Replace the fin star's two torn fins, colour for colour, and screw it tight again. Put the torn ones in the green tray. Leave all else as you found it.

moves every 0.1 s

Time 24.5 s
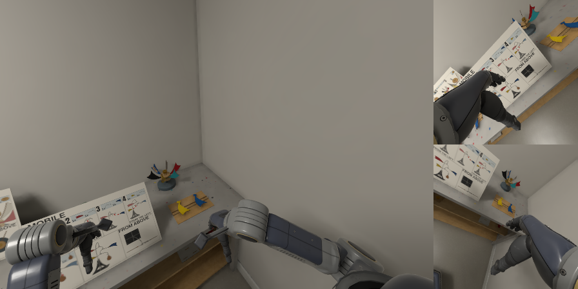C526 R506629335500600500455500589096t515488623i521606624m504606625r487607622l472604602e588615311 L406636330500600500545500411096t515512623i521394624m504394625r487393622l472396602e436636252 E475525

R500499499 L500499499
L506499495500503500500
L515500490500509500500
L528500483500516500500
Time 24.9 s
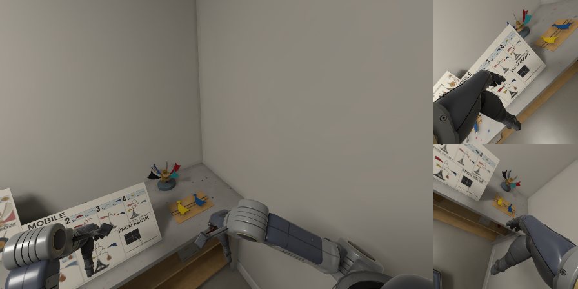C526 R506629335500600500455500589096t515488623i521606624m504606625r487607622l472604602e588614311 L410636327500600500536500407096t515512623i521394624m504394625r487393622l472396602e437637250 E475525

L539500476500522500500
L546500471500526500500
L549500469500528500500
L550500470500528499500
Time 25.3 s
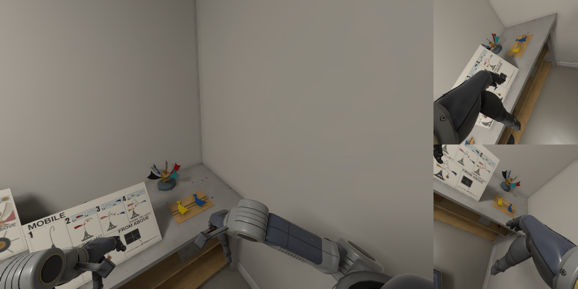C526 R506629335500600500455500589096t515488623i521606624m504606625r487607622l472604602e587614311 L431636316499600500498500400096t515512623i521394624m504394625r487393622l472396602e441642242 E475525

L550500470500528499500
L550500470499529500500
L550500470499529500500
L548500471499527499500
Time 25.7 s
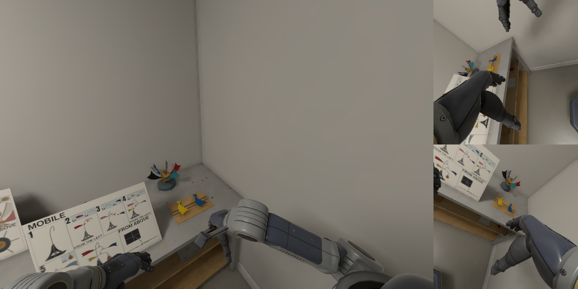C526 R506629335500600500455500589096t515488623i521606624m504606625r487607622l472604602e587614311 L453636304499600500457500410096t515512623i521394624m504394625r487393622l472396602e445645236 E475525

L545500472500526499500
L536500477500521499500
L525500484499514499500
L513500491499507499500
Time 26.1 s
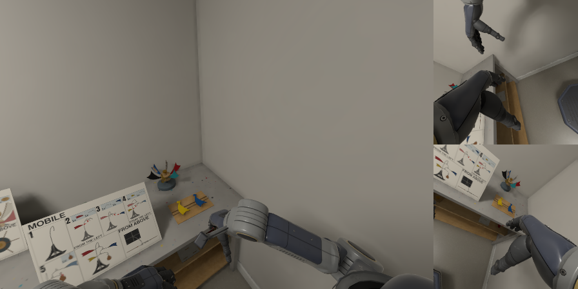C526 R506629335500600500455500589096t515488623i521606624m504606625r487607622l472604602e587615311 L467636296500600500434500425096t515512623i521394624m504394625r487393622l472396602e447646233 E475525

L504500496500503500500
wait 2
L500500499
hold
Le496500500
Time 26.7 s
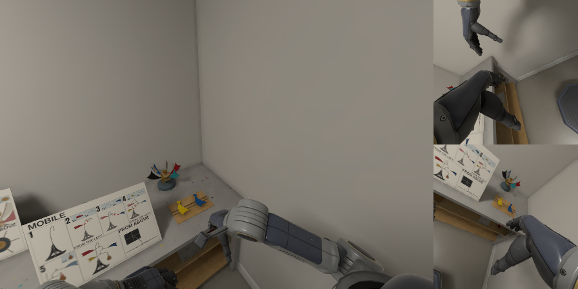C526 R506629335500600500455500589096t515488623i521606624m504606625r487607622l472604602e587614311 L467637295500600500433500426096t515512623i521394624m504394625r487393622l472396602e447646233 E475525

Le489499500
Le484498499
L499499499e482497499
Le481497499
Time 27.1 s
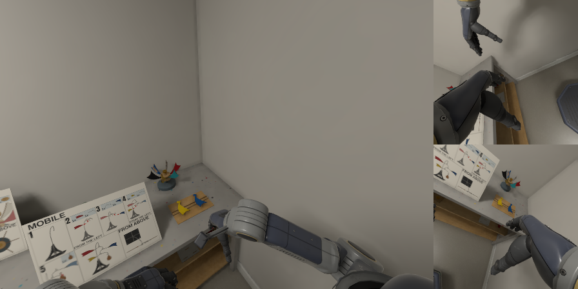C526 R506629335500600500455500589096t515488623i521606624m504606625r487607622l472604602e587615311 L467637295500600500433500426096t515512623i521394624m504394625r487393622l472396602e441646232 E475525

Le480496499
Le478495499
Le477494499
Le476493499
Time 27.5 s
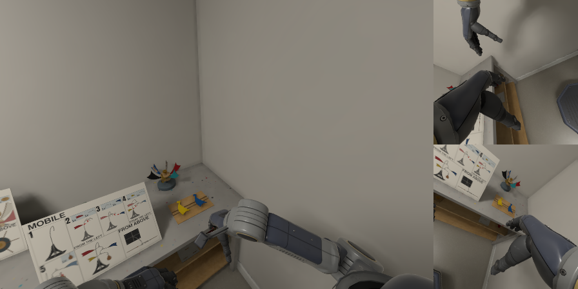C526 R506629335500600500455500589096t515488623i521606624m504606625r487607622l472604602e587615311 L467637295500600500433500426096t515512623i521394624m504394625r487393622l472396602e432643232 E475525

Le474491499
L500499499e471488499
Le469485499
Le468483499
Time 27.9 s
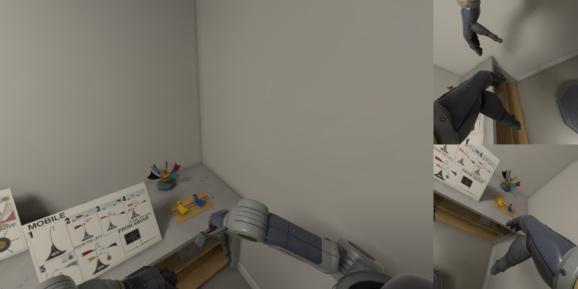C526 R506629335500600500455500589096t515488623i521606624m504606625r487607622l472604602e587614311 L467636296500600500433500426096t515512623i521394624m504394625r487393622l472396602e419638231 E475525

Le467480500
Le469479500
L500500498
hold
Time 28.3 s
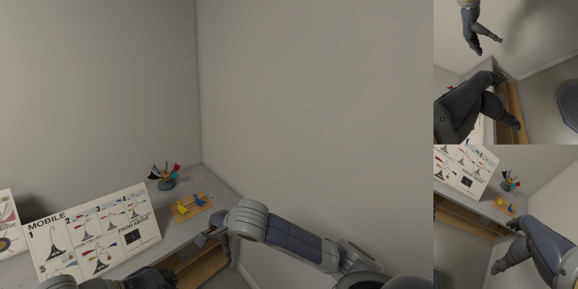C526 R506629335500600500455500589096t515488623i521606624m504606625r487607622l472604602e588615311 L467637295500600500433500426096t515512623i521394624m504394625r487393622l472396602e408631231 E475525

hold
hold
Re496506498
Re486521492
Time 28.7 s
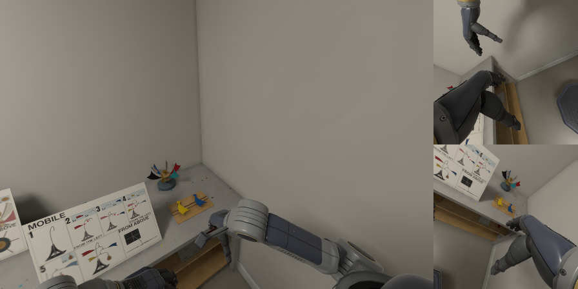C526 R506629335500600500455500590096t515488623i521606624m504606625r487607622l472604602e587616310 L467637295500600500433500426096t515512623i521394624m504394625r487393622l472396602e408631230 E475525

Re477532487
Re473533485
Re472529485
Re471526485
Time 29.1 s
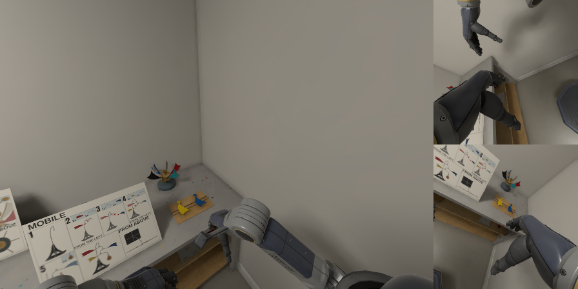C526 R506629335500600500455500589096t515488623i521606624m504606625r487607622l472604602e576629304 L467637295500600500433500426096t515512623i521394624m504394625r487393622l472396602e408631230 E475525

Re471523485
Re472520485
Re473517486
Re474514487
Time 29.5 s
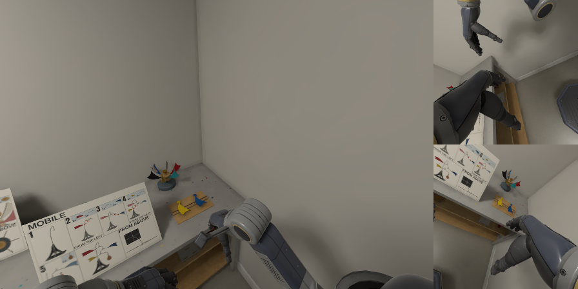C526 R506629335500600500455500589096t515488623i521606624m504606625r487607622l472604602e564638297 L467637295500600500433500426096t515512623i521394624m504394625r487393622l472396602e408631230 E475525

Re476511488
hold
hold
hold
R500500499 L501500499
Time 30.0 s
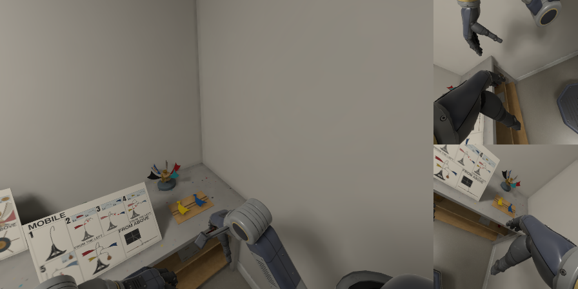C526 R506629335500600500455500589096t515488623i521606624m504606625r487607622l472604602e558641294 L467637295500600500433500426096t515512623i521394624m504394625r487393622l472396602e409631230 E475525

R500506499e497507499 L500505499e497504501
R500514499e497515499 L500514499e497512501
R500519498e499520500 L500520499e499519500
R500519499e500520501 L500520499e500520500
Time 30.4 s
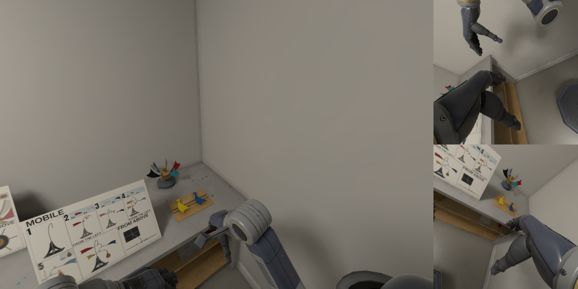C526 R506629335500600500455500589096t515488623i521606624m504606625r487607622l472604602e557641293 L467637295500600500433500426096t515512623i521394624m504394625r487393622l472396602e408631230 E475525

R501516499e500517502 L501516499e499517502
R501509499e500510502 L501508499e499509502
hold
hold
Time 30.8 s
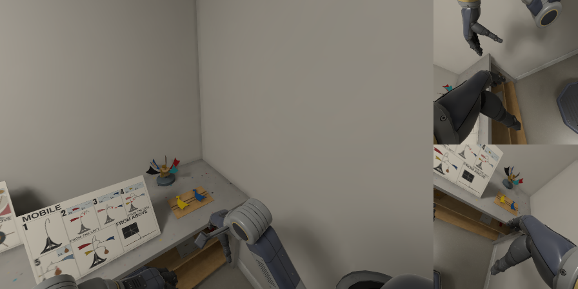C526 R506629335500600500455500589096t515488623i521606624m504606625r487607622l472604602e557641293 L467636295500600500433500426096t515512623i521394624m504394625r487393622l472396602e408630231 E475525

hold
hold
hold
B503498501
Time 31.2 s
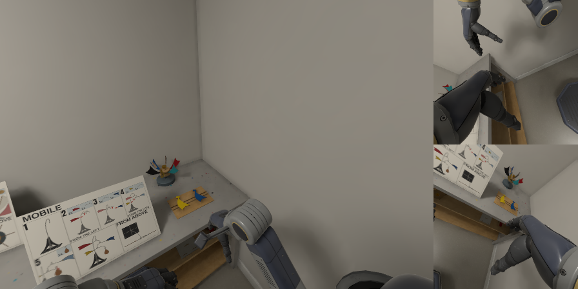C526 R506629335500600500455500589096t515488623i521606624m504606625r487607622l472604602e557641293 L467637295500600500433500426096t515512623i521394624m504394625r487393622l472396602e408631231 E475525

B509495504
B518491507
B526486510
B534482513
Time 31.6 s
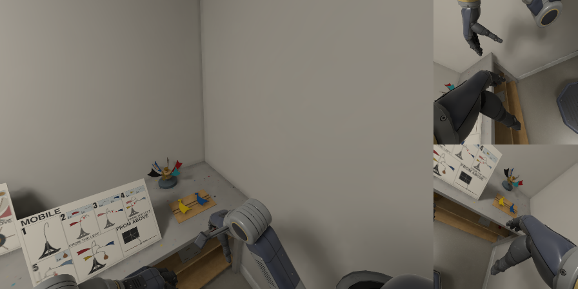C525 R506629336500600500455500589096t515488623i521606624m504606625r487607622l472604602e557641295 L467636296500600501433500426096t515512623i521394624m504394625r487393622l472396602e408631232 E475525

B541478515
R501500501 B547475518
B551473520
B555472521
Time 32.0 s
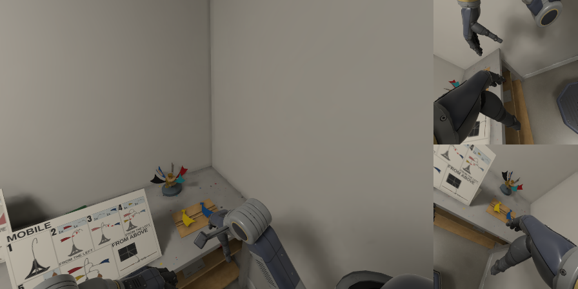C525 R506629335500600500455500589096t515488623i521606624m504606625r487607622l472604602e557641290 L467637296500600500433500426096t515512623i521394624m504394625r487393622l472396602e407631228 E475525

B558470522
B559469523
B559469523
B558470522
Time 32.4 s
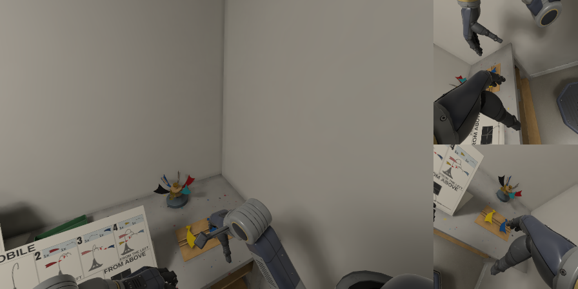C526 R506629335500600500455500589096t515488623i521606624m504606625r487607622l472604602e557641289 L467637295500600500433500426096t515512623i521394624m504394625r487393622l472396602e407631228 E475525

B555472521
B551473519
B547476518
B541479516
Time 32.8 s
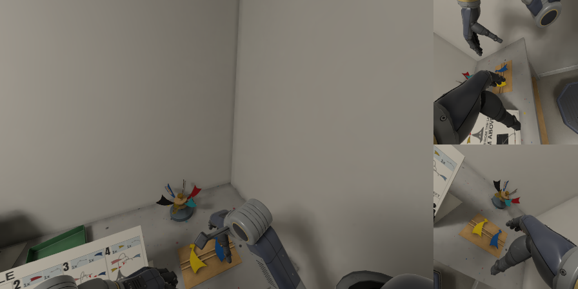C526 R506629334500600500455500589096t515488623i521606624m504606625r487607622l472604602e557641290 L467637295500600500433500426096t515512623i521394624m504394625r487393622l472396602e407631228 E475525

B533482513
B525486510
B518490507
B510495503
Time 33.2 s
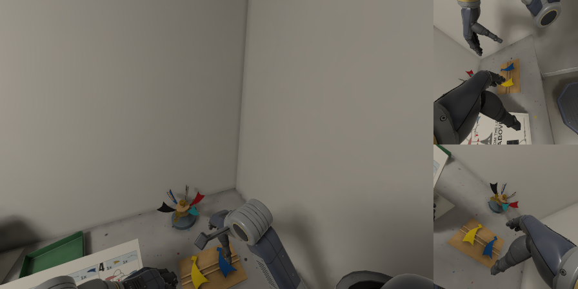C526 R506629334500600500455500589096t515488623i521606624m504606625r487607622l472604602e557641291 L468636295500600500433500426096t515512623i521394624m504394625r487393622l472396602e408631229 E475525

hold
hold
hold
hold
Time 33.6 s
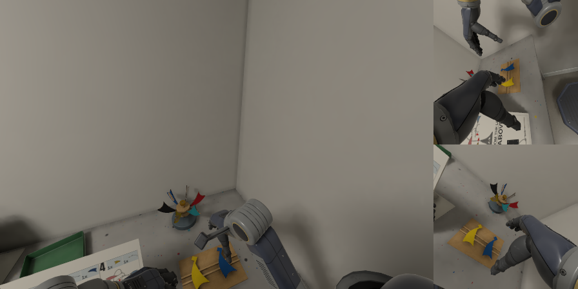C525 R506629335500600500455500589096t515488623i521606624m504606625r487607622l472604602e557641294 L467636295500600500433500426096t515512623i521394624m504394625r487393622l472396602e408631231 E475525

hold
E500502
E503518
E506545
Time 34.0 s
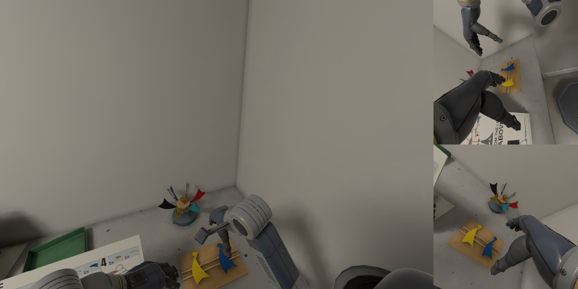C528 R507628335500600500456500590096t515488623i521606624m504606625r487607622l472604602e558640293 L468636296500600500433500426096t515512623i521394624m504394625r487393622l472396602e408630231 E475527

E510570
E510577
E508560
hold
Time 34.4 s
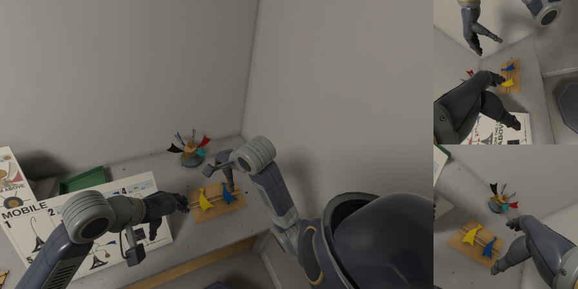C545 R511622336500600500460500592096t515488623i521606624m504606625r487607622l472604602e560634291 L471629298500600500430500429096t515512623i521394624m504394625r487393622l472396602e408623236 E477544

hold
hold
hold
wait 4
Li501500500r500511501l500502501
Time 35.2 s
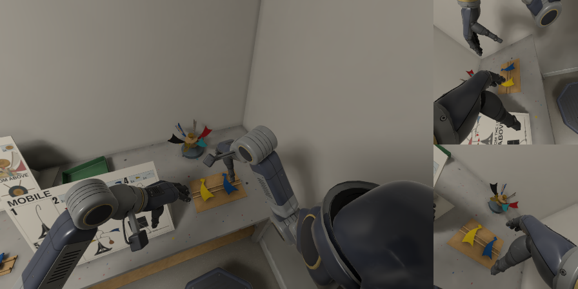C546 R512621336500600500460500592096t515488623i521606624m504606625r487607622l472604602e561633291 L471629298500600500429500429096t515512623i521394624m504394625r487394622l472396602e408623237 E477546

Li502500500m501500500r500542494l502524507
Li502500500m502500500r502563467l506554496
Lr503550448l507560468
Ll505537455
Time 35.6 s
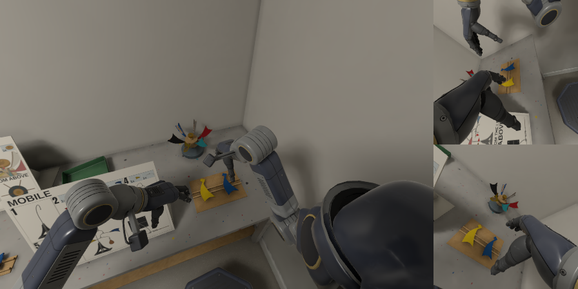C546 R512621336500600500460500592096t515488623i521606624m504606625r487607622l472604602e561633291 L471629298500600500429500429096t515512623i523394624m506394625r490460580l478459586e408623237 E477546

Ll501510466
Ll500500486
Lr500499495l500499494
hold
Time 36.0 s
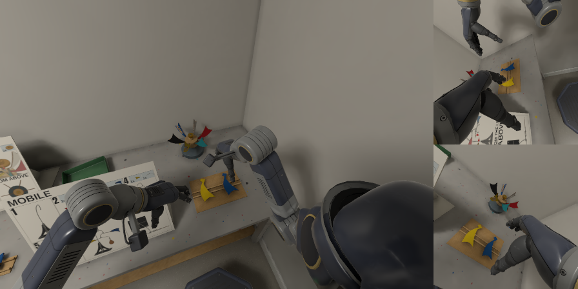C546 R512621336500600500460500592096t515488623i521606624m504606625r487607622l472604602e561633291 L471629298500600500429500429096t515512623i523394624m506394625r490460568l479461561e408623237 E477546

Ri501500500r500489501l500498501
Ri502500500m501500500r500458494l502476507
Ri502500500m502500500r502437467l506446496
Rm502500500r503450448l507440468
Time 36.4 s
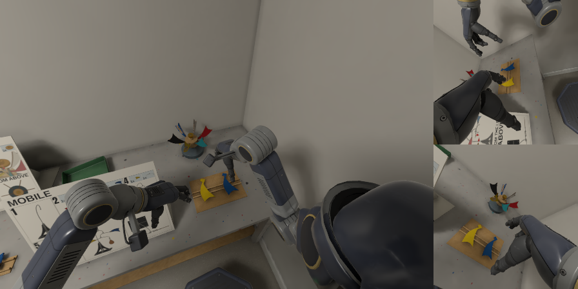C546 R512621336500600500460500592096t515488623i523605624m505606625r488561613l474575609e561633291 L471629298500600500429500429096t515512623i523394624m506394625r490460566l479461560e408623237 E477546

Rl505463455
Rl501490466
Rl500500486
Rt500501500i500498501m500499500r500501495l500501494
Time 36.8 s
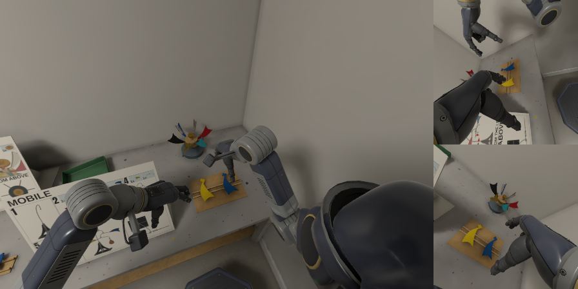C546 R512621336500600500460500592096t515488623i523605624m506606625r490539570l478538563e561633291 L471629298500600500429500429096t515512623i523394624m506394625r490460566l479461560e408623237 E477546

R496500505t500509501i500488501m500491500
R490501515t500511501i500486501m500488500
R483502529500501500500t500514501i501489500m500488500
R476503542t500512500i501490500m500488500
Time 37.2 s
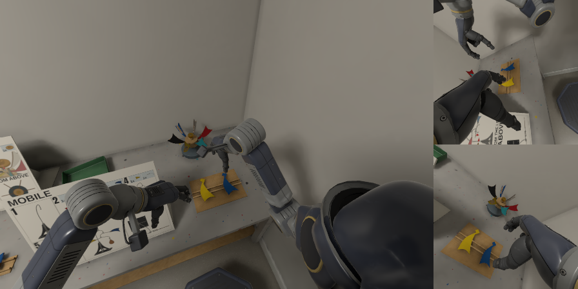C546 R507622343500600500461501592079t515500624i523591626m506595625r490540566l479539560e559631296 L471629298500600500429500429096t515512623i523394624m506394625r490460566l479461560e408623237 E477546

R471503549t500512500i500489500m500488500
R469503551501501500500t500513500i500489500m500488500
R468503551t500502500i500501500m500499500e487478530
R468503551501501501500t501514499i500495500m500494499r500500498l500500498e485476529
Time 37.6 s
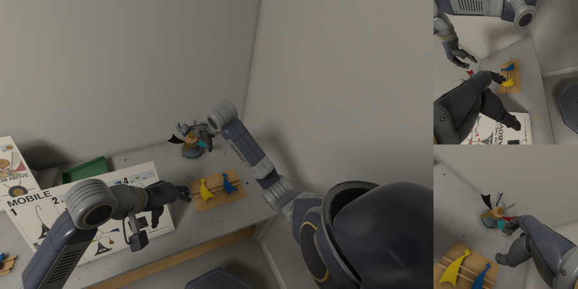C546 R494623365501600499462501592053t515513624i524581626m506582625r490540566l479539560e554622310 L471629298500600500429500429096t515512623i523394624m506394625r490460566l479461560e408623237 E477546

R469503552501501501500t500502500m500495500r500501500l501500500e481475527
R469503552501501501500t500503500i500495500m500495500e477473525
R468503552501502501500t500508499i500495499m500496499r499500500l501500500e474470523
R468503552t499500500i500499500m500499500r500499500e470467521
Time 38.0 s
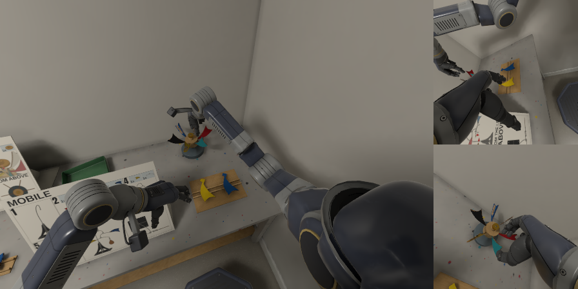C546 R480625388501600498464502593042t515519624i524576626m506577625r490541566l479539560e544610321 L471629298500600500429500429096t515512623i523394624m506394625r490460566l479461560e408623237 E477546

R471506547t500498500i500501500e470467517
R476510540502501501500i500502500
R484513527t500498500l500500501
R493515512r500501500
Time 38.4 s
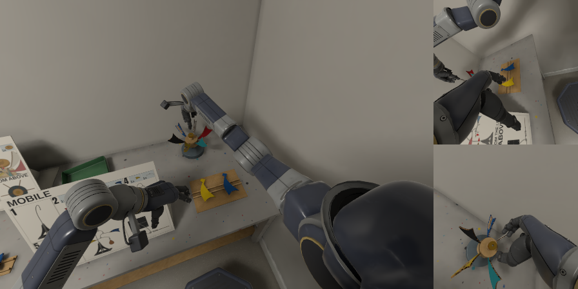C546 R469629405500600499465501594044t515518624i524576625m506577625r490540566l479539559e532597326 L471629298500600500429500429096t515512623i523394624m506394625r490460566l479461560e408623236 E477546

R499512503
R501506500501500500500
hold
hold
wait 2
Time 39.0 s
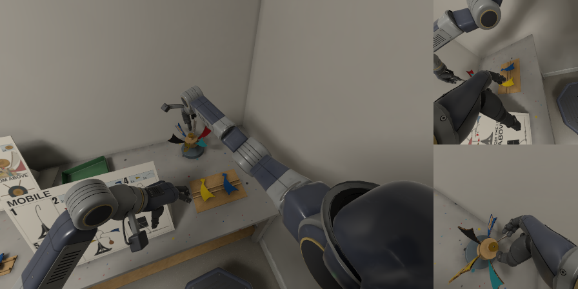C546 R468633406500600500465500594044t515518624i524576625m506577625r490540566l479539560e531598326 L471629298500600500429500429096t515512623i523394624m506394625r490460566l479461560e408623237 E477546

R501498498
hold
R502498498
R501499498
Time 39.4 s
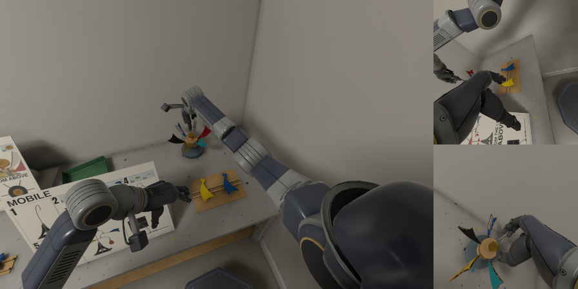C546 R468632406500600500465500594044t515518624i524576625m506577625r490540566l479539560e531598326 L471629298500600500429500429096t515512623i523394624m506394625r490460566l479461560e408623237 E477546

hold
hold
R501509499
R502519500
R502525501
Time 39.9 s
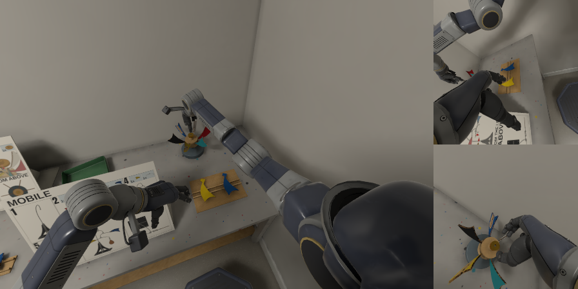C546 R469637406500600500465500594044t515518624i524576625m506577625r490540566l479539560e531599325 L471629298500600500429500429096t515512623i523394624m506394625r490460566l479461560e408623237 E477546

R501525501
R501522500
R501516499
R501514498
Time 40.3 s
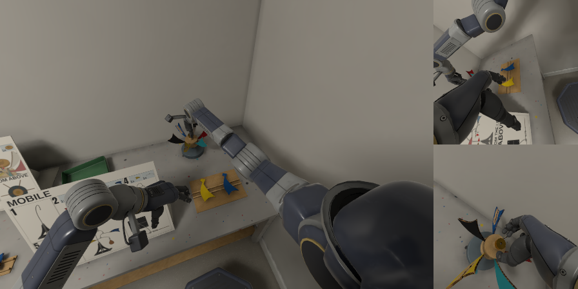C546 R469646407500600500465500594044t515518624i524576625m506577625r490540566l479539560e531602324 L471629298500600500429500429096t515512623i523394624m506394625r490460566l479461560e408623237 E477546

R501514499
R501513499
R500511499
R501506498
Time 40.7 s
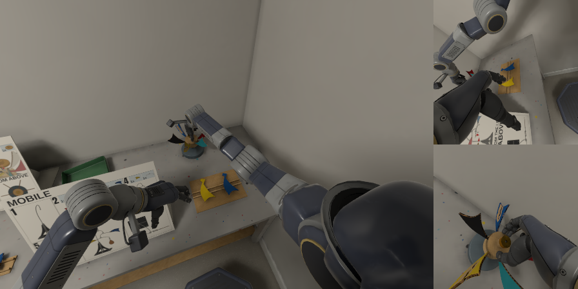C546 R469652407500600500465500594044t515518624i524576625m506577625r490540566l479539560e530603323 L471629298500600500429500429096t515512623i523394624m506394625r490460566l479461560e408623237 E477546

R501501498
hold
Rt500504500i500496500m500496500
Rt500505500i500495500m500495500
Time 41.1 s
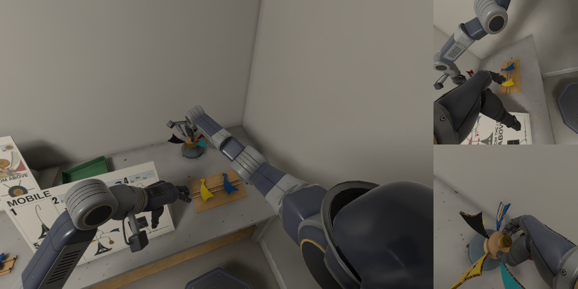C546 R469653407500600500465500594040t515519624i524574625m506574625r490540566l479539560e530603322 L471629298500600500429500429096t515512623i523394624m506394625r490460566l479461560e408623237 E477546

Ri500495500m500495500
Rt500504500i500495500m500495500
Rt500503500i500495500m500495500
Rt500503500i500495500m500495500
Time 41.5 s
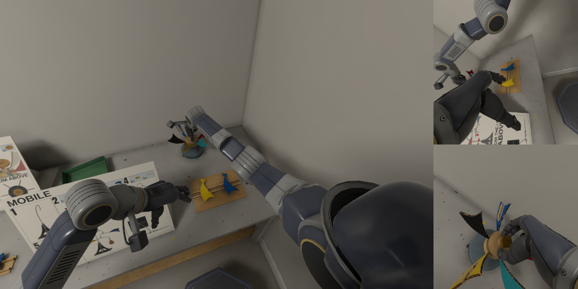C546 R469653407500600500465500594029t515524624i524568625m506568625r490540566l479539560e530603322 L471629298500600500429500429096t515512623i523394624m506394625r490460566l479461560e408623237 E477546

Rt500504500i500495500m500495500
Rt500504500i500495500m500495500
Rt500504500i500495500m500495500
Rt500504500i500497500m501500500
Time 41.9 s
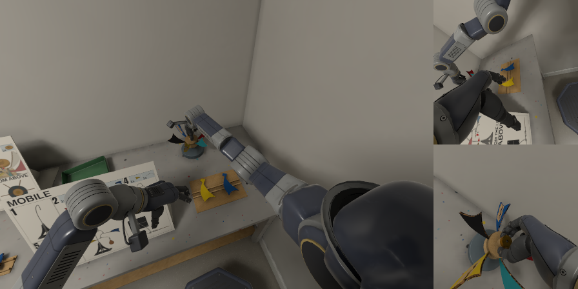C546 R469653407500600500465500594021t515528625i524563626m506564626r490540566l479539560e530603322 L471629298500600500429500429096t515512623i523394624m506394625r490460566l479461560e408623237 E477546

Rt500501500i500499500m500499500
Rt501515496i499493498m500492497r500500499l500500498
Rt503528489i497485494m499485493r500500497
Rt503531487i497483493m499483492l501500497
R501499498500499500500t503531487i497482493m499483492r500500497
R503499495500495500500t501525490i498486495m500486494r500500497l501500497
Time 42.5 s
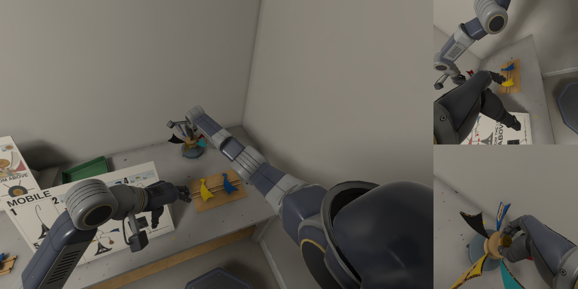C546 R469653406500600500464500593016t516531624i524562625m506562625r490540563l479539557e530603322 L471629298500600500429500429096t515512623i523394624m506394625r490460566l479461560e408623236 E477546

R505499491500491500500
R507499485500487500500t501528489i497483494m499483493r500500497l500500498
R509499481500484500500t502530487i497480492m498480490l500500498
R510499480500482500500t502533484i496478491m499478489r499500497l500500498
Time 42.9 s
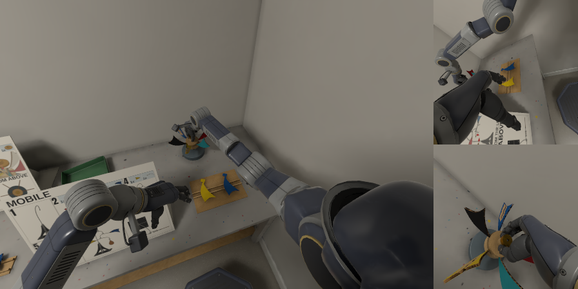C546 R471653402500600501448499585016t517533623i524563626m505564626r491540560l479539554e537609320 L471629298500600500429500429096t515512623i523394624m506394625r490460566l479461560e408623236 E477546

R510499481499482500500l500501498
R508499482499482500500r500501498
R508499483499482500500l500501499e513503499
R508499483499482500500
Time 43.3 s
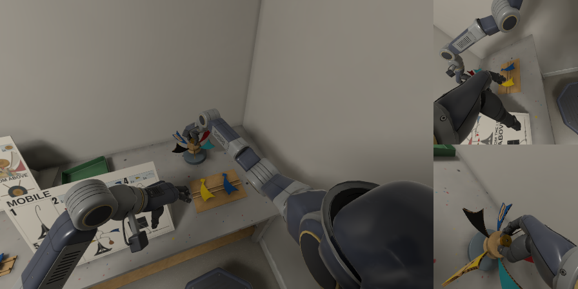C546 R474653396499600501428499569017t517531624i524562625m511564626r490541557l479540552e543613318 L471629298500600500429500429096t515512623i523394624m506394625r490460566l479461560e408623236 E477546

R509499482499482500500i497480492r499501499l500501499
R509499481499481500500
R509499481499481499500
R508499482499482499500m494477488r500502499
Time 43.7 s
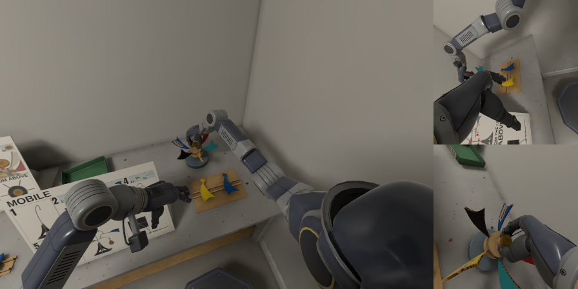C546 R477653389500600501412499547016t517531624i525562625m511564626r490542556l478541551e547615317 L471629298500600500429500429096t515512623i523394624m506394625r490460566l479461560e408623236 E477546

R508499482499482500500
R508499482499483500500
R508499483499484500500
R507499487500487499500
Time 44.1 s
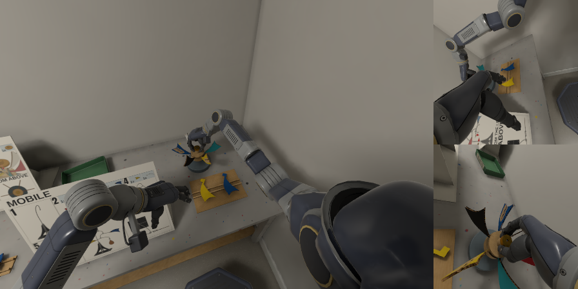C546 R480653383499600500403499525016t517531624i525562625m510563626r490543556l478541551e549616316 L471629298500600500429500429096t515512623i523394624m506394625r490460566l479461560e408623236 E477546

R505499490500490499500
R503499495
R501499498t502527489i497486495m495481491
R501499499t500510498i499495499m498494498
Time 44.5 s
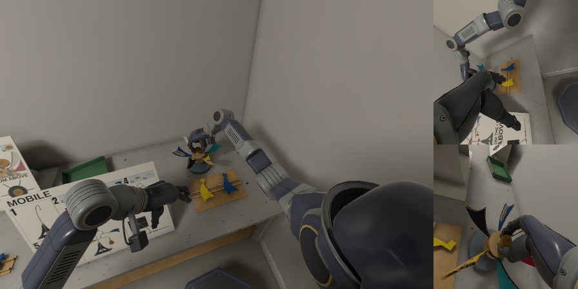C546 R481653381500600500401499517016t517531624i525561625m509563625r490543556l478541551e550615317 L471629298500600500429500429096t515512623i523394624m506394625r490460566l479461560e408623236 E477546

Rt500499500i500501500m501501500
Rt500498500i500502500m502503500
R501500499500499500500t500497500i500503500m502503500
Rt500496500i500503500m501504500
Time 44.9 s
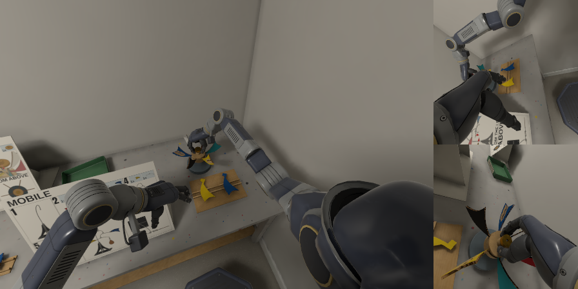C546 R481653382500600500401500516022t517528624i525565626m511566626r490543556l478541551e549615317 L471629298500600500429500429096t515512623i523394624m506394625r490460566l479461560e408623237 E477546

R500499499t499489500i500512499m500511499r500498504l500500503
Rt498490500i499511499m497511499r500499503l500499503
Rm497506500r500498507l501498506
Ri499502500m497501500r500499504
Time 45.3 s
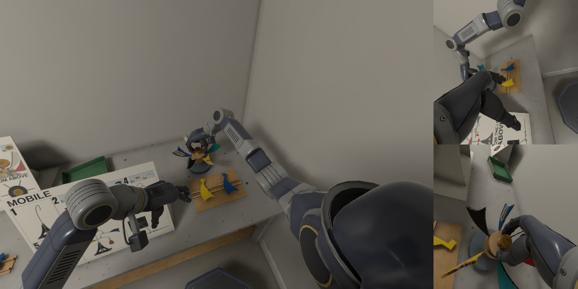C546 R481653382500600500401500516043t516519624i524576625m509577625r490542559l478541554e549615317 L471629298500600500429500429096t515512623i523394624m506394625r490460566l479461560e408623237 E477546

Rm498499500r500500504l500500503
R500499499500512500500r500500502l500500502
R501500499499533499500r500500502
R501500498499547500500
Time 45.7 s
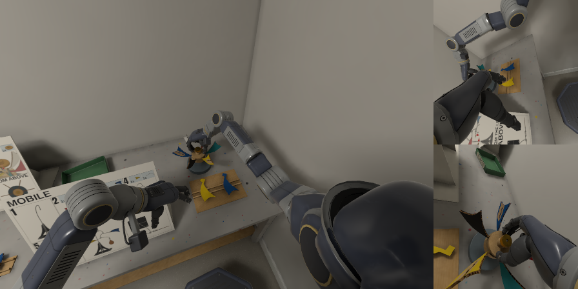C546 R481653381501600499407501538044t515517624i524576625m507577625r490541564l478539559e550619314 L471629298500600500429500429096t515512623i523394624m506394625r490460566l479461560e408623236 E477546

R500498498501551500500r500500501l501500501
R499498499501551500500r500499501
R499499500500552500500
R500499500501543500500e483500499
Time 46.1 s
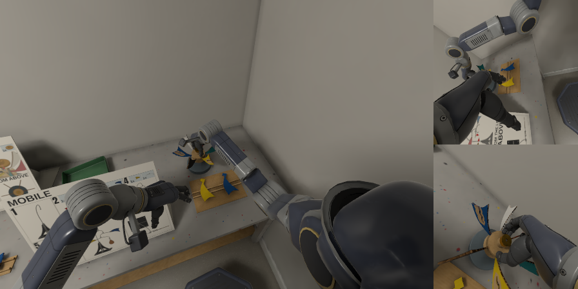C546 R481653382499600499451501587044t515517624i524576625m507576625r490540566l479539559e546625306 L471629298500600500429500429096t515512623i523394624m506394625r490460566l479461560e408623237 E477546

R500498499501522499500
hold
hold
R501500499500500500500
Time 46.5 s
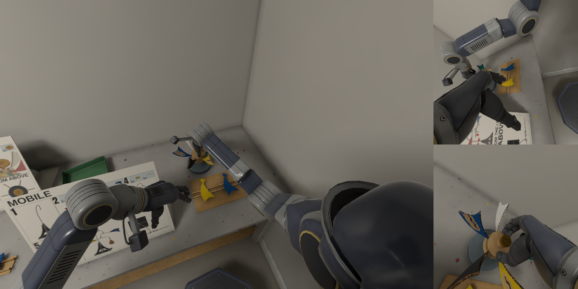C546 R481653382500600500479500598044t515517624i524576625m507576625r490540566l479539560e544625306 L471629298500600500429500429096t515512623i523394624m506394625r490460566l479461560e408623237 E477546

hold
hold
hold
R499500499
R498500499t500504500i500497500m500496500
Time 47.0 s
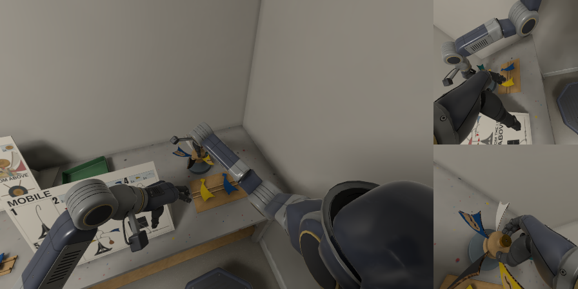C546 R481653382500600500479500598044t515517624i524576625m507576625r490540566l479539560e544625306 L471629298500600500429500429096t515512623i523394624m506394625r490460566l479461560e408623237 E477546

Rt500505500i500496500m500495500
Ri500496500m500495500
Rt499504500i500496500m500495500
Rt499503500i500496500m500495500
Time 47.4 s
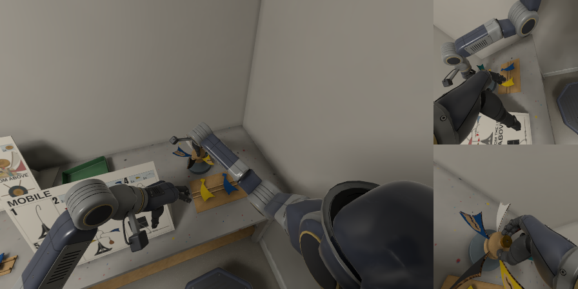C546 R481653382500600500479500598034t515522624i524571625m507570625r490540566l479539560e544625307 L471629298500600500429500429096t515512623i523394624m506394625r490460566l479461560e408623237 E477546

Rt500503500i500496500m500495500
Rt500504500i500496500m500495500
Rt500504500i500496500m500495500
Rt500504500i500496500m500495500
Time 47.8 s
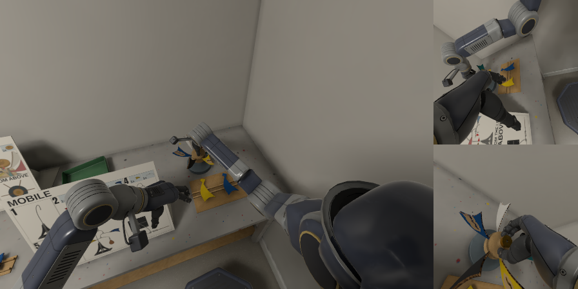C546 R481653382500600500479500598024t515526624i524566625m507565625r490540566l479539560e544625307 L471629298500600500429500429096t515512623i523394624m506394625r490460566l479461560e408623237 E477546

Rt500504500i500496500m499500500
Rt500504500i500496500
Rt500499500i500496500m500501499
Rt501507498i499498499m500495498
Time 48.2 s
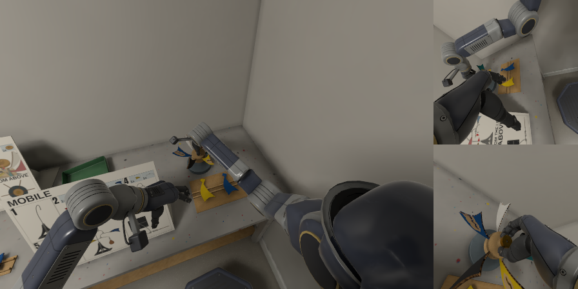C546 R481653382500600500479500598021t515528625i524563625m506565626r490540566l479539560e544625307 L471629298500600500429500429096t515512623i523394624m506394625r490460566l479461560e408623237 E477546

Rt502521493i498492497m500488496r500501498l500500498
R501499499500499500500t503528489i498488495m500485494r500500497
R504499500501495500500t503527490m500487495r500500497l501500497
R508499502501490500500r500500497
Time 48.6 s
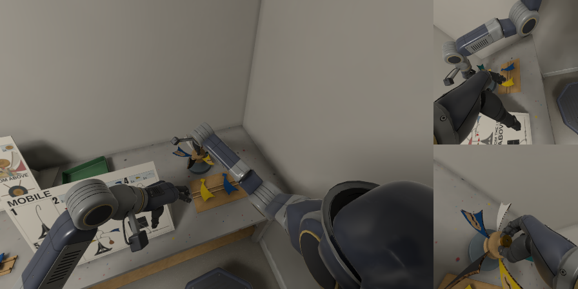C546 R481653382500600500473500596016t517531624i524562625m507562625r490540563l479539557e545625306 L471629298500600500429500429096t515512623i523394624m506394625r490460566l479461560e408623237 E477546

R513498503500487499500t502528489i498488496m499486494r500500497l501500498
R517499505500484499500t501531487i497485495m499485493r500500497l500500498
R520499507500483500500t500534484i496482493m499483491r500500497l500500498
R521499507500483500500t499535484i496481493l500500498
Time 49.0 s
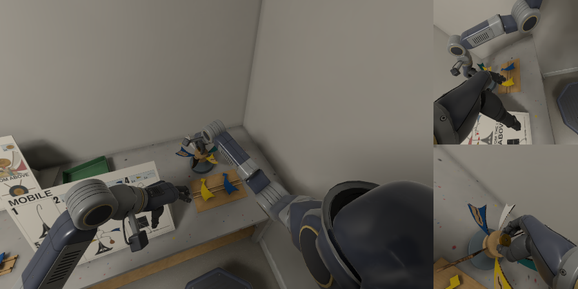C546 R485653383500600500454500589016t521532624i524563625m507562625r490540560l479539554e550626306 L471629298500600500429500429096t515512623i523394624m506394625r490460566l479461560e409623237 E477546

R521499507501483500500t497534484r500501497l500501498
R520499507501483500500i497480492m498483492l500501498
R520499508500483500500
R521499508500483500500t495534484r499501499l500501499
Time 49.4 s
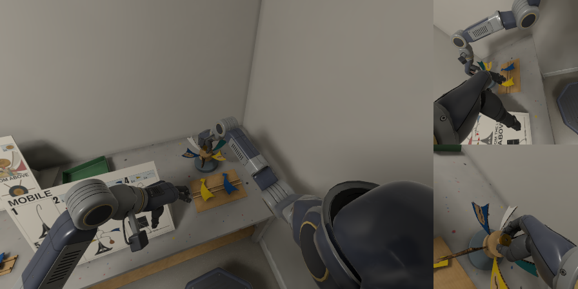C546 R492653385499600500430500571014t522532624i524564625m505560624r490541557l479541552e555625307 L471629298500600500429500429096t515512623i523394624m506394625r490460566l479461560e408623237 E477546

R521499508500482500500
R520499507500482499500t493533484m500486493r500502499l500501499
R519499507500483499500
R519499507500483499500
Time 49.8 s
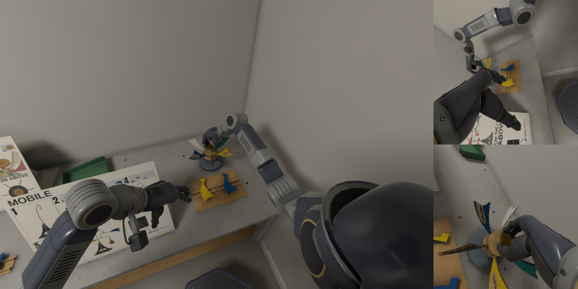C546 R498653387500600500413500550014t521533623i524565625m504559624r490543556l478542551e558621311 L471629298500600500429500429096t515512623i523394624m506394625r490460566l479461560e408623237 E477546

R520499507500482500500t492532484i497478491
R519499507500482500500
R519499507500482499500
R518499506500482499500
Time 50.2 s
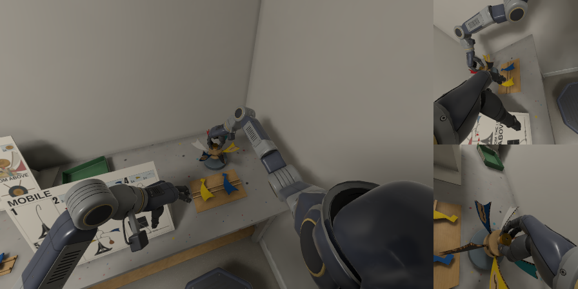C546 R504653389500600500403500525013t517534623i527564625m504561625r490543556l478542551e559616316 L471629298500600500429500429096t515512623i523394624m506394625r490460566l479461560e408623237 E477546

R518498505500483500500t494531485i494479492r499500500
R517499505500485500500
R514499504500488499500t498529486m502482491
R510498502500491499500
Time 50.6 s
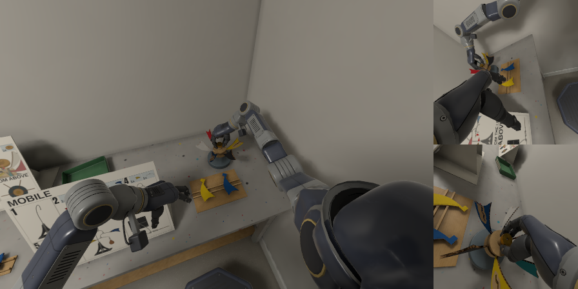C546 R508653391499600500400499506014t513535623i525564625m504563625r490543556l478542551e559610321 L471629298500600500429500429096t515512623i523394624m506394625r490460566l479461560e408623237 E477546

R505498501
R502499499500498499500t500522491i496483494m500486494
Rt500508497i498494498m499495498
Rt500499500i499501500m499501500
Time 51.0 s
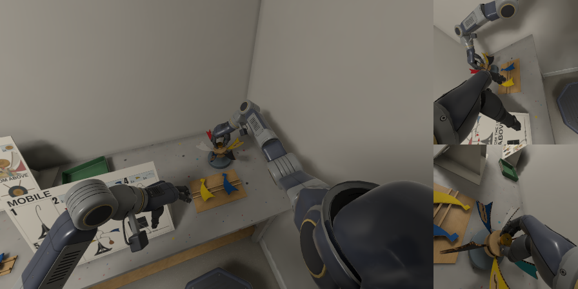C546 R509653391499600500400499501016t513534623i526565625m505564626r490543556l478542551e558609321 L471629298500600500429500429096t515512623i523394624m506394625r490460566l479461560e408623237 E477546

Rt500498500i499503500m500502500
Rt500497500i499503500m500503500
Rt500496500i500503500m500504500
Rt501487501i499510500m500512500r500498504l500498504
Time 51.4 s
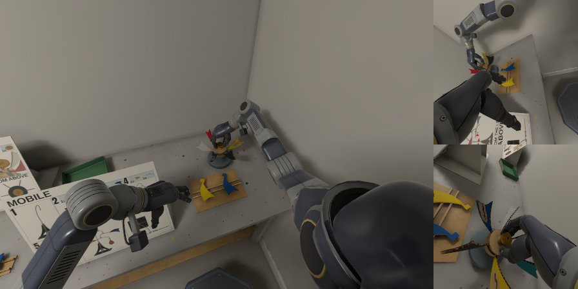C546 R509653391500600500400500501025t513530623i526570626m505569626r490543556l478542551e558608322 L471629298500600500429500429096t515512623i523394624m506394625r490460566l479461560e408623236 E477546

Rt502487501i499512499m501512499r500499504l500499503
Ri498506499m501506499r500500505l501498505
Ri499499500m501500500r500499505l501500503
Rr500500504l500500503
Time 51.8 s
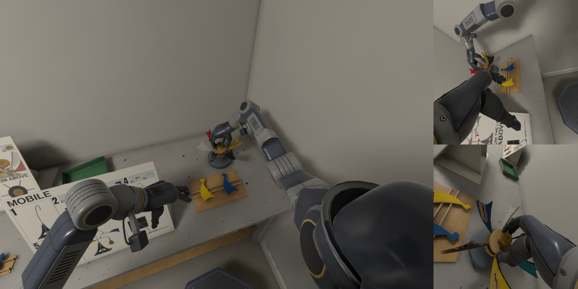C546 R509653391500600500400500501044t514518624i524578625m506577625r490541563l478540557e558608322 L471629298500600500429500429096t515512623i523394624m506394625r490460566l479461560e408623236 E477546

Rr500500502l500500502
R499499499r500500502
Rl501500501
Rl501500501
Rr500499501
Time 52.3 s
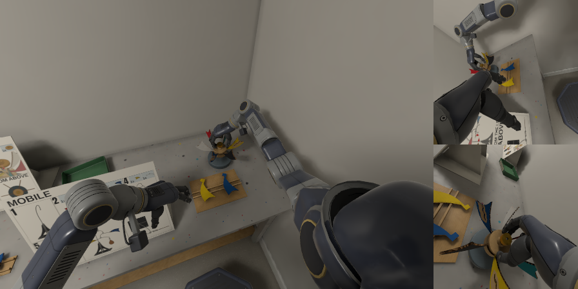C546 R509653391500600500400500501044t514518624i524576626m506576626r490541565l479540559e558608322 L471629298500600500429500429096t515512623i523394624m506394625r490460566l479461560e408623236 E477546

hold
R499494498l500499501 L503499504498499497500t500492501i500511501m500508500
R496486497 L508498513493497493500t500488501i500515501m500512500
R496486497500512500500e508507494 L515496524488494487500t500488501i501513500m500512500
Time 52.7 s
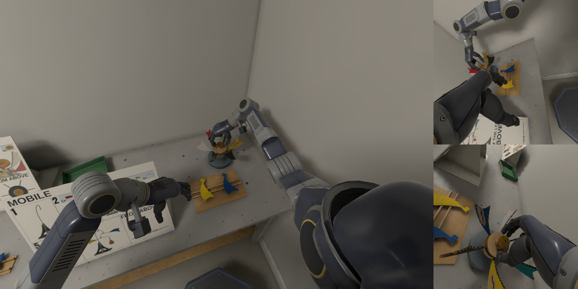C546 R508650391500600500400500504044t514518624i524576626m506576626r490540566l478539560e558608322 L474628302507599493431500427082t515503624i523408625m506403625r490460566l479461560e408622240 E477546

R498493498500533499500 L522495535483491481500t500488500i501511500m500512500
R501499498500548499500 L525496538481490479500t500487500i500512500m500512500
R500499498500552500500 L525497535484488480500t500488500i500512500m500512500
R499499498500553501500 L523499530490487483500t500488500i500512500m500512500
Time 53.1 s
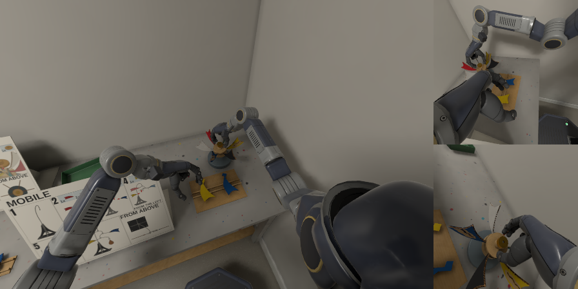C546 R508649390501600499426501567044t514518624i524576626m506576626r490540566l478539560e562620311 L485626317539588473444499417053t515488624i524422625m506418625r490460566l479461560e413620252 E477546

R499499498501553500500 L519502521497485488500t500489500i500510500m500512500
R499499498500553500500 L515505513503484494500t500490500i500505500m500510500
R499499499500555500500 L513509504510482501500t500498500i500504500m500505500e510516482
R499499499500555499500 L511511497515480506500t500497500i500502500m500503500
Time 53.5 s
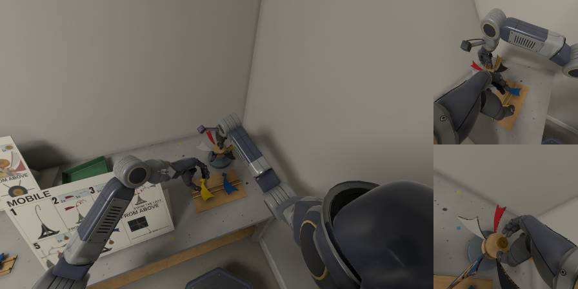C546 R508649390499600499498501600044t514518624i524576626m506576626r490540566l478539560e555626305 L492629324548587491466508406034t515479624i524430625m506429625r490460566l479461560e419625249 E477546

R500499499500553499500 L508512494517479508500t500497499i500503499m500502499
R500499499500552499500 L506514495518479509500t500498500i500501500m500501500
R500500499499553499500e463475524 L503517501515478505500t500494499i500503500m500503499r500500499l500500499
R499500499499554499500 L500519508512478499500t501487497i499506499m500507498r500500497l501500497
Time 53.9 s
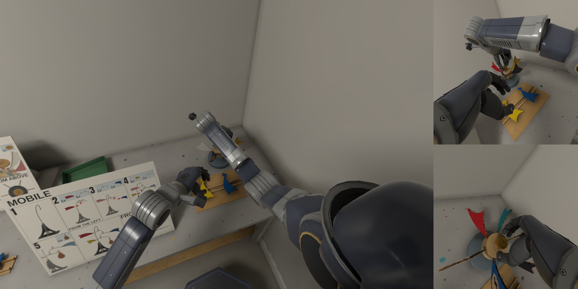C546 R508649391499600500570501571044t514518624i524576626m506576626r490540566l478539560e541620312 L494636325538589525496528404026t515474624i524433625m506432625r490460566l478461559e432636233 E477546

R499499499500549499500 L497520514508481494500t500500501i500499500m500499500r499500500l501500500
R499499498499543499500 L495520518504483490500t500505501r500500501l500500501
R500499499499536499500 L493521522502483486500
R500499498500520499500 L490525530501482479500
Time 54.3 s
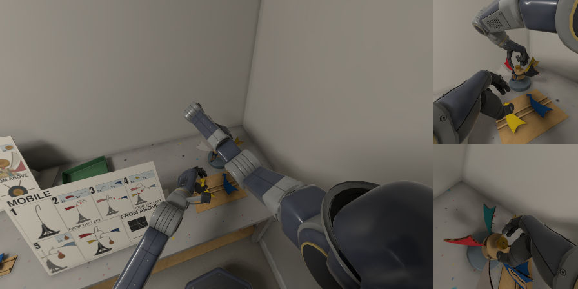C546 R508649391500600500598500520044t514518624i524576626m506576626r490540566l478539560e526605320 L492645335544580541527531409029t515475624i524431625m506431625r490460566l478461560e442640223 E477546

L487528537499480474500i500499500
L487529541498479471500
L489530541499479471500
L493529539499482475500
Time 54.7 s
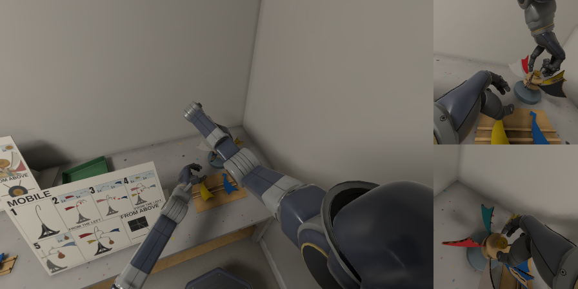C546 R508649391500600500598500518044t514518624i524576626m506576626r490540566l478539560e524603320 L487658353559559555562511422030t515476624i524431625m506430625r490460566l478461560e442639231 E477546

L501526535499486481500
L510523531500491488500
L517520526500495494500
L516514519
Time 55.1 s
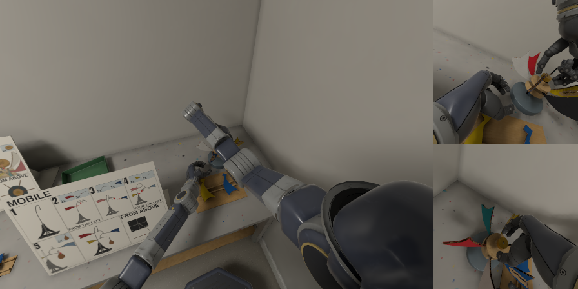C546 R508649390500600500598500518044t514518624i524576626m506576626r490540566l478539560e525604320 L492668366561550562571500430030t515476624i524431625m506430625r490460566l478461560e446636244 E477546

L511507511
L505502504
hold
L500499499
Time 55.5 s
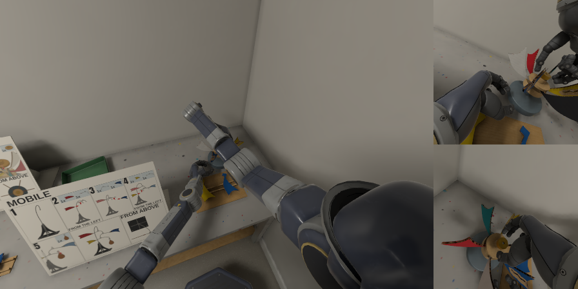C546 R508649390500600500598500518044t514518624i524576626m506576626r490540566l478539560e525604320 L494669368561550562572500430030t515476624i524431625m506430625r490460566l478461560e448634248 E477546

hold
hold
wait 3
L499498498
hold
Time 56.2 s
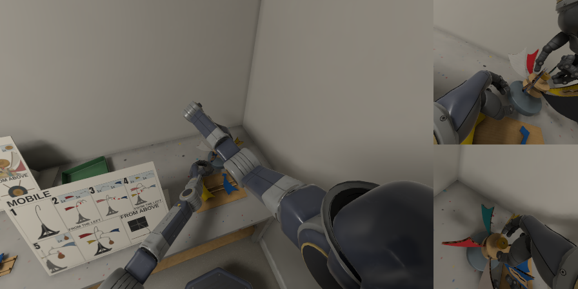C546 R508649390500600500598500518044t514518624i524576626m506576626r490540566l478539560e525604320 L494669368561550562572500430030t515476624i524431625m506430625r490460566l478461560e448634248 E477546

hold
L506500504e501495511
L512501510
L515501513
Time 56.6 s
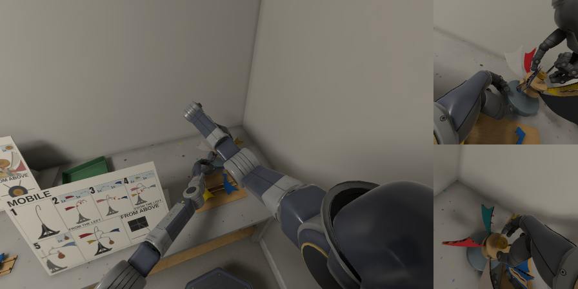C546 R508649390500600500598500518044t514518624i524576626m506576626r490540566l478539560e525604320 L496670371561550562571500430030t515476624i524431625m506430625r490460566l478461560e449633252 E477546

L515501513
L512500511
R500499498 L508501507
R499501498500500501500 L504504502
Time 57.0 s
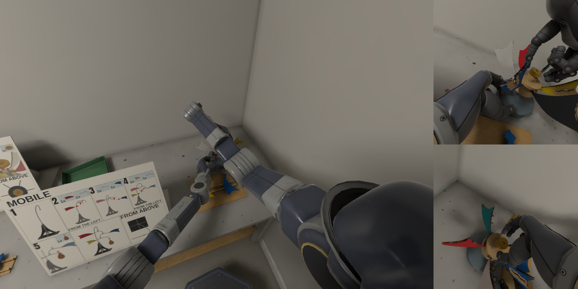C546 R508649390500600500598500518044t514518624i524576626m506576626r490540566l478539560e524604320 L502671376561550562572500430030t515476624i524431625m506430625r490460566l478461560e453629259 E477546

R498502498t501504501i500495500m500495500 L501505500
R499501498
Rt500504500i500494500m500494500
Rt500505500i500494500m500494500 Lm500499501
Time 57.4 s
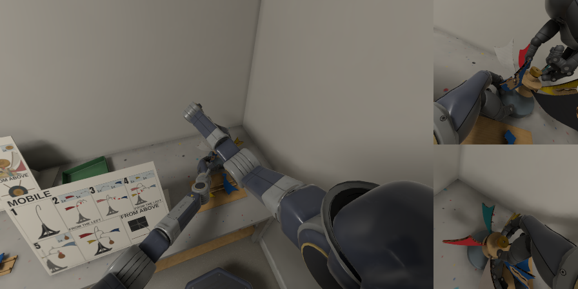C546 R507650390499600500598501518033t515522625i524570626m506570626r490540566l478539560e524604320 L502671377561549562572500430030t515476624i524431625m506431624r490460566l478461560e454629260 E477546

Rt500505500i500494500m500494500
Rt500504500i500494500m500494500 Lm500499502
Rt500505500i500494500m500494500
Rt500505500i500499500m500499500
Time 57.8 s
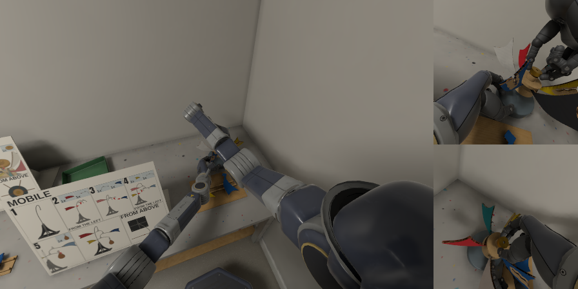C546 R507650391500600500598501518024t515526625i524565626m507565626r490540566l478539560e524604320 L502671377560550562572500430030t515476624i524431625m507432625r490460566l478461560e454629260 E477546

Rt500507498i499496498m500496498 Lm500498501
Rt501520493i498490496m499490495r500501498l501501498
Rt503530488i497483494m499484492r500500497 Lm499498501
Rt503532487i497482494m499483492r500500497l501500497
R500499498500498500500r500500497l501500497 Lm499497501
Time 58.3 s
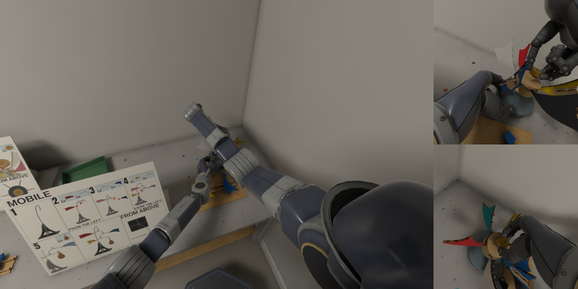C546 R507650390499600500598501519020t516529624i523564625m506565625r490540563l479539557e524604320 L502671377560549562572500430029t515476624i524431625m506432625r490460566l478461560e454629260 E477546

R500499498500488500500r500500497
R500499498500476500500r500500497l500500498
R500499498500471500500r500500497l500500498
R500499498500472500500 Lm499497501
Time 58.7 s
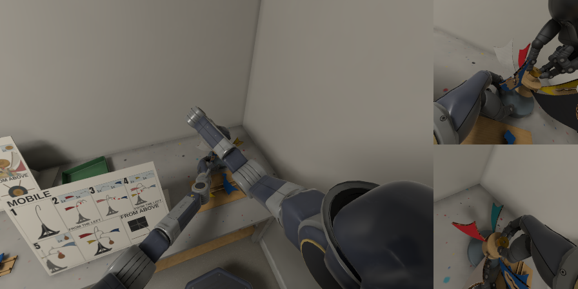C546 R507650390500600500586501551020t516529624i523564625m506564625r490540559l479539554e531612316 L502671377561549562572500430030t515476624i524431625m506431625r490460566l478461560e454629260 E477546

R500499499500482500500t501531487r500501497l500501498e516511495
Lm499497501
hold
Ri498482494r500501499l500501499
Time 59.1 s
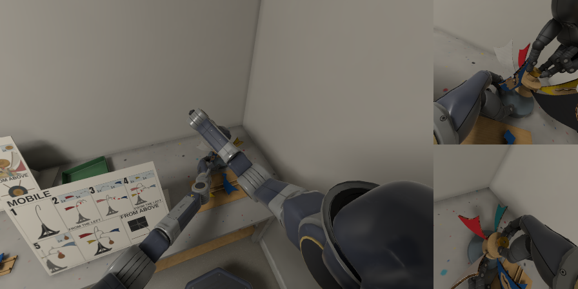C546 R507650390500600500580501560020t516529624i523564625m506564625r490541557l478540552e535615315 L502671377561549562572500430030t515476624i524431625m506431625r490460566l478461560e454629260 E477546

R500499499500497500500
R500499499500479500500t501530488i498483494m500484493r500501499l500501499
R500499498500459500500
R500499498500451500500
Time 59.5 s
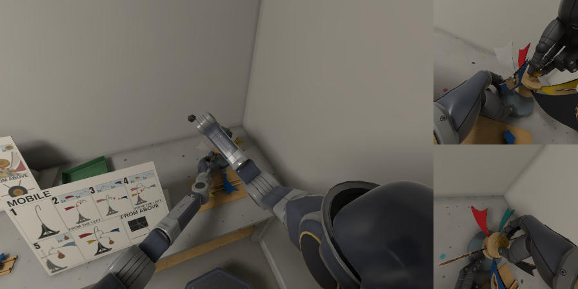C546 R507650390500600499550501587020t515529624i524564625m507565625r490542556l478542551e542620311 L502671377561549562572500430030t515476624i524431625m506431625r490460566l478461560e454629260 E477546

R500499498500449500500t501529488i497484494r499502499
R499499498500449501500e531511486
R499499499500449501500
R499499499500449500500 Lm500496502
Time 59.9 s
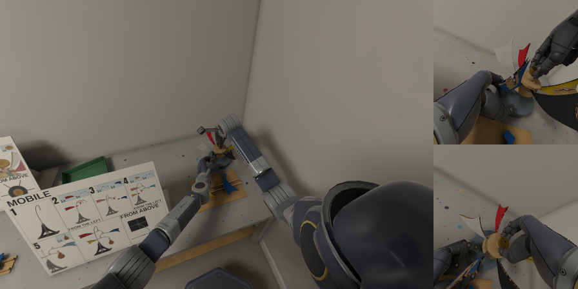C546 R507650390501600499476501597020t514529624i523563625m507565625r490543556l478542551e555626306 L502671377561549562572500430030t515476624i524431625m506431625r490460566l478461560e454629260 E477546

R500499498500449500500
R500499499500449501500
R500499499500449501500t504529489i498485495
R500499499500449501500
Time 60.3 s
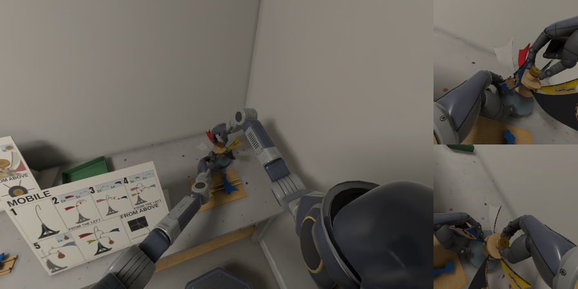C546 R507650390501600500415501553020t514529624i524563625m507565625r490543556l478542551e561621311 L502671377561549562572500430030t515476624i524431625m507430626r490460566l478461560e453629260 E477546

R500499499499450501500
R499499499499454500500 Lm499497501
R499499499500457500500
R499499499500468501500t502516496i499493498m499492497
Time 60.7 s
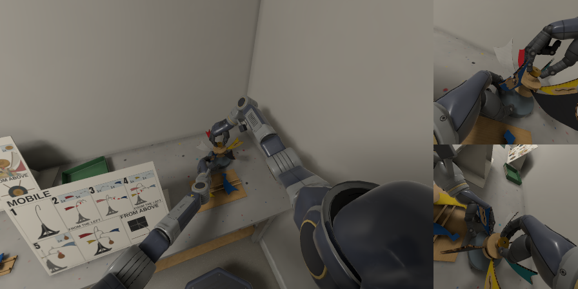C546 R507650390501600500401501488020t514528624i524563625m507564625r490543556l478542551e557606324 L502671377561549562572500430030t515476624i524431625m506430626r490460566l478461560e453629260 E477546

R499499499500485501500t499500500i500501500m500500501
Rt500499500i500502500m500502500
Rt499498500i500503500m500503500
R499500498500510499500t500498500i500503500m500504500 L499503498
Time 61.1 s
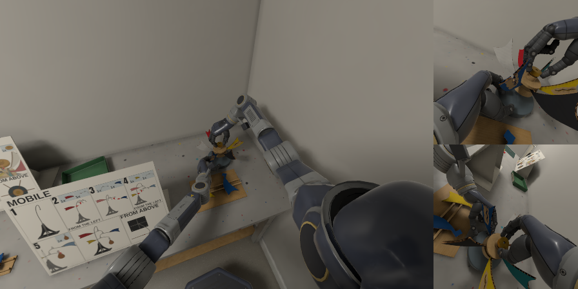C546 R507650391500600500401500483026t514525625i524566625m507567625r490543556l478542551e554601326 L502671377561549562572500430030t515476624i524431625m506430626r490460566l478461560e454629260 E477546

R499500499500527499500t500495500i500505500m500505500r500499502l500499501
R500500499500540500500i500505500r501496504l500500503e521535472 Lm500498501
R501499499500547500500t501498500r500499505l500499504
R500499498500550500500t501500500r500499503
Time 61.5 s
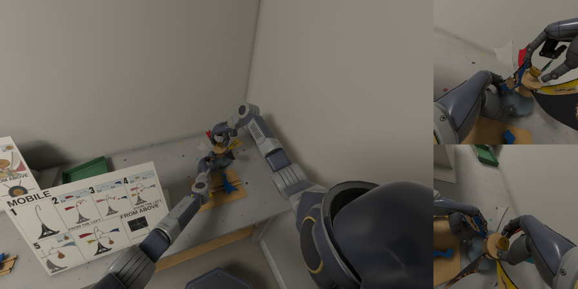C546 R507650390501600499410501543035t515521625i524571625m507571626r490541560l478541555e561615316 L502671377561549562572500430030t515476624i524431625m507430625r490460566l478461560e453629260 E477546

R498499498501552500500r500501504l501498505
R498499499501552500500t500501500l501498503
R499499499500552500500r500501503l501499503 Lm499498500
R499499500500552500500r500500502
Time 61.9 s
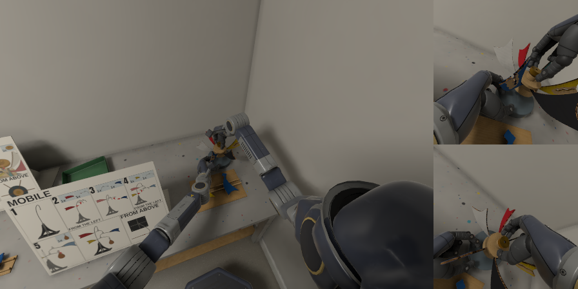C546 R507650390500600499458501591034t515522625i524571625m507571626r490541564l479539558e559625306 L502671377561549562572500430030t515476624i524431625m507430625r490460566l478461560e454629260 E477546

R499499500500552499500
R499499499500553499500r500499501l500500501
R499500499500553499500r500499501 Lm499499501
R500500499500552499500e467480522
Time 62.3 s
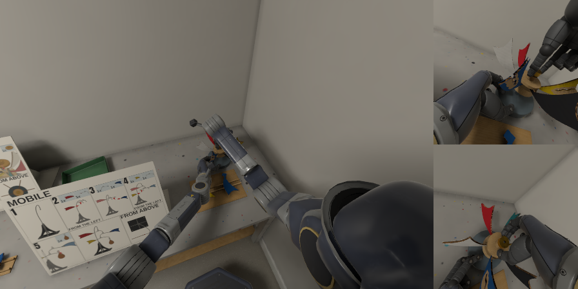C546 R507650390499600500543501590034t515522625i524571625m507571626r490541565l478539560e547624308 L502671377561549562572500430030t515476624i524431625m506430625r490460566l478461560e454629260 E477546

R500499499499552499500
R500498499499552499500t500506500i500495500m500494500
R498499499499548499500 Lm499499501
R499499499500543499500t500505500i500495500m500494500
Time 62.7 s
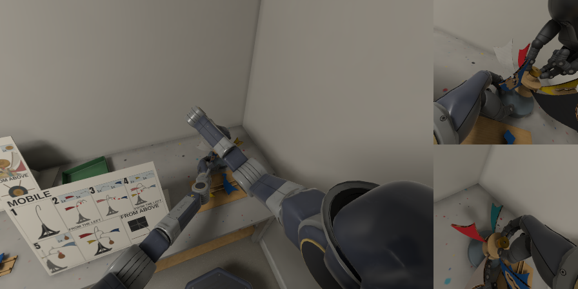C546 R507650391499600500593501537026t514526625i524567625m507567626r490540566l478539560e531611317 L502671377561549562572500430030t515476624i524431625m506431625r490460566l478461560e454628260 E477546

R499499498500531499500t501500500i500495500m500494500
Ri500495500m500499499
R500499498500503500500t500502500i499499500m499497499
Rt501514497i498495498m499492497r500500499l501500499
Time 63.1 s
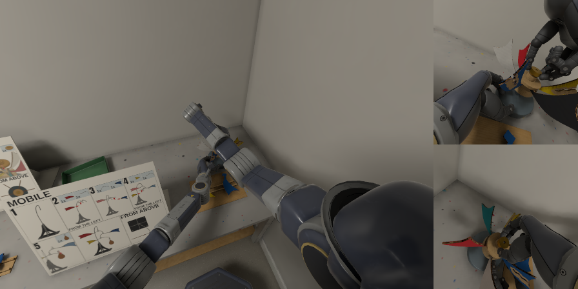C546 R507650391500600500599500517024t515526625i524565626m506566626r490540566l478539560e524603320 L502671377561549562572500430030t515476624i524431625m506431625r490460566l478461560e454629260 E477546

Rt502524492i498490496m499487495r500500497l501500497
R500499498499488500500t502524492i498488496
R500499498499472500500t502526491i498487496m499486494r500500497l501500497
R500498499500461500500t500522492i498488496m500487494r500500497l501500497
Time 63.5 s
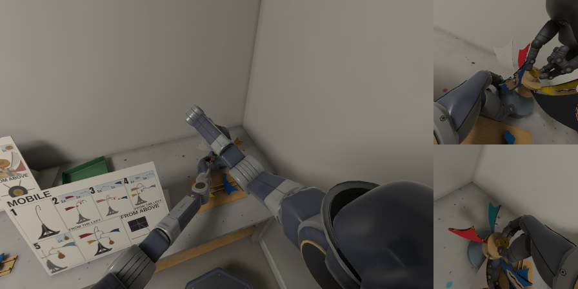C546 R507650390500600499590500544020t517529624i524564625m506565625r490540562l479539556e529609318 L502671377561549562572500430030t515476624i524431625m506431625r490460566l478461560e454628260 E477546

R500499499500454501500t500520493i499489497m500488495e539532483
R500499498500450501500t500523492i498488496m500487495r500500497l500500498
R500499498500448500500t500521493i499490497m499489496l500500498
R500499499500448500500t500524492i498488497m499487495r500501497
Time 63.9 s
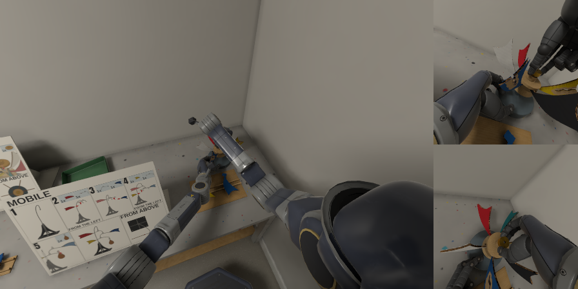C546 R507650390500600499535501594020t516529624i524564625m506565625r490540559l479539553e545622310 L502671377561549562572500430030t515476624i524431625m506431625r490460566l478461560e454629260 E477546

R500499498500448500500t500527490i498487496m499486494l500501498
R500499498501448501500t501529488i498485495m500484493e529506490
R500499499500448501500r499501499l500501499
R500499499500448500500t501529489l500501499
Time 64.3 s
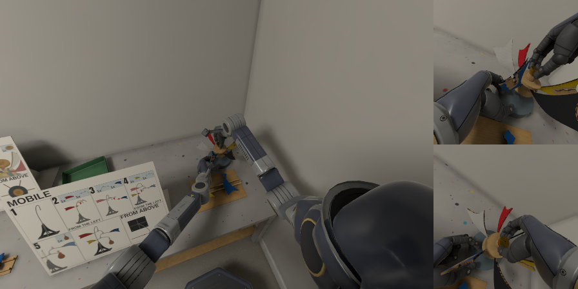C546 R507650390501600499459501591020t516529624i525563625m507565626r490541557l479540552e557625306 L502671377561549562572500430030t515476624i524431625m506431625r490460566l478461560e454629260 E477546

R499499499500448500500r499501499
R500499499499448501500
R500499499499448501500 Lm500499500
R500499499500449501500
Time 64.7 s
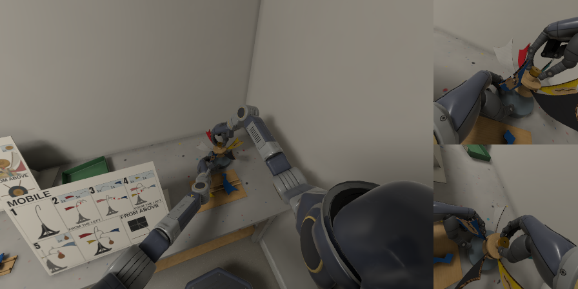C546 R507650390501600500407501536020t515529624i525563625m507565625r490542556l478541551e562617314 L502671377561549562572500430030t515476624i524431625m506431625r490460566l478461560e454629260 E477546

R500499499500452501500
R500499499499456500500t502528489i497488495m499485493r500501500l500501500
R499498499500469500500t500514496i498494498m499492497
R499498499500487500500t500499500i501500500m500500501r500499500l500499500
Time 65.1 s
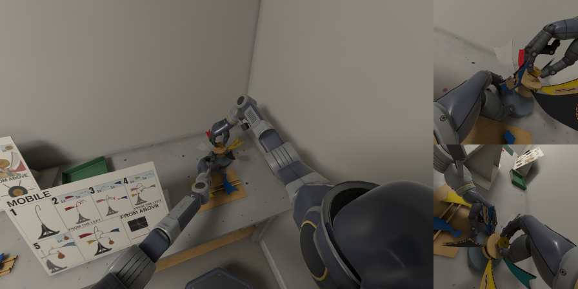C546 R507650390500600500402500482021t515528624i524563625m507564625r490543556l478542551e555602326 L502671377561549562572500430030t515476624i524431625m507431625r490460566l478461560e454628260 E477546

Rt500499500i501501500m500502500r500499500l500499500 Lm499499501
Rt500498500i500503500m500503500
R500500499500511500500t500497500i500504500m500504500
R500500499500528500500t499495500i499506500m500506500r500499502l501500501
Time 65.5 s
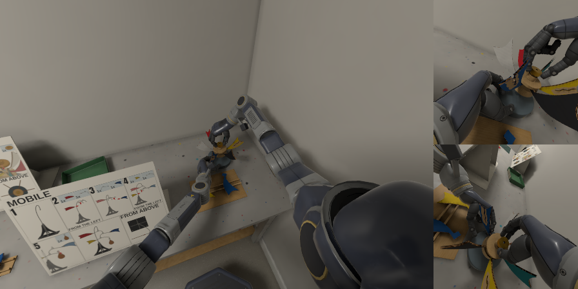C546 R507650391501600500400501494029t515524625i525567625m507569626r490541556l478541551e556603325 L502671377561549562572500430030t515476624i524431625m506431625r490460566l478461560e454629260 E477546

R500500498500539500500i499505500m500504499r500499504l501499503
R500499498501546500500t500498500r500499507
R499499498500550500500l501499506e509530471
R498499499500551500500t500501500r500500504 Lm499499501
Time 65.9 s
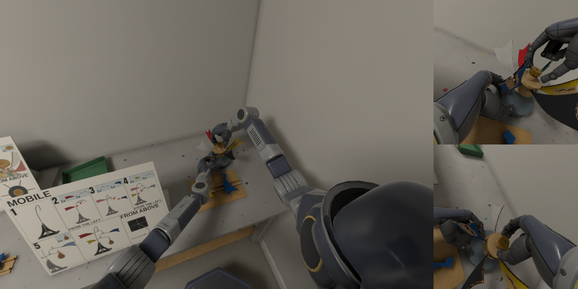C546 R507650390500600499420501560035t515521625i524571625m507572625r490540563l479539556e562618312 L502671377561549562572500430030t515476624i524431625m506430625r490460566l478461560e453629260 E477546

R498499499500552500500r500500502
R498499499500552500500r500500502l500500502
R499499499500552499500
R499499499500552499500
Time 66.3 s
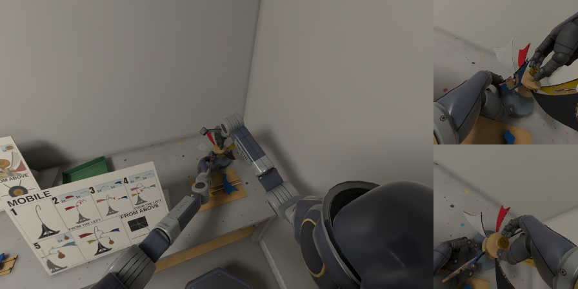C546 R507650390500600499486501599034t515522625i524571625m507572625r490540566l479539559e557625306 L502671377561549562572500430030t515476624i524431625m506431626r490460566l478461560e454629260 E477546

R499500499500552499500
R500500500500553499500e470487517
R500500499500553499500 Lm499499500
R499499499500552499500
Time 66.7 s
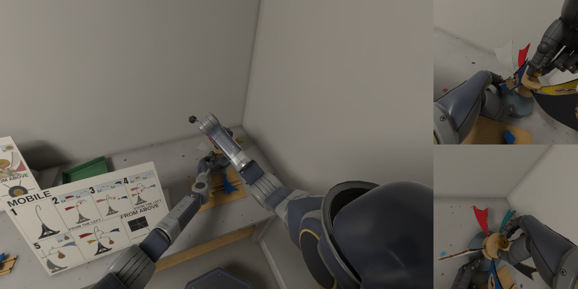C546 R507650391499600500552500585034t515522625i524571625m507572625r490540566l479539559e545621311 L502671377561549562572500430030t515476624i524431625m506431625r490460566l478461560e454628260 E477546

R499499499499551499500t500506500i500496500m499496500
R499499498499548499500
R499499498499544500500t500505500i500495500m500496500
R499499498500531500500t501500499i500495500m500496500
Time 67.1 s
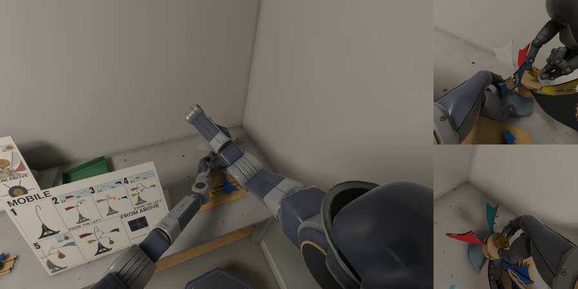C546 R507650391499600500597501524026t514526625i524566625m506568625r490540566l479539559e528607319 L502671377561549562571500430030t515476624i524431625m506430625r490460566l478461560e454628260 E477546

R500499498500514500500i500495500m500496500
R500499498i499500500m500498500
Rt501510498i499497499m500497499r500500499l500500499
Rt501519496i498493498m500493497r500500497l501500497
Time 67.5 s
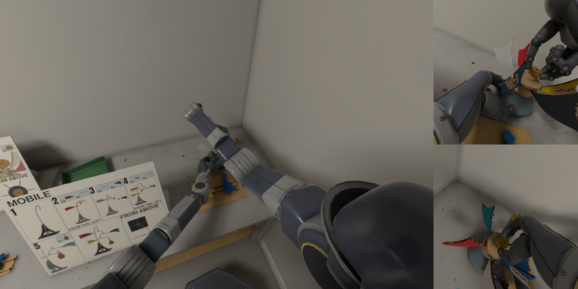C546 R507650391499600500598501517024t515527624i524565625m506566625r490540566l478539559e524603320 L502671377561549562572500430030t515476624i524431625m506430625r490460566l478461560e454629260 E477546

R500499499500488500500t502524493i498489497m499490496
R500499499500472499500i498488496r500500497l501501497e524526491
R501499498500461500500t501523492i499487496m500488495r500500497
R501499498500454500500t502526491i498486495m500487495l500500498
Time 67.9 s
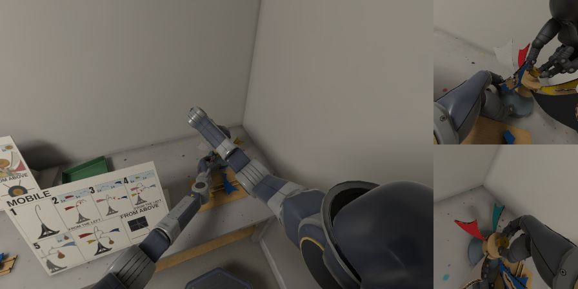C546 R507649390499600500581501558021t516529624i524564625m506565625r490540561l479540555e534613317 L502671377561549562571500430030t515476624i524431625m506430625r490460566l478461560e454629260 E477546

R501499499500450500500t502527490i498485495m500486494r500500497l500500498 Lm500500501
R500499499500448500500t502529489l500500498
R500499499500448500500i498485495r500501497l500501498e536517482
R500499499500448500500l500501498
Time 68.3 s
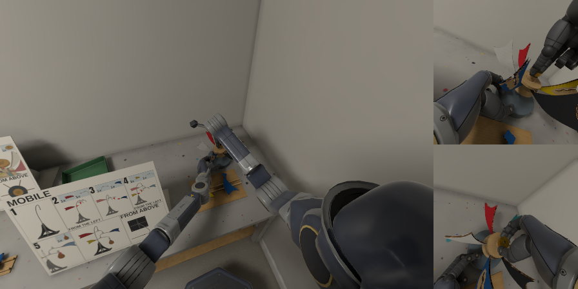C546 R507649390500600499517501599020t516530624i524564625m506565625r490540558l479540553e549623309 L502671377561549562572500430030t515476624i524431625m507431626r490460566l478461560e454629260 E477546

R500500499500448501500
R500499499501448501500r500501499l500501499
R500499499501448501500 Lm499499500
R500500499500448501500
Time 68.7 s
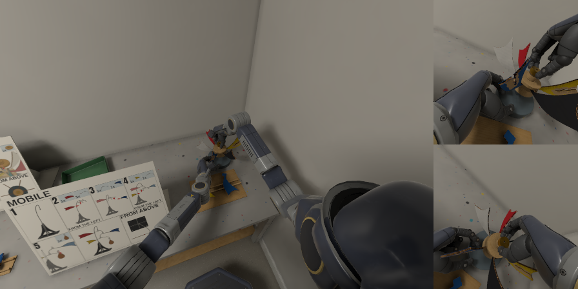C546 R507649390501600499450501587020t516530624i524564625m506565625r490541557l478541551e559624307 L502671377561549562572500430030t515476624i524431625m507431626r490460566l478461560e454629260 E477546

R500499500500448501500r500501499
R500499500500448501500
R499499500500449500500
R499499499500452500500
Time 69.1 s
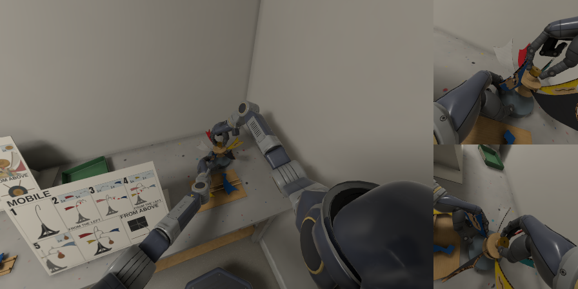C546 R507649391501600500402501518020t516529624i524564625m506565625r490542556l478542551e561613318 L502671377561549562572500430030t515476624i524431625m506430625r490460566l478461560e453629260 E477546

R499500499500456501500t501528489i498486495r499501500
R499499499500469501500t500514496i499493498m500493498
R499499499500487500500t500499500i500501500m500500501r500499500
R499499499500497500500t500499500i500502500m500502500r501499500
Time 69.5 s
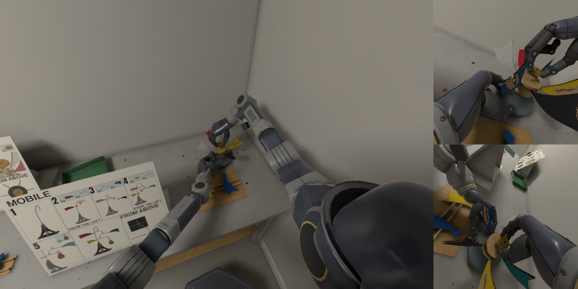C546 R507649390500600500402501481023t516527624i524565625m507566626r490542556l478542551e555601326 L502671377561549562572500430030t515476624i524431625m506431625r490460566l478461560e454629260 E477546

R499499499500500500500t500498500i500503500m500503500
R499500499500511500500t500497500i500504500m500504499
R499500499500528500500t500495500i500505500m500504500r500499502l500499501e519526481
R501500498500540500500t499496500r499499504l501497503
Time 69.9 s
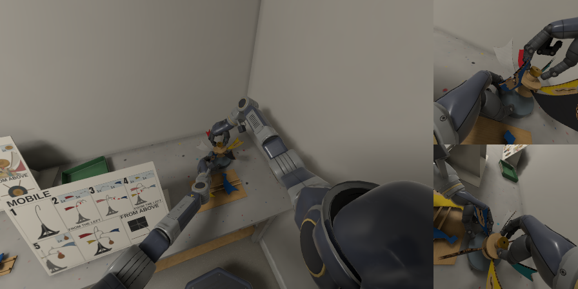C546 R507650390501600500400501509032t516523624i524570625m507570625r491541557l478541552e559607322 L502671377561549562572500430030t515476624i524431625m506431625r490460566l478461560e454629260 E477546

R500499498500546500500t499498500i499502500l501498505 Lm499499501
R499499498500550500500r500499506l500499503
R499499499500552500500l500500502
R499499499500552500500r500500504l500500502
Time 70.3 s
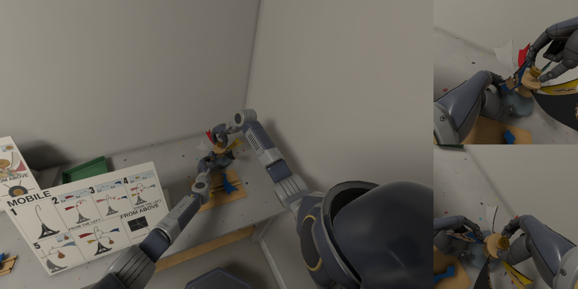C546 R507650390500600499434501575034t515522624i523571625m507571625r490540564l478539556e563621310 L502671377561549562572500430030t515476624i524431625m506431626r490460566l478461560e454629260 E477546

R499499499500552500500r500500502
R499499499500552499500r500500502l500500502
R499499500500552499500
R499500500500552499500l501500502
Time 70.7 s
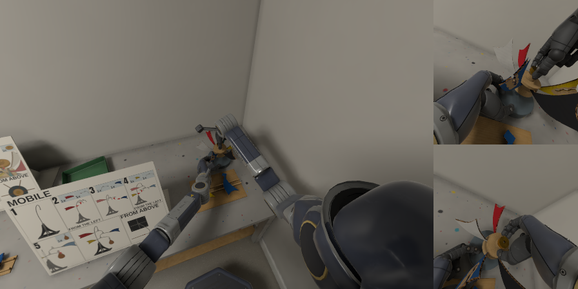C546 R507649390499600499496501600034t515522624i523571625m507571625r490540566l478539558e555625307 L502671377561549562572500430030t515476624i524431625m506431626r490460566l478461560e454628260 E477546

R499500499500552499500e470487518
R500500499500553499500
R500499500500553499500
R499499499499551499500t500505500i500496500m500495500
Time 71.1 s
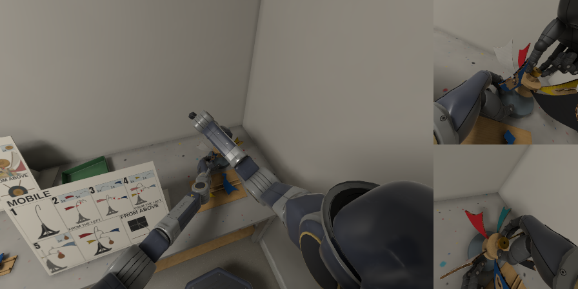C546 R507650391498600501575501567034t515522624i523571625m507571625r490540566l479539559e541618314 L502671377561549562572500430030t515476624i524431625m506431625r490460566l478461560e454629260 E477546

R499499498499547499500 Lm499499500
R499499498499544499500t500505500i500495500m500495500
R500498498499531499500t500500499i500495500m500495500
R500498498500513500500i500495500m500495500
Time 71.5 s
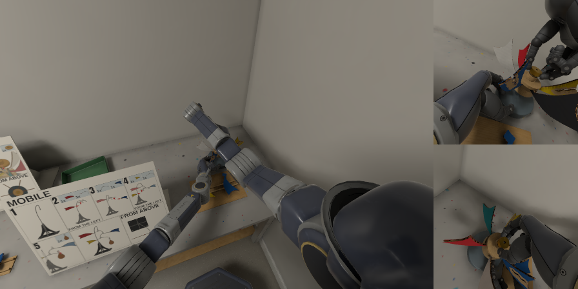C546 R508649391500600500598500519025t515525624i524565625m507566626r490540566l479539559e526604320 L502671377561549562572500430030t515476624i524431625m506431625r490460566l478461560e454628260 E477546

R500499498500503500500t500501500i501500500m500499499
Rt501513498i499495498m499494497r500500498l500500499
Rt502525493i498490496m499489495r500500497l500500497
Rt503530489i497485495m499485494
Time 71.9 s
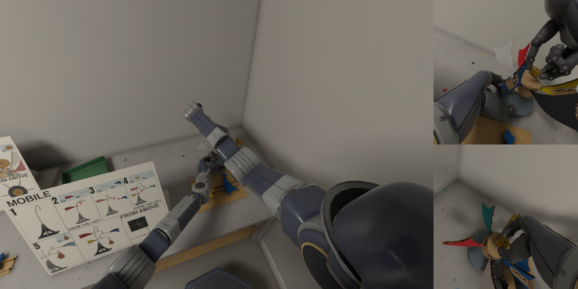C546 R507649391499600500598501518021t515529624i524564625m506565625r490540564l479539557e525603321 L502671377561549562572500430030t515476624i524431625m506431625r490460566l478461560e454629260 E477546

R500499499500488500500m499485493r500500497l501500497
R500499498500471500500t502528489i498485495m499484493r500500497e525527490
R500499498500459500500r500500497l501501498 Lm500499501
R500499498500453500500r500500497l500500498
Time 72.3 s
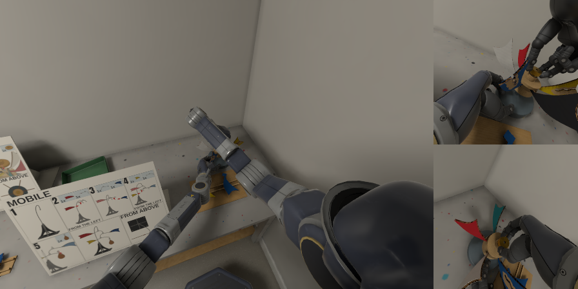C546 R507650391500600499585501552020t516529624i523564625m505564625r491540561l479539555e534613317 L502671377561549562571500430030t515476624i524431625m506431625r490460566l478461560e454629260 E477546

R500499498500449500500
R499499499500448500500r500501497l500500498e539522481
R499499499500448501500
R500499499500448501500
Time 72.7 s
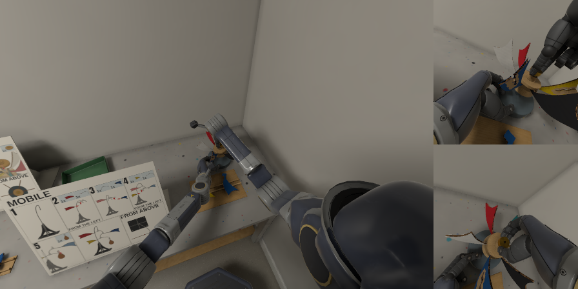C546 R507650390500600499524501597020t516529624i524564625m505564625r491540558l479540553e550623309 L502671377561549562572500430030t515476624i524431625m507431625r490460566l478461560e454629260 E477546

R499499499501448501500t500528489r499501499l500501499
R499499499501448500500
R499499499500448500500e522491507
R500499499500448501500r500501499l500501499
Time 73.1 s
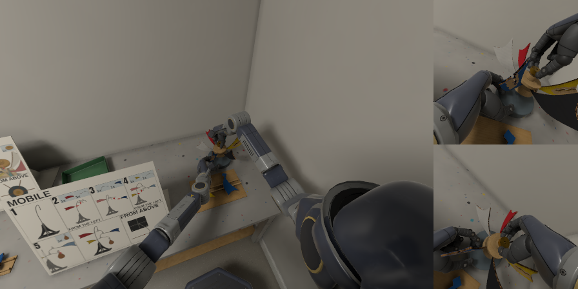C546 R507649390501600499440501580020t515529624i523563625m505564625r490541557l479541552e560623308 L502671377561549562572500430030t515476624i524431625m507430625r490460566l478461560e454628260 E477546

R500499499500448501500 Lm499500500
R500499500500448500500
R499499500500449500500
R499499500500453501500
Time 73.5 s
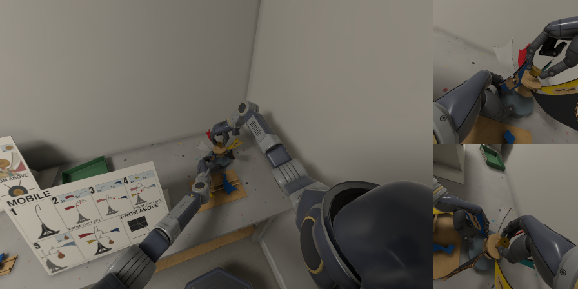C546 R507649391501600500401501516020t515529624i524563625m505564625r490542556l478541551e562612318 L502671377561549562572500430030t515476624i524431625m506430625r490460566l478461560e453629260 E477546

R499499500500457501500t500526490i498487496m500487495r500501499
R499499499500470501500t500512497i499494498m500494498r500501500
Rt500499500i500501500m500501500r500499500
Rt500498500i500502500m500502500r500499500
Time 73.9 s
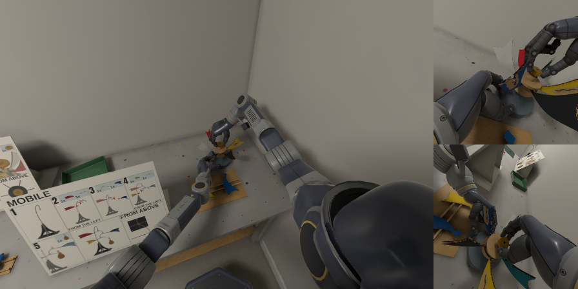C546 R507649390500600500402500482022t516527624i524564625m505564625r490542556l478541551e556601326 L502671377561549562572500430030t515476624i524431625m506431625r490460566l478461560e454628260 E477546

R499499499t499498500i500503500m500503500
R499499499500512499500t499497500i500504500m500504500
R499500499500529499500t499496500i500505500m500505500r500500503l500499502
R500500498500540500500m501504500r500499503l500498505
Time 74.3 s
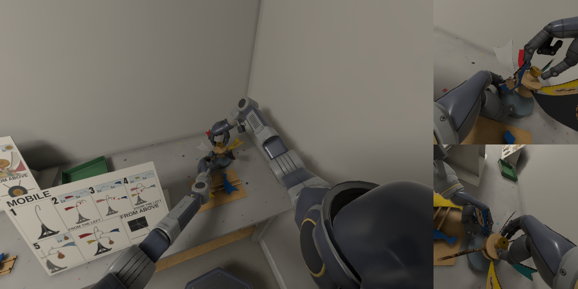C546 R507649391501600500401501510032t515523624i524569625m505570625r490541558l478541552e559607322 L502671377561549562572500430030t515476624i524431625m506431625r490460566l478461560e454628260 E477546

R500499498500547500500r500499507l500499504
R499499498500551500500i500501500e509529472
R498499498500552500500t500501500r500499503l501499503 Lm499500501
R498499498500552500500r500500502
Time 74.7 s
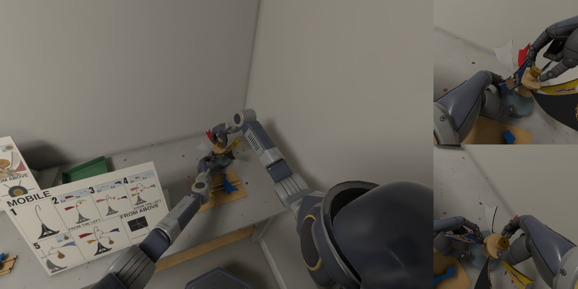C546 R507649390500600499435501576034t515522624i524571625m506571625r490540563l479539557e563620310 L502671377561549562572500430030t515476624i524431625m506431625r490460566l478461560e453629260 E477546

R499499499500552500500r500500502l501499503
R499500500500552500500
R499500500500552499500r500500502
R499500499500552499500l500501501
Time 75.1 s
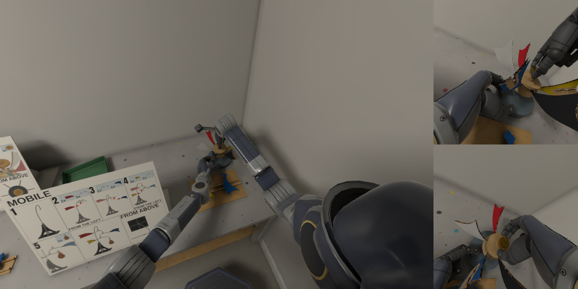C546 R507649391499600499507501600034t515523624i524571625m506571625r490540566l479539559e555624307 L502671377561549562572500430030t515476624i524431625m506431626r490460566l478461560e454629260 E477546

R499499499500552499500e469486518
R500499499500552499500 Lm499499500
R500499499499553499500
R499500498499551499500t500505500i500496500m500495500
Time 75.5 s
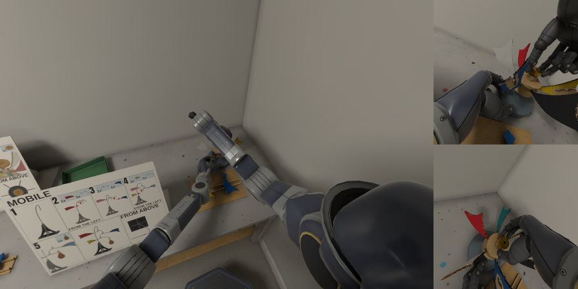C546 R507649391499600500576501565033t515523624i524571625m506571625r490540566l479539560e541617314 L502671377561549562572500430030t515476624i524431625m506431625r490460566l478461560e454628260 E477546

R499499498499547499500
R499499498499543499500i500496500m500495500
R499498498500529499500t500499500i500496500m500495500
R500498498500512500500i500496500m500495500
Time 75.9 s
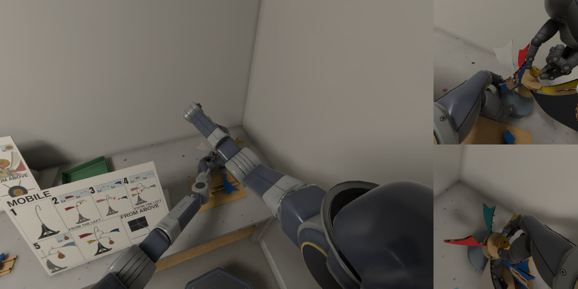C546 R507649391500600500598500518025t515526624i524566625m506566626r490540566l479539560e526604321 L502671377561549562572500430030t515476624i524431625m506431625r490460566l478461560e454628260 E477546

R500499498i500495500m500499499
Rt501508498i499497499m500495498r500500499
Rt502520495i498492498m500490496r500500497l500500498
R499499499500487500500t503530490i498487495m499485494
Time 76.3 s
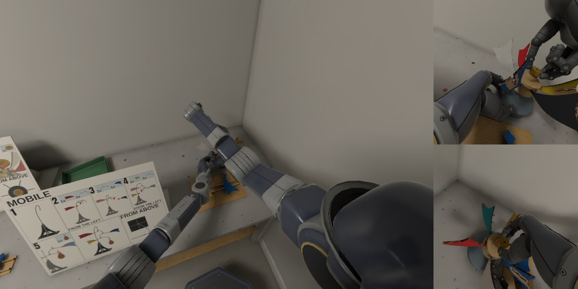C546 R507649391499600500598501518022t516528624i524564625m506565625r490540565l479539559e525603321 L502671377561549562572500430030t515476624i524431625m506430625r490460566l478461560e454629260 E477546

R500499498500470500500t502529489i498485494m499484493r500500497l501500497e526527490
R501499498500460500500t501524492i498486495m499485494r500500497 Lm500499500
R501499498500454500500t501520494i498489497m500487495l501500498
R501499498500450500500t501524492i498488496m500486494r500500497l500500498 Lm500499501
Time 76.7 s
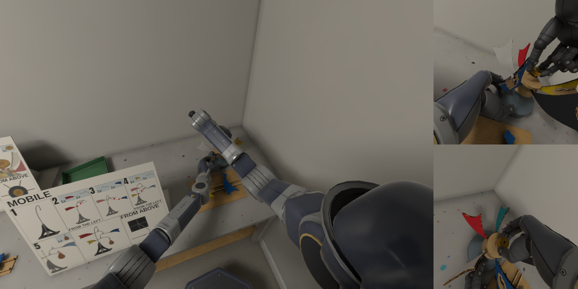C546 R507650390499600499567501574020t517529624i524564625m506564625r491540561l479540556e539616315 L502671377561549562571500430030t515476624i524431625m507431625r490460566l478461560e454628260 E477546

R500500498500448500500t501527489i498486495m500485493l500500498e539523481
R500500498500448500500t500529489i498485495m500484493r500500497l500500498
R500499499500448500500l500501498
R500499499501447500500r499501498l500501498
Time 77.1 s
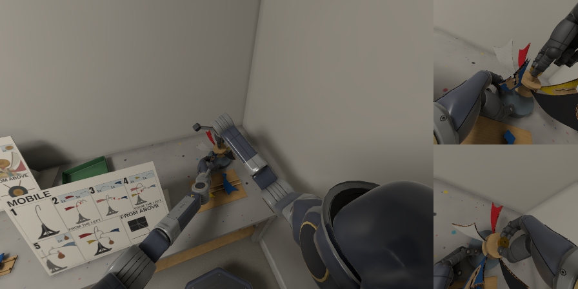C546 R507649390501600499495501600020t516529624i524563625m507565626r491540558l479540553e554624308 L502671377561549562572500430030t515476624i524431625m507431625r490460566l478461560e454629260 E477546

R500500499501447501500l500501498e527499497
R500500499500448501500
R500500499500448501500r500501499l500501499
R500500499500448501500
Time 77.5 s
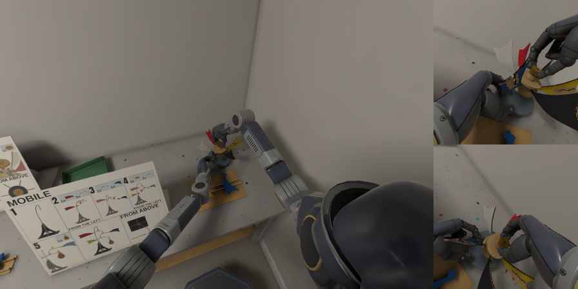C546 R507649390501600500426501567020t515529624i524563625m507565626r490541557l478541551e563621310 L502671377561549562572500430030t515476624i524431625m507431625r490460566l478461560e453629260 E477546

R501500499499448501500 Lm499500500
R500499499500449500500r500502499
R500499499500453500500
R500500500500458500500t502526490i498488496m499485493
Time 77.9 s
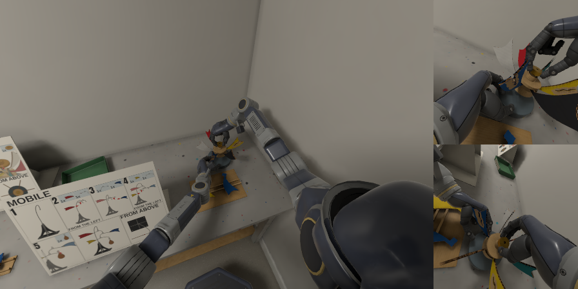C546 R507649390501600500400501507020t515529624i524563625m507564626r490543556l478542551e561608322 L502671377561549562572500430030t515476624i524431625m506431625r490460566l478461560e454629260 E477546

R500499499500471501500t501512496i499495498m499493497r500499500
R499499499500488501500t499500500i500501500m500501500
Rt500499500i500502500m500502500
R500499499t499498500i500503500m500503500 Lm499499501
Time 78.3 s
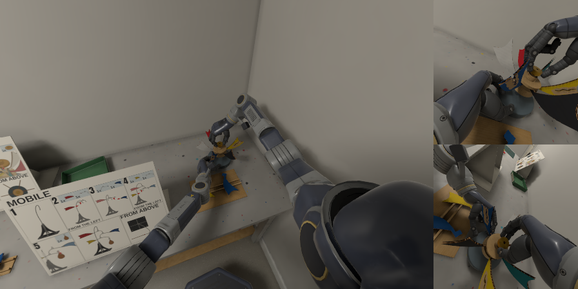C546 R507649390500600500402500482025t515526624i525565625m507566626r490542556l478542551e556600327 L502671377561549562572500430030t515476624i524431625m506431625r490460566l478461560e454629260 E477546

R500500499500513499500t500497500i500504500m500504500
R500500499500531499500t499495500i500506500m500505500r500499503l500499501
R500500498500542500500t500497500r500499504l500498505
R500499498501548500500i499503500r500499507l500499504
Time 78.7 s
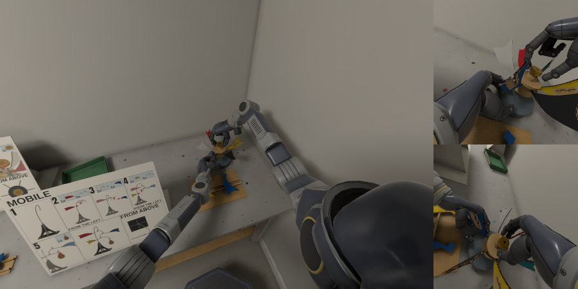C546 R507649390501600499404501529034t515522624i524571625m507571626r490541560l478540554e562611319 L502671377561549562572500430030t515476624i524431625m506431625r490460566l478461560e454629260 E477546

R499499499501551500500e509528472
R498499499500552500500r500500504l500500502
R499499499500552500500
R499499499500552500500r500500502l500500502
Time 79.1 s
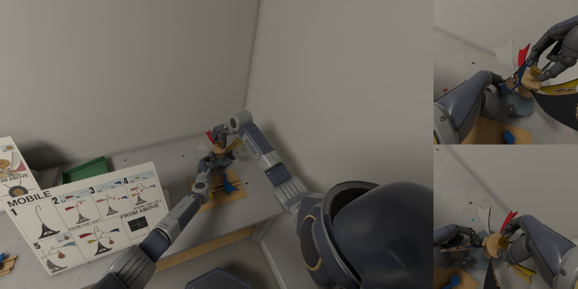C546 R507649390500600499453501588035t515522624i524571625m507572626r490540565l478540557e563622308 L502671377561549562572500430030t515476624i524431625m506431626r490460566l478461560e454629260 E477546

R499499499500552500500
R499500499500552499500l501500502
R499500499500552499500l501499502
R499499499500552499500e468486519
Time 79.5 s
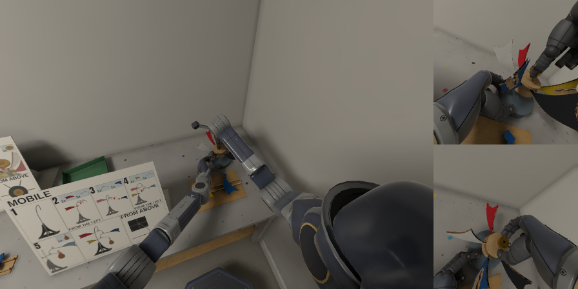C546 R507649391499600500529501596035t515522624i524571625m507572626r490540566l479539559e553623309 L502671377561549562572500430030t515476624i524431625m506431626r490460566l478461560e454628260 E477546

R499499499500552499500
R500499500499553499500 Lm499499500
R499500499499551499500t500505500i500496500m500494500
R499499498499547499500
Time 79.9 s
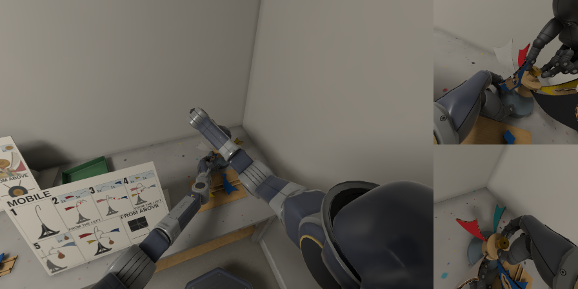C546 R507649391499600500583501556033t515523624i524570625m507570626r490540566l479539559e536613317 L502671377561549562572500430030t515476624i524431625m506431625r490460566l478461560e454628260 E477546

R499499498500542499500t500505500i500496500m500494500
R499498498500527500500t500499500i500496500m500494500
R500498497500510500500i500496500m500499500
R500499497500502500500i500496500
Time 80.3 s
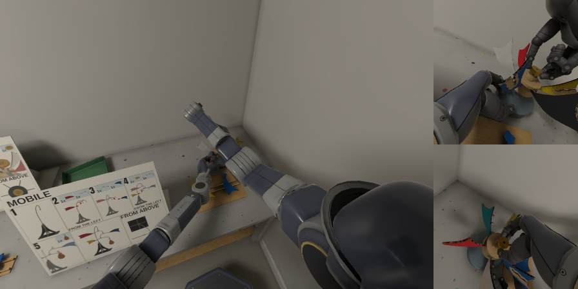C546 R508649390499600500598501518026t515525624i524565625m507565626r490540566l479539559e526603321 L502671377561549562571500430030t515476624i524431625m506431625r490460566l478461560e454628260 E477546

Rt500503500i500499500m499496499
R499499499500499500500t501514497i499495499m499491497r500500498l500500499
R499500499500486500500t502522494i498491497m499487495r500500497l500500497
R500500499500469500500t502524492i498488496m499486494l501500497e527527491 Lm500500501
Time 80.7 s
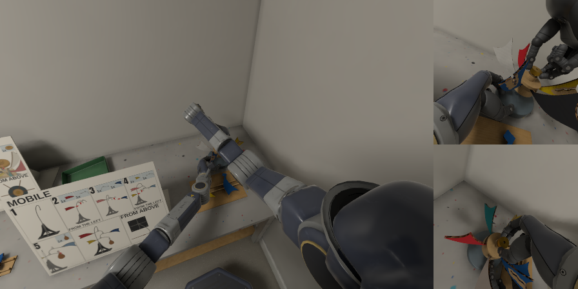C546 R507649391500600500595500532021t516528624i523564625m506564626r490540563l479539557e528606320 L502671377561549562571500430030t515476624i524431625m506430625r490460566l478461560e454628260 E477546

R500499499500458500500t501521493i499489496r500500497
R500499498500452500500t501522492i499489496r500500497l501501498
R500499498500450500500l500500498
R499499498500449500500t501524492i498489496m500486494r500500497l500500498e538521482
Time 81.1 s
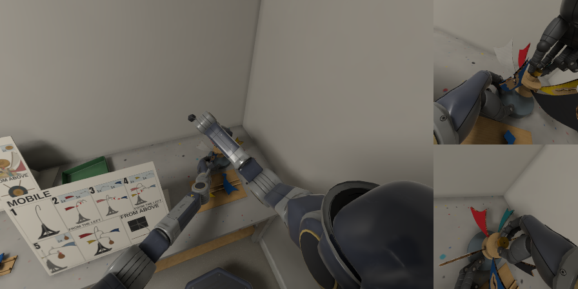C546 R507649390500600499550501587021t516528624i524564625m505564626r491540560l479540555e544619313 L502671377561549562572500430030t515476624i524431625m507431625r490460566l478461560e454629260 E477546

R499499498500448500500t501526491i498487496m500484493l500500498
R500499498500448500500t501528489i498486495m500484492r499501497l500501498
R499499498500448501500l500501498
R499499499500448501500t500527490 Lm499499500
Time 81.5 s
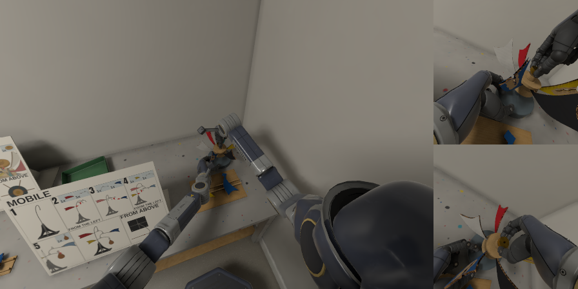C546 R507649390501600499474501597020t516529624i524564625m506564626r490541557l479541552e558624307 L502671377561549562572500430030t515476624i524431625m507431625r490460566l478461560e454629260 E477546

R499499499500448501500e522489507
R500499499500448500500r500501499l500501499 Lm499499500
R500499499500448500500
R500499499499448501500
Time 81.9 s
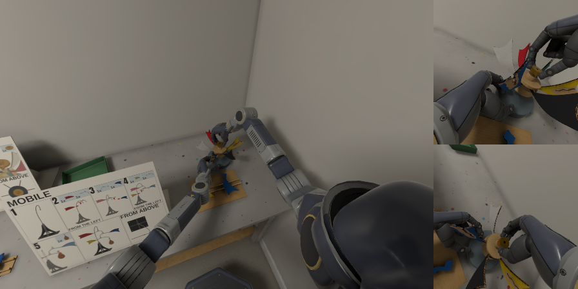C546 R507649390501600500413501550020t515528624i524563625m506564625r490542556l478542551e565618312 L502671377561549562572500430030t515476624i524431625m506430625r490460566l478461560e454629260 E477546

R500499499499449501500r500502499
R500499499499453501500
R500499499500458500500t501524492i498489497m499486494
R499499499500473500500t500510498i499495499m500494498r500499500
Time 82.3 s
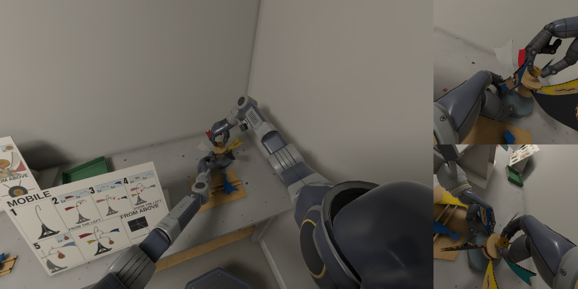C546 R507649390501600500400501491020t515528624i524563625m506564625r490543556l478542551e558603325 L502671377561549562572500430030t515476624i524431625m506430625r490460566l478461560e454629260 E477546

R499499499500489500500t500499500i500501500m500501500
Rt500499500i500502500m500502500
R500499498500502500500t500498500i500503500m500503500 Lm499500501
R500500499500515500500t500497500i500504500m500504500
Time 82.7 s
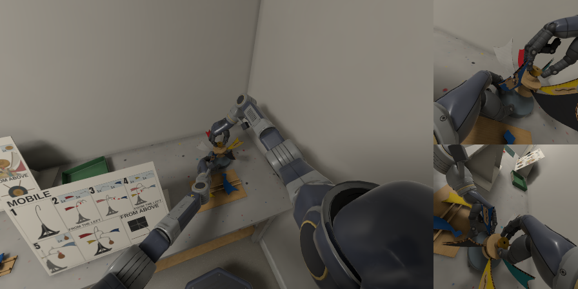C546 R507649390501600500401501485027t515525624i524566625m506567626r490542556l478542551e556600327 L502671377561549562572500430030t515476624i524431625m506431625r490460566l478461560e454629260 E477546

R500500499501532500500t500496500i500505500m500506500r500499502l500499503
R500499498500543500500t500497500m500504500r500498506 Lm499499501
R500498498500548500500t500499500r500499505l501497504
R499499498500551500500l501499504e509528473
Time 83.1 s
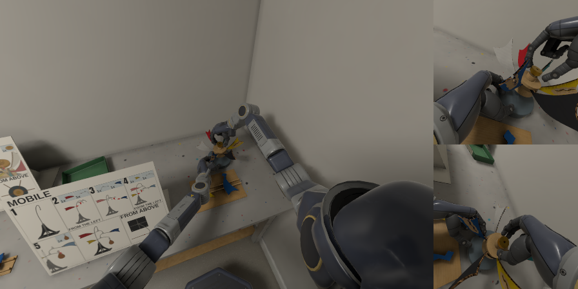C546 R507649390501600499413501549034t515522624i524570625m506571626r490540561l479539555e564615316 L502671377561549562572501430030t515476624i524431625m506431626r490460566l478461560e453629260 E477546

R498500499500552500500i500501500r500500502l500500503
R498499499500552500500r500500502l500500503
R499499499500552500500r500500502
R499500499500552499500r500500502
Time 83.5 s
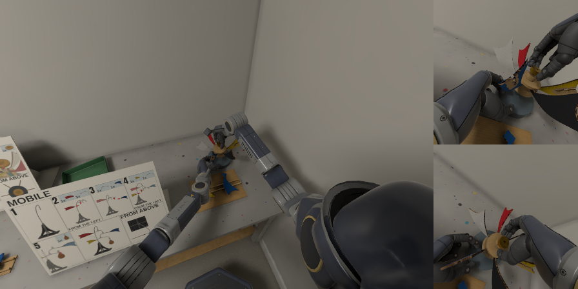C546 R507649390499600499473501596034t515522624i524571625m506571626r490540564l478539558e562623308 L502671377561549562572500430030t515476624i524431625m506431626r490460566l478461560e454629260 E477546

R499500499500552499500r500500502l501500501 Lm500499500
R499499499500552499500r500500502
R499499500500552499500l500500501e468485519
R499500499500553499500
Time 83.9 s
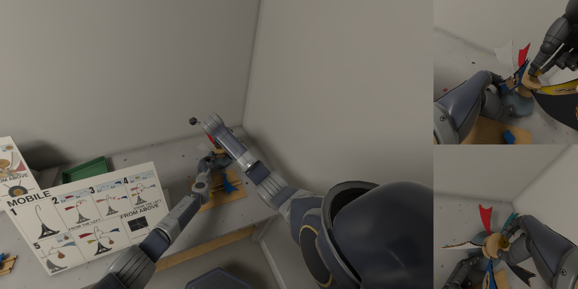C546 R507649391499600500548501588034t515522624i524571625m506571626r490540566l479539560e550621311 L502671377561549562572500430030t515476624i524431625m507431625r490460566l478461560e454629260 E477546

R500500499500553499500
R499499498499550499500t500505500i500496500m500494499
R499498498499546499500
R499499498499541499500t500505500i500496500m500495500
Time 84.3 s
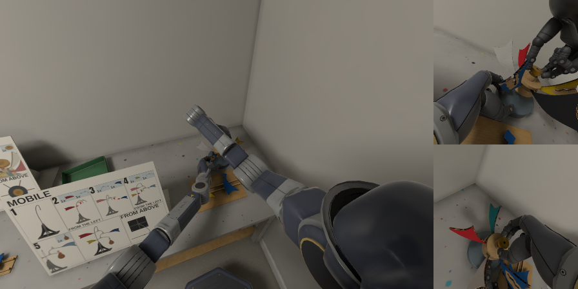C546 R507649391499600500594500533027t515525624i524568625m506566625r490540566l478539560e532609319 L502671377561549562572500430030t515476624i524431625m507431625r490460566l478461560e454628260 E477546

R499499498499526500500t500499500i500496500m500496500
R500499498500510500500i500496500m500498500 Lm499499500
Ri500496500m501500500
Ri500496500 Lm499499501
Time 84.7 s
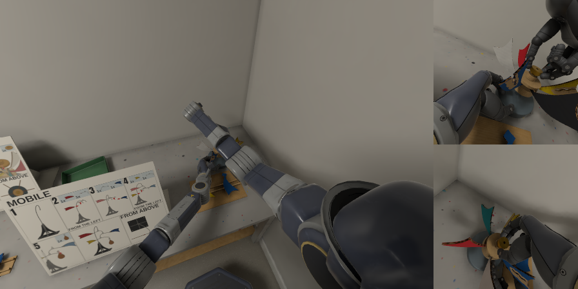C546 R507649391500600500599500517026t515524624i524564625m506566626r490540566l478539560e526603321 L502671377561549562572500430030t515476624i524431625m506430625r490460566l478461560e454629260 E477546

R499499498500497500500t501510498i499497499m500495498r500500499l500500499
R499499499500483500500t502518496i498493498m499491497r500500497l501500497
R500499499500467500500t501516496e530528490
R500499499500456500500t501517495i499491497m500491496r500500497l501501497
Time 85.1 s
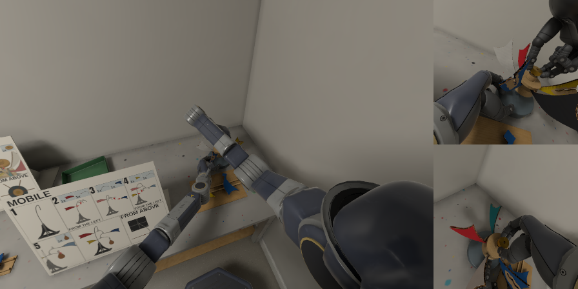C546 R508649391500600500591500541022t516528624i523564625m506564625r490540563l479539557e533609319 L502671377561549562571500430030t515476624i524431625m506431625r490460566l478461560e454629260 E477546

R500500499500451500500t501520494i499490497m500490496r500500497l501501497
R500499498500449500500
R500499498500448500500t501521493i498490497m499490496r500500497l500500498
R500500499500448500500t501524492i498488496m499488495l500500498e536514483
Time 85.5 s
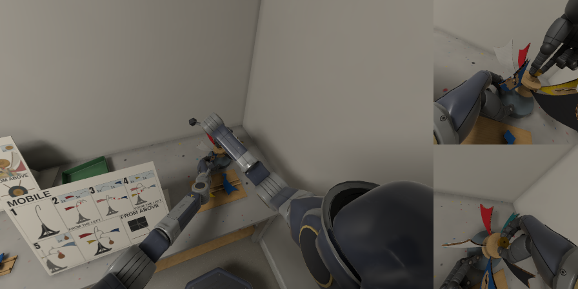C546 R507649390500600499528501596021t516528624i524564625m506564625r490540560l479540554e549621311 L502671377561549562572500430030t515476624i524431625m506431625r490460566l478461560e454629260 E477546

R500499499500448500500t501526490i498486495m500486494r500501497l500500498
R500499499500448501500t501527490l500501498 Lm499499500
R500500499500448501500
R500499499500448500500r499501499l500501499
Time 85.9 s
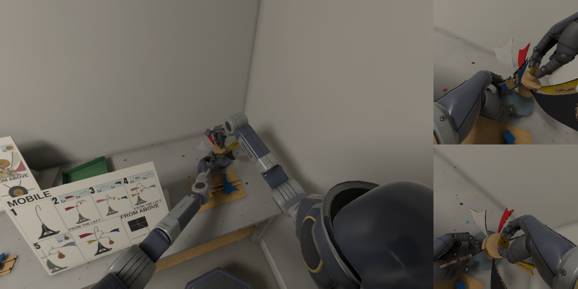C546 R507649390501600500452501587020t515529624i524563625m507564625r491541557l479541552e561623307 L502671377561549562572500430030t515476624i524431625m506430625r490460566l478461560e454629260 E477546

R500499499500448500500
R500500499499448501500
R500499499499448501500t501527489r500501499l500501499
R500499499499450501500 Lm499500501
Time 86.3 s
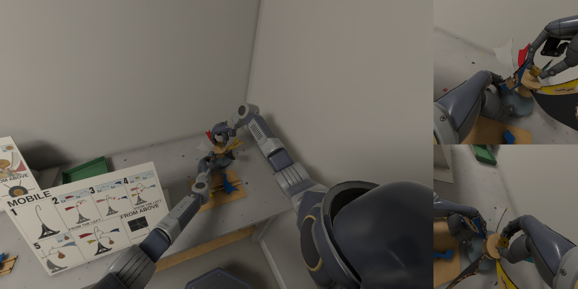C546 R507649390501600500404501528020t515529624i524563625m507564625r490542556l478542551e564614316 L502671377561549562572500430030t515476624i524431625m506430625r490460566l478461560e454628260 E477546

R500499499499455501500
R500499499500461500500t501521493i498490497m499489496
R499499499500476500500t500507498i499497499m500496499
R499499499500491500500t500499500i500501500m500501500
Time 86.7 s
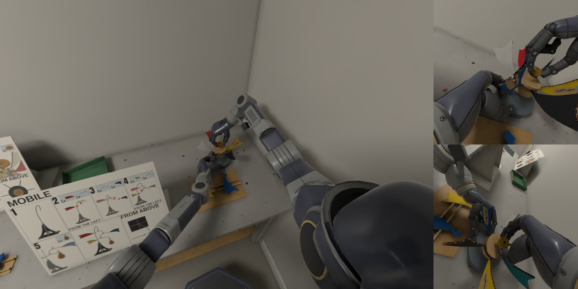C546 R507649390501600500401501483021t515528624i524563625m507564625r490543556l478542551e557601327 L502671377561549562572500430030t515476624i524431625m506431625r490460566l478461560e454628260 E477546

Rt500498500i500502500m500502500
R500499499500503500500t500498500i500503500m500504500
R500499499500519500500t500497500i500504500m500504500
R500500499500535500500t499496500i500505500m500504500r500499504l500500503e524530478
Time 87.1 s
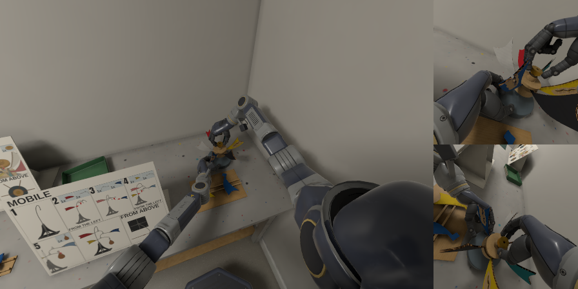C546 R508649391501600500400501501030t515524624i524568625m507569625r490542556l478542551e559604324 L502671377561549562572500430030t515476624i524431625m506431625r490460566l478461560e454628260 E477546

R500499498500544500500t500497500l500499504
R499499498500549500500r500500505l501498506 Lm500499500
R499499498500551500500r500500504l500498503
R498499499500552500500r500500503l500499502
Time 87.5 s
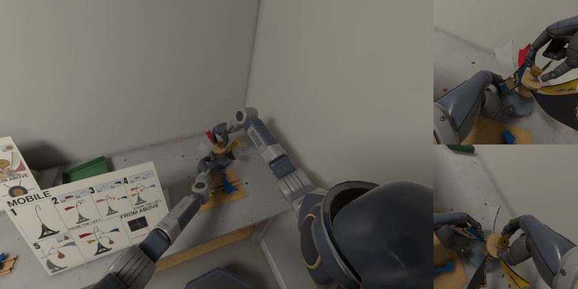C546 R507649390501600499426501568034t515522624i524571625m507571625r490542562l478540556e566618312 L502671377561549562572500430030t515476624i524431625m507430625r490460566l478461560e453629260 E477546

R498499499500552500500r500500502l500500502
R498499499500552500500r500500502
R499499499500552500500
R500500499500552499500l501500501
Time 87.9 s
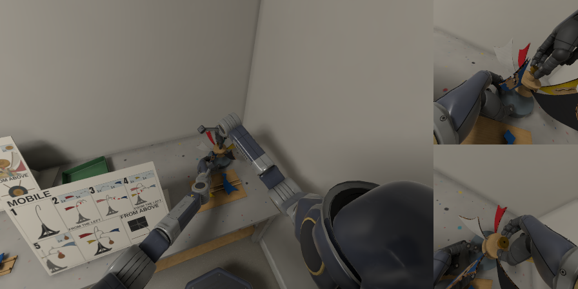C546 R507649391499600499486501599034t515522624i524571625m507571625r490542564l478540558e559623308 L502671377561549562572500430030t515476624i524431625m507430625r490460566l478461560e454629260 E477546

R500500499500552499500r500499501e470491515
R499499500500553499500l500499501
R499499499500553499500r500499501l500499501
R499500498499552499500m499499500
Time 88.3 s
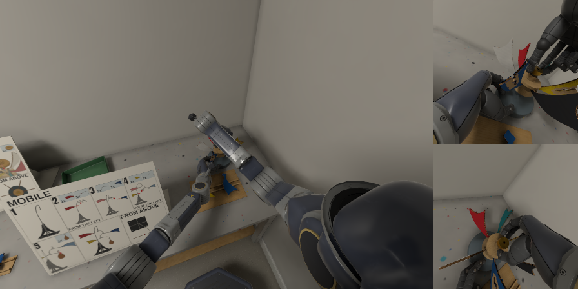C546 R507649391498600500568501574034t515522624i524571625m507571625r490540566l478539560e545618314 L502671377561549562572500430030t515476624i524431625m507431625r490460566l478461560e454628260 E477546

R499499498499550499500t500504500i500496500m499495500
R499499498499546499500m500495500 Lm499500501
R500499498499538499500i500496500m500495500
R500498498500522499500t500503500i500496500m500495500
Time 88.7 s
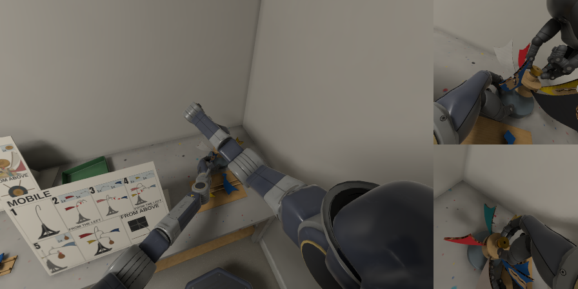C546 R508649391499600500598501520026t515525624i524566625m506566626r490540566l479539560e528605321 L502671377561549562572500430030t515476624i524431625m506431625r490460566l478461560e454628260 E477546

R500498498500507500500t500498500i500496500m500495500
R500499498i499496500m500499499 Lm499499500
Rt500501500i499500500m500498499
R499500499500496500500t501514497i499495498m500492497r500500499l500500498
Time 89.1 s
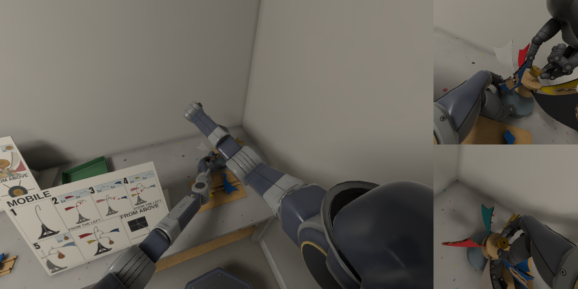C546 R507649391499600500598501518025t515525624i524565625m506565626r490540566l479539560e526603322 L502671377561549562572500430030t515476624i524431625m506431625r490460566l478461560e454629260 E477546

R499500499500481500500t502525493i498489496m499487495r500500497l501500497e518516496
R500499498500466500500t502525492i498488496m499486494
R500499498500456500500t501520494i499490497m499488495r500500497l501501497
R500499498500451500500i499490497m500488495r500500497
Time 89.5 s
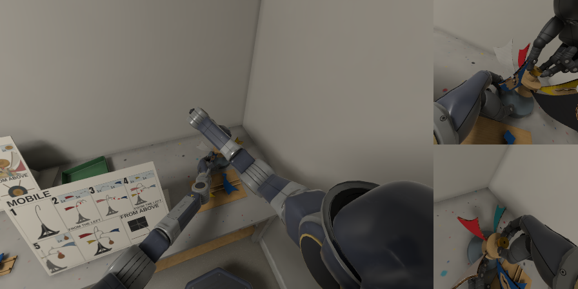C546 R507649390500600499575501566021t517528624i524563625m505563625r490540562l479540556e538613317 L502671377561549562572500430030t515476624i524431625m506431625r490460566l478461560e454629260 E477546

R500499498500449500500t500522493i498489497m500487495l500500498 Lm499499501
R500499498500448500500t500525491i498487496m500486494r500500497l500500498e539519482
R500499498500448500500t500528490i498485495m500484493l500500498
R500500498500448500500r500501497l500501498
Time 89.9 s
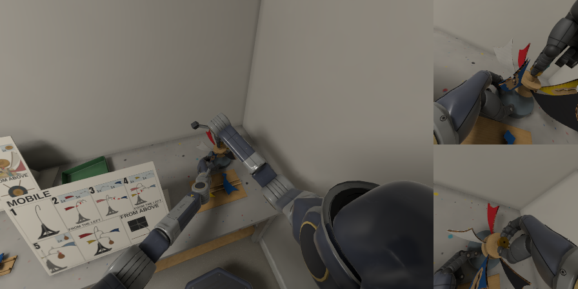C546 R507649390501600499507501600020t516528624i524563625m507564626r490540559l479540553e554622310 L502671377561549562572500430030t515476624i524431625m506431625r490460566l478461560e454629260 E477546

R500500499500448501500l500501498
R500500498500448501500i497486495m498483492e525495500
R500500498500448501500r499501499l500501499
R500500499500448501500
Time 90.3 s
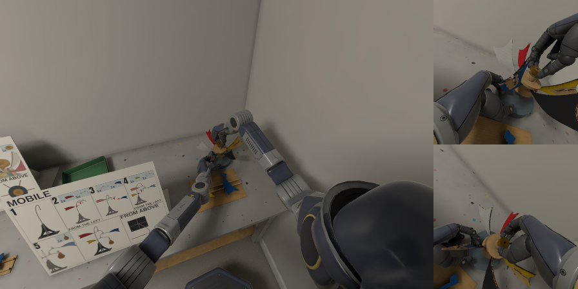C546 R507649390501600500434501575020t515528624i523563625m505564626r490542557l478541551e565621309 L502671377561549562572500430030t515476624i524431625m506431625r490460566l478461560e454629260 E477546

R501500499499448501500
R501500499499448500500r500501499
R500499500500451500500
R500499500499455501500
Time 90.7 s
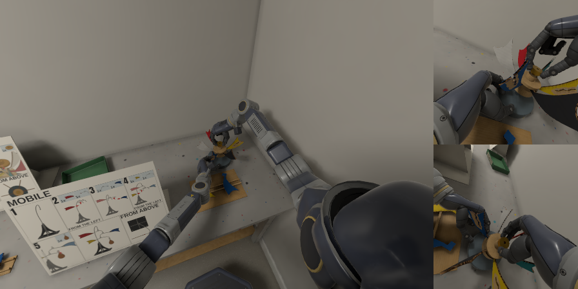C546 R507649391501600500400501509020t515528624i523563625m505563625r490542556l478541551e564609320 L502671377561549562572500430030t515476624i524431625m506431626r490460566l478461560e454629260 E477546

R500499499499462501500t501520493i499490497m500488495
R500499499500478501500t500506499i500497500m500497499
Rt500499500i500501500m500501500
Rt500498500i500502500m500502500
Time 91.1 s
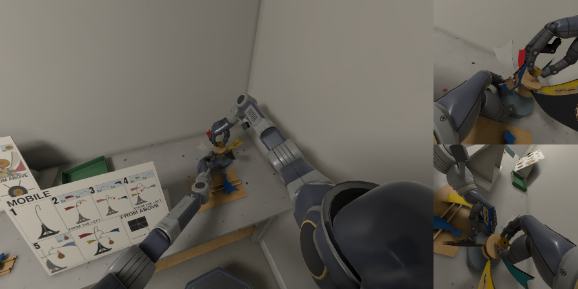C546 R507649390500600500402500482023t515526624i524564625m505565626r490542556l478541551e557600327 L502671377561549562572500430030t515476624i524431625m506431625r490460566l478461560e454629260 E477546

R500499499500504499500t500497500i499503500m500503500
R500500499500519499500t500496500i500504500m500505500r500500501 Lm500499500
R500500499500535500500t500496500i500506500m500505500r500499502l500499504
R500499498500544501500t500498500i500504500m501504500r500498506l500499503e522532472
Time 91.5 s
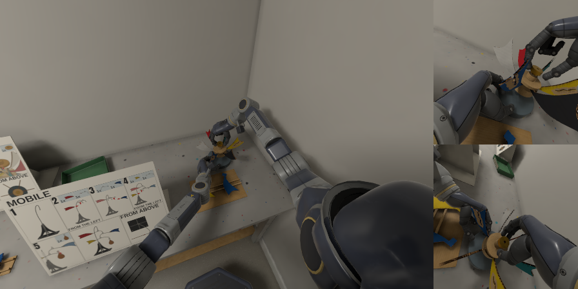C546 R508649390501600500400501509032t515522624i524569625m505570626r490542557l478541552e562608321 L502671377561549562572500430030t515476624i524431625m506431625r490460566l478461560e454629260 E477546

R499498498500548500500r500499504l501498506
R498499498500550500500l501499504
R498499499500550500500r500500502l501499504
R498499499500550500500l500500502
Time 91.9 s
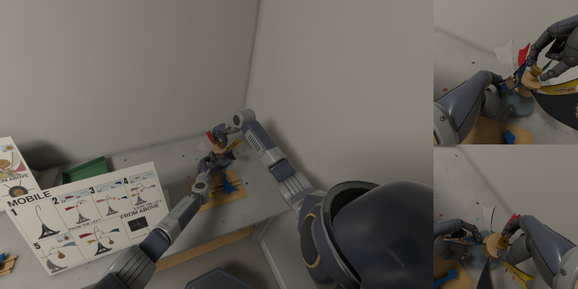C546 R507649391500600499440501580035t515522624i523571625m506572626r490541562l479539558e566619311 L502671377561549562572500430030t515476624i524431625m507430625r490460566l478461560e454629260 E477546

R498499499500551500500r500500502
R499500499500551500500r500500502l500500501
R500500499500551499500r500500502 Lm499500501
R499500499500551499500r500500502e471493514
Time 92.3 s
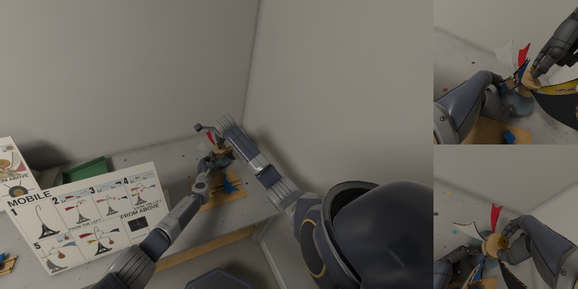C546 R507649390499600499512501599035t515522624i523571625m506572626r490541565l478539560e557623309 L502671377561549562572500430030t515476624i524431625m507430625r490460566l478461560e454628260 E477546

R499499499500551499500t500501500i500498500m500497499
R500499499500551499500t500505500i500495500m500494499
R499499499499551499500m500495500
R499499498499536499500t500504500i500495500m500496500
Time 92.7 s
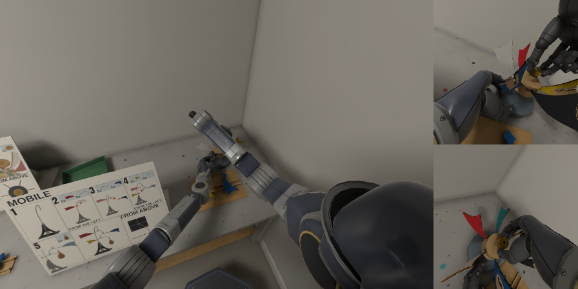C546 R507649391499600500576501565026t515526624i523566625m506567625r490541566l478539560e542616316 L502671377561549562572500430030t515476624i524431625m506431625r490460566l478461560e454629260 E477546

R499499498499515499500t500504500i500495500m500496500
Rt500499500i500497500m501500500
Rt500508498i500496498m500496498l500500499
Rt502520494i499491497m500491496r500500497l501500497 Lm499499500
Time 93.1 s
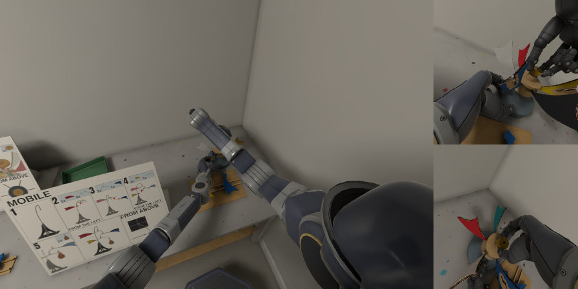C546 R507649391499600500580501560023t515527624i524564625m506565625r490541566l478539559e538613317 L502671377561549562572500430030t515476624i524431625m506431625r490460566l478461560e454629260 E477546

Rt503530489i498486495m499486494
R499499498500493500500r500500497l501501497
R499499499500474500500t502529489i498485495m499485494r500500497l501500497e523511493
R500499499500456500500t502528489l500500498
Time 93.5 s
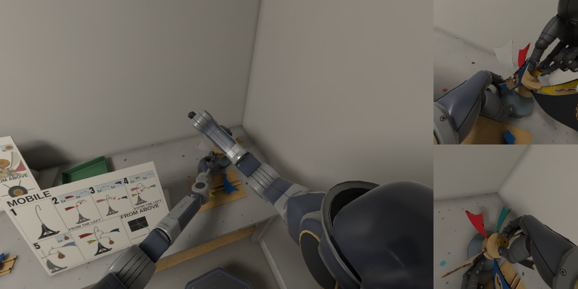C546 R507649391500600499561501579020t516529624i524563625m506565625r490541561l479539555e543616316 L502671377561549562571500430030t515476624i524431625m506431625r490460566l478461560e454629260 E477546

R500499498500449500500r500500497l500500498
R500499498500448500500l500500498 Lm499499501
R499500498500448500500i497486495r500501497l500501498e532509486
R499500498500447501500
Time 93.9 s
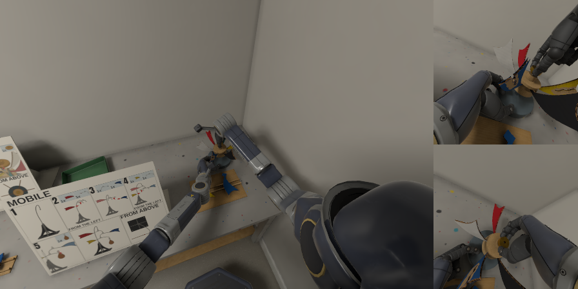C546 R507649390501600499497501600020t516529624i525563625m506565625r490541559l479540553e558622309 L502671377561549562572500430030t515476624i524431625m506430625r490460566l478461560e454629260 E477546

R500499499500447501500
R500499499500448501500r500501498l500501499
R500499499500448501500
R499498499500454501500
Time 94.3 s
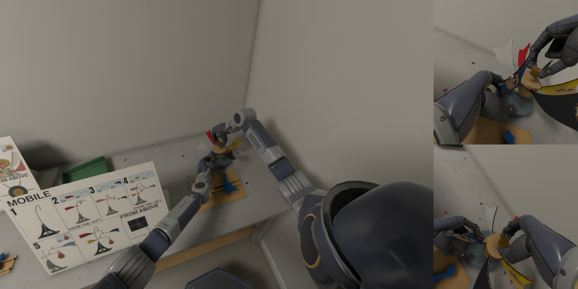C546 R507649390501600500421501561020t516529624i524563625m506565625r490542556l478541552e566618311 L502671377561549562572500430030t515476624i524431625m506431625r490460566l478461560e454629260 E477546

R499495499500474501500
R499493499500492501500
R500495499
R500497499
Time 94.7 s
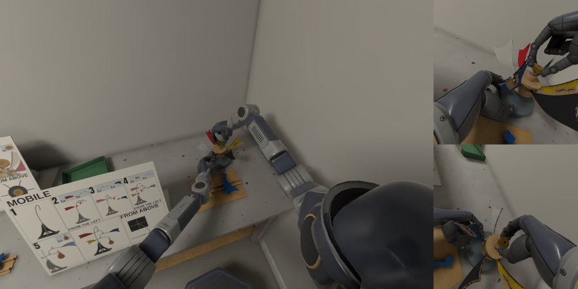C546 R507647390500600500413500549020t516529624i524563625m506565625r490542556l478541551e566615314 L502671377561549562572500430030t515476624i524431625m506431625r490460566l478461560e454629260 E477546

hold
hold
R498488499e503493505 L497499496
R496475497499499501500 L493495492m500499500
R490463492496498504500 L484494483
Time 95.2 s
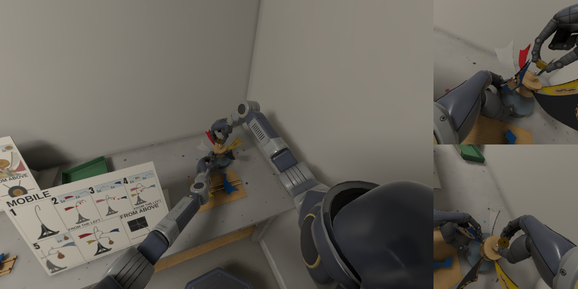C546 R507644390500600500413500549020t516529624i524563625m506565625r490542556l478541551e567613316 L501671376561550562572500430030t515476624i524431625m506430626r490460566l478461560e452630258 E477546

R481456487492498508500 L476493475m501501499
R473454482489497511500 L472490471
R468455479488495513500 L471484472
R467461479488495513500 L473477472
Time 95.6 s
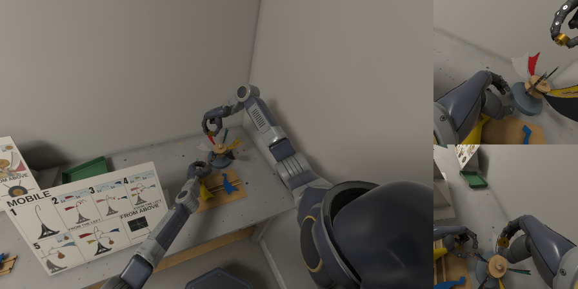C546 R497625384487598486411495546020t516529624i524563625m506565625r490542556l478541551e563607321 L491667365560550562572500430030t515476624i524431625m506431625r490460566l478461560e445636242 E477546

R468468482488496512500 L477471472498500500500e488507471
R470481486491496508500 L488470471491499501500
R472494489494496505500 L499473468483499501500
R474509493497496501500e487496504 L510478464476500502500
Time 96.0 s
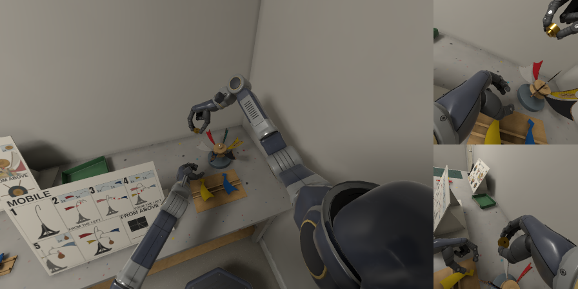C546 R482614376475592469409488540020t516529624i524563625m506565625r490542556l478541551e556604325 L484654351559558556573491432030t515476624i524431625m507431625r490460566l478461560e442639233 E477546

R477521497500497497500 L517480462471501504500
R479534502502497494500 L514476461474504507500
R480547504505497491500 L505470461480509510500
R480553505507497489500 L493464462488515511500
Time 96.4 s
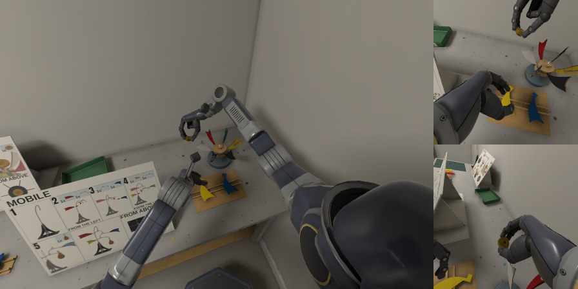C546 R473629376484594470407495535020t516529624i524563625m506565625r490542556l478541551e549604325 L488644333555579528571474435030t515476624i524431625m507431625r490460566l478461560e440635244 E477546

R480553503508498488500 L483459463495519512500e486492512
R478540491511499490500 L478458463499521513500e482491510
R475523476515500493500 L477460464500523514500
R477514468516501496500 L477469467500524515500
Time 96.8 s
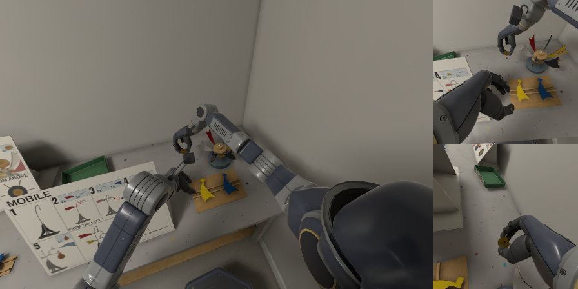C546 R464647373499599485406504534020t516529624i524563625m506565625r490542556l478541551e545609322 L481627317545589509552482416030t515476624i524431625m507431625r490460566l478461560e434632248 E477546

R481514468514501498500 L477478472501524516500
R488526478509501500500e504518485 L476491476502525517500
R495539490e502514487 L474504480503527519500
R499545497e498512489 L474516485503526518500
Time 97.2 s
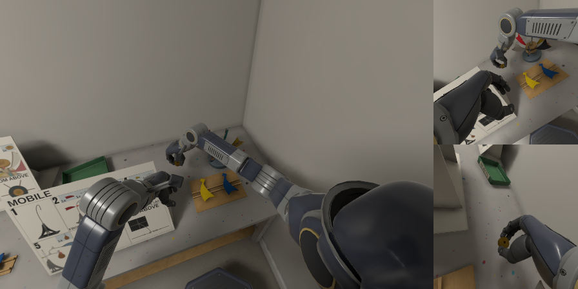C546 R458659365500600500406500535020t516529624i524563625m506565625r490542556l478541551e547617315 L469624306522598499520495402030t515476624i524431625m507431625r490460566l478461560e427631244 E477546

R500544498e495509491 L477523490503524517500
R501534499 L484522494503518514500
R501522499 L490516496502512509500
R501514499 L495508497501506504500
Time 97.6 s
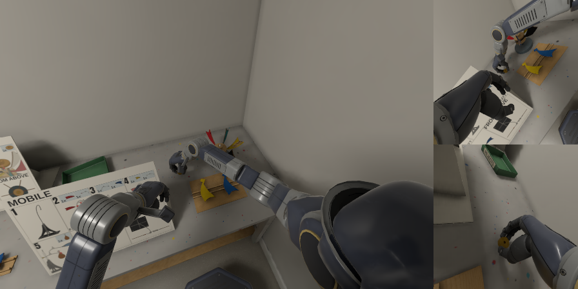C546 R458673365500600499406500535020t516529624i524563625m506565625r490542556l478541551e545621312 L461632303503600499494499400030t515476624i524431625m507431625r490460566l478461560e429636230 E477546

R501511499t502524492i498487496m500487495r499501499 L498502499501502502500
R500506499t501510497i499495498m500494498r500501500
R500501499t500499500i500501500m500501500r500499500
Rt500499500i500502500m500502500r500499500 L501500499
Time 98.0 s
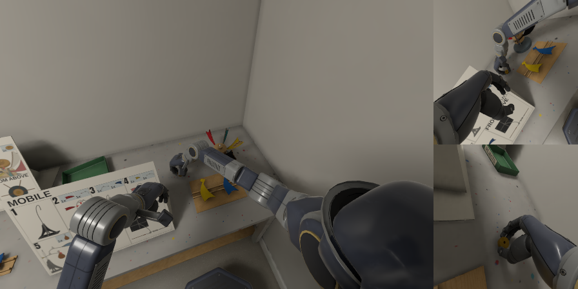C546 R458677365500600499406500535023t516527624i524565625m506566625r490542556l478541551e545621311 L460633303500600500491500400030t515476624i524431625m507431625r490460566l478461560e429636229 E477546

Rt500498500i500503500m500503500
Rt500497500i500504500m500504500
Rt500492500i500508500m500508500r500500503l500499502
Rt500493500m500506500r500499504l501498505
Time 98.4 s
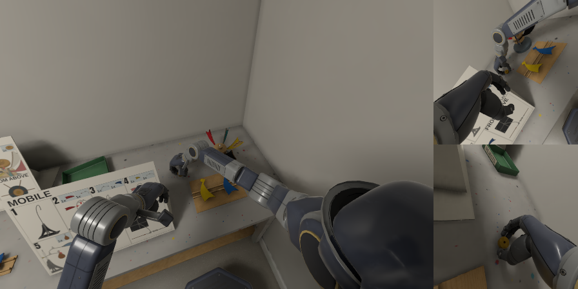C546 R458677365500600499406500535035t515522624i524571625m506573625r490541558l478541553e545621311 L460633303500600500491500400030t515476624i524431625m507431625r490460566l478461560e429636229 E477546

Rt500496500i499505500
Rr500499506
R501499500l500500502
Rr500500504 L501500499
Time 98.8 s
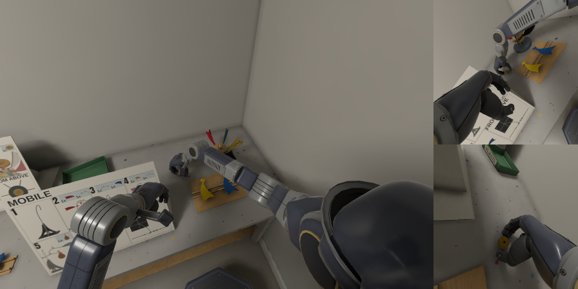C546 R458677365500600499406500535040t515519624i523574625m506575625r490540564l479539557e545621311 L460633303500600500491500400030t515476624i524431625m507431625r490460566l478461560e429636229 E477546

Rr500500502l500500502
R501500499
Rl500500502
R501496499
R501488499
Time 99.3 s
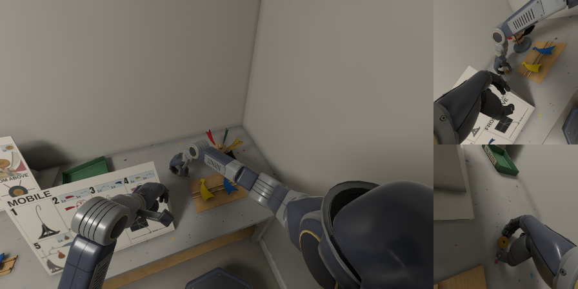C546 R458676365500600499406500535040t515519624i523574625m506575625r490540566l478539560e545621311 L460634303500600500491500400030t515476624i524431625m507431625r490460566l478461560e429636229 E477546

R500477499
R500465499
R500455499
R501449499
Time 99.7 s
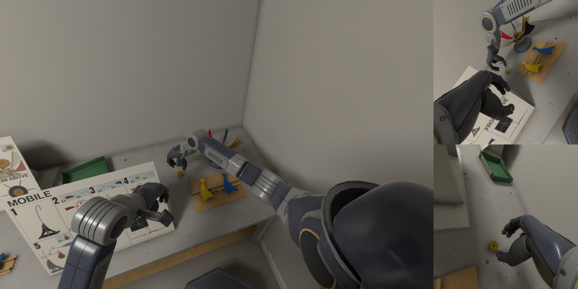C546 R458660365500600500406500535040t515519624i523574625m506575625r490540566l478539560e546619313 L460634303500600500491500400030t515476624i524431625m507431625r490460566l478461560e429636229 E477546

R503449501e504484516
R509453504
R519461508
R532469515
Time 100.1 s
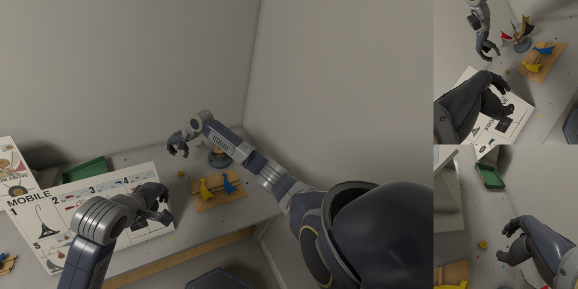C546 R464641368500600500406500535040t515519624i523574625m506575625r490540566l478539560e550613319 L460633303500600500491500400030t515476624i524431625m507431625r490460566l478461560e429636229 E477546

R544477521
R553484525
R557488528
R558489529e524489503
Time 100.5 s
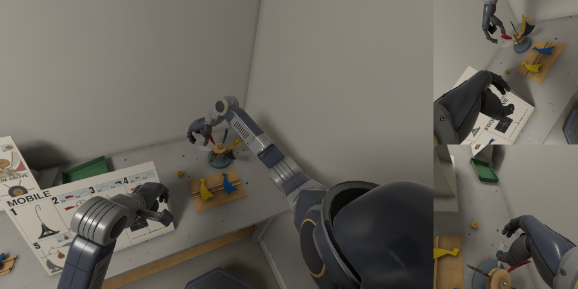C546 R487634380499600500406500535040t515519624i523574625m506575625r490540566l478539560e559611320 L460633303500600500491500400030t515476624i524431625m507431625r490460566l478461560e429636229 E477546

R556491527e523487504
R551494525
R540500519
R522508510
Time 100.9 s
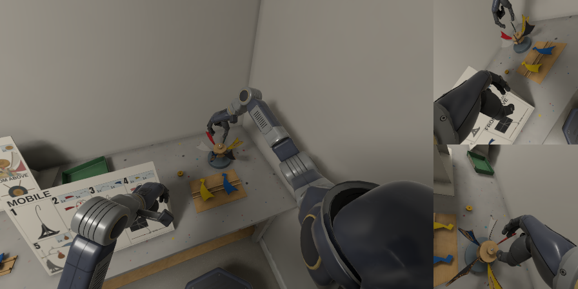C546 R507633390499600499406500535040t515519624i523574625m506575625r490540566l478539560e567607321 L460633303500600500491500400030t515476624i524431625m507431625r490460566l478461560e429636229 E477546

R508512503
R501507499 L499500498
hold
hold
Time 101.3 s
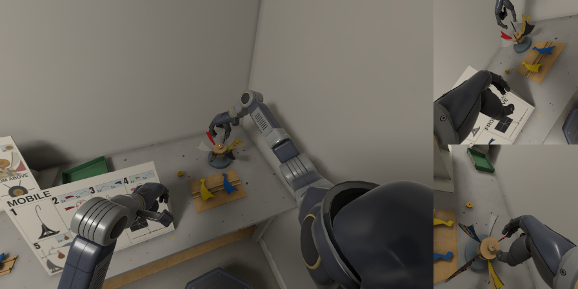C546 R508636391500600499406500535040t515519624i523574625m506575625r490540566l478539560e568608320 L460633303500600500491500400030t515476624i524431625m507431625r490460566l478461560e429636229 E477546

hold
R500510499
R500521499
R499525498
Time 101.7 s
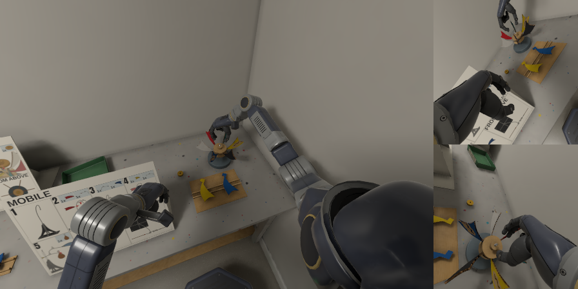C546 R508641391500600499406500535040t515519624i523574625m506575625r490540566l478539560e567609319 L460633303500600500491500400030t515476624i524431625m507431625r490460566l478461560e429636229 E477546

R499524498
R500521498
R500517498
R499513499
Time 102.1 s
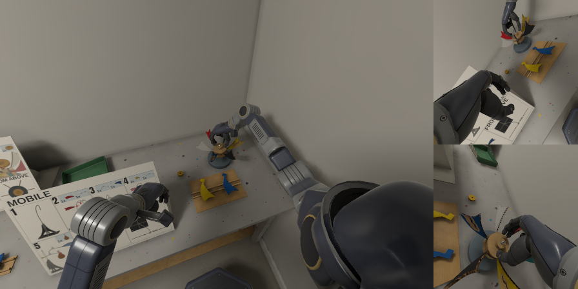C546 R508650391500600499406500535040t515519624i523574625m506575625r490540566l478539560e566613317 L460633303500600500491500400030t515476624i524431625m507431625r490460566l478461560e429636229 E477546

R500512499
R500507499
hold
hold
Rt500503500i500497500m500496500
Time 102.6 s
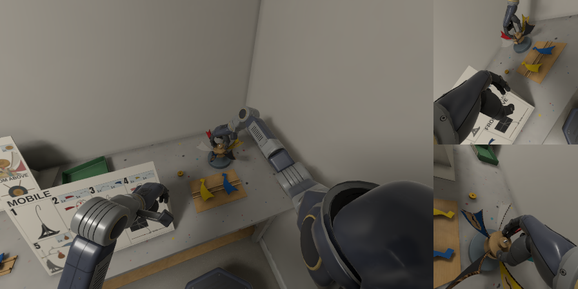C546 R508654391500600499406500535040t515519624i523574625m506574625r490540566l478539560e565614316 L460633303500600500491500400030t515476624i524431625m507431625r490460566l478461560e429636229 E477546

Rt500504500i500496500
Ri500496500m500495500
Rt499503500i500496500m500495500
Rt499503500i500496500m500495500
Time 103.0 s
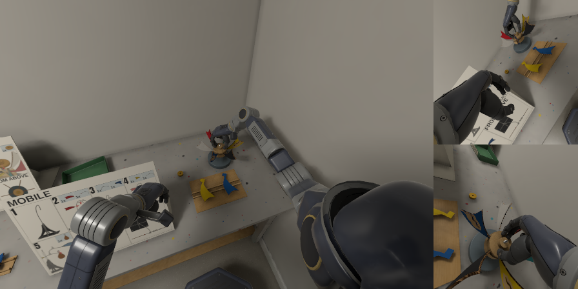C546 R508654391500600499406500535031t515523624i523570625m506569625r490540566l478539560e565614316 L460633303500600500491500400030t515476624i524431625m507431625r490460566l478461560e429636229 E477546

Rt500503500i500496500m500495500
Rt500503500i500496500m500495500
Rt500504500i500496500m500495500
Ri500496500m500495500
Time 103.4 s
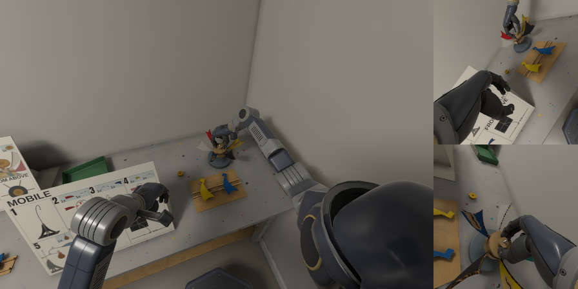C546 R508654391500600499406500535021t515527624i523564625m506563625r490540566l478539560e565614316 L460633303500600500491500400030t515476624i524431625m507431625r490460566l478461560e429636229 E477546

Rt500504500i500496500m500501500
Rt500499500i501500500m500499500
Rt501508498i500497499m500496498r500500499l501500499
Rt501515496i499493498m500491497r500500497l501500497
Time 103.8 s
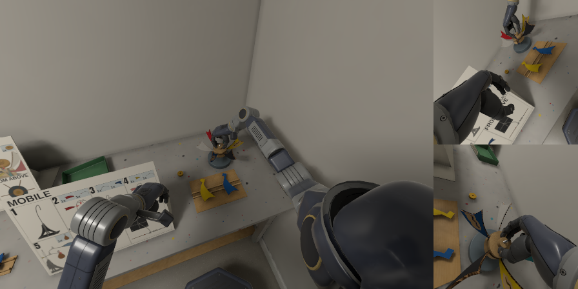C546 R508654391500600499406500535020t515528624i524563625m506562625r490540566l479539559e565614316 L460633303500600500491500400030t515476624i524431625m507431625r490460566l478461560e429636229 E477546

Rt502518495i498491497m499490496
R500498499t501518495i498491497m499490496r500500497l501500497
R500492499i498490497r500500497l501500498
R500484499t502518494l500500498
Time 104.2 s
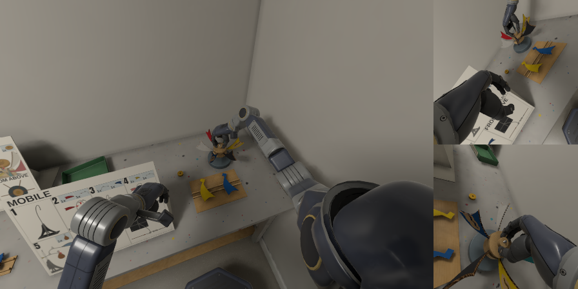C546 R508652391500600499406500535017t515529624i523562625m506561625r490540561l479539555e566614316 L460633303500600500491500400030t515476624i524431625m507431625r490460566l478461560e429636229 E477546

R500480499t502519494r500500497l500500498e505492505
R500479498m500490496l500500498
R500481498r500501497l500501498
R500484499t502520494i499489497l500501498
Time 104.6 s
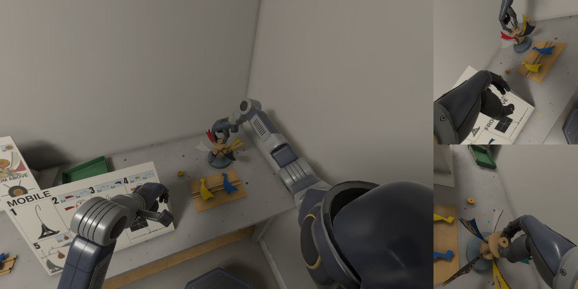C546 R508644391500600499406500535017t515530624i523562625m506561625r491540558l479540553e567611318 L460633303500600500491500400030t515476624i524431625m507431625r490460566l478461560e429636229 E477546

R500491499
R500496499t501520493r499501499l500501499
hold
hold
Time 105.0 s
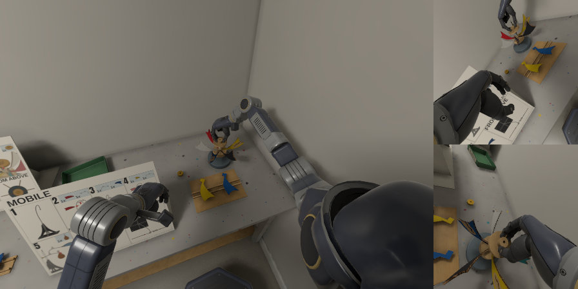C546 R508642391500600499406500535017t515530624i524562626m506561625r490541557l478541552e567610318 L460633303500600500491500400030t515476624i524431625m507431625r490460566l478461560e429636229 E477546

R502491498500502500500i498489496r500501499l500501499
R508486495500506500500
R523492489501517499500
R537502483501527499500
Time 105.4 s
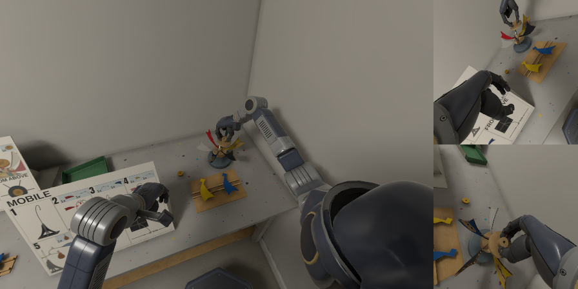C546 R513639389500600500412501547017t515530624i524562625m506561625r490542556l478542551e571613315 L460633303500600500491500400030t515476624i524431625m507431625r490460566l478461560e430636229 E477546

R546506479500534500500
R549508478500537500500
R549510478500537500500
R546513479500535500500
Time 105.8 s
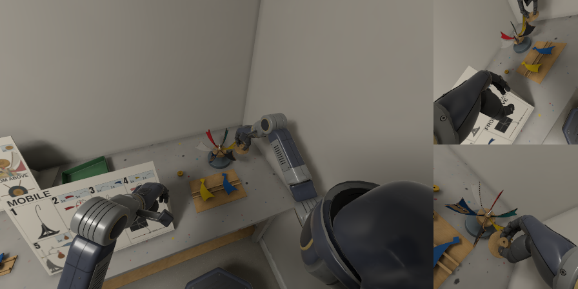C546 R533643380500600501448499585017t515530624i524562625m506561625r490542556l478542551e576626296 L460633303500600500491500400030t515476624i524431625m507431625r490460566l478461560e429636229 E477546

R537519484499528499500e494519466
R526527488499520499500e492514472
R514536493500511499500
R506543496500505499500
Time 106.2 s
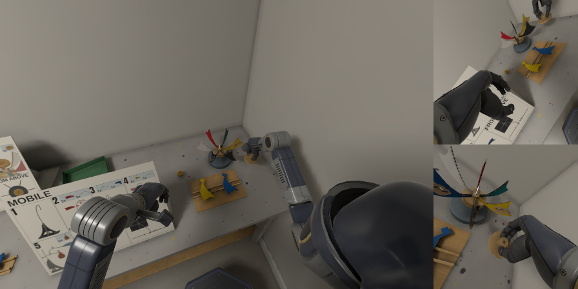C546 R546657376500600500478500598017t515530624i524562625m506561625r490542556l478542551e572634282 L460634303500600500491500400030t515476624i524431625m507431625r490460566l478461560e429636229 E477546

R502544498
R501541498t503520494r500501500
R500530498
R500519499
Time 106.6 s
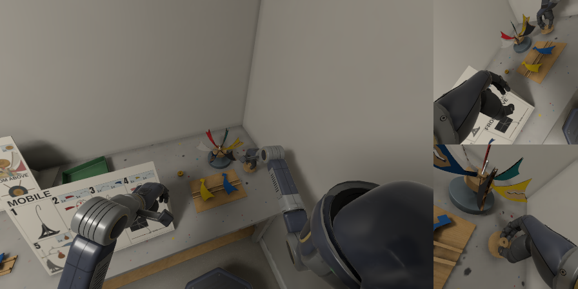C546 R547672375500600500479500598017t515529624i524562625m506560625r490543556l478542551e568637276 L460634303500600500491500400030t515476624i524431625m507431625r490460566l478461560e429636229 E477546

R499513499
R499510499t502516495i498492497m500493497
R500505499t500505499i499497499m500498499
R500501499t500499500i500501500m500501500
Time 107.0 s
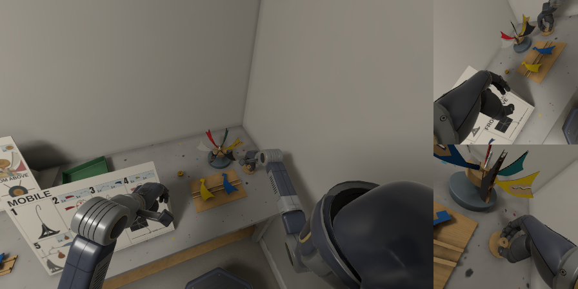C546 R546676375500600500479500598019t515528624i524563625m506561625r490543556l478542551e567637275 L460634303500600500491500400030t515476624i524431625m507431625r490460566l478461560e429636229 E477546

Rt500498500i500502500m500502500
Rt500497500i500503500m500503500
Rt500496500i500504500m500504500
Rt500491500i500509500m500510500r500498503l500498504
Rt500491500i500510500m500508500r500498507l500499503
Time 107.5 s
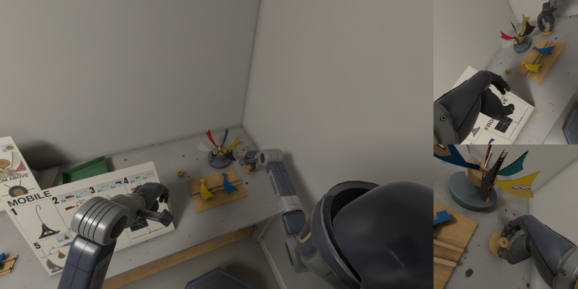C546 R546676375500600500479500598028t515524624i524568625m506567625r490542557l478541552e567637275 L460634303500600500491500400030t515476624i524431625m507431625r490460566l478461560e429636229 E477546

Rt500492500i500509500r500500505l501498505
Rt500495500m500502500r500500502l500500503
R500493499r500500502l500500503
R500485499t500502500r500499504l501499504
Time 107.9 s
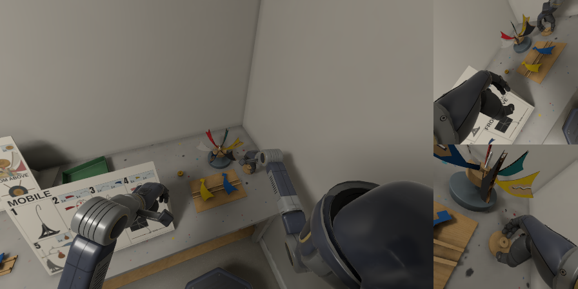C546 R546675375500600500479500598043t515516624i524576625m506572625r490541562l478540557e567637275 L460634303500600500491500400030t515476624i524431625m507431625r490460566l478461560e429636229 E477546

R500472500t500511499i499496500m500496499r500499503l501499502
R500461499t500502500i500499500m501500500r500499502l501499502e512494513
R500453499t500503500i500498500m500499500e516492517
R500450499t500499500i500498500m500502500r500500501
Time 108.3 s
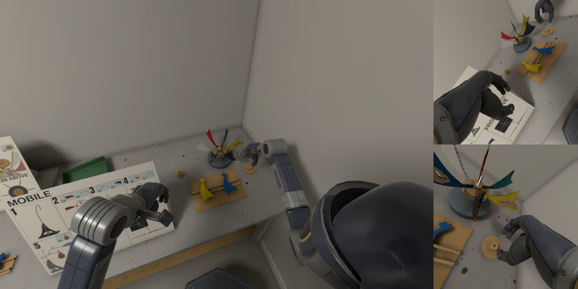C546 R547660375501600501479500598036t515521624i524574625m507571625r490540566l479539560e571635279 L460633303500600500491500400030t515476624i524431625m507431625r490460566l478461560e429636229 E477546

R498449501m500501500
R496450503t500501500m500498500
R487458514499502500500t500503500i500496500m500496500
R475467528500503500500i500496500m500496500
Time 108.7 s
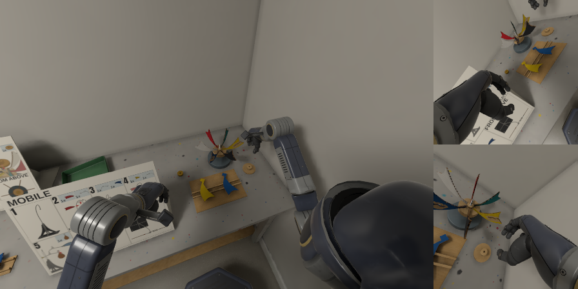C546 R545641377501600500479500598034t515522624i523572625m506570625r490540566l479539560e576628292 L460633303500600500491500400030t515476624i524431625m507431625r490460566l478461560e429636229 E477546

R467475537500503500500t500503500i500496500m500496500e497471548
R467480538500504500500t500503500i500496500e491470544
R476491526
R488504512t500500501i500501500m500501500
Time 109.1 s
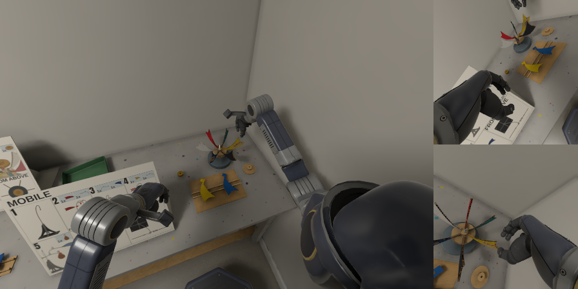C546 R531631393501600499485501599025t515526624i523566625m506566625r490540566l479539560e573617310 L460634303500600500491500400030t515476624i524431625m507431625r490460566l478461560e430636228 E477546

R497507503t500503500i500498500m500498500r500500499l500500499
Rt499500500i500499500m500499500r499500500l500501500
Rt500505499i500497500m500498500
Rt500501500i501500500m500501500r500500501l500500501
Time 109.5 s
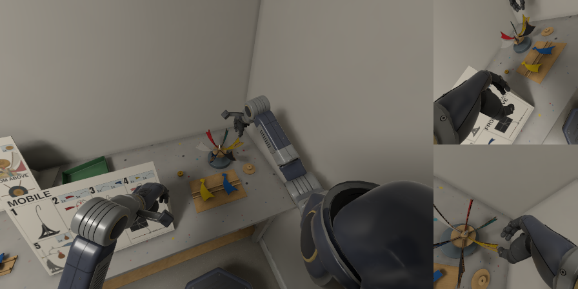C546 R530633394501600500485500599022t515528624i523565625m506565625r490540566l479539560e572618310 L460634303500600500491500400030t515476624i524431625m507431625r490460566l478461560e429636229 E477546

Ri500501500
Ri500501500
R500503498500501500500l500500499
R500511497
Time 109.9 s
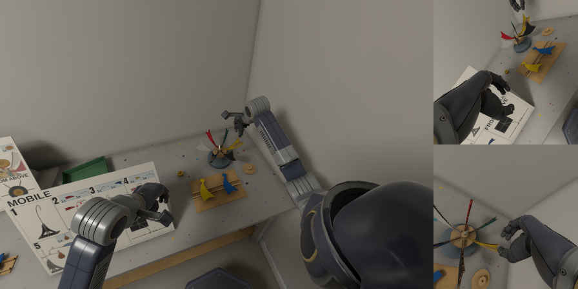C546 R530634394501600500485500599022t515529624i524565625m506566625r490540566l479539560e572618309 L460634303500600500491500400030t515476624i524431625m507431625r490460566l478461560e429636229 E477546

R499519497500501500500
R500522498
R500522498
R500521499
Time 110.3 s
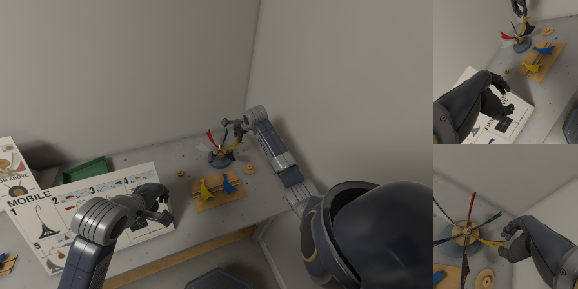C546 R530642394500600500486500599022t515529624i524565625m506566625r490540566l478539559e571622306 L460634303500600500491500400030t515476624i524431625m507431625r490460566l478461560e429636229 E477546

R500520499
R500517499
R500513499
hold
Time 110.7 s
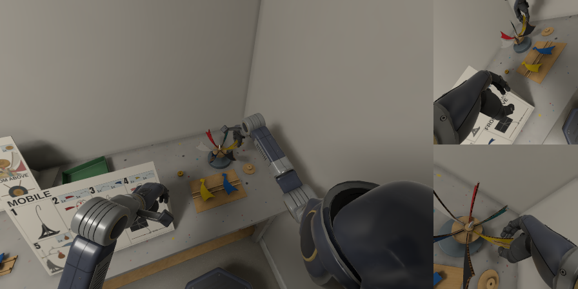C546 R530650394501600500486500599022t515529624i524565625m506566625r490540566l478539559e570624303 L460634303500600500491500400030t515476624i524431625m507431625r490460566l478461560e429636229 E477546

R499501498
Rt500502500i500498500m500498500
Rt500504500i500495500m500496500
R500499499m500496500
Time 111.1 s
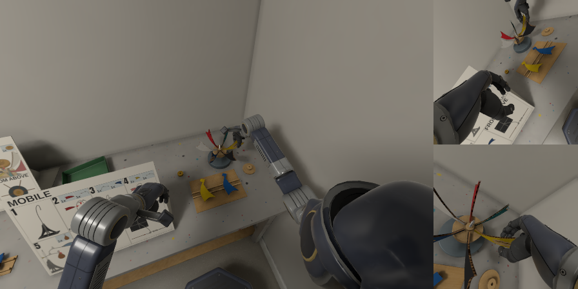C546 R530652393501600500486500599018t515531624i524563625m506564625r490540566l478539559e570625302 L460634303500600500491500400030t515476624i524431625m507431625r490460566l478461560e429636229 E477546

Rt500504500i500495500m500496500
Rt500503500i500495500m500496500
Rt500503500i500495500m500496500
Rt500503500i500495500m500495500
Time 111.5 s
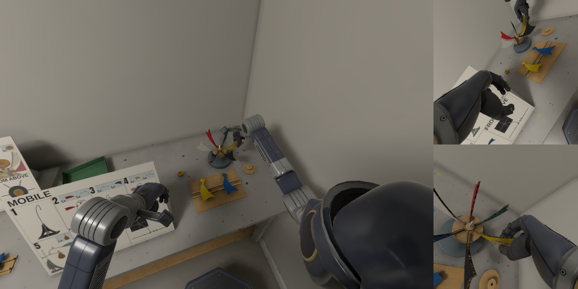C546 R530652393501600500486500599009t515534624i524558625m506559625r490540566l478539559e570625302 L460634303500600500491500400030t515476624i524431625m507431625r490460566l478461560e429636229 E477546

Rt500504500i500495500m500495500
Ri500495500m500495500
Ri500498500m500495500
Rt500503499i499498499m500499499r500500499
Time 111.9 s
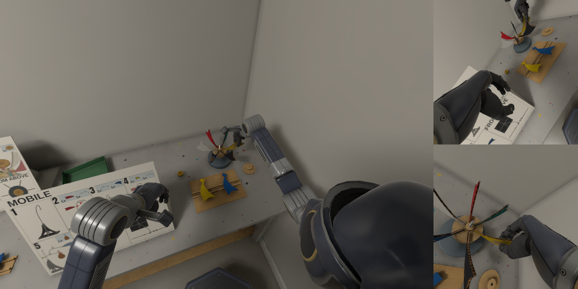C546 R530652394501600500486500599002t515537625i524553626m506554625r490540566l478539559e570625302 L460634303500600500491500400030t515476624i524431625m507431625r490460566l478461560e429636229 E477546

Rt500508497i499496498m500499498r500500498l501500498
Rt501512496i498494498m499497498r500500497
R500494499m499496498r500500497l501501497
R500488499i498493497r500500497
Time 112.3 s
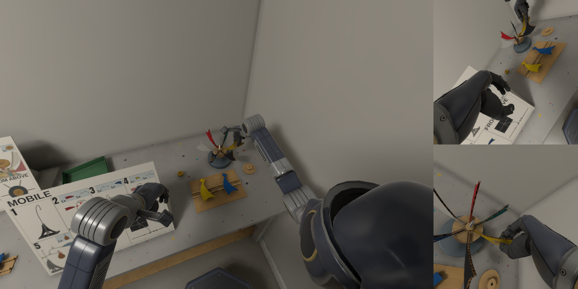C546 R530651393500600500486500599000t515538624i524553626m506553625r490540564l479539557e570624303 L460634303500600500491500400030t515476624i524431625m507431625r490460566l478461560e429636229 E477546

R500484499r500500497l500500498e504495506
R500482498m500496498r500500497l500500498e505494507
R500478499e503492508
R500476499500500501500i499494498r500500497l500501498e502491509
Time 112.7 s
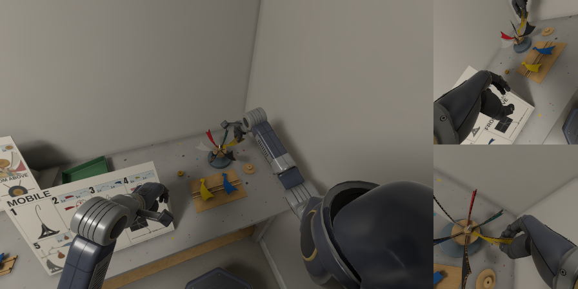C546 R530643393500600500486500599000t515538624i523553625m506553625r490540560l479540554e571622306 L460633303500600500491500400030t515476624i524431625m507431625r490460566l478461560e429636229 E477546

R500483499
Rr500501497l500501498
R499498499
hold
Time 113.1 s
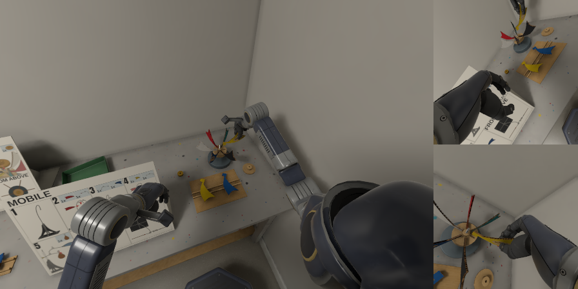C546 R530639393500600500486500599000t515538624i524553626m506553625r490541557l478541552e571620307 L460634303500600500491500400030t515476624i524431625m507431625r490460566l478461560e429636229 E477546

Rr499501499l500501499
hold
R500495499 L502498502500498499500t500498500i500502500m500501500
R499483499r500502499 L507496511502492497500t500493499i500503500m500503500r500500499l500500499
R495470498500497500500 L514494522503485494500t500499500i500501500m500501500r499500500l501500500
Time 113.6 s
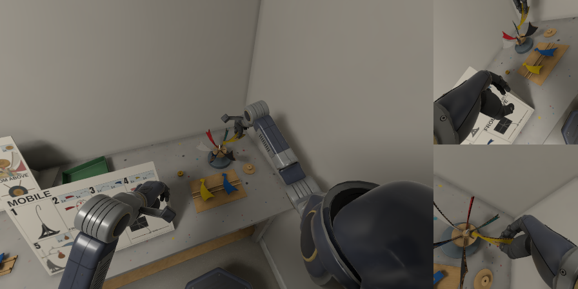C546 R530636394500600500486500599000t515538624i524553626m506553625r490542556l478542551e571619309 L461633305502600501496501400026t515474624i524432625m507432625r490460566l478461559e429636231 E477546

R488460496500491500500 L521490533505478491500t500495499i500502499m500502499
R478455494500484500500 L526488541507473489500t501484496i499508498m499508498r500499498l500500498
R465454491500476500500 L529489545508470489500t500500501i500500501m500500501r501500500l500500501e510484549
R458457489500471500500 L530492546508469488500t501492498i499504499m500504499r500500499l500500499e517482548
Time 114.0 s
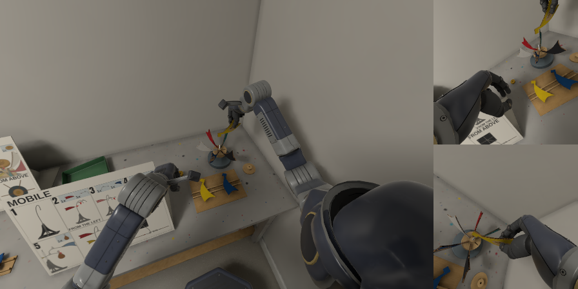C546 R520617391500600500463500593000t515538624i524553626m506553625r490543556l478542551e570610317 L472629323514598513534507406011t516463622i523437624m506437624r490460565l479461558e430630250 E477546

R457459489500470500500 L530496546508469488500t499508502i500498501m500498501r500500501l500500501
R462464490500474500500 L531501546508469488500m500499501r500500501
R472473492500481500500e490478515 L531506546508468488500
R483483495500488501500 L530510544508469488500
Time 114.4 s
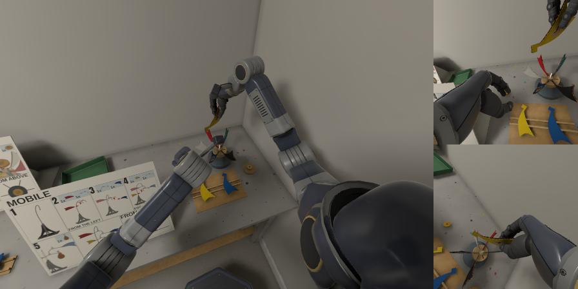C546 R505603387500600500433500574000t515538624i524553626m506553625r490543556l478542551e565599326 L484628342520593529570507429019t515470624i523436625m506435625r490460566l478461559e443622267 E477546

R493492497500494501500 L528511541507472489500
L522512533506477491500
L512514519504486495500
L503513506502494498500
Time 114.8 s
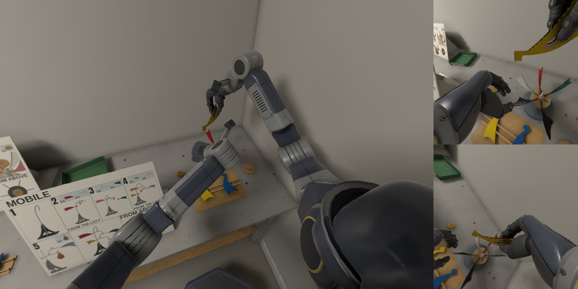C546 R502601387500600500427500569000t515538624i524553626m506553625r490543556l478542551e564597327 L495634360519587546592500462021t515471624i523435625m506435625r490460566l478461559e457615275 E477546

L498507500
hold
hold
hold
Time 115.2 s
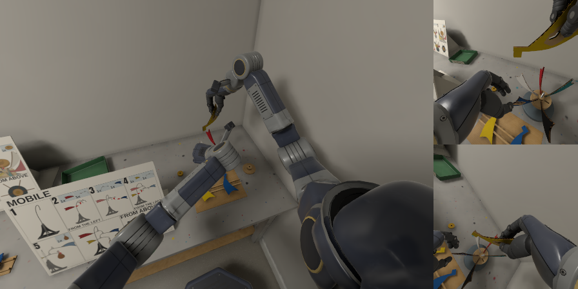C546 R502600387500600500427500569000t515538624i524553626m506553625r490543556l478542551e564597327 L496636361518586547593500463021t515471624i523435625m506435625r490460566l478461559e458615275 E477546

L501507503500501500500
L501515508
L502519509499501499500e501496503
L503518509
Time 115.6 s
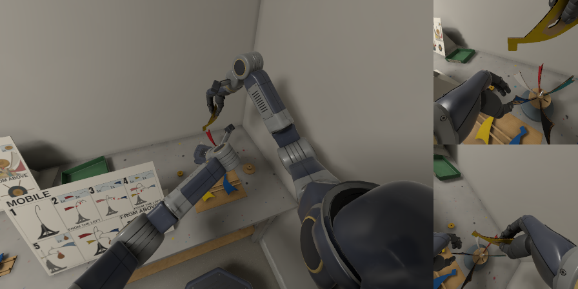C546 R502601387500600500428500569000t515538624i524553626m506553625r490543556l478542551e564597327 L496641364519587546592500462021t515471624i523435625m506435625r490460566l478461559e458615275 E477546

L503518509
L503518508
L503515507
L503512505
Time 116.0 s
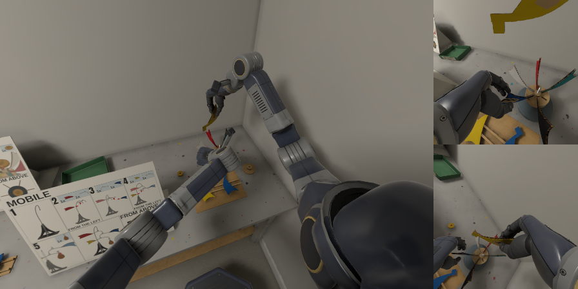C546 R502601387500600500428500569000t515538624i524553626m506553625r490543556l478542551e564597327 L498649368520587545592499462021t515471624i523435625m506435625r490460566l478461559e461614276 E477546

L501507503
hold
hold
Lt500496500i501504500m500505500
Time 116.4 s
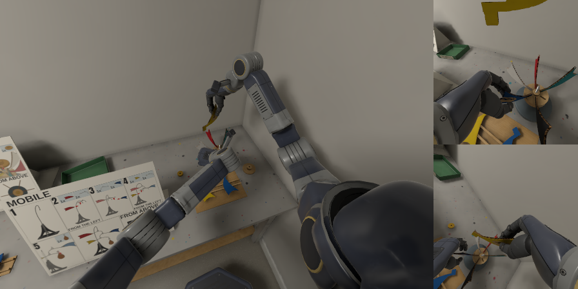C546 R502601387500600500428500569000t515538624i524553626m506553625r490543556l478542551e564597327 L498651369520587546592499462021t515471624i523435625m506435625r490460566l478461559e462613276 E477546

L499499498t500495500
Rt502510497i498493498m500496499 Li500505500m500506500
Lt500496500i500505500m500506500
Lt500496500i500505500m500506500
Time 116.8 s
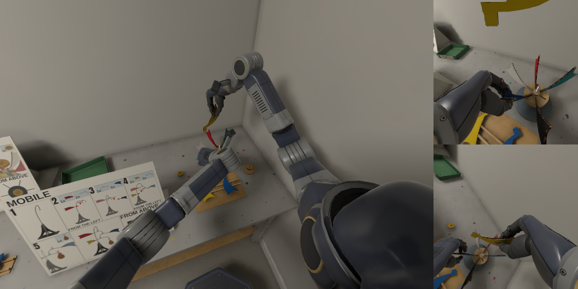C546 R502601387500600500428500569000t515538624i524552626m507554625r490543556l478542551e564597327 L498651369520587546592499462008t515465624i524442626m506443626r490460566l478461559e462613276 E477546

Lt500496500i500505500m500506500
Lt500496500i500505500m500506500
Lt500496500i500506500
Lt500497499i499501499m500502498
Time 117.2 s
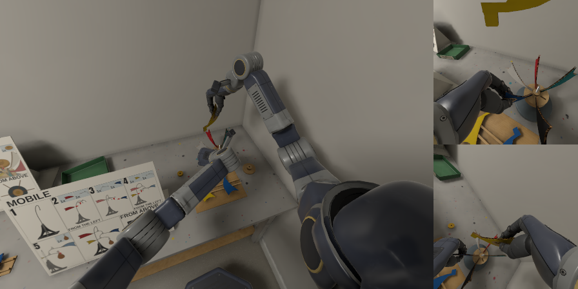C546 R502601387500600500428500569000t515538624i524552626m507554625r490543556l478542551e564597327 L498651369520587546592499462001t515463625i524447626m506447627r490460566l478461559e462613276 E477546

Lt501492497i499502498m500503497r500500498l501500498
Lt501488495i498503497m499505496r500500497
Lt501489496i499504498r500500497l501500497
L499498498i499505498m499506497r500500497
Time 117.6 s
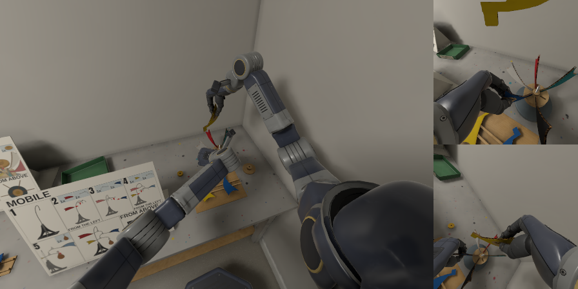C546 R502601387500600500428500569000t515538624i524552626m507554625r490543556l478542551e564597326 L498651369520587546592499462000t515461624i523446625m506447625r490460563l479461557e462613276 E477546

L499493498r500500497l501500498
L499487498r500500497l500500498
L499483498
L500481499r500500497l500500498
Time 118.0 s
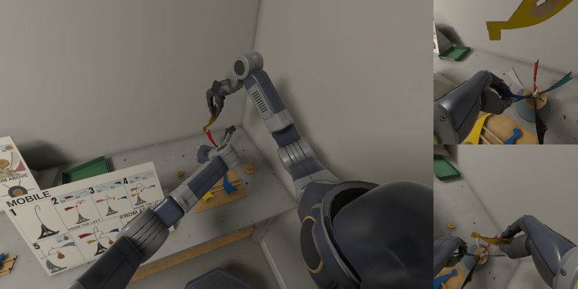C546 R502601387500600500428500569000t515538624i524552626m507554625r490543556l478542551e564597327 L498646369520587546592499462000t515461624i524446625m506447625r490460560l479461554e461612277 E477546

L499478499
L500477499r500499498l500499498
L499485499
hold
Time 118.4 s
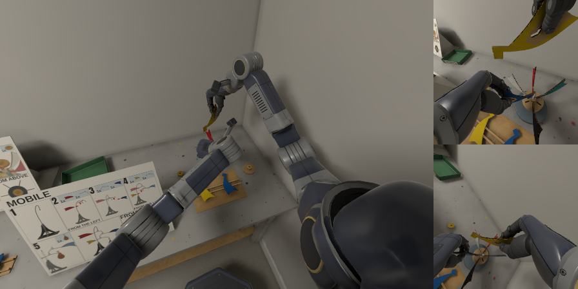C546 R502601387500600500428500569000t515538624i524552626m507554625r490543556l478542551e564597327 L498639369520587546592499462000t515461624i524446625m506447625r491459558l479460552e461610278 E477546

Li499505499r499499499l500499499
hold
hold
Lt500490497r500499499l500499499
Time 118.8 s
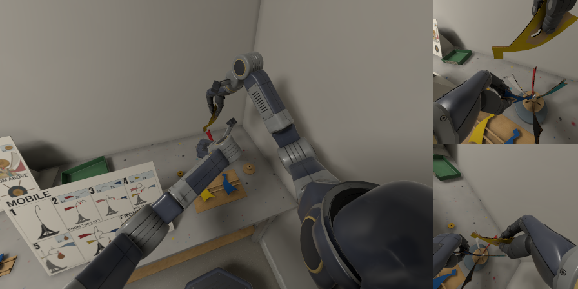C546 R502601387500600500428500569000t515538624i524552626m507554625r490543556l478542551e564597327 L498639369520587546592499462000t515461624i524446625m506447625r490459557l478459552e461610278 E477546

L499499498
hold
hold
hold
R499487498501494500500 L498488498
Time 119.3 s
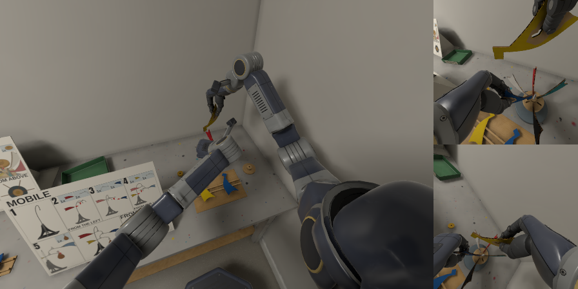C546 R502601387500600500428500569000t515538624i524552626m507554625r490543556l478542551e564597327 L498639369520587546592499462000t515462624i524446625m506447625r490458556l478458551e461611278 E477546

R499476498501488500500 L496476497
R500474498500482499500 L490467493
R499479498500477499500 L481464488e484497504
R499489499500479500500 L468466481
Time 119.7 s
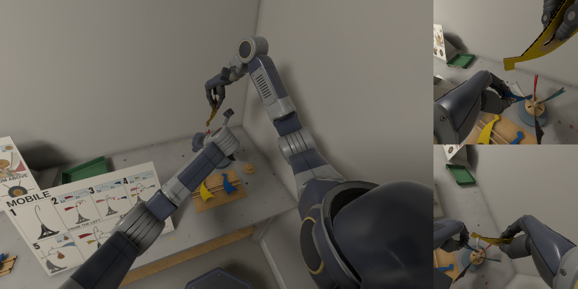C546 R502592387500600500415500552000t515538624i524552626m507554625r490543556l478542551e562589330 L495628367520587546592499462000t515462624i524446625m506447625r490458556l478458551e457609279 E477546

R499498499500485500500 L457471475
R499501498500493500500 L452474471
L450475470500500501500
R500499498 L450476470e469509488
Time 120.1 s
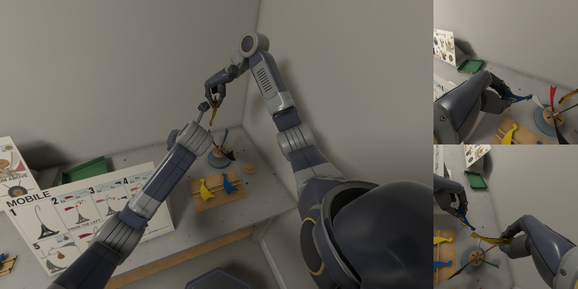C546 R502591387500600500406500535000t515538624i524552626m507554625r490543556l478542551e562587331 L474614355520587546592499462000t515462624i524446625m506447625r490458556l478458551e445615274 E477546

L450477470e469506488
R500499499 L449478470
L449479470
L449480469
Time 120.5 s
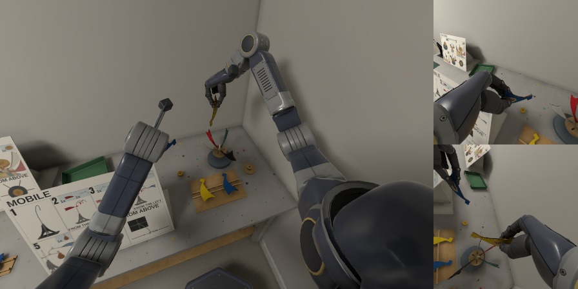C546 R502591387500600500407500536000t515538624i524552626m507554625r490543556l478542551e562587331 L455606343519587546592500462000t515461624i524447625m506447625r490458556l478458551e433618268 E477546

Rm499495497 L450482470
L458486475e478501487
L467489481500500500500e465491488
L471491483e454483485
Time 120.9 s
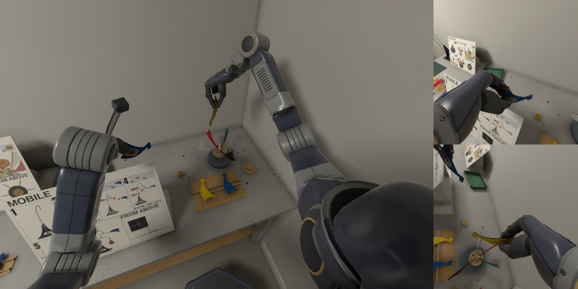C546 R503591387500600500407500536000t515538624i524552626m506553625r490543556l478542551e562587331 L436599332520587546592499461000t515461624i524447625m506447625r490458556l478458551e421617262 E477546

L468491480e457485480
L459489475e467492475
L451488470e475499472
L447487468e480501471
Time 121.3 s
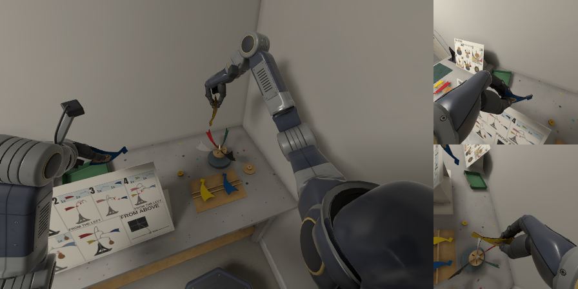C546 R503591387500600500407500536000t515538624i524552626m506553625r490543556l478542551e562587331 L417594321520587546592500462000t515461624i524447625m506447625r490458556l478458551e406614251 E477546

L448488469e484501472
L452489472e487500475
L460491476e489499479
L473493483m500505498r500499500
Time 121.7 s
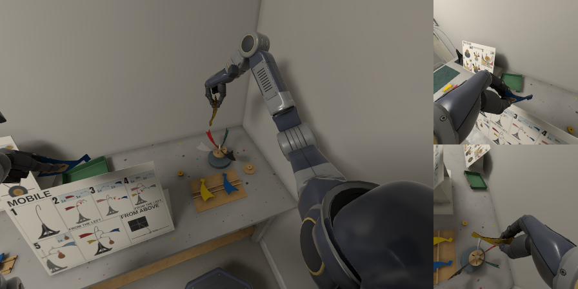C546 R503591387500600500407500536000t515538624i524552626m506553625r490543556l478542551e562587331 L399590310520586546592499461000t515461624i524447625m506447625r490458556l478458551e400614240 E477546

L485496490
L494498496
hold
hold
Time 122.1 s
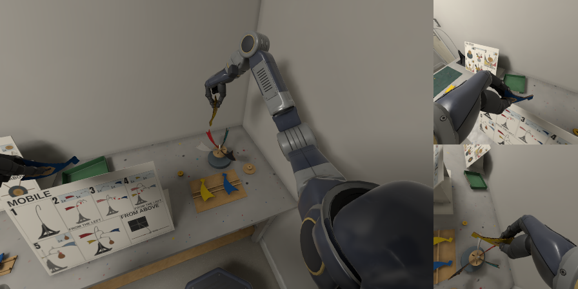C546 R503591387500600500407500536000t515538624i524552626m506553625r490543556l478542551e562587331 L393588306520587546592499461000t515461624i524447625m506447626r490457556l478458551e399613238 E477546

hold
Ri498493497m500497499 L501500498
hold
B500504501
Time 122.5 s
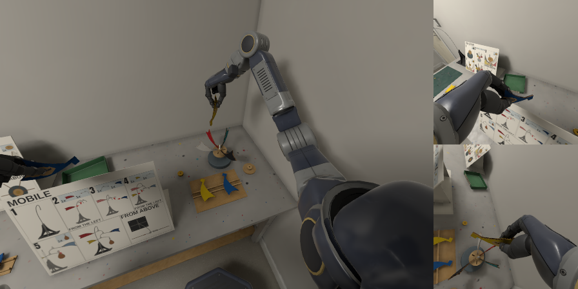C546 R503591387500600500407500536000t515538624i523552626m506554625r490543556l478542551e562587331 L393588306520587546592499462000t515461624i524447625m506447626r490457556l478458551e399614238 E477546

B502511503
B503520505
Ri499494497m500496497 B505529506
B506537508
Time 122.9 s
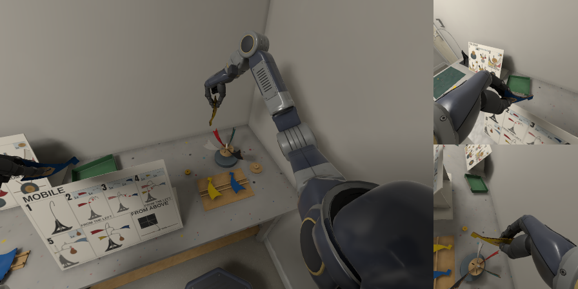C546 R502591387500600500407500536000t515538624i524552625m506554625r490543556l478542551e563587331 L392588306519587546592500462000t515461624i524447625m506447626r490457556l478458551e400614238 E477546

B507544511
B508551513
B509556513
B509561514
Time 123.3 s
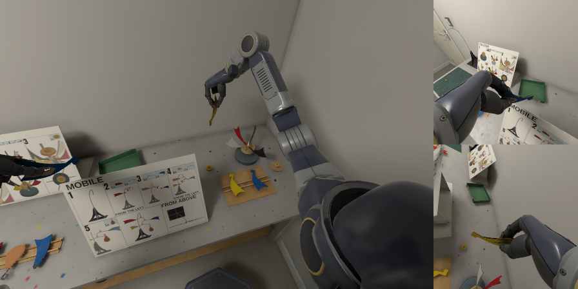C546 R502591387500600500407500536000t515538624i524552625m507554625r490543556l478542551e562587331 L392588306520587546592499462000t515461624i524447625m506447626r490457556l478458551e398614238 E477546

B509564515
B510566516
B510567516
B510567516
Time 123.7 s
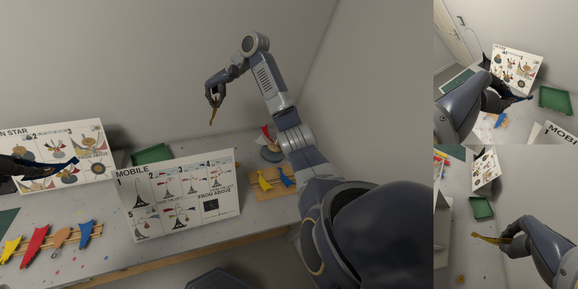C546 R503591387500600500407500536000t515538624i524552625m507554625r490543556l478542551e567587332 L393588306520587546592499462000t515461624i524447625m506447626r490457556l478458551e403614240 E477546

B510565516
B509562515
B509558514
B508553512
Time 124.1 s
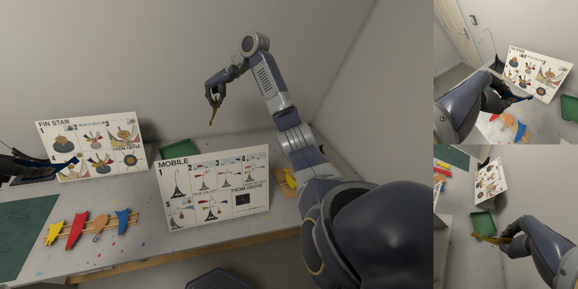C546 R503591387500600500407500536000t515538624i524552625m507554625r490543556l478542551e566587332 L393588306520587546592499462000t515461624i524447625m506447626r490457556l478458551e403614240 E477546

B507547511
B506540510
B506532508
B504523505
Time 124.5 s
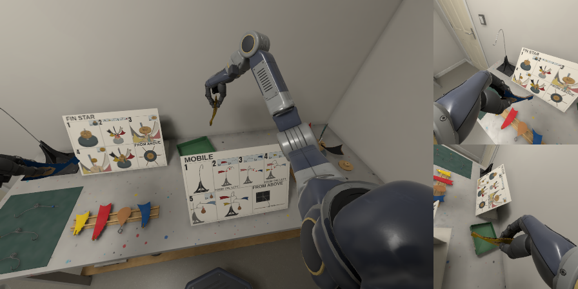C546 R503591387501600501407500536000t515538624i524552625m507554625r490543556l478542551e564587332 L393589306520586546592499462000t515461624i524447625m506447626r490457556l478458551e400614239 E477546

B502514503
B501506502
B502505502
B504511503
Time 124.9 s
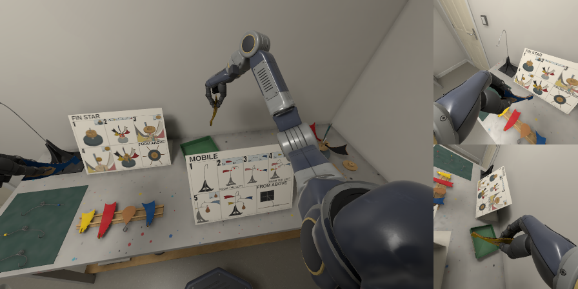C546 R503591387500600500407500536000t515538624i524552625m507554625r490543556l478542551e562587331 L393588306519587546592500461000t515461624i524447625m506447626r490457556l478458551e398614238 E477546

B508521505
B511530507
B513538510
B515545512
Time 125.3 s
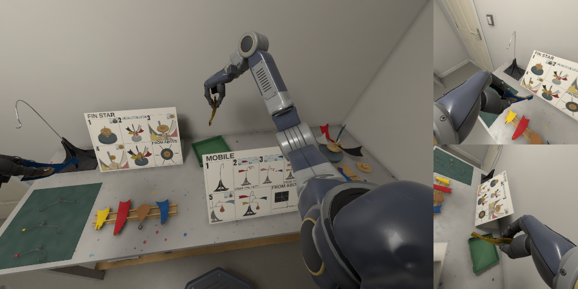C546 R502591387500600500407500536000t515538624i524552625m507554625r490543556l478542551e561587331 L392588306520587546592499462000t515461624i524447625m506447626r490457556l478458551e398614238 E477546

B518551513
B520556514
B521560515
B521563516
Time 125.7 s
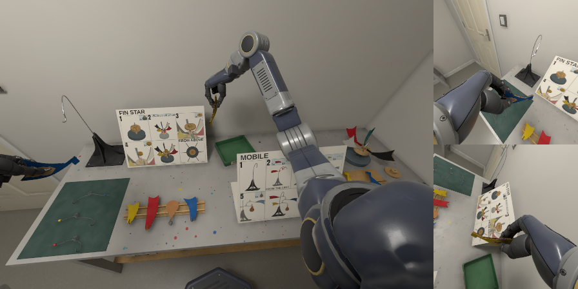C546 R502591387500600500407500536000t515538624i524552625m507554625r490543556l478542551e561587331 L392588306519587546592500462000t515461624i524447625m506447626r490457556l478458551e398614238 E477546

B522564516
B523565517
B522564517
B521562516
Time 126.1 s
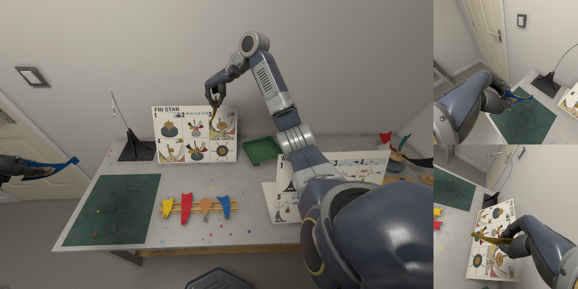C546 R503591387500600500407500536000t515538624i524552625m507554625r490543556l478542551e563587331 L393588306520587546592499462000t515461624i524447625m506447626r490457556l478458551e399614238 E477546

B520559515
B519554514
B517548512
B515542511
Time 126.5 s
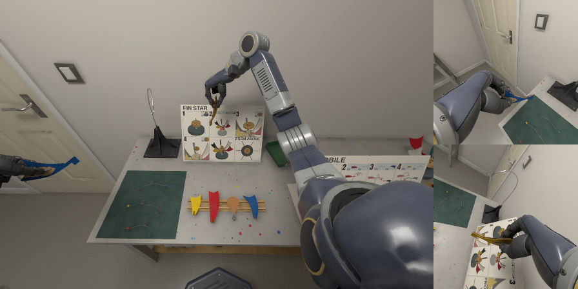C546 R503591387501600500407500536000t515538624i524552625m507554625r490543556l478542551e566587331 L393589306520587546592499462000t515461624i524447625m506447626r490457556l478458551e403614239 E477546

L504498500 B513535509
B510527507
B506519504
B503510502
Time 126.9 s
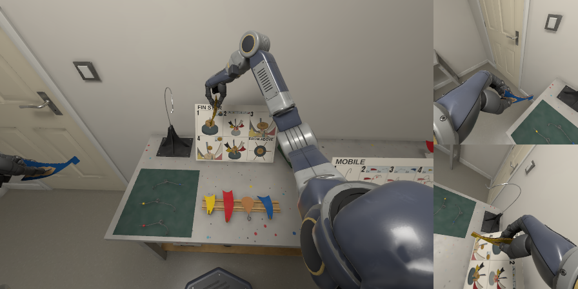C546 R503591387501600500407500536000t515538624i524552625m507554625r490543556l478542551e564587331 L393589306520587546592499461000t515461624i524447625m506447626r490457556l478458551e401613238 E477546

hold
Rt503511497m499496499
hold
hold
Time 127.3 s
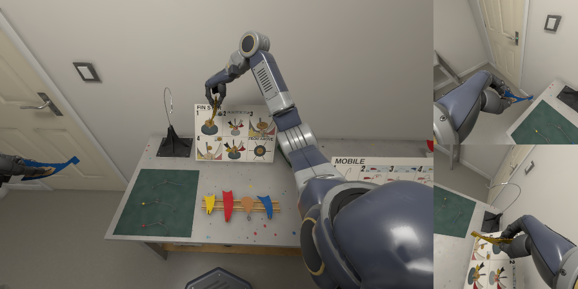C546 R503591387500600500407500536000t515539624i524553625m506554625r490543556l478542551e562587331 L393588306520587546592500461000t515461624i524447625m506447626r490457556l478458551e398614238 E477546

hold
hold
hold
hold
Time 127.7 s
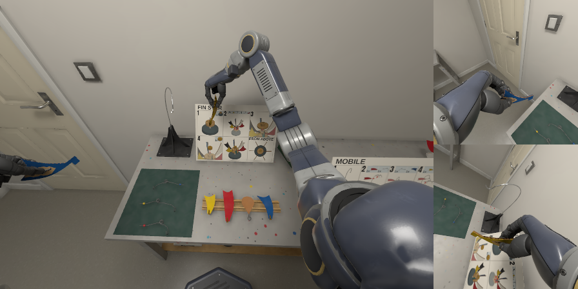C546 R503591387500600500407500536000t516539624i524553625m506554626r490543556l478542551e562587331 L393588306520587546592499462000t515461624i524447625m506447626r490457556l478458551e399614238 E477546

hold
R512504497502505500500
R524509494504510500500
R539514490506516501500
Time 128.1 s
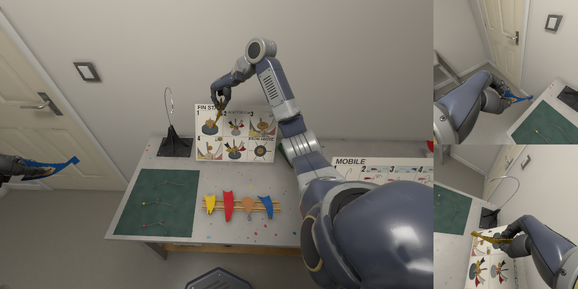C546 R510594386500600505411498545000t516539624i524553625m506554626r490543556l478542551e567592329 L393588306520587546592499462000t515461624i524447625m506447626r490457556l478458551e399614238 E477546

R551518488507521501500
R557521487508524501500
R557522486509525501500
R557522487509525501500
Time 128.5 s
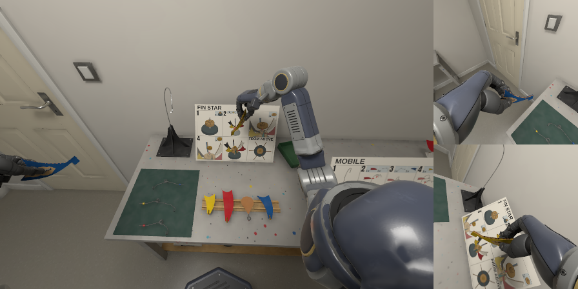C546 R531602382501599516430490570000t516539624i524553625m506554626r490543556l478542551e579610314 L393588306520587546592499462000t515461624i524447625m506447626r490457556l478458551e399614238 E477546

R557522488509525500500e513535456
R556522491508526500500e506532456
R556523494509526500500
R555524498509526500500
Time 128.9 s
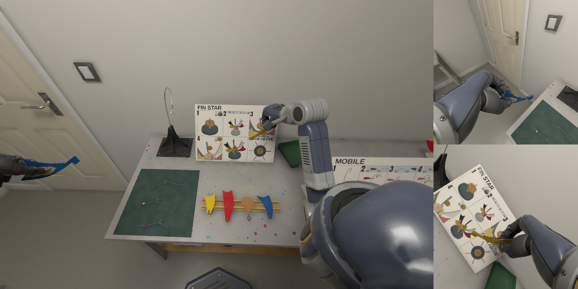C546 R559613379510595529466476591000t516539624i524553625m506554626r490543556l478542551e582625294 L393588306520587546592499462000t515461624i524447625m506447626r490457556l478458551e399614238 E477546

R554524501509526500500
R554524505510527500500t502510496m500495497
R554525509510528500500
R553526514510529501500
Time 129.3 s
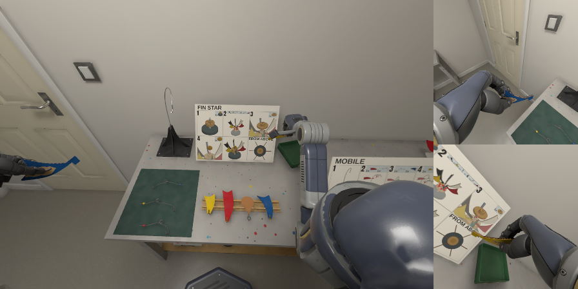C546 R581622382520592535501464593000t516539624i524553625m506554625r490543556l478542551e574634281 L393588306520587546592499462000t515461624i524447625m506447626r490457556l478458551e399614239 E477546

R552526517510529501500e489506493
R552527519511529500500e494502501
R551527521511529500500
R546530520510526500500
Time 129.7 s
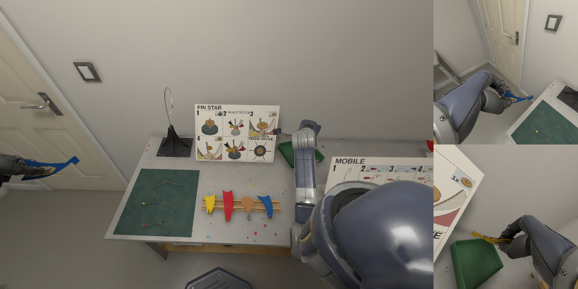C546 R606635392536586537544450575000t516539624i524553625m506554625r490543556l478542551e570635280 L393588306520587546592499462000t515461624i524447625m506447626r490457556l478458551e399614239 E477546

R539533517508522500500
R527536512506516500500
R515537507504510499500
R507530503
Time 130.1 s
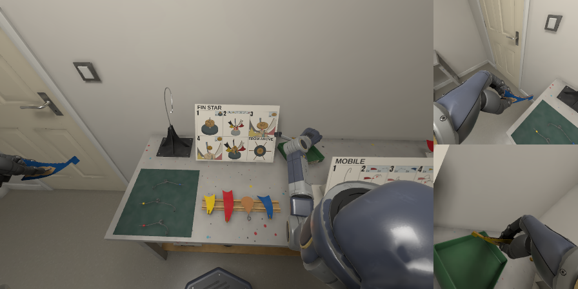C546 R617649396543583535558445561000t516539624i524553625m506554625r490543556l478542551e568634285 L393588306520587546592499462000t515461624i524447625m506447626r490457556l478458551e399613238 E477546

R502520501501501500500
R500510500
hold
hold
hold
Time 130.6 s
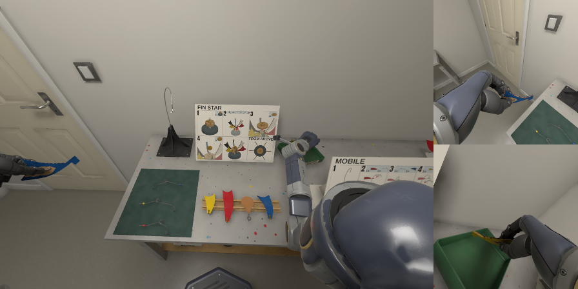C546 R617655397543583535558445560000t516539624i524553625m506554625r490543556l478542551e568634285 L393588306520587546592499462000t515461624i524447625m506447626r490457556l478458551e399614238 E477546

R499510500 Lt502490496m499506497
R498521500
R498524500500501500500
R499521500
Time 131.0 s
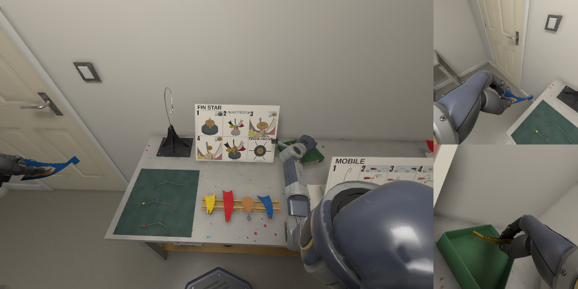C546 R617662397544583534558445559000t516539624i524553625m506554625r490543556l478542551e567634285 L393588306520587546592499462000t515461624i524446625m506447625r490457556l478458551e399614238 E477546

R499517500
R500513499t501508498i499495499m500497499
R500507499t500503499i500498499m500499499
Rt500499500i500501500m500501500
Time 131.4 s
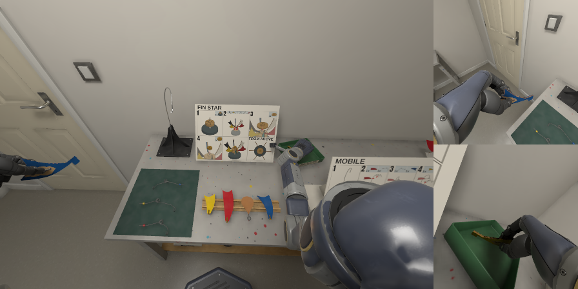C546 R617668397544583534559445559000t515538624i524553626m506554625r490543556l478542551e567634285 L393588306520587546592499462000t515461624i524446625m506447625r490457556l478458551e399614238 E477546

Rt500498500i500502500m500502500
Rt500497500i500503500m500503500
Rt500496500i500504500m500504500
Rt500488500i500514500m500512500r500498504l501498503
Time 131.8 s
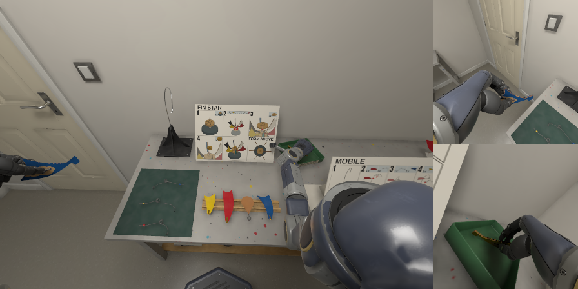C546 R617668397544583534559445559007t515535624i524556626m506557625r490543556l478542551e567634285 L393588306520587546592499462000t515461624i524446625m506447625r490457556l478458551e399614238 E477546

Rt500490500m500512500r500499504l500499503 Lt500490497m500505498
Rr500498507l500499504
Rr500500504l500499502
R500498498t500499500r500500503l500500502
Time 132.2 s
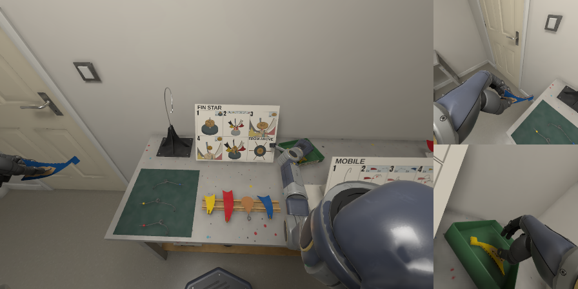C546 R617668397544583534559445559029t515525624i524569626m506569625r490541562l478540555e567634286 L393588306520587546592499462000t515461624i524447625m506447626r490457556l478458551e399614238 E477546

R497491496r500500502l500500502
R493484493r500500502
R491478492r500500502l500500502e499502492
R492474492
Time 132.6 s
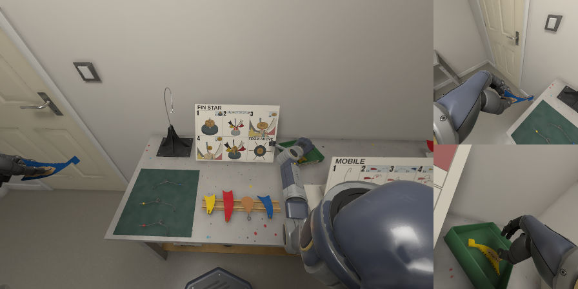C546 R615663395544583535559445559030t515525624i524569626m506569625r490541564l478540557e566635283 L393588306520587546592499462000t515461624i524447625m506447626r490457556l478458551e399613238 E477546

R494468494r500499501l501500501
R496460496r500499501
R498453498l501499501
R499450498
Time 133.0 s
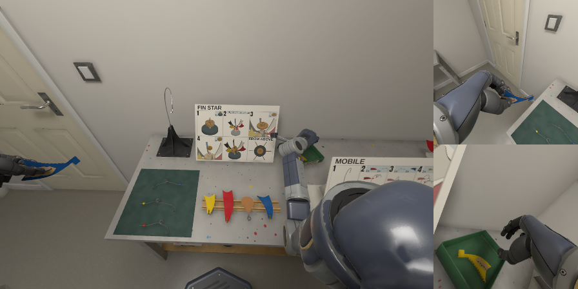C546 R612648393544583535559445559030t515525624i524569626m506569625r490540566l479540559e566635283 L393588306520587546592499462000t515461624i524447625m506447626r490457556l478458551e399614238 E477546

R499446498
R499442499e514490518
R500440499
R501439499
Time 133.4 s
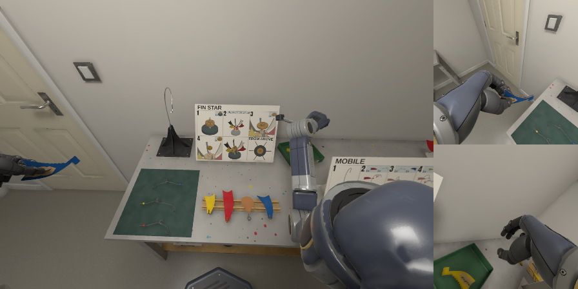C546 R612621393544583535559445559030t515525624i524569626m506569625r490540566l479539559e571631290 L393588306520587546592499462000t515461624i524447625m506447626r490457556l478458551e399614238 E477546

R500441499
R500446499
R500459499
R500473499e509486513
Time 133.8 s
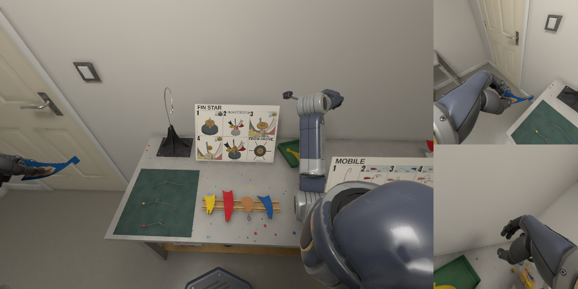C546 R612600393544583535559445559030t515525624i524569626m506569625r490540566l479539559e576623301 L393588306520587546592499462000t515461624i524447625m506447626r490457556l478458551e399614238 E477546

R500486499
hold
hold
hold
B500499497
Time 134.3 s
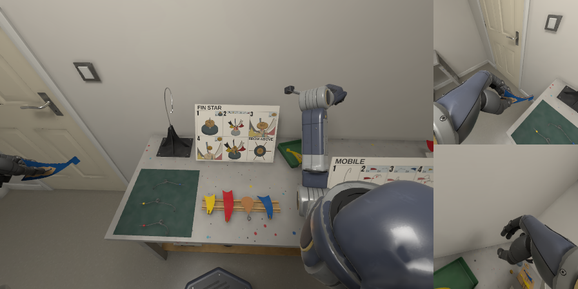C546 R612595393544583534559445559030t515525624i524569626m506569625r490540566l479539559e577621303 L393588306520587546592499462000t515461624i524447625m506447626r490457556l478458551e399614238 E477546

B499494488
B497488475
R504501499500499501500 B495481461
B494476449
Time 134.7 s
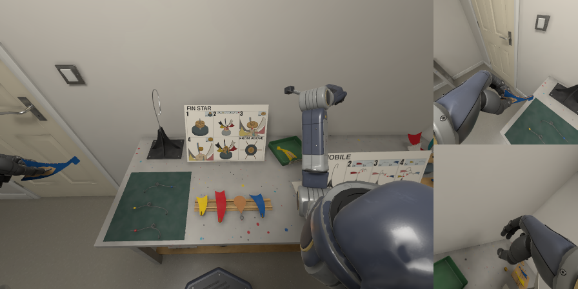C546 R612594393544583535558445559030t515525624i524569626m506569625r490540566l479539559e579621303 L393589306520586546592499462000t515461624i524447625m506447626r490457556l478458551e400614239 E477546

B493471439
B491468432
B491466428
R500499498 B491466427
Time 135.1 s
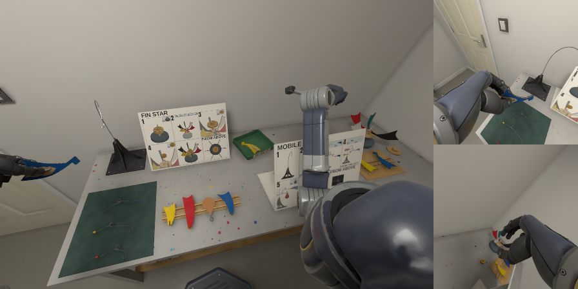C546 R612595393543583535558445560030t515525624i524569626m506569625r490540566l479539559e578621302 L393588306520587546592499461000t515461624i524447625m506447626r490457556l478458551e399614238 E477546

B491467429
B491470434
B492473442
B494478452
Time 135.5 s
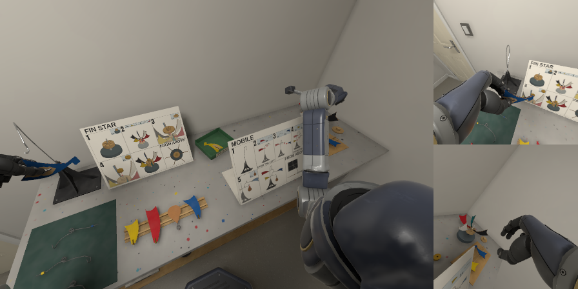C546 R612596393543584535559445560030t515525624i524569626m506569625r490540566l479539559e577621302 L392588306519587546592500462000t515461624i524447625m506447626r490457556l478458551e398614238 E477546

B496483464
B498490478
Lt501491497m500506497 B499496491
B501496491
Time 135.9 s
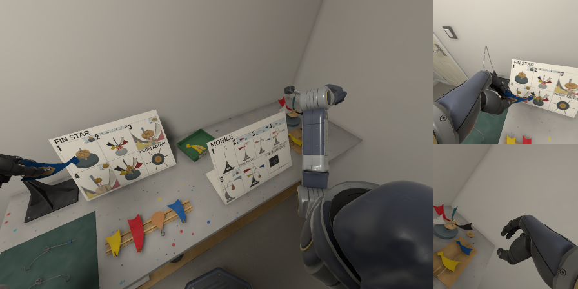C546 R611595393543584535558445560030t515525624i524569626m506569625r490540566l479539559e576621302 L392588306519587546592500462000t515461624i524447625m506447626r490457556l478458551e397614238 E477546

B504491479
B506484465
B507478452
B509472442
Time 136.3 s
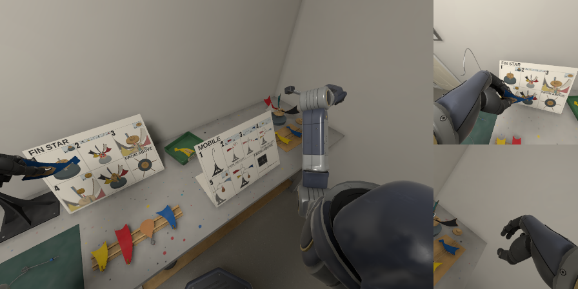C546 R612594393543583535558445560030t515525624i524569626m506569625r490540566l479539559e582621303 L393589307520586546592499462000t515462624i524447625m507447626r490457556l478458551e402614243 E478546

B510469434
B510467429
B509466427
B509467428
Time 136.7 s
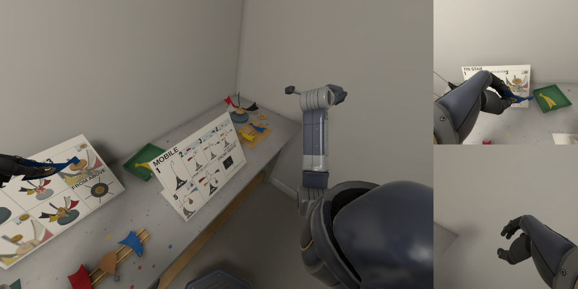C546 R612595393543583535558445560030t515525624i524569626m506569625r490540566l479539559e578621302 L393588306520587546592499461000t515462624i524447625m507447626r490457556l478458551e399614238 E477546

B509469432
B509472439
B508476449
B506482460
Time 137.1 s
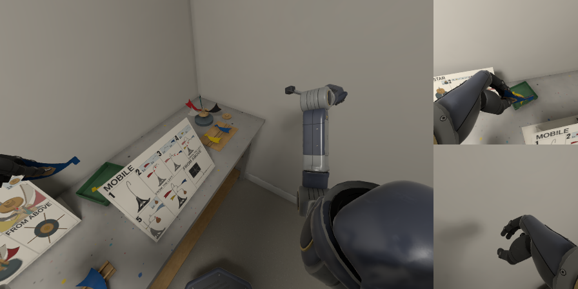C546 R612596393543584535559445560030t515525624i524569626m506569625r490540566l479539559e577621302 L392588306519587546592500462000t515462624i524447625m507447626r490457556l478458551e398614238 E477546

B504488474
B502495488
hold
hold
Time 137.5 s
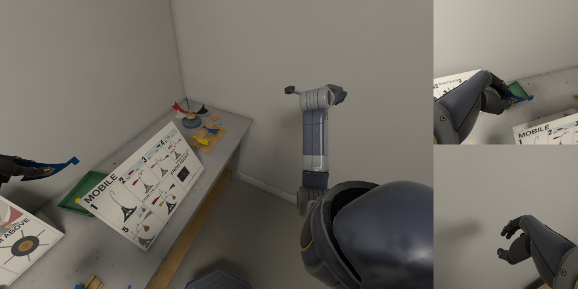C546 R611595393543583535558445560030t515525624i524569626m506569625r490540566l479539559e576621302 L392588306519587546592500462000t515462624i524447625m507447626r490457556l478458551e398614237 E477546

hold
hold
hold
hold
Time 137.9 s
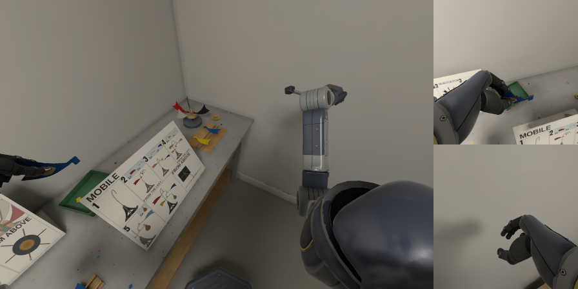C546 R612595393543583535558445560030t515525624i524569626m506569625r490540566l479539559e577621303 L393588306520587546592499462000t515462624i524447625m507447626r490457556l478458551e399614238 E477546

hold
hold
L493510504502503503500
L487522512505506506500
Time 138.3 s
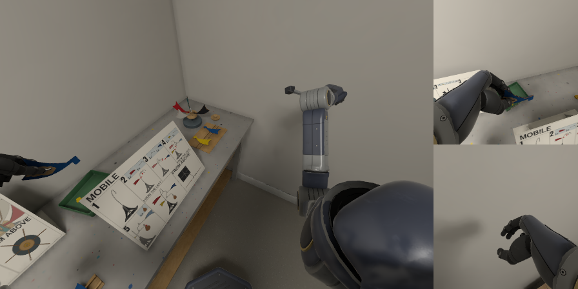C546 R612595393543583535558445560030t515525624i524569626m506569625r490540566l479539559e578621303 L391590307519586547592502460000t515462624i524447625m507447626r490457556l478458551e400615237 E477546

L480536519507510510500
L474544524509513513500
L472549527511514514500
L471551528511514515500
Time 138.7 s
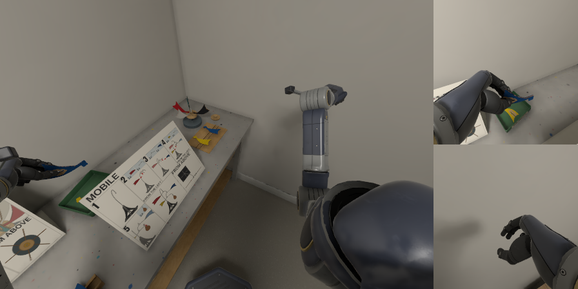C546 R612595393543583535558445560030t515525624i524569626m506569625r490540566l479539559e577621303 L381608318514583554581522445000t515462624i524447625m507447626r490457556l478458551e414629226 E477546

L471552528511514515500e524515483
L472552527511514515500
L473550524511513514500
L476547521510511512500
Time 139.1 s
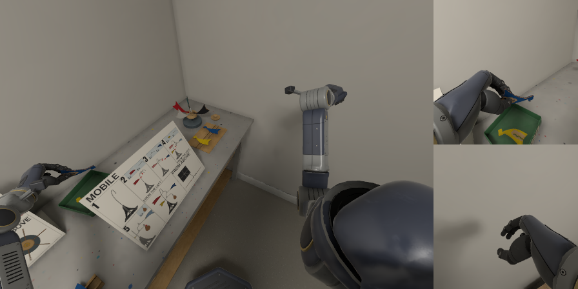C546 R612595393543583535558445560030t515525624i524569626m506569625r490540566l479539559e577621303 L369630330509577563560546435000t515462624i524447625m507447626r490457556l478458551e420633222 E477546

L480547516507507509500
L486548510505505506500
L492541505503503504500
L496530501
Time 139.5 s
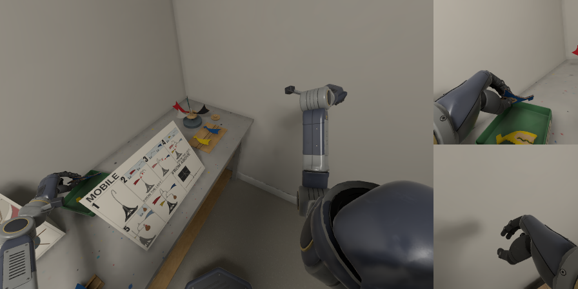C546 R612595393543583535558445560030t515525624i524569626m506569625r490540566l479539559e578621303 L362650336508573568549556434000t515462624i524447625m507447626r490457556l478458551e419632223 E477546

L500517500
hold
hold
hold
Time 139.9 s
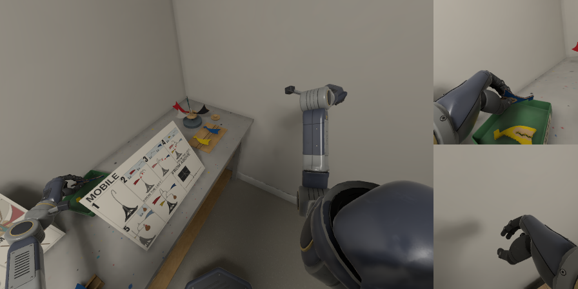C546 R612595393543583535558445560030t515525624i524569626m506569625r490540566l479539559e578621303 L362654336507573568549557434000t515462624i524447625m507447626r490457556l478458551e419632225 E477546

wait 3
L501499500
hold
hold
Li499504498m499507496
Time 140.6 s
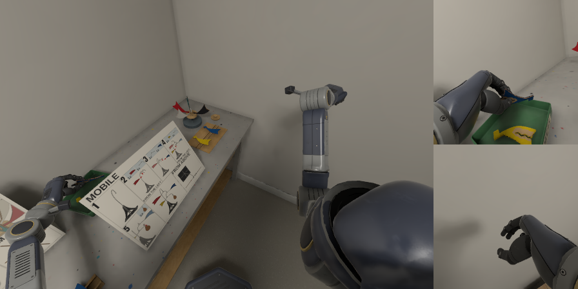C546 R612595393543583535558445560030t515525624i524569626m506569625r490540566l479539559e578621303 L362654336507573568549557434000t515462624i524447625m507447626r490457556l478458551e419632225 E477546

L501502499501500500500
L503512500502498501500
L505521501503497502500
L505522501503497502500
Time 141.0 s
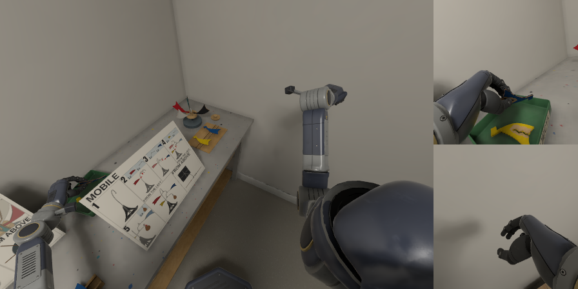C546 R612595393543583535558445560030t515525624i524569626m506569625r490540566l479539559e578621303 L363659337504572570550559436000t515462624i524446625m506448625r490457556l478458551e422634226 E477546

L503519500502498502500
L501516499
L500512499t500494498i499503499m500504498
L500506499t500499500i500501500m500501500
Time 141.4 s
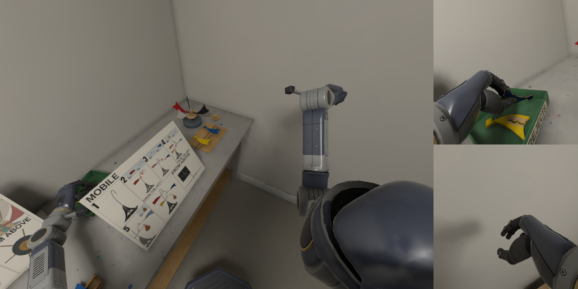C546 R612595393543583535558445560030t515525624i524569626m506569625r490540566l479539559e577621303 L364666337502571571550561438000t515462624i524446625m506448625r490457556l478458551e425635228 E477546

Lt500501500i500499500m500499500
Lt500502500i500498500m500498500
Lt500503500i500496500m500496500
Lt500505500i500494500m500493500r500500501l500500501
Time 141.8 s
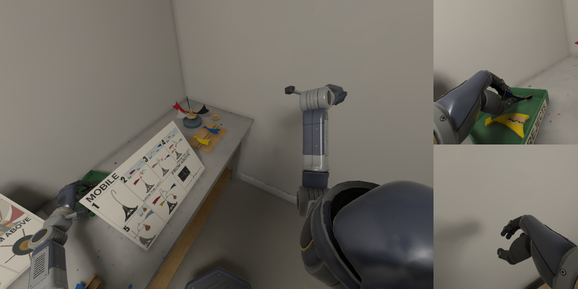C546 R612595393543583535558445560030t515525624i524569626m506569625r490540566l479539559e578621303 L364667337502570571550561438004t515464624i524445625m507446625r490457556l478458551e425635228 E477546

L500499499500499500500t500512500i500487500m500486500r500503503l500502504
Lt500509500r500502506l500501503
Lt500506500r500501504l501502505
Lt500502500r500500503l500500503
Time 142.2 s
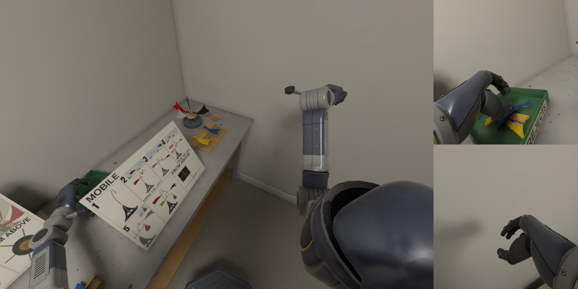C546 R612595393543583535558445560030t515525624i524569626m506569625r490540566l479539559e578621303 L364667337501571571550561438028t515474624i524432625m507432625r490459561l478460555e425635228 E477546

R497500497499498500500 L500497497r500500502l500500503
R487503492497492500500 L500491491r500500502l500500502
R475506485494485501500 L500484486r500500502e500501486
R462510478491477501500 L499479484r500500502
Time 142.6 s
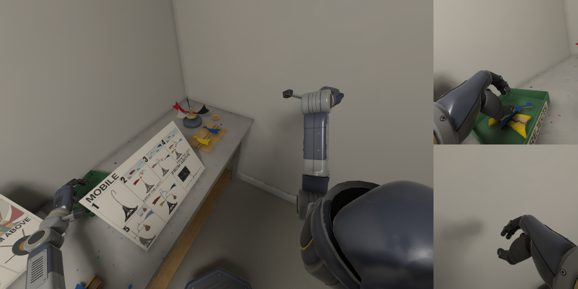C546 R606597390538585535551448569030t515525624i524569626m506569625r490540566l479539559e577624299 L364663334501571571550561438029t515475624i524431625m507431625r490459564l478460558e426635224 E477546

R452513473489471501500 L499474486r500500502l501500501
R447514472487468501500 L500466490
R446514472487467501500e501506488 L500458494
R446515472487467501500e503504491 L500453496l500501501
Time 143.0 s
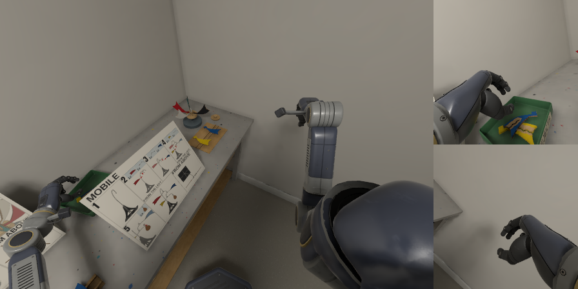C546 R583603378522592534513463592030t515525624i524569626m506569625r490540566l479539559e576628292 L363649330501571571550561439029t515475624i524431625m507431625r490459565l479460559e426636220 E477546

R446515472486467501500 L500449497
R446515472486467501500 L500445498
R446515473486467502500 L500442498
R445516473486467502500 L500440499
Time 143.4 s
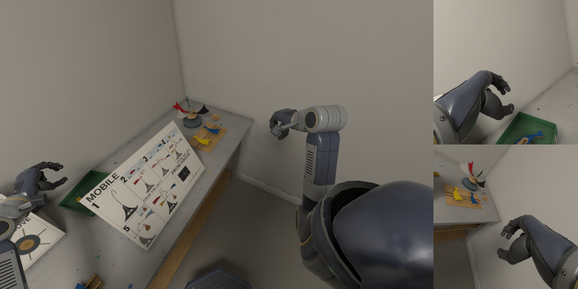C546 R562609367509597524472479594030t515525624i524569626m506569625r490540566l479539559e575629291 L363629329501571571550561438029t515475624i524431625m507431625r490459566l478461560e420633220 E477546

R446515473486468501500 L500440499e472484506
R448515474486469501500 L501443499
R454513477488473501500 L501450499
R467509483491480501500 L501463499
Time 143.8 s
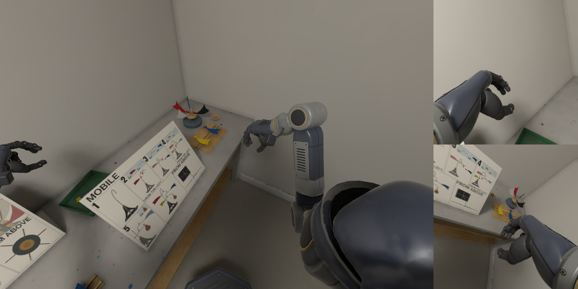C546 R537617354501600505429497570030t515525624i524569626m506569625r490540566l479539559e573628295 L363601329501571571550561439029t515475624i524431625m507431625r490459566l478461560e409626223 E477546

R480505490495488501500 L501477499
R491502495498495501500 L501489499
R498501498499498501500
hold
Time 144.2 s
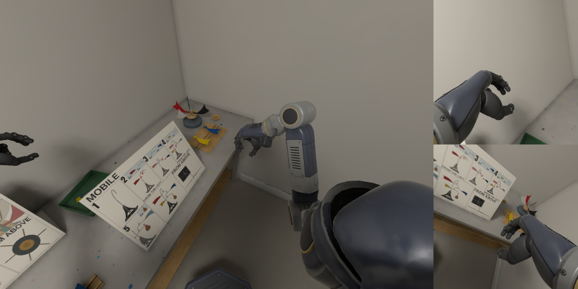C546 R532618351500600500421500562030t515525624i524569626m506569625r490540566l479539559e572628296 L363595329501571571550561439029t515475624i524431625m507431625r490459566l478461560e406624224 E477546

hold
hold
hold
L501500499
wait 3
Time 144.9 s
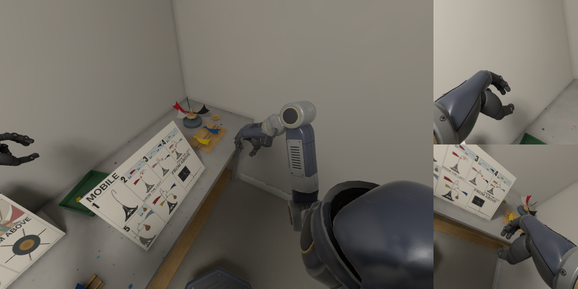C546 R532618351500600500421500562030t515525624i524569626m506569625r490540566l479539559e572628296 L364595329501570571550561439029t515475624i524431625m507431625r490459566l478461560e406624224 E477546

B501498502
B502492506
B505485511
B507478516
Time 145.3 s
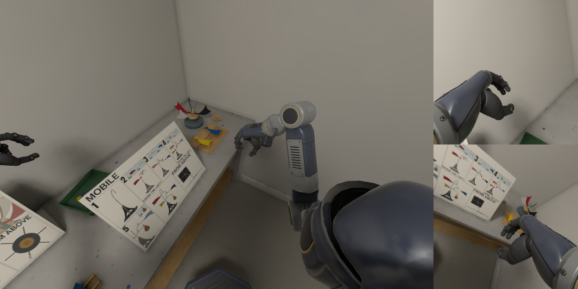C546 R532618352500600500421500561030t515525624i524569626m506569625r490540566l479539559e572628296 L364595330502570571550561439029t515475624i524431625m507431625r490459566l478461560e406624225 E477546

B510472521
B512465526
B514459530
B516454534
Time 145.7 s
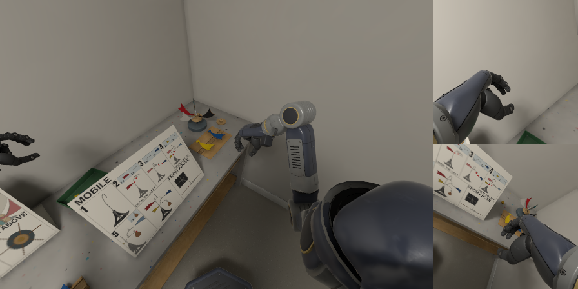C546 R532618351500600500421500562030t515525624i524569626m506569625r490540566l479539559e571628294 L364595330501570571550561439029t515475624i524431625m507431625r490459566l478461560e405624224 E477546

B518450538
B520446541
B521442544
B522438547
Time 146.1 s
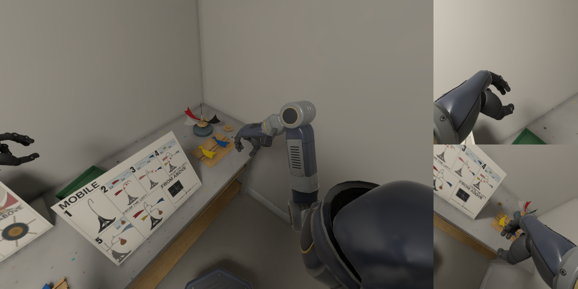C546 R532618351500600500421500562030t515525624i524569626m506569625r490540566l479539559e571628293 L363595329501570571550561439029t515475624i524431625m507431625r490459566l478461560e404624224 E477546

B523436548
B524434549
B525433550
B525433551
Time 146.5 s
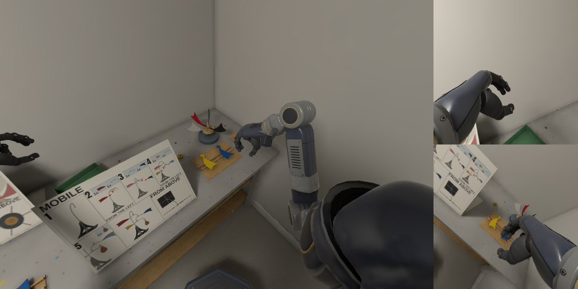C546 R531618351500600500421500562030t515525624i524569626m506569625r490540566l479539559e570628293 L363595329501570571550561439029t515475624i524431625m507431625r490459566l478461560e403624224 E477546

B524434550
B524435549
B523437548
B522440546
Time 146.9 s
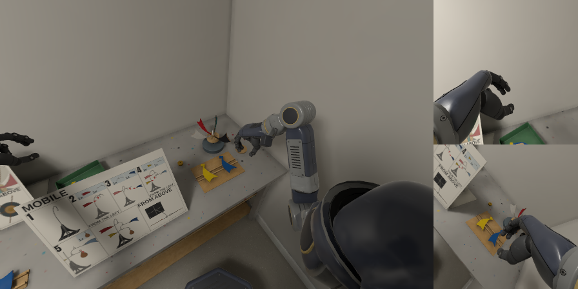C546 R531618351500600500421500561030t515525624i524569626m506569625r490540566l479539559e570628293 L363595329501570571550561439029t515475624i524431625m507431625r490459566l478461560e403624224 E477546

B521443543
B520446540
B517451537
B515456534
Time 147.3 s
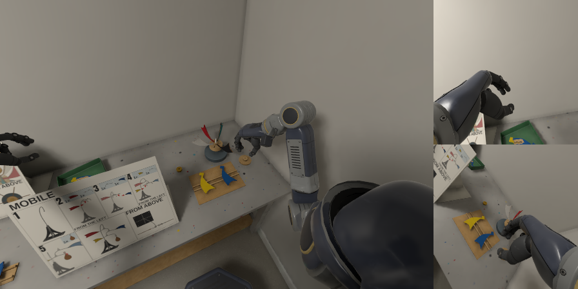C546 R531618351500600500421500561030t515525624i524569626m506569625r490540566l479539559e570628293 L363595329501571571550561438029t515475624i524431625m507431625r490459566l478461560e404624223 E477546

B513462529
B511467524
B509474519
B507481515
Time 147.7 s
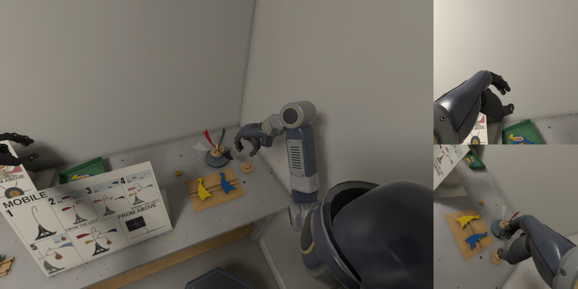C546 R531618351500600500421500561030t515525624i524569626m506569625r490540566l479539559e571628296 L363595329501571571550561439029t515475624i524431625m507431625r490459566l478461560e406624224 E477546

B504488510
B502494504
R499498497
hold
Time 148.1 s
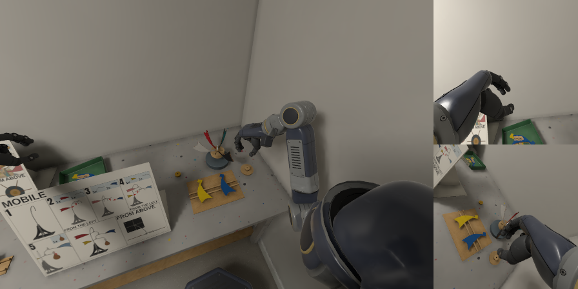C546 R532618351500600500421500561030t515525624i524569626m506569625r490540566l479539559e572628296 L363595329501570571550561439029t515475624i524431625m507431625r490459566l478461560e406624224 E477546

hold
hold
hold
L509499501496505502500t500502500i500498500m500498500
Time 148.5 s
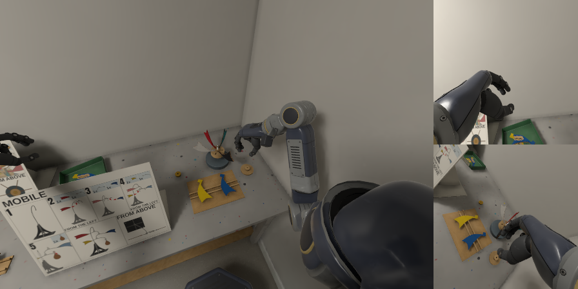C546 R532618351500600500421500562030t515525624i524569626m506569625r490540566l479539559e572628296 L364595329502571570549561438029t515475624i524431625m507431625r490459566l478461560e406624224 E477546

L519498503493510504500
L531498505490513506500t500502500
L543499507488516507500
L550500509489514507500
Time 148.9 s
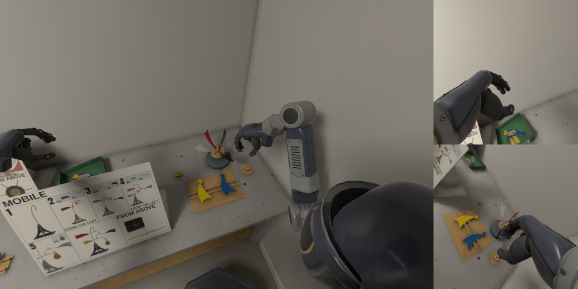C546 R532618351500600500421500562030t515525624i524569626m506569625r490540566l479539559e572628296 L379596332508582557529553420033t515477624i524429625m507429625r490459566l478461560e402620226 E477546

L554500510491511505500e494492511
L557501509493509504500e497494512
L557501509495507503500e500496515
L557501509495506502500e501497519
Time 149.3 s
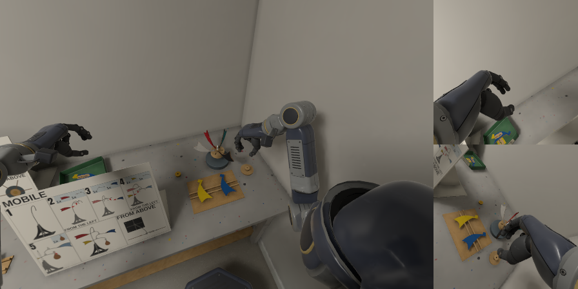C546 R532618351500600500421500562030t515525624i524569626m506569625r490540566l479539559e572628296 L404597337510588547516546413033t515477624i524429625m507429625r490459566l478461560e400617231 E477546

L558502509495507502500e501494522
L558502509495507503500e501492524
L558501509495506503500e503491528
L558501509495506503500e505489532
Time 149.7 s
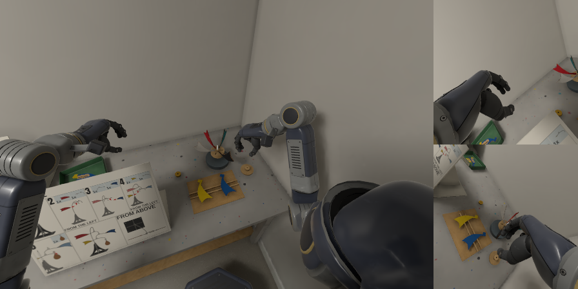C546 R532618351500600500421500562030t515525624i524569626m506569625r490540566l479539559e572628296 L429598341510591539506539408033t515477624i524429625m507429625r490459566l478461560e401614242 E477546

L557502509495507503500e506488533
L557502509495507503500e509486534
L557502509495506502500e513485536
L558502509496506502500e517484537
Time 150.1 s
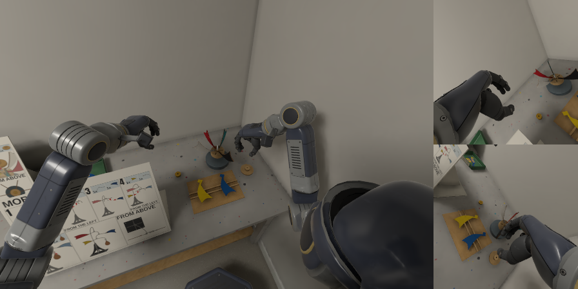C546 R532618351500600500421500562030t515525624i524569626m506569625r490540566l479539559e572628296 L454599346510595531495531405033t515477624i524429625m507429625r490459566l478461560e405608257 E477546

L557502509496507503500
L556503509495507503500
L553506508495506503500
L548512507496507502500
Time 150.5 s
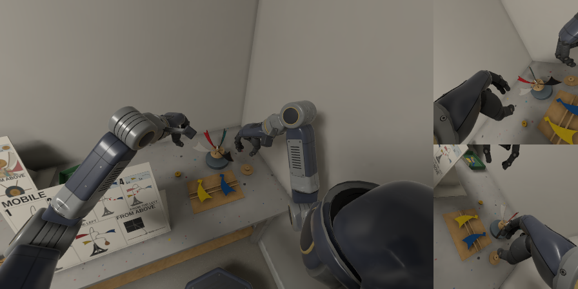C546 R532618351500600500421500562030t515525624i524569626m506569625r490540566l479539559e572628296 L478602350508597522484524404033t515477624i524429625m507429625r490459566l478461560e415601273 E477546

L543519506495507502500e522494517
L536527505495507503500e519497512
L529534504496506503500e517504506
L522543503495506502500
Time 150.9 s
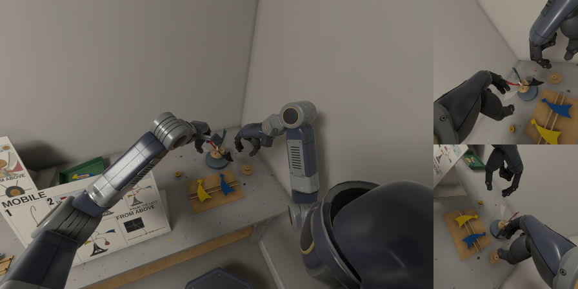C546 R532618351500600500421500562030t515525624i524569626m506569625r490540566l479539559e571628296 L493615353506599514474515405033t515477624i524429625m507429625r490459566l478461560e424600278 E477546

L517549502495507502500
L513553502495507502500
L512555501496507503500e510513495
L511555501496507503500e510510497
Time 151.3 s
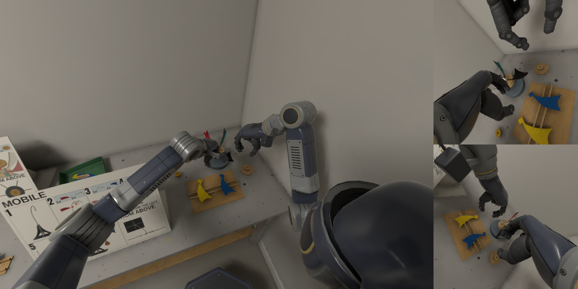C546 R532618351500600500421500562030t515525624i524569626m506569625r490540566l479539559e571628296 L499639354502600505463506407033t515477624i524429625m507429625r490459566l478461560e429607277 E477546

L512554502495507502500
L514548507496505502500
L517539511498503501500
L514525510
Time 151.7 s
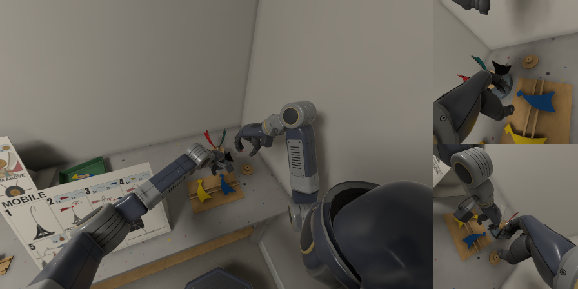C546 R532618351500600500421500562030t515525624i524569626m506569625r490540566l479539559e571628296 L505659357500600499457499410033t515478624i524429625m507429625r490459566l478461560e437609278 E477546

L509512507
L504503503
L501500500501500500500
hold
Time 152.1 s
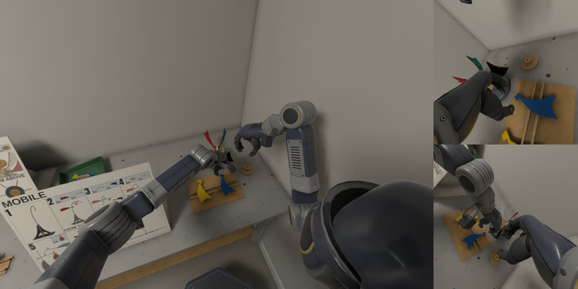C546 R531618351500600500421500562030t515525624i524569626m506569625r490540566l479539559e571628296 L507661359500600500457500410033t515478624i524429625m507429625r490459566l478461560e441609279 E477546

hold
hold
hold
L499498498
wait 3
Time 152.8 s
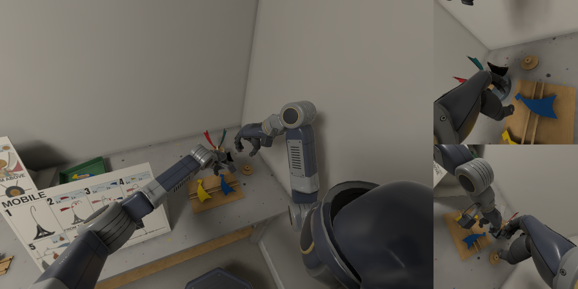C546 R531618351500600500421500562030t515525624i524569626m506569625r490540566l479539559e571628296 L507661359500600500457500410033t515478624i524429625m507429625r490459566l478461560e441609279 E477546

L501509501
L502519503
L504524503
L504524503
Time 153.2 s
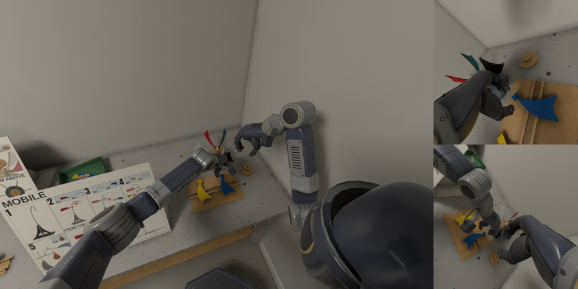C546 R532618351500600500421500562030t515525624i524569626m506569625r490540566l479539559e571628296 L508668361500600500457500410033t515478624i524429625m507429625r490459566l478461560e444610279 E477546

L503520502
L501514501
L501510501
L501509500
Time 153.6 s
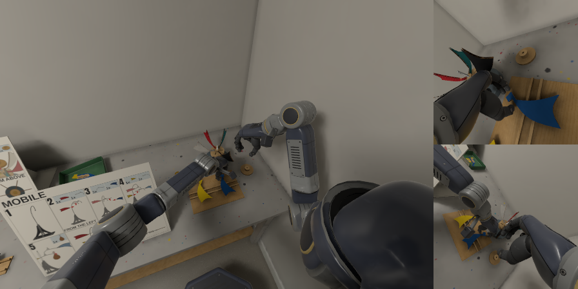C546 R531618351500600500421500562030t515525624i524569626m506569625r490540566l479539559e571628296 L509676362500600500457500410033t515478624i524429625m507429625r490459566l478461560e448610279 E477546

hold
hold
hold
L499500499t500496500i500504500m500504500
Lt500495500i500505500m500505500
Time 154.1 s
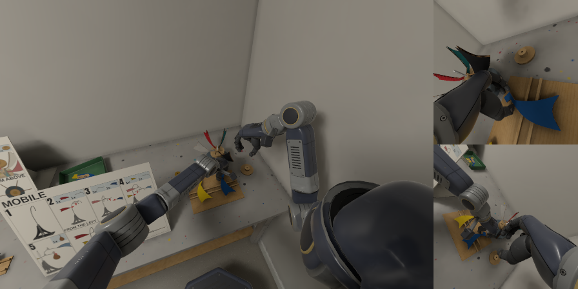C546 R531618351500600500421500562030t515525624i524569626m506569625r490540566l479539559e571628296 L509677362500600500457500410032t515477624i524430625m507430625r490459566l478461560e449611279 E477546

Li500505500m500505500
Lt500496500i500505500m500505500
Lt500496500i500505500m500505500
Lt500495500i500505500m500505500
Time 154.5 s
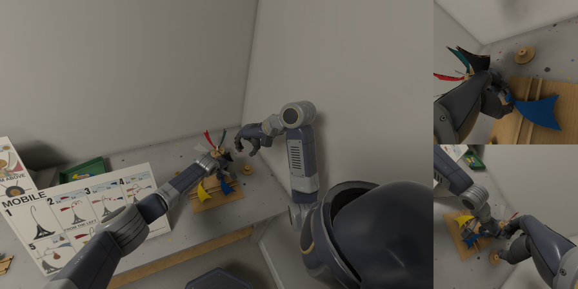C546 R531618351500600500421500562030t515525624i524569626m506569625r490540566l479539559e571628296 L509677362500600500457500410022t515473624i524436625m507436625r490459566l478461560e449611279 E477546

Lt500495500i500505500m500505500
Lt500495500i500505500m500505500
Lt500494500i500505500m500506500
Lt500498500i499500500m500506500
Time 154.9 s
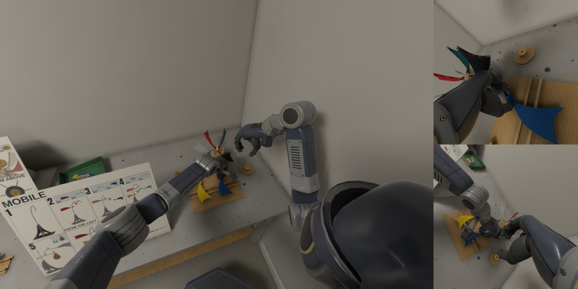C546 R531618351500600500421500562030t515525624i524569626m506569625r490540566l479539559e571628296 L509677362500600500457500410013t515471625i524441626m507443626r490459566l478461560e449611279 E477546

Lt501495499i499503499m500501499
Lt501490497i499505498m499502498r500500499l501500499
Lt501486496i499506498m499504497r500500497l501500497
L499500498t501485496i499507498
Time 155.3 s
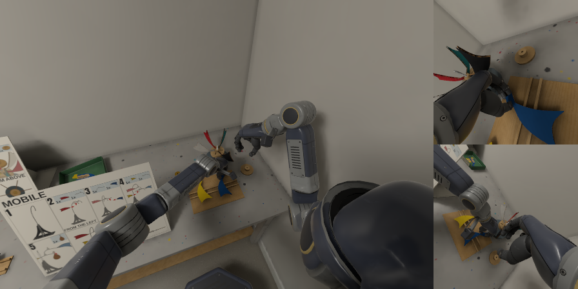C546 R531618351500600500421500562030t515525624i524569626m506569625r490540566l479539559e571628296 L509677362500600500457500410011t515469625i524442626m506444625r490459564l479461559e449611279 E477546

Lm500505497r500500497l501500497
L499496499r500500497l501500497
L499492498i498508497e496496503
L499487498t502488496m500505498r500500497l500500498
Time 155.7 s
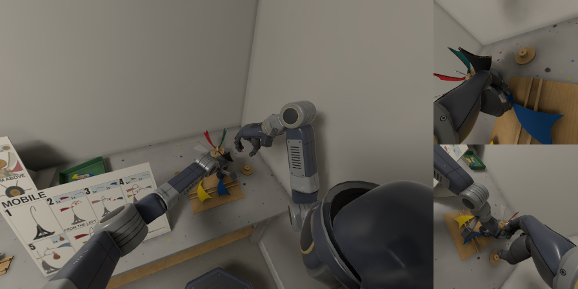C546 R531618351500600500421500562030t515525624i524569626m506569625r490540566l479539559e571628296 L509676362500600500457500410010t514468625i524441626m506444625r490460561l480461555e448610279 E477546

L498484497t502489497i498507498l500500498
L496480495t502491497i499506498m500504499r500499497
L494477494t502491498l500499498
L495479494
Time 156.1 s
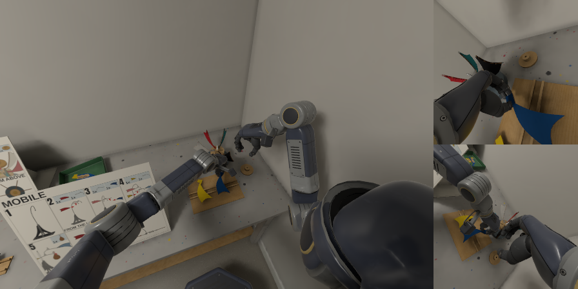C546 R531618351500600500421500562030t515525624i524569626m506569625r490540566l479539559e571628296 L508667361500600500457500410011t514469625i524442626m507444625r491459558l479461553e443609279 E477546

L496483495r499499499l500499499
L497490497
hold
L500499499i499505498r500499499l500499500
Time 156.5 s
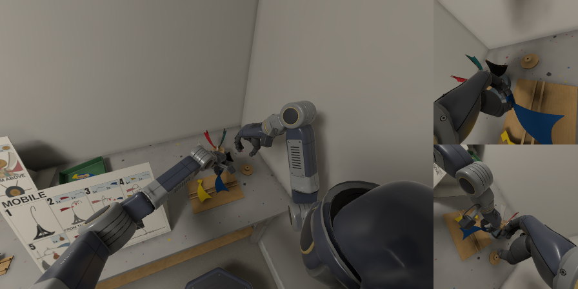C546 R532618351500600500421500562030t515525624i524569626m506569625r490540566l479539559e571628296 L507663360500600500457500410011t514469625i524442626m507444625r490458557l479460552e441609279 E477546

hold
R499497498i499499500 L499497499
R497487498503499503500t500504499i499497499m500498499r500500499e509494504 L498488498499499499500
R495474497506497506500t500502500i500499500m500498500r500501500e519489506 L495477499497498497500
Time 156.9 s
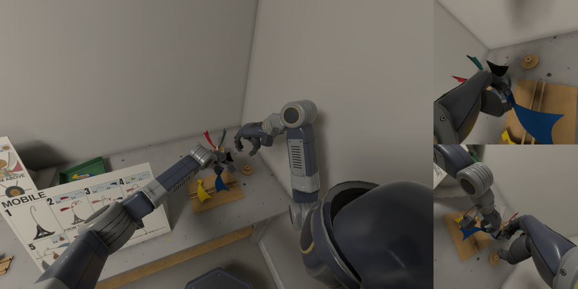C546 R531616351498600502421497561028t515525624i524568625m506569625r490540566l479539559e573627296 L507661359500600499457500410011t514469625i524442625m507444625r490457556l478459552e441609279 E477546

R490461495508496509500t500503500i500498500m500499500r500500499e525482510 L487466499493495492500
R484453493509495511500t500506499i500496499m500498499r500500498l500500498e521480514 L478459499488491486500
R477452490510495512500t500499500i500500499m500501500r500500501l500499500e509483516 L471457499484489482500t501489497
R470454488510495512500i500502501m500500501r500500501l500500501e499486518 L468457499482488481500t502488496i499506498m499504498
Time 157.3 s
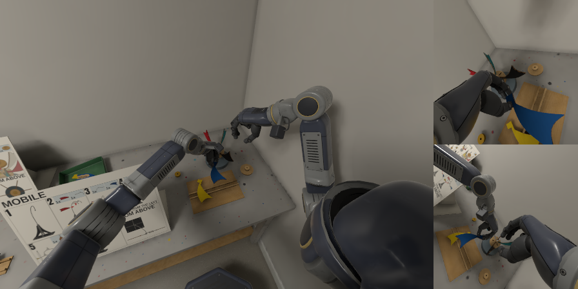C546 R524597349482597514419477554021t515530623i524564624m506567624r490540565l479539558e581619302 L499644359520597485468492406011t514469625i524442625m507444625r490457556l478459552e433605279 E477546

R464458485508495510500i500503501 L467457499481488480500t502487496i499507498l500499499
R459461483507496509500 L468457499481488480500t502487496m499505498
R455464481507496509500 L469458498481488480500
R454468480507496509500 L469459497481487481500t502491498i497510497m500502499e486486502
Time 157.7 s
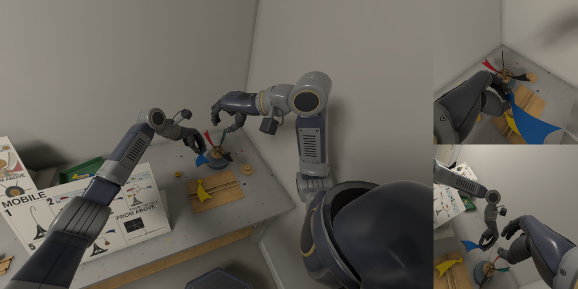C546 R506580342467592523420460545026t515526624i524567625m506568625r490540566l479539560e576612313 L487625358552579467480473406005t514465624i525441626m506448624r490457556l478458551e428601280 E477546

R456476482506497508500 L470460497482488481500e486486502
R461485487505498506500 L472463497484489483500
R473497494504498504500 L479472497488492487500
R486507500 L487481498492495491500
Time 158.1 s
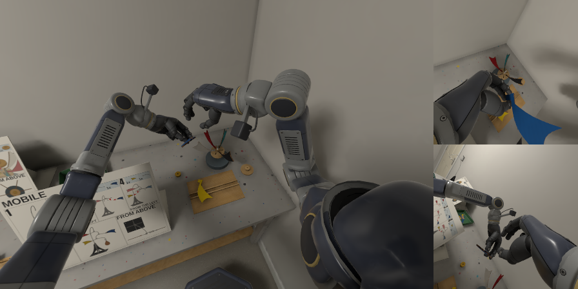C546 R490573337459586529422450538026t515526624i524567625m506567625r490540566l479539560e569609319 L476609357575554462487456411006t514466624i524441626m506448623r490457556l478458551e423597280 E477546

R495507501 L495491498
L499497498498499499500
hold
L500500499500500500500t504490497r500499500
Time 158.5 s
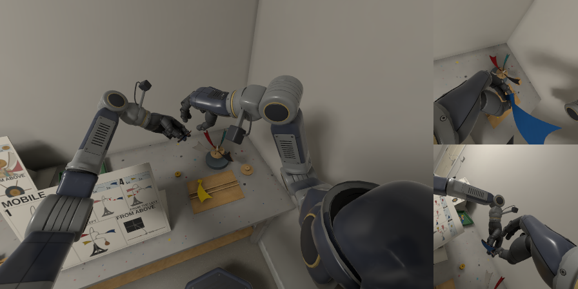C546 R488575338458586529423449538026t515526624i524567625m506567625r490540566l479539560e567611317 L475607357578549462487453413006t514466624i524441626m506448623r490457556l478458551e422596280 E477546

hold
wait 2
R500500498 L500500498
hold
hold
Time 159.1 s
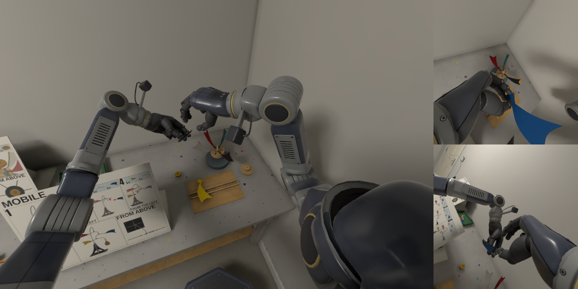C546 R489575338458586529423449538026t515526624i524567625m506567625r490540566l479539560e568612317 L475607357578549462487453413006t514466624i524441626m506448623r490457556l478458551e422596280 E477546

hold
R496507496503506502500t500502500i500498500m500498500
R492515493507512504500t500507499i500496499m500496499r500500498l500500499
R489518492508513504500t500501500i500499500m500499500r499500500l501500500
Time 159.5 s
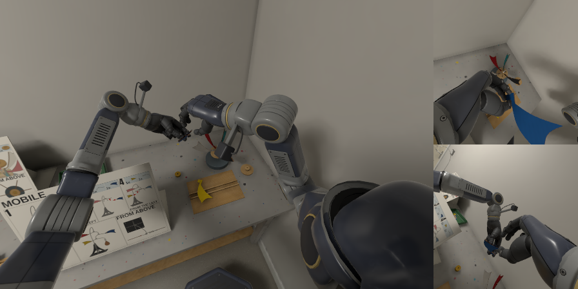C546 R486579337459582539429444543020t515530624i524565625m506565625r490540565l478539559e566617313 L475607357578549462487453413006t514466624i524441626m506448623r490457556l478458551e422596279 E477546

R488519494507512504500t501507499i500496499m500496499r500500499l500500499
R488521501505507503500t500499501i500499500m500499500r500500501l500500501e494525471
R488523509t500504499i500498499m500497499r500500499l500500499e498520473
R490521512501501500500t499499501i500499501m500499501r500500501l500500501e499514479
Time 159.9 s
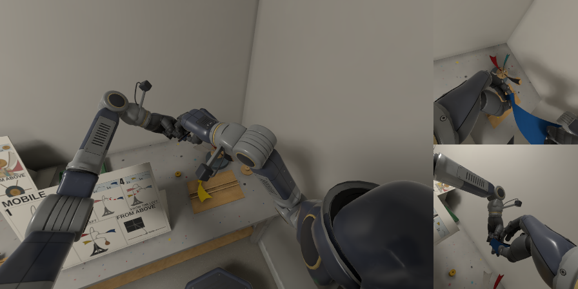C546 R482587339459579547435439546017t515531624i524563625m506563625r490540565l478539559e563627302 L475607357578549462487453413006t514466624i524441626m506448623r490457556l478458551e422596280 E477546

R492516510t500503499i500499500m500498500r500500499l501500500
R496509505500500500500t500500501i500499501m500498501r500500501
Rt500503500i500496500m500495500
Rt500502501i500496500m500495500
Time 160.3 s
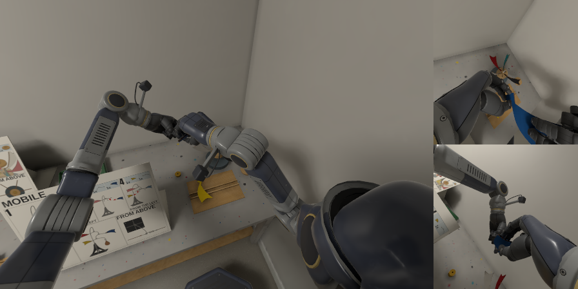C546 R480592341460579547435439546013t515533624i524561626m506560625r490540566l479539559e563630297 L475607357578549462487453413006t514466624i524441626m506448623r490457556l478458551e422596280 E477546

R500499498t500504500i500495500m500495500
Rt500504500i500495500m500495500
Rt500504500i500495500m500495500
Rt500504500i500494500m500495500 Lt503491498i498511496m500500501
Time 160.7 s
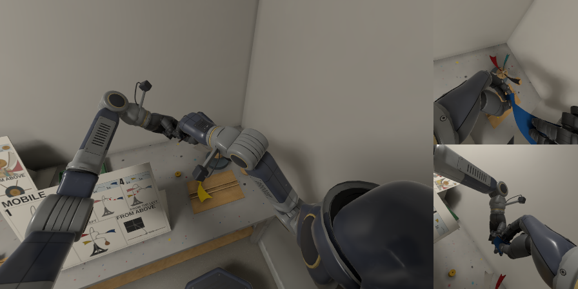C546 R480592341460579547435439546003t515537624i524555626m506554626r490540566l479539559e563630297 L475607357578549462487453413006t514466624i524441626m506449623r490457556l478458551e422596280 E477546

Rt500503499i500498499m500498499
Rt501512496i499496498m499495497r500500498l500500498
Rt502519492i498493496m499492494r500500497
Rt502520491i498492496m499490494r500500497l500500497
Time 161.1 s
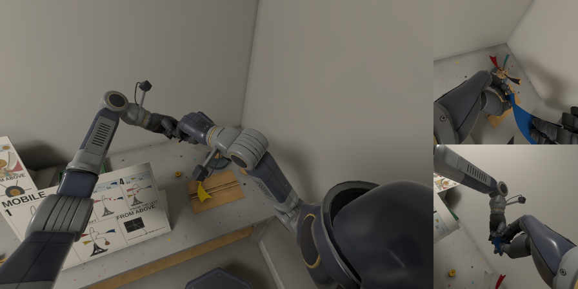C546 R480592341460579547435439546000t515539624i524553625m506553625r490540564l479539558e563630297 L475607357578549462487453413006t514466624i524442626m506449624r490457556l478458551e422596280 E477546

Rt502520491i498491496m499489494r500500497
Rt502519492r500500497l501501498 Lt502492498i498508497
Rr500500497l501501498 Lt501497499i499503499
Rr500500497l500501498 Lt500501500i500499500m500499500
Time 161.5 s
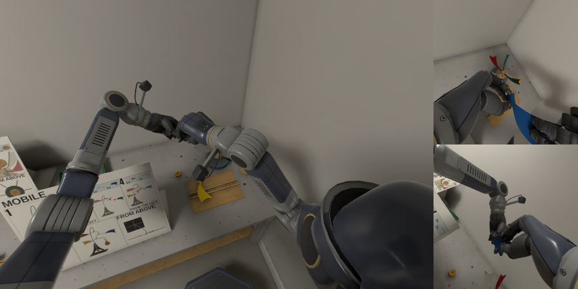C546 R480592341460579547435439546000t515539624i524553625m506553625r490540560l479540555e563630297 L475607357578549462487453413007t514467624i524441626m506449624r490457556l478458551e422596280 E477546

Lt500502500i500498500m500498500
Rr500501497l500500498 Lt500503500i500497500m500496500
Lt500504500i500496500m500495500
Rl500501498 Lt501511500i500490500m500485501r500500503l500501501
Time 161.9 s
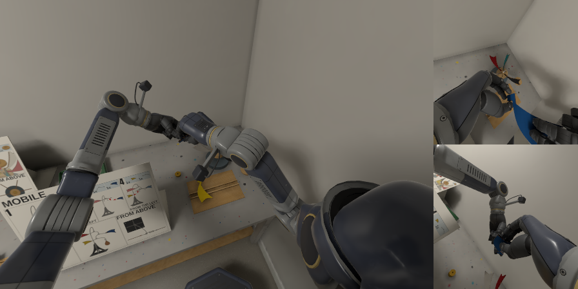C546 R480592341460579547435439546000t515539624i524553625m506553625r490541557l478541553e563630297 L475607357578549462487453413015t514471624i524437626m506444624r490457556l478458551e422596280 E477546

Lt501510500i500490499m500485501r500502506l501502505
Rr500501499l500501499 Lt501508500i500493499m500488501r500504505l500502504
Lt501505500r500502505l501502506
Lr500500503
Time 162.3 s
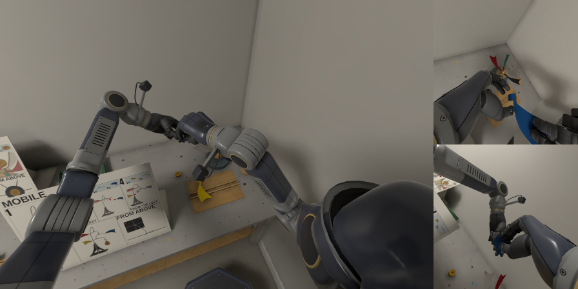C546 R480592341460579547435439546000t515539624i524553625m506553625r490542556l478542551e563630297 L475607357578549462487453413036t514480624i524428625m506429625r490460563l478461557e422596280 E477546

Rm499490495r499502499 Lt502502500r500499503l501500504
L499498499i500501500r500500502l500500502
L492494503
L483489508r500501501
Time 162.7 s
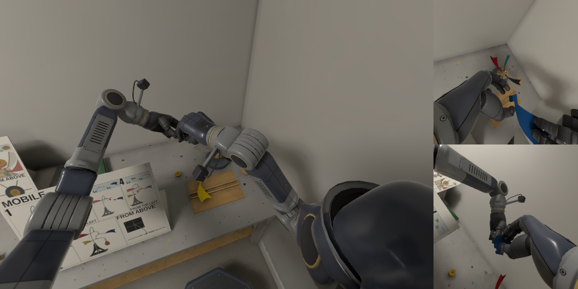C546 R480592341460579547435439546000t515539624i524553625m505553625r490543556l478542551e563630297 L472605358578549462487453413037t516481624i524429625m506429625r490459565l478461559e422595280 E477546

L480489509502501502500t501500500
R500500499 L484494507504503505500t499497500
R508503503 L498512500510507512500
R518507508 L512531493516511520500t499497500
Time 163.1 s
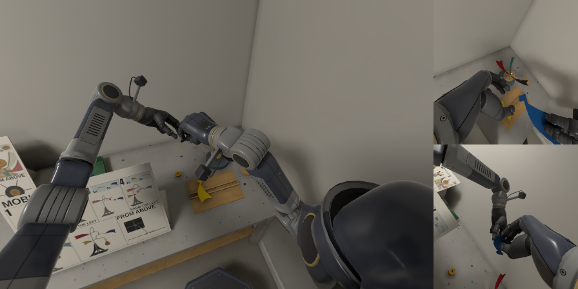C546 R481593342460579547435440546000t515539624i524553625m505553625r490543556l478542551e564630296 L467606361571559462486459410035t515479624i524429625m506429625r490460566l478461559e422590282 E477546

R531511514 L521541489519513525500
R539515519 L524544488520514526500e499520490
R542517521 L524547488521514526500
R540516520 L523548487521514526500
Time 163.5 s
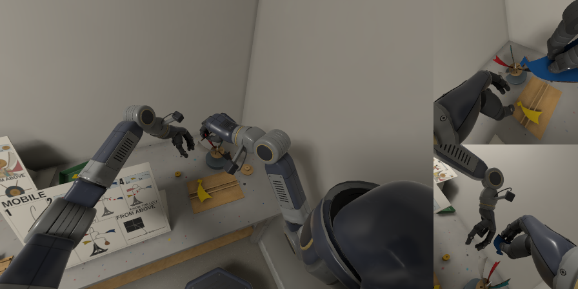C546 R498600352460579547435439546000t515539624i524553625m505553625r490543556l478542551e568635282 L476629357529593476477482404033t515478624i524429625m506429625r490460566l478461559e421599278 E477546

R530513516 L523548486521515526500
R519509510 L523548486521515526500
R510504504 L521548487519513524500e507517490
Ri497490496 L518546488516511520500e508515492
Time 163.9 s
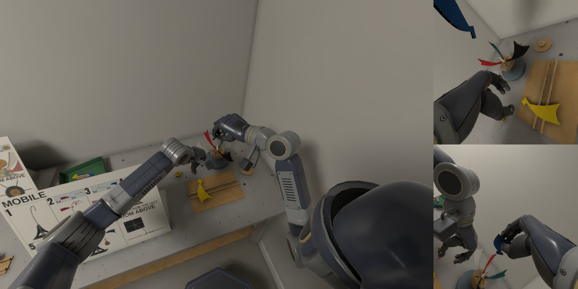C546 R505603356459578547435439546000t515539624i524553625m505553625r490543556l478542551e568636277 L484649353492600499463496407033t515478624i524429625m506429625r490460566l478461559e424609273 E477546

L511537492511507513500e507513493
L504526496505503506500
R499499499 L500513499
hold
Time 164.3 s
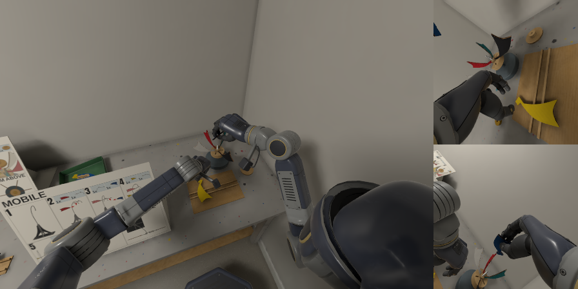C546 R506603356460579547435439546000t515539624i523553625m505553625r490543556l478542551e569636277 L486661352480598509457500410033t515478624i524429625m506429625r490460566l478461559e426613271 E477546

L499500499
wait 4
R499500498 L499498499
hold
hold
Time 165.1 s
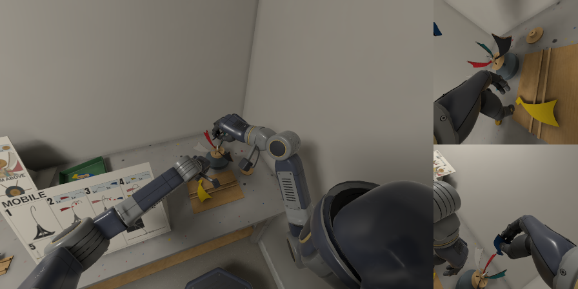C546 R505604356460579547435439546000t515539624i523553625m505553625r490543556l478542551e568637277 L486661352480598509457500410033t515478624i524429625m506429625r490460566l478461559e426613271 E477546

hold
L498509500
L496520502
R499499499 L495525502
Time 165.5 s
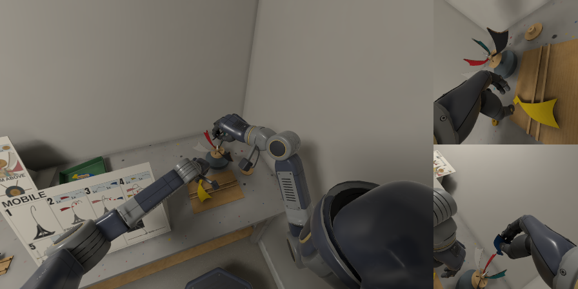C546 R505604356460579547435439546000t515539624i523553625m505553625r490543556l478542551e568637277 L485666352480598509457500410033t515478624i524429625m506429625r490460566l478461559e427614270 E477546

L495525502
L496521501
L497514500
L498510500
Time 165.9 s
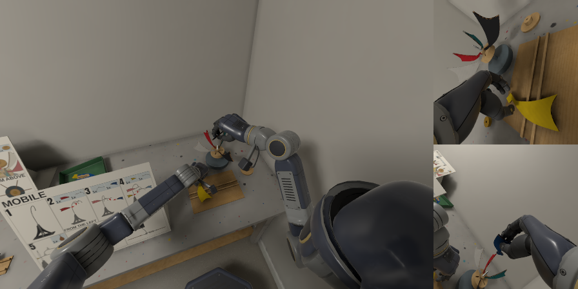C546 R505603356460579547435439546000t515539624i523553625m505553625r490543556l478542551e568636277 L484674353480598509457499410033t515478624i524429625m506429625r490460566l478461559e428617268 E477546

L498509500
L498505500501500500500
hold
hold
Lt500496500i500503500m500504500
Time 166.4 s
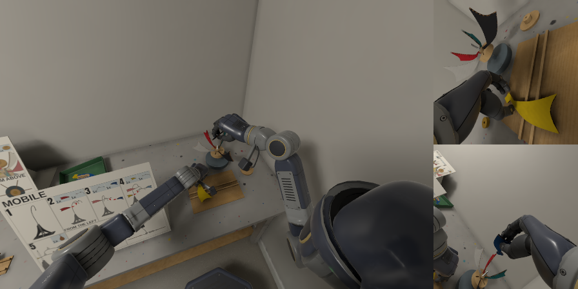C546 R505603356460579547435439546000t515539624i523553625m505553625r490543556l478542551e568636277 L483676354480598510456501410033t515478624i524430625m506429625r490460566l478461559e429617268 E477546

Lt500495500i500504500
Lm500505500
Lt500496500i500504500m500505500
Lt500496500i500504500m500505500
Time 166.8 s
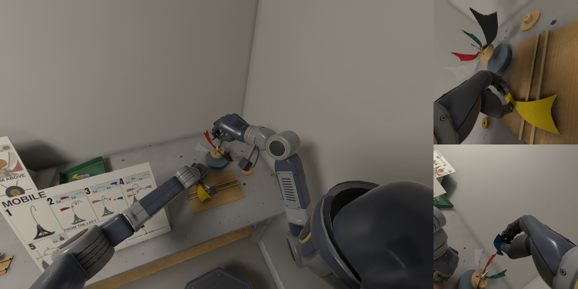C546 R505603356460579547435439546000t515539624i523553625m505553625r490543556l478542551e568636277 L483676354481598510456501410024t515472624i524432625m506435625r490460566l478461559e429617268 E477546

Rt501519492 Lt500496500i500504500m500505500
Lt500496500i500505500m500505500
Lt500496500i500505500m500505500
Lt500496500i500506500m500505500
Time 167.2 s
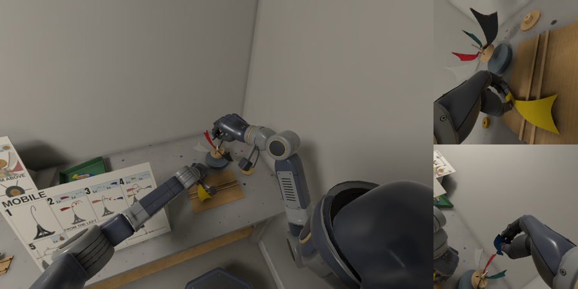C546 R505603356460579547435439546000t514539623i523553625m505553625r490543556l478542551e568636277 L483676354481598510457501410015t515468624i524435626m506440625r490460566l478461559e429617268 E477546

Lt500501500i499506500m501500500
hold
Lt500493498i499503498m500503498
Lt501488497i499503498m499506498r500500498l500499498
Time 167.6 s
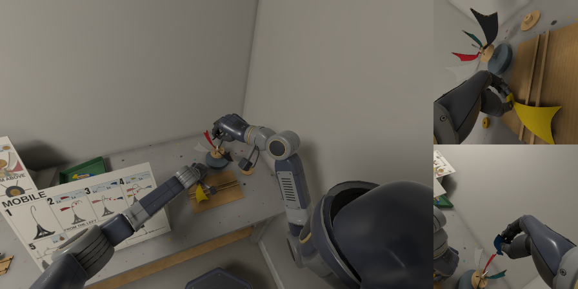C546 R505603356460579547435439546000t514539623i523553625m505553625r490543556l478542551e568636277 L483676354481598511457501410014t515469625i524439626m507441625r490460566l478461559e429617268 E477546

Lt501485496i499505498m499507498r500500497l501500497
Lt501490497r500500497l501499497
L499497498r500500497l501499498
L499494498i499507498r500500497l501500498e496495503
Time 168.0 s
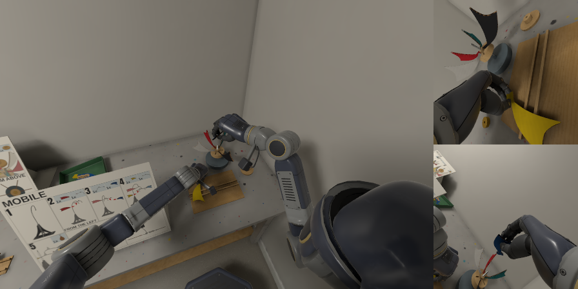C546 R505603356460579547435439546000t514539623i523553625m505553625r490543556l478542551e568636277 L483676354480598510457500410005t514463623i524438626m506447624r490460562l479460556e428617268 E477546

L499489499i499509497r500500497l500500498e495494504
L499484499r500500497l500500498
L500479498
L500476499t503492498r500499497l500499498
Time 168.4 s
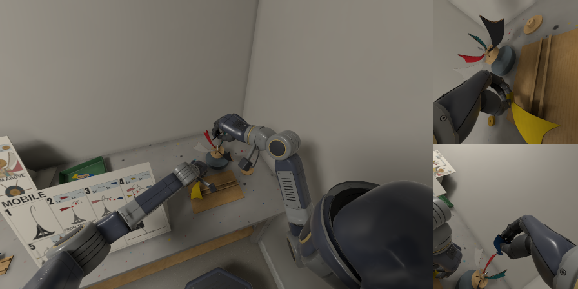C546 R505603356460579547435439546000t514539623i523553625m505553625r490543556l478542551e569636277 L483671353480598510457500410005t514463623i524438625m506448624r490460559l479460554e426615269 E477546

L500477499
L500482499
L500490499r499499499l500499499
hold
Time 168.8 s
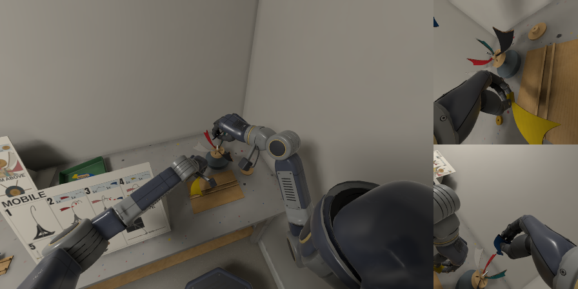C546 R505603356460579547435439546000t514539623i523553625m505553625r490543556l478542551e569636277 L483662354480598510457500410005t514463624i524439625m506448623r490459557l479459552e425613270 E477546

hold
Lm500501499r500498499l500500499
R499500499500500499500 L499498497
R496506504500498494500 L495492492499498498500
R492513510500496487500 L491486484499496496500
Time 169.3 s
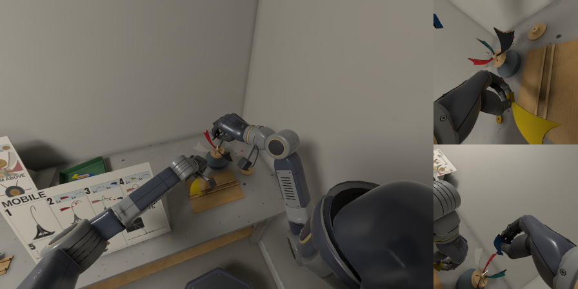C546 R505605357462580546432442545000t514539623i523553625m505553625r490543556l478542551e570636279 L482661352481598509458500409005t514463624i524439625m506448623r490457556l478458551e424613269 E477546

R487521517499494479500e518480539 L486479477498494495500
R484529522499493474500e516474546 L483474471498492494500
R484534521500493475500e507478538 L482472469497491493500
R487537516500494480500e500488524 L482472468497491493500
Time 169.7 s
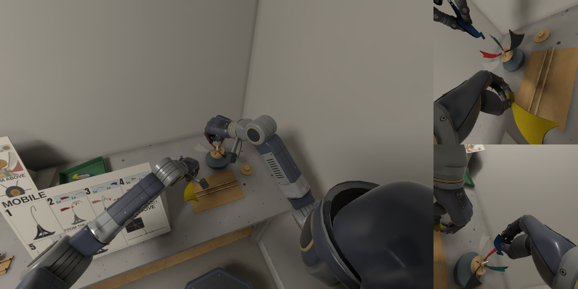C546 R500618366487589543413470538000t514539623i523553625m505553625r490543556l478542551e575627296 L476651341490599505468501405005t514463624i524439625m506448623r490457556l478458551e417617260 E477546

R492539508500496489500e496501502 L482472468497492493500
R497540501500498496500 L483474470497492494500
R500534498 L487479476497494495500e491501488
R501526498 L492486483498496497500t504491497i498509497e493499493
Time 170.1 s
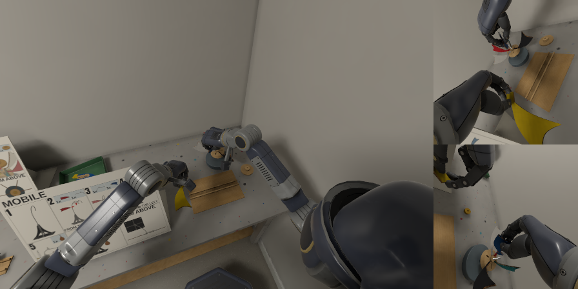C546 R498634368495590543408479534000t514539623i523553625m505553625r490543556l478542551e573629292 L470640329499600501479501402005t514463624i524439625m506448623r490457556l478458551e413619252 E477546

R500521499i497489495m500489494 L496493492499498499500
R500517499
R500509500 Lt503495499i499507498m500499501
L500500499499500500500t502498500i499506499m500498502r500500501l501500501
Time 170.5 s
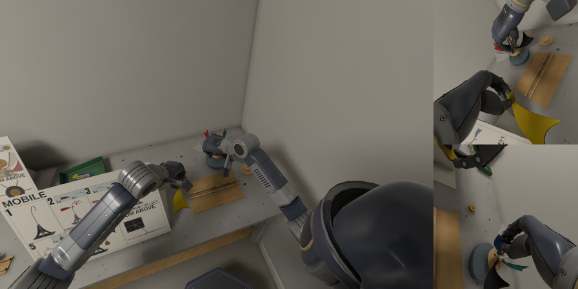C546 R498642368495590542409479534000t514539623i522553625m505553625r490543556l478542551e572632287 L469638327500600500481500402005t515463624i524438625m506448623r490457556l478458551e412619251 E477546

Lr500501502l501501502
Li499505499r500501502
Lr500501502l500501502
hold
R501499499
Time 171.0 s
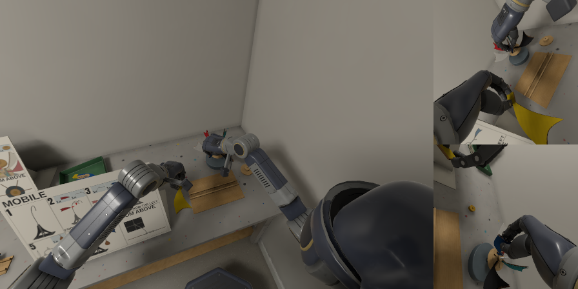C546 R498642368495590543409479534000t514539623i522553625m505553625r490543556l478542551e572632288 L469638327500600499481500402007t516466625i524439626m506447625r490458558l478459553e412619252 E477546

Ri499490496
hold
hold
R500503500501499499500
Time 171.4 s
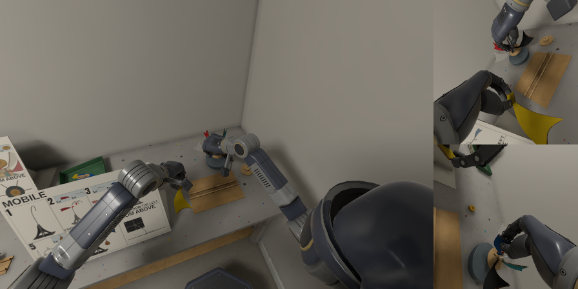C546 R498641368495590543409479534000t514539623i523553625m505553625r490543556l478542551e572632288 L469638327500600500481500402007t516466625i524439626m506447625r490458559l478460554e412619252 E477546

R501506500501499498500
R501506500500499498500
R500504499
R500503498
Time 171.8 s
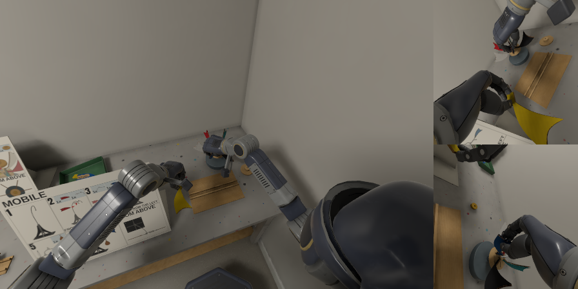C546 R498644369497590543408481533000t514539623i523553625m505553625r490543556l478542551e572632287 L469638327500600500481500402007t516466625i524439626m506447625r490458559l478460554e412619252 E477546

R501502498
R502501499 Lt501495499
R502500498
R502500498
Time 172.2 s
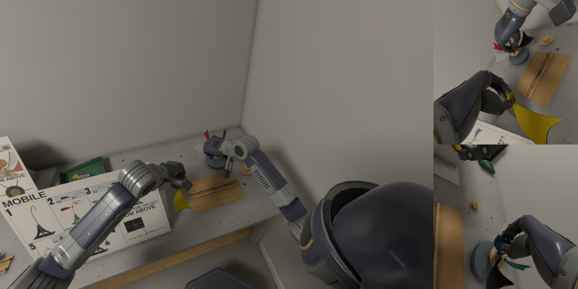C546 R499645369497590543408481533000t514539623i523553625m505553625r490543556l478542551e572633286 L469638327500600500481500402007t515465625i524439626m506447625r490458559l478460554e412619252 E477546

R502500498501500499500
R500501499501500498500
R498501499501500496500
R497501499501500495500
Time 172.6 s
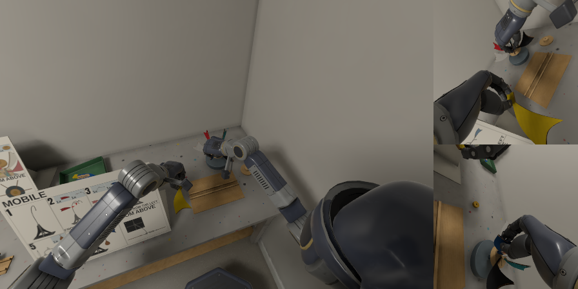C546 R499645368499590544407483533000t514539623i523553625m505553625r490543556l478542551e572633287 L469638327500600500481500402007t515465625i524439626m506447625r490458559l478460554e412619252 E477546

R496501498501500496500
R496502498501500496500
R497501498501500495500
R497501499501500495500
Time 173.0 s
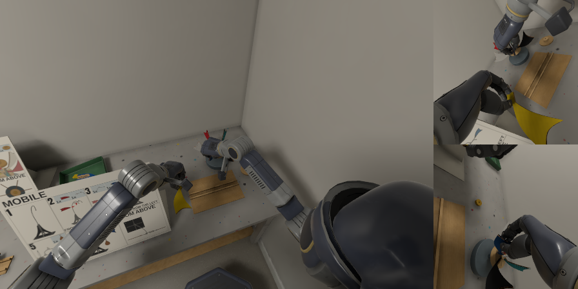C546 R498646368505589545406489532000t514539623i523553625m505553625r490543556l478542551e571632289 L469638327500600500481500402007t515465625i524439626m506447625r490458559l478460554e412619252 E477546

R497501499501500496500
R497502498501500496500
R497502498501500496500
R497501498501500495500
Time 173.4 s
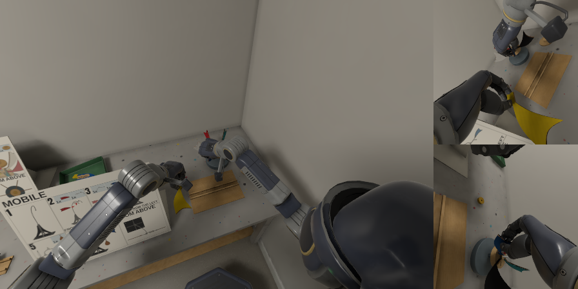C546 R497647368511588547405495532000t514539623i523553625m505553625r490543556l478542551e570631291 L469638327500600500481500402007t515465625i524439626m506447625r490458559l478460554e412619252 E477546

R497501498501500496500
R498502499
R499502500500500499500
Lt500495499i500504499
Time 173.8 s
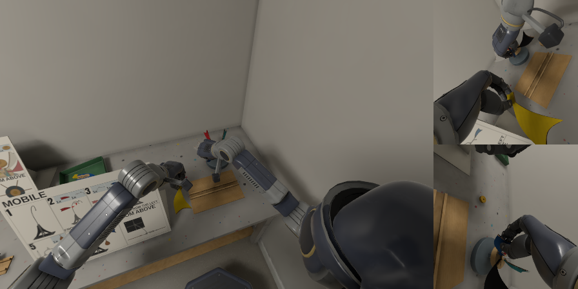C546 R496648368515587547405498532000t514539623i523553625m505552625r490543556l478542551e569631292 L469638327500600500481500402007t515465625i524439626m506447625r490458559l478460554e412619252 E477546

hold
Rt501519493i498489496
hold
R500500499
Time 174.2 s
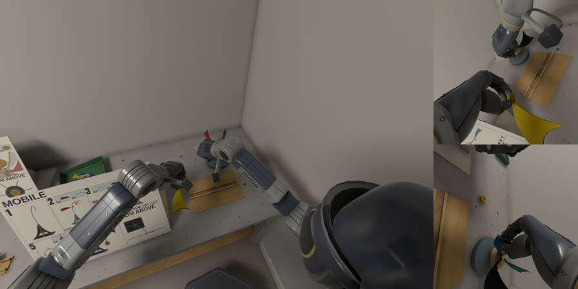C546 R496648368515587547405499532000t514539624i523553625m505552625r490543556l478542551e569631293 L469638327500600500481500402007t514465625i525439626m506447625r490458559l478460554e412619252 E477546

R500501499
R500502499
R500503498
R500503498t501515494i498492496m500492496
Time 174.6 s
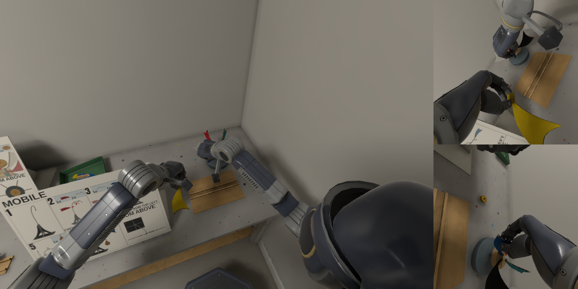C546 R496649368515587547405499532000t514539624i523553625m505552625r490543556l478542551e569631292 L469638327500600500481500402007t514465625i525439626m506447625r490458559l478460554e412619252 E477546

R500501499499500500500t500505498i499497499m500497499 Lt502496499
R500500499t500499500i500501500m500501500
Rt500498500i500502500m500502500
Rt500497500i500503500m500503500
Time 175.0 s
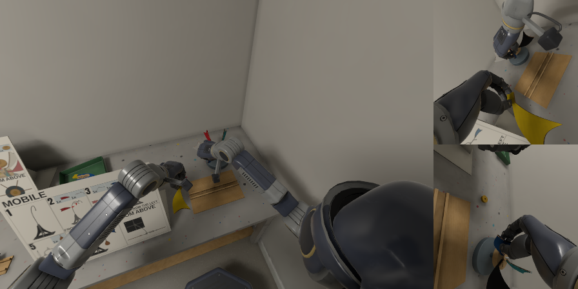C546 R496650368515587547405499532003t514537624i523554625m505554625r490543556l478542551e569631292 L469638327500600500481500402007t515465625i525439626m506447625r490458559l478460554e412619252 E477546

Rt500496500i500504500m500504500
Rt501491500i500511500m500511500r500498504l501498503
Ri501510500m501510500r500499504l500499503
Rr500498507l500498505
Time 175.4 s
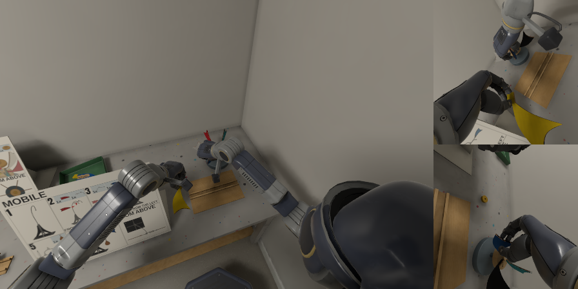C546 R496650368515587547405499532020t515529624i523564625m505564625r490542559l478540554e569631292 L469638327500600500481500402007t515465625i525439626m506447625r490458559l478460554e412619252 E477546

Rr500500504l500499503
R500498498r500500503l500500503 L500498499502499499500
R499491494r500500502l501500502 L500491500506496497500
R497482490r500500502 L500482501511492495500
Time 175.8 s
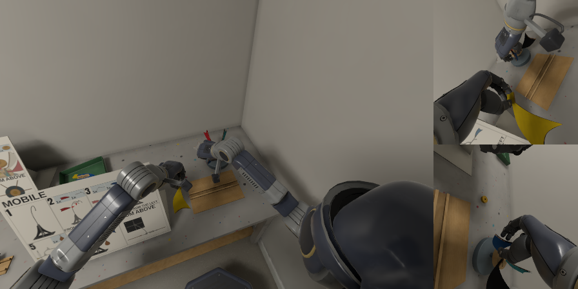C546 R496648367515587547405499532024t515527624i524566625m506566625r490541563l478540558e569631292 L469637327502600504484504401007t515465625i525439626m506447625r490458559l478460554e412620250 E477546

R496473486r500500502l501500501e502494511 L499472503517488491500
R495465484500500501500t500499500i500501500m500501500l500500501e502491516 L498466504522485488500
R497460484497503505500r500499501e500491518 L498465505524484488500t503495498i498505498
R501457486493507510500e498490517 L499467506524483488500t503494498i498506498m500500499
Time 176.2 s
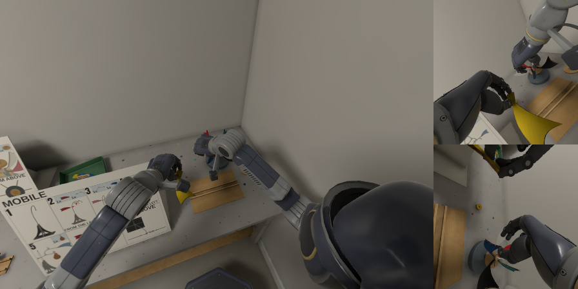C546 R494634361513588545406496534025t515526624i524567625m506567625r490541565l478540559e570628298 L469623331513593535507534406007t515465625i524439626m506447625r490458559l478460554e417628241 E477546

R507456490487513518500r500499501e498492513 L500470506524483487500t503493498m500501499r500499499l500499499
R513456494481518525500 L500473506525483487500t502492498i499507498r500499498
R516457496479520528500 L500476506525483488500t502491497m500502499l500499498
R516457496479520528500 L501479507525482488500t502490496i499508497r500499498
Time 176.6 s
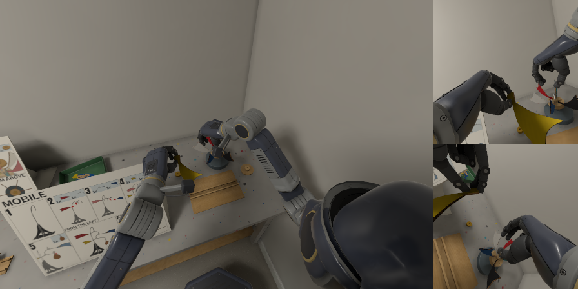C546 R498615357489597521422478559026t515526624i524567625m506567625r490540566l478540559e569626302 L468610335515571569537561430006t515464624i524439626m506448623r490457557l478459552e431637230 E477546

R515458496479520528500 L501483507525482487500t502490497e525508489
R515458496479520529500 L502487507525483487500i498509497m500501500
R515459495479520529500 L502490508525483488500
R514461494480520528500e501498502 L502492509525483488500
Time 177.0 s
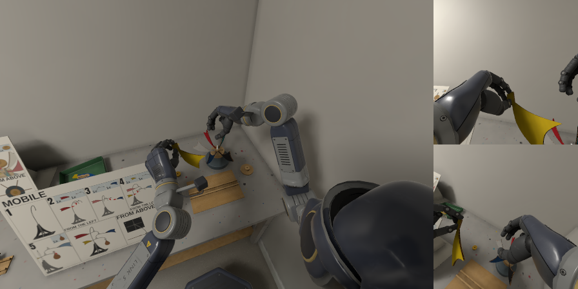C546 R502599355455589501450474583026t515526624i524567625m506567625r490540566l478540559e568625303 L468603339505543590561570463004t515463624i524439626m506449623r490457556l478458551e438638231 E477546

R509469495482518524500e500499500 L502493509525483488500
R504479495485514519500 L502494509525484487500
R495493496491508512500 L502496508524484487500
R490503497497503505500 L502499508522485488500
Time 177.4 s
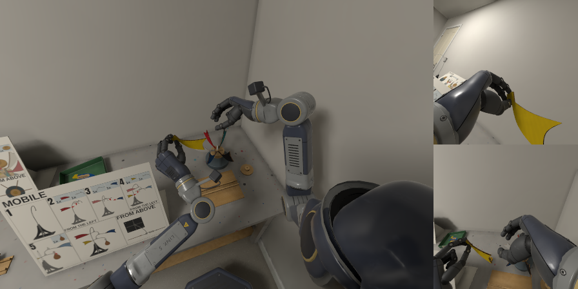C546 R504587353427568495480486597026t515526624i524567625m506567625r490540566l478540559e567626302 L468599344483504598578561512004t515463624i524438626m506449623r490457556l478458551e440633249 E477546

R492505498 L502499506517488491500
R497502498500500500500 L500499503511492494500
R499499498 L499499500505496497500t503493498
Lt502496499i499507498m500498501
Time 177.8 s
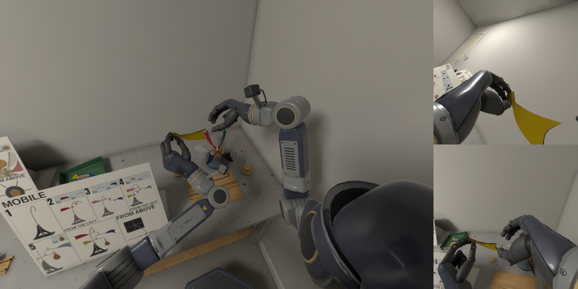C546 R502588353426567495481487597026t515526624i524567625m506567625r490540566l478540559e566627300 L469599346470487594580550533004t515463624i524439626m506449623r490457556l478458551e446628259 E477546

Lt502497499r500501501l501500501
Lr500501502l501501502
hold
Li499505499r500501502
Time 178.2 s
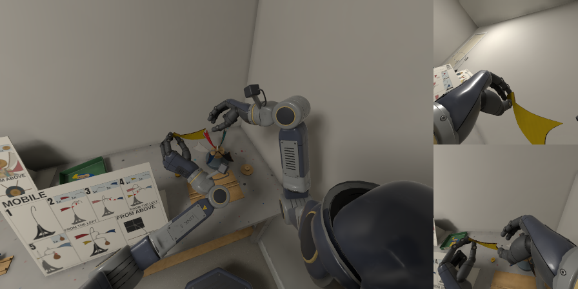C546 R502588353426568495481487597026t515526624i524567625m506567625r490540566l478540559e566627301 L469599346470488594580550532006t515465624i524440625m506447624r490458558l479459553e446628259 E477546

R496502498501500500500t500502500i500499500m500499500
R489507498504500499500t501507499i499497499m500497499r500500498l501500499
R483512497505499499500t500501500i500499500m500499500r500501500l501499501
R480516497t500506499i500497500m500497499r500500499l501500500
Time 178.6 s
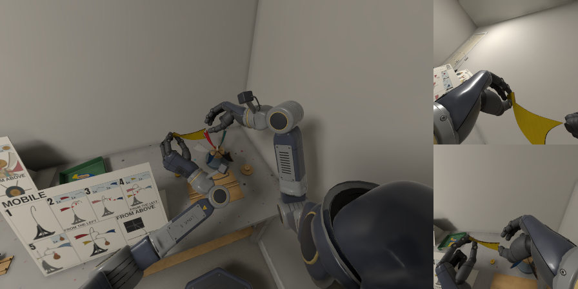C546 R498591353427568497480483596020t515530624i523565625m506565625r490540565l479539559e564629298 L468599346470488594580550532007t515465624i524439626m506447624r490459559l479459553e446629259 E477546

R480517498501500500500t500500501i500499501m500498501r500500501l500500501
R482516498501500500500t500502500i500499500m500499500
R484514498t501510497i499495498m500495498r500500498l500500498
R487511498t500502499i500498499m500498499r500500499l500499500
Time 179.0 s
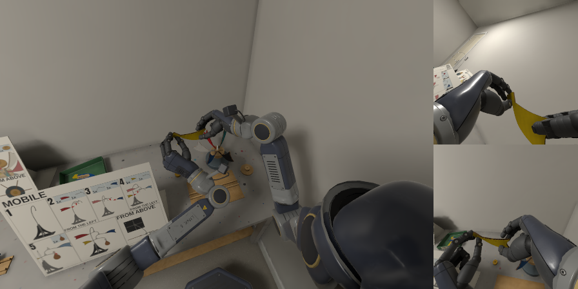C546 R491598352427568498480481596017t515532624i523564625m506563625r490540566l479539560e560633292 L469599346470488595580550532007t515465624i524439626m506447624r490459559l479459553e446628259 E477546

R492507498t500505498i500496499m500497499r500500498l500500499
R496503499t499497502i501499501m500498501r500500501l500500501
Rm500498501
Rt500499502i500498501m500498501
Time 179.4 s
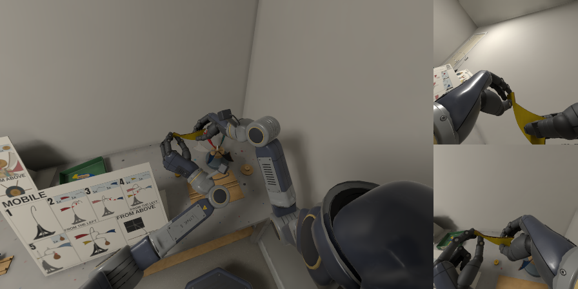C546 R488601353427568498480481596009t515536623i524560625m506559624r490540565l478539559e559634291 L469599346470488595580550532007t515465624i524439626m506447624r490459559l479459553e446628259 E477546

Rt500503501i500497501m500496501r500500501
Rt500504500i500496500
Rt500505500i500494500m500495500
Rt500505500i500494500m500495500
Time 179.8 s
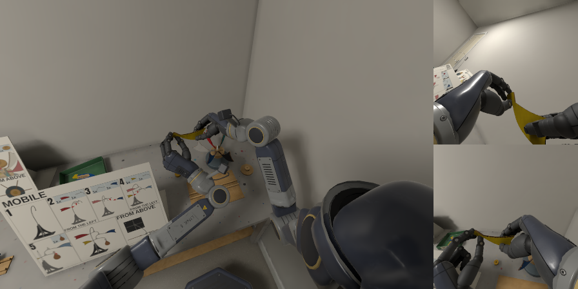C546 R488601353427568498480481596003t515538625i524556626m506555626r490540566l478539559e559634291 L469599346470488595580550532007t515465624i524439626m506447624r490459559l479459553e446628259 E477546

Rt500499500i500494500m500498500 Lt501497499i499503499
Rt501509497i499497498m500497498r500500499 Lt500501500i500501500
Rt502518493i498494497m500494496r500500497l501500497 Lt500502500i500498500m500498500
Rt503524490i497493496m499492495 Lt500503500i500497500m500497500
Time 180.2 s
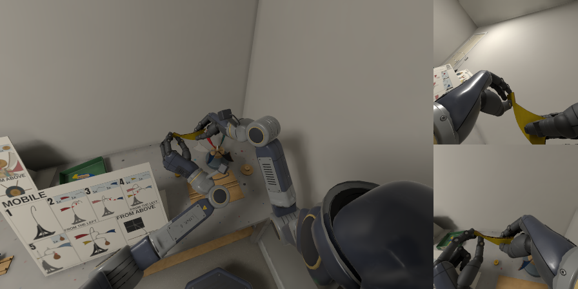C546 R488600353427568498480481596000t515539624i524554626m506553625r490540565l479539559e559634291 L469599346470488595580550532009t515467624i525439626m506447624r490459559l479459553e446628259 E477546

Rt502521491i497491496m499491495r500500497 Lt500504500i500496500m500495500
Rt502521492i497489495m499489495r500500497l501501498 Lt500507500i500493500m500489501r500500502l500500501
Rt502520492i498488495l501501498 Lt500510500i500492499m500485501r500501504l500500503
Rm500490495r500500497l500500498 Lr500501505
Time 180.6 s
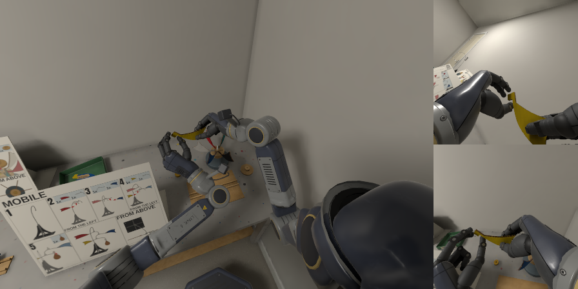C546 R488600353427568498480481596000t515540624i523554625m505553625r490540561l479540555e559634291 L469599346470488595580550532025t515474624i524431626m506435625r490459561l478459555e446628259 E477546

Rr500500497l500500498 Lr500501503l500500503
Li499499500r500500502
Rr500501498l500501498 L501500493m501499500r500500502l500500502
L504502483
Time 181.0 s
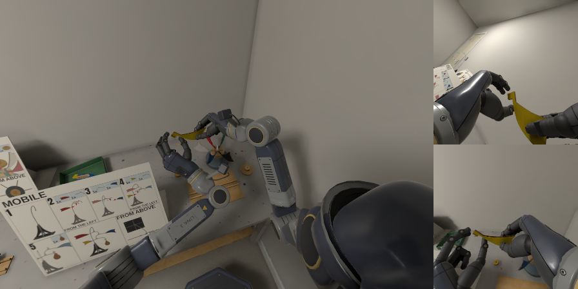C546 R488600353427568498480481596000t515540624i524554625m507553625r490540559l479540553e559634291 L469599346470488594580550532034t514478624i524428625m506429625r490460565l478459557e446629259 E477546

L507503475499501500500l501501502
Rr500501499l500501499 L507503472498501501500
L504503477493504503500
L500503485484509505500t500499500
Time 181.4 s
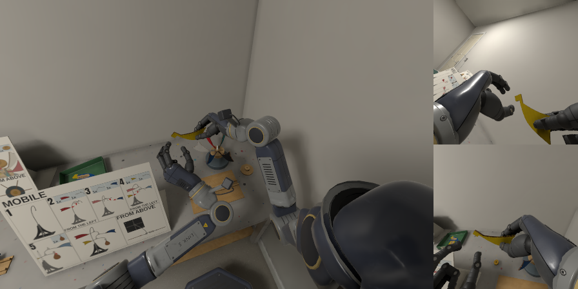C546 R488600353427568498480481596000t515540624i524554625m507553625r490541557l478541552e559634291 L472601335473493596580553527035t515478624i523428625m507429625r491460566l479460560e445633251 E477546

R503501503500501497500r499501499 L497502490478512507500e486514463
R511504510501502492500 L496502493475513509500
R520509519503503485500 L496502495474514509500
R529514528504505478500 L497502495474515509500
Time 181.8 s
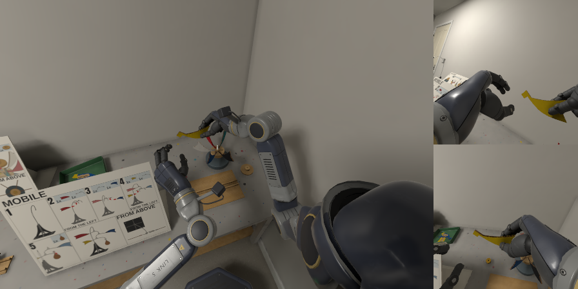C546 R492602356433574500480482596000t515540624i524554625m507553625r490542556l478542551e561631295 L472603333489522597576564494034t515477624i523428625m507429625r491460566l479460560e442638234 E477546

R535517534504507474500e515483523 L497504495474515509500
R538518536504507473500 L496506496474515509500
R538518537504507473500 L496508497474515510500
R537519537505507472500 L497511498473515510500
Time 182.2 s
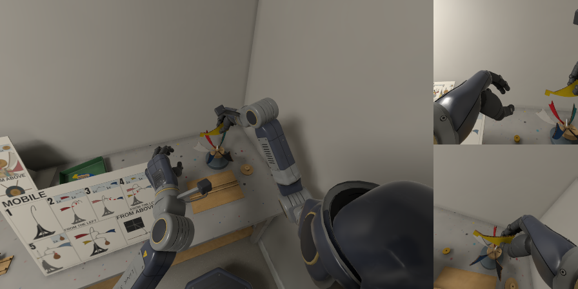C546 R508611372466594510482483597000t515540624i524554625m507553625r490542556l478542551e566625304 L470606331504558581562562452034t515477624i523428625m507429625r491460566l479460560e441639230 E477546

R534521535505507473500 L498514498473514510500
R530524531504506476500 L499516497473515509500e478485538
R523530523503504483500 L499518497472515509500
R512538512502503491500e503509487 L499519497472515510500
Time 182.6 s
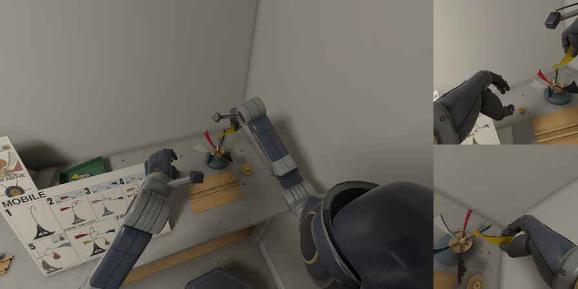C546 R524621388504598518485483597000t515540624i524554625m507553625r490542556l478542551e569622306 L470614329509586550540542419034t515477624i523428625m507429625r491460566l479460560e432633244 E477546

R504540503502501496500 L500519497473515509500
R500533499 L500519498475514508500
R499526498 L499516498479512507500
R499520498 L499511498485508505500
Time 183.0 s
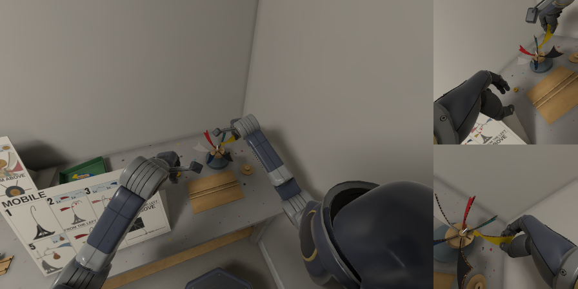C546 R526637390510598519485482597000t515540624i524554625m507553625r490542556l478542551e569627299 L469623327503599511517510402034t515477624i523428625m507429625r491460566l479460560e428625257 E477546

R499513498 L500506499492504502500
R500505498 L500502499497502501500
hold
hold
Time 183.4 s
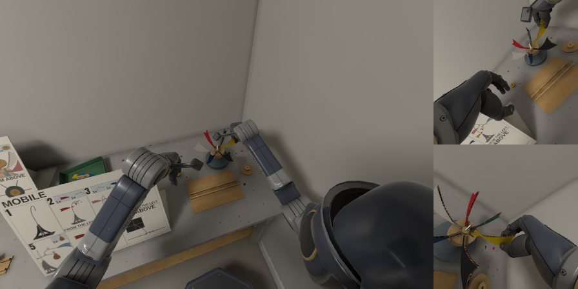C546 R526642390510598519485482597000t515540624i524554625m507553625r490542556l478542551e568629297 L469625327500600500511500401034t515477624i523428625m507429625r491460566l479460560e428624259 E477546

R499499499
R499502499501500500500 L500500499
R499505499504499500500
R499507499505498500500
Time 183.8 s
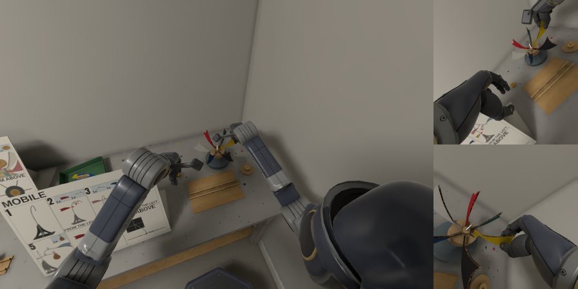C546 R526643390510597521485481597000t515540624i524554625m507553625r490542556l478542551e568630295 L469626327500600500511500401034t515477624i523428625m507429625r491460566l479460560e428624259 E477546

R499506498504498500500
R499505498
R499504498501500500500
hold
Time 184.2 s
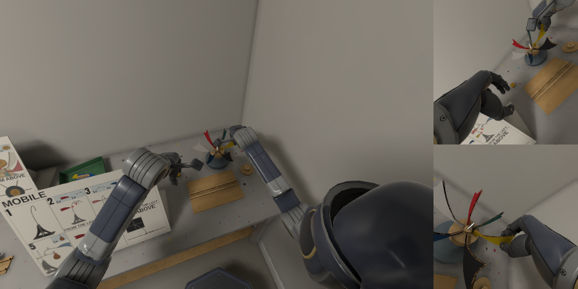C546 R526646390509596526483476596000t515540624i524554625m507553625r490542556l478542551e567632292 L469626327500600500511500401034t515477624i523428625m507429625r491460566l479460560e428624259 E477546

R500501498
R500501497
R499500496
R500500497
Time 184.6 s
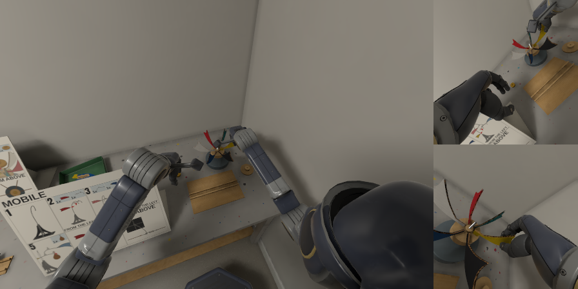C546 R525646389509596526483476596000t515540624i524554625m507553625r490542556l478542551e567632291 L469626327500600500511500401034t515477624i523428625m507429625r491460566l479460560e428624259 E477546

R500501498499500501500
R501501500497500501500
R501500501496500502500
R501500502496500502500
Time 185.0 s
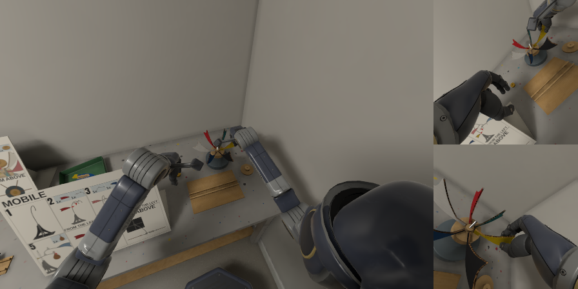C546 R526647389507597522484479596000t515540624i524554625m507553625r490542556l478542551e568631292 L469626327500600500511500401034t515477624i523428625m507429625r491460566l479460560e428624259 E477546

R501501502496500502500
R501501502496500503500
R501501502495500503500
R501500502495500502500
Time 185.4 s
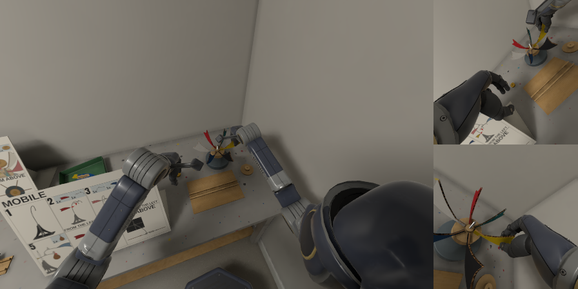C546 R526648391503599515485485598000t515540624i524554625m507553625r490542556l478542551e568630295 L469626327500600500511500401034t515477624i523428625m507429625r491460566l479460560e428624259 E477546

R501501502496500502500
R502501501496500502500
R502501501496500502500
R501501501497500502500
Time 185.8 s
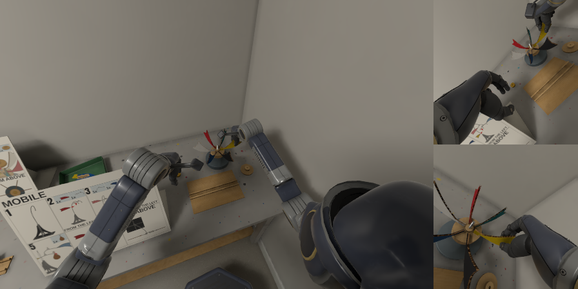C546 R527649391500600509485491598000t515540624i524554625m507553625r490542556l478542551e569628298 L469626327500600500511500401034t515477624i523428625m507429625r491460566l479460560e428624259 E477546

R500501501
R499501500t503520492i498490496m499489494r500501499
hold
hold
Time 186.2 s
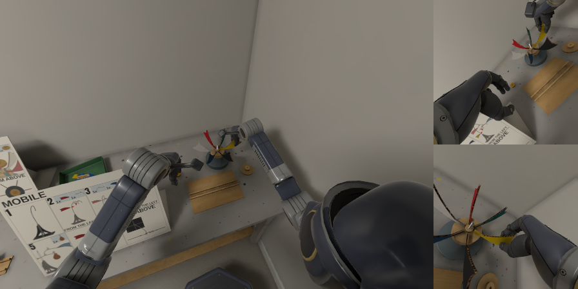C546 R527650392499600507485493599000t516540624i524554625m507553625r490542556l478542551e569627299 L469626327500600500511500401034t515477624i523428625m507429625r491460566l479460560e428624259 E477546

hold
R500501499500500501500
R501503499
R501504499500500502500
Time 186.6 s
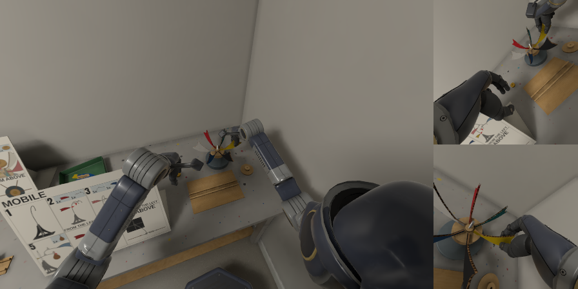C546 R527651392498600507485493599000t516540624i525554625m508553625r490543556l478542551e569628298 L469626327500600500511500401034t515477624i523428625m507429625r491460566l479460560e428624259 E477546

R501503499t501516494i498493497m498491495e503499499
R501501499500500501500t500505498i499498499m499497498
Rt500499500i500501500m500501500
Rt500498500i500502500m500502500
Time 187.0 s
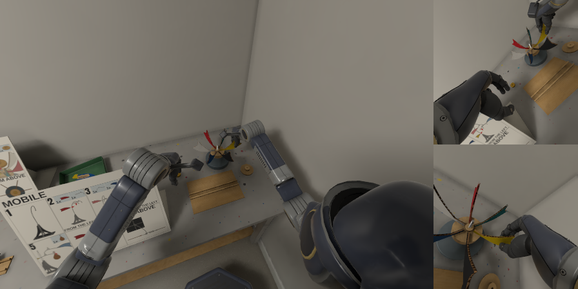C546 R527652392497600507485493599002t516538624i525555626m508555626r490543556l478542551e569628298 L469626327500600500511500401034t515477624i523428625m507429625r491460566l479460560e428624259 E477546

Rt500497500i500503500m501503500
Rt500496500i500504500m501504500
Rt500490500i500510500m500511500r500500503l500499502
Rm499510500r500499504l501498505
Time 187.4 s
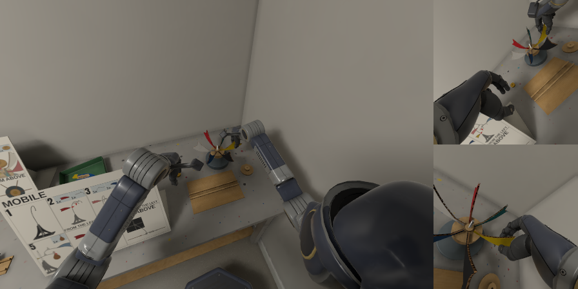C546 R527652392497600507485493599017t516531624i525563625m508563625r490542558l478541552e569628298 L469626327500600500511500401034t515477624i523428625m507429625r491460566l479460560e428624259 E477546

Rt499494500i499506500m498506500r500498507l500499504
Rr500499504
R500498498r500501503l500500502
R500491498r500500502
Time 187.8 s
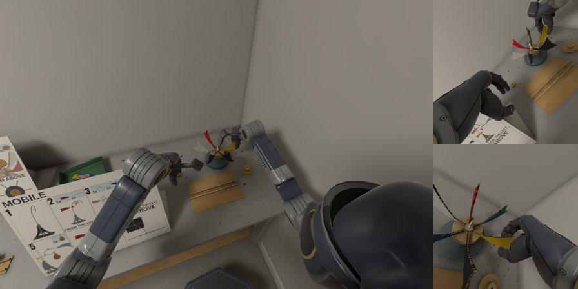C546 R527651392497600507485493599024t515527624i524566626m507566626r490542563l478540557e569628298 L469626327500600500511500401034t515477624i523428625m507429625r491460566l479460560e428624259 E477546

R500481497r500500502
R500470497l500500502
R501465496t500496500i500504500m500504500r500500501
R505467491499499499500t500492500i500508500m500508500r500499501
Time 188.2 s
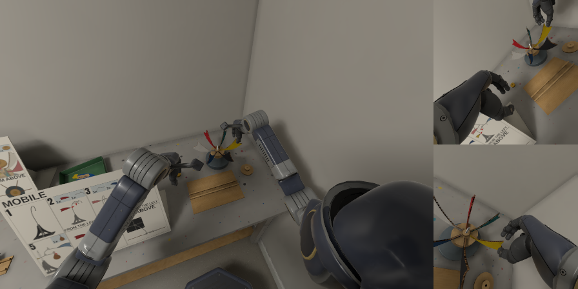C546 R528639391497600507485492599028t515525625i524569626m507568626r490541565l478540559e570625301 L469626327500600500511500401034t515477624i523428625m507429625r491460566l479460560e428624259 E477546

R511476484498498499500l501500501
R522496474497498499500r500499501e511506485
R530517465496497499500l501499501
R529529466496497498500
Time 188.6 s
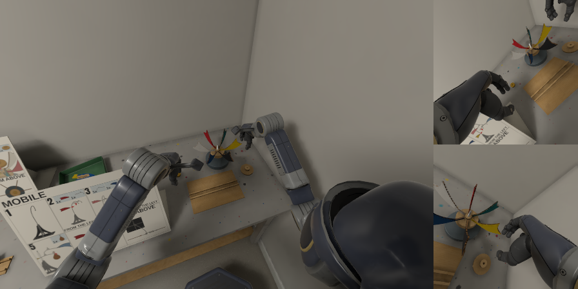C546 R537638381498600503482496598040t515520624i524574626m507574626r490540566l479540559e574628294 L469626327500600500511500401034t515477624i523428625m507429625r491460566l479460560e428624259 E477546

R522534472496497498500
R512540484
R504543494
R500536498
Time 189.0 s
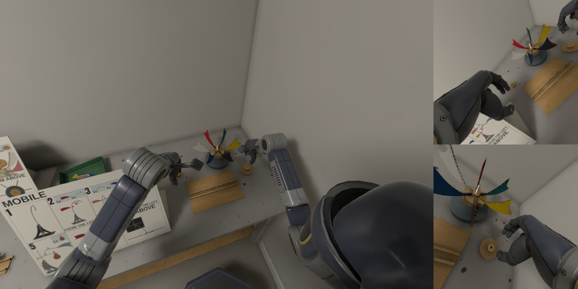C546 R543657374500600500479500598040t515519624i524574626m507574626r490540566l479539560e570635280 L469626327500600500511500401034t515477624i523428625m507429625r491460566l479460560e428624259 E477546

R500524498
R500512498
hold
hold
hold
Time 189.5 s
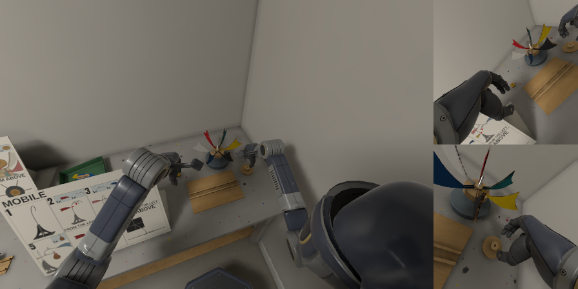C546 R543662373500600500479500598040t515519624i524574626m507574626r490540566l479539560e568636277 L469626327500600500511500401034t515477624i523428625m507429625r491460566l479460560e428624259 E477546

R500508499
R500516499
R500518499e500501496
R500516499
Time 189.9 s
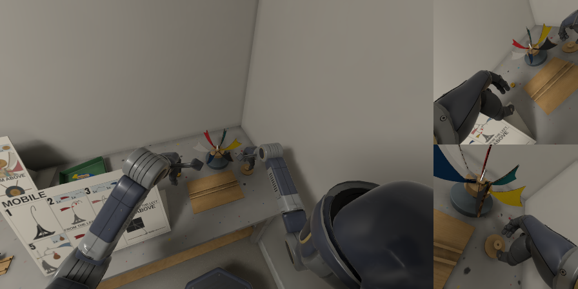C546 R543668373500600500479500598040t515519624i524574626m507574626r490540566l479539560e567637275 L469626327500600500511500401034t515477624i523428625m507429625r491460566l479460560e428624259 E477546

R501514499
R500513499
R499511499
R499509499
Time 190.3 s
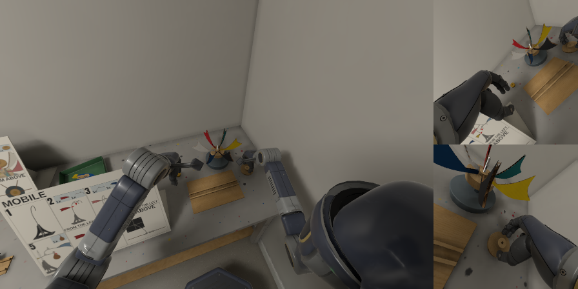C546 R543674374500600500479500598040t515519624i524574626m507574626r490540566l479539560e566638274 L469626327500600500511500401034t515477624i523428625m507429625r491460566l479460560e428624259 E477546

R500505499
hold
hold
Rt500505500i500495500m500495500
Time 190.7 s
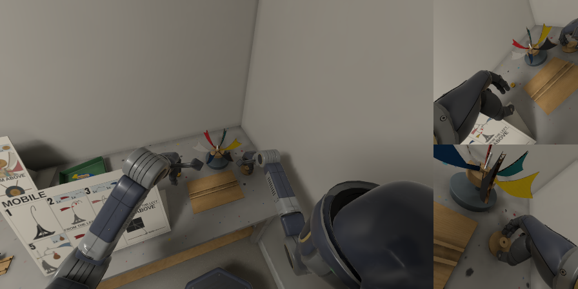C546 R543676374500600500479500598040t515519624i524574626m507574626r490540566l479539560e566638273 L469626327500600500511500401034t515477624i523428625m507429625r491460566l479460560e428624259 E477546

Rt500506500m500494500
Ri500494500m500494500
Rt500505500i500494500m500494500
Rt500504500i500494500m500494500
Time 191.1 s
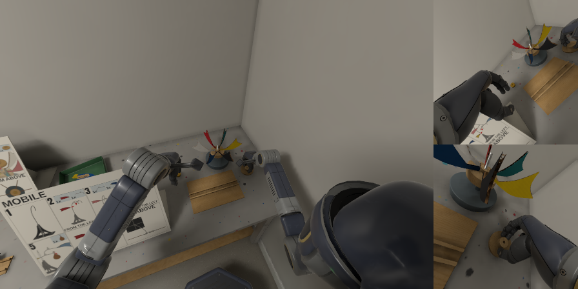C546 R543676374500600500479500598027t515526624i524567626m507567626r490540566l479539560e566638273 L469626327500600500511500401034t515477624i523428625m507429625r491460566l479460560e428624259 E477546

Rt500504500i500494500m500494500
Rt500505500i500494500m500494500
Rt500501500i500499500m500499500
Rt501509498i499496499m499496498r500500499l500500499
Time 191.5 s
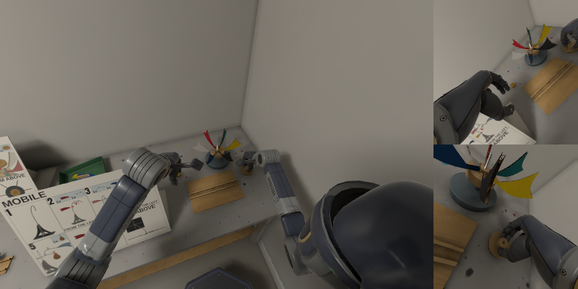C546 R543675374500600500479500598020t515527625i524563626m507562626r490540566l479539560e566638273 L469626327500600500511500401034t515477624i523428625m507429625r491460566l479460560e428624259 E477546

Rt502517495i499492497m499493496r500500497l500500497
R499497499t502522492i498489496m499490495l501500497
R499487499r500500497
R500477499t502521493i498487496m500490496r500500497l501501497
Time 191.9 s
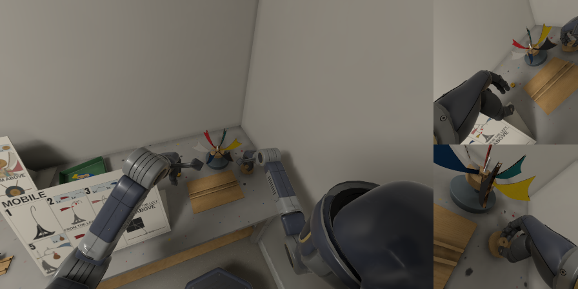C546 R543672374500600500479500598017t515530624i524563626m506561625r490540563l479539557e566638274 L469626327500600500511500401034t515477624i523428625m507429625r491460566l479460560e428624259 E477546

R500473499
R500476499r500500497l500500498
R500486499r500500497l500500498
R500495499
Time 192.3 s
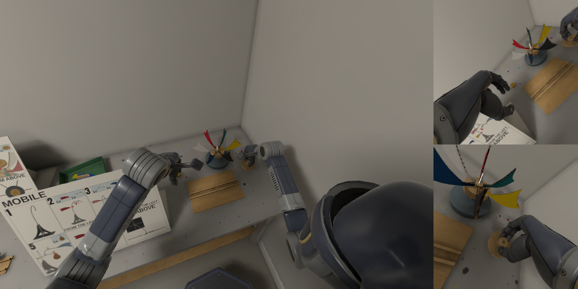C546 R543664374500600500479500598017t515530624i525562626m506561625r490540559l479540553e568637277 L469626327500600500511500401034t515477624i523428625m507429625r491460566l479460560e428624259 E477546

hold
Rr500501498l500501498
R500497499
R500486499
R499473499r499502499l500501499
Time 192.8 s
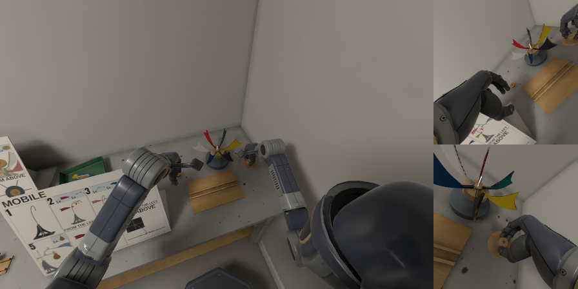C546 R543660374500600500479500598017t515530624i525562626m506561625r490541557l478541551e569636277 L469626327500600500511500401034t515477624i523428625m507429625r491460566l479460560e428624259 E477546

R497461500
R492455502e515487527
R481458506e513483534
R469466512
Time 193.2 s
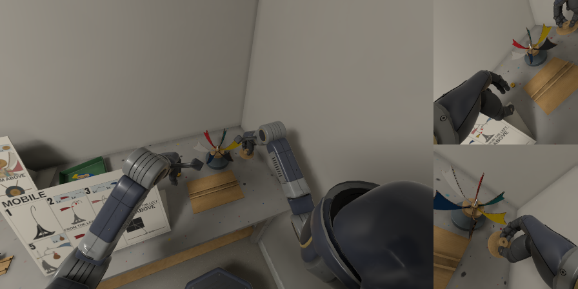C546 R539645375500600500479500598016t515530624i525562626m506561625r490542556l478542551e573631288 L469626327500600500511500401034t515477624i523428625m507429625r491460566l479460560e428624259 E477546

R457473518
R447478521
R444480522
R448483520
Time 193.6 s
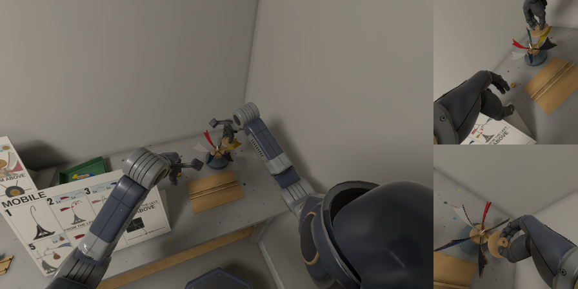C546 R518635384500600499479501598016t515530624i525562626m506561625r490542556l478542551e568622307 L469626327500600500511500401034t515477624i523428625m507429625r491460566l479460560e428624259 E477546

R461492515
R475503509
R487513504
R494518501e499503497
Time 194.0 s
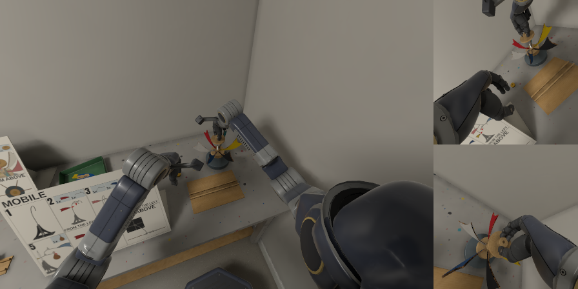C546 R505635389500600499479501598016t515530624i525562626m506561625r490542556l478542551e561618313 L469626327500600500511500401034t515477624i523428625m507429625r491460566l479460560e428624259 E477546

R498520500
R500519499
R499511498
R500503499i497487495m499491497r500501499
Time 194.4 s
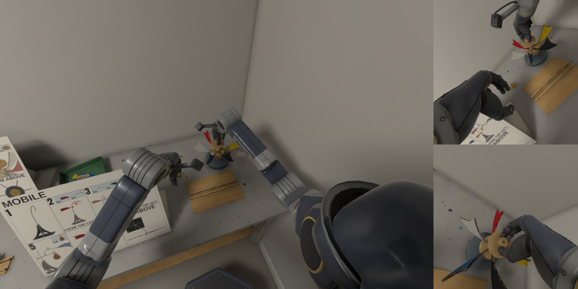C546 R505643389500600500479500598016t515530624i525562626m506561625r490542556l478542551e562620311 L469626327500600500511500401034t515477624i523428625m507429625r491460566l479460560e428624259 E477546

hold
hold
R501503499502500501500
R501506499503500502500
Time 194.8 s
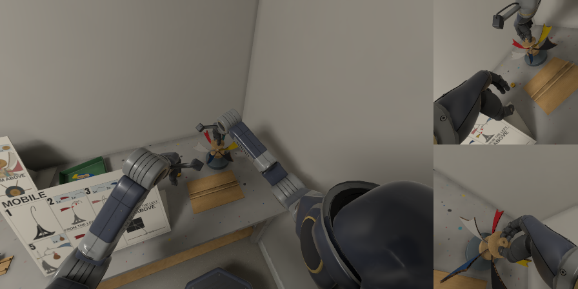C546 R505644389499600501479499598016t515530624i524562626m506560625r490543556l478542551e562621310 L469626327500600500511500401034t515477624i523428625m507429625r491460566l479460560e428624259 E477546

R501505499
R500502500
R499500499
hold
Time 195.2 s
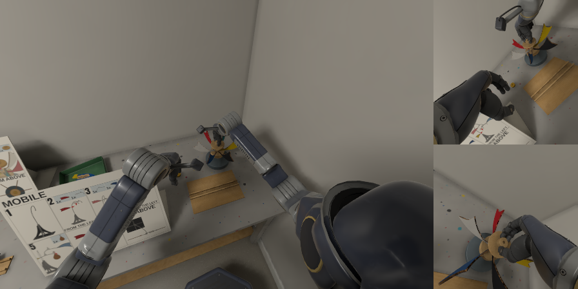C546 R505645390498600502479497598016t515530624i524562625m506560625r490543556l478542551e562622309 L469626327500600500511500401034t515477624i523428625m507429625r491460566l479460560e428624259 E477546

R499500497
R500500497
R501500498
R502500499
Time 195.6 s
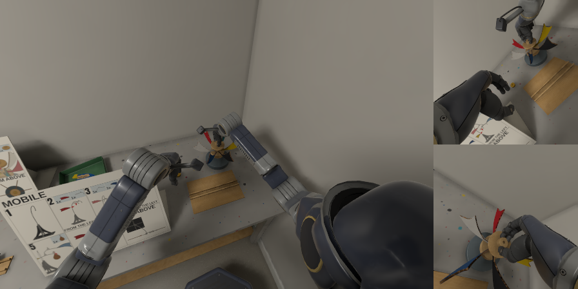C546 R505646389498600502479497598016t515530624i524562626m506560625r490543556l478542551e562622308 L469626327500600500511500401034t515477624i523428625m507429625r491460566l479460560e428624259 E477546

hold
R501500500
R500500500
R499500500
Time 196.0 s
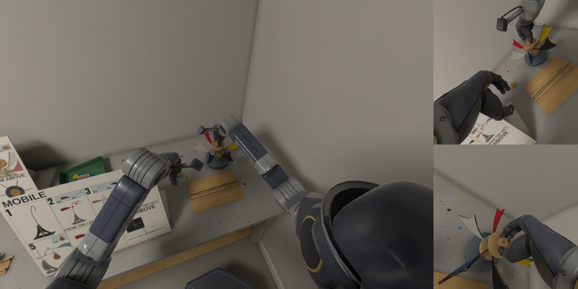C546 R505646390498600502479497598016t515530624i524562625m506560626r490543556l478542551e562622308 L469626327500600500511500401034t515477624i523428625m507429625r491460566l479460560e428624259 E477546

R499501499
R500503498
hold
hold
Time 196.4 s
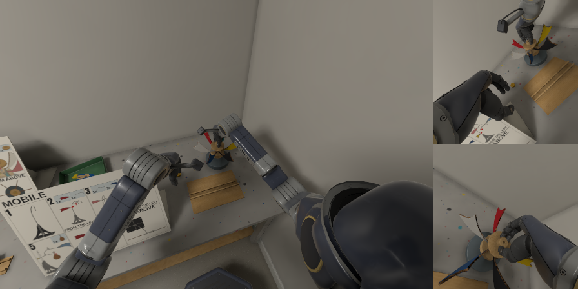C546 R505647389498600502479497598016t515530624i524562625m506560626r490543556l478542551e562623308 L469626327500600500511500401034t515477624i523428625m507429625r491460566l479460560e428624259 E477546

hold
R500505499
R500511499
R500512498
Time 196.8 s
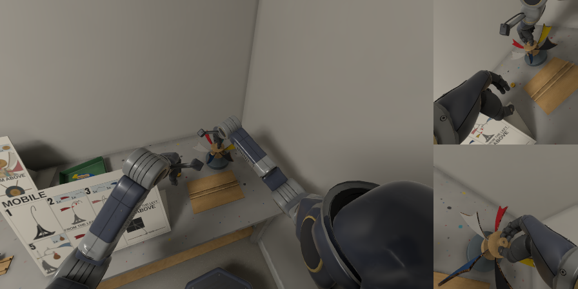C546 R505650389498600502479498598016t515530624i524562625m506560626r490543556l478542551e562623307 L469626327500600500511500401034t515477624i523428625m507429625r491460566l479460560e428624259 E477546

R500510499
R500508499
R500506498t501516495i498490496m500493497
R500503499t500506499i499496499m500498499
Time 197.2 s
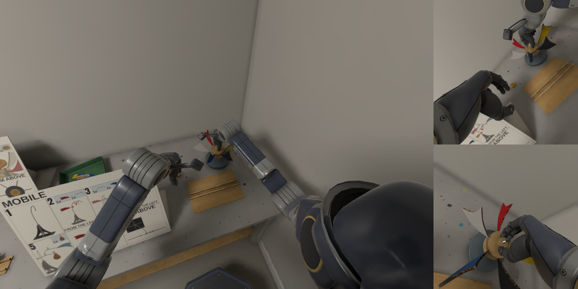C546 R505654389498600502479497598017t515530624i524562625m506560626r490543556l478542551e562625305 L469626327500600500511500401034t515477624i523428625m507429625r491460566l479460560e428624259 E477546

Rt500499500i500501500m500501500
Rt500498500i500502500m500502500
Rt500497500i500503500m500503500
R500500499t500496500i500504500m500504500
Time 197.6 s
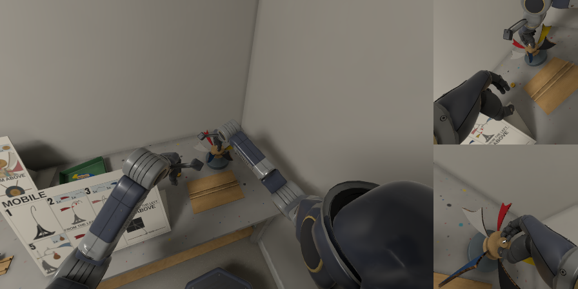C546 R505654390498600502479497598022t515527624i524565626m506563625r490543556l478542551e562625306 L469626327500600500511500401034t515477624i523428625m507429625r491460566l479460560e428624259 E477546

Rt500491500i500508500m500510500r500498504l500499504
Rt500491500r500499503l500499503
Rt500492500m500507500r500498506l501498505
R500498498t500495500m501504500r500499504l500500503 L499499497
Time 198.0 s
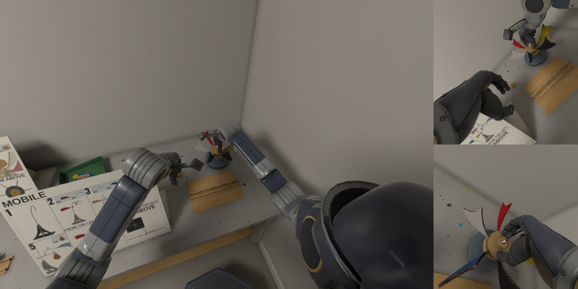C546 R505654390498600502479498598039t515518624i524572625m506572625r490541561l478540555e562625305 L469626327500600500511500401034t515477624i523428625m507429625r491460566l479460560e428624259 E477546

R500491498l500500503 L495496486
R500481499t500501500m501500500r500500502l500500503 L489492473
R499468499t500504500m500499500r500500502l500500502e503489513 L484487460
R497459498500498500500t500501500i500504500m500503500r500500502l501500501 L481485452
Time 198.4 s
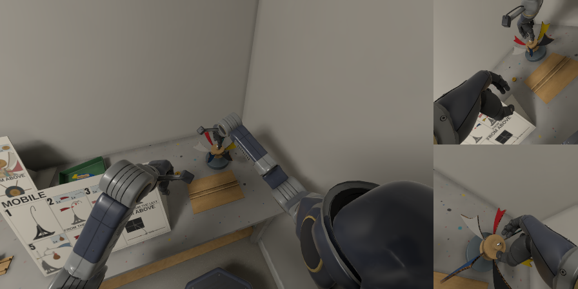C546 R505644389498600502479497598039t515519624i524573625m507573625r490540564l478540558e562622308 L464621314500600500511500401034t515477624i523428625m507429625r491460566l479460560e426626254 E477546

R491458494500494500500t500499500r500500502l501500501 L483488459e493505485
R481464489500489500500r500500502 L488492472e494502491
R464478483500480499500l500499501 L494496485
R450491477500472499500
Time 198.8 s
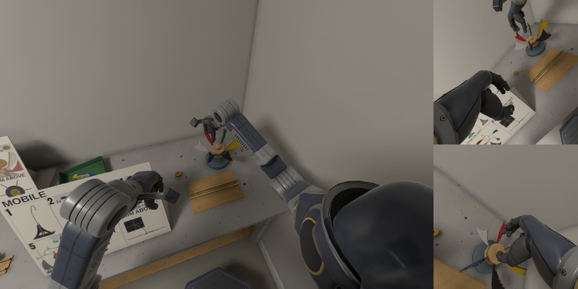C546 R493631384498600502456497590044t515517624i524576625m507577625r490540566l479539559e561617315 L460619304500600500511500401034t515477624i523428625m507429625r491460566l479460560e425628249 E477546

R444502473499468499500
R444510471499468499500e484494508
R445518472500469500500e483495506 L500499499
R448525474500470500500
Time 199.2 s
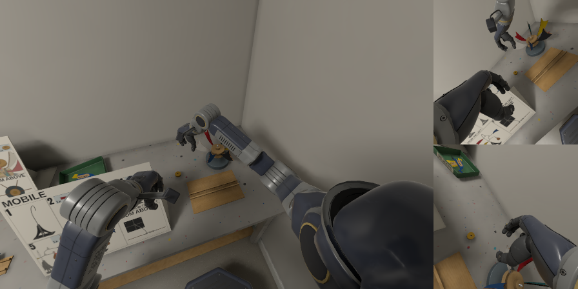C546 R472636373500600501423499564044t515517624i524576625m507577625r490540566l478539560e554614318 L460619304500600500511500401034t515477624i523428625m507429625r491460566l479460560e425628249 E477546

R456533477500474500500
R465539482500480500500
R477543488500487500500
R487544493500493501500
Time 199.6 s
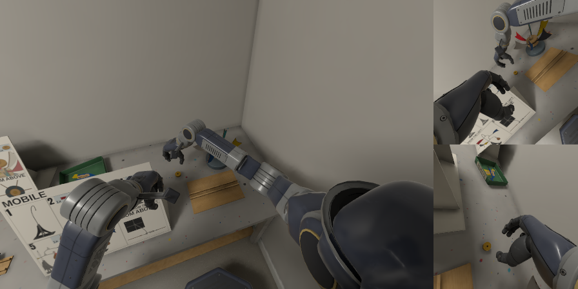C546 R456654365501600500407500536044t515517624i524576625m507577625r490540566l478539560e546615317 L460619304500600500511500401034t515477624i523428625m507429625r491460566l479460560e425628249 E477546

R495536496500497501500
R500525498
R502513499
R501504499
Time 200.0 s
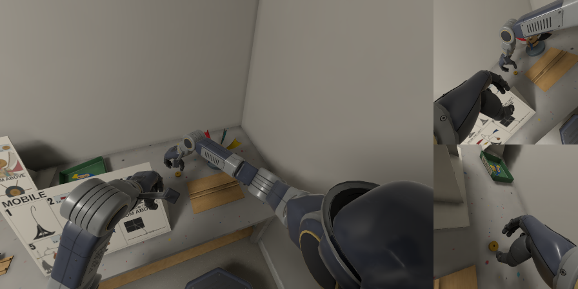C546 R455664364500600500406500535044t515517624i524576625m507577625r490540566l478539560e544618314 L460619304500600500511500401034t515477624i523428625m507429625r491460566l479460560e425628249 E477546

hold
hold
R501508499
R501517499
R500520499
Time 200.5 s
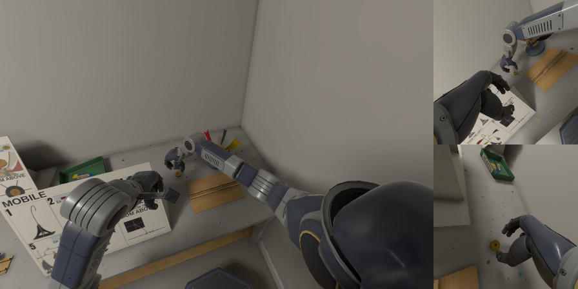C546 R455666364500600500406500535044t515517624i524576625m507577625r490540566l478539560e544619313 L460619304500600500511500401034t515477624i523428625m507429625r491460566l479460560e425628249 E477546

R500518498
R500515498
R501512499e499499501
R501511499
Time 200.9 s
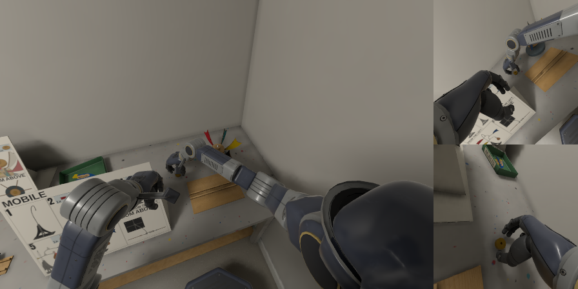C546 R455675364500600500406500535044t515517624i524576625m507577625r490540566l478539560e543620312 L460619304500600500511500401034t515477624i523428625m507429625r491460566l479460560e425628249 E477546

R501510500
R500506499
R500501499
hold
Rt500504500i500495500m500496500
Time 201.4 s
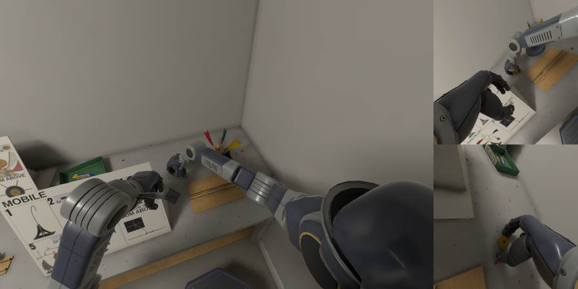C546 R455678364500600500406500535044t515517624i524576625m507577625r490540566l478539560e543620311 L460619304500600500511500401034t515477624i523428625m507429625r491460566l479460560e425628249 E477546

Rt500505500m500495500
Ri500495500m500495500
Rt500504500i500495500m500495500
Rt500504500i500495500m500495500
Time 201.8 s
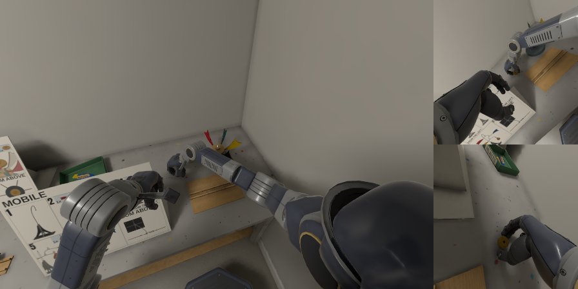C546 R455678364500600500406500535035t515522624i524571626m507572625r490540566l478539560e543621311 L460619304500600500511500401034t515477624i523428625m507429625r491460566l479460560e425628249 E477546

Ri500494500m500495500
Rt500504500i500494500m500495500
Rt500504500i500494500m500495500
Rt500499500i500500499m500495500
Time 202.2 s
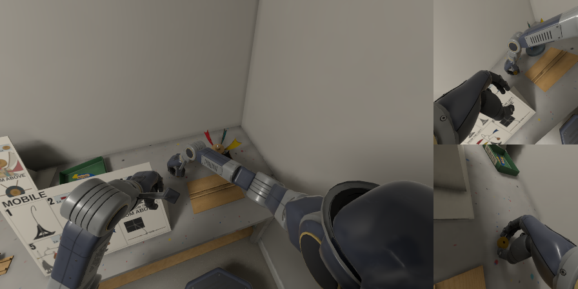C546 R455678364500600500406500535025t515525624i524565626m507565626r490540566l478539560e543620311 L460619304500600500511500401034t515477624i523428625m507429625r491460566l479460560e425628249 E477546

Rt500502499i500497499m500499499
Rt501514497i499492498m499495498r500500499l501500499
Rt502526493i498487497m499491496r500500497l501500497
R500497499t502524493
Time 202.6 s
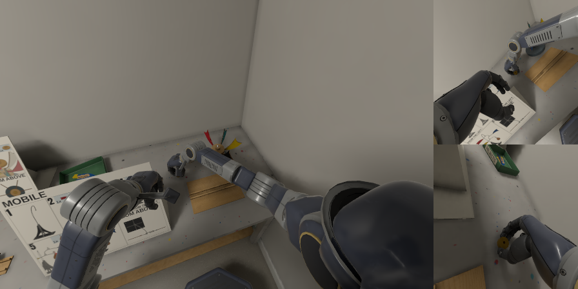C546 R455678364500600500406500535022t515527624i524563626m506563625r490540565l479539558e543621311 L460619304500600500511500401034t515477624i523428625m507429625r491460566l479460560e425628249 E477546

R500488499t503523493i498487496m500489496r500500497l501500497
R500477499r500500497l501500497
R501473499
R501475499t503524492m499489495r500500497l500500498
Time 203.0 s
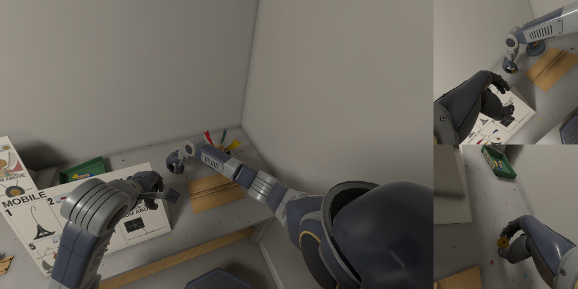C546 R455670364500600500406500535021t515527624i525563626m507563625r490540561l479539555e544620312 L460619304500600500511500401034t515477624i523428625m507429625r491460566l479460560e425628249 E477546

R500485499t503527490i497486495m499487494l500500498
Rt504530489i497484494m499486493r500501497
Rt504531488i496483493m499485493l500501498
R500499499
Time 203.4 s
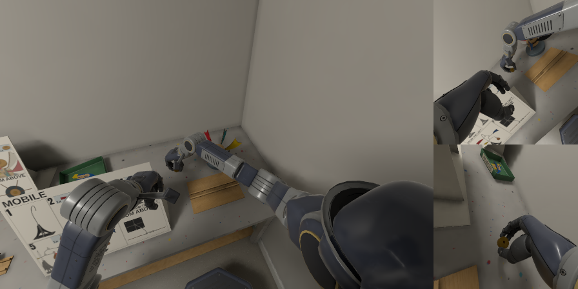C546 R455667364500600500406500535020t515528624i525563626m506563625r490540558l479539553e544619313 L460619304500600500511500401034t515477624i523428625m507429625r491460566l479460560e425628249 E477546

R500497499i497483494m500486494r500501499l500501499
R501486499
R501472499
R503461501500499500500r499501499l500501499
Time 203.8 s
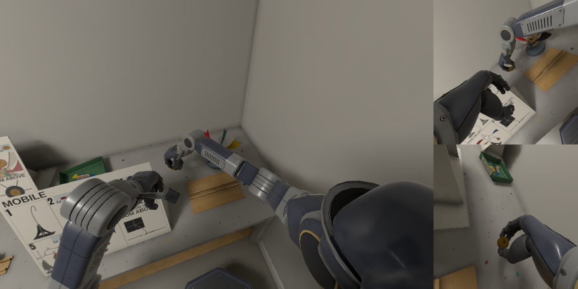C546 R455663364500600500406500535020t515528624i525563626m506563625r490541557l479541552e545618314 L460619304500600500511500401034t515477624i523428625m507429625r491460566l479460560e425628249 E477546

R507456503500498500500
R517458507500495500500e509484514
R527465512500491500500e514484514
R540474518499487500500
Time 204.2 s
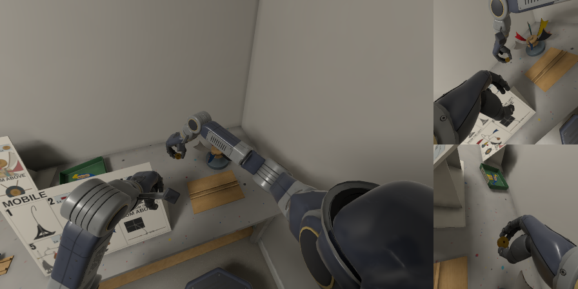C546 R462643368500600501404500527020t515528624i526563626m506563625r490542556l478541551e549612320 L460619304500600500511500401034t515477624i523428625m507429625r491460566l479460560e425628249 E477546

R551481523499484499500
R556484526500483500500
R557486527500482500500 L501500500500499499500t500498500i500502500m500502500
R557487526499482499500 L506505507501498496500t501496500i500501500
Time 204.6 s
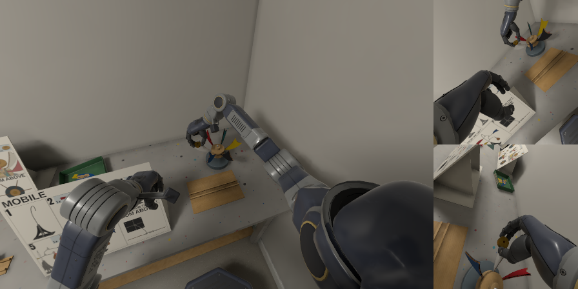C546 R485636379500600500400500502020t515528624i526563626m506563625r490542556l478541551e557606324 L460619304501600500512500401033t515477624i523429625m507429625r491460566l479460560e425628249 E477546

R553489524500483499500 L513511515503496493500t500499500i500502500
R540497518500487500500 L521517525506493489500t500497500m500501500
R526506511500492500500t504527490i495484494m499487494r500501499 L526522533508490486500t500501500
R514514505500496499500t504521493i496486495m500490496 L529524536508490484500
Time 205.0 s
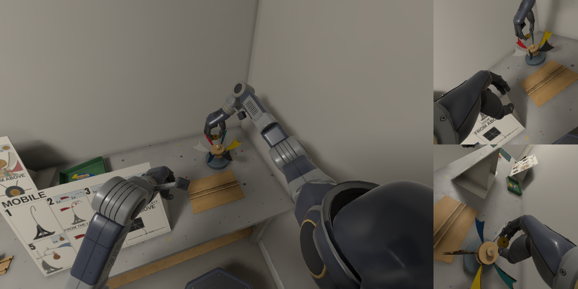C546 R503635388500600500402500483020t515528624i525563626m506563625r490542556l478541551e559597328 L469626315515598508522504403028t515474624i523431625m507431625r491460566l479460560e431633244 E477546

R506519502500498499500m500490496 L529525536508490483500
R502520500i498486495e498500500 L527526537509489482500
R500518499 L523528537510488482500
R500510499501500500500 L516531536510486480500
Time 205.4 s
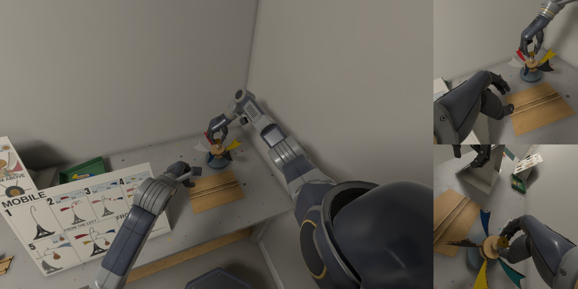C546 R505644389500600499402500481021t516527624i525563626m506563625r490543556l478541551e558598328 L482637333537590524539508408029t515476624i523431625m507431625r491460566l479460560e437636239 E477546

L509534536511485478500
L501538536513484476500
L495540535513484474500
L495539533511485477500
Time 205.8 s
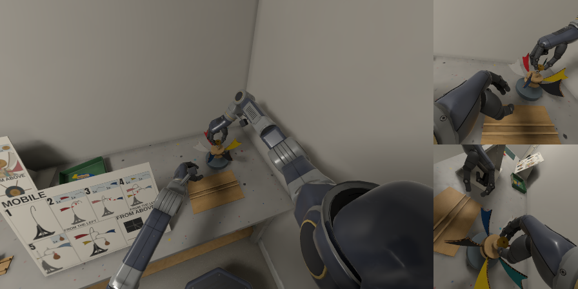C546 R505645389500600500402500481021t516527624i525563626m506563625r490543556l478541551e558599327 L484653350557567548561505421029t515476624i523431625m507431625r491460566l479460560e443639232 E477546

L500536531509488482500
L508530528507492488500
L515524524504496493500
R500499498 L516516518
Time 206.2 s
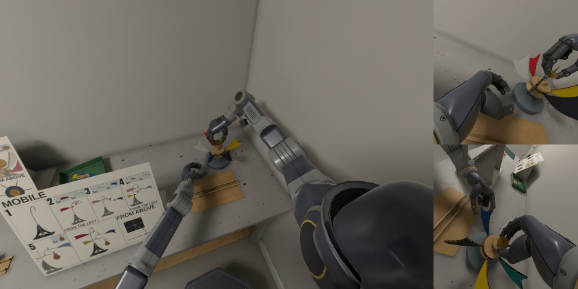C546 R505645389500600500402500481021t516527624i525563626m506563625r490543556l478541551e558599327 L487666363561550561570500429029t515476624i523431625m507431625r491460566l479460560e446637240 E477546

L513510512
L507504506
hold
hold
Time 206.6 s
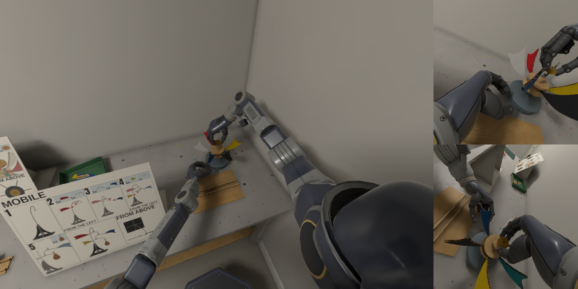C546 R505645389500600500402500481021t516527624i525563626m506563625r490543556l478541551e558599327 L491669367561550561571500429029t515476624i523431625m507431625r491460566l479460560e449636244 E477546

Rt501522493m500491496
hold
hold
L499499499
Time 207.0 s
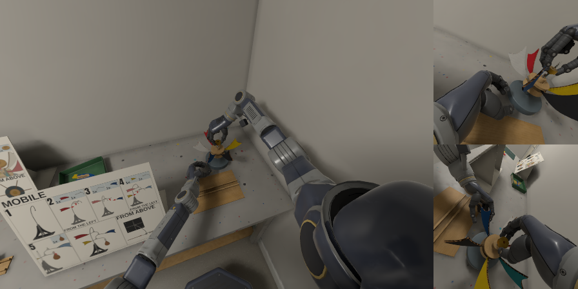C546 R505645389500600500402500481021t514527624i525563626m507563625r490543556l478541551e558599327 L491669367561550561571500429029t515476624i523431625m507431625r491460566l479460560e449636244 E477546

L498499499
Le497499503
hold
Rt504522493
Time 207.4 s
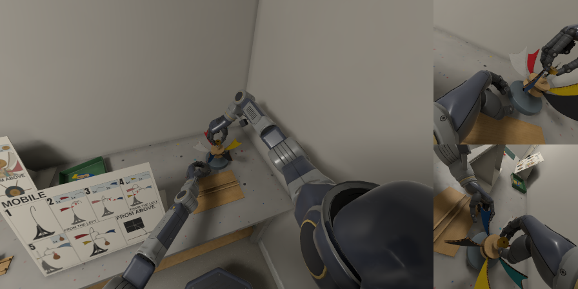C546 R505645389500600500402500481021t514527624i525563626m507563625r490543556l478541551e558599327 L490669367561550561571500429029t515476624i523431625m507431625r491460566l479460560e448636244 E477546

hold
hold
Re492502500
Re489505499
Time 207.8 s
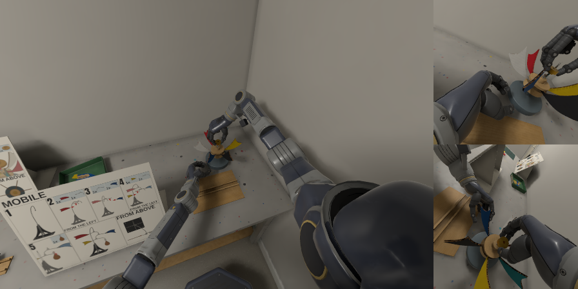C546 R505645389500600500402500481021t515527624i525563626m507563625r490543556l478541551e557599327 L490669367561550561571500429029t515476624i523431625m507431625r491460566l479460560e448636245 E477546

Re489505499
hold
hold
hold
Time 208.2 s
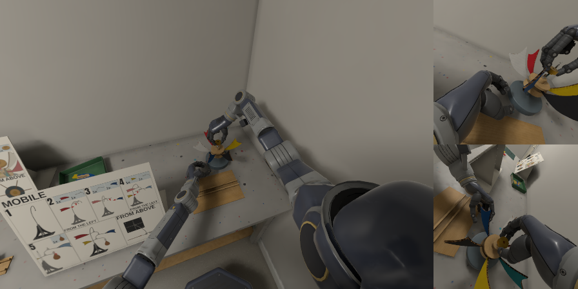C546 R505645389500600500402500481021t515527624i525563626m507563625r490543556l478541551e555601326 L490669367561550561571500429029t515476624i523431625m507431625r491460566l479460560e448636245 E477546

R498503499498500499500 L506499505
R497506500497500499500 L512500511
R498504500 L515500514500499500500
R499502500 L515501514
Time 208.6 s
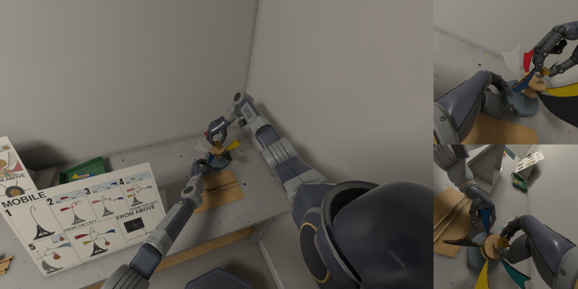C546 R504647389501600497402501481021t515527624i525563626m507563625r490543556l478541551e553599327 L494670371561550562571500430029t515476624i523431625m507431625r491460566l479460560e451634250 E477546

R499500498 L513500511
R499499497 L509501506
R499499496 L504503502
L501504500
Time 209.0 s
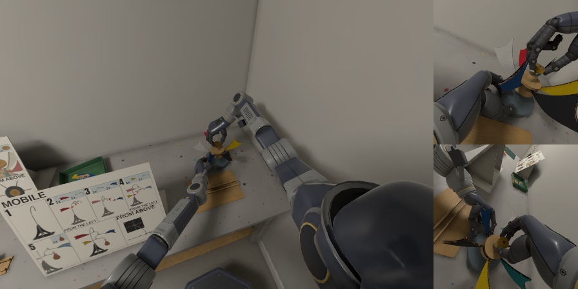C546 R504647389501600497402501481021t515527624i525563626m507563625r490543556l478541551e553600327 L499671375561550562571500430029t515476624i523431625m507431625r491460566l479460560e454631255 E477546

R501500497 L500503499
hold
R501500499 L500502499500500500500m499499501
R501501500t505526491i496485494m499489496
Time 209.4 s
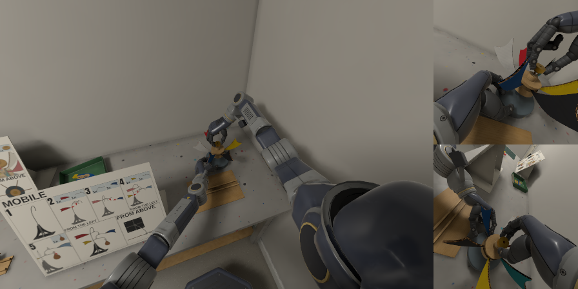C546 R504647389501600497402501481021t515527624i525563626m507563625r490543556l478541551e553600327 L499671376561549562571500430029t515476624i523431625m507432625r491460566l479460560e455631256 E477546

R500501500t505529490i496483494m499488495
R499500500t504523493i497486495m499491497 L499502498m499498501
R499500499
R499502498
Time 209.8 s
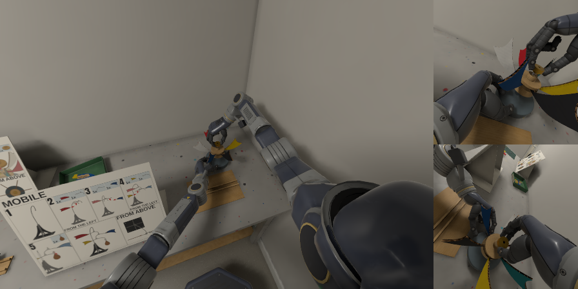C546 R504648390501600497402501481021t516527624i524563626m506563625r490543556l478541551e552599328 L499671376561549562571500430029t515476624i523431625m506431625r491460566l479460560e454631256 E477546

R499503498
R499503498
Lm499498501
Lm499497502
Rt502525492i497485495m500491496
R500500498
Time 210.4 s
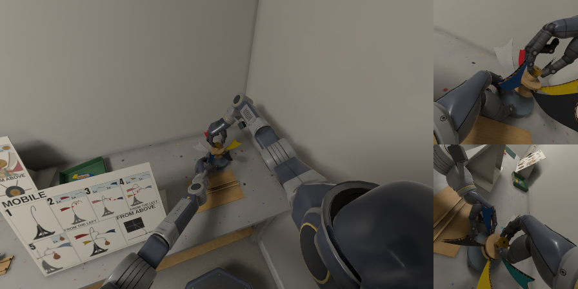C546 R504649390501600497402500481021t516527624i524563626m506562625r490543556l478541551e552600328 L499671376561549562571500430029t515476624i523431625m506431625r491460566l479460560e454631256 E477546

R500500498500502500500
R501500498501514500500t503526491m500490496
R501500498502526500500t503529489i497483494m500489495
R502500497502532500500t504532487i497482493m500487494
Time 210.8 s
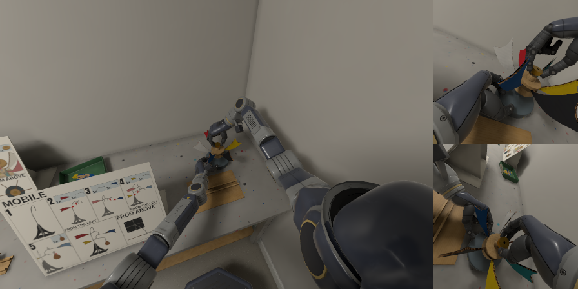C546 R504649390500600499400500501021t514527624i524563626m506563625r490543556l478541551e557607323 L499671376561549562571500430029t515476624i523431625m506431625r491460566l479460560e455631256 E477546

R502500497502538500500t505531488
R501500498501547499500m500485494 Lm499496501
R501500498500553500500i496481493
R501500498500555500500
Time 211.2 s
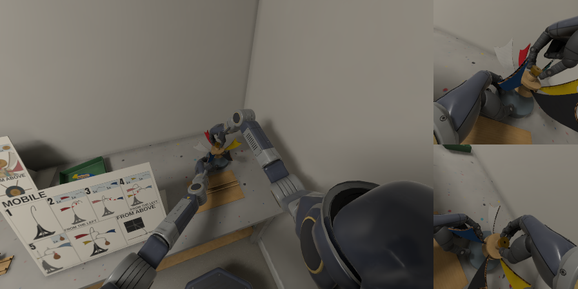C546 R505649389500600500429500570020t512529624i524563626m506564626r490543556l478541551e561621310 L499671376561549562571500430029t515476624i523431625m506431625r491460566l479460560e455631256 E477546

R500500498500555499500
R500500498500555499500
R500500498500555500500t507530488
R500500498500556499500 Lm500496502
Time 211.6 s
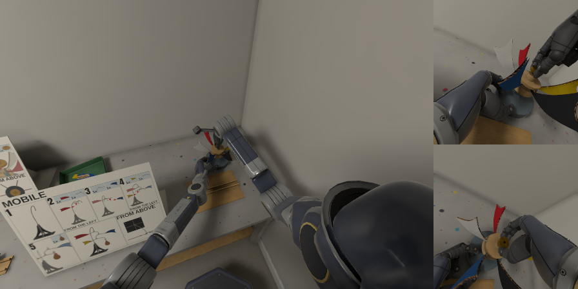C546 R505649389499600500503500600021t514528624i523564626m506564625r490543556l478541551e553626305 L499671376561549562571500430030t515476624i523431625m506431625r491460566l479460560e455631256 E477546

R500500498499558499500
R500500498499558499500
R500500498500557499500
R499500498500553499500 L499502499
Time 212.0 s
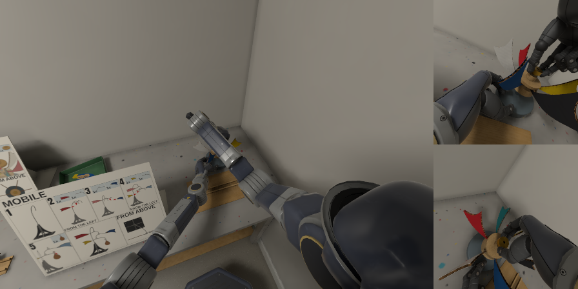C546 R505650390499600500578500563021t517528624i523564626m506563625r490543556l478541551e536618313 L499671376561549562571500430030t515476624i523431625m507430626r491460566l479460560e455631256 E477546

R499500498500548499500t502526491i498483494m500489495
R499500498499532500500t501511497i499493498m500495498
Rt500499500i500501500m500501500
R500500499500502500500t500498500i499502500m500501500
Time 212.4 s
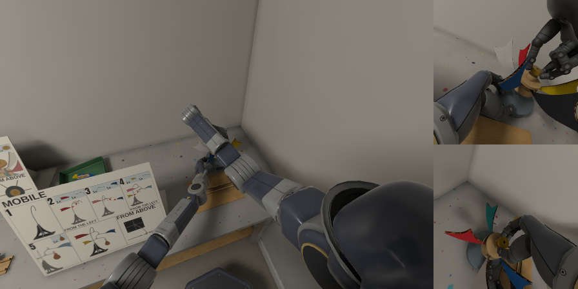C546 R505649389500600500595500530024t516526624i523565626m506564626r490543556l478541551e525608318 L499671376561549562571500430030t515476624i523431625m507430626r491460566l479460560e455631256 E477546

R500500499500498500500t500497500i499503500m500502500
R500500499500483500500t500497500i499503500m500503500e515513496 Lm499497501
R500500500500465500500t500495500i500506500m500507500r500499504l500499503
R500500499500454500500t499497500i501505499r500499503
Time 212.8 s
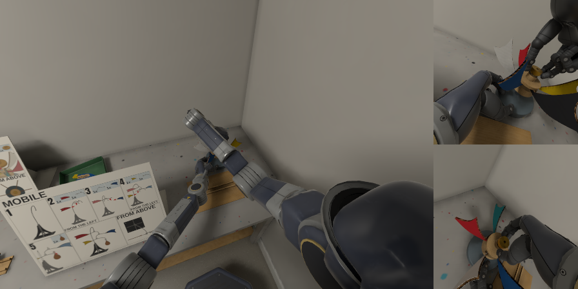C546 R505650389500600500579500561034t516522624i523571626m506570626r490542558l478541552e532614315 L499671376561549562571500430030t515476624i523431625m506430626r491460566l479460560e455631256 E477546

R500499499500447500500t499499500i501502499r500498506l501498506
R500499499500444500500t499501500m500501500r500499504l501499503
R500499499500443500500e538519481
R500499499500443501500r500500502l500500502
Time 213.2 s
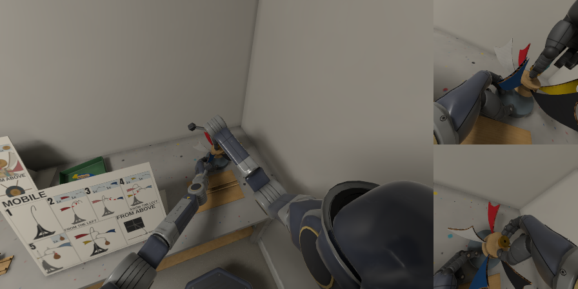C546 R505650389501600499507501600035t515522624i523572625m506572626r490541562l479539556e548625307 L499671376561549562571500430030t515476624i523431625m506430626r491460566l479460560e455631256 E477546

R500499499500444501500r500500502l500500503
R500499500500445501500r500500502l500500502
R500500500500446501500r500500502l500500502
R501499501500446501500r500500502l501500501
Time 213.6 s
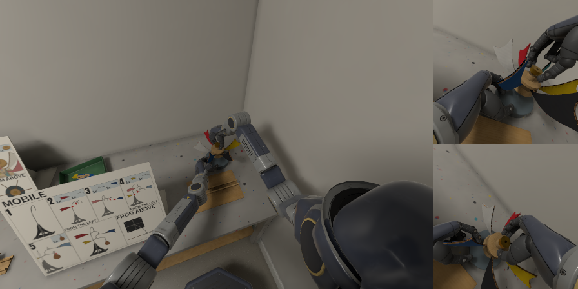C546 R504650389501600499431501573035t515522624i523572625m506572626r490541565l478539559e558624307 L499671376561549562571500430030t515476624i523431625m506430626r491460566l479460560e454631256 E477546

R501499500500446501500
R500499500500447501500t500505500i500496500m500494500
R500498500500450501500 Lm499498500
R499498500500454501500i500496500m500494499
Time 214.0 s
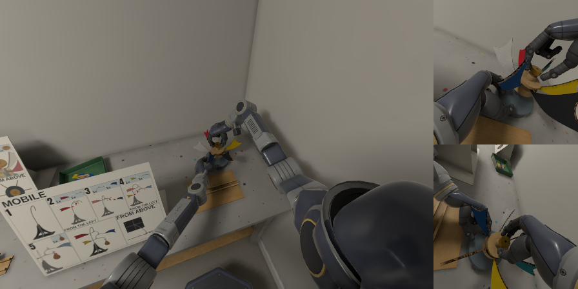C546 R505650389501600500400501504027t515526624i523568625m506567626r490541566l479539559e558612319 L499671376561549562571500430030t515476624i523431625m506430625r491460566l479460560e454631256 E477546

R499498499500466501500t500504500i500496500m500499499 Lm499498501
R499497498500484501500t500504500i500495500
R500498498500496500500t499500500i501500500m500499500
Rt500511497i499496499m500493498r500500499l500500499
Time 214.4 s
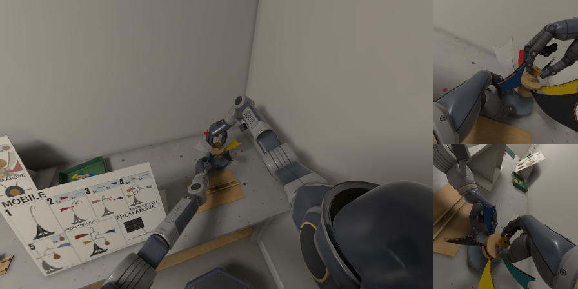C546 R505649389500600500402500481025t515527625i524566625m506567625r490541566l479539559e554603326 L499671376561549562571500430030t515476624i523431625m506430625r491460566l479460560e454631256 E477546

Rt502521493i499492497m500489496r500500497l500500497 Lm500498501
R500499499500510500500t502521493i498490497m499488496
R500499499500528499500t502522493i499490497m499487495r500500497l501500497e517525482
R500499498500540499500r500500497
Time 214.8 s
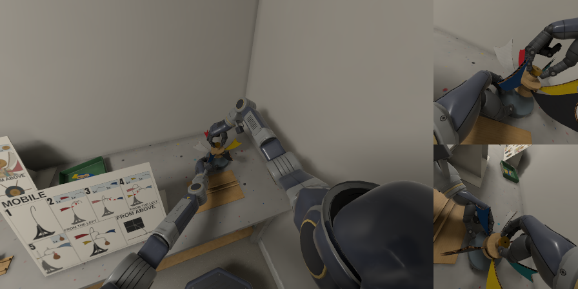C546 R505650389501600500400501500021t516529624i524564625m506566625r490541563l479539556e557608322 L499671375561549562571500430030t515476624i523431625m506431625r491460566l479460560e455631256 E477546

R500500498500547500500l501501498
R500500499500552500500t502525490i498488496m500485494r500500497l500500498
R500499499500555500500t503528489i498487496m500484494l500500498
R500500499500555500500r500501497l500500498
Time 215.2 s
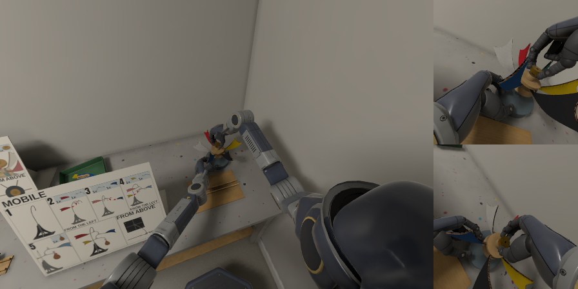C546 R505650389500600499435500576020t515530624i525564625m506566625r490540559l479540553e560622309 L499671376561549562571500430030t515476624i523431625m506431625r491460566l479460560e455631256 E477546

R500500499500555500500t503528489m499483493l500501498
R500499499500555499500r500501498
R500500499500556499500
R500500499500557499500i497486495r500501499l500501499
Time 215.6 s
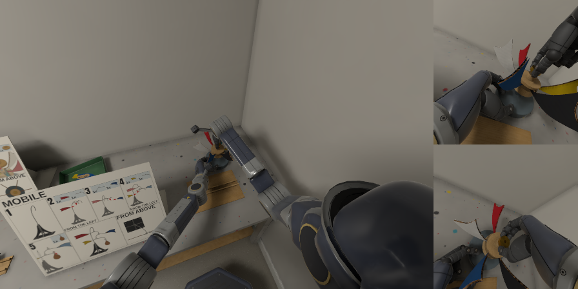C546 R504650389500600499502501600019t516530624i525564625m505565625r490541557l479541552e551626306 L499671376561549562571500430030t515476624i523431625m506431625r491460566l479460560e455631256 E477546

R501499499500557499500e467482521
R501499500500557500500
R501499499500555500500
R501499499500552499500 Lm499498501
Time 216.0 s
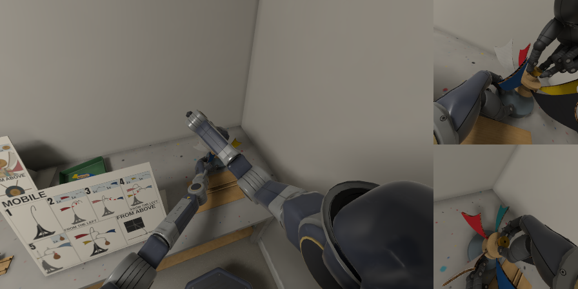C546 R505650389499600500582501557019t517530624i525564625m505564625r490542557l478542551e535616314 L499671376561549562571500430030t515476624i523431625m506431625r491460566l479460560e455631256 E477546

R501499499500543499500t501519493i498491497m501491496
R501499498500523500500t500505499i499498500m500498500
R501499498500507500500t500499500i500501500m500501500
Rt500498500i500502500m499502500
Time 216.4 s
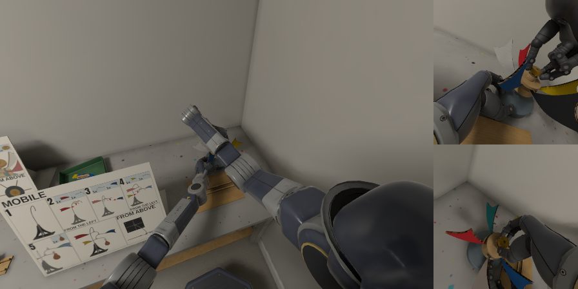C546 R505650389500600500596500529023t517527624i525566625m505565625r490542556l478542551e526607318 L499671375561549562571500430030t515476624i523431625m506431625r491460566l479460560e455631256 E477546

R501499498500494500500t500498500i500503500m500503500
R501500499500475501500t499495500i500505500m500505500r500500501l500500501
R501500500500459500500i499506500m501504500r500499502l500499501
R500500499500450500500t499497500i499503500m501503500r500498506l501498505e540530482
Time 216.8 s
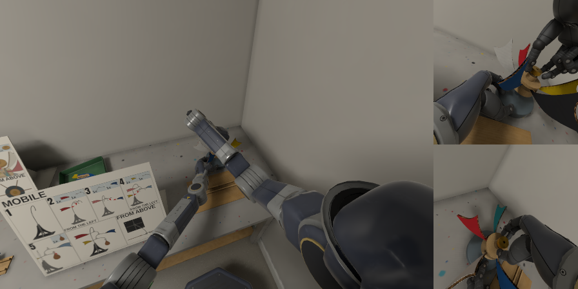C546 R505650389500600500575500567033t516522624i525572625m505570625r490541558l478541552e533615315 L499671376561549562571500430030t515476624i523431625m506430626r491460566l479460560e455631256 E477546

R499500499500445500500t499499500r500500504l500499503
R499500499500443500500m501501500r500499503l500499502
R499500499500443501500r500500502l500500502
R500499499500444501500e532509488 Lm499499500
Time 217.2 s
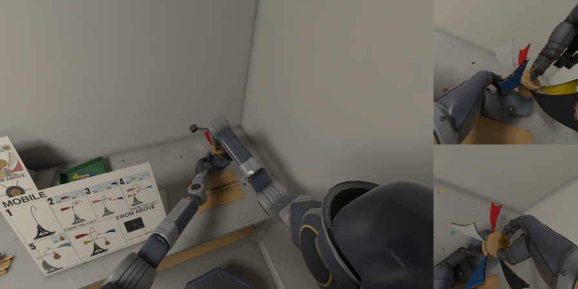C546 R505650389501600499499501600035t515522624i524571625m506571625r491540563l478540556e550625306 L499671376561549562571500430030t515476624i523431625m506430626r491460566l479460560e455631256 E477546

R500499499500445501500r500500502
R500499500500445501500r500500502l500500502
R500499500500445501500
R500499500500446501500r500500502
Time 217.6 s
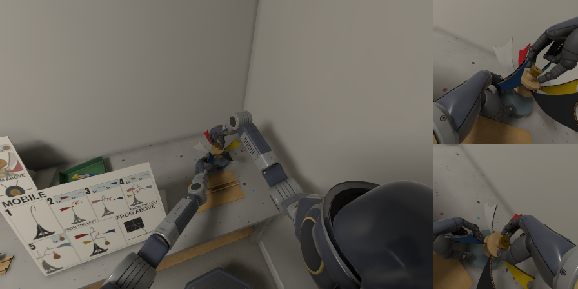C546 R505650389502600500425501567035t515522624i524571625m506571625r491541565l478540558e559623308 L499671376561549562571500430030t515476624i523431625m506430625r491460566l479460560e454631256 E477546

R500499500500446501500l501500501
R499498500500448502500t500505500i500496500m500495500l501499501
R499497499500452502500 Lm500499501
R499497499500457501500t500505500i500496500m500495500
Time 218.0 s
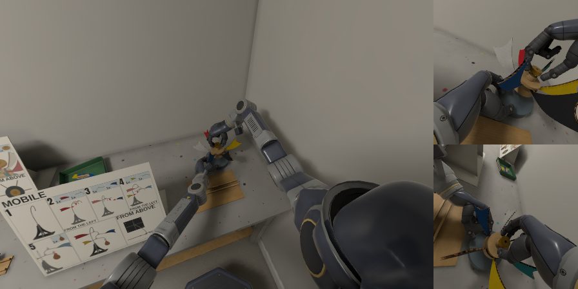C546 R505650389500600500400500498027t516526624i524568625m506568626r491540566l479539559e558610320 L499671376561549562571500430030t515476624i523431625m506431625r491460566l479460560e454631256 E477546

R499498499500472500500t499505500i500496500m500499500
Ri500496500
Rt499500500i500498500
Rt501511497i499496499m500494498r499500499l500500499
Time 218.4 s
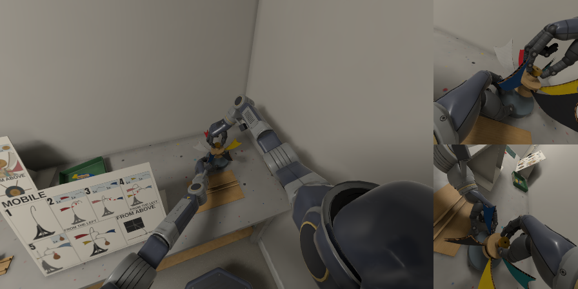C546 R505650389500600500402500481025t515527625i524566626m506568626r491540566l479539559e554603326 L499671376561549562571500430030t515476624i523431625m507431625r491460566l479460560e455631256 E477546

R500499499500500500500t502522492i498491497m499488495r499500497l500500498
Rt503527490i498488496m499485494l501500497
R499499499500508500500t503525491r500500497
R499499499500526500500i498488496r500500497l501501497
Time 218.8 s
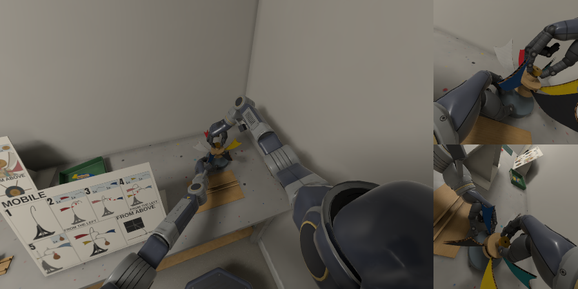C546 R505650389500600500400500491021t515530624i524565625m505565625r490540563l479539556e555604325 L499671375561549562571500430030t515476624i523431625m507431625r491460566l479460560e455631256 E477546

R500499499500540500500
R500499499500547500500t503526490i498487496m500486495r500500497l500500498e516534469
R500499499500552500500t503529488i498486495m500484493r500501497l500500498
R500499499500554500500l500500498
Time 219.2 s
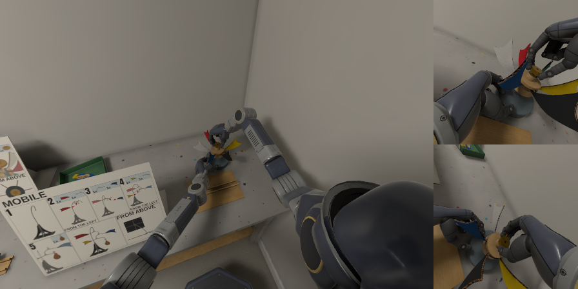C546 R505650389500600500420500560020t516530624i525565625m505566625r490541559l479540553e561619312 L499671376561549562571500430030t515476624i523431625m507431625r491460566l479460560e455631256 E477546

R499499499500553500500r500501497l500501498
R499499499500553500500t502528489
R500499499500554499500 Lm499499500
R500499500500555499500r500501499l500501499
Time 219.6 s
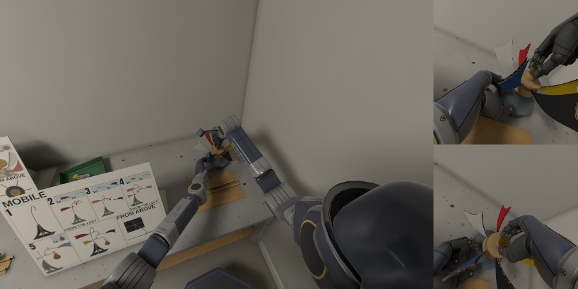C546 R504650389500600499487501599020t516530624i525565625m505565625r490541557l478540552e556626305 L499671376561549562571500430030t515476624i523431625m506431625r491460566l479460560e455631256 E477546

R501499500500556499500
R501499500500557499500e467484520
R501499500500558499500m500485494r500501499l500501500 Lm499499501
R502499499501556499500
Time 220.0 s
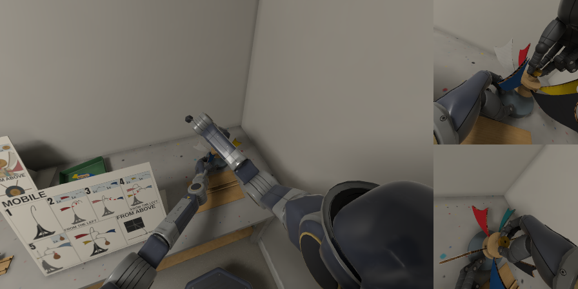C546 R505650389500600499566501575020t516530624i525564625m506565625r490542556l478542551e541620312 L499671376561549562571500430030t515476624i523431625m506431625r491460566l479460560e455631256 E477546

R502499499501552500500
R502499499500546500500t501522492i497489497m500489496
R501499498499528500500t500508498i499496499m500496499
Rt500499500i500501500m500501500
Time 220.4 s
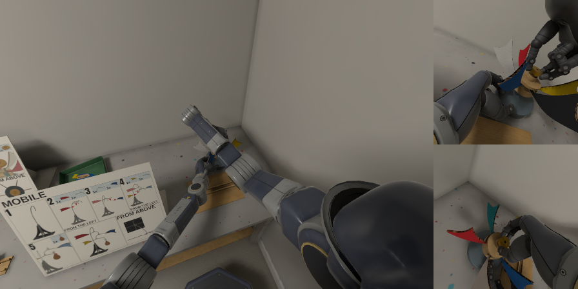C546 R505650389500600500595500530022t516529624i525565625m506565625r490543556l478542551e526608318 L499671375561549562571500430029t515476624i523431625m506431625r491460566l479460560e455631256 E477546

R502499498500501500500t500498500i500502500m500502500 Lm499498501
R502499498500497500500t500498500i500503500m500503500
R501500499500480500500t499497500i500504500m500504500
R500501500500462500500t499495500i500504500m500504500r500498504l500499501e532528487
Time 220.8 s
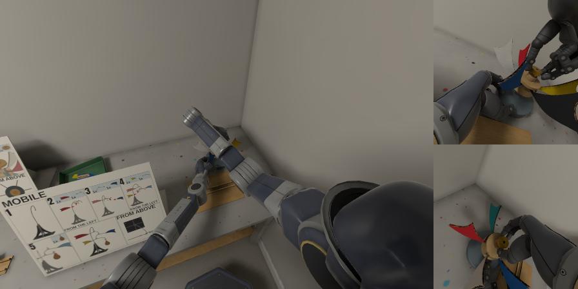C546 R505650389500600500591500541028t516525625i525568625m506568625r490543556l478542551e529611317 L499671376561549562571500430030t515476624i523431625m506430626r491460566l479460560e455631256 E477546

R500501500500451501500i499502500r500499504l501497504
R500500499500446501500t499498500i499501500r500498507l501498506
R500499498500443500500l501499503 Lm500498500
R499499499500442500500m501500500r500500504l500500502e537517482
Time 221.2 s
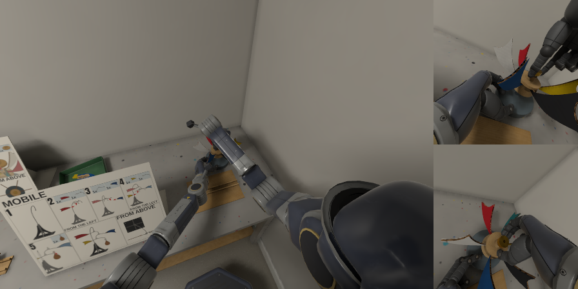C546 R505650389500600499524501597034t515522624i524571625m506571625r490540563l479540556e546623309 L499671376561549562571500430030t515476624i523431625m506430625r491460566l479460560e455631256 E477546

R499500499500443500500r500500502l500500502
R500500499500445501500r500500502
R500499500500446501500l500500502
R500498500500446501500r500500501 Lm499499501
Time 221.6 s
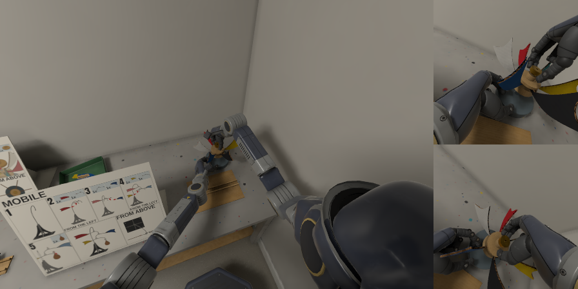C546 R505650389502600500444501583034t515522624i524571625m507571625r490540565l478539558e558625306 L499671376561549562571500430030t515476624i523431625m506430625r491460566l479460560e454631256 E477546

R500498500500445501500
R500499500500445501500l501500501
R499499500500448502500t500506500i500496500m500495500
R499498500499453502500
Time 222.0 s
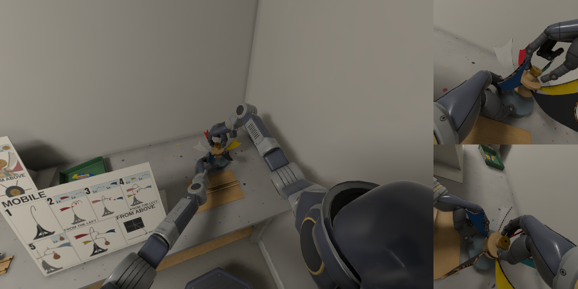C546 R505650389501600500402501518029t515525625i524569625m507568625r490540566l479539559e560615316 L499671376561549562571500430030t515476624i523431625m506431625r491460566l479460560e454631256 E477546

R499498499499457501500t500505500i500496500m500495500 Lm499499501
R499498499500468500500t500505500i500496500m500499500
R499498498500485500500t499500500
R500498498t500505499i499498500m500497499
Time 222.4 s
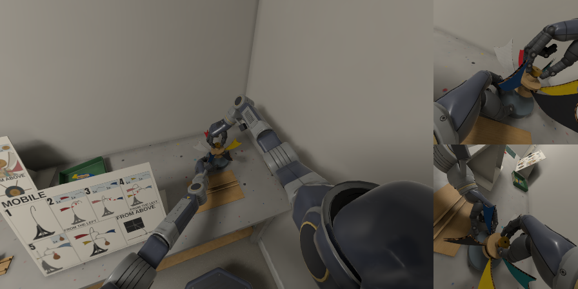C546 R505650389500600500402500481025t515526625i524566625m507567626r490540566l479539559e554602326 L499671376561549562571500430029t515476624i523431625m506431625r491460566l479460560e455631256 E477546

Rt501517495i499494498m499491497r500500498l500500498 Lm500498501
Rt502523492i498490497m499488495r500500497
R500499499500510500500l500500497
R499499499501526500500t503521493i498489497m500488496r500500497e518525482
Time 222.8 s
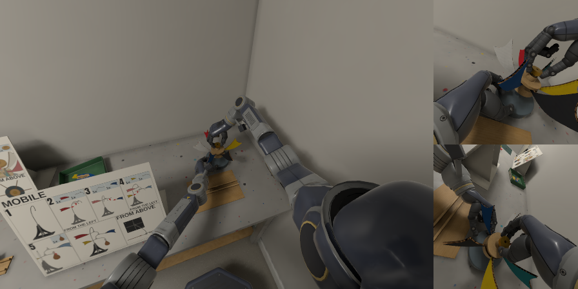C546 R505650389500600500400500492021t515529624i524566625m506565625r491540563l479540557e555604325 L499671375561549562571500430029t515476624i523431625m507431625r491460566l479460560e455631256 E477546

R499499498501538500500m500488496r500500497l501500498
R500499498500546500500l501501498
R500499499500552500500t503524491i499488496m499487494r500500497l500501498
R499499499500553500500t504528489i498486495m499485493l500500498
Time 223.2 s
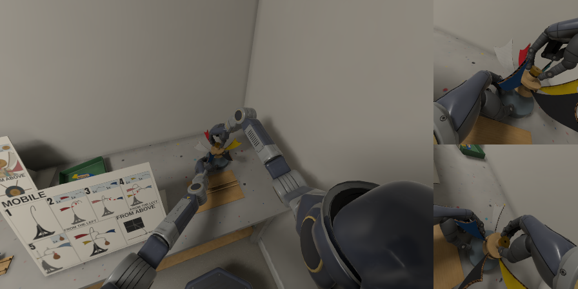C546 R505650389500600500419500559021t515530624i524565625m506565625r491540560l479540554e562619312 L499671376561549562571500430030t515476624i523431625m507431625r491460566l479460560e454631256 E477546

R499499499500553500500t504530488i498485495m499484493r499501497l500500498
R499499499500553500500l500501498
R500499499500553500500m500485494
R500499499500555499500r500501499l500501498 Lm499498500
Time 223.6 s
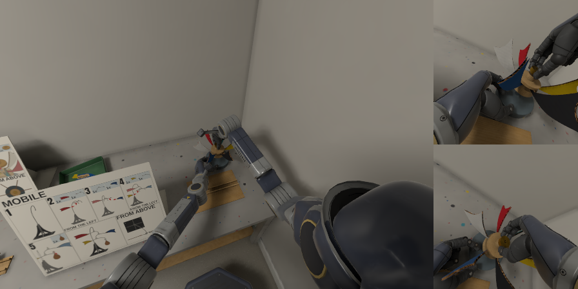C546 R504650389499600499486500599020t515530624i524566625m505565625r490541557l478541552e556626305 L499671376561549562571500430030t515476624i523431625m507431625r491460566l479460560e455631256 E477546

R500499499500557499500e471491513
R501499499500557499500
R501499499500557499500i497484495r500501499
R501499499500556499500 Lm499499501
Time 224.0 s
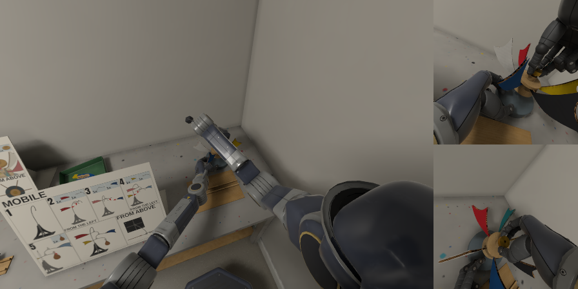C546 R505650389500600500566500575020t516529624i524565625m506564625r490542556l478542551e542620312 L499671376561549562571500430030t515476624i523431625m506430625r491460566l479460560e455631256 E477546

R501499499500553500500
R501498499500546500500t501522493i498489497m500490496
R501498499500527500500t500507498i500497499m500497499
Rt500499500i500501500m500501500
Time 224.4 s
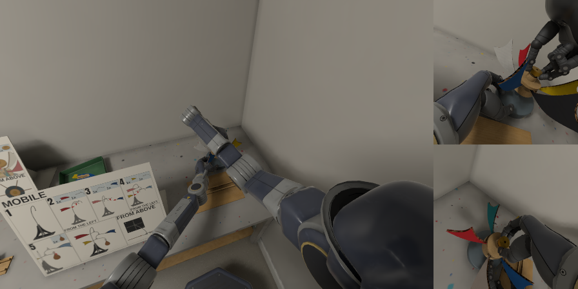C546 R505650389500600500595500531022t515528624i524566625m506564625r490542556l478542551e527608318 L499671375561549562571500430029t515476624i523431625m506431625r491460566l479460560e455631256 E477546

R501499498500501500500t500498500i500503500m500502500
R501499498500495500500t500498500i500504500m500503500
R500499499500478500500t500497500i500505500m500505500r500500501l500500501e519516494
R500500500500461500500t500495500i500503500m500505500r500499502l500499503
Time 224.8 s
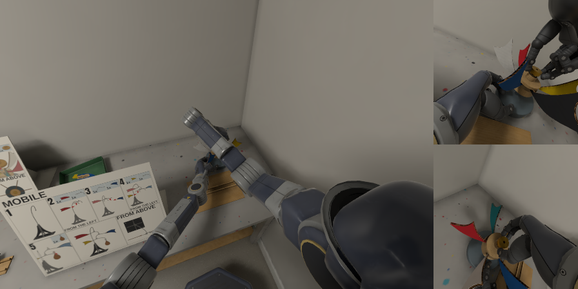C546 R505650389500600500586500551030t515524625i524570625m506569625r490542557l478542551e530611317 L499671376561549562571500430030t515476624i523431625m506430625r491460566l479460560e455631256 E477546

R500501499500451500500t500497500r500498506
R500500499500446500500r500499504l501498505
R499499498500443500500m501501500l500499503e540522480
R499499499500443500500r500500502
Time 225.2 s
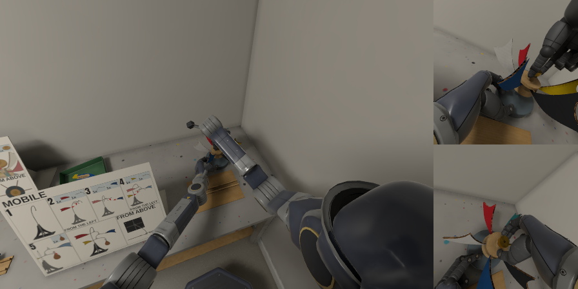C546 R505650389501600499521500598034t515522624i524571625m506571625r490541561l478540556e547623309 L499671376561549562571500430030t515476624i523431625m506430625r491460566l479460560e455631256 E477546

R500500499500444501500l500500502
R500500499500445501500r500500502 Lm500499500
R500499500500445501500r500500502
R500499500500446501500r500500502l500500502
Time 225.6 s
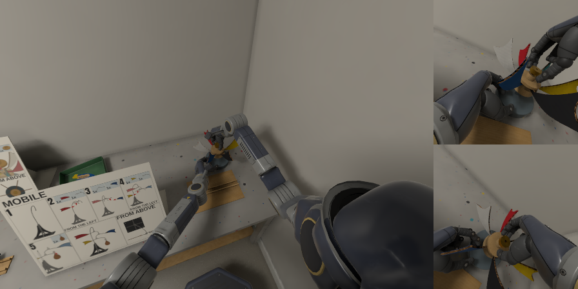C546 R505650389501600499442501581034t515522625i524571625m507571625r490541564l478540558e558625306 L499671376561549562571500430030t515476624i523431625m507430625r491460566l479460560e454631256 E477546

R500499500500446501500r500500502
R500498500500446501500r500500502l501500501
R500498500500448501500t500506500i500495500m500495500 Lm499499501
R499498499499452501500
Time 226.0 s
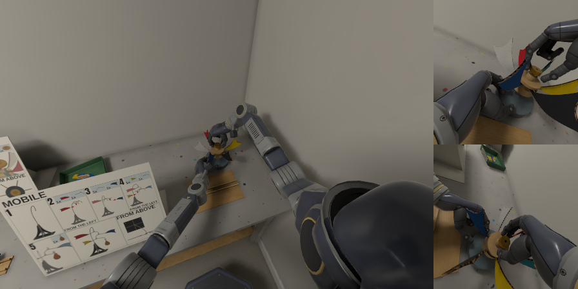C546 R505651389501600500401501516029t515525625i524568625m507569625r490540566l479540559e560614317 L499671376561549562571500430030t515476624i523431625m506430625r491460566l479460560e454631256 E477546

R499498499499457501500i500495500m500495500
R499498499500471501500t500505500i500495500m499500500
R499498498500488500500t499500500i500498500m500501500
R500498498500497500500t500510497i499497499m500496498r500500499
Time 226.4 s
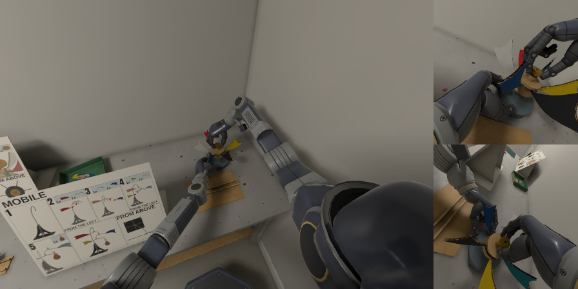C546 R505650389500600500402500481025t516526625i524566626m506568625r490540566l479540559e554602326 L499671376561549562571500430030t515476624i523431625m506431625r491460566l479460560e455631256 E477546

Rt501521493i498491497m500489496r500500497l500500498
Rt502523492i498490496
Ri499489497m499489496r500500497l500500497
Rt501522493i499489497m499489496r500500497
R498498499l501501498
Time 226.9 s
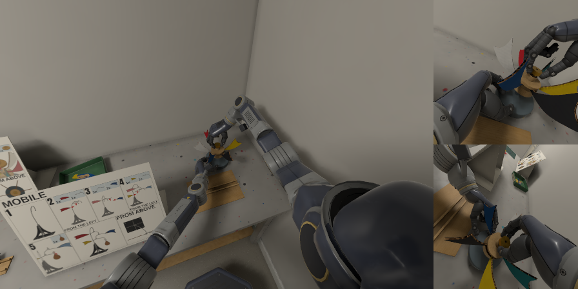C546 R505650389500600500402500481021t516529624i524565625m506566625r490540562l479540556e554602326 L499671376561549562571500430030t515476624i523431625m506431625r491460566l479460560e454631256 E477546

Rt501522492r500500497l501501498
R498497499t501524491i498489496m500489496l500501498
Rt501527490i498487496m500488496r500500497l500500498
Rt502530488i498486495m500486494l500500498
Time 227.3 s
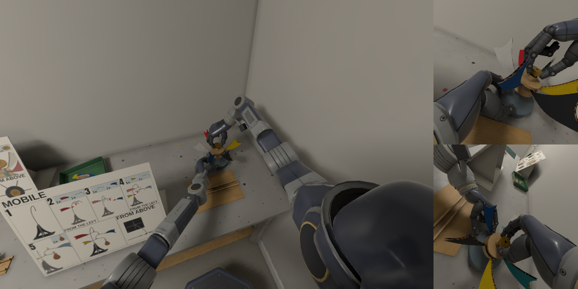C546 R505650389500600499402500481021t516529624i524564625m506565625r491540559l479541553e554602326 L499671376561549562571500430030t515476624i523431625m506431625r491460566l479460560e454631256 E477546

Rr499501498l500501498
R498498499501505500500
R498498499501522500500t501530488l500501499e516520486
R499498499500537500500r500501499
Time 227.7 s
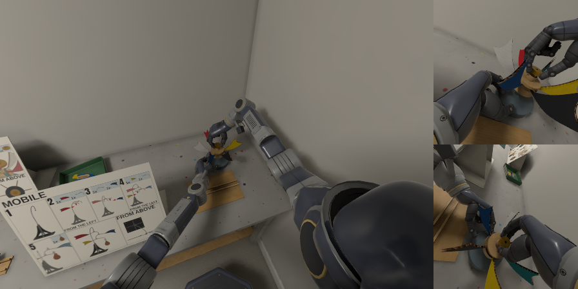C546 R504650389501600500400501502020t516529624i524564625m506565625r490541557l478542552e557607323 L499671376561549562571500430030t515476624i523431625m506431625r491460566l479460560e454631256 E477546

R499498499500546500500
R499498500501552500500
R499498500501554500500
R499498500500553500500
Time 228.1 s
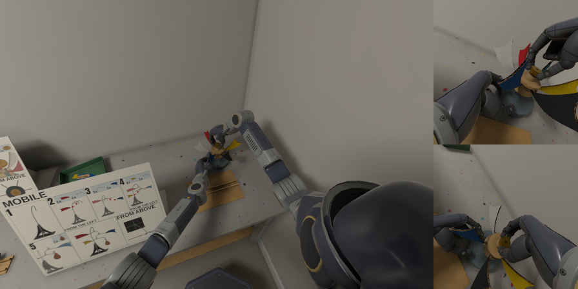C546 R504650389500600500430501571020t515529624i524563625m506566625r490542556l478542551e562621310 L499671376561549562571500430030t515476624i523431625m506430625r491460566l479460560e455631256 E477546

R499498500500552500500 Lm500500501
R500498500500553500500
R501498500500555500500
R501498500500557499500e472494512
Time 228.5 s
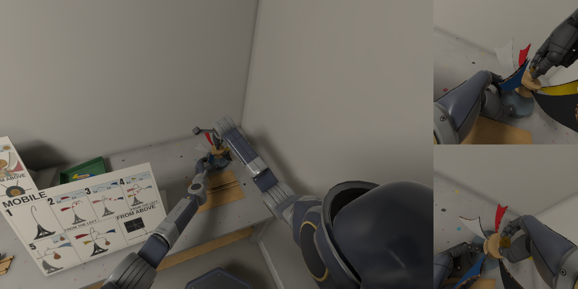C546 R504650389499600499492501600020t514530624i524563625m506566625r490542556l478542551e554625306 L499671376561549562571500430029t515476624i523431625m507432626r491460566l479460560e455631256 E477546

R501498499500558499500 Lm499498501
R502498499501558499500
R502498499500556499500t505529489m499485494r500501499
R502498498500553499500
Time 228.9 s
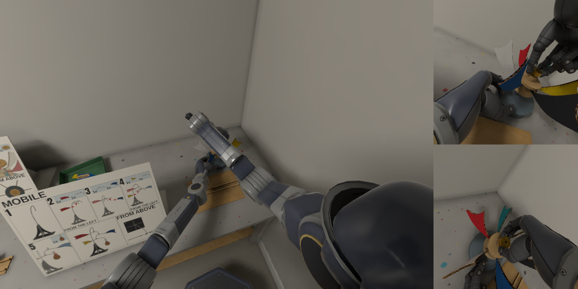C546 R504650389499600500577500564020t515530624i524563625m506566625r490542556l478542551e538617314 L499671375561549562571500430029t515476624i523431625m506432626r491460566l479460560e455631256 E477546

R502498497500548499500t503525491i498489497m499487495
R501498497499531500500t500511497i499495499m500495498 Lm499497500
R501498497499512500500t498499500i500500499m500501500r500499500
Rt498498500i500501500m500502500
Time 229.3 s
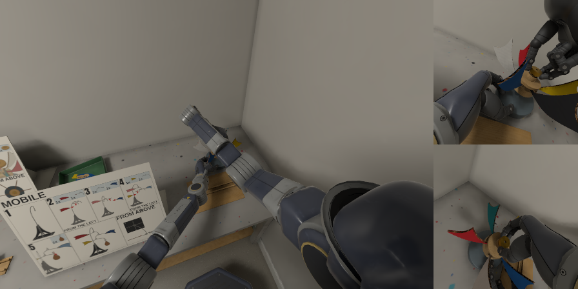C546 R504650389500600500595500531024t516528625i524565625m506567625r490542556l478542551e526607318 L499671375561549562571500430030t515476624i523431625m506431625r491460566l479460560e455631255 E477546

R501498497500499500500t499497500i500502500m500503500 Lm499497501
R501499498500484500500t499497499i500503500m500504500e516511497
R501501499499465500500t500495500i499505500r500498502l500498502
R500502499499453500500t500496500r500499506l501498503
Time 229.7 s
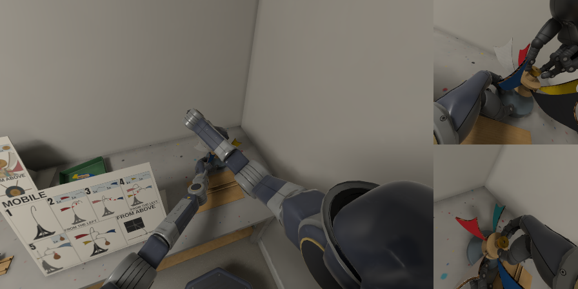C546 R505650389500600500579500561032t515523624i524570625m506571625r490540557l478541552e533613317 L499671376561549562571500430030t515476624i523431625m506430625r491460566l479460560e455631256 E477546

R500501499500447501500t500498500r500499505l501498506
R500500499500444501500
R500499499500443500500r500501504e539518482
R499499499500443500500l500500502 Lm500499501
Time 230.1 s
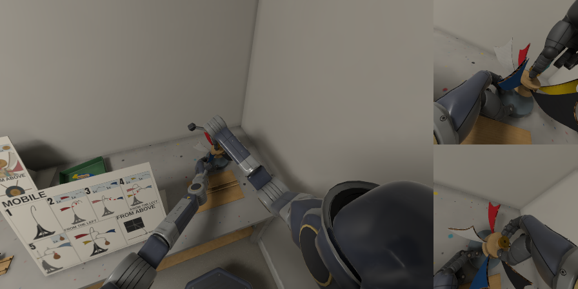C546 R504650389501600499507501600034t515522624i524571625m506571625r490541563l479539557e550624308 L499671376561549562571500430030t515476624i523431625m506430625r491460566l479460560e455631256 E477546

R499500499500444501500l500500502
R500500500500446501500r500500502
R501499500501447501500 Lm499499501
R501499500500448501500r500499501
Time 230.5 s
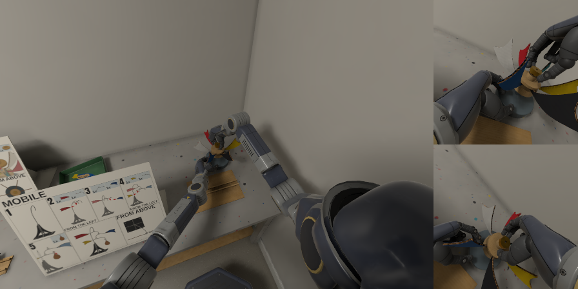C546 R504650389501600500439501579034t515522624i524571625m506571625r490541566l479539559e560623308 L499671376561549562571500430030t515476624i523431625m506430625r491460566l479460560e454631256 E477546

R500499500500447501500
R500498500499447501500t500503500i500496500m500496500
R499498500499451501500t500504500i500495500m500495500
R499498500500455501500i500495500m500495500
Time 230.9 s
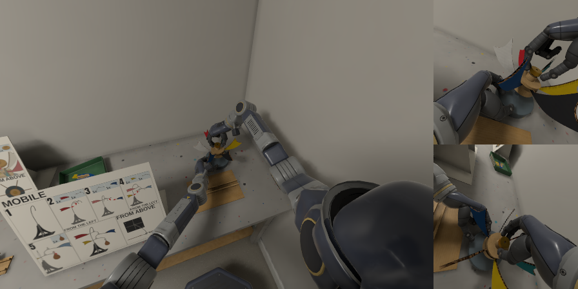C546 R504650389501600500401501514029t515524624i524568625m506568625r490540566l479539559e560611319 L499671376561549562571500430030t515476624i523431625m506431625r491460566l479460560e454631256 E477546

R499498499500464501500t500503500i500495500m500495500
R499498498500481501500t500503500i500495500m501500500
Rt500498500i500495500m500501500
R500499499i500495500
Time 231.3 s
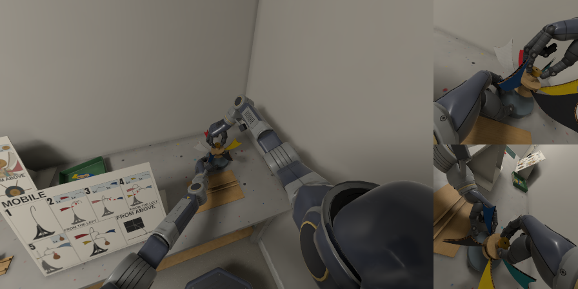C546 R504650389500600500402500481025t515524624i524563626m506566625r490540566l479539559e555602326 L499671376561549562571500430030t515476624i523431625m506431625r491460566l479460560e455631256 E477546

Rt500510498i499496499m500494499r500500499
Rt502522494i498491496m500489496r500500497l500500498
R500499499500506499500t501517496i499493497m500492497l501500497
R500499499500523499500t501516496i499492497r500500497e516519486
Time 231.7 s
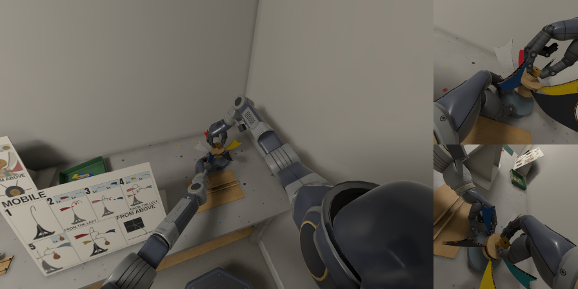C546 R504650389501600500401501489021t515527624i524562625m507564625r490540563l479539557e555603325 L499671376561549562571500430030t515476624i523431625m506431625r491460566l479460560e455631256 E477546

R500499499500537500500t501519495i499490497m499491497r500500497l501501498
R500499499500545501500t502522493i498489496m499489496r500500497l500500498 Lm500498500
R500500499500550500500r500500497l500500498
R500500499500552500500t503525491i497487495m499486494r500500497l500500498
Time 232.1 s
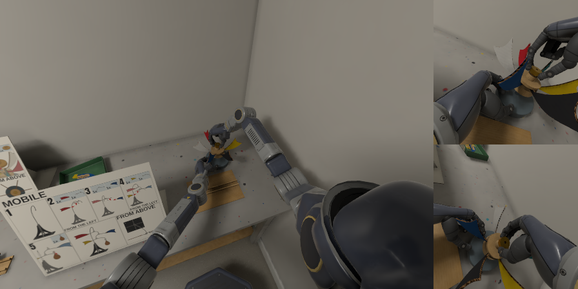C546 R504650389500600500412501547020t515528624i524562625m506564625r491540560l479540555e563617313 L499671376561549562571500430030t515476624i523431625m507430625r491460566l479460560e454631256 E477546

R500499499500553500500t503528489i497485494m499485493l500501498
R500499499500553500500r499501498l500501498
R500499499500553500500l500501498
R500499499500553499500t503527490r500501498 Lm499499501
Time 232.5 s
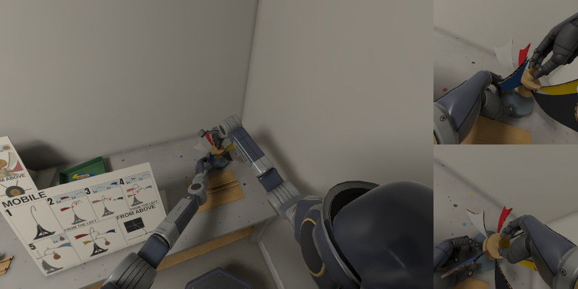C546 R504650389499600500472500596020t515529624i524562625m506564625r490541558l479541552e558625306 L499671376561549562571500430030t515476624i523431625m507431625r491460566l479460560e455631256 E477546

R500499499500555499500e472493512
R500499499500558499500
R501499498499559499500r499502499l500501499
R501499498499558499500
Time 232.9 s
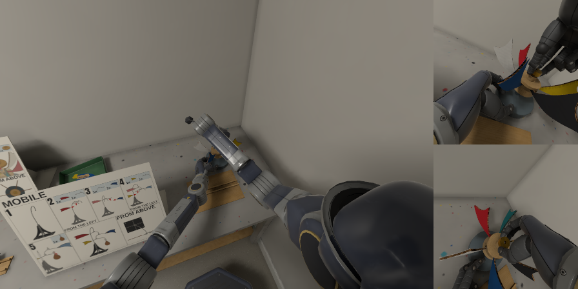C546 R504650389499600500562501578020t516529624i524562625m506564625r490542556l478542551e544620312 L499671376561549562571500430030t515476624i523431625m506431625r491460566l479460560e455631256 E477546

R500499498500552499500
R500499498500546499500
R500499497500537500500t501517495i499491497m500491496 Lm499498501
R500499497500519500500t500503500i500499500m500498500
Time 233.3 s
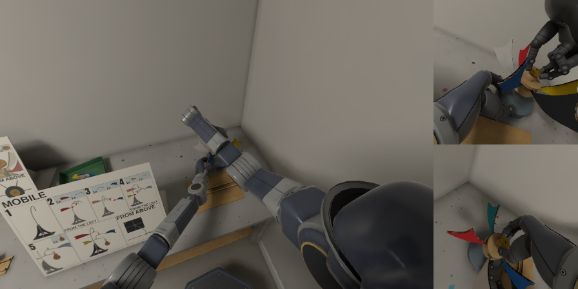C546 R504650389500600500596500527020t516528624i524563625m506565625r490543556l478542551e527607319 L499671375561549562571500430030t515476624i523431625m506431625r491460566l479460560e455631256 E477546

Rt500499500i500501500m500501500
Rt500498500i499502500m500502500
R500499498499493500500t500497499i499503499m500503499
R500500499500475500500t500495500i500505500m500505500r500499501l500499501e523520494
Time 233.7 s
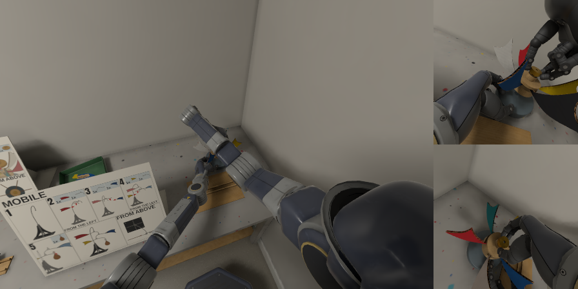C546 R504650389500600500595500530026t516526624i524566625m506567625r490543556l478542551e526607319 L499671376561549562571500430030t515476624i523431625m506430625r491460566l479460560e455631256 E477546

R500500499500459500500i500506500r500499502l501497503
R500500498499450500500t499498500i500504500r500498506l501498505
R500499499500445501500t499500500r500499504l500499503
R500500499500443501500l500501504 Lm500499501
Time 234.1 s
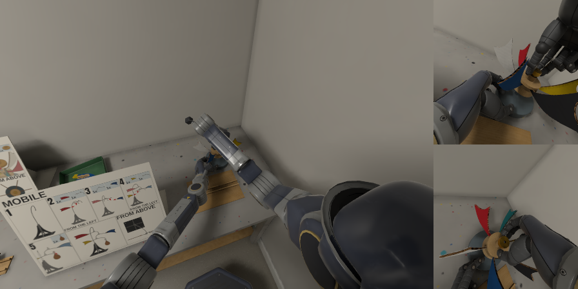C546 R504650389500600499543501590034t515522624i524571625m506571625r490541561l478540555e543620312 L499671376561549562571500430030t515476624i523431625m506430625r491460566l479460560e455631256 E477546

R500500499500443500500r500500502l501500504e539516482
R499499499500444500500l501499504
R499499499500446501500r500500502
R500499500500447501500r500500502
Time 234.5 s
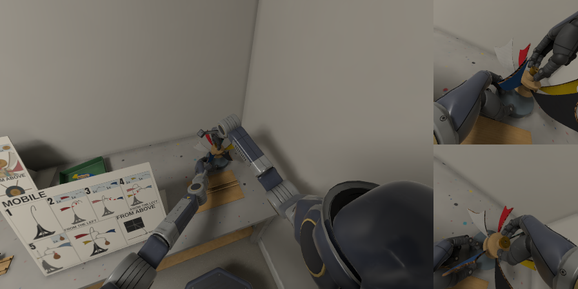C546 R504650389501600499471501596034t515522624i524571625m506571625r490541563l479539559e558624307 L499671376561549562571500430030t515476624i523431625m507431626r491460566l479460560e455631256 E477546

R501499500500447501500r500500502
R501499500500447501500r500500502
R500499500500448501500r500500502
R500499500500449501500t500504500i500496500m500495500
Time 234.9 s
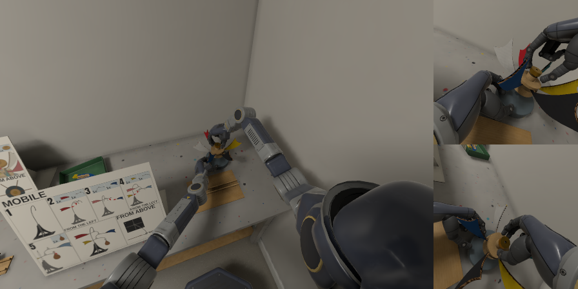C546 R504650389502600500411501546034t515522624i524571625m506571625r490540565l479539559e562617313 L499671376561549562571500430030t515476624i523431625m507431626r491460566l479460560e454631256 E477546

R499498500499453501500 Lm499498500
R499498500499457501500t500504500m500495500
R499498499500466501500t500503500i500496500m500495500
R499498498500483501500t500503500m501500500
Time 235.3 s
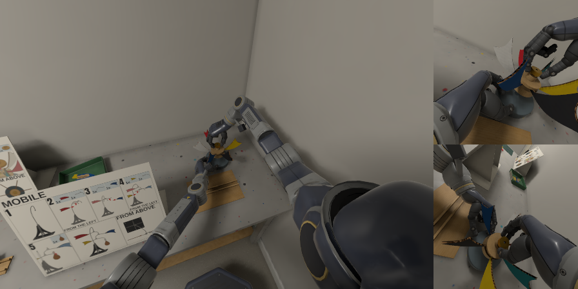C546 R504650389500600500401500485025t515526624i524567625m506566626r490540566l479539559e556603325 L499671376561549562571500430030t515476624i523431625m506431625r491460566l479460560e455631256 E477546

Rt500499500i500496500
Ri500496500
Ri500498500
Rt500510498i499498499m499495498r500500499l500500499 Lm499499501
Rt501516496i499495498m499492497r500500497l501500497
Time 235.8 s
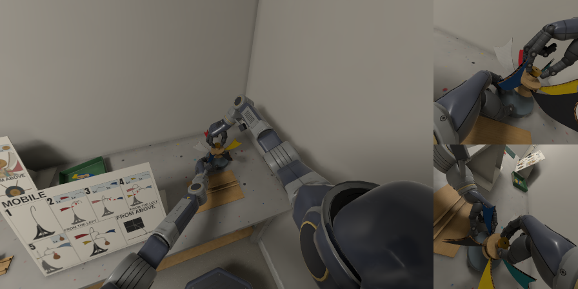C546 R504650389500600500402500481024t515526624i524564625m507566625r490540566l479539559e555602326 L499671376561549562571500430030t515476624i523431625m506430625r491460566l479460560e455631256 E477546

R500500499
R500500499t501517496i499493498m500493498r500500497l501501497
Rt501519495i499491498m500491497r500500497l501500497
Rt502521493i499491497m500490496l500500498
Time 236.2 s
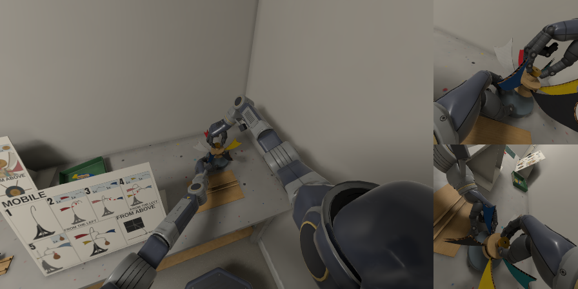C546 R504650389500600500402500481021t515528624i524563625m506565625r490540562l479539555e555602326 L499671376561549562571500430030t515476624i523431625m506430625r491460566l479460560e454631256 E477546

Rt501520494r500500497l500500498
R499500499500501500500i498491497m499490496l500500498
R499500499500516499500r500501497l500501498 Lm500499501
R500500499500533499500t502522493i498490497m499489496l500501498e523529478
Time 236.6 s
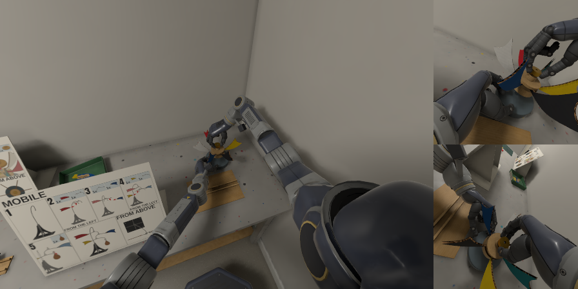C546 R504650389501600500400500491021t515528624i524563625m506565625r490540559l479539553e557605324 L499671376561549562571500430030t515476624i523431625m506430625r491460566l479460560e455631256 E477546

R500500499501543500500t502526491i498488496m499488495r500501498
R500500499500549500500t502528489i498487495m500486494r500501499l500501499
R500500499500552500500t502528489i498486495
R500500499500552500500r499501499l500501499
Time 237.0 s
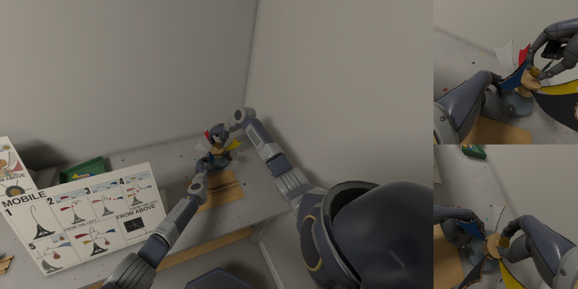C546 R504650389501600500418501558020t515529624i524563625m507565625r490542557l478541551e564618312 L499671376561549562571500430030t515476624i523431625m507431626r491460566l479460560e454631256 E477546

R500500499500551500500r499501499
R500500499500551500500
R500500499500553500500
R500500499500555499500
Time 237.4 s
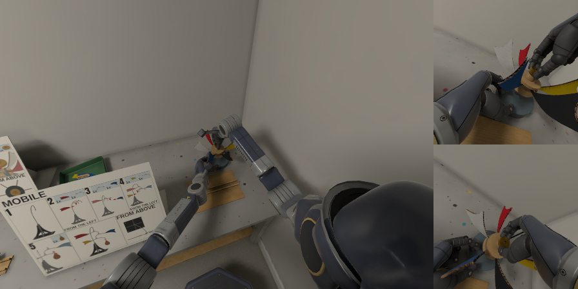C546 R504650389499600499482500598020t515529624i524563625m507565625r490542556l478541551e557624307 L499671376561549562571500430030t515476624i523431625m507431626r491460566l479460560e455631256 E477546

R500500499500557499500e468490515 Lm499499500
R501500499500558499500
R501500499500559499500
R501500498500556499500
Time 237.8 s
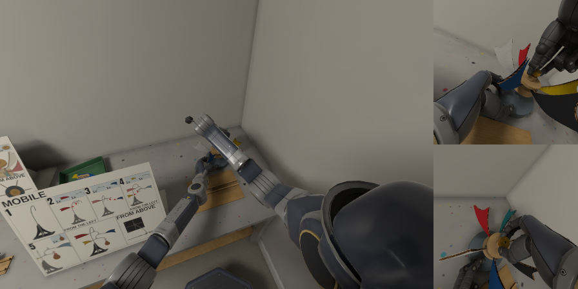C546 R504650389499600500555500584020t515529624i524563625m507565625r490542556l478541551e541618314 L499671376561549562571500430030t515476624i523431625m506431625r491460566l479460560e455631256 E477546

R501500498500550500500
R501500498500544500500t502523492i498489496m498488495r500501500
R500500498499528500500t501509498i499496499m499495499
R500500497499510500500t500499500i500501500m500501500r500499500
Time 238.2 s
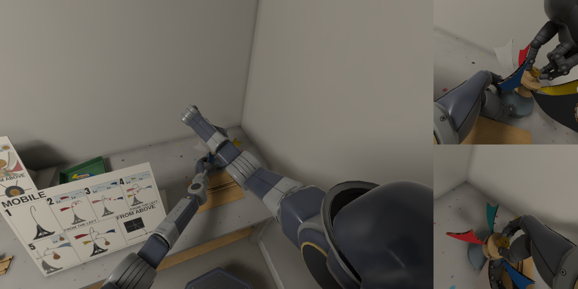C546 R505650389500600500596500528020t515529624i524563625m506565625r490543556l478541551e526605320 L499671376561549562571500430030t515476624i523431625m506431625r491460566l479460560e455631256 E477546

Rt500498500i500502500m501502500r500499500
R501500498500497500500t499497500i500502500m501503500
R500500499500482500500t499497500i500503500m501504500
R500500500500465501500t499495500i499505500m500504500r500498502l500500503e532527490 Lm499499501
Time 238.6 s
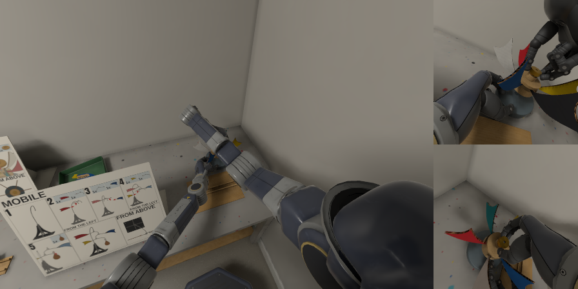C546 R505650389501600500594500534028t515525624i524567625m508569625r490542556l478541551e528608319 L499671375561549562571500430030t515476624i523431625m506431625r491460566l479460560e455631256 E477546

R500500499500455501500t500497500m499502500r500499506l500499503
R500499499500448500500r500500505l501498506
R499500499500444500500r500500504l501499504
R499500499500442501500e542520480
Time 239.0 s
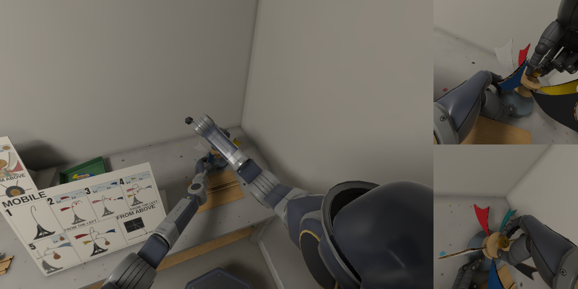C546 R504651389500600499545501590034t515522624i524571625m507571625r490541562l478540556e546621311 L499671376561549562571500430030t515476624i523431625m506430626r491460566l479460560e455631256 E477546

R500499499500442501500r500500502l500500502
R500498499501444501500r500500502
R500499499501446501500r500500502l500500502
R500500500500447500500r500500502
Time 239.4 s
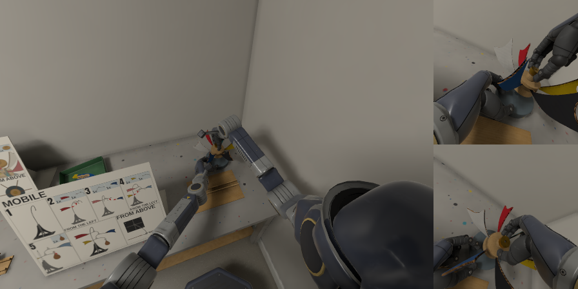C546 R504651389501600500462501593034t515522624i524571625m507571625r490541564l478540558e559624306 L499671376561549562571500430030t515476624i523431625m506430626r491460566l479460560e454631256 E477546

R500499500500447500500l501500501 Lm500499500
R500498500500447501500l501499501
R500498500499448501500t500501500m500499500
R500498500499450501500t500505500i500496500m500496500
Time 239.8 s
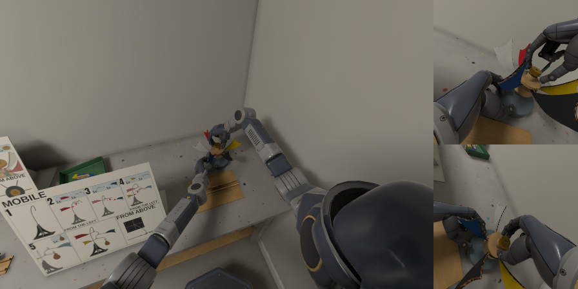C546 R505651389502600500407502538034t515522624i524571625m507571625r490541566l479539560e563615315 L499671376561549562571500430030t515476624i523431625m507431625r491460566l479460560e454631256 E477546

R499498500500454502500m500496500
R499498499500459501500t500504500i500496500m500495500
R499498499500475500500t500504500i500496500m500495500
R499498499500491500500i500496500m500501500 Lm499499501
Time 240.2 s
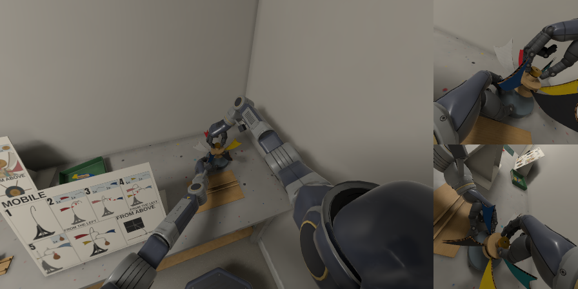C546 R504650389500600500401500484026t515526624i524567625m507567625r490541566l479539560e555602326 L499671376561549562571500430030t515476624i523431625m507431625r491460566l479460560e455631256 E477546

Rt499499500i500496500
Rt500506499i500498500m500496499
R500500499500503500500t501516495i499494498m499490497r500500498l500500498
R500500499500518500500t501515496m499491498r500500497l501500497
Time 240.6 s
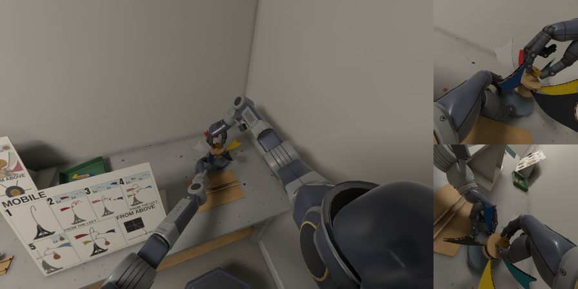C546 R504650389500600500402500481023t515527625i524565626m507566625r490541566l479539560e555602326 L499671376561549562571500430030t515476624i523431625m506430625r491460566l479460560e455631256 E477546

R500499498500534500500t501517495i499493498m499491497e524530477
R500499498500542500500t501521493i498491497m500490496r500500497l501500497
R499499498500547500500t502523492i498490497m500488495r500500497e506536469
R499499499500552500500t503525491i498489496m500486494l500500498
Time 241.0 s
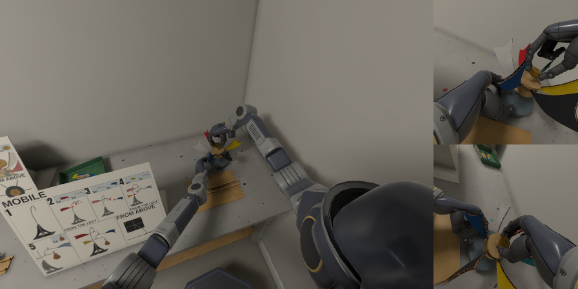C546 R504650389500600500408500540021t515529624i523564625m506566625r490540561l479539556e563616314 L499671376561549562571500430030t515476624i523431625m506431625r491460566l479460560e454631256 E477546

R500499499500554500500t503528490i498487496m499485494r500500497l500500498
R500499499500554499500t503529489l500500498
R500499499500553499500i498486495m499484493r500501497l500501498
R500499499500553500500t502528489l500501498
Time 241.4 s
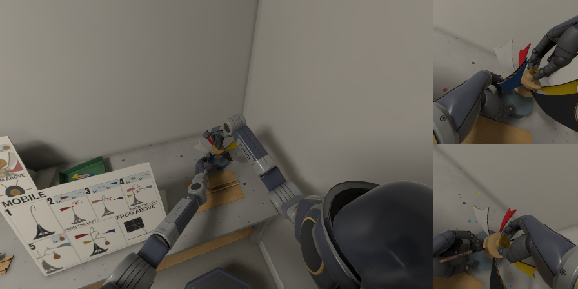C546 R504650389500600499466500594020t516530624i523564625m505565625r490540558l479539553e558625306 L499671376561549562571500430030t515476624i523431625m506431625r491460566l479460560e455631256 E477546

R500499499500555500500
R500499499500558499500r500501499l500501499
R500499499500559499500
R501499499500559499500e458472525
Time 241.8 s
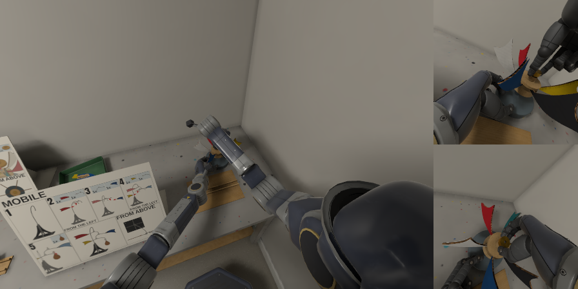C546 R504650389499600500548500588020t516530624i523564625m505565625r490542557l478541552e544622310 L499671376561549562571500430030t515476624i523431625m506431625r491460566l479460560e455631256 E477546

R501499498499555499500t501528489r499501499l500501499
R501499498500549499500
R501499498500543500500t500523491i499489496m500488495
R501499498500527500500t500509498i499496499m500495499r501500500
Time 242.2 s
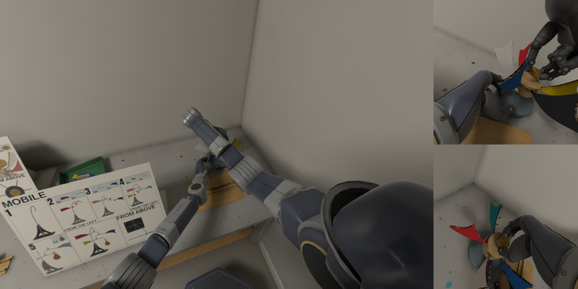C546 R505651389500600500595500531020t516529624i524564625m505565625r490542556l478542551e527607318 L499671375561549562571500430029t515476624i523431625m506431625r491460566l479460560e455631256 E477546

R500499497500510500500t500499500i500501500m500501500l500499501 Lm500498501
Rt500498500i499502500m500502500
R500499498499497500500t500497500i500503500m500503500
R500500499499483500500t499497500i500503500m500504500 Lm499498501
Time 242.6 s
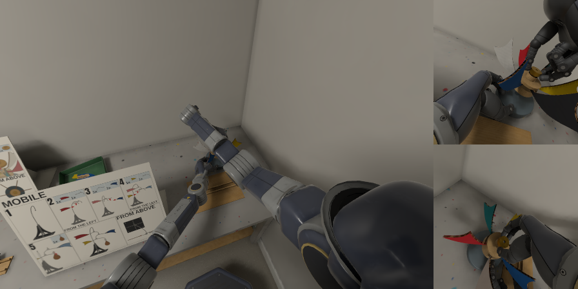C546 R504650389500600500597500522025t517527624i523567625m505567625r491542556l478541551e524605319 L499671375561549562571500430030t515476624i523431625m507431625r491460566l479460560e455631256 E477546

R500500499500467501500t499495500i500505500r499499502l501499503
R501500499500456501500i500503500m501503500r499498506
R501500499500449500500t499498500r499500505l501498504e543531482
R500500499500444500500r500499503l501499505
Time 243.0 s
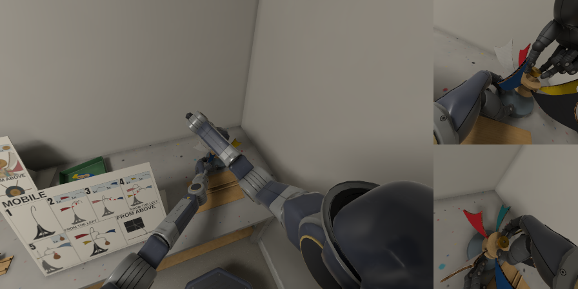C546 R505650389500600499573500568034t516522624i524571625m505571625r490541560l478540554e539618313 L499671376561549562571500430030t515476624i523431625m506430626r491460566l479460560e455631256 E477546

R499500499500441501500r500500502
R499499499500442501500r500500502
R500499499501444500500r500500502e531507489
R500499500501446501500r500500502l500500501
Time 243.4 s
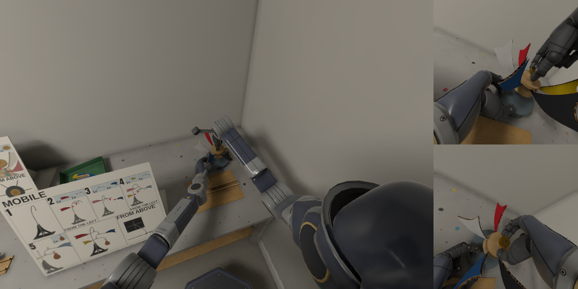C546 R504650389501600499495501600035t515522624i524571625m506572625r490541563l479539559e555625306 L499671376561549562571500430030t515476624i523431625m506430626r491460566l479460560e455631256 E477546

R500499500500447501500r500500502
R500499500500447501500r500500502 Lm499499500
R500499500500446501500
R501499500499447501500t500501500m500499500
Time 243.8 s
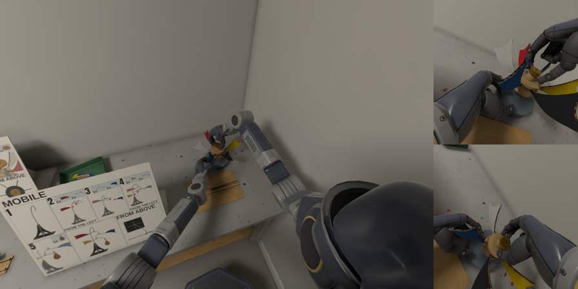C546 R504651389501600500418501557035t515522624i524571625m506572625r490541566l479539559e562620311 L499671376561549562571500430030t515476624i523431625m506430625r491460566l479460560e454631256 E477546

R500498500499450501500t500505500i500496500m500495500
R499498500500454501500
R499498499500458501500t499505500i500496500m500495500
R499498499500472501500t499504500i500496500m500495500
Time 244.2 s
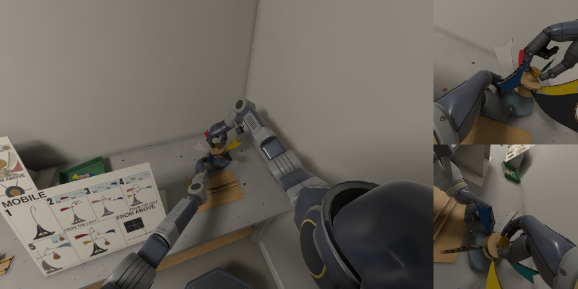C546 R504651389501600500400501498026t516526624i524568625m506567626r490541566l479539559e556605324 L499671376561549562571500430030t515476624i523431625m506431625r491460566l479460560e454631256 E477546

Rt500502500i500496500m501500500
Rt500500499i500496500
Rt500502499i501500500m500498499
Rt500512497i499496499m499492498r500500499 Lm500499501
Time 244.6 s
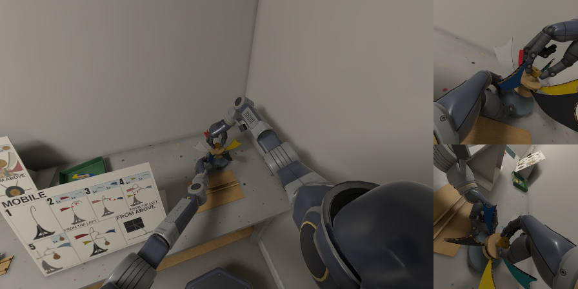C546 R504650389500600500402500481025t516526624i524565626m507567626r490541566l479539559e555602326 L499671376561549562571500430030t515476624i523431625m506430625r491460566l479460560e455631256 E477546

R500499499500514499500t501522494i498491497m499488496r500500497l501500498
R500499499500531499500t502528490i498487495m499486494
R500499499500540500500t502528490m500486494r500500497l501500497e520533473
R500499499500544500500m500485494r500500497
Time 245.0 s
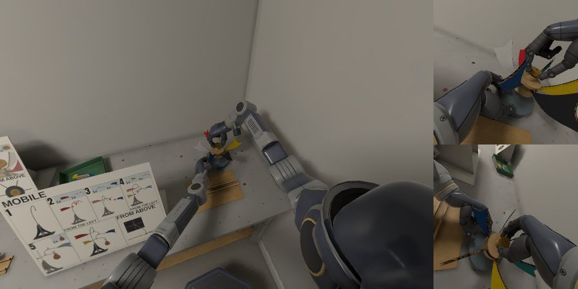C546 R505650389501600500402501519020t516529624i524563625m506565626r490541563l479539557e561612318 L499671376561549562571500430030t515476624i523431625m507431625r491460566l479460560e455631256 E477546

R500499499500547500500t503530488i498487495m500484493l501500497
R499499499500548500500r500500497
R499499499500547500500l500500498
R500499499500547500500i497487496r500501497l500500498
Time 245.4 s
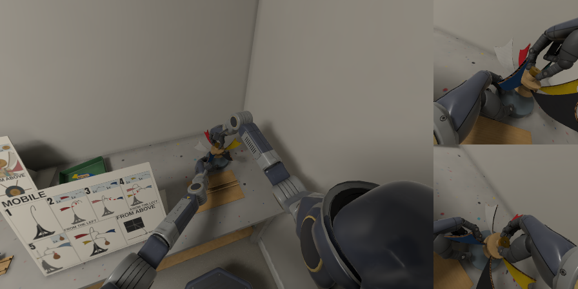C546 R504650389500600499438501578020t516529624i524563625m507565626r490540560l479539554e561623308 L499671376561549562571500430030t515476624i523431625m507431625r491460566l479460560e455631256 E477546

R500499499501537500500
R500498499501518500500
Ri498486495r500501498l500501499
hold
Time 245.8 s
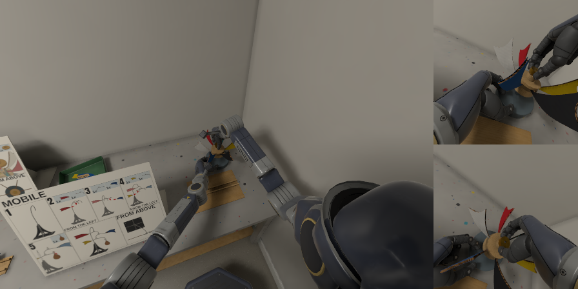C546 R504650389500600500467500594020t515530624i524563625m507566626r490542557l479539552e558625305 L499671376561549562571500430030t515476624i523431625m507431625r491460566l479460560e455631256 E477546

Lm499498501
R500499499500510499500m498483492r499501499l500501499
R500499499500528500500
R501499499500540500500e482496507
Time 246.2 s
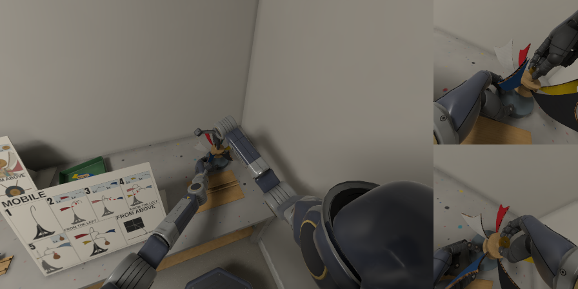C546 R504650389500600500493500600020t513530624i525563625m506566626r490543556l478541551e556625306 L499671376561549562571500430030t515476624i523431625m506431625r491460566l479460560e455631256 E477546

R501499499500544500500l500501500
R501498499500535500500t507529489
R501498499500517499500
Rt511528489m500482492
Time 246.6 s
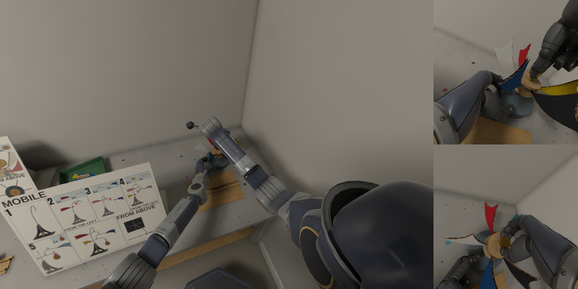C546 R504651389500600500531500595019t510530624i525562625m505566625r490543556l478541551e549623309 L499671375561549562571500430029t515476624i523431625m506431625r491460566l479460560e455631256 E477546

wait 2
Rt506517495i497493497m500490496
Rt500502500i500499500m500499500
Rt499499500i500501500m500501500
Rt500498500i500502500m499502500
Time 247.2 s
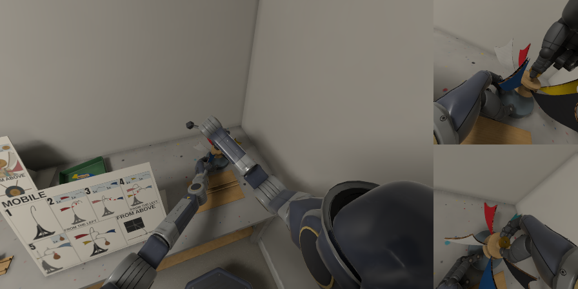C546 R504650389500600500532500595022t510529624i526563625m506567626r490543556l478541551e548623309 L499671375561549562571500430030t515476624i523431625m506431625r491460566l479460560e455631256 E477546

Rt500497500i500503500m499503500
Rt501493500i499506500m500507500r500499502l500500501 Lm499498500
Rt503491500i499511500m501507500r500500504l500500503
Ri498508500r500499503l500499503
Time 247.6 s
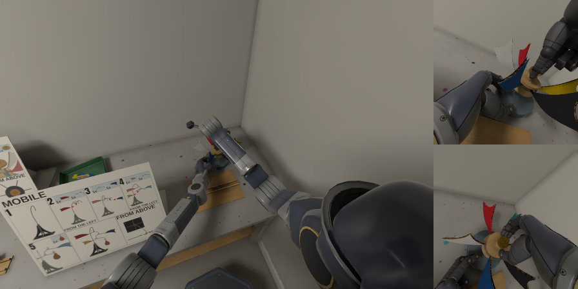C546 R505650389500600500532500595033t511523624i526569625m506572626r490542557l478541552e548623309 L499671376561549562571500430030t515476624i523431625m506430625r491460566l479460560e455631256 E477546

R499500499t503496500r500498506l501498505
Rt502499500i499500500l501499503
Rr500500504l500500503
R499500498r500500502l500500502
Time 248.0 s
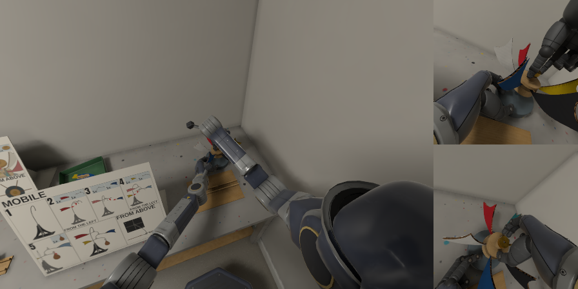C546 R504650389500600500532500595042t514518624i524576625m506576626r490540563l478540557e548623309 L499671376561549562571500430030t515476624i523431625m506430625r491460566l479460560e455631256 E477546

Rr500500502
Rl501500501 Lm500499501
Rl501500501
hold
Rl500499501 L497500497m499499501
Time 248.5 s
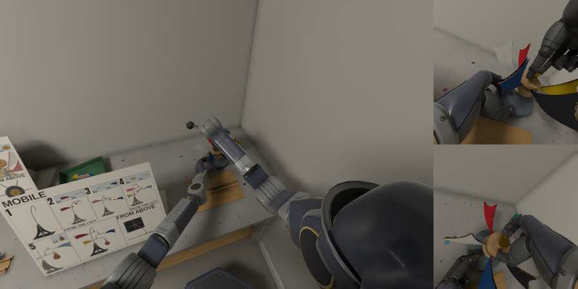C546 R504650389500600500532500595042t515518624i524575625m506576626r490540566l479540559e548623309 L499671376561549562571500430030t515476624i523431625m507430625r491460566l479460560e455631256 E477546

L495495495
L488493489
L479493479m500501500
R499498498500492500500t500499500i500501500m500501499 L473492472m501501499
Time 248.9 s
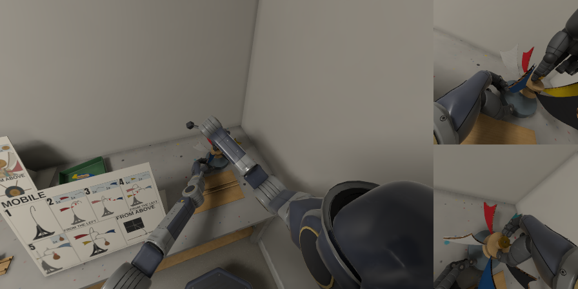C546 R504651389500600500532500595042t515518624i524575625m506576626r490540566l478539560e548623309 L495669372561550562572500430030t515476624i523431625m506429626r491460566l479460560e451634249 E477546

R499499498500478500500 L471487470
R501500499500468500500 L472479471e484509467
R501499500500465501500 L475471473499501501500
R500499500500473501500 L481468474495503505500
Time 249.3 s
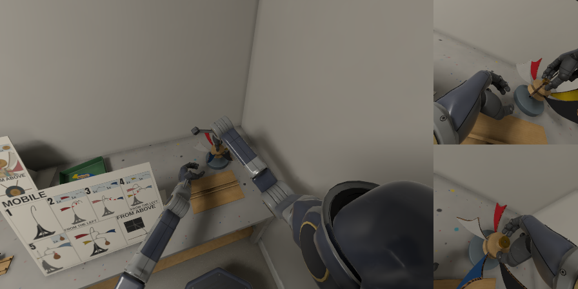C546 R504651389500600499490501600044t514517624i524576625m506576625r490540566l478539560e555625306 L482661358560551562572500430030t515476624i523431625m506430625r491460566l479460560e445639234 E477546

R500499499501487500500 L492470474488506510500
L503473473481509515500
R500499499 L512476473476512519500
L518478473473514523500
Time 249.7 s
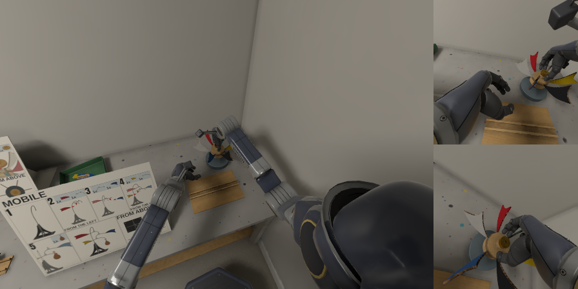C546 R504650389501600500479500598044t514517624i524576625m506576625r490540566l478539560e556625306 L482650346554575538563494423030t515476624i523431625m507430625r491460566l479460560e441637238 E477546

L520479472471515525500
L515478474473516524500
L505478477479519521500
L491479482487524516500e490476530
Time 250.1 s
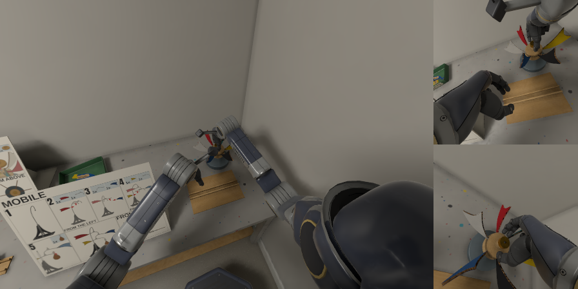C546 R504651389500600500479500598044t514517624i524576625m506576625r490540566l478539560e556625305 L487643335531595499550483415030t515476624i523431625m507430625r491460566l479460560e438626261 E477546

L475481489495530511500
L463481491502532506500
L460479486506530503500
L463477477508524502500
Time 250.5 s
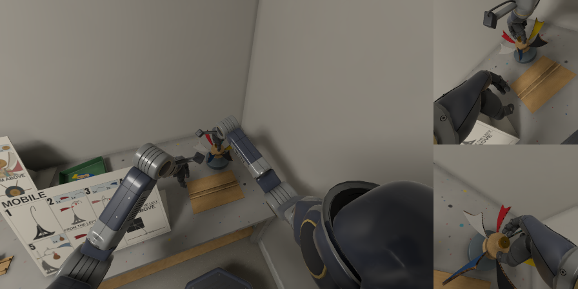C546 R504651389500600500479500598044t514517624i524576625m506576625r490540566l478539560e557625305 L473634328512598486506486401030t515476624i523431625m507430625r491460566l479460560e428624258 E477546

L471475466508515504500
L478473458507508505500
L484474455506503506500e490504483
L488478460505500505500
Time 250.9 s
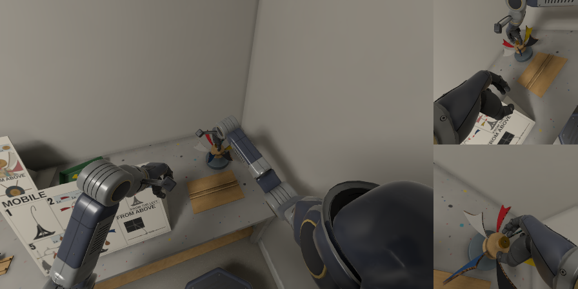C546 R504650389500600500479500598044t514517624i524576625m506576625r490540566l478539560e557625305 L463624314506600496492496400030t515476624i523431625m507430625r491460566l479460560e422627248 E477546

L492485472503500504500
L496492484501500502500
L499497493500500501500
hold
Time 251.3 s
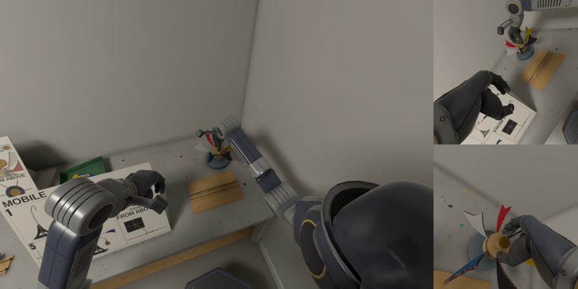C546 R504651389500600500479500598044t514517624i524576625m506576625r490540566l478539560e556625306 L460618304501600501491501400030t515476624i523431625m507430625r491460566l479460560e421628246 E477546

hold
L500499499
hold
hold
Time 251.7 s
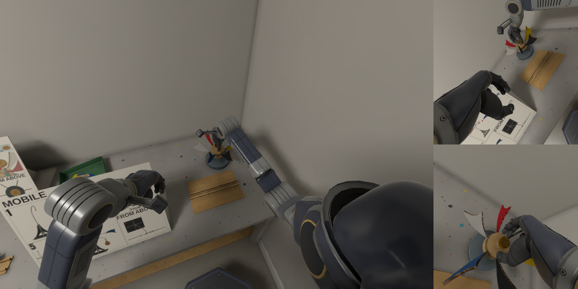C546 R504651389500600500479500598044t514517624i524576625m506576625r490540566l478539560e556625306 L460618304501600500491500400030t515476624i523431625m507430625r491460566l479460560e421628246 E477546

R501499498
hold
R501499499
hold
hold
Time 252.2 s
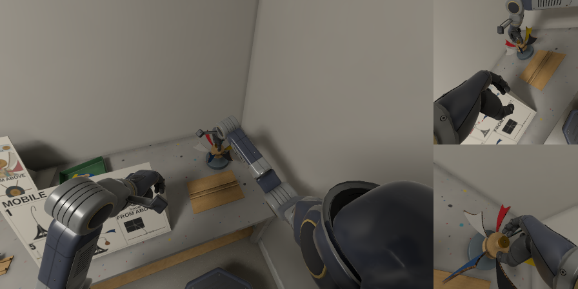C546 R505650389500600500479500598044t514517624i524576625m506576625r490540566l478539560e557626305 L460618304501600500491500400030t515476624i523431625m507430625r491460566l479460560e421628246 E477546

R500504500499500501500
R500509500t501504500i500496500m500496500
R500507499t501505500
Ri500496500m500496500
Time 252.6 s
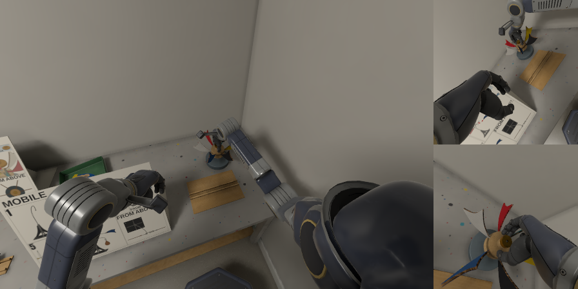C546 R505653389500600499479501598037t515521624i524573625m506573625r490540566l478539560e556626305 L460618304501600500491500400030t515476624i523431625m507430625r491460566l479460560e421628246 E477546

Rt500504500i500496500m500496500
Rt500503500i500496500m500496500
Rt500503500i500496500m500496500
Rt500503500i500496500m500496500
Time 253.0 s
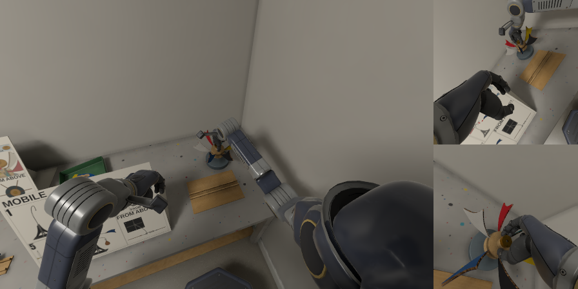C546 R505653389500600499479501598029t515525624i524568625m506568625r490540566l478539560e557626305 L460618304501600500491500400030t515476624i523431625m507430625r491460566l479460560e421628246 E477546

Rt500503500i500496500m500496500
Rt500504500i500496500m500496500
Rt500504500i500496500m500496500
Rt500504500i500496500m500496500
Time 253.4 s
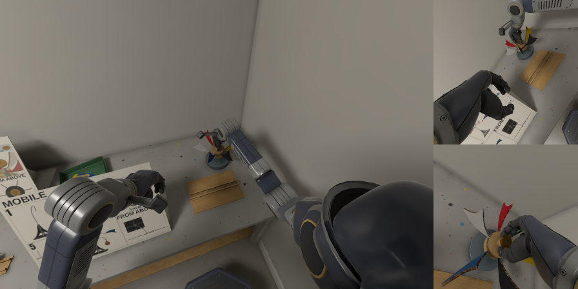C546 R505653389500600499479501598021t515528624i524564626m506564625r490540566l478539560e556626305 L460618304501600500491500400030t515476624i523431625m507430625r491460566l479460560e421628246 E477546

Rt499500500i500499500m500499500
Rt501514496i499493498m500494497r500500499l501501499
R501499499500499500500t503528489i497487495m499487494r500500497l501500497
R500499499500500500500t504537483i497482493m499483492l501500497
R496499498501505500500t504535484i497482493r500500497l501500497
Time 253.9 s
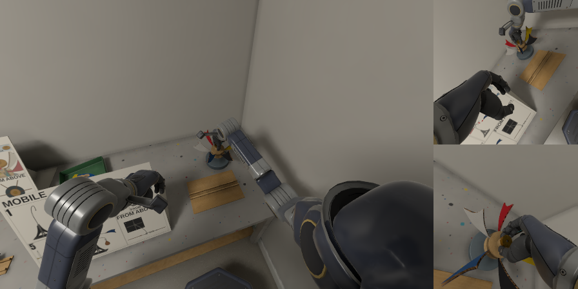C546 R505653389500600499479501598017t515531624i524562625m506562625r490540563l479539557e557626305 L460618304501600500491500400030t515476624i523431625m507430625r491460566l479460560e421628246 E477546

R491498497501510500500t505536484i497481493m500483492r500500497l501501497
R486498495500513500500m500482492e490496507
R480498493500516501500t508535483m499481491r500500497l500500498e487495509
R478499492500517500500l500500498
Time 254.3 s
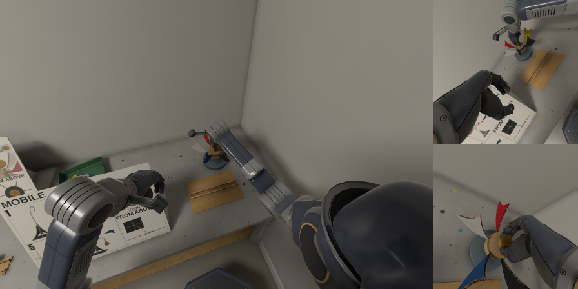C546 R500653388500600500498500600016t511531624i524561625m506563625r490540560l479540554e552625306 L460618304500600500491500400030t515476624i523431625m507430625r491460566l479460560e420628246 E477546

R478499492500517500500t510536483i497483493r500501497l500500498
R479498493500517500500
R478498493500518501500t513535484i497486494m502479490r500501498l500501499
R478498494500518501500
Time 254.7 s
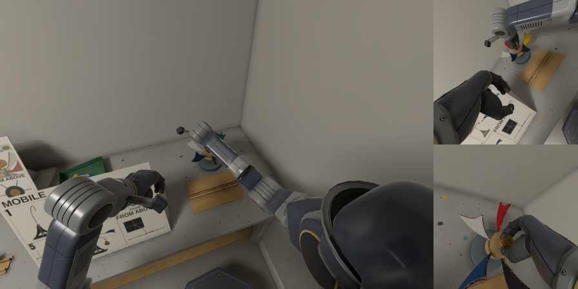C546 R493653386500600500528500596015t510532623i523559624m506565626r490541557l478540552e544623309 L460618304500600500491500400030t515476624i523431625m507430625r491460566l479460560e421628246 E477546

R478498493500517501500
R479498493500517500500t514535483m498478489r500501499l500501499
R479499493500518500500
R480499493500518501500
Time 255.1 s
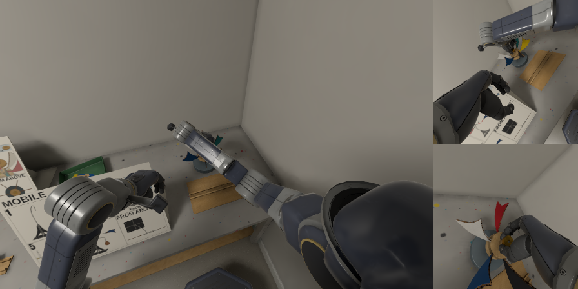C546 R485653384500600501552500585006t519539622i522555623m510565625r490542556l478542551e534618312 L460618304500600500491500400030t515476624i523431625m507430625r491460566l479460560e421628246 E477546

R480499493499517501500t508532484m496475487r499502499
R483497492499517500500t499521489i499487495m495482492
R486497491500516500500i499484494m499491497
R489496493501512500500
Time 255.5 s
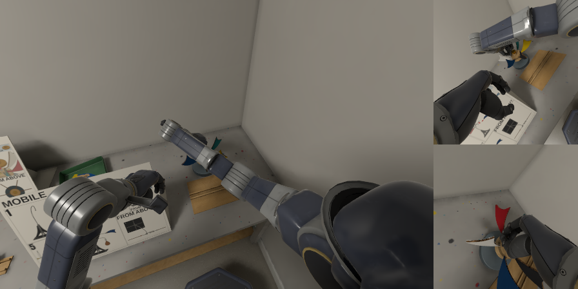C546 R479653381499600500571500570000t519551617i524556624m505545618r490543556l478542551e523612313 L460618303501600500491500400030t515476624i523431625m507430625r491460566l479460560e421628246 E477546

R493498496500509500500t501518491i496482493m500496500
Rt501518490
Rt501518490i496481493m499496499
Rt497490507i501496501m501507507r501497511l501497509
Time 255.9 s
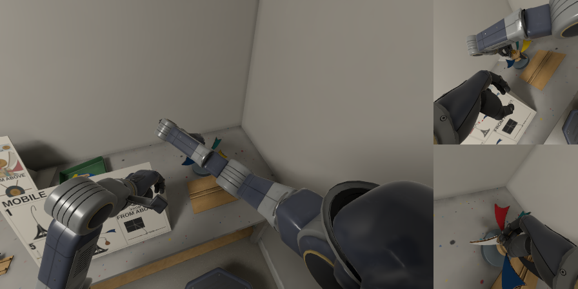C546 R477653381499600500575501566000t517555617i526551624m505543618r490543556l478542551e519609314 L460618304501600500491500400030t515476624i523431625m507430625r491460566l479460560e421628246 E477546

Rt497489506i499496501
R502499498t499487506m502509505r500498508
Rt498491502i498496499m501506502r499500500l500501500
Rm500506503r500500497l500501498
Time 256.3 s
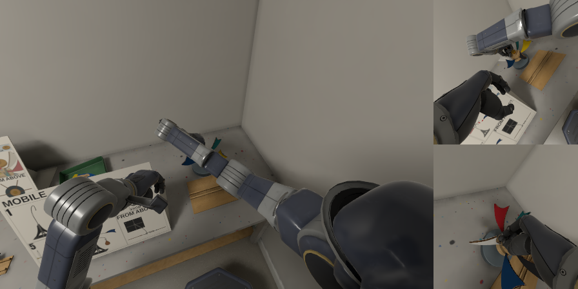C546 R478653381499600500575501566000t517552619i526554627m505544621r490540565l479539559e519609314 L460618304501600500491500400030t515476624i523431625m507430625r491460566l479460560e421628247 E477546

R501497499t497490502i499496499r500500498
R501488499t497483504i500504501m500514505
R502479499500499500500t496471504i501517502m501523505r500500502l500500501
R505478498500496500500t496465504i500522501m500528505
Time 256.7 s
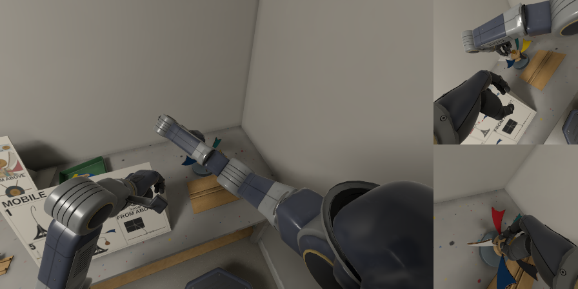C546 R478647381499600500574501567013t514533623i526562628m506560625r490540565l478540558e520608315 L460618304501600500491500400030t515476624i523431625m507430625r491460566l479460560e421628246 E477546

R510482497500492500500t498475501i501520500m500523502r500500502l500500502
R516489495500487500500t500489500i499511498
R519494494500484500500i499505498
R518496494500485499500t501500501
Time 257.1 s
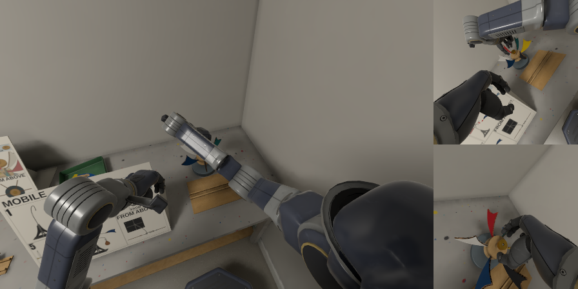C546 R485643379499600500559500581046t514516623i525577627m505577626r490540566l478540560e529614314 L460618304501600500491500400030t515476624i523431625m507430625r491460566l479460560e421628246 E477546

R514496495500483499500i499500499
R508499497500469500500m501500499
R503502499500454500500e537517489
R501502499500448500500i499499499
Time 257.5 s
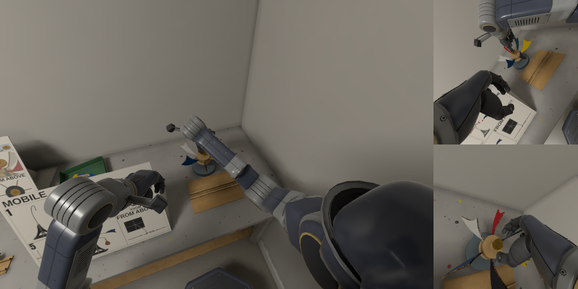C546 R487643378501600500509500600045t514516624i524577626m506577625r490540566l478540560e542622310 L460618304501600500491500400030t515476624i523431625m507430625r491460566l479460560e421628246 E477546

R501502499500447500500
R500502499500447501500
R500502499500447501500
R500502500500447501500e520490511
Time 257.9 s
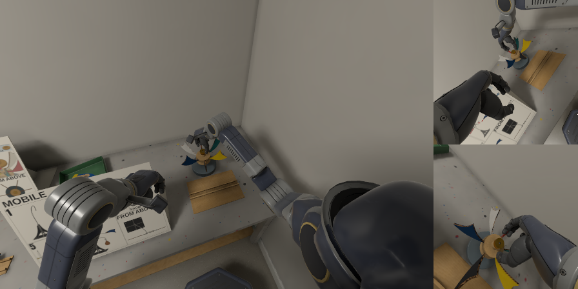C546 R487644378501600500435501576045t514517624i523576625m506577625r490540566l478540560e553624308 L460618304501600500491500400030t515476624i523431625m507430625r491460566l479460560e421628246 E477546

R500502500500447501500
R501502500500447501500
R500502500499447501500
R500501499499447501500
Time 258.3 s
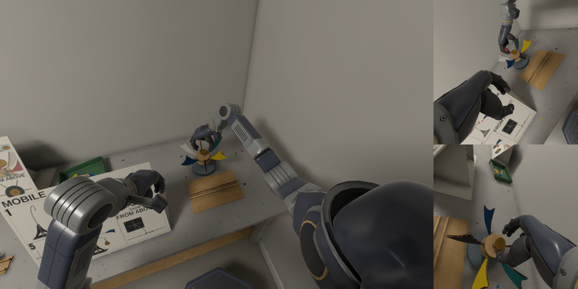C546 R487645378501600500400501506045t514517624i523576625m506577625r490540566l478540560e556615317 L460618304501600500491500400030t515476624i523431625m507430625r491460566l479460560e421628247 E477546

R499502499500452501500
R499507499500471501500
R500513498
R501516498
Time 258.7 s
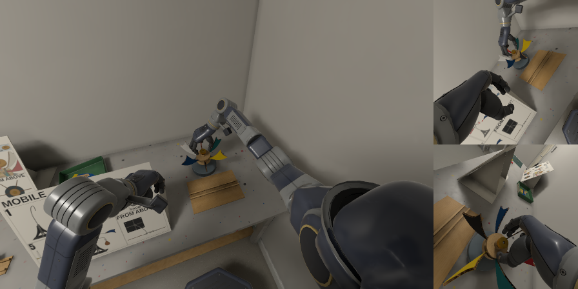C546 R488650378500600499404500471045t514517624i523576625m506577625r490540566l478540560e550606324 L460618303501600500491500400030t515476624i523431625m507430625r491460566l479460560e421628246 E477546

R501514499
R500508499
hold
hold
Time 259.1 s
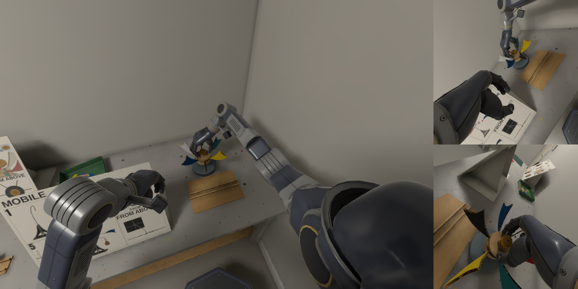C546 R487653378500600500404500471045t514517624i523576625m506577625r490540566l478540560e549607323 L460618304501600500491500400030t515476624i523431625m507430625r491460566l479460560e421628246 E477546

hold
R500498499t501505500i500496500m500495500
R500498500501501500500
R498498502501505500500i500496500m500495500
R496499504500510499500t500503500i500496500m500495500
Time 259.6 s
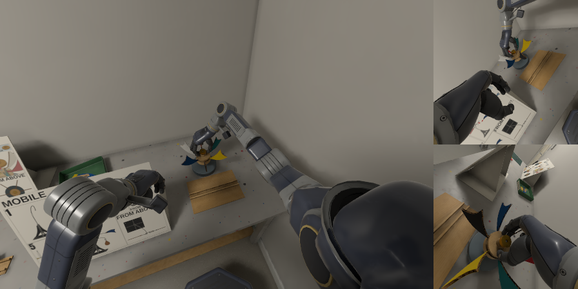C546 R487653379500600500403500474036t515521624i523572625m506572625r490540566l478540560e549607323 L460618304501600500491500400030t515476624i523431625m507430625r491460566l479460560e421628246 E477546

R494499506500514500500t500503500i500496500m500495500
R492499508500516500500i500496500m500495500
R493499508500517500500t500503500i500496500m500495500
R492499508501518500500t500503500i500496500m500495500
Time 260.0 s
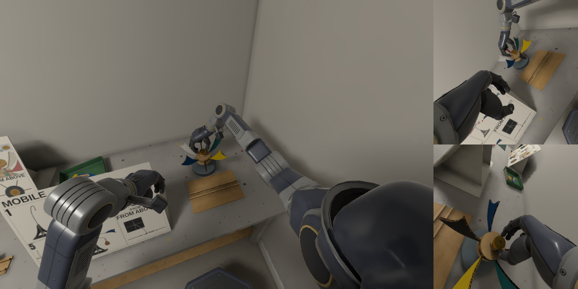C546 R484653383500600500400500497028t515524624i523567625m506566625r490540566l478540560e549609322 L460618304501600500491500400030t515476624i523431625m507430625r491460566l479460560e421628246 E477546

R492500508501518500500t500503500i500496500m500495500
R492499508500518500500t500504500i500496500m500495500e501502498
R492499508500518500500i500496500m500495500
R493499509501517500500t500504500i500496500m500495500
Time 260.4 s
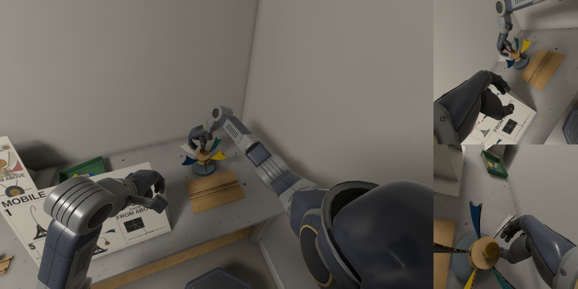C546 R480653387501600500403501525018t515528624i523562625m506559625r490540566l478540560e549611321 L460618304501600500491500400030t515476624i523431625m507430625r491460566l479460560e421627247 E477546

R493499508501516500500t500504500i500496500m500495500
R493499507500516500500t500504500i500496500m500495500
R495500505500513500500t500504500i500495500m500495500
R497499503501509500500t500504500i500495500m500496500
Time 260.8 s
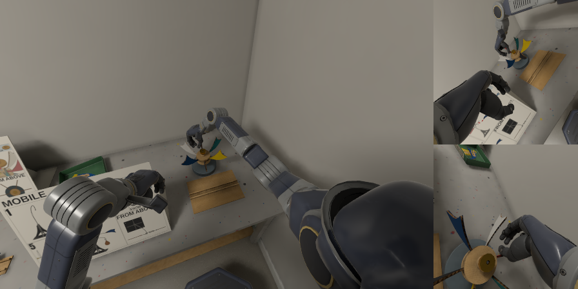C546 R477653390501600500411501546008t515532624i523557625m506553625r490540566l479540560e548611320 L460618304501600500491500400030t515476624i523431625m507430625r491460566l479460560e421627247 E477546

R499499502t500504500i500495500
Rt500504500i500495500
Rt500504500
Rt500504500
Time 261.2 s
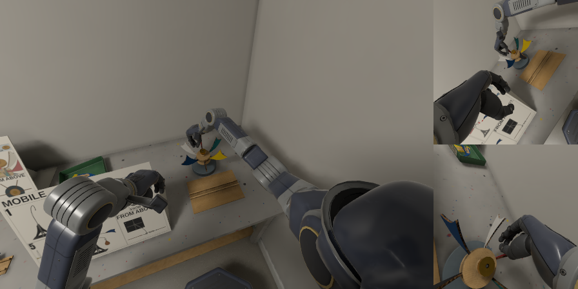C546 R477653391501600501413500549000t515537624i524551626m506551625r490540566l479540560e548612320 L460618304501600500491500400030t515476624i523431625m507430625r491460566l479460560e421627247 E477546

R501498499t500504500
R501490499t500504500
R501483498499499500500t500497500i500508500m500506500l500499500
R504483495499493500500t500488500i501514500m500515500
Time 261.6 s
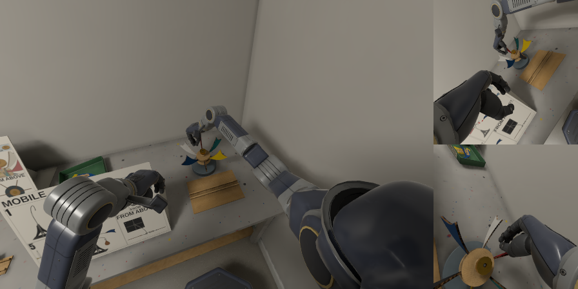C546 R477649391501600500413501549000t515540624i524552626m506552625r490540566l478539560e548611321 L460618304501600500491500400030t515476624i523431625m507430625r491460566l479460560e421627247 E477546

R507488491500486500500t500480500i501519501m500522500
R509492488500480501500i500517500
R511495486499476501500
R512496485499474500500
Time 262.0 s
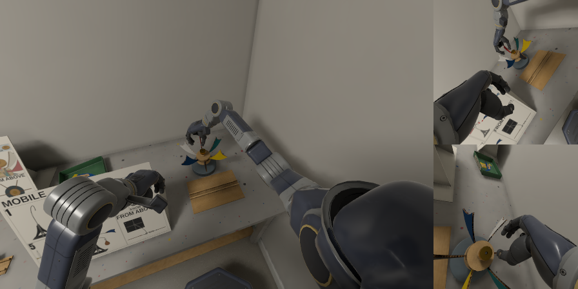C546 R480645387500600500404500527035t515522624i524571626m506573625r490540566l478539560e550609322 L460618304501600500491500400030t515476624i523431625m507430625r491460566l479460560e421627247 E477546

R512496485500474500500
R511496485500474500500
R511496485499475500500
R509497488499480500500e499488507
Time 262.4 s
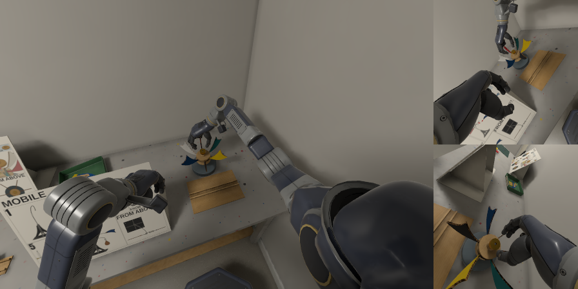C546 R486644380500600500401500484039t515520624i524574626m506574625r490540566l478539560e550606324 L460618304501600500491500400030t515476624i523431625m507430625r491460566l479460560e421627247 E477546

R506497492500486500500t500497500i500502500m500502500
R504498495
R501499497500498500500t500498500i500502500m500502500
hold
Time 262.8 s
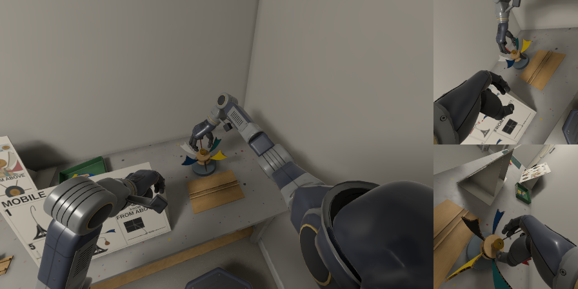C546 R488643379500600500404500471043t515518624i524576626m506576625r490540566l478539560e551604325 L460618304501600500491500400030t515476624i523431625m507430625r491460566l479460560e421628247 E477546

R500501499
R500509499
R500518499
R500521499
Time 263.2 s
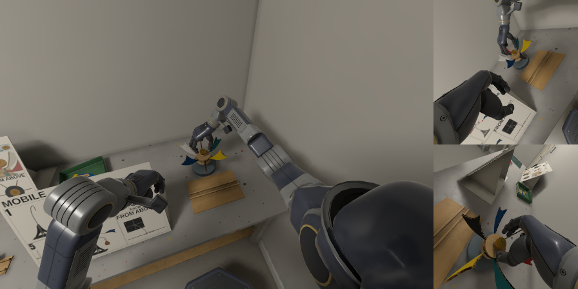C546 R487648379500600500404500471044t515517624i524576626m507576625r490540566l478539560e550605325 L460618304501600500491500400030t515476624i523431625m507430625r491460566l479460560e421628247 E477546

R500519498
R500511498
hold
hold
hold
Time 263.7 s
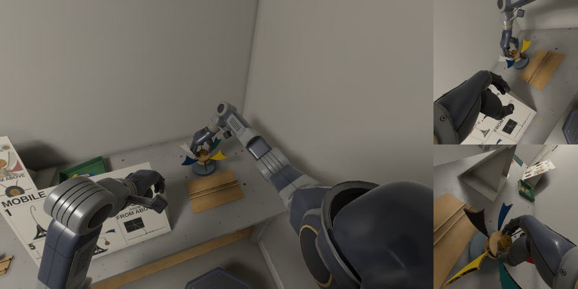C546 R487653379500600500404500471044t515517624i524576626m507576625r490540566l478539560e549606324 L460618304501600500491500400030t515476624i523431625m507430625r491460566l479460560e421628247 E477546

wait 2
Rt500505500i500495500m500495500
Rt500506500
Ri500494500m500495500
Rt500504500i500494500m500495500
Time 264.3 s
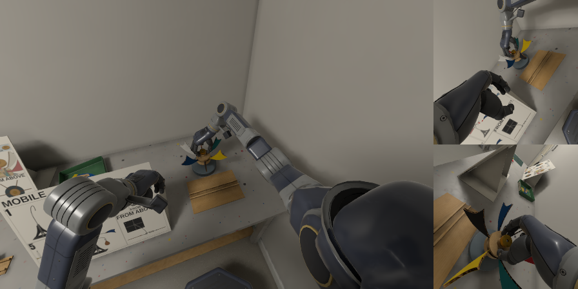C546 R487653379500600500404500471033t515523624i524570626m506571625r490540566l478539560e549606324 L460618304501600500491500400030t515476624i523431625m507430625r491460566l479460560e421628247 E477546

Rt500504500i500494500m500495500
Rt500504500i500494500m500495500
Rt500504500i500494500m500495500
Rt500504500i500494500m500495500
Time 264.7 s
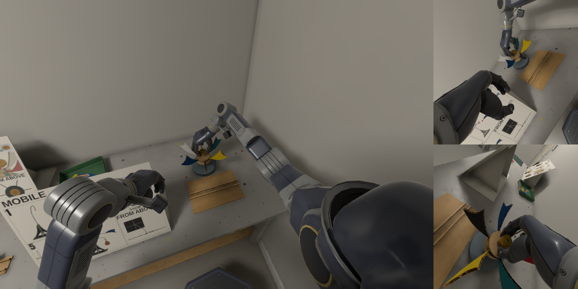C546 R487653379500600500404500471022t515527624i524564626m506565626r490540566l478539560e549606324 L460618304501600500491500400030t515476624i523431625m507430625r491460566l479460560e421628247 E477546

R500499499t500505500i500499500m500494500
Rt499500500i499497499m500499499
Rt501514496i498490497m499493497r500500499l500501499
Rt503528489i497484494m499487493r500500497l501500497
R500499499500501500500t504533486i497481493m499484492l501501497
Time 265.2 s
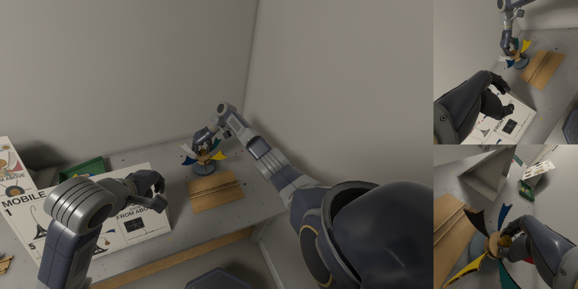C546 R487653379500600500404500471017t516530624i524562626m506562625r490540564l479539558e549606324 L460618304501600500491500400030t515476624i523431625m507430625r491460566l479460560e421628247 E477546

R498499502500505500500t504535484i497480492m499483492r500500497
R496498505500510500500t503535483i497479491m499482491r500500497l501500498
R493498508501514500500i496480492l500500498
R491498510501517500500t502536483m500485493r500500497l500500498
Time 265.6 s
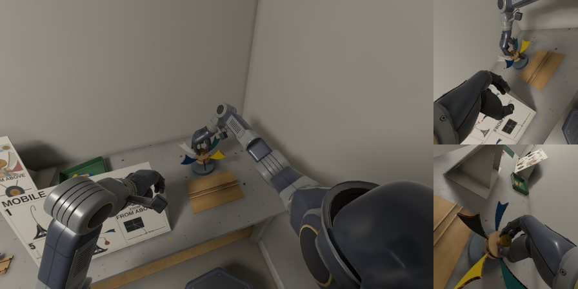C546 R486653380500600499401500484014t516531624i526561626m504559624r490540561l479540555e549608323 L460618304500600500491500400030t515476624i523431625m507430625r491460566l479460560e421628247 E477546

R490498511500518500500
R490498511500518500500i496479491r500501497l500501498
R490498511501519500500
R491498510501519500500
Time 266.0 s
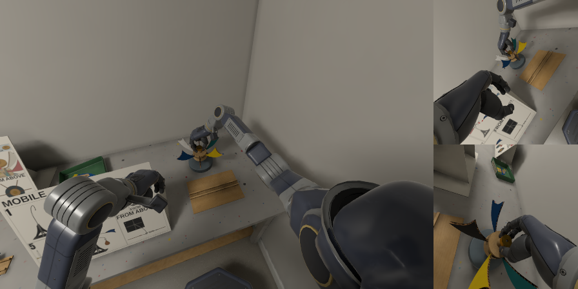C546 R482653385500600499401500514013t513531624i527559625m504559624r490541558l479541553e549610321 L460618304501600500491500400030t515476624i523431625m507430625r491460566l479460560e421627247 E477546

R491498510501518500500t507535483i493481492r500501498l500501498e500501499
R490498510501518501500
R491498510501518501500
R492498509501517500500t511535483i495480491r499502499
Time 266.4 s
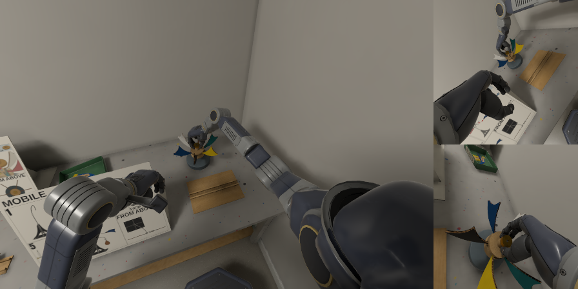C546 R478653389499600499408500539013t510532623i525560625m504560624r490542556l478542551e549611320 L460618304501600500491500400030t515476624i523431625m507430625r491460566l479460560e421628247 E477546

R494498508501513500500
R495498506500510500500
hold
hold
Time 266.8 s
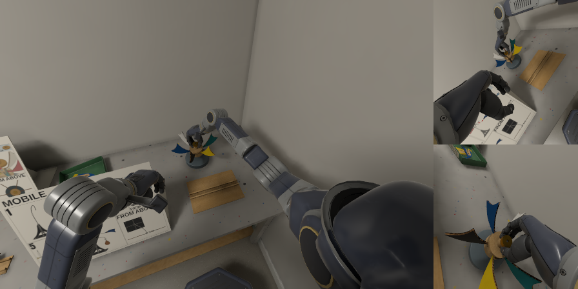C546 R477653390499600499413500549013t510531623i525560625m504560624r490543556l478542551e548612320 L460618304501600500491500400030t515476624i523431625m507430625r491460566l479460560e421628247 E477546

Rt513535483i495480491
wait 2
R499496503t514536483m502486493
R498494504501502499500
R497494505501505500500
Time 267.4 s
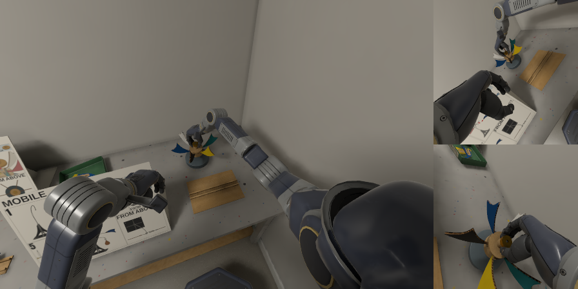C546 R477653391500600499413500549015t510531624i524561625m505560625r490543556l478542551e548611320 L460618304501600500491500400030t515476624i523431625m507430625r491460566l479460560e421628247 E477546

R495495503500507500500t512537482i497477490m500488494
R493495504501510500500i498478491m499491496
R491495506501513500500
R491495506501514500500
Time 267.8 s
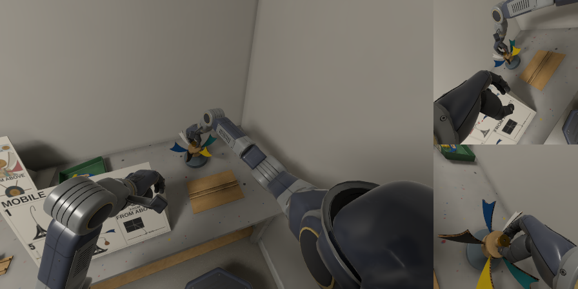C546 R475653393500600499421501561013t516530624i520562626m506553622r490543556l478542551e546611320 L460618304500600500491500400030t515476624i523431625m507430625r491460566l479460560e421627247 E477546

R492495507501514500500t507538481i500477490m500498498
R493495506501511500500
R495495504501508500500i497476489m500499499
R496495501t505537482i492475489m500500501
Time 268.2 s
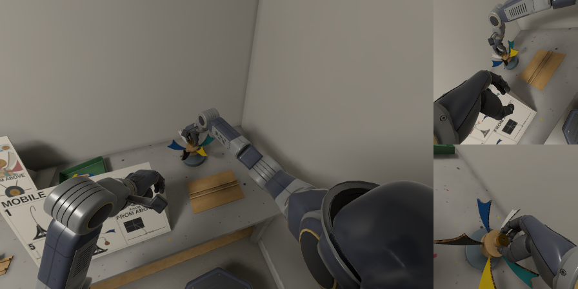C546 R474653395500600499432501573011t518531624i530561625m506552621r490543556l478542551e544611320 L460618304500600500491500400030t515476624i523431625m507430625r491460566l479460560e421627246 E477546

R496495500t505535483m499494497
hold
hold
R499497500500500501500
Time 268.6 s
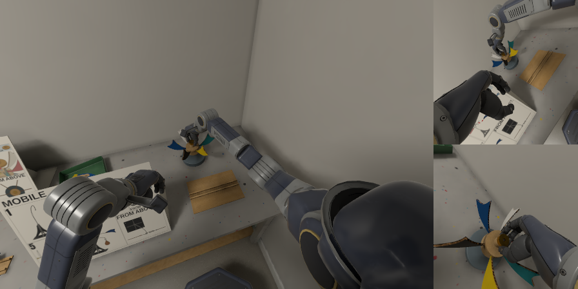C546 R473653395500600499432501574010t515531624i526562626m505551621r490543556l478542551e544611320 L460618304501600500491500400030t515476624i523431625m507430625r491460566l479460560e421627247 E477546

R501499499t506528489i495481493m500497498
R501499499500500500500t502510497i498493498m500499499
Rt500499500i500501500m500501500
Rt500498500i500502500m500502500
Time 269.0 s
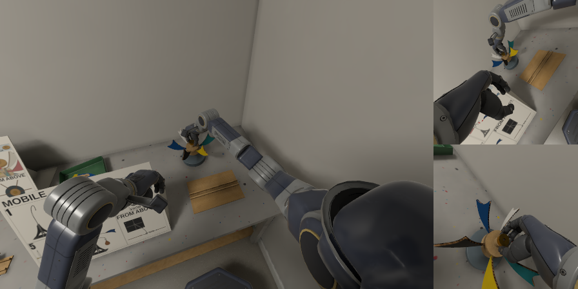C546 R473653395499600499432500574012t515530624i526563626m505551621r490543556l478542551e544611320 L460618304501600500491500400030t515476624i523431625m507430625r491460566l479460560e421628247 E477546

Rt500497499i500503499m500503500
Rt500496499i500503499m500504500
Rt500489500i499509499m500516503r500498504l500498504
Rt500492501m501517504r500499504l500499503
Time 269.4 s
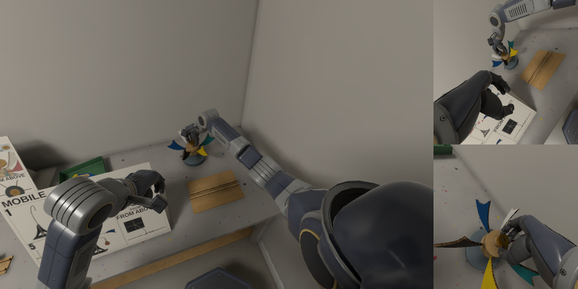C546 R473653395499600499432500574024t515524623i526568625m504558622r490542557l478541552e544611320 L460618304501600500491500400030t515476624i523431625m507430625r491460566l479460560e421628246 E477546

Ri498505500m501513503r500498507l501498506
Rt500500501m501506502r500500504l501499504
R500499499500499500500t500497501i499503501m501506501r500500503l501499504
R500499498500494500500t500490500i500511500m501513500r500500502
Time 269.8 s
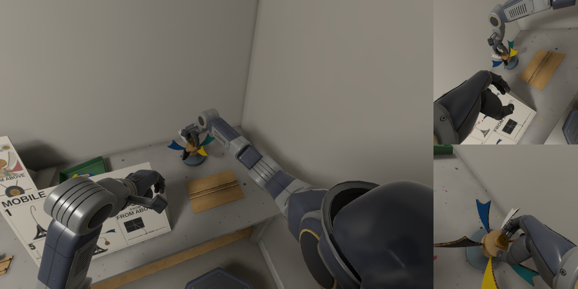C546 R473653395500600499432500573040t515519624i524574625m506573625r490541563l479539558e544611320 L460618304501600500491500400030t515476624i523431625m507430625r491460566l479460560e421628247 E477546

R499498497500488500500i500510500r500500502l500500502
R499498497500485500500
R499497497501483500500r500499501
R499497497501482500500r500499501
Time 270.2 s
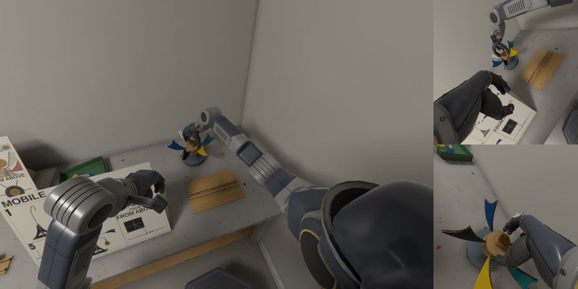C546 R473652395500600500418500557059t515510624i524584625m506584625r490541565l478539560e544609322 L460618304501600500491500400030t515476624i523431625m507430625r491460566l479460560e421628247 E477546

R499498497500482500500
R499498497500483500500
R499497497500483500500
R499497498500485501500
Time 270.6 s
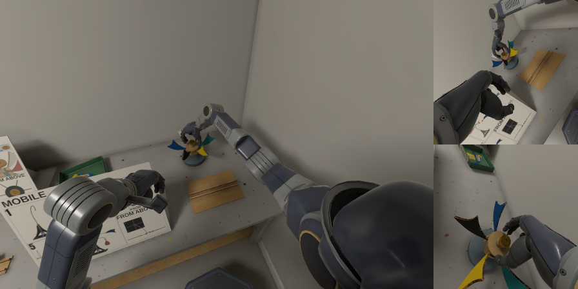C546 R472652394500600500406500533060t515509624i524584625m506584625r490540566l478539560e541604324 L460618304501600500491500400030t515476624i523431625m507430625r491460566l479460560e421628247 E477546

R499498497500488501500t500496500i500504500m500504500
R500499497500493500500t500489500i500511500m500511500
hold
R500498499
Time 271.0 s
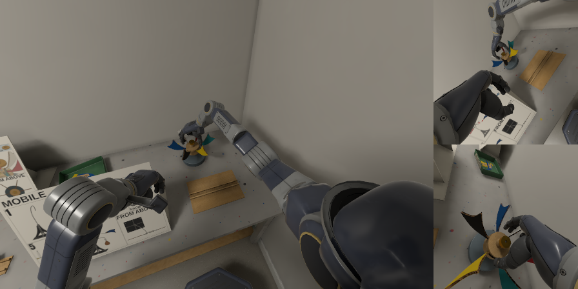C546 R472652393500600500402500522074t514503624i524592626m506592625r490540566l478539560e539602325 L460618304501600500491500400030t515476624i523431625m507430625r491460566l479460560e421628246 E477546

hold
hold
R501500498
R501505498
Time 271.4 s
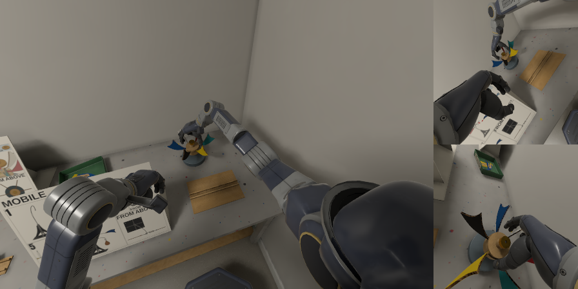C546 R472652393500600499403500522082t514498624i524595625m506595625r490540566l478539560e539602325 L460618304501600500491500400030t515476624i523431625m507430625r491460566l479460560e421628247 E477546

R501510499
R500511499
R500509498
R501506498
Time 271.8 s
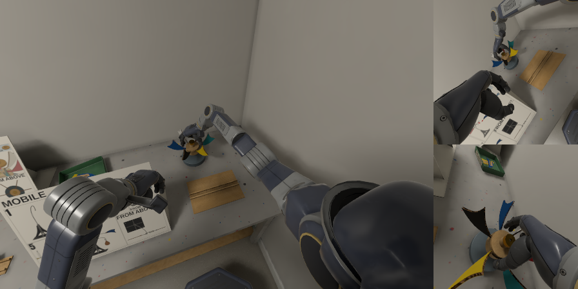C546 R472657393500600499403500522082t514498624i524595625m506595625r490540566l478539560e538602325 L460618304501600500491500400030t515476624i523431625m507430625r491460566l479460560e421628246 E477546

hold
hold
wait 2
R500498499
Rt501506500i500496500m500495500
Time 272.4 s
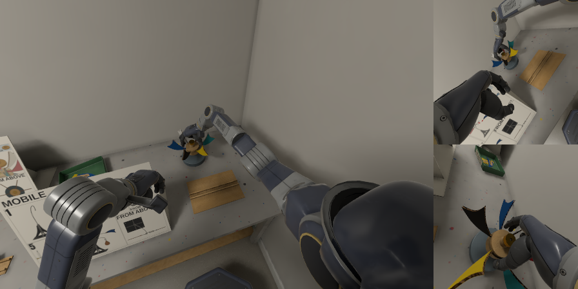C546 R472657394500600499403500522081t514499624i524595625m506595625r490540566l478539560e537602325 L460618304501600500491500400030t515476624i523431625m507430625r491460566l479460560e421628247 E477546

R500498499t501507500i500495500m500494500
Rt500507500i500495500
Rt500506500i500495500m500495500
Rt500506500i500495500m500495500
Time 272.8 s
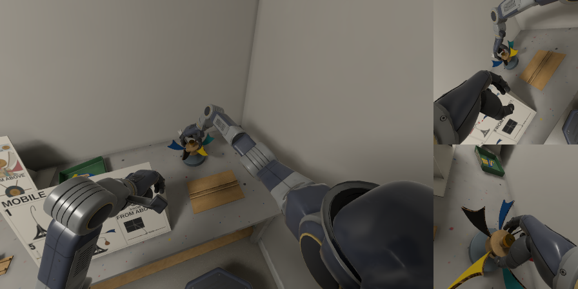C546 R472656394500600499403500522066t515507624i524588625m506587625r490540566l478539560e537602325 L460618304501600500491500400030t515476624i523431625m507430625r491460566l479460560e421628247 E477546

Rt500506500i500495500m500495500
Rt500500501i500495500m500495500
Ri499500500m500495500
Rt500502500m500500501
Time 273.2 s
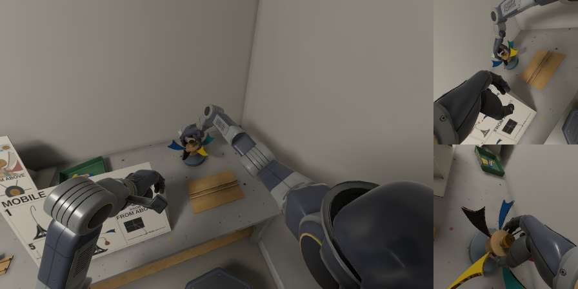C546 R472656394500600499403500522063t515506625i523585625m506583625r490540566l478539560e537602325 L460618304501600500491500400030t515476624i523431625m507430625r491460566l479460560e421628247 E477546

Rt501519498i499493500m500495499r500500499l501500499
Rt502534494i499484499m500487497r500500497l501500497
Rt503542490i499479498m499481495
Ri499479497r500500497l501500497
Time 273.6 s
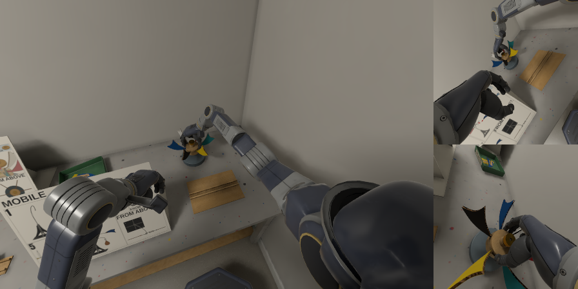C546 R472656394500600499403500522058t516511624i524584626m506583625r490540563l479539557e537602325 L460618304501600500491500400030t515476624i523431625m507430625r491460566l479460560e421628247 E477546

R499499500500504500500t502541489i498478497m500479495r500500497l501501497
R499499501500508500500m500480495
R499498502501510500500t502542489r500500497l500500498e505503500
R498498504501511500500l500500498
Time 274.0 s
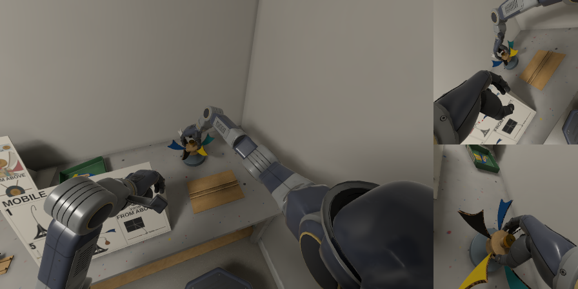C546 R471657394500600499405500533057t514510625i525582626m506582625r490540560l479540554e539604325 L460618304501600500491500400030t515476624i523431625m507430625r491460566l479460560e421628247 E477546

R498499505500511500500r500501497l500500498
R499499505500511500500
R499498505501510500500t505543488i497481497l500501498
R500498504501509501500
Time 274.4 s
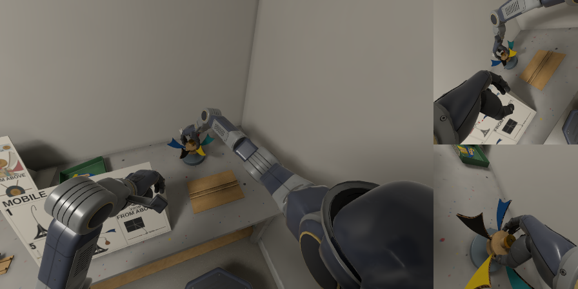C546 R471657395500600499411500545056t513510624i525581625m506582625r490541557l478540552e540605324 L460618304501600500491500400030t515476624i523431625m507430625r491460566l479460560e421628247 E477546

Rt507543488r500501499l500501499
hold
hold
R499498503501506500500t507545486i496479496m499478494r499501499l500501500
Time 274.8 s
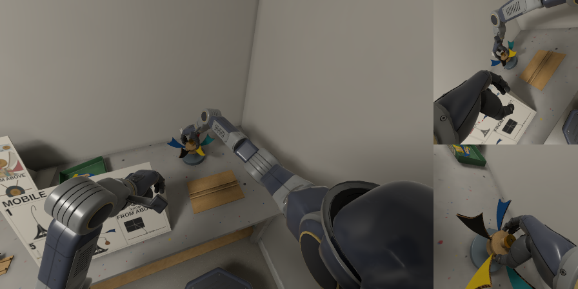C546 R471657395499600499412500548056t514511624i525581625m506582625r490542556l478541551e541606323 L460618304501600500491500400030t515476624i523431625m507430625r491460566l479460560e421628247 E477546

R498499505501511500500t507548485i496478496m499477494
R497498506501513500500t507548484r500501499
R496498506500514500500i496478496m500477493
R496499506500515500500
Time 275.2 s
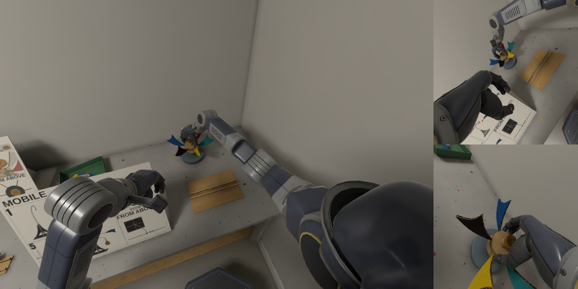C546 R469657397500600499422500563056t515511624i525581625m507582625r490543556l478542551e540607323 L460618304501600500491500400030t515476624i523431625m507430625r491460566l479460560e421628247 E477546

R496498506501515500500
R496498505501515500500
R496498505501515500500
R496498505500514500500
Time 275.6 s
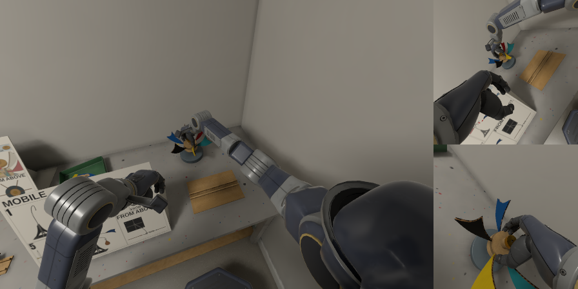C546 R467657399500600499436500577055t514511624i525580625m507582625r490543556l478542551e538607322 L460618304501600500491500400030t515476624i523431625m507430625r491460566l479460560e421628247 E477546

R496498506500514500500
R495498506501515500500t509549484
R496498505501514500500
R497498504500512500500
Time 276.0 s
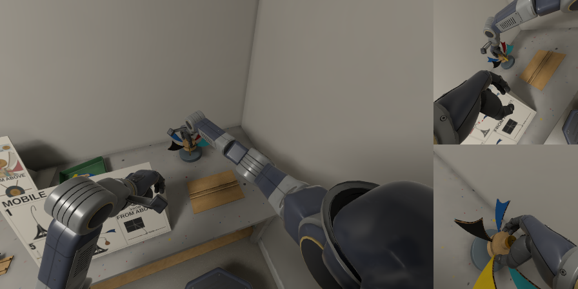C546 R465657400500600499450500586055t514511624i525580625m507581625r490543556l478542551e534605323 L460618304501600500491500400030t515476624i523431625m507430625r491460566l479460560e421628247 E477546

R498498503501510500500
hold
Rt510549484
R500498501
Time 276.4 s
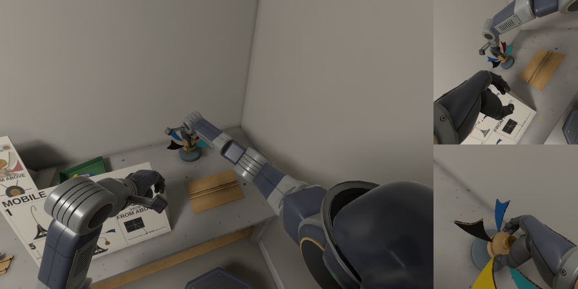C546 R465657401500600500456500590055t514511624i525580625m507582625r490543556l478542551e533605323 L460618304501600500491500400030t515476624i523431625m507430625r491460566l479460560e421628247 E477546

hold
R500498501500501501500t508538491i497484498m499483496
R501498500500498501500t502514499i499495500m500494499
R502498500500495500500t499499500i500501500m500501500
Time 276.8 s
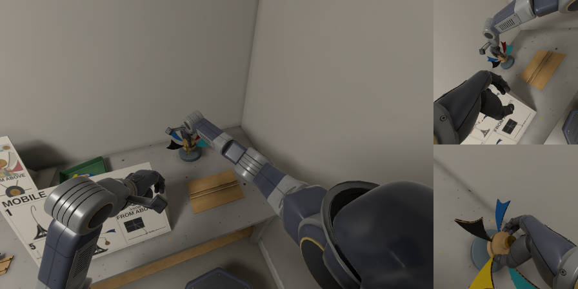C546 R465657401499600500454500589056t516510624i524580626m506582625r490543556l478542551e533605323 L460618304501600500491500400030t515476624i523431625m507430625r491460566l479460560e421628247 E477546

R502499500500493500500t499498500i500502500m501502500
R503499500500493500500t498498500i500503500m500503500
R504499499501492500500t498497499i500504500m500504500
R504499499501492500500t499490499i500511500m500511500r500498504l501498502
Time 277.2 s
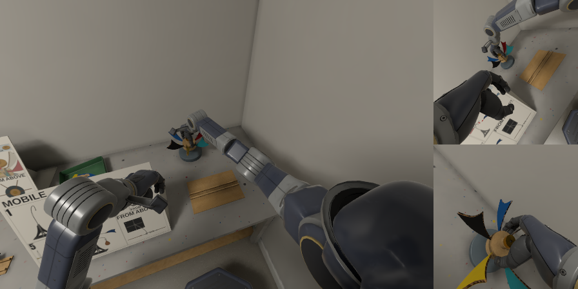C546 R466656401500600500445500583064t515506624i525584626m507585625r490543556l478542551e534605323 L460618304501600500491500400030t515476624i523431625m507430625r491460566l479460560e421628246 E477546

R503499498500492500500t500493499m500507500r500499504l500499503
R502499498499493500500t501497500i499505499r500498507l501498506
R501499499500496500500t501500501i499502500m500501500l500499504
R501497499r500500504l500500502
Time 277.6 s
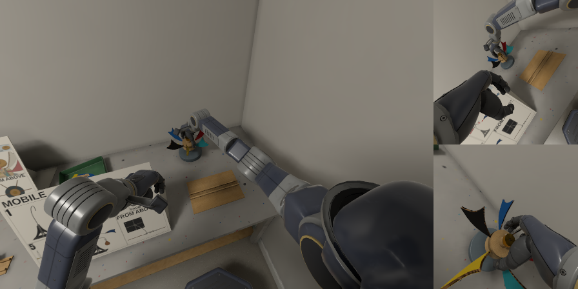C546 R466656401500600500437500578078t515500624i524593625m507592625r490540563l479539556e535605323 L460618304501600500491500400030t515476624i523431625m507430625r491460566l479460560e421628246 E477546

R501489498r500500502l500500502e503495504
R501479498t500501500r500500502l501499502
R501468499r500500502l501499503
R501461498
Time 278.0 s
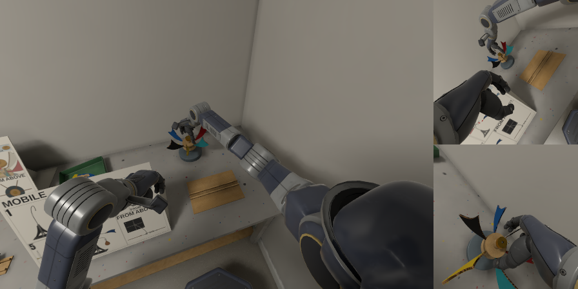C546 R467646401500600500437500578078t515500624i524594626m507593625r490540566l479539559e537603325 L460618304501600500491500400030t515476624i523431625m507430625r491460566l479460560e421628246 E477546

R502456496l500500501
R507455492499501500500
R519463482499505500500
R531473471500508500500e531514495
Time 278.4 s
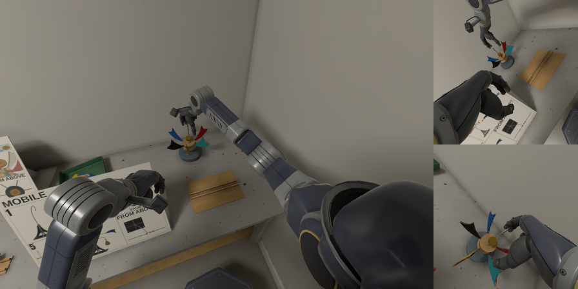C546 R471630398500600500439500580078t515500624i524594626m507593625r490541566l479539560e542601326 L460618303501600500491500400030t515476624i523431625m507430625r491460566l479460560e421628246 E477546

R541482462500510500500
R545486457499511500500
R544488457499511500500
R540490461499509499500
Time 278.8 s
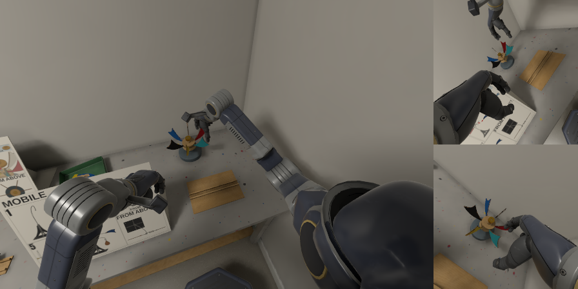C546 R491623379499600501454498589078t515500624i524594626m507593625r490541566l479539560e557612319 L460618304501600500491500400030t515476624i523431625m507430625r491460566l479460560e421628246 E477546

R531493470498507499500e518511487
R520495480498505499500
R510498490
hold
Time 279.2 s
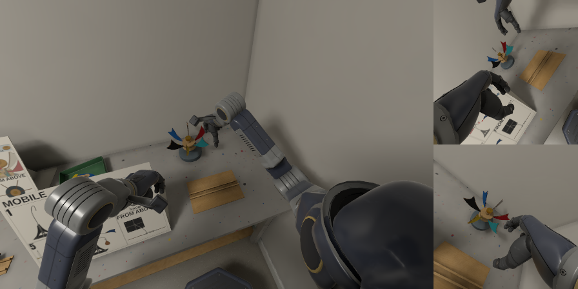C546 R499621372500600500460500592078t515500624i524594626m507593625r490541566l479539560e563616315 L460618304501600500491500400030t515476624i523431625m507430625r491460566l479460560e421628246 E477546

R500500499500500500500
hold
hold
hold
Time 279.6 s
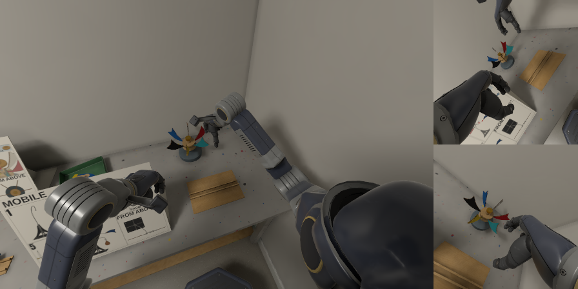C546 R499621372499600500460500592078t515500624i524594626m507593625r490541566l479539560e563616315 L460618304501600500491500400030t515476624i523431625m507430625r491460566l479460560e421628246 E477546

hold
hold
hold
hold
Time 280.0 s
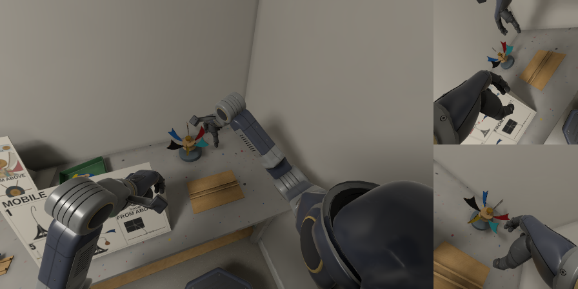C546 R499621372499600500460500592078t515500624i524594626m507593625r490541566l479539560e563616315 L460618304501600500491500400030t515476624i523431625m507430625r491460566l479460560e421628246 E477546

done
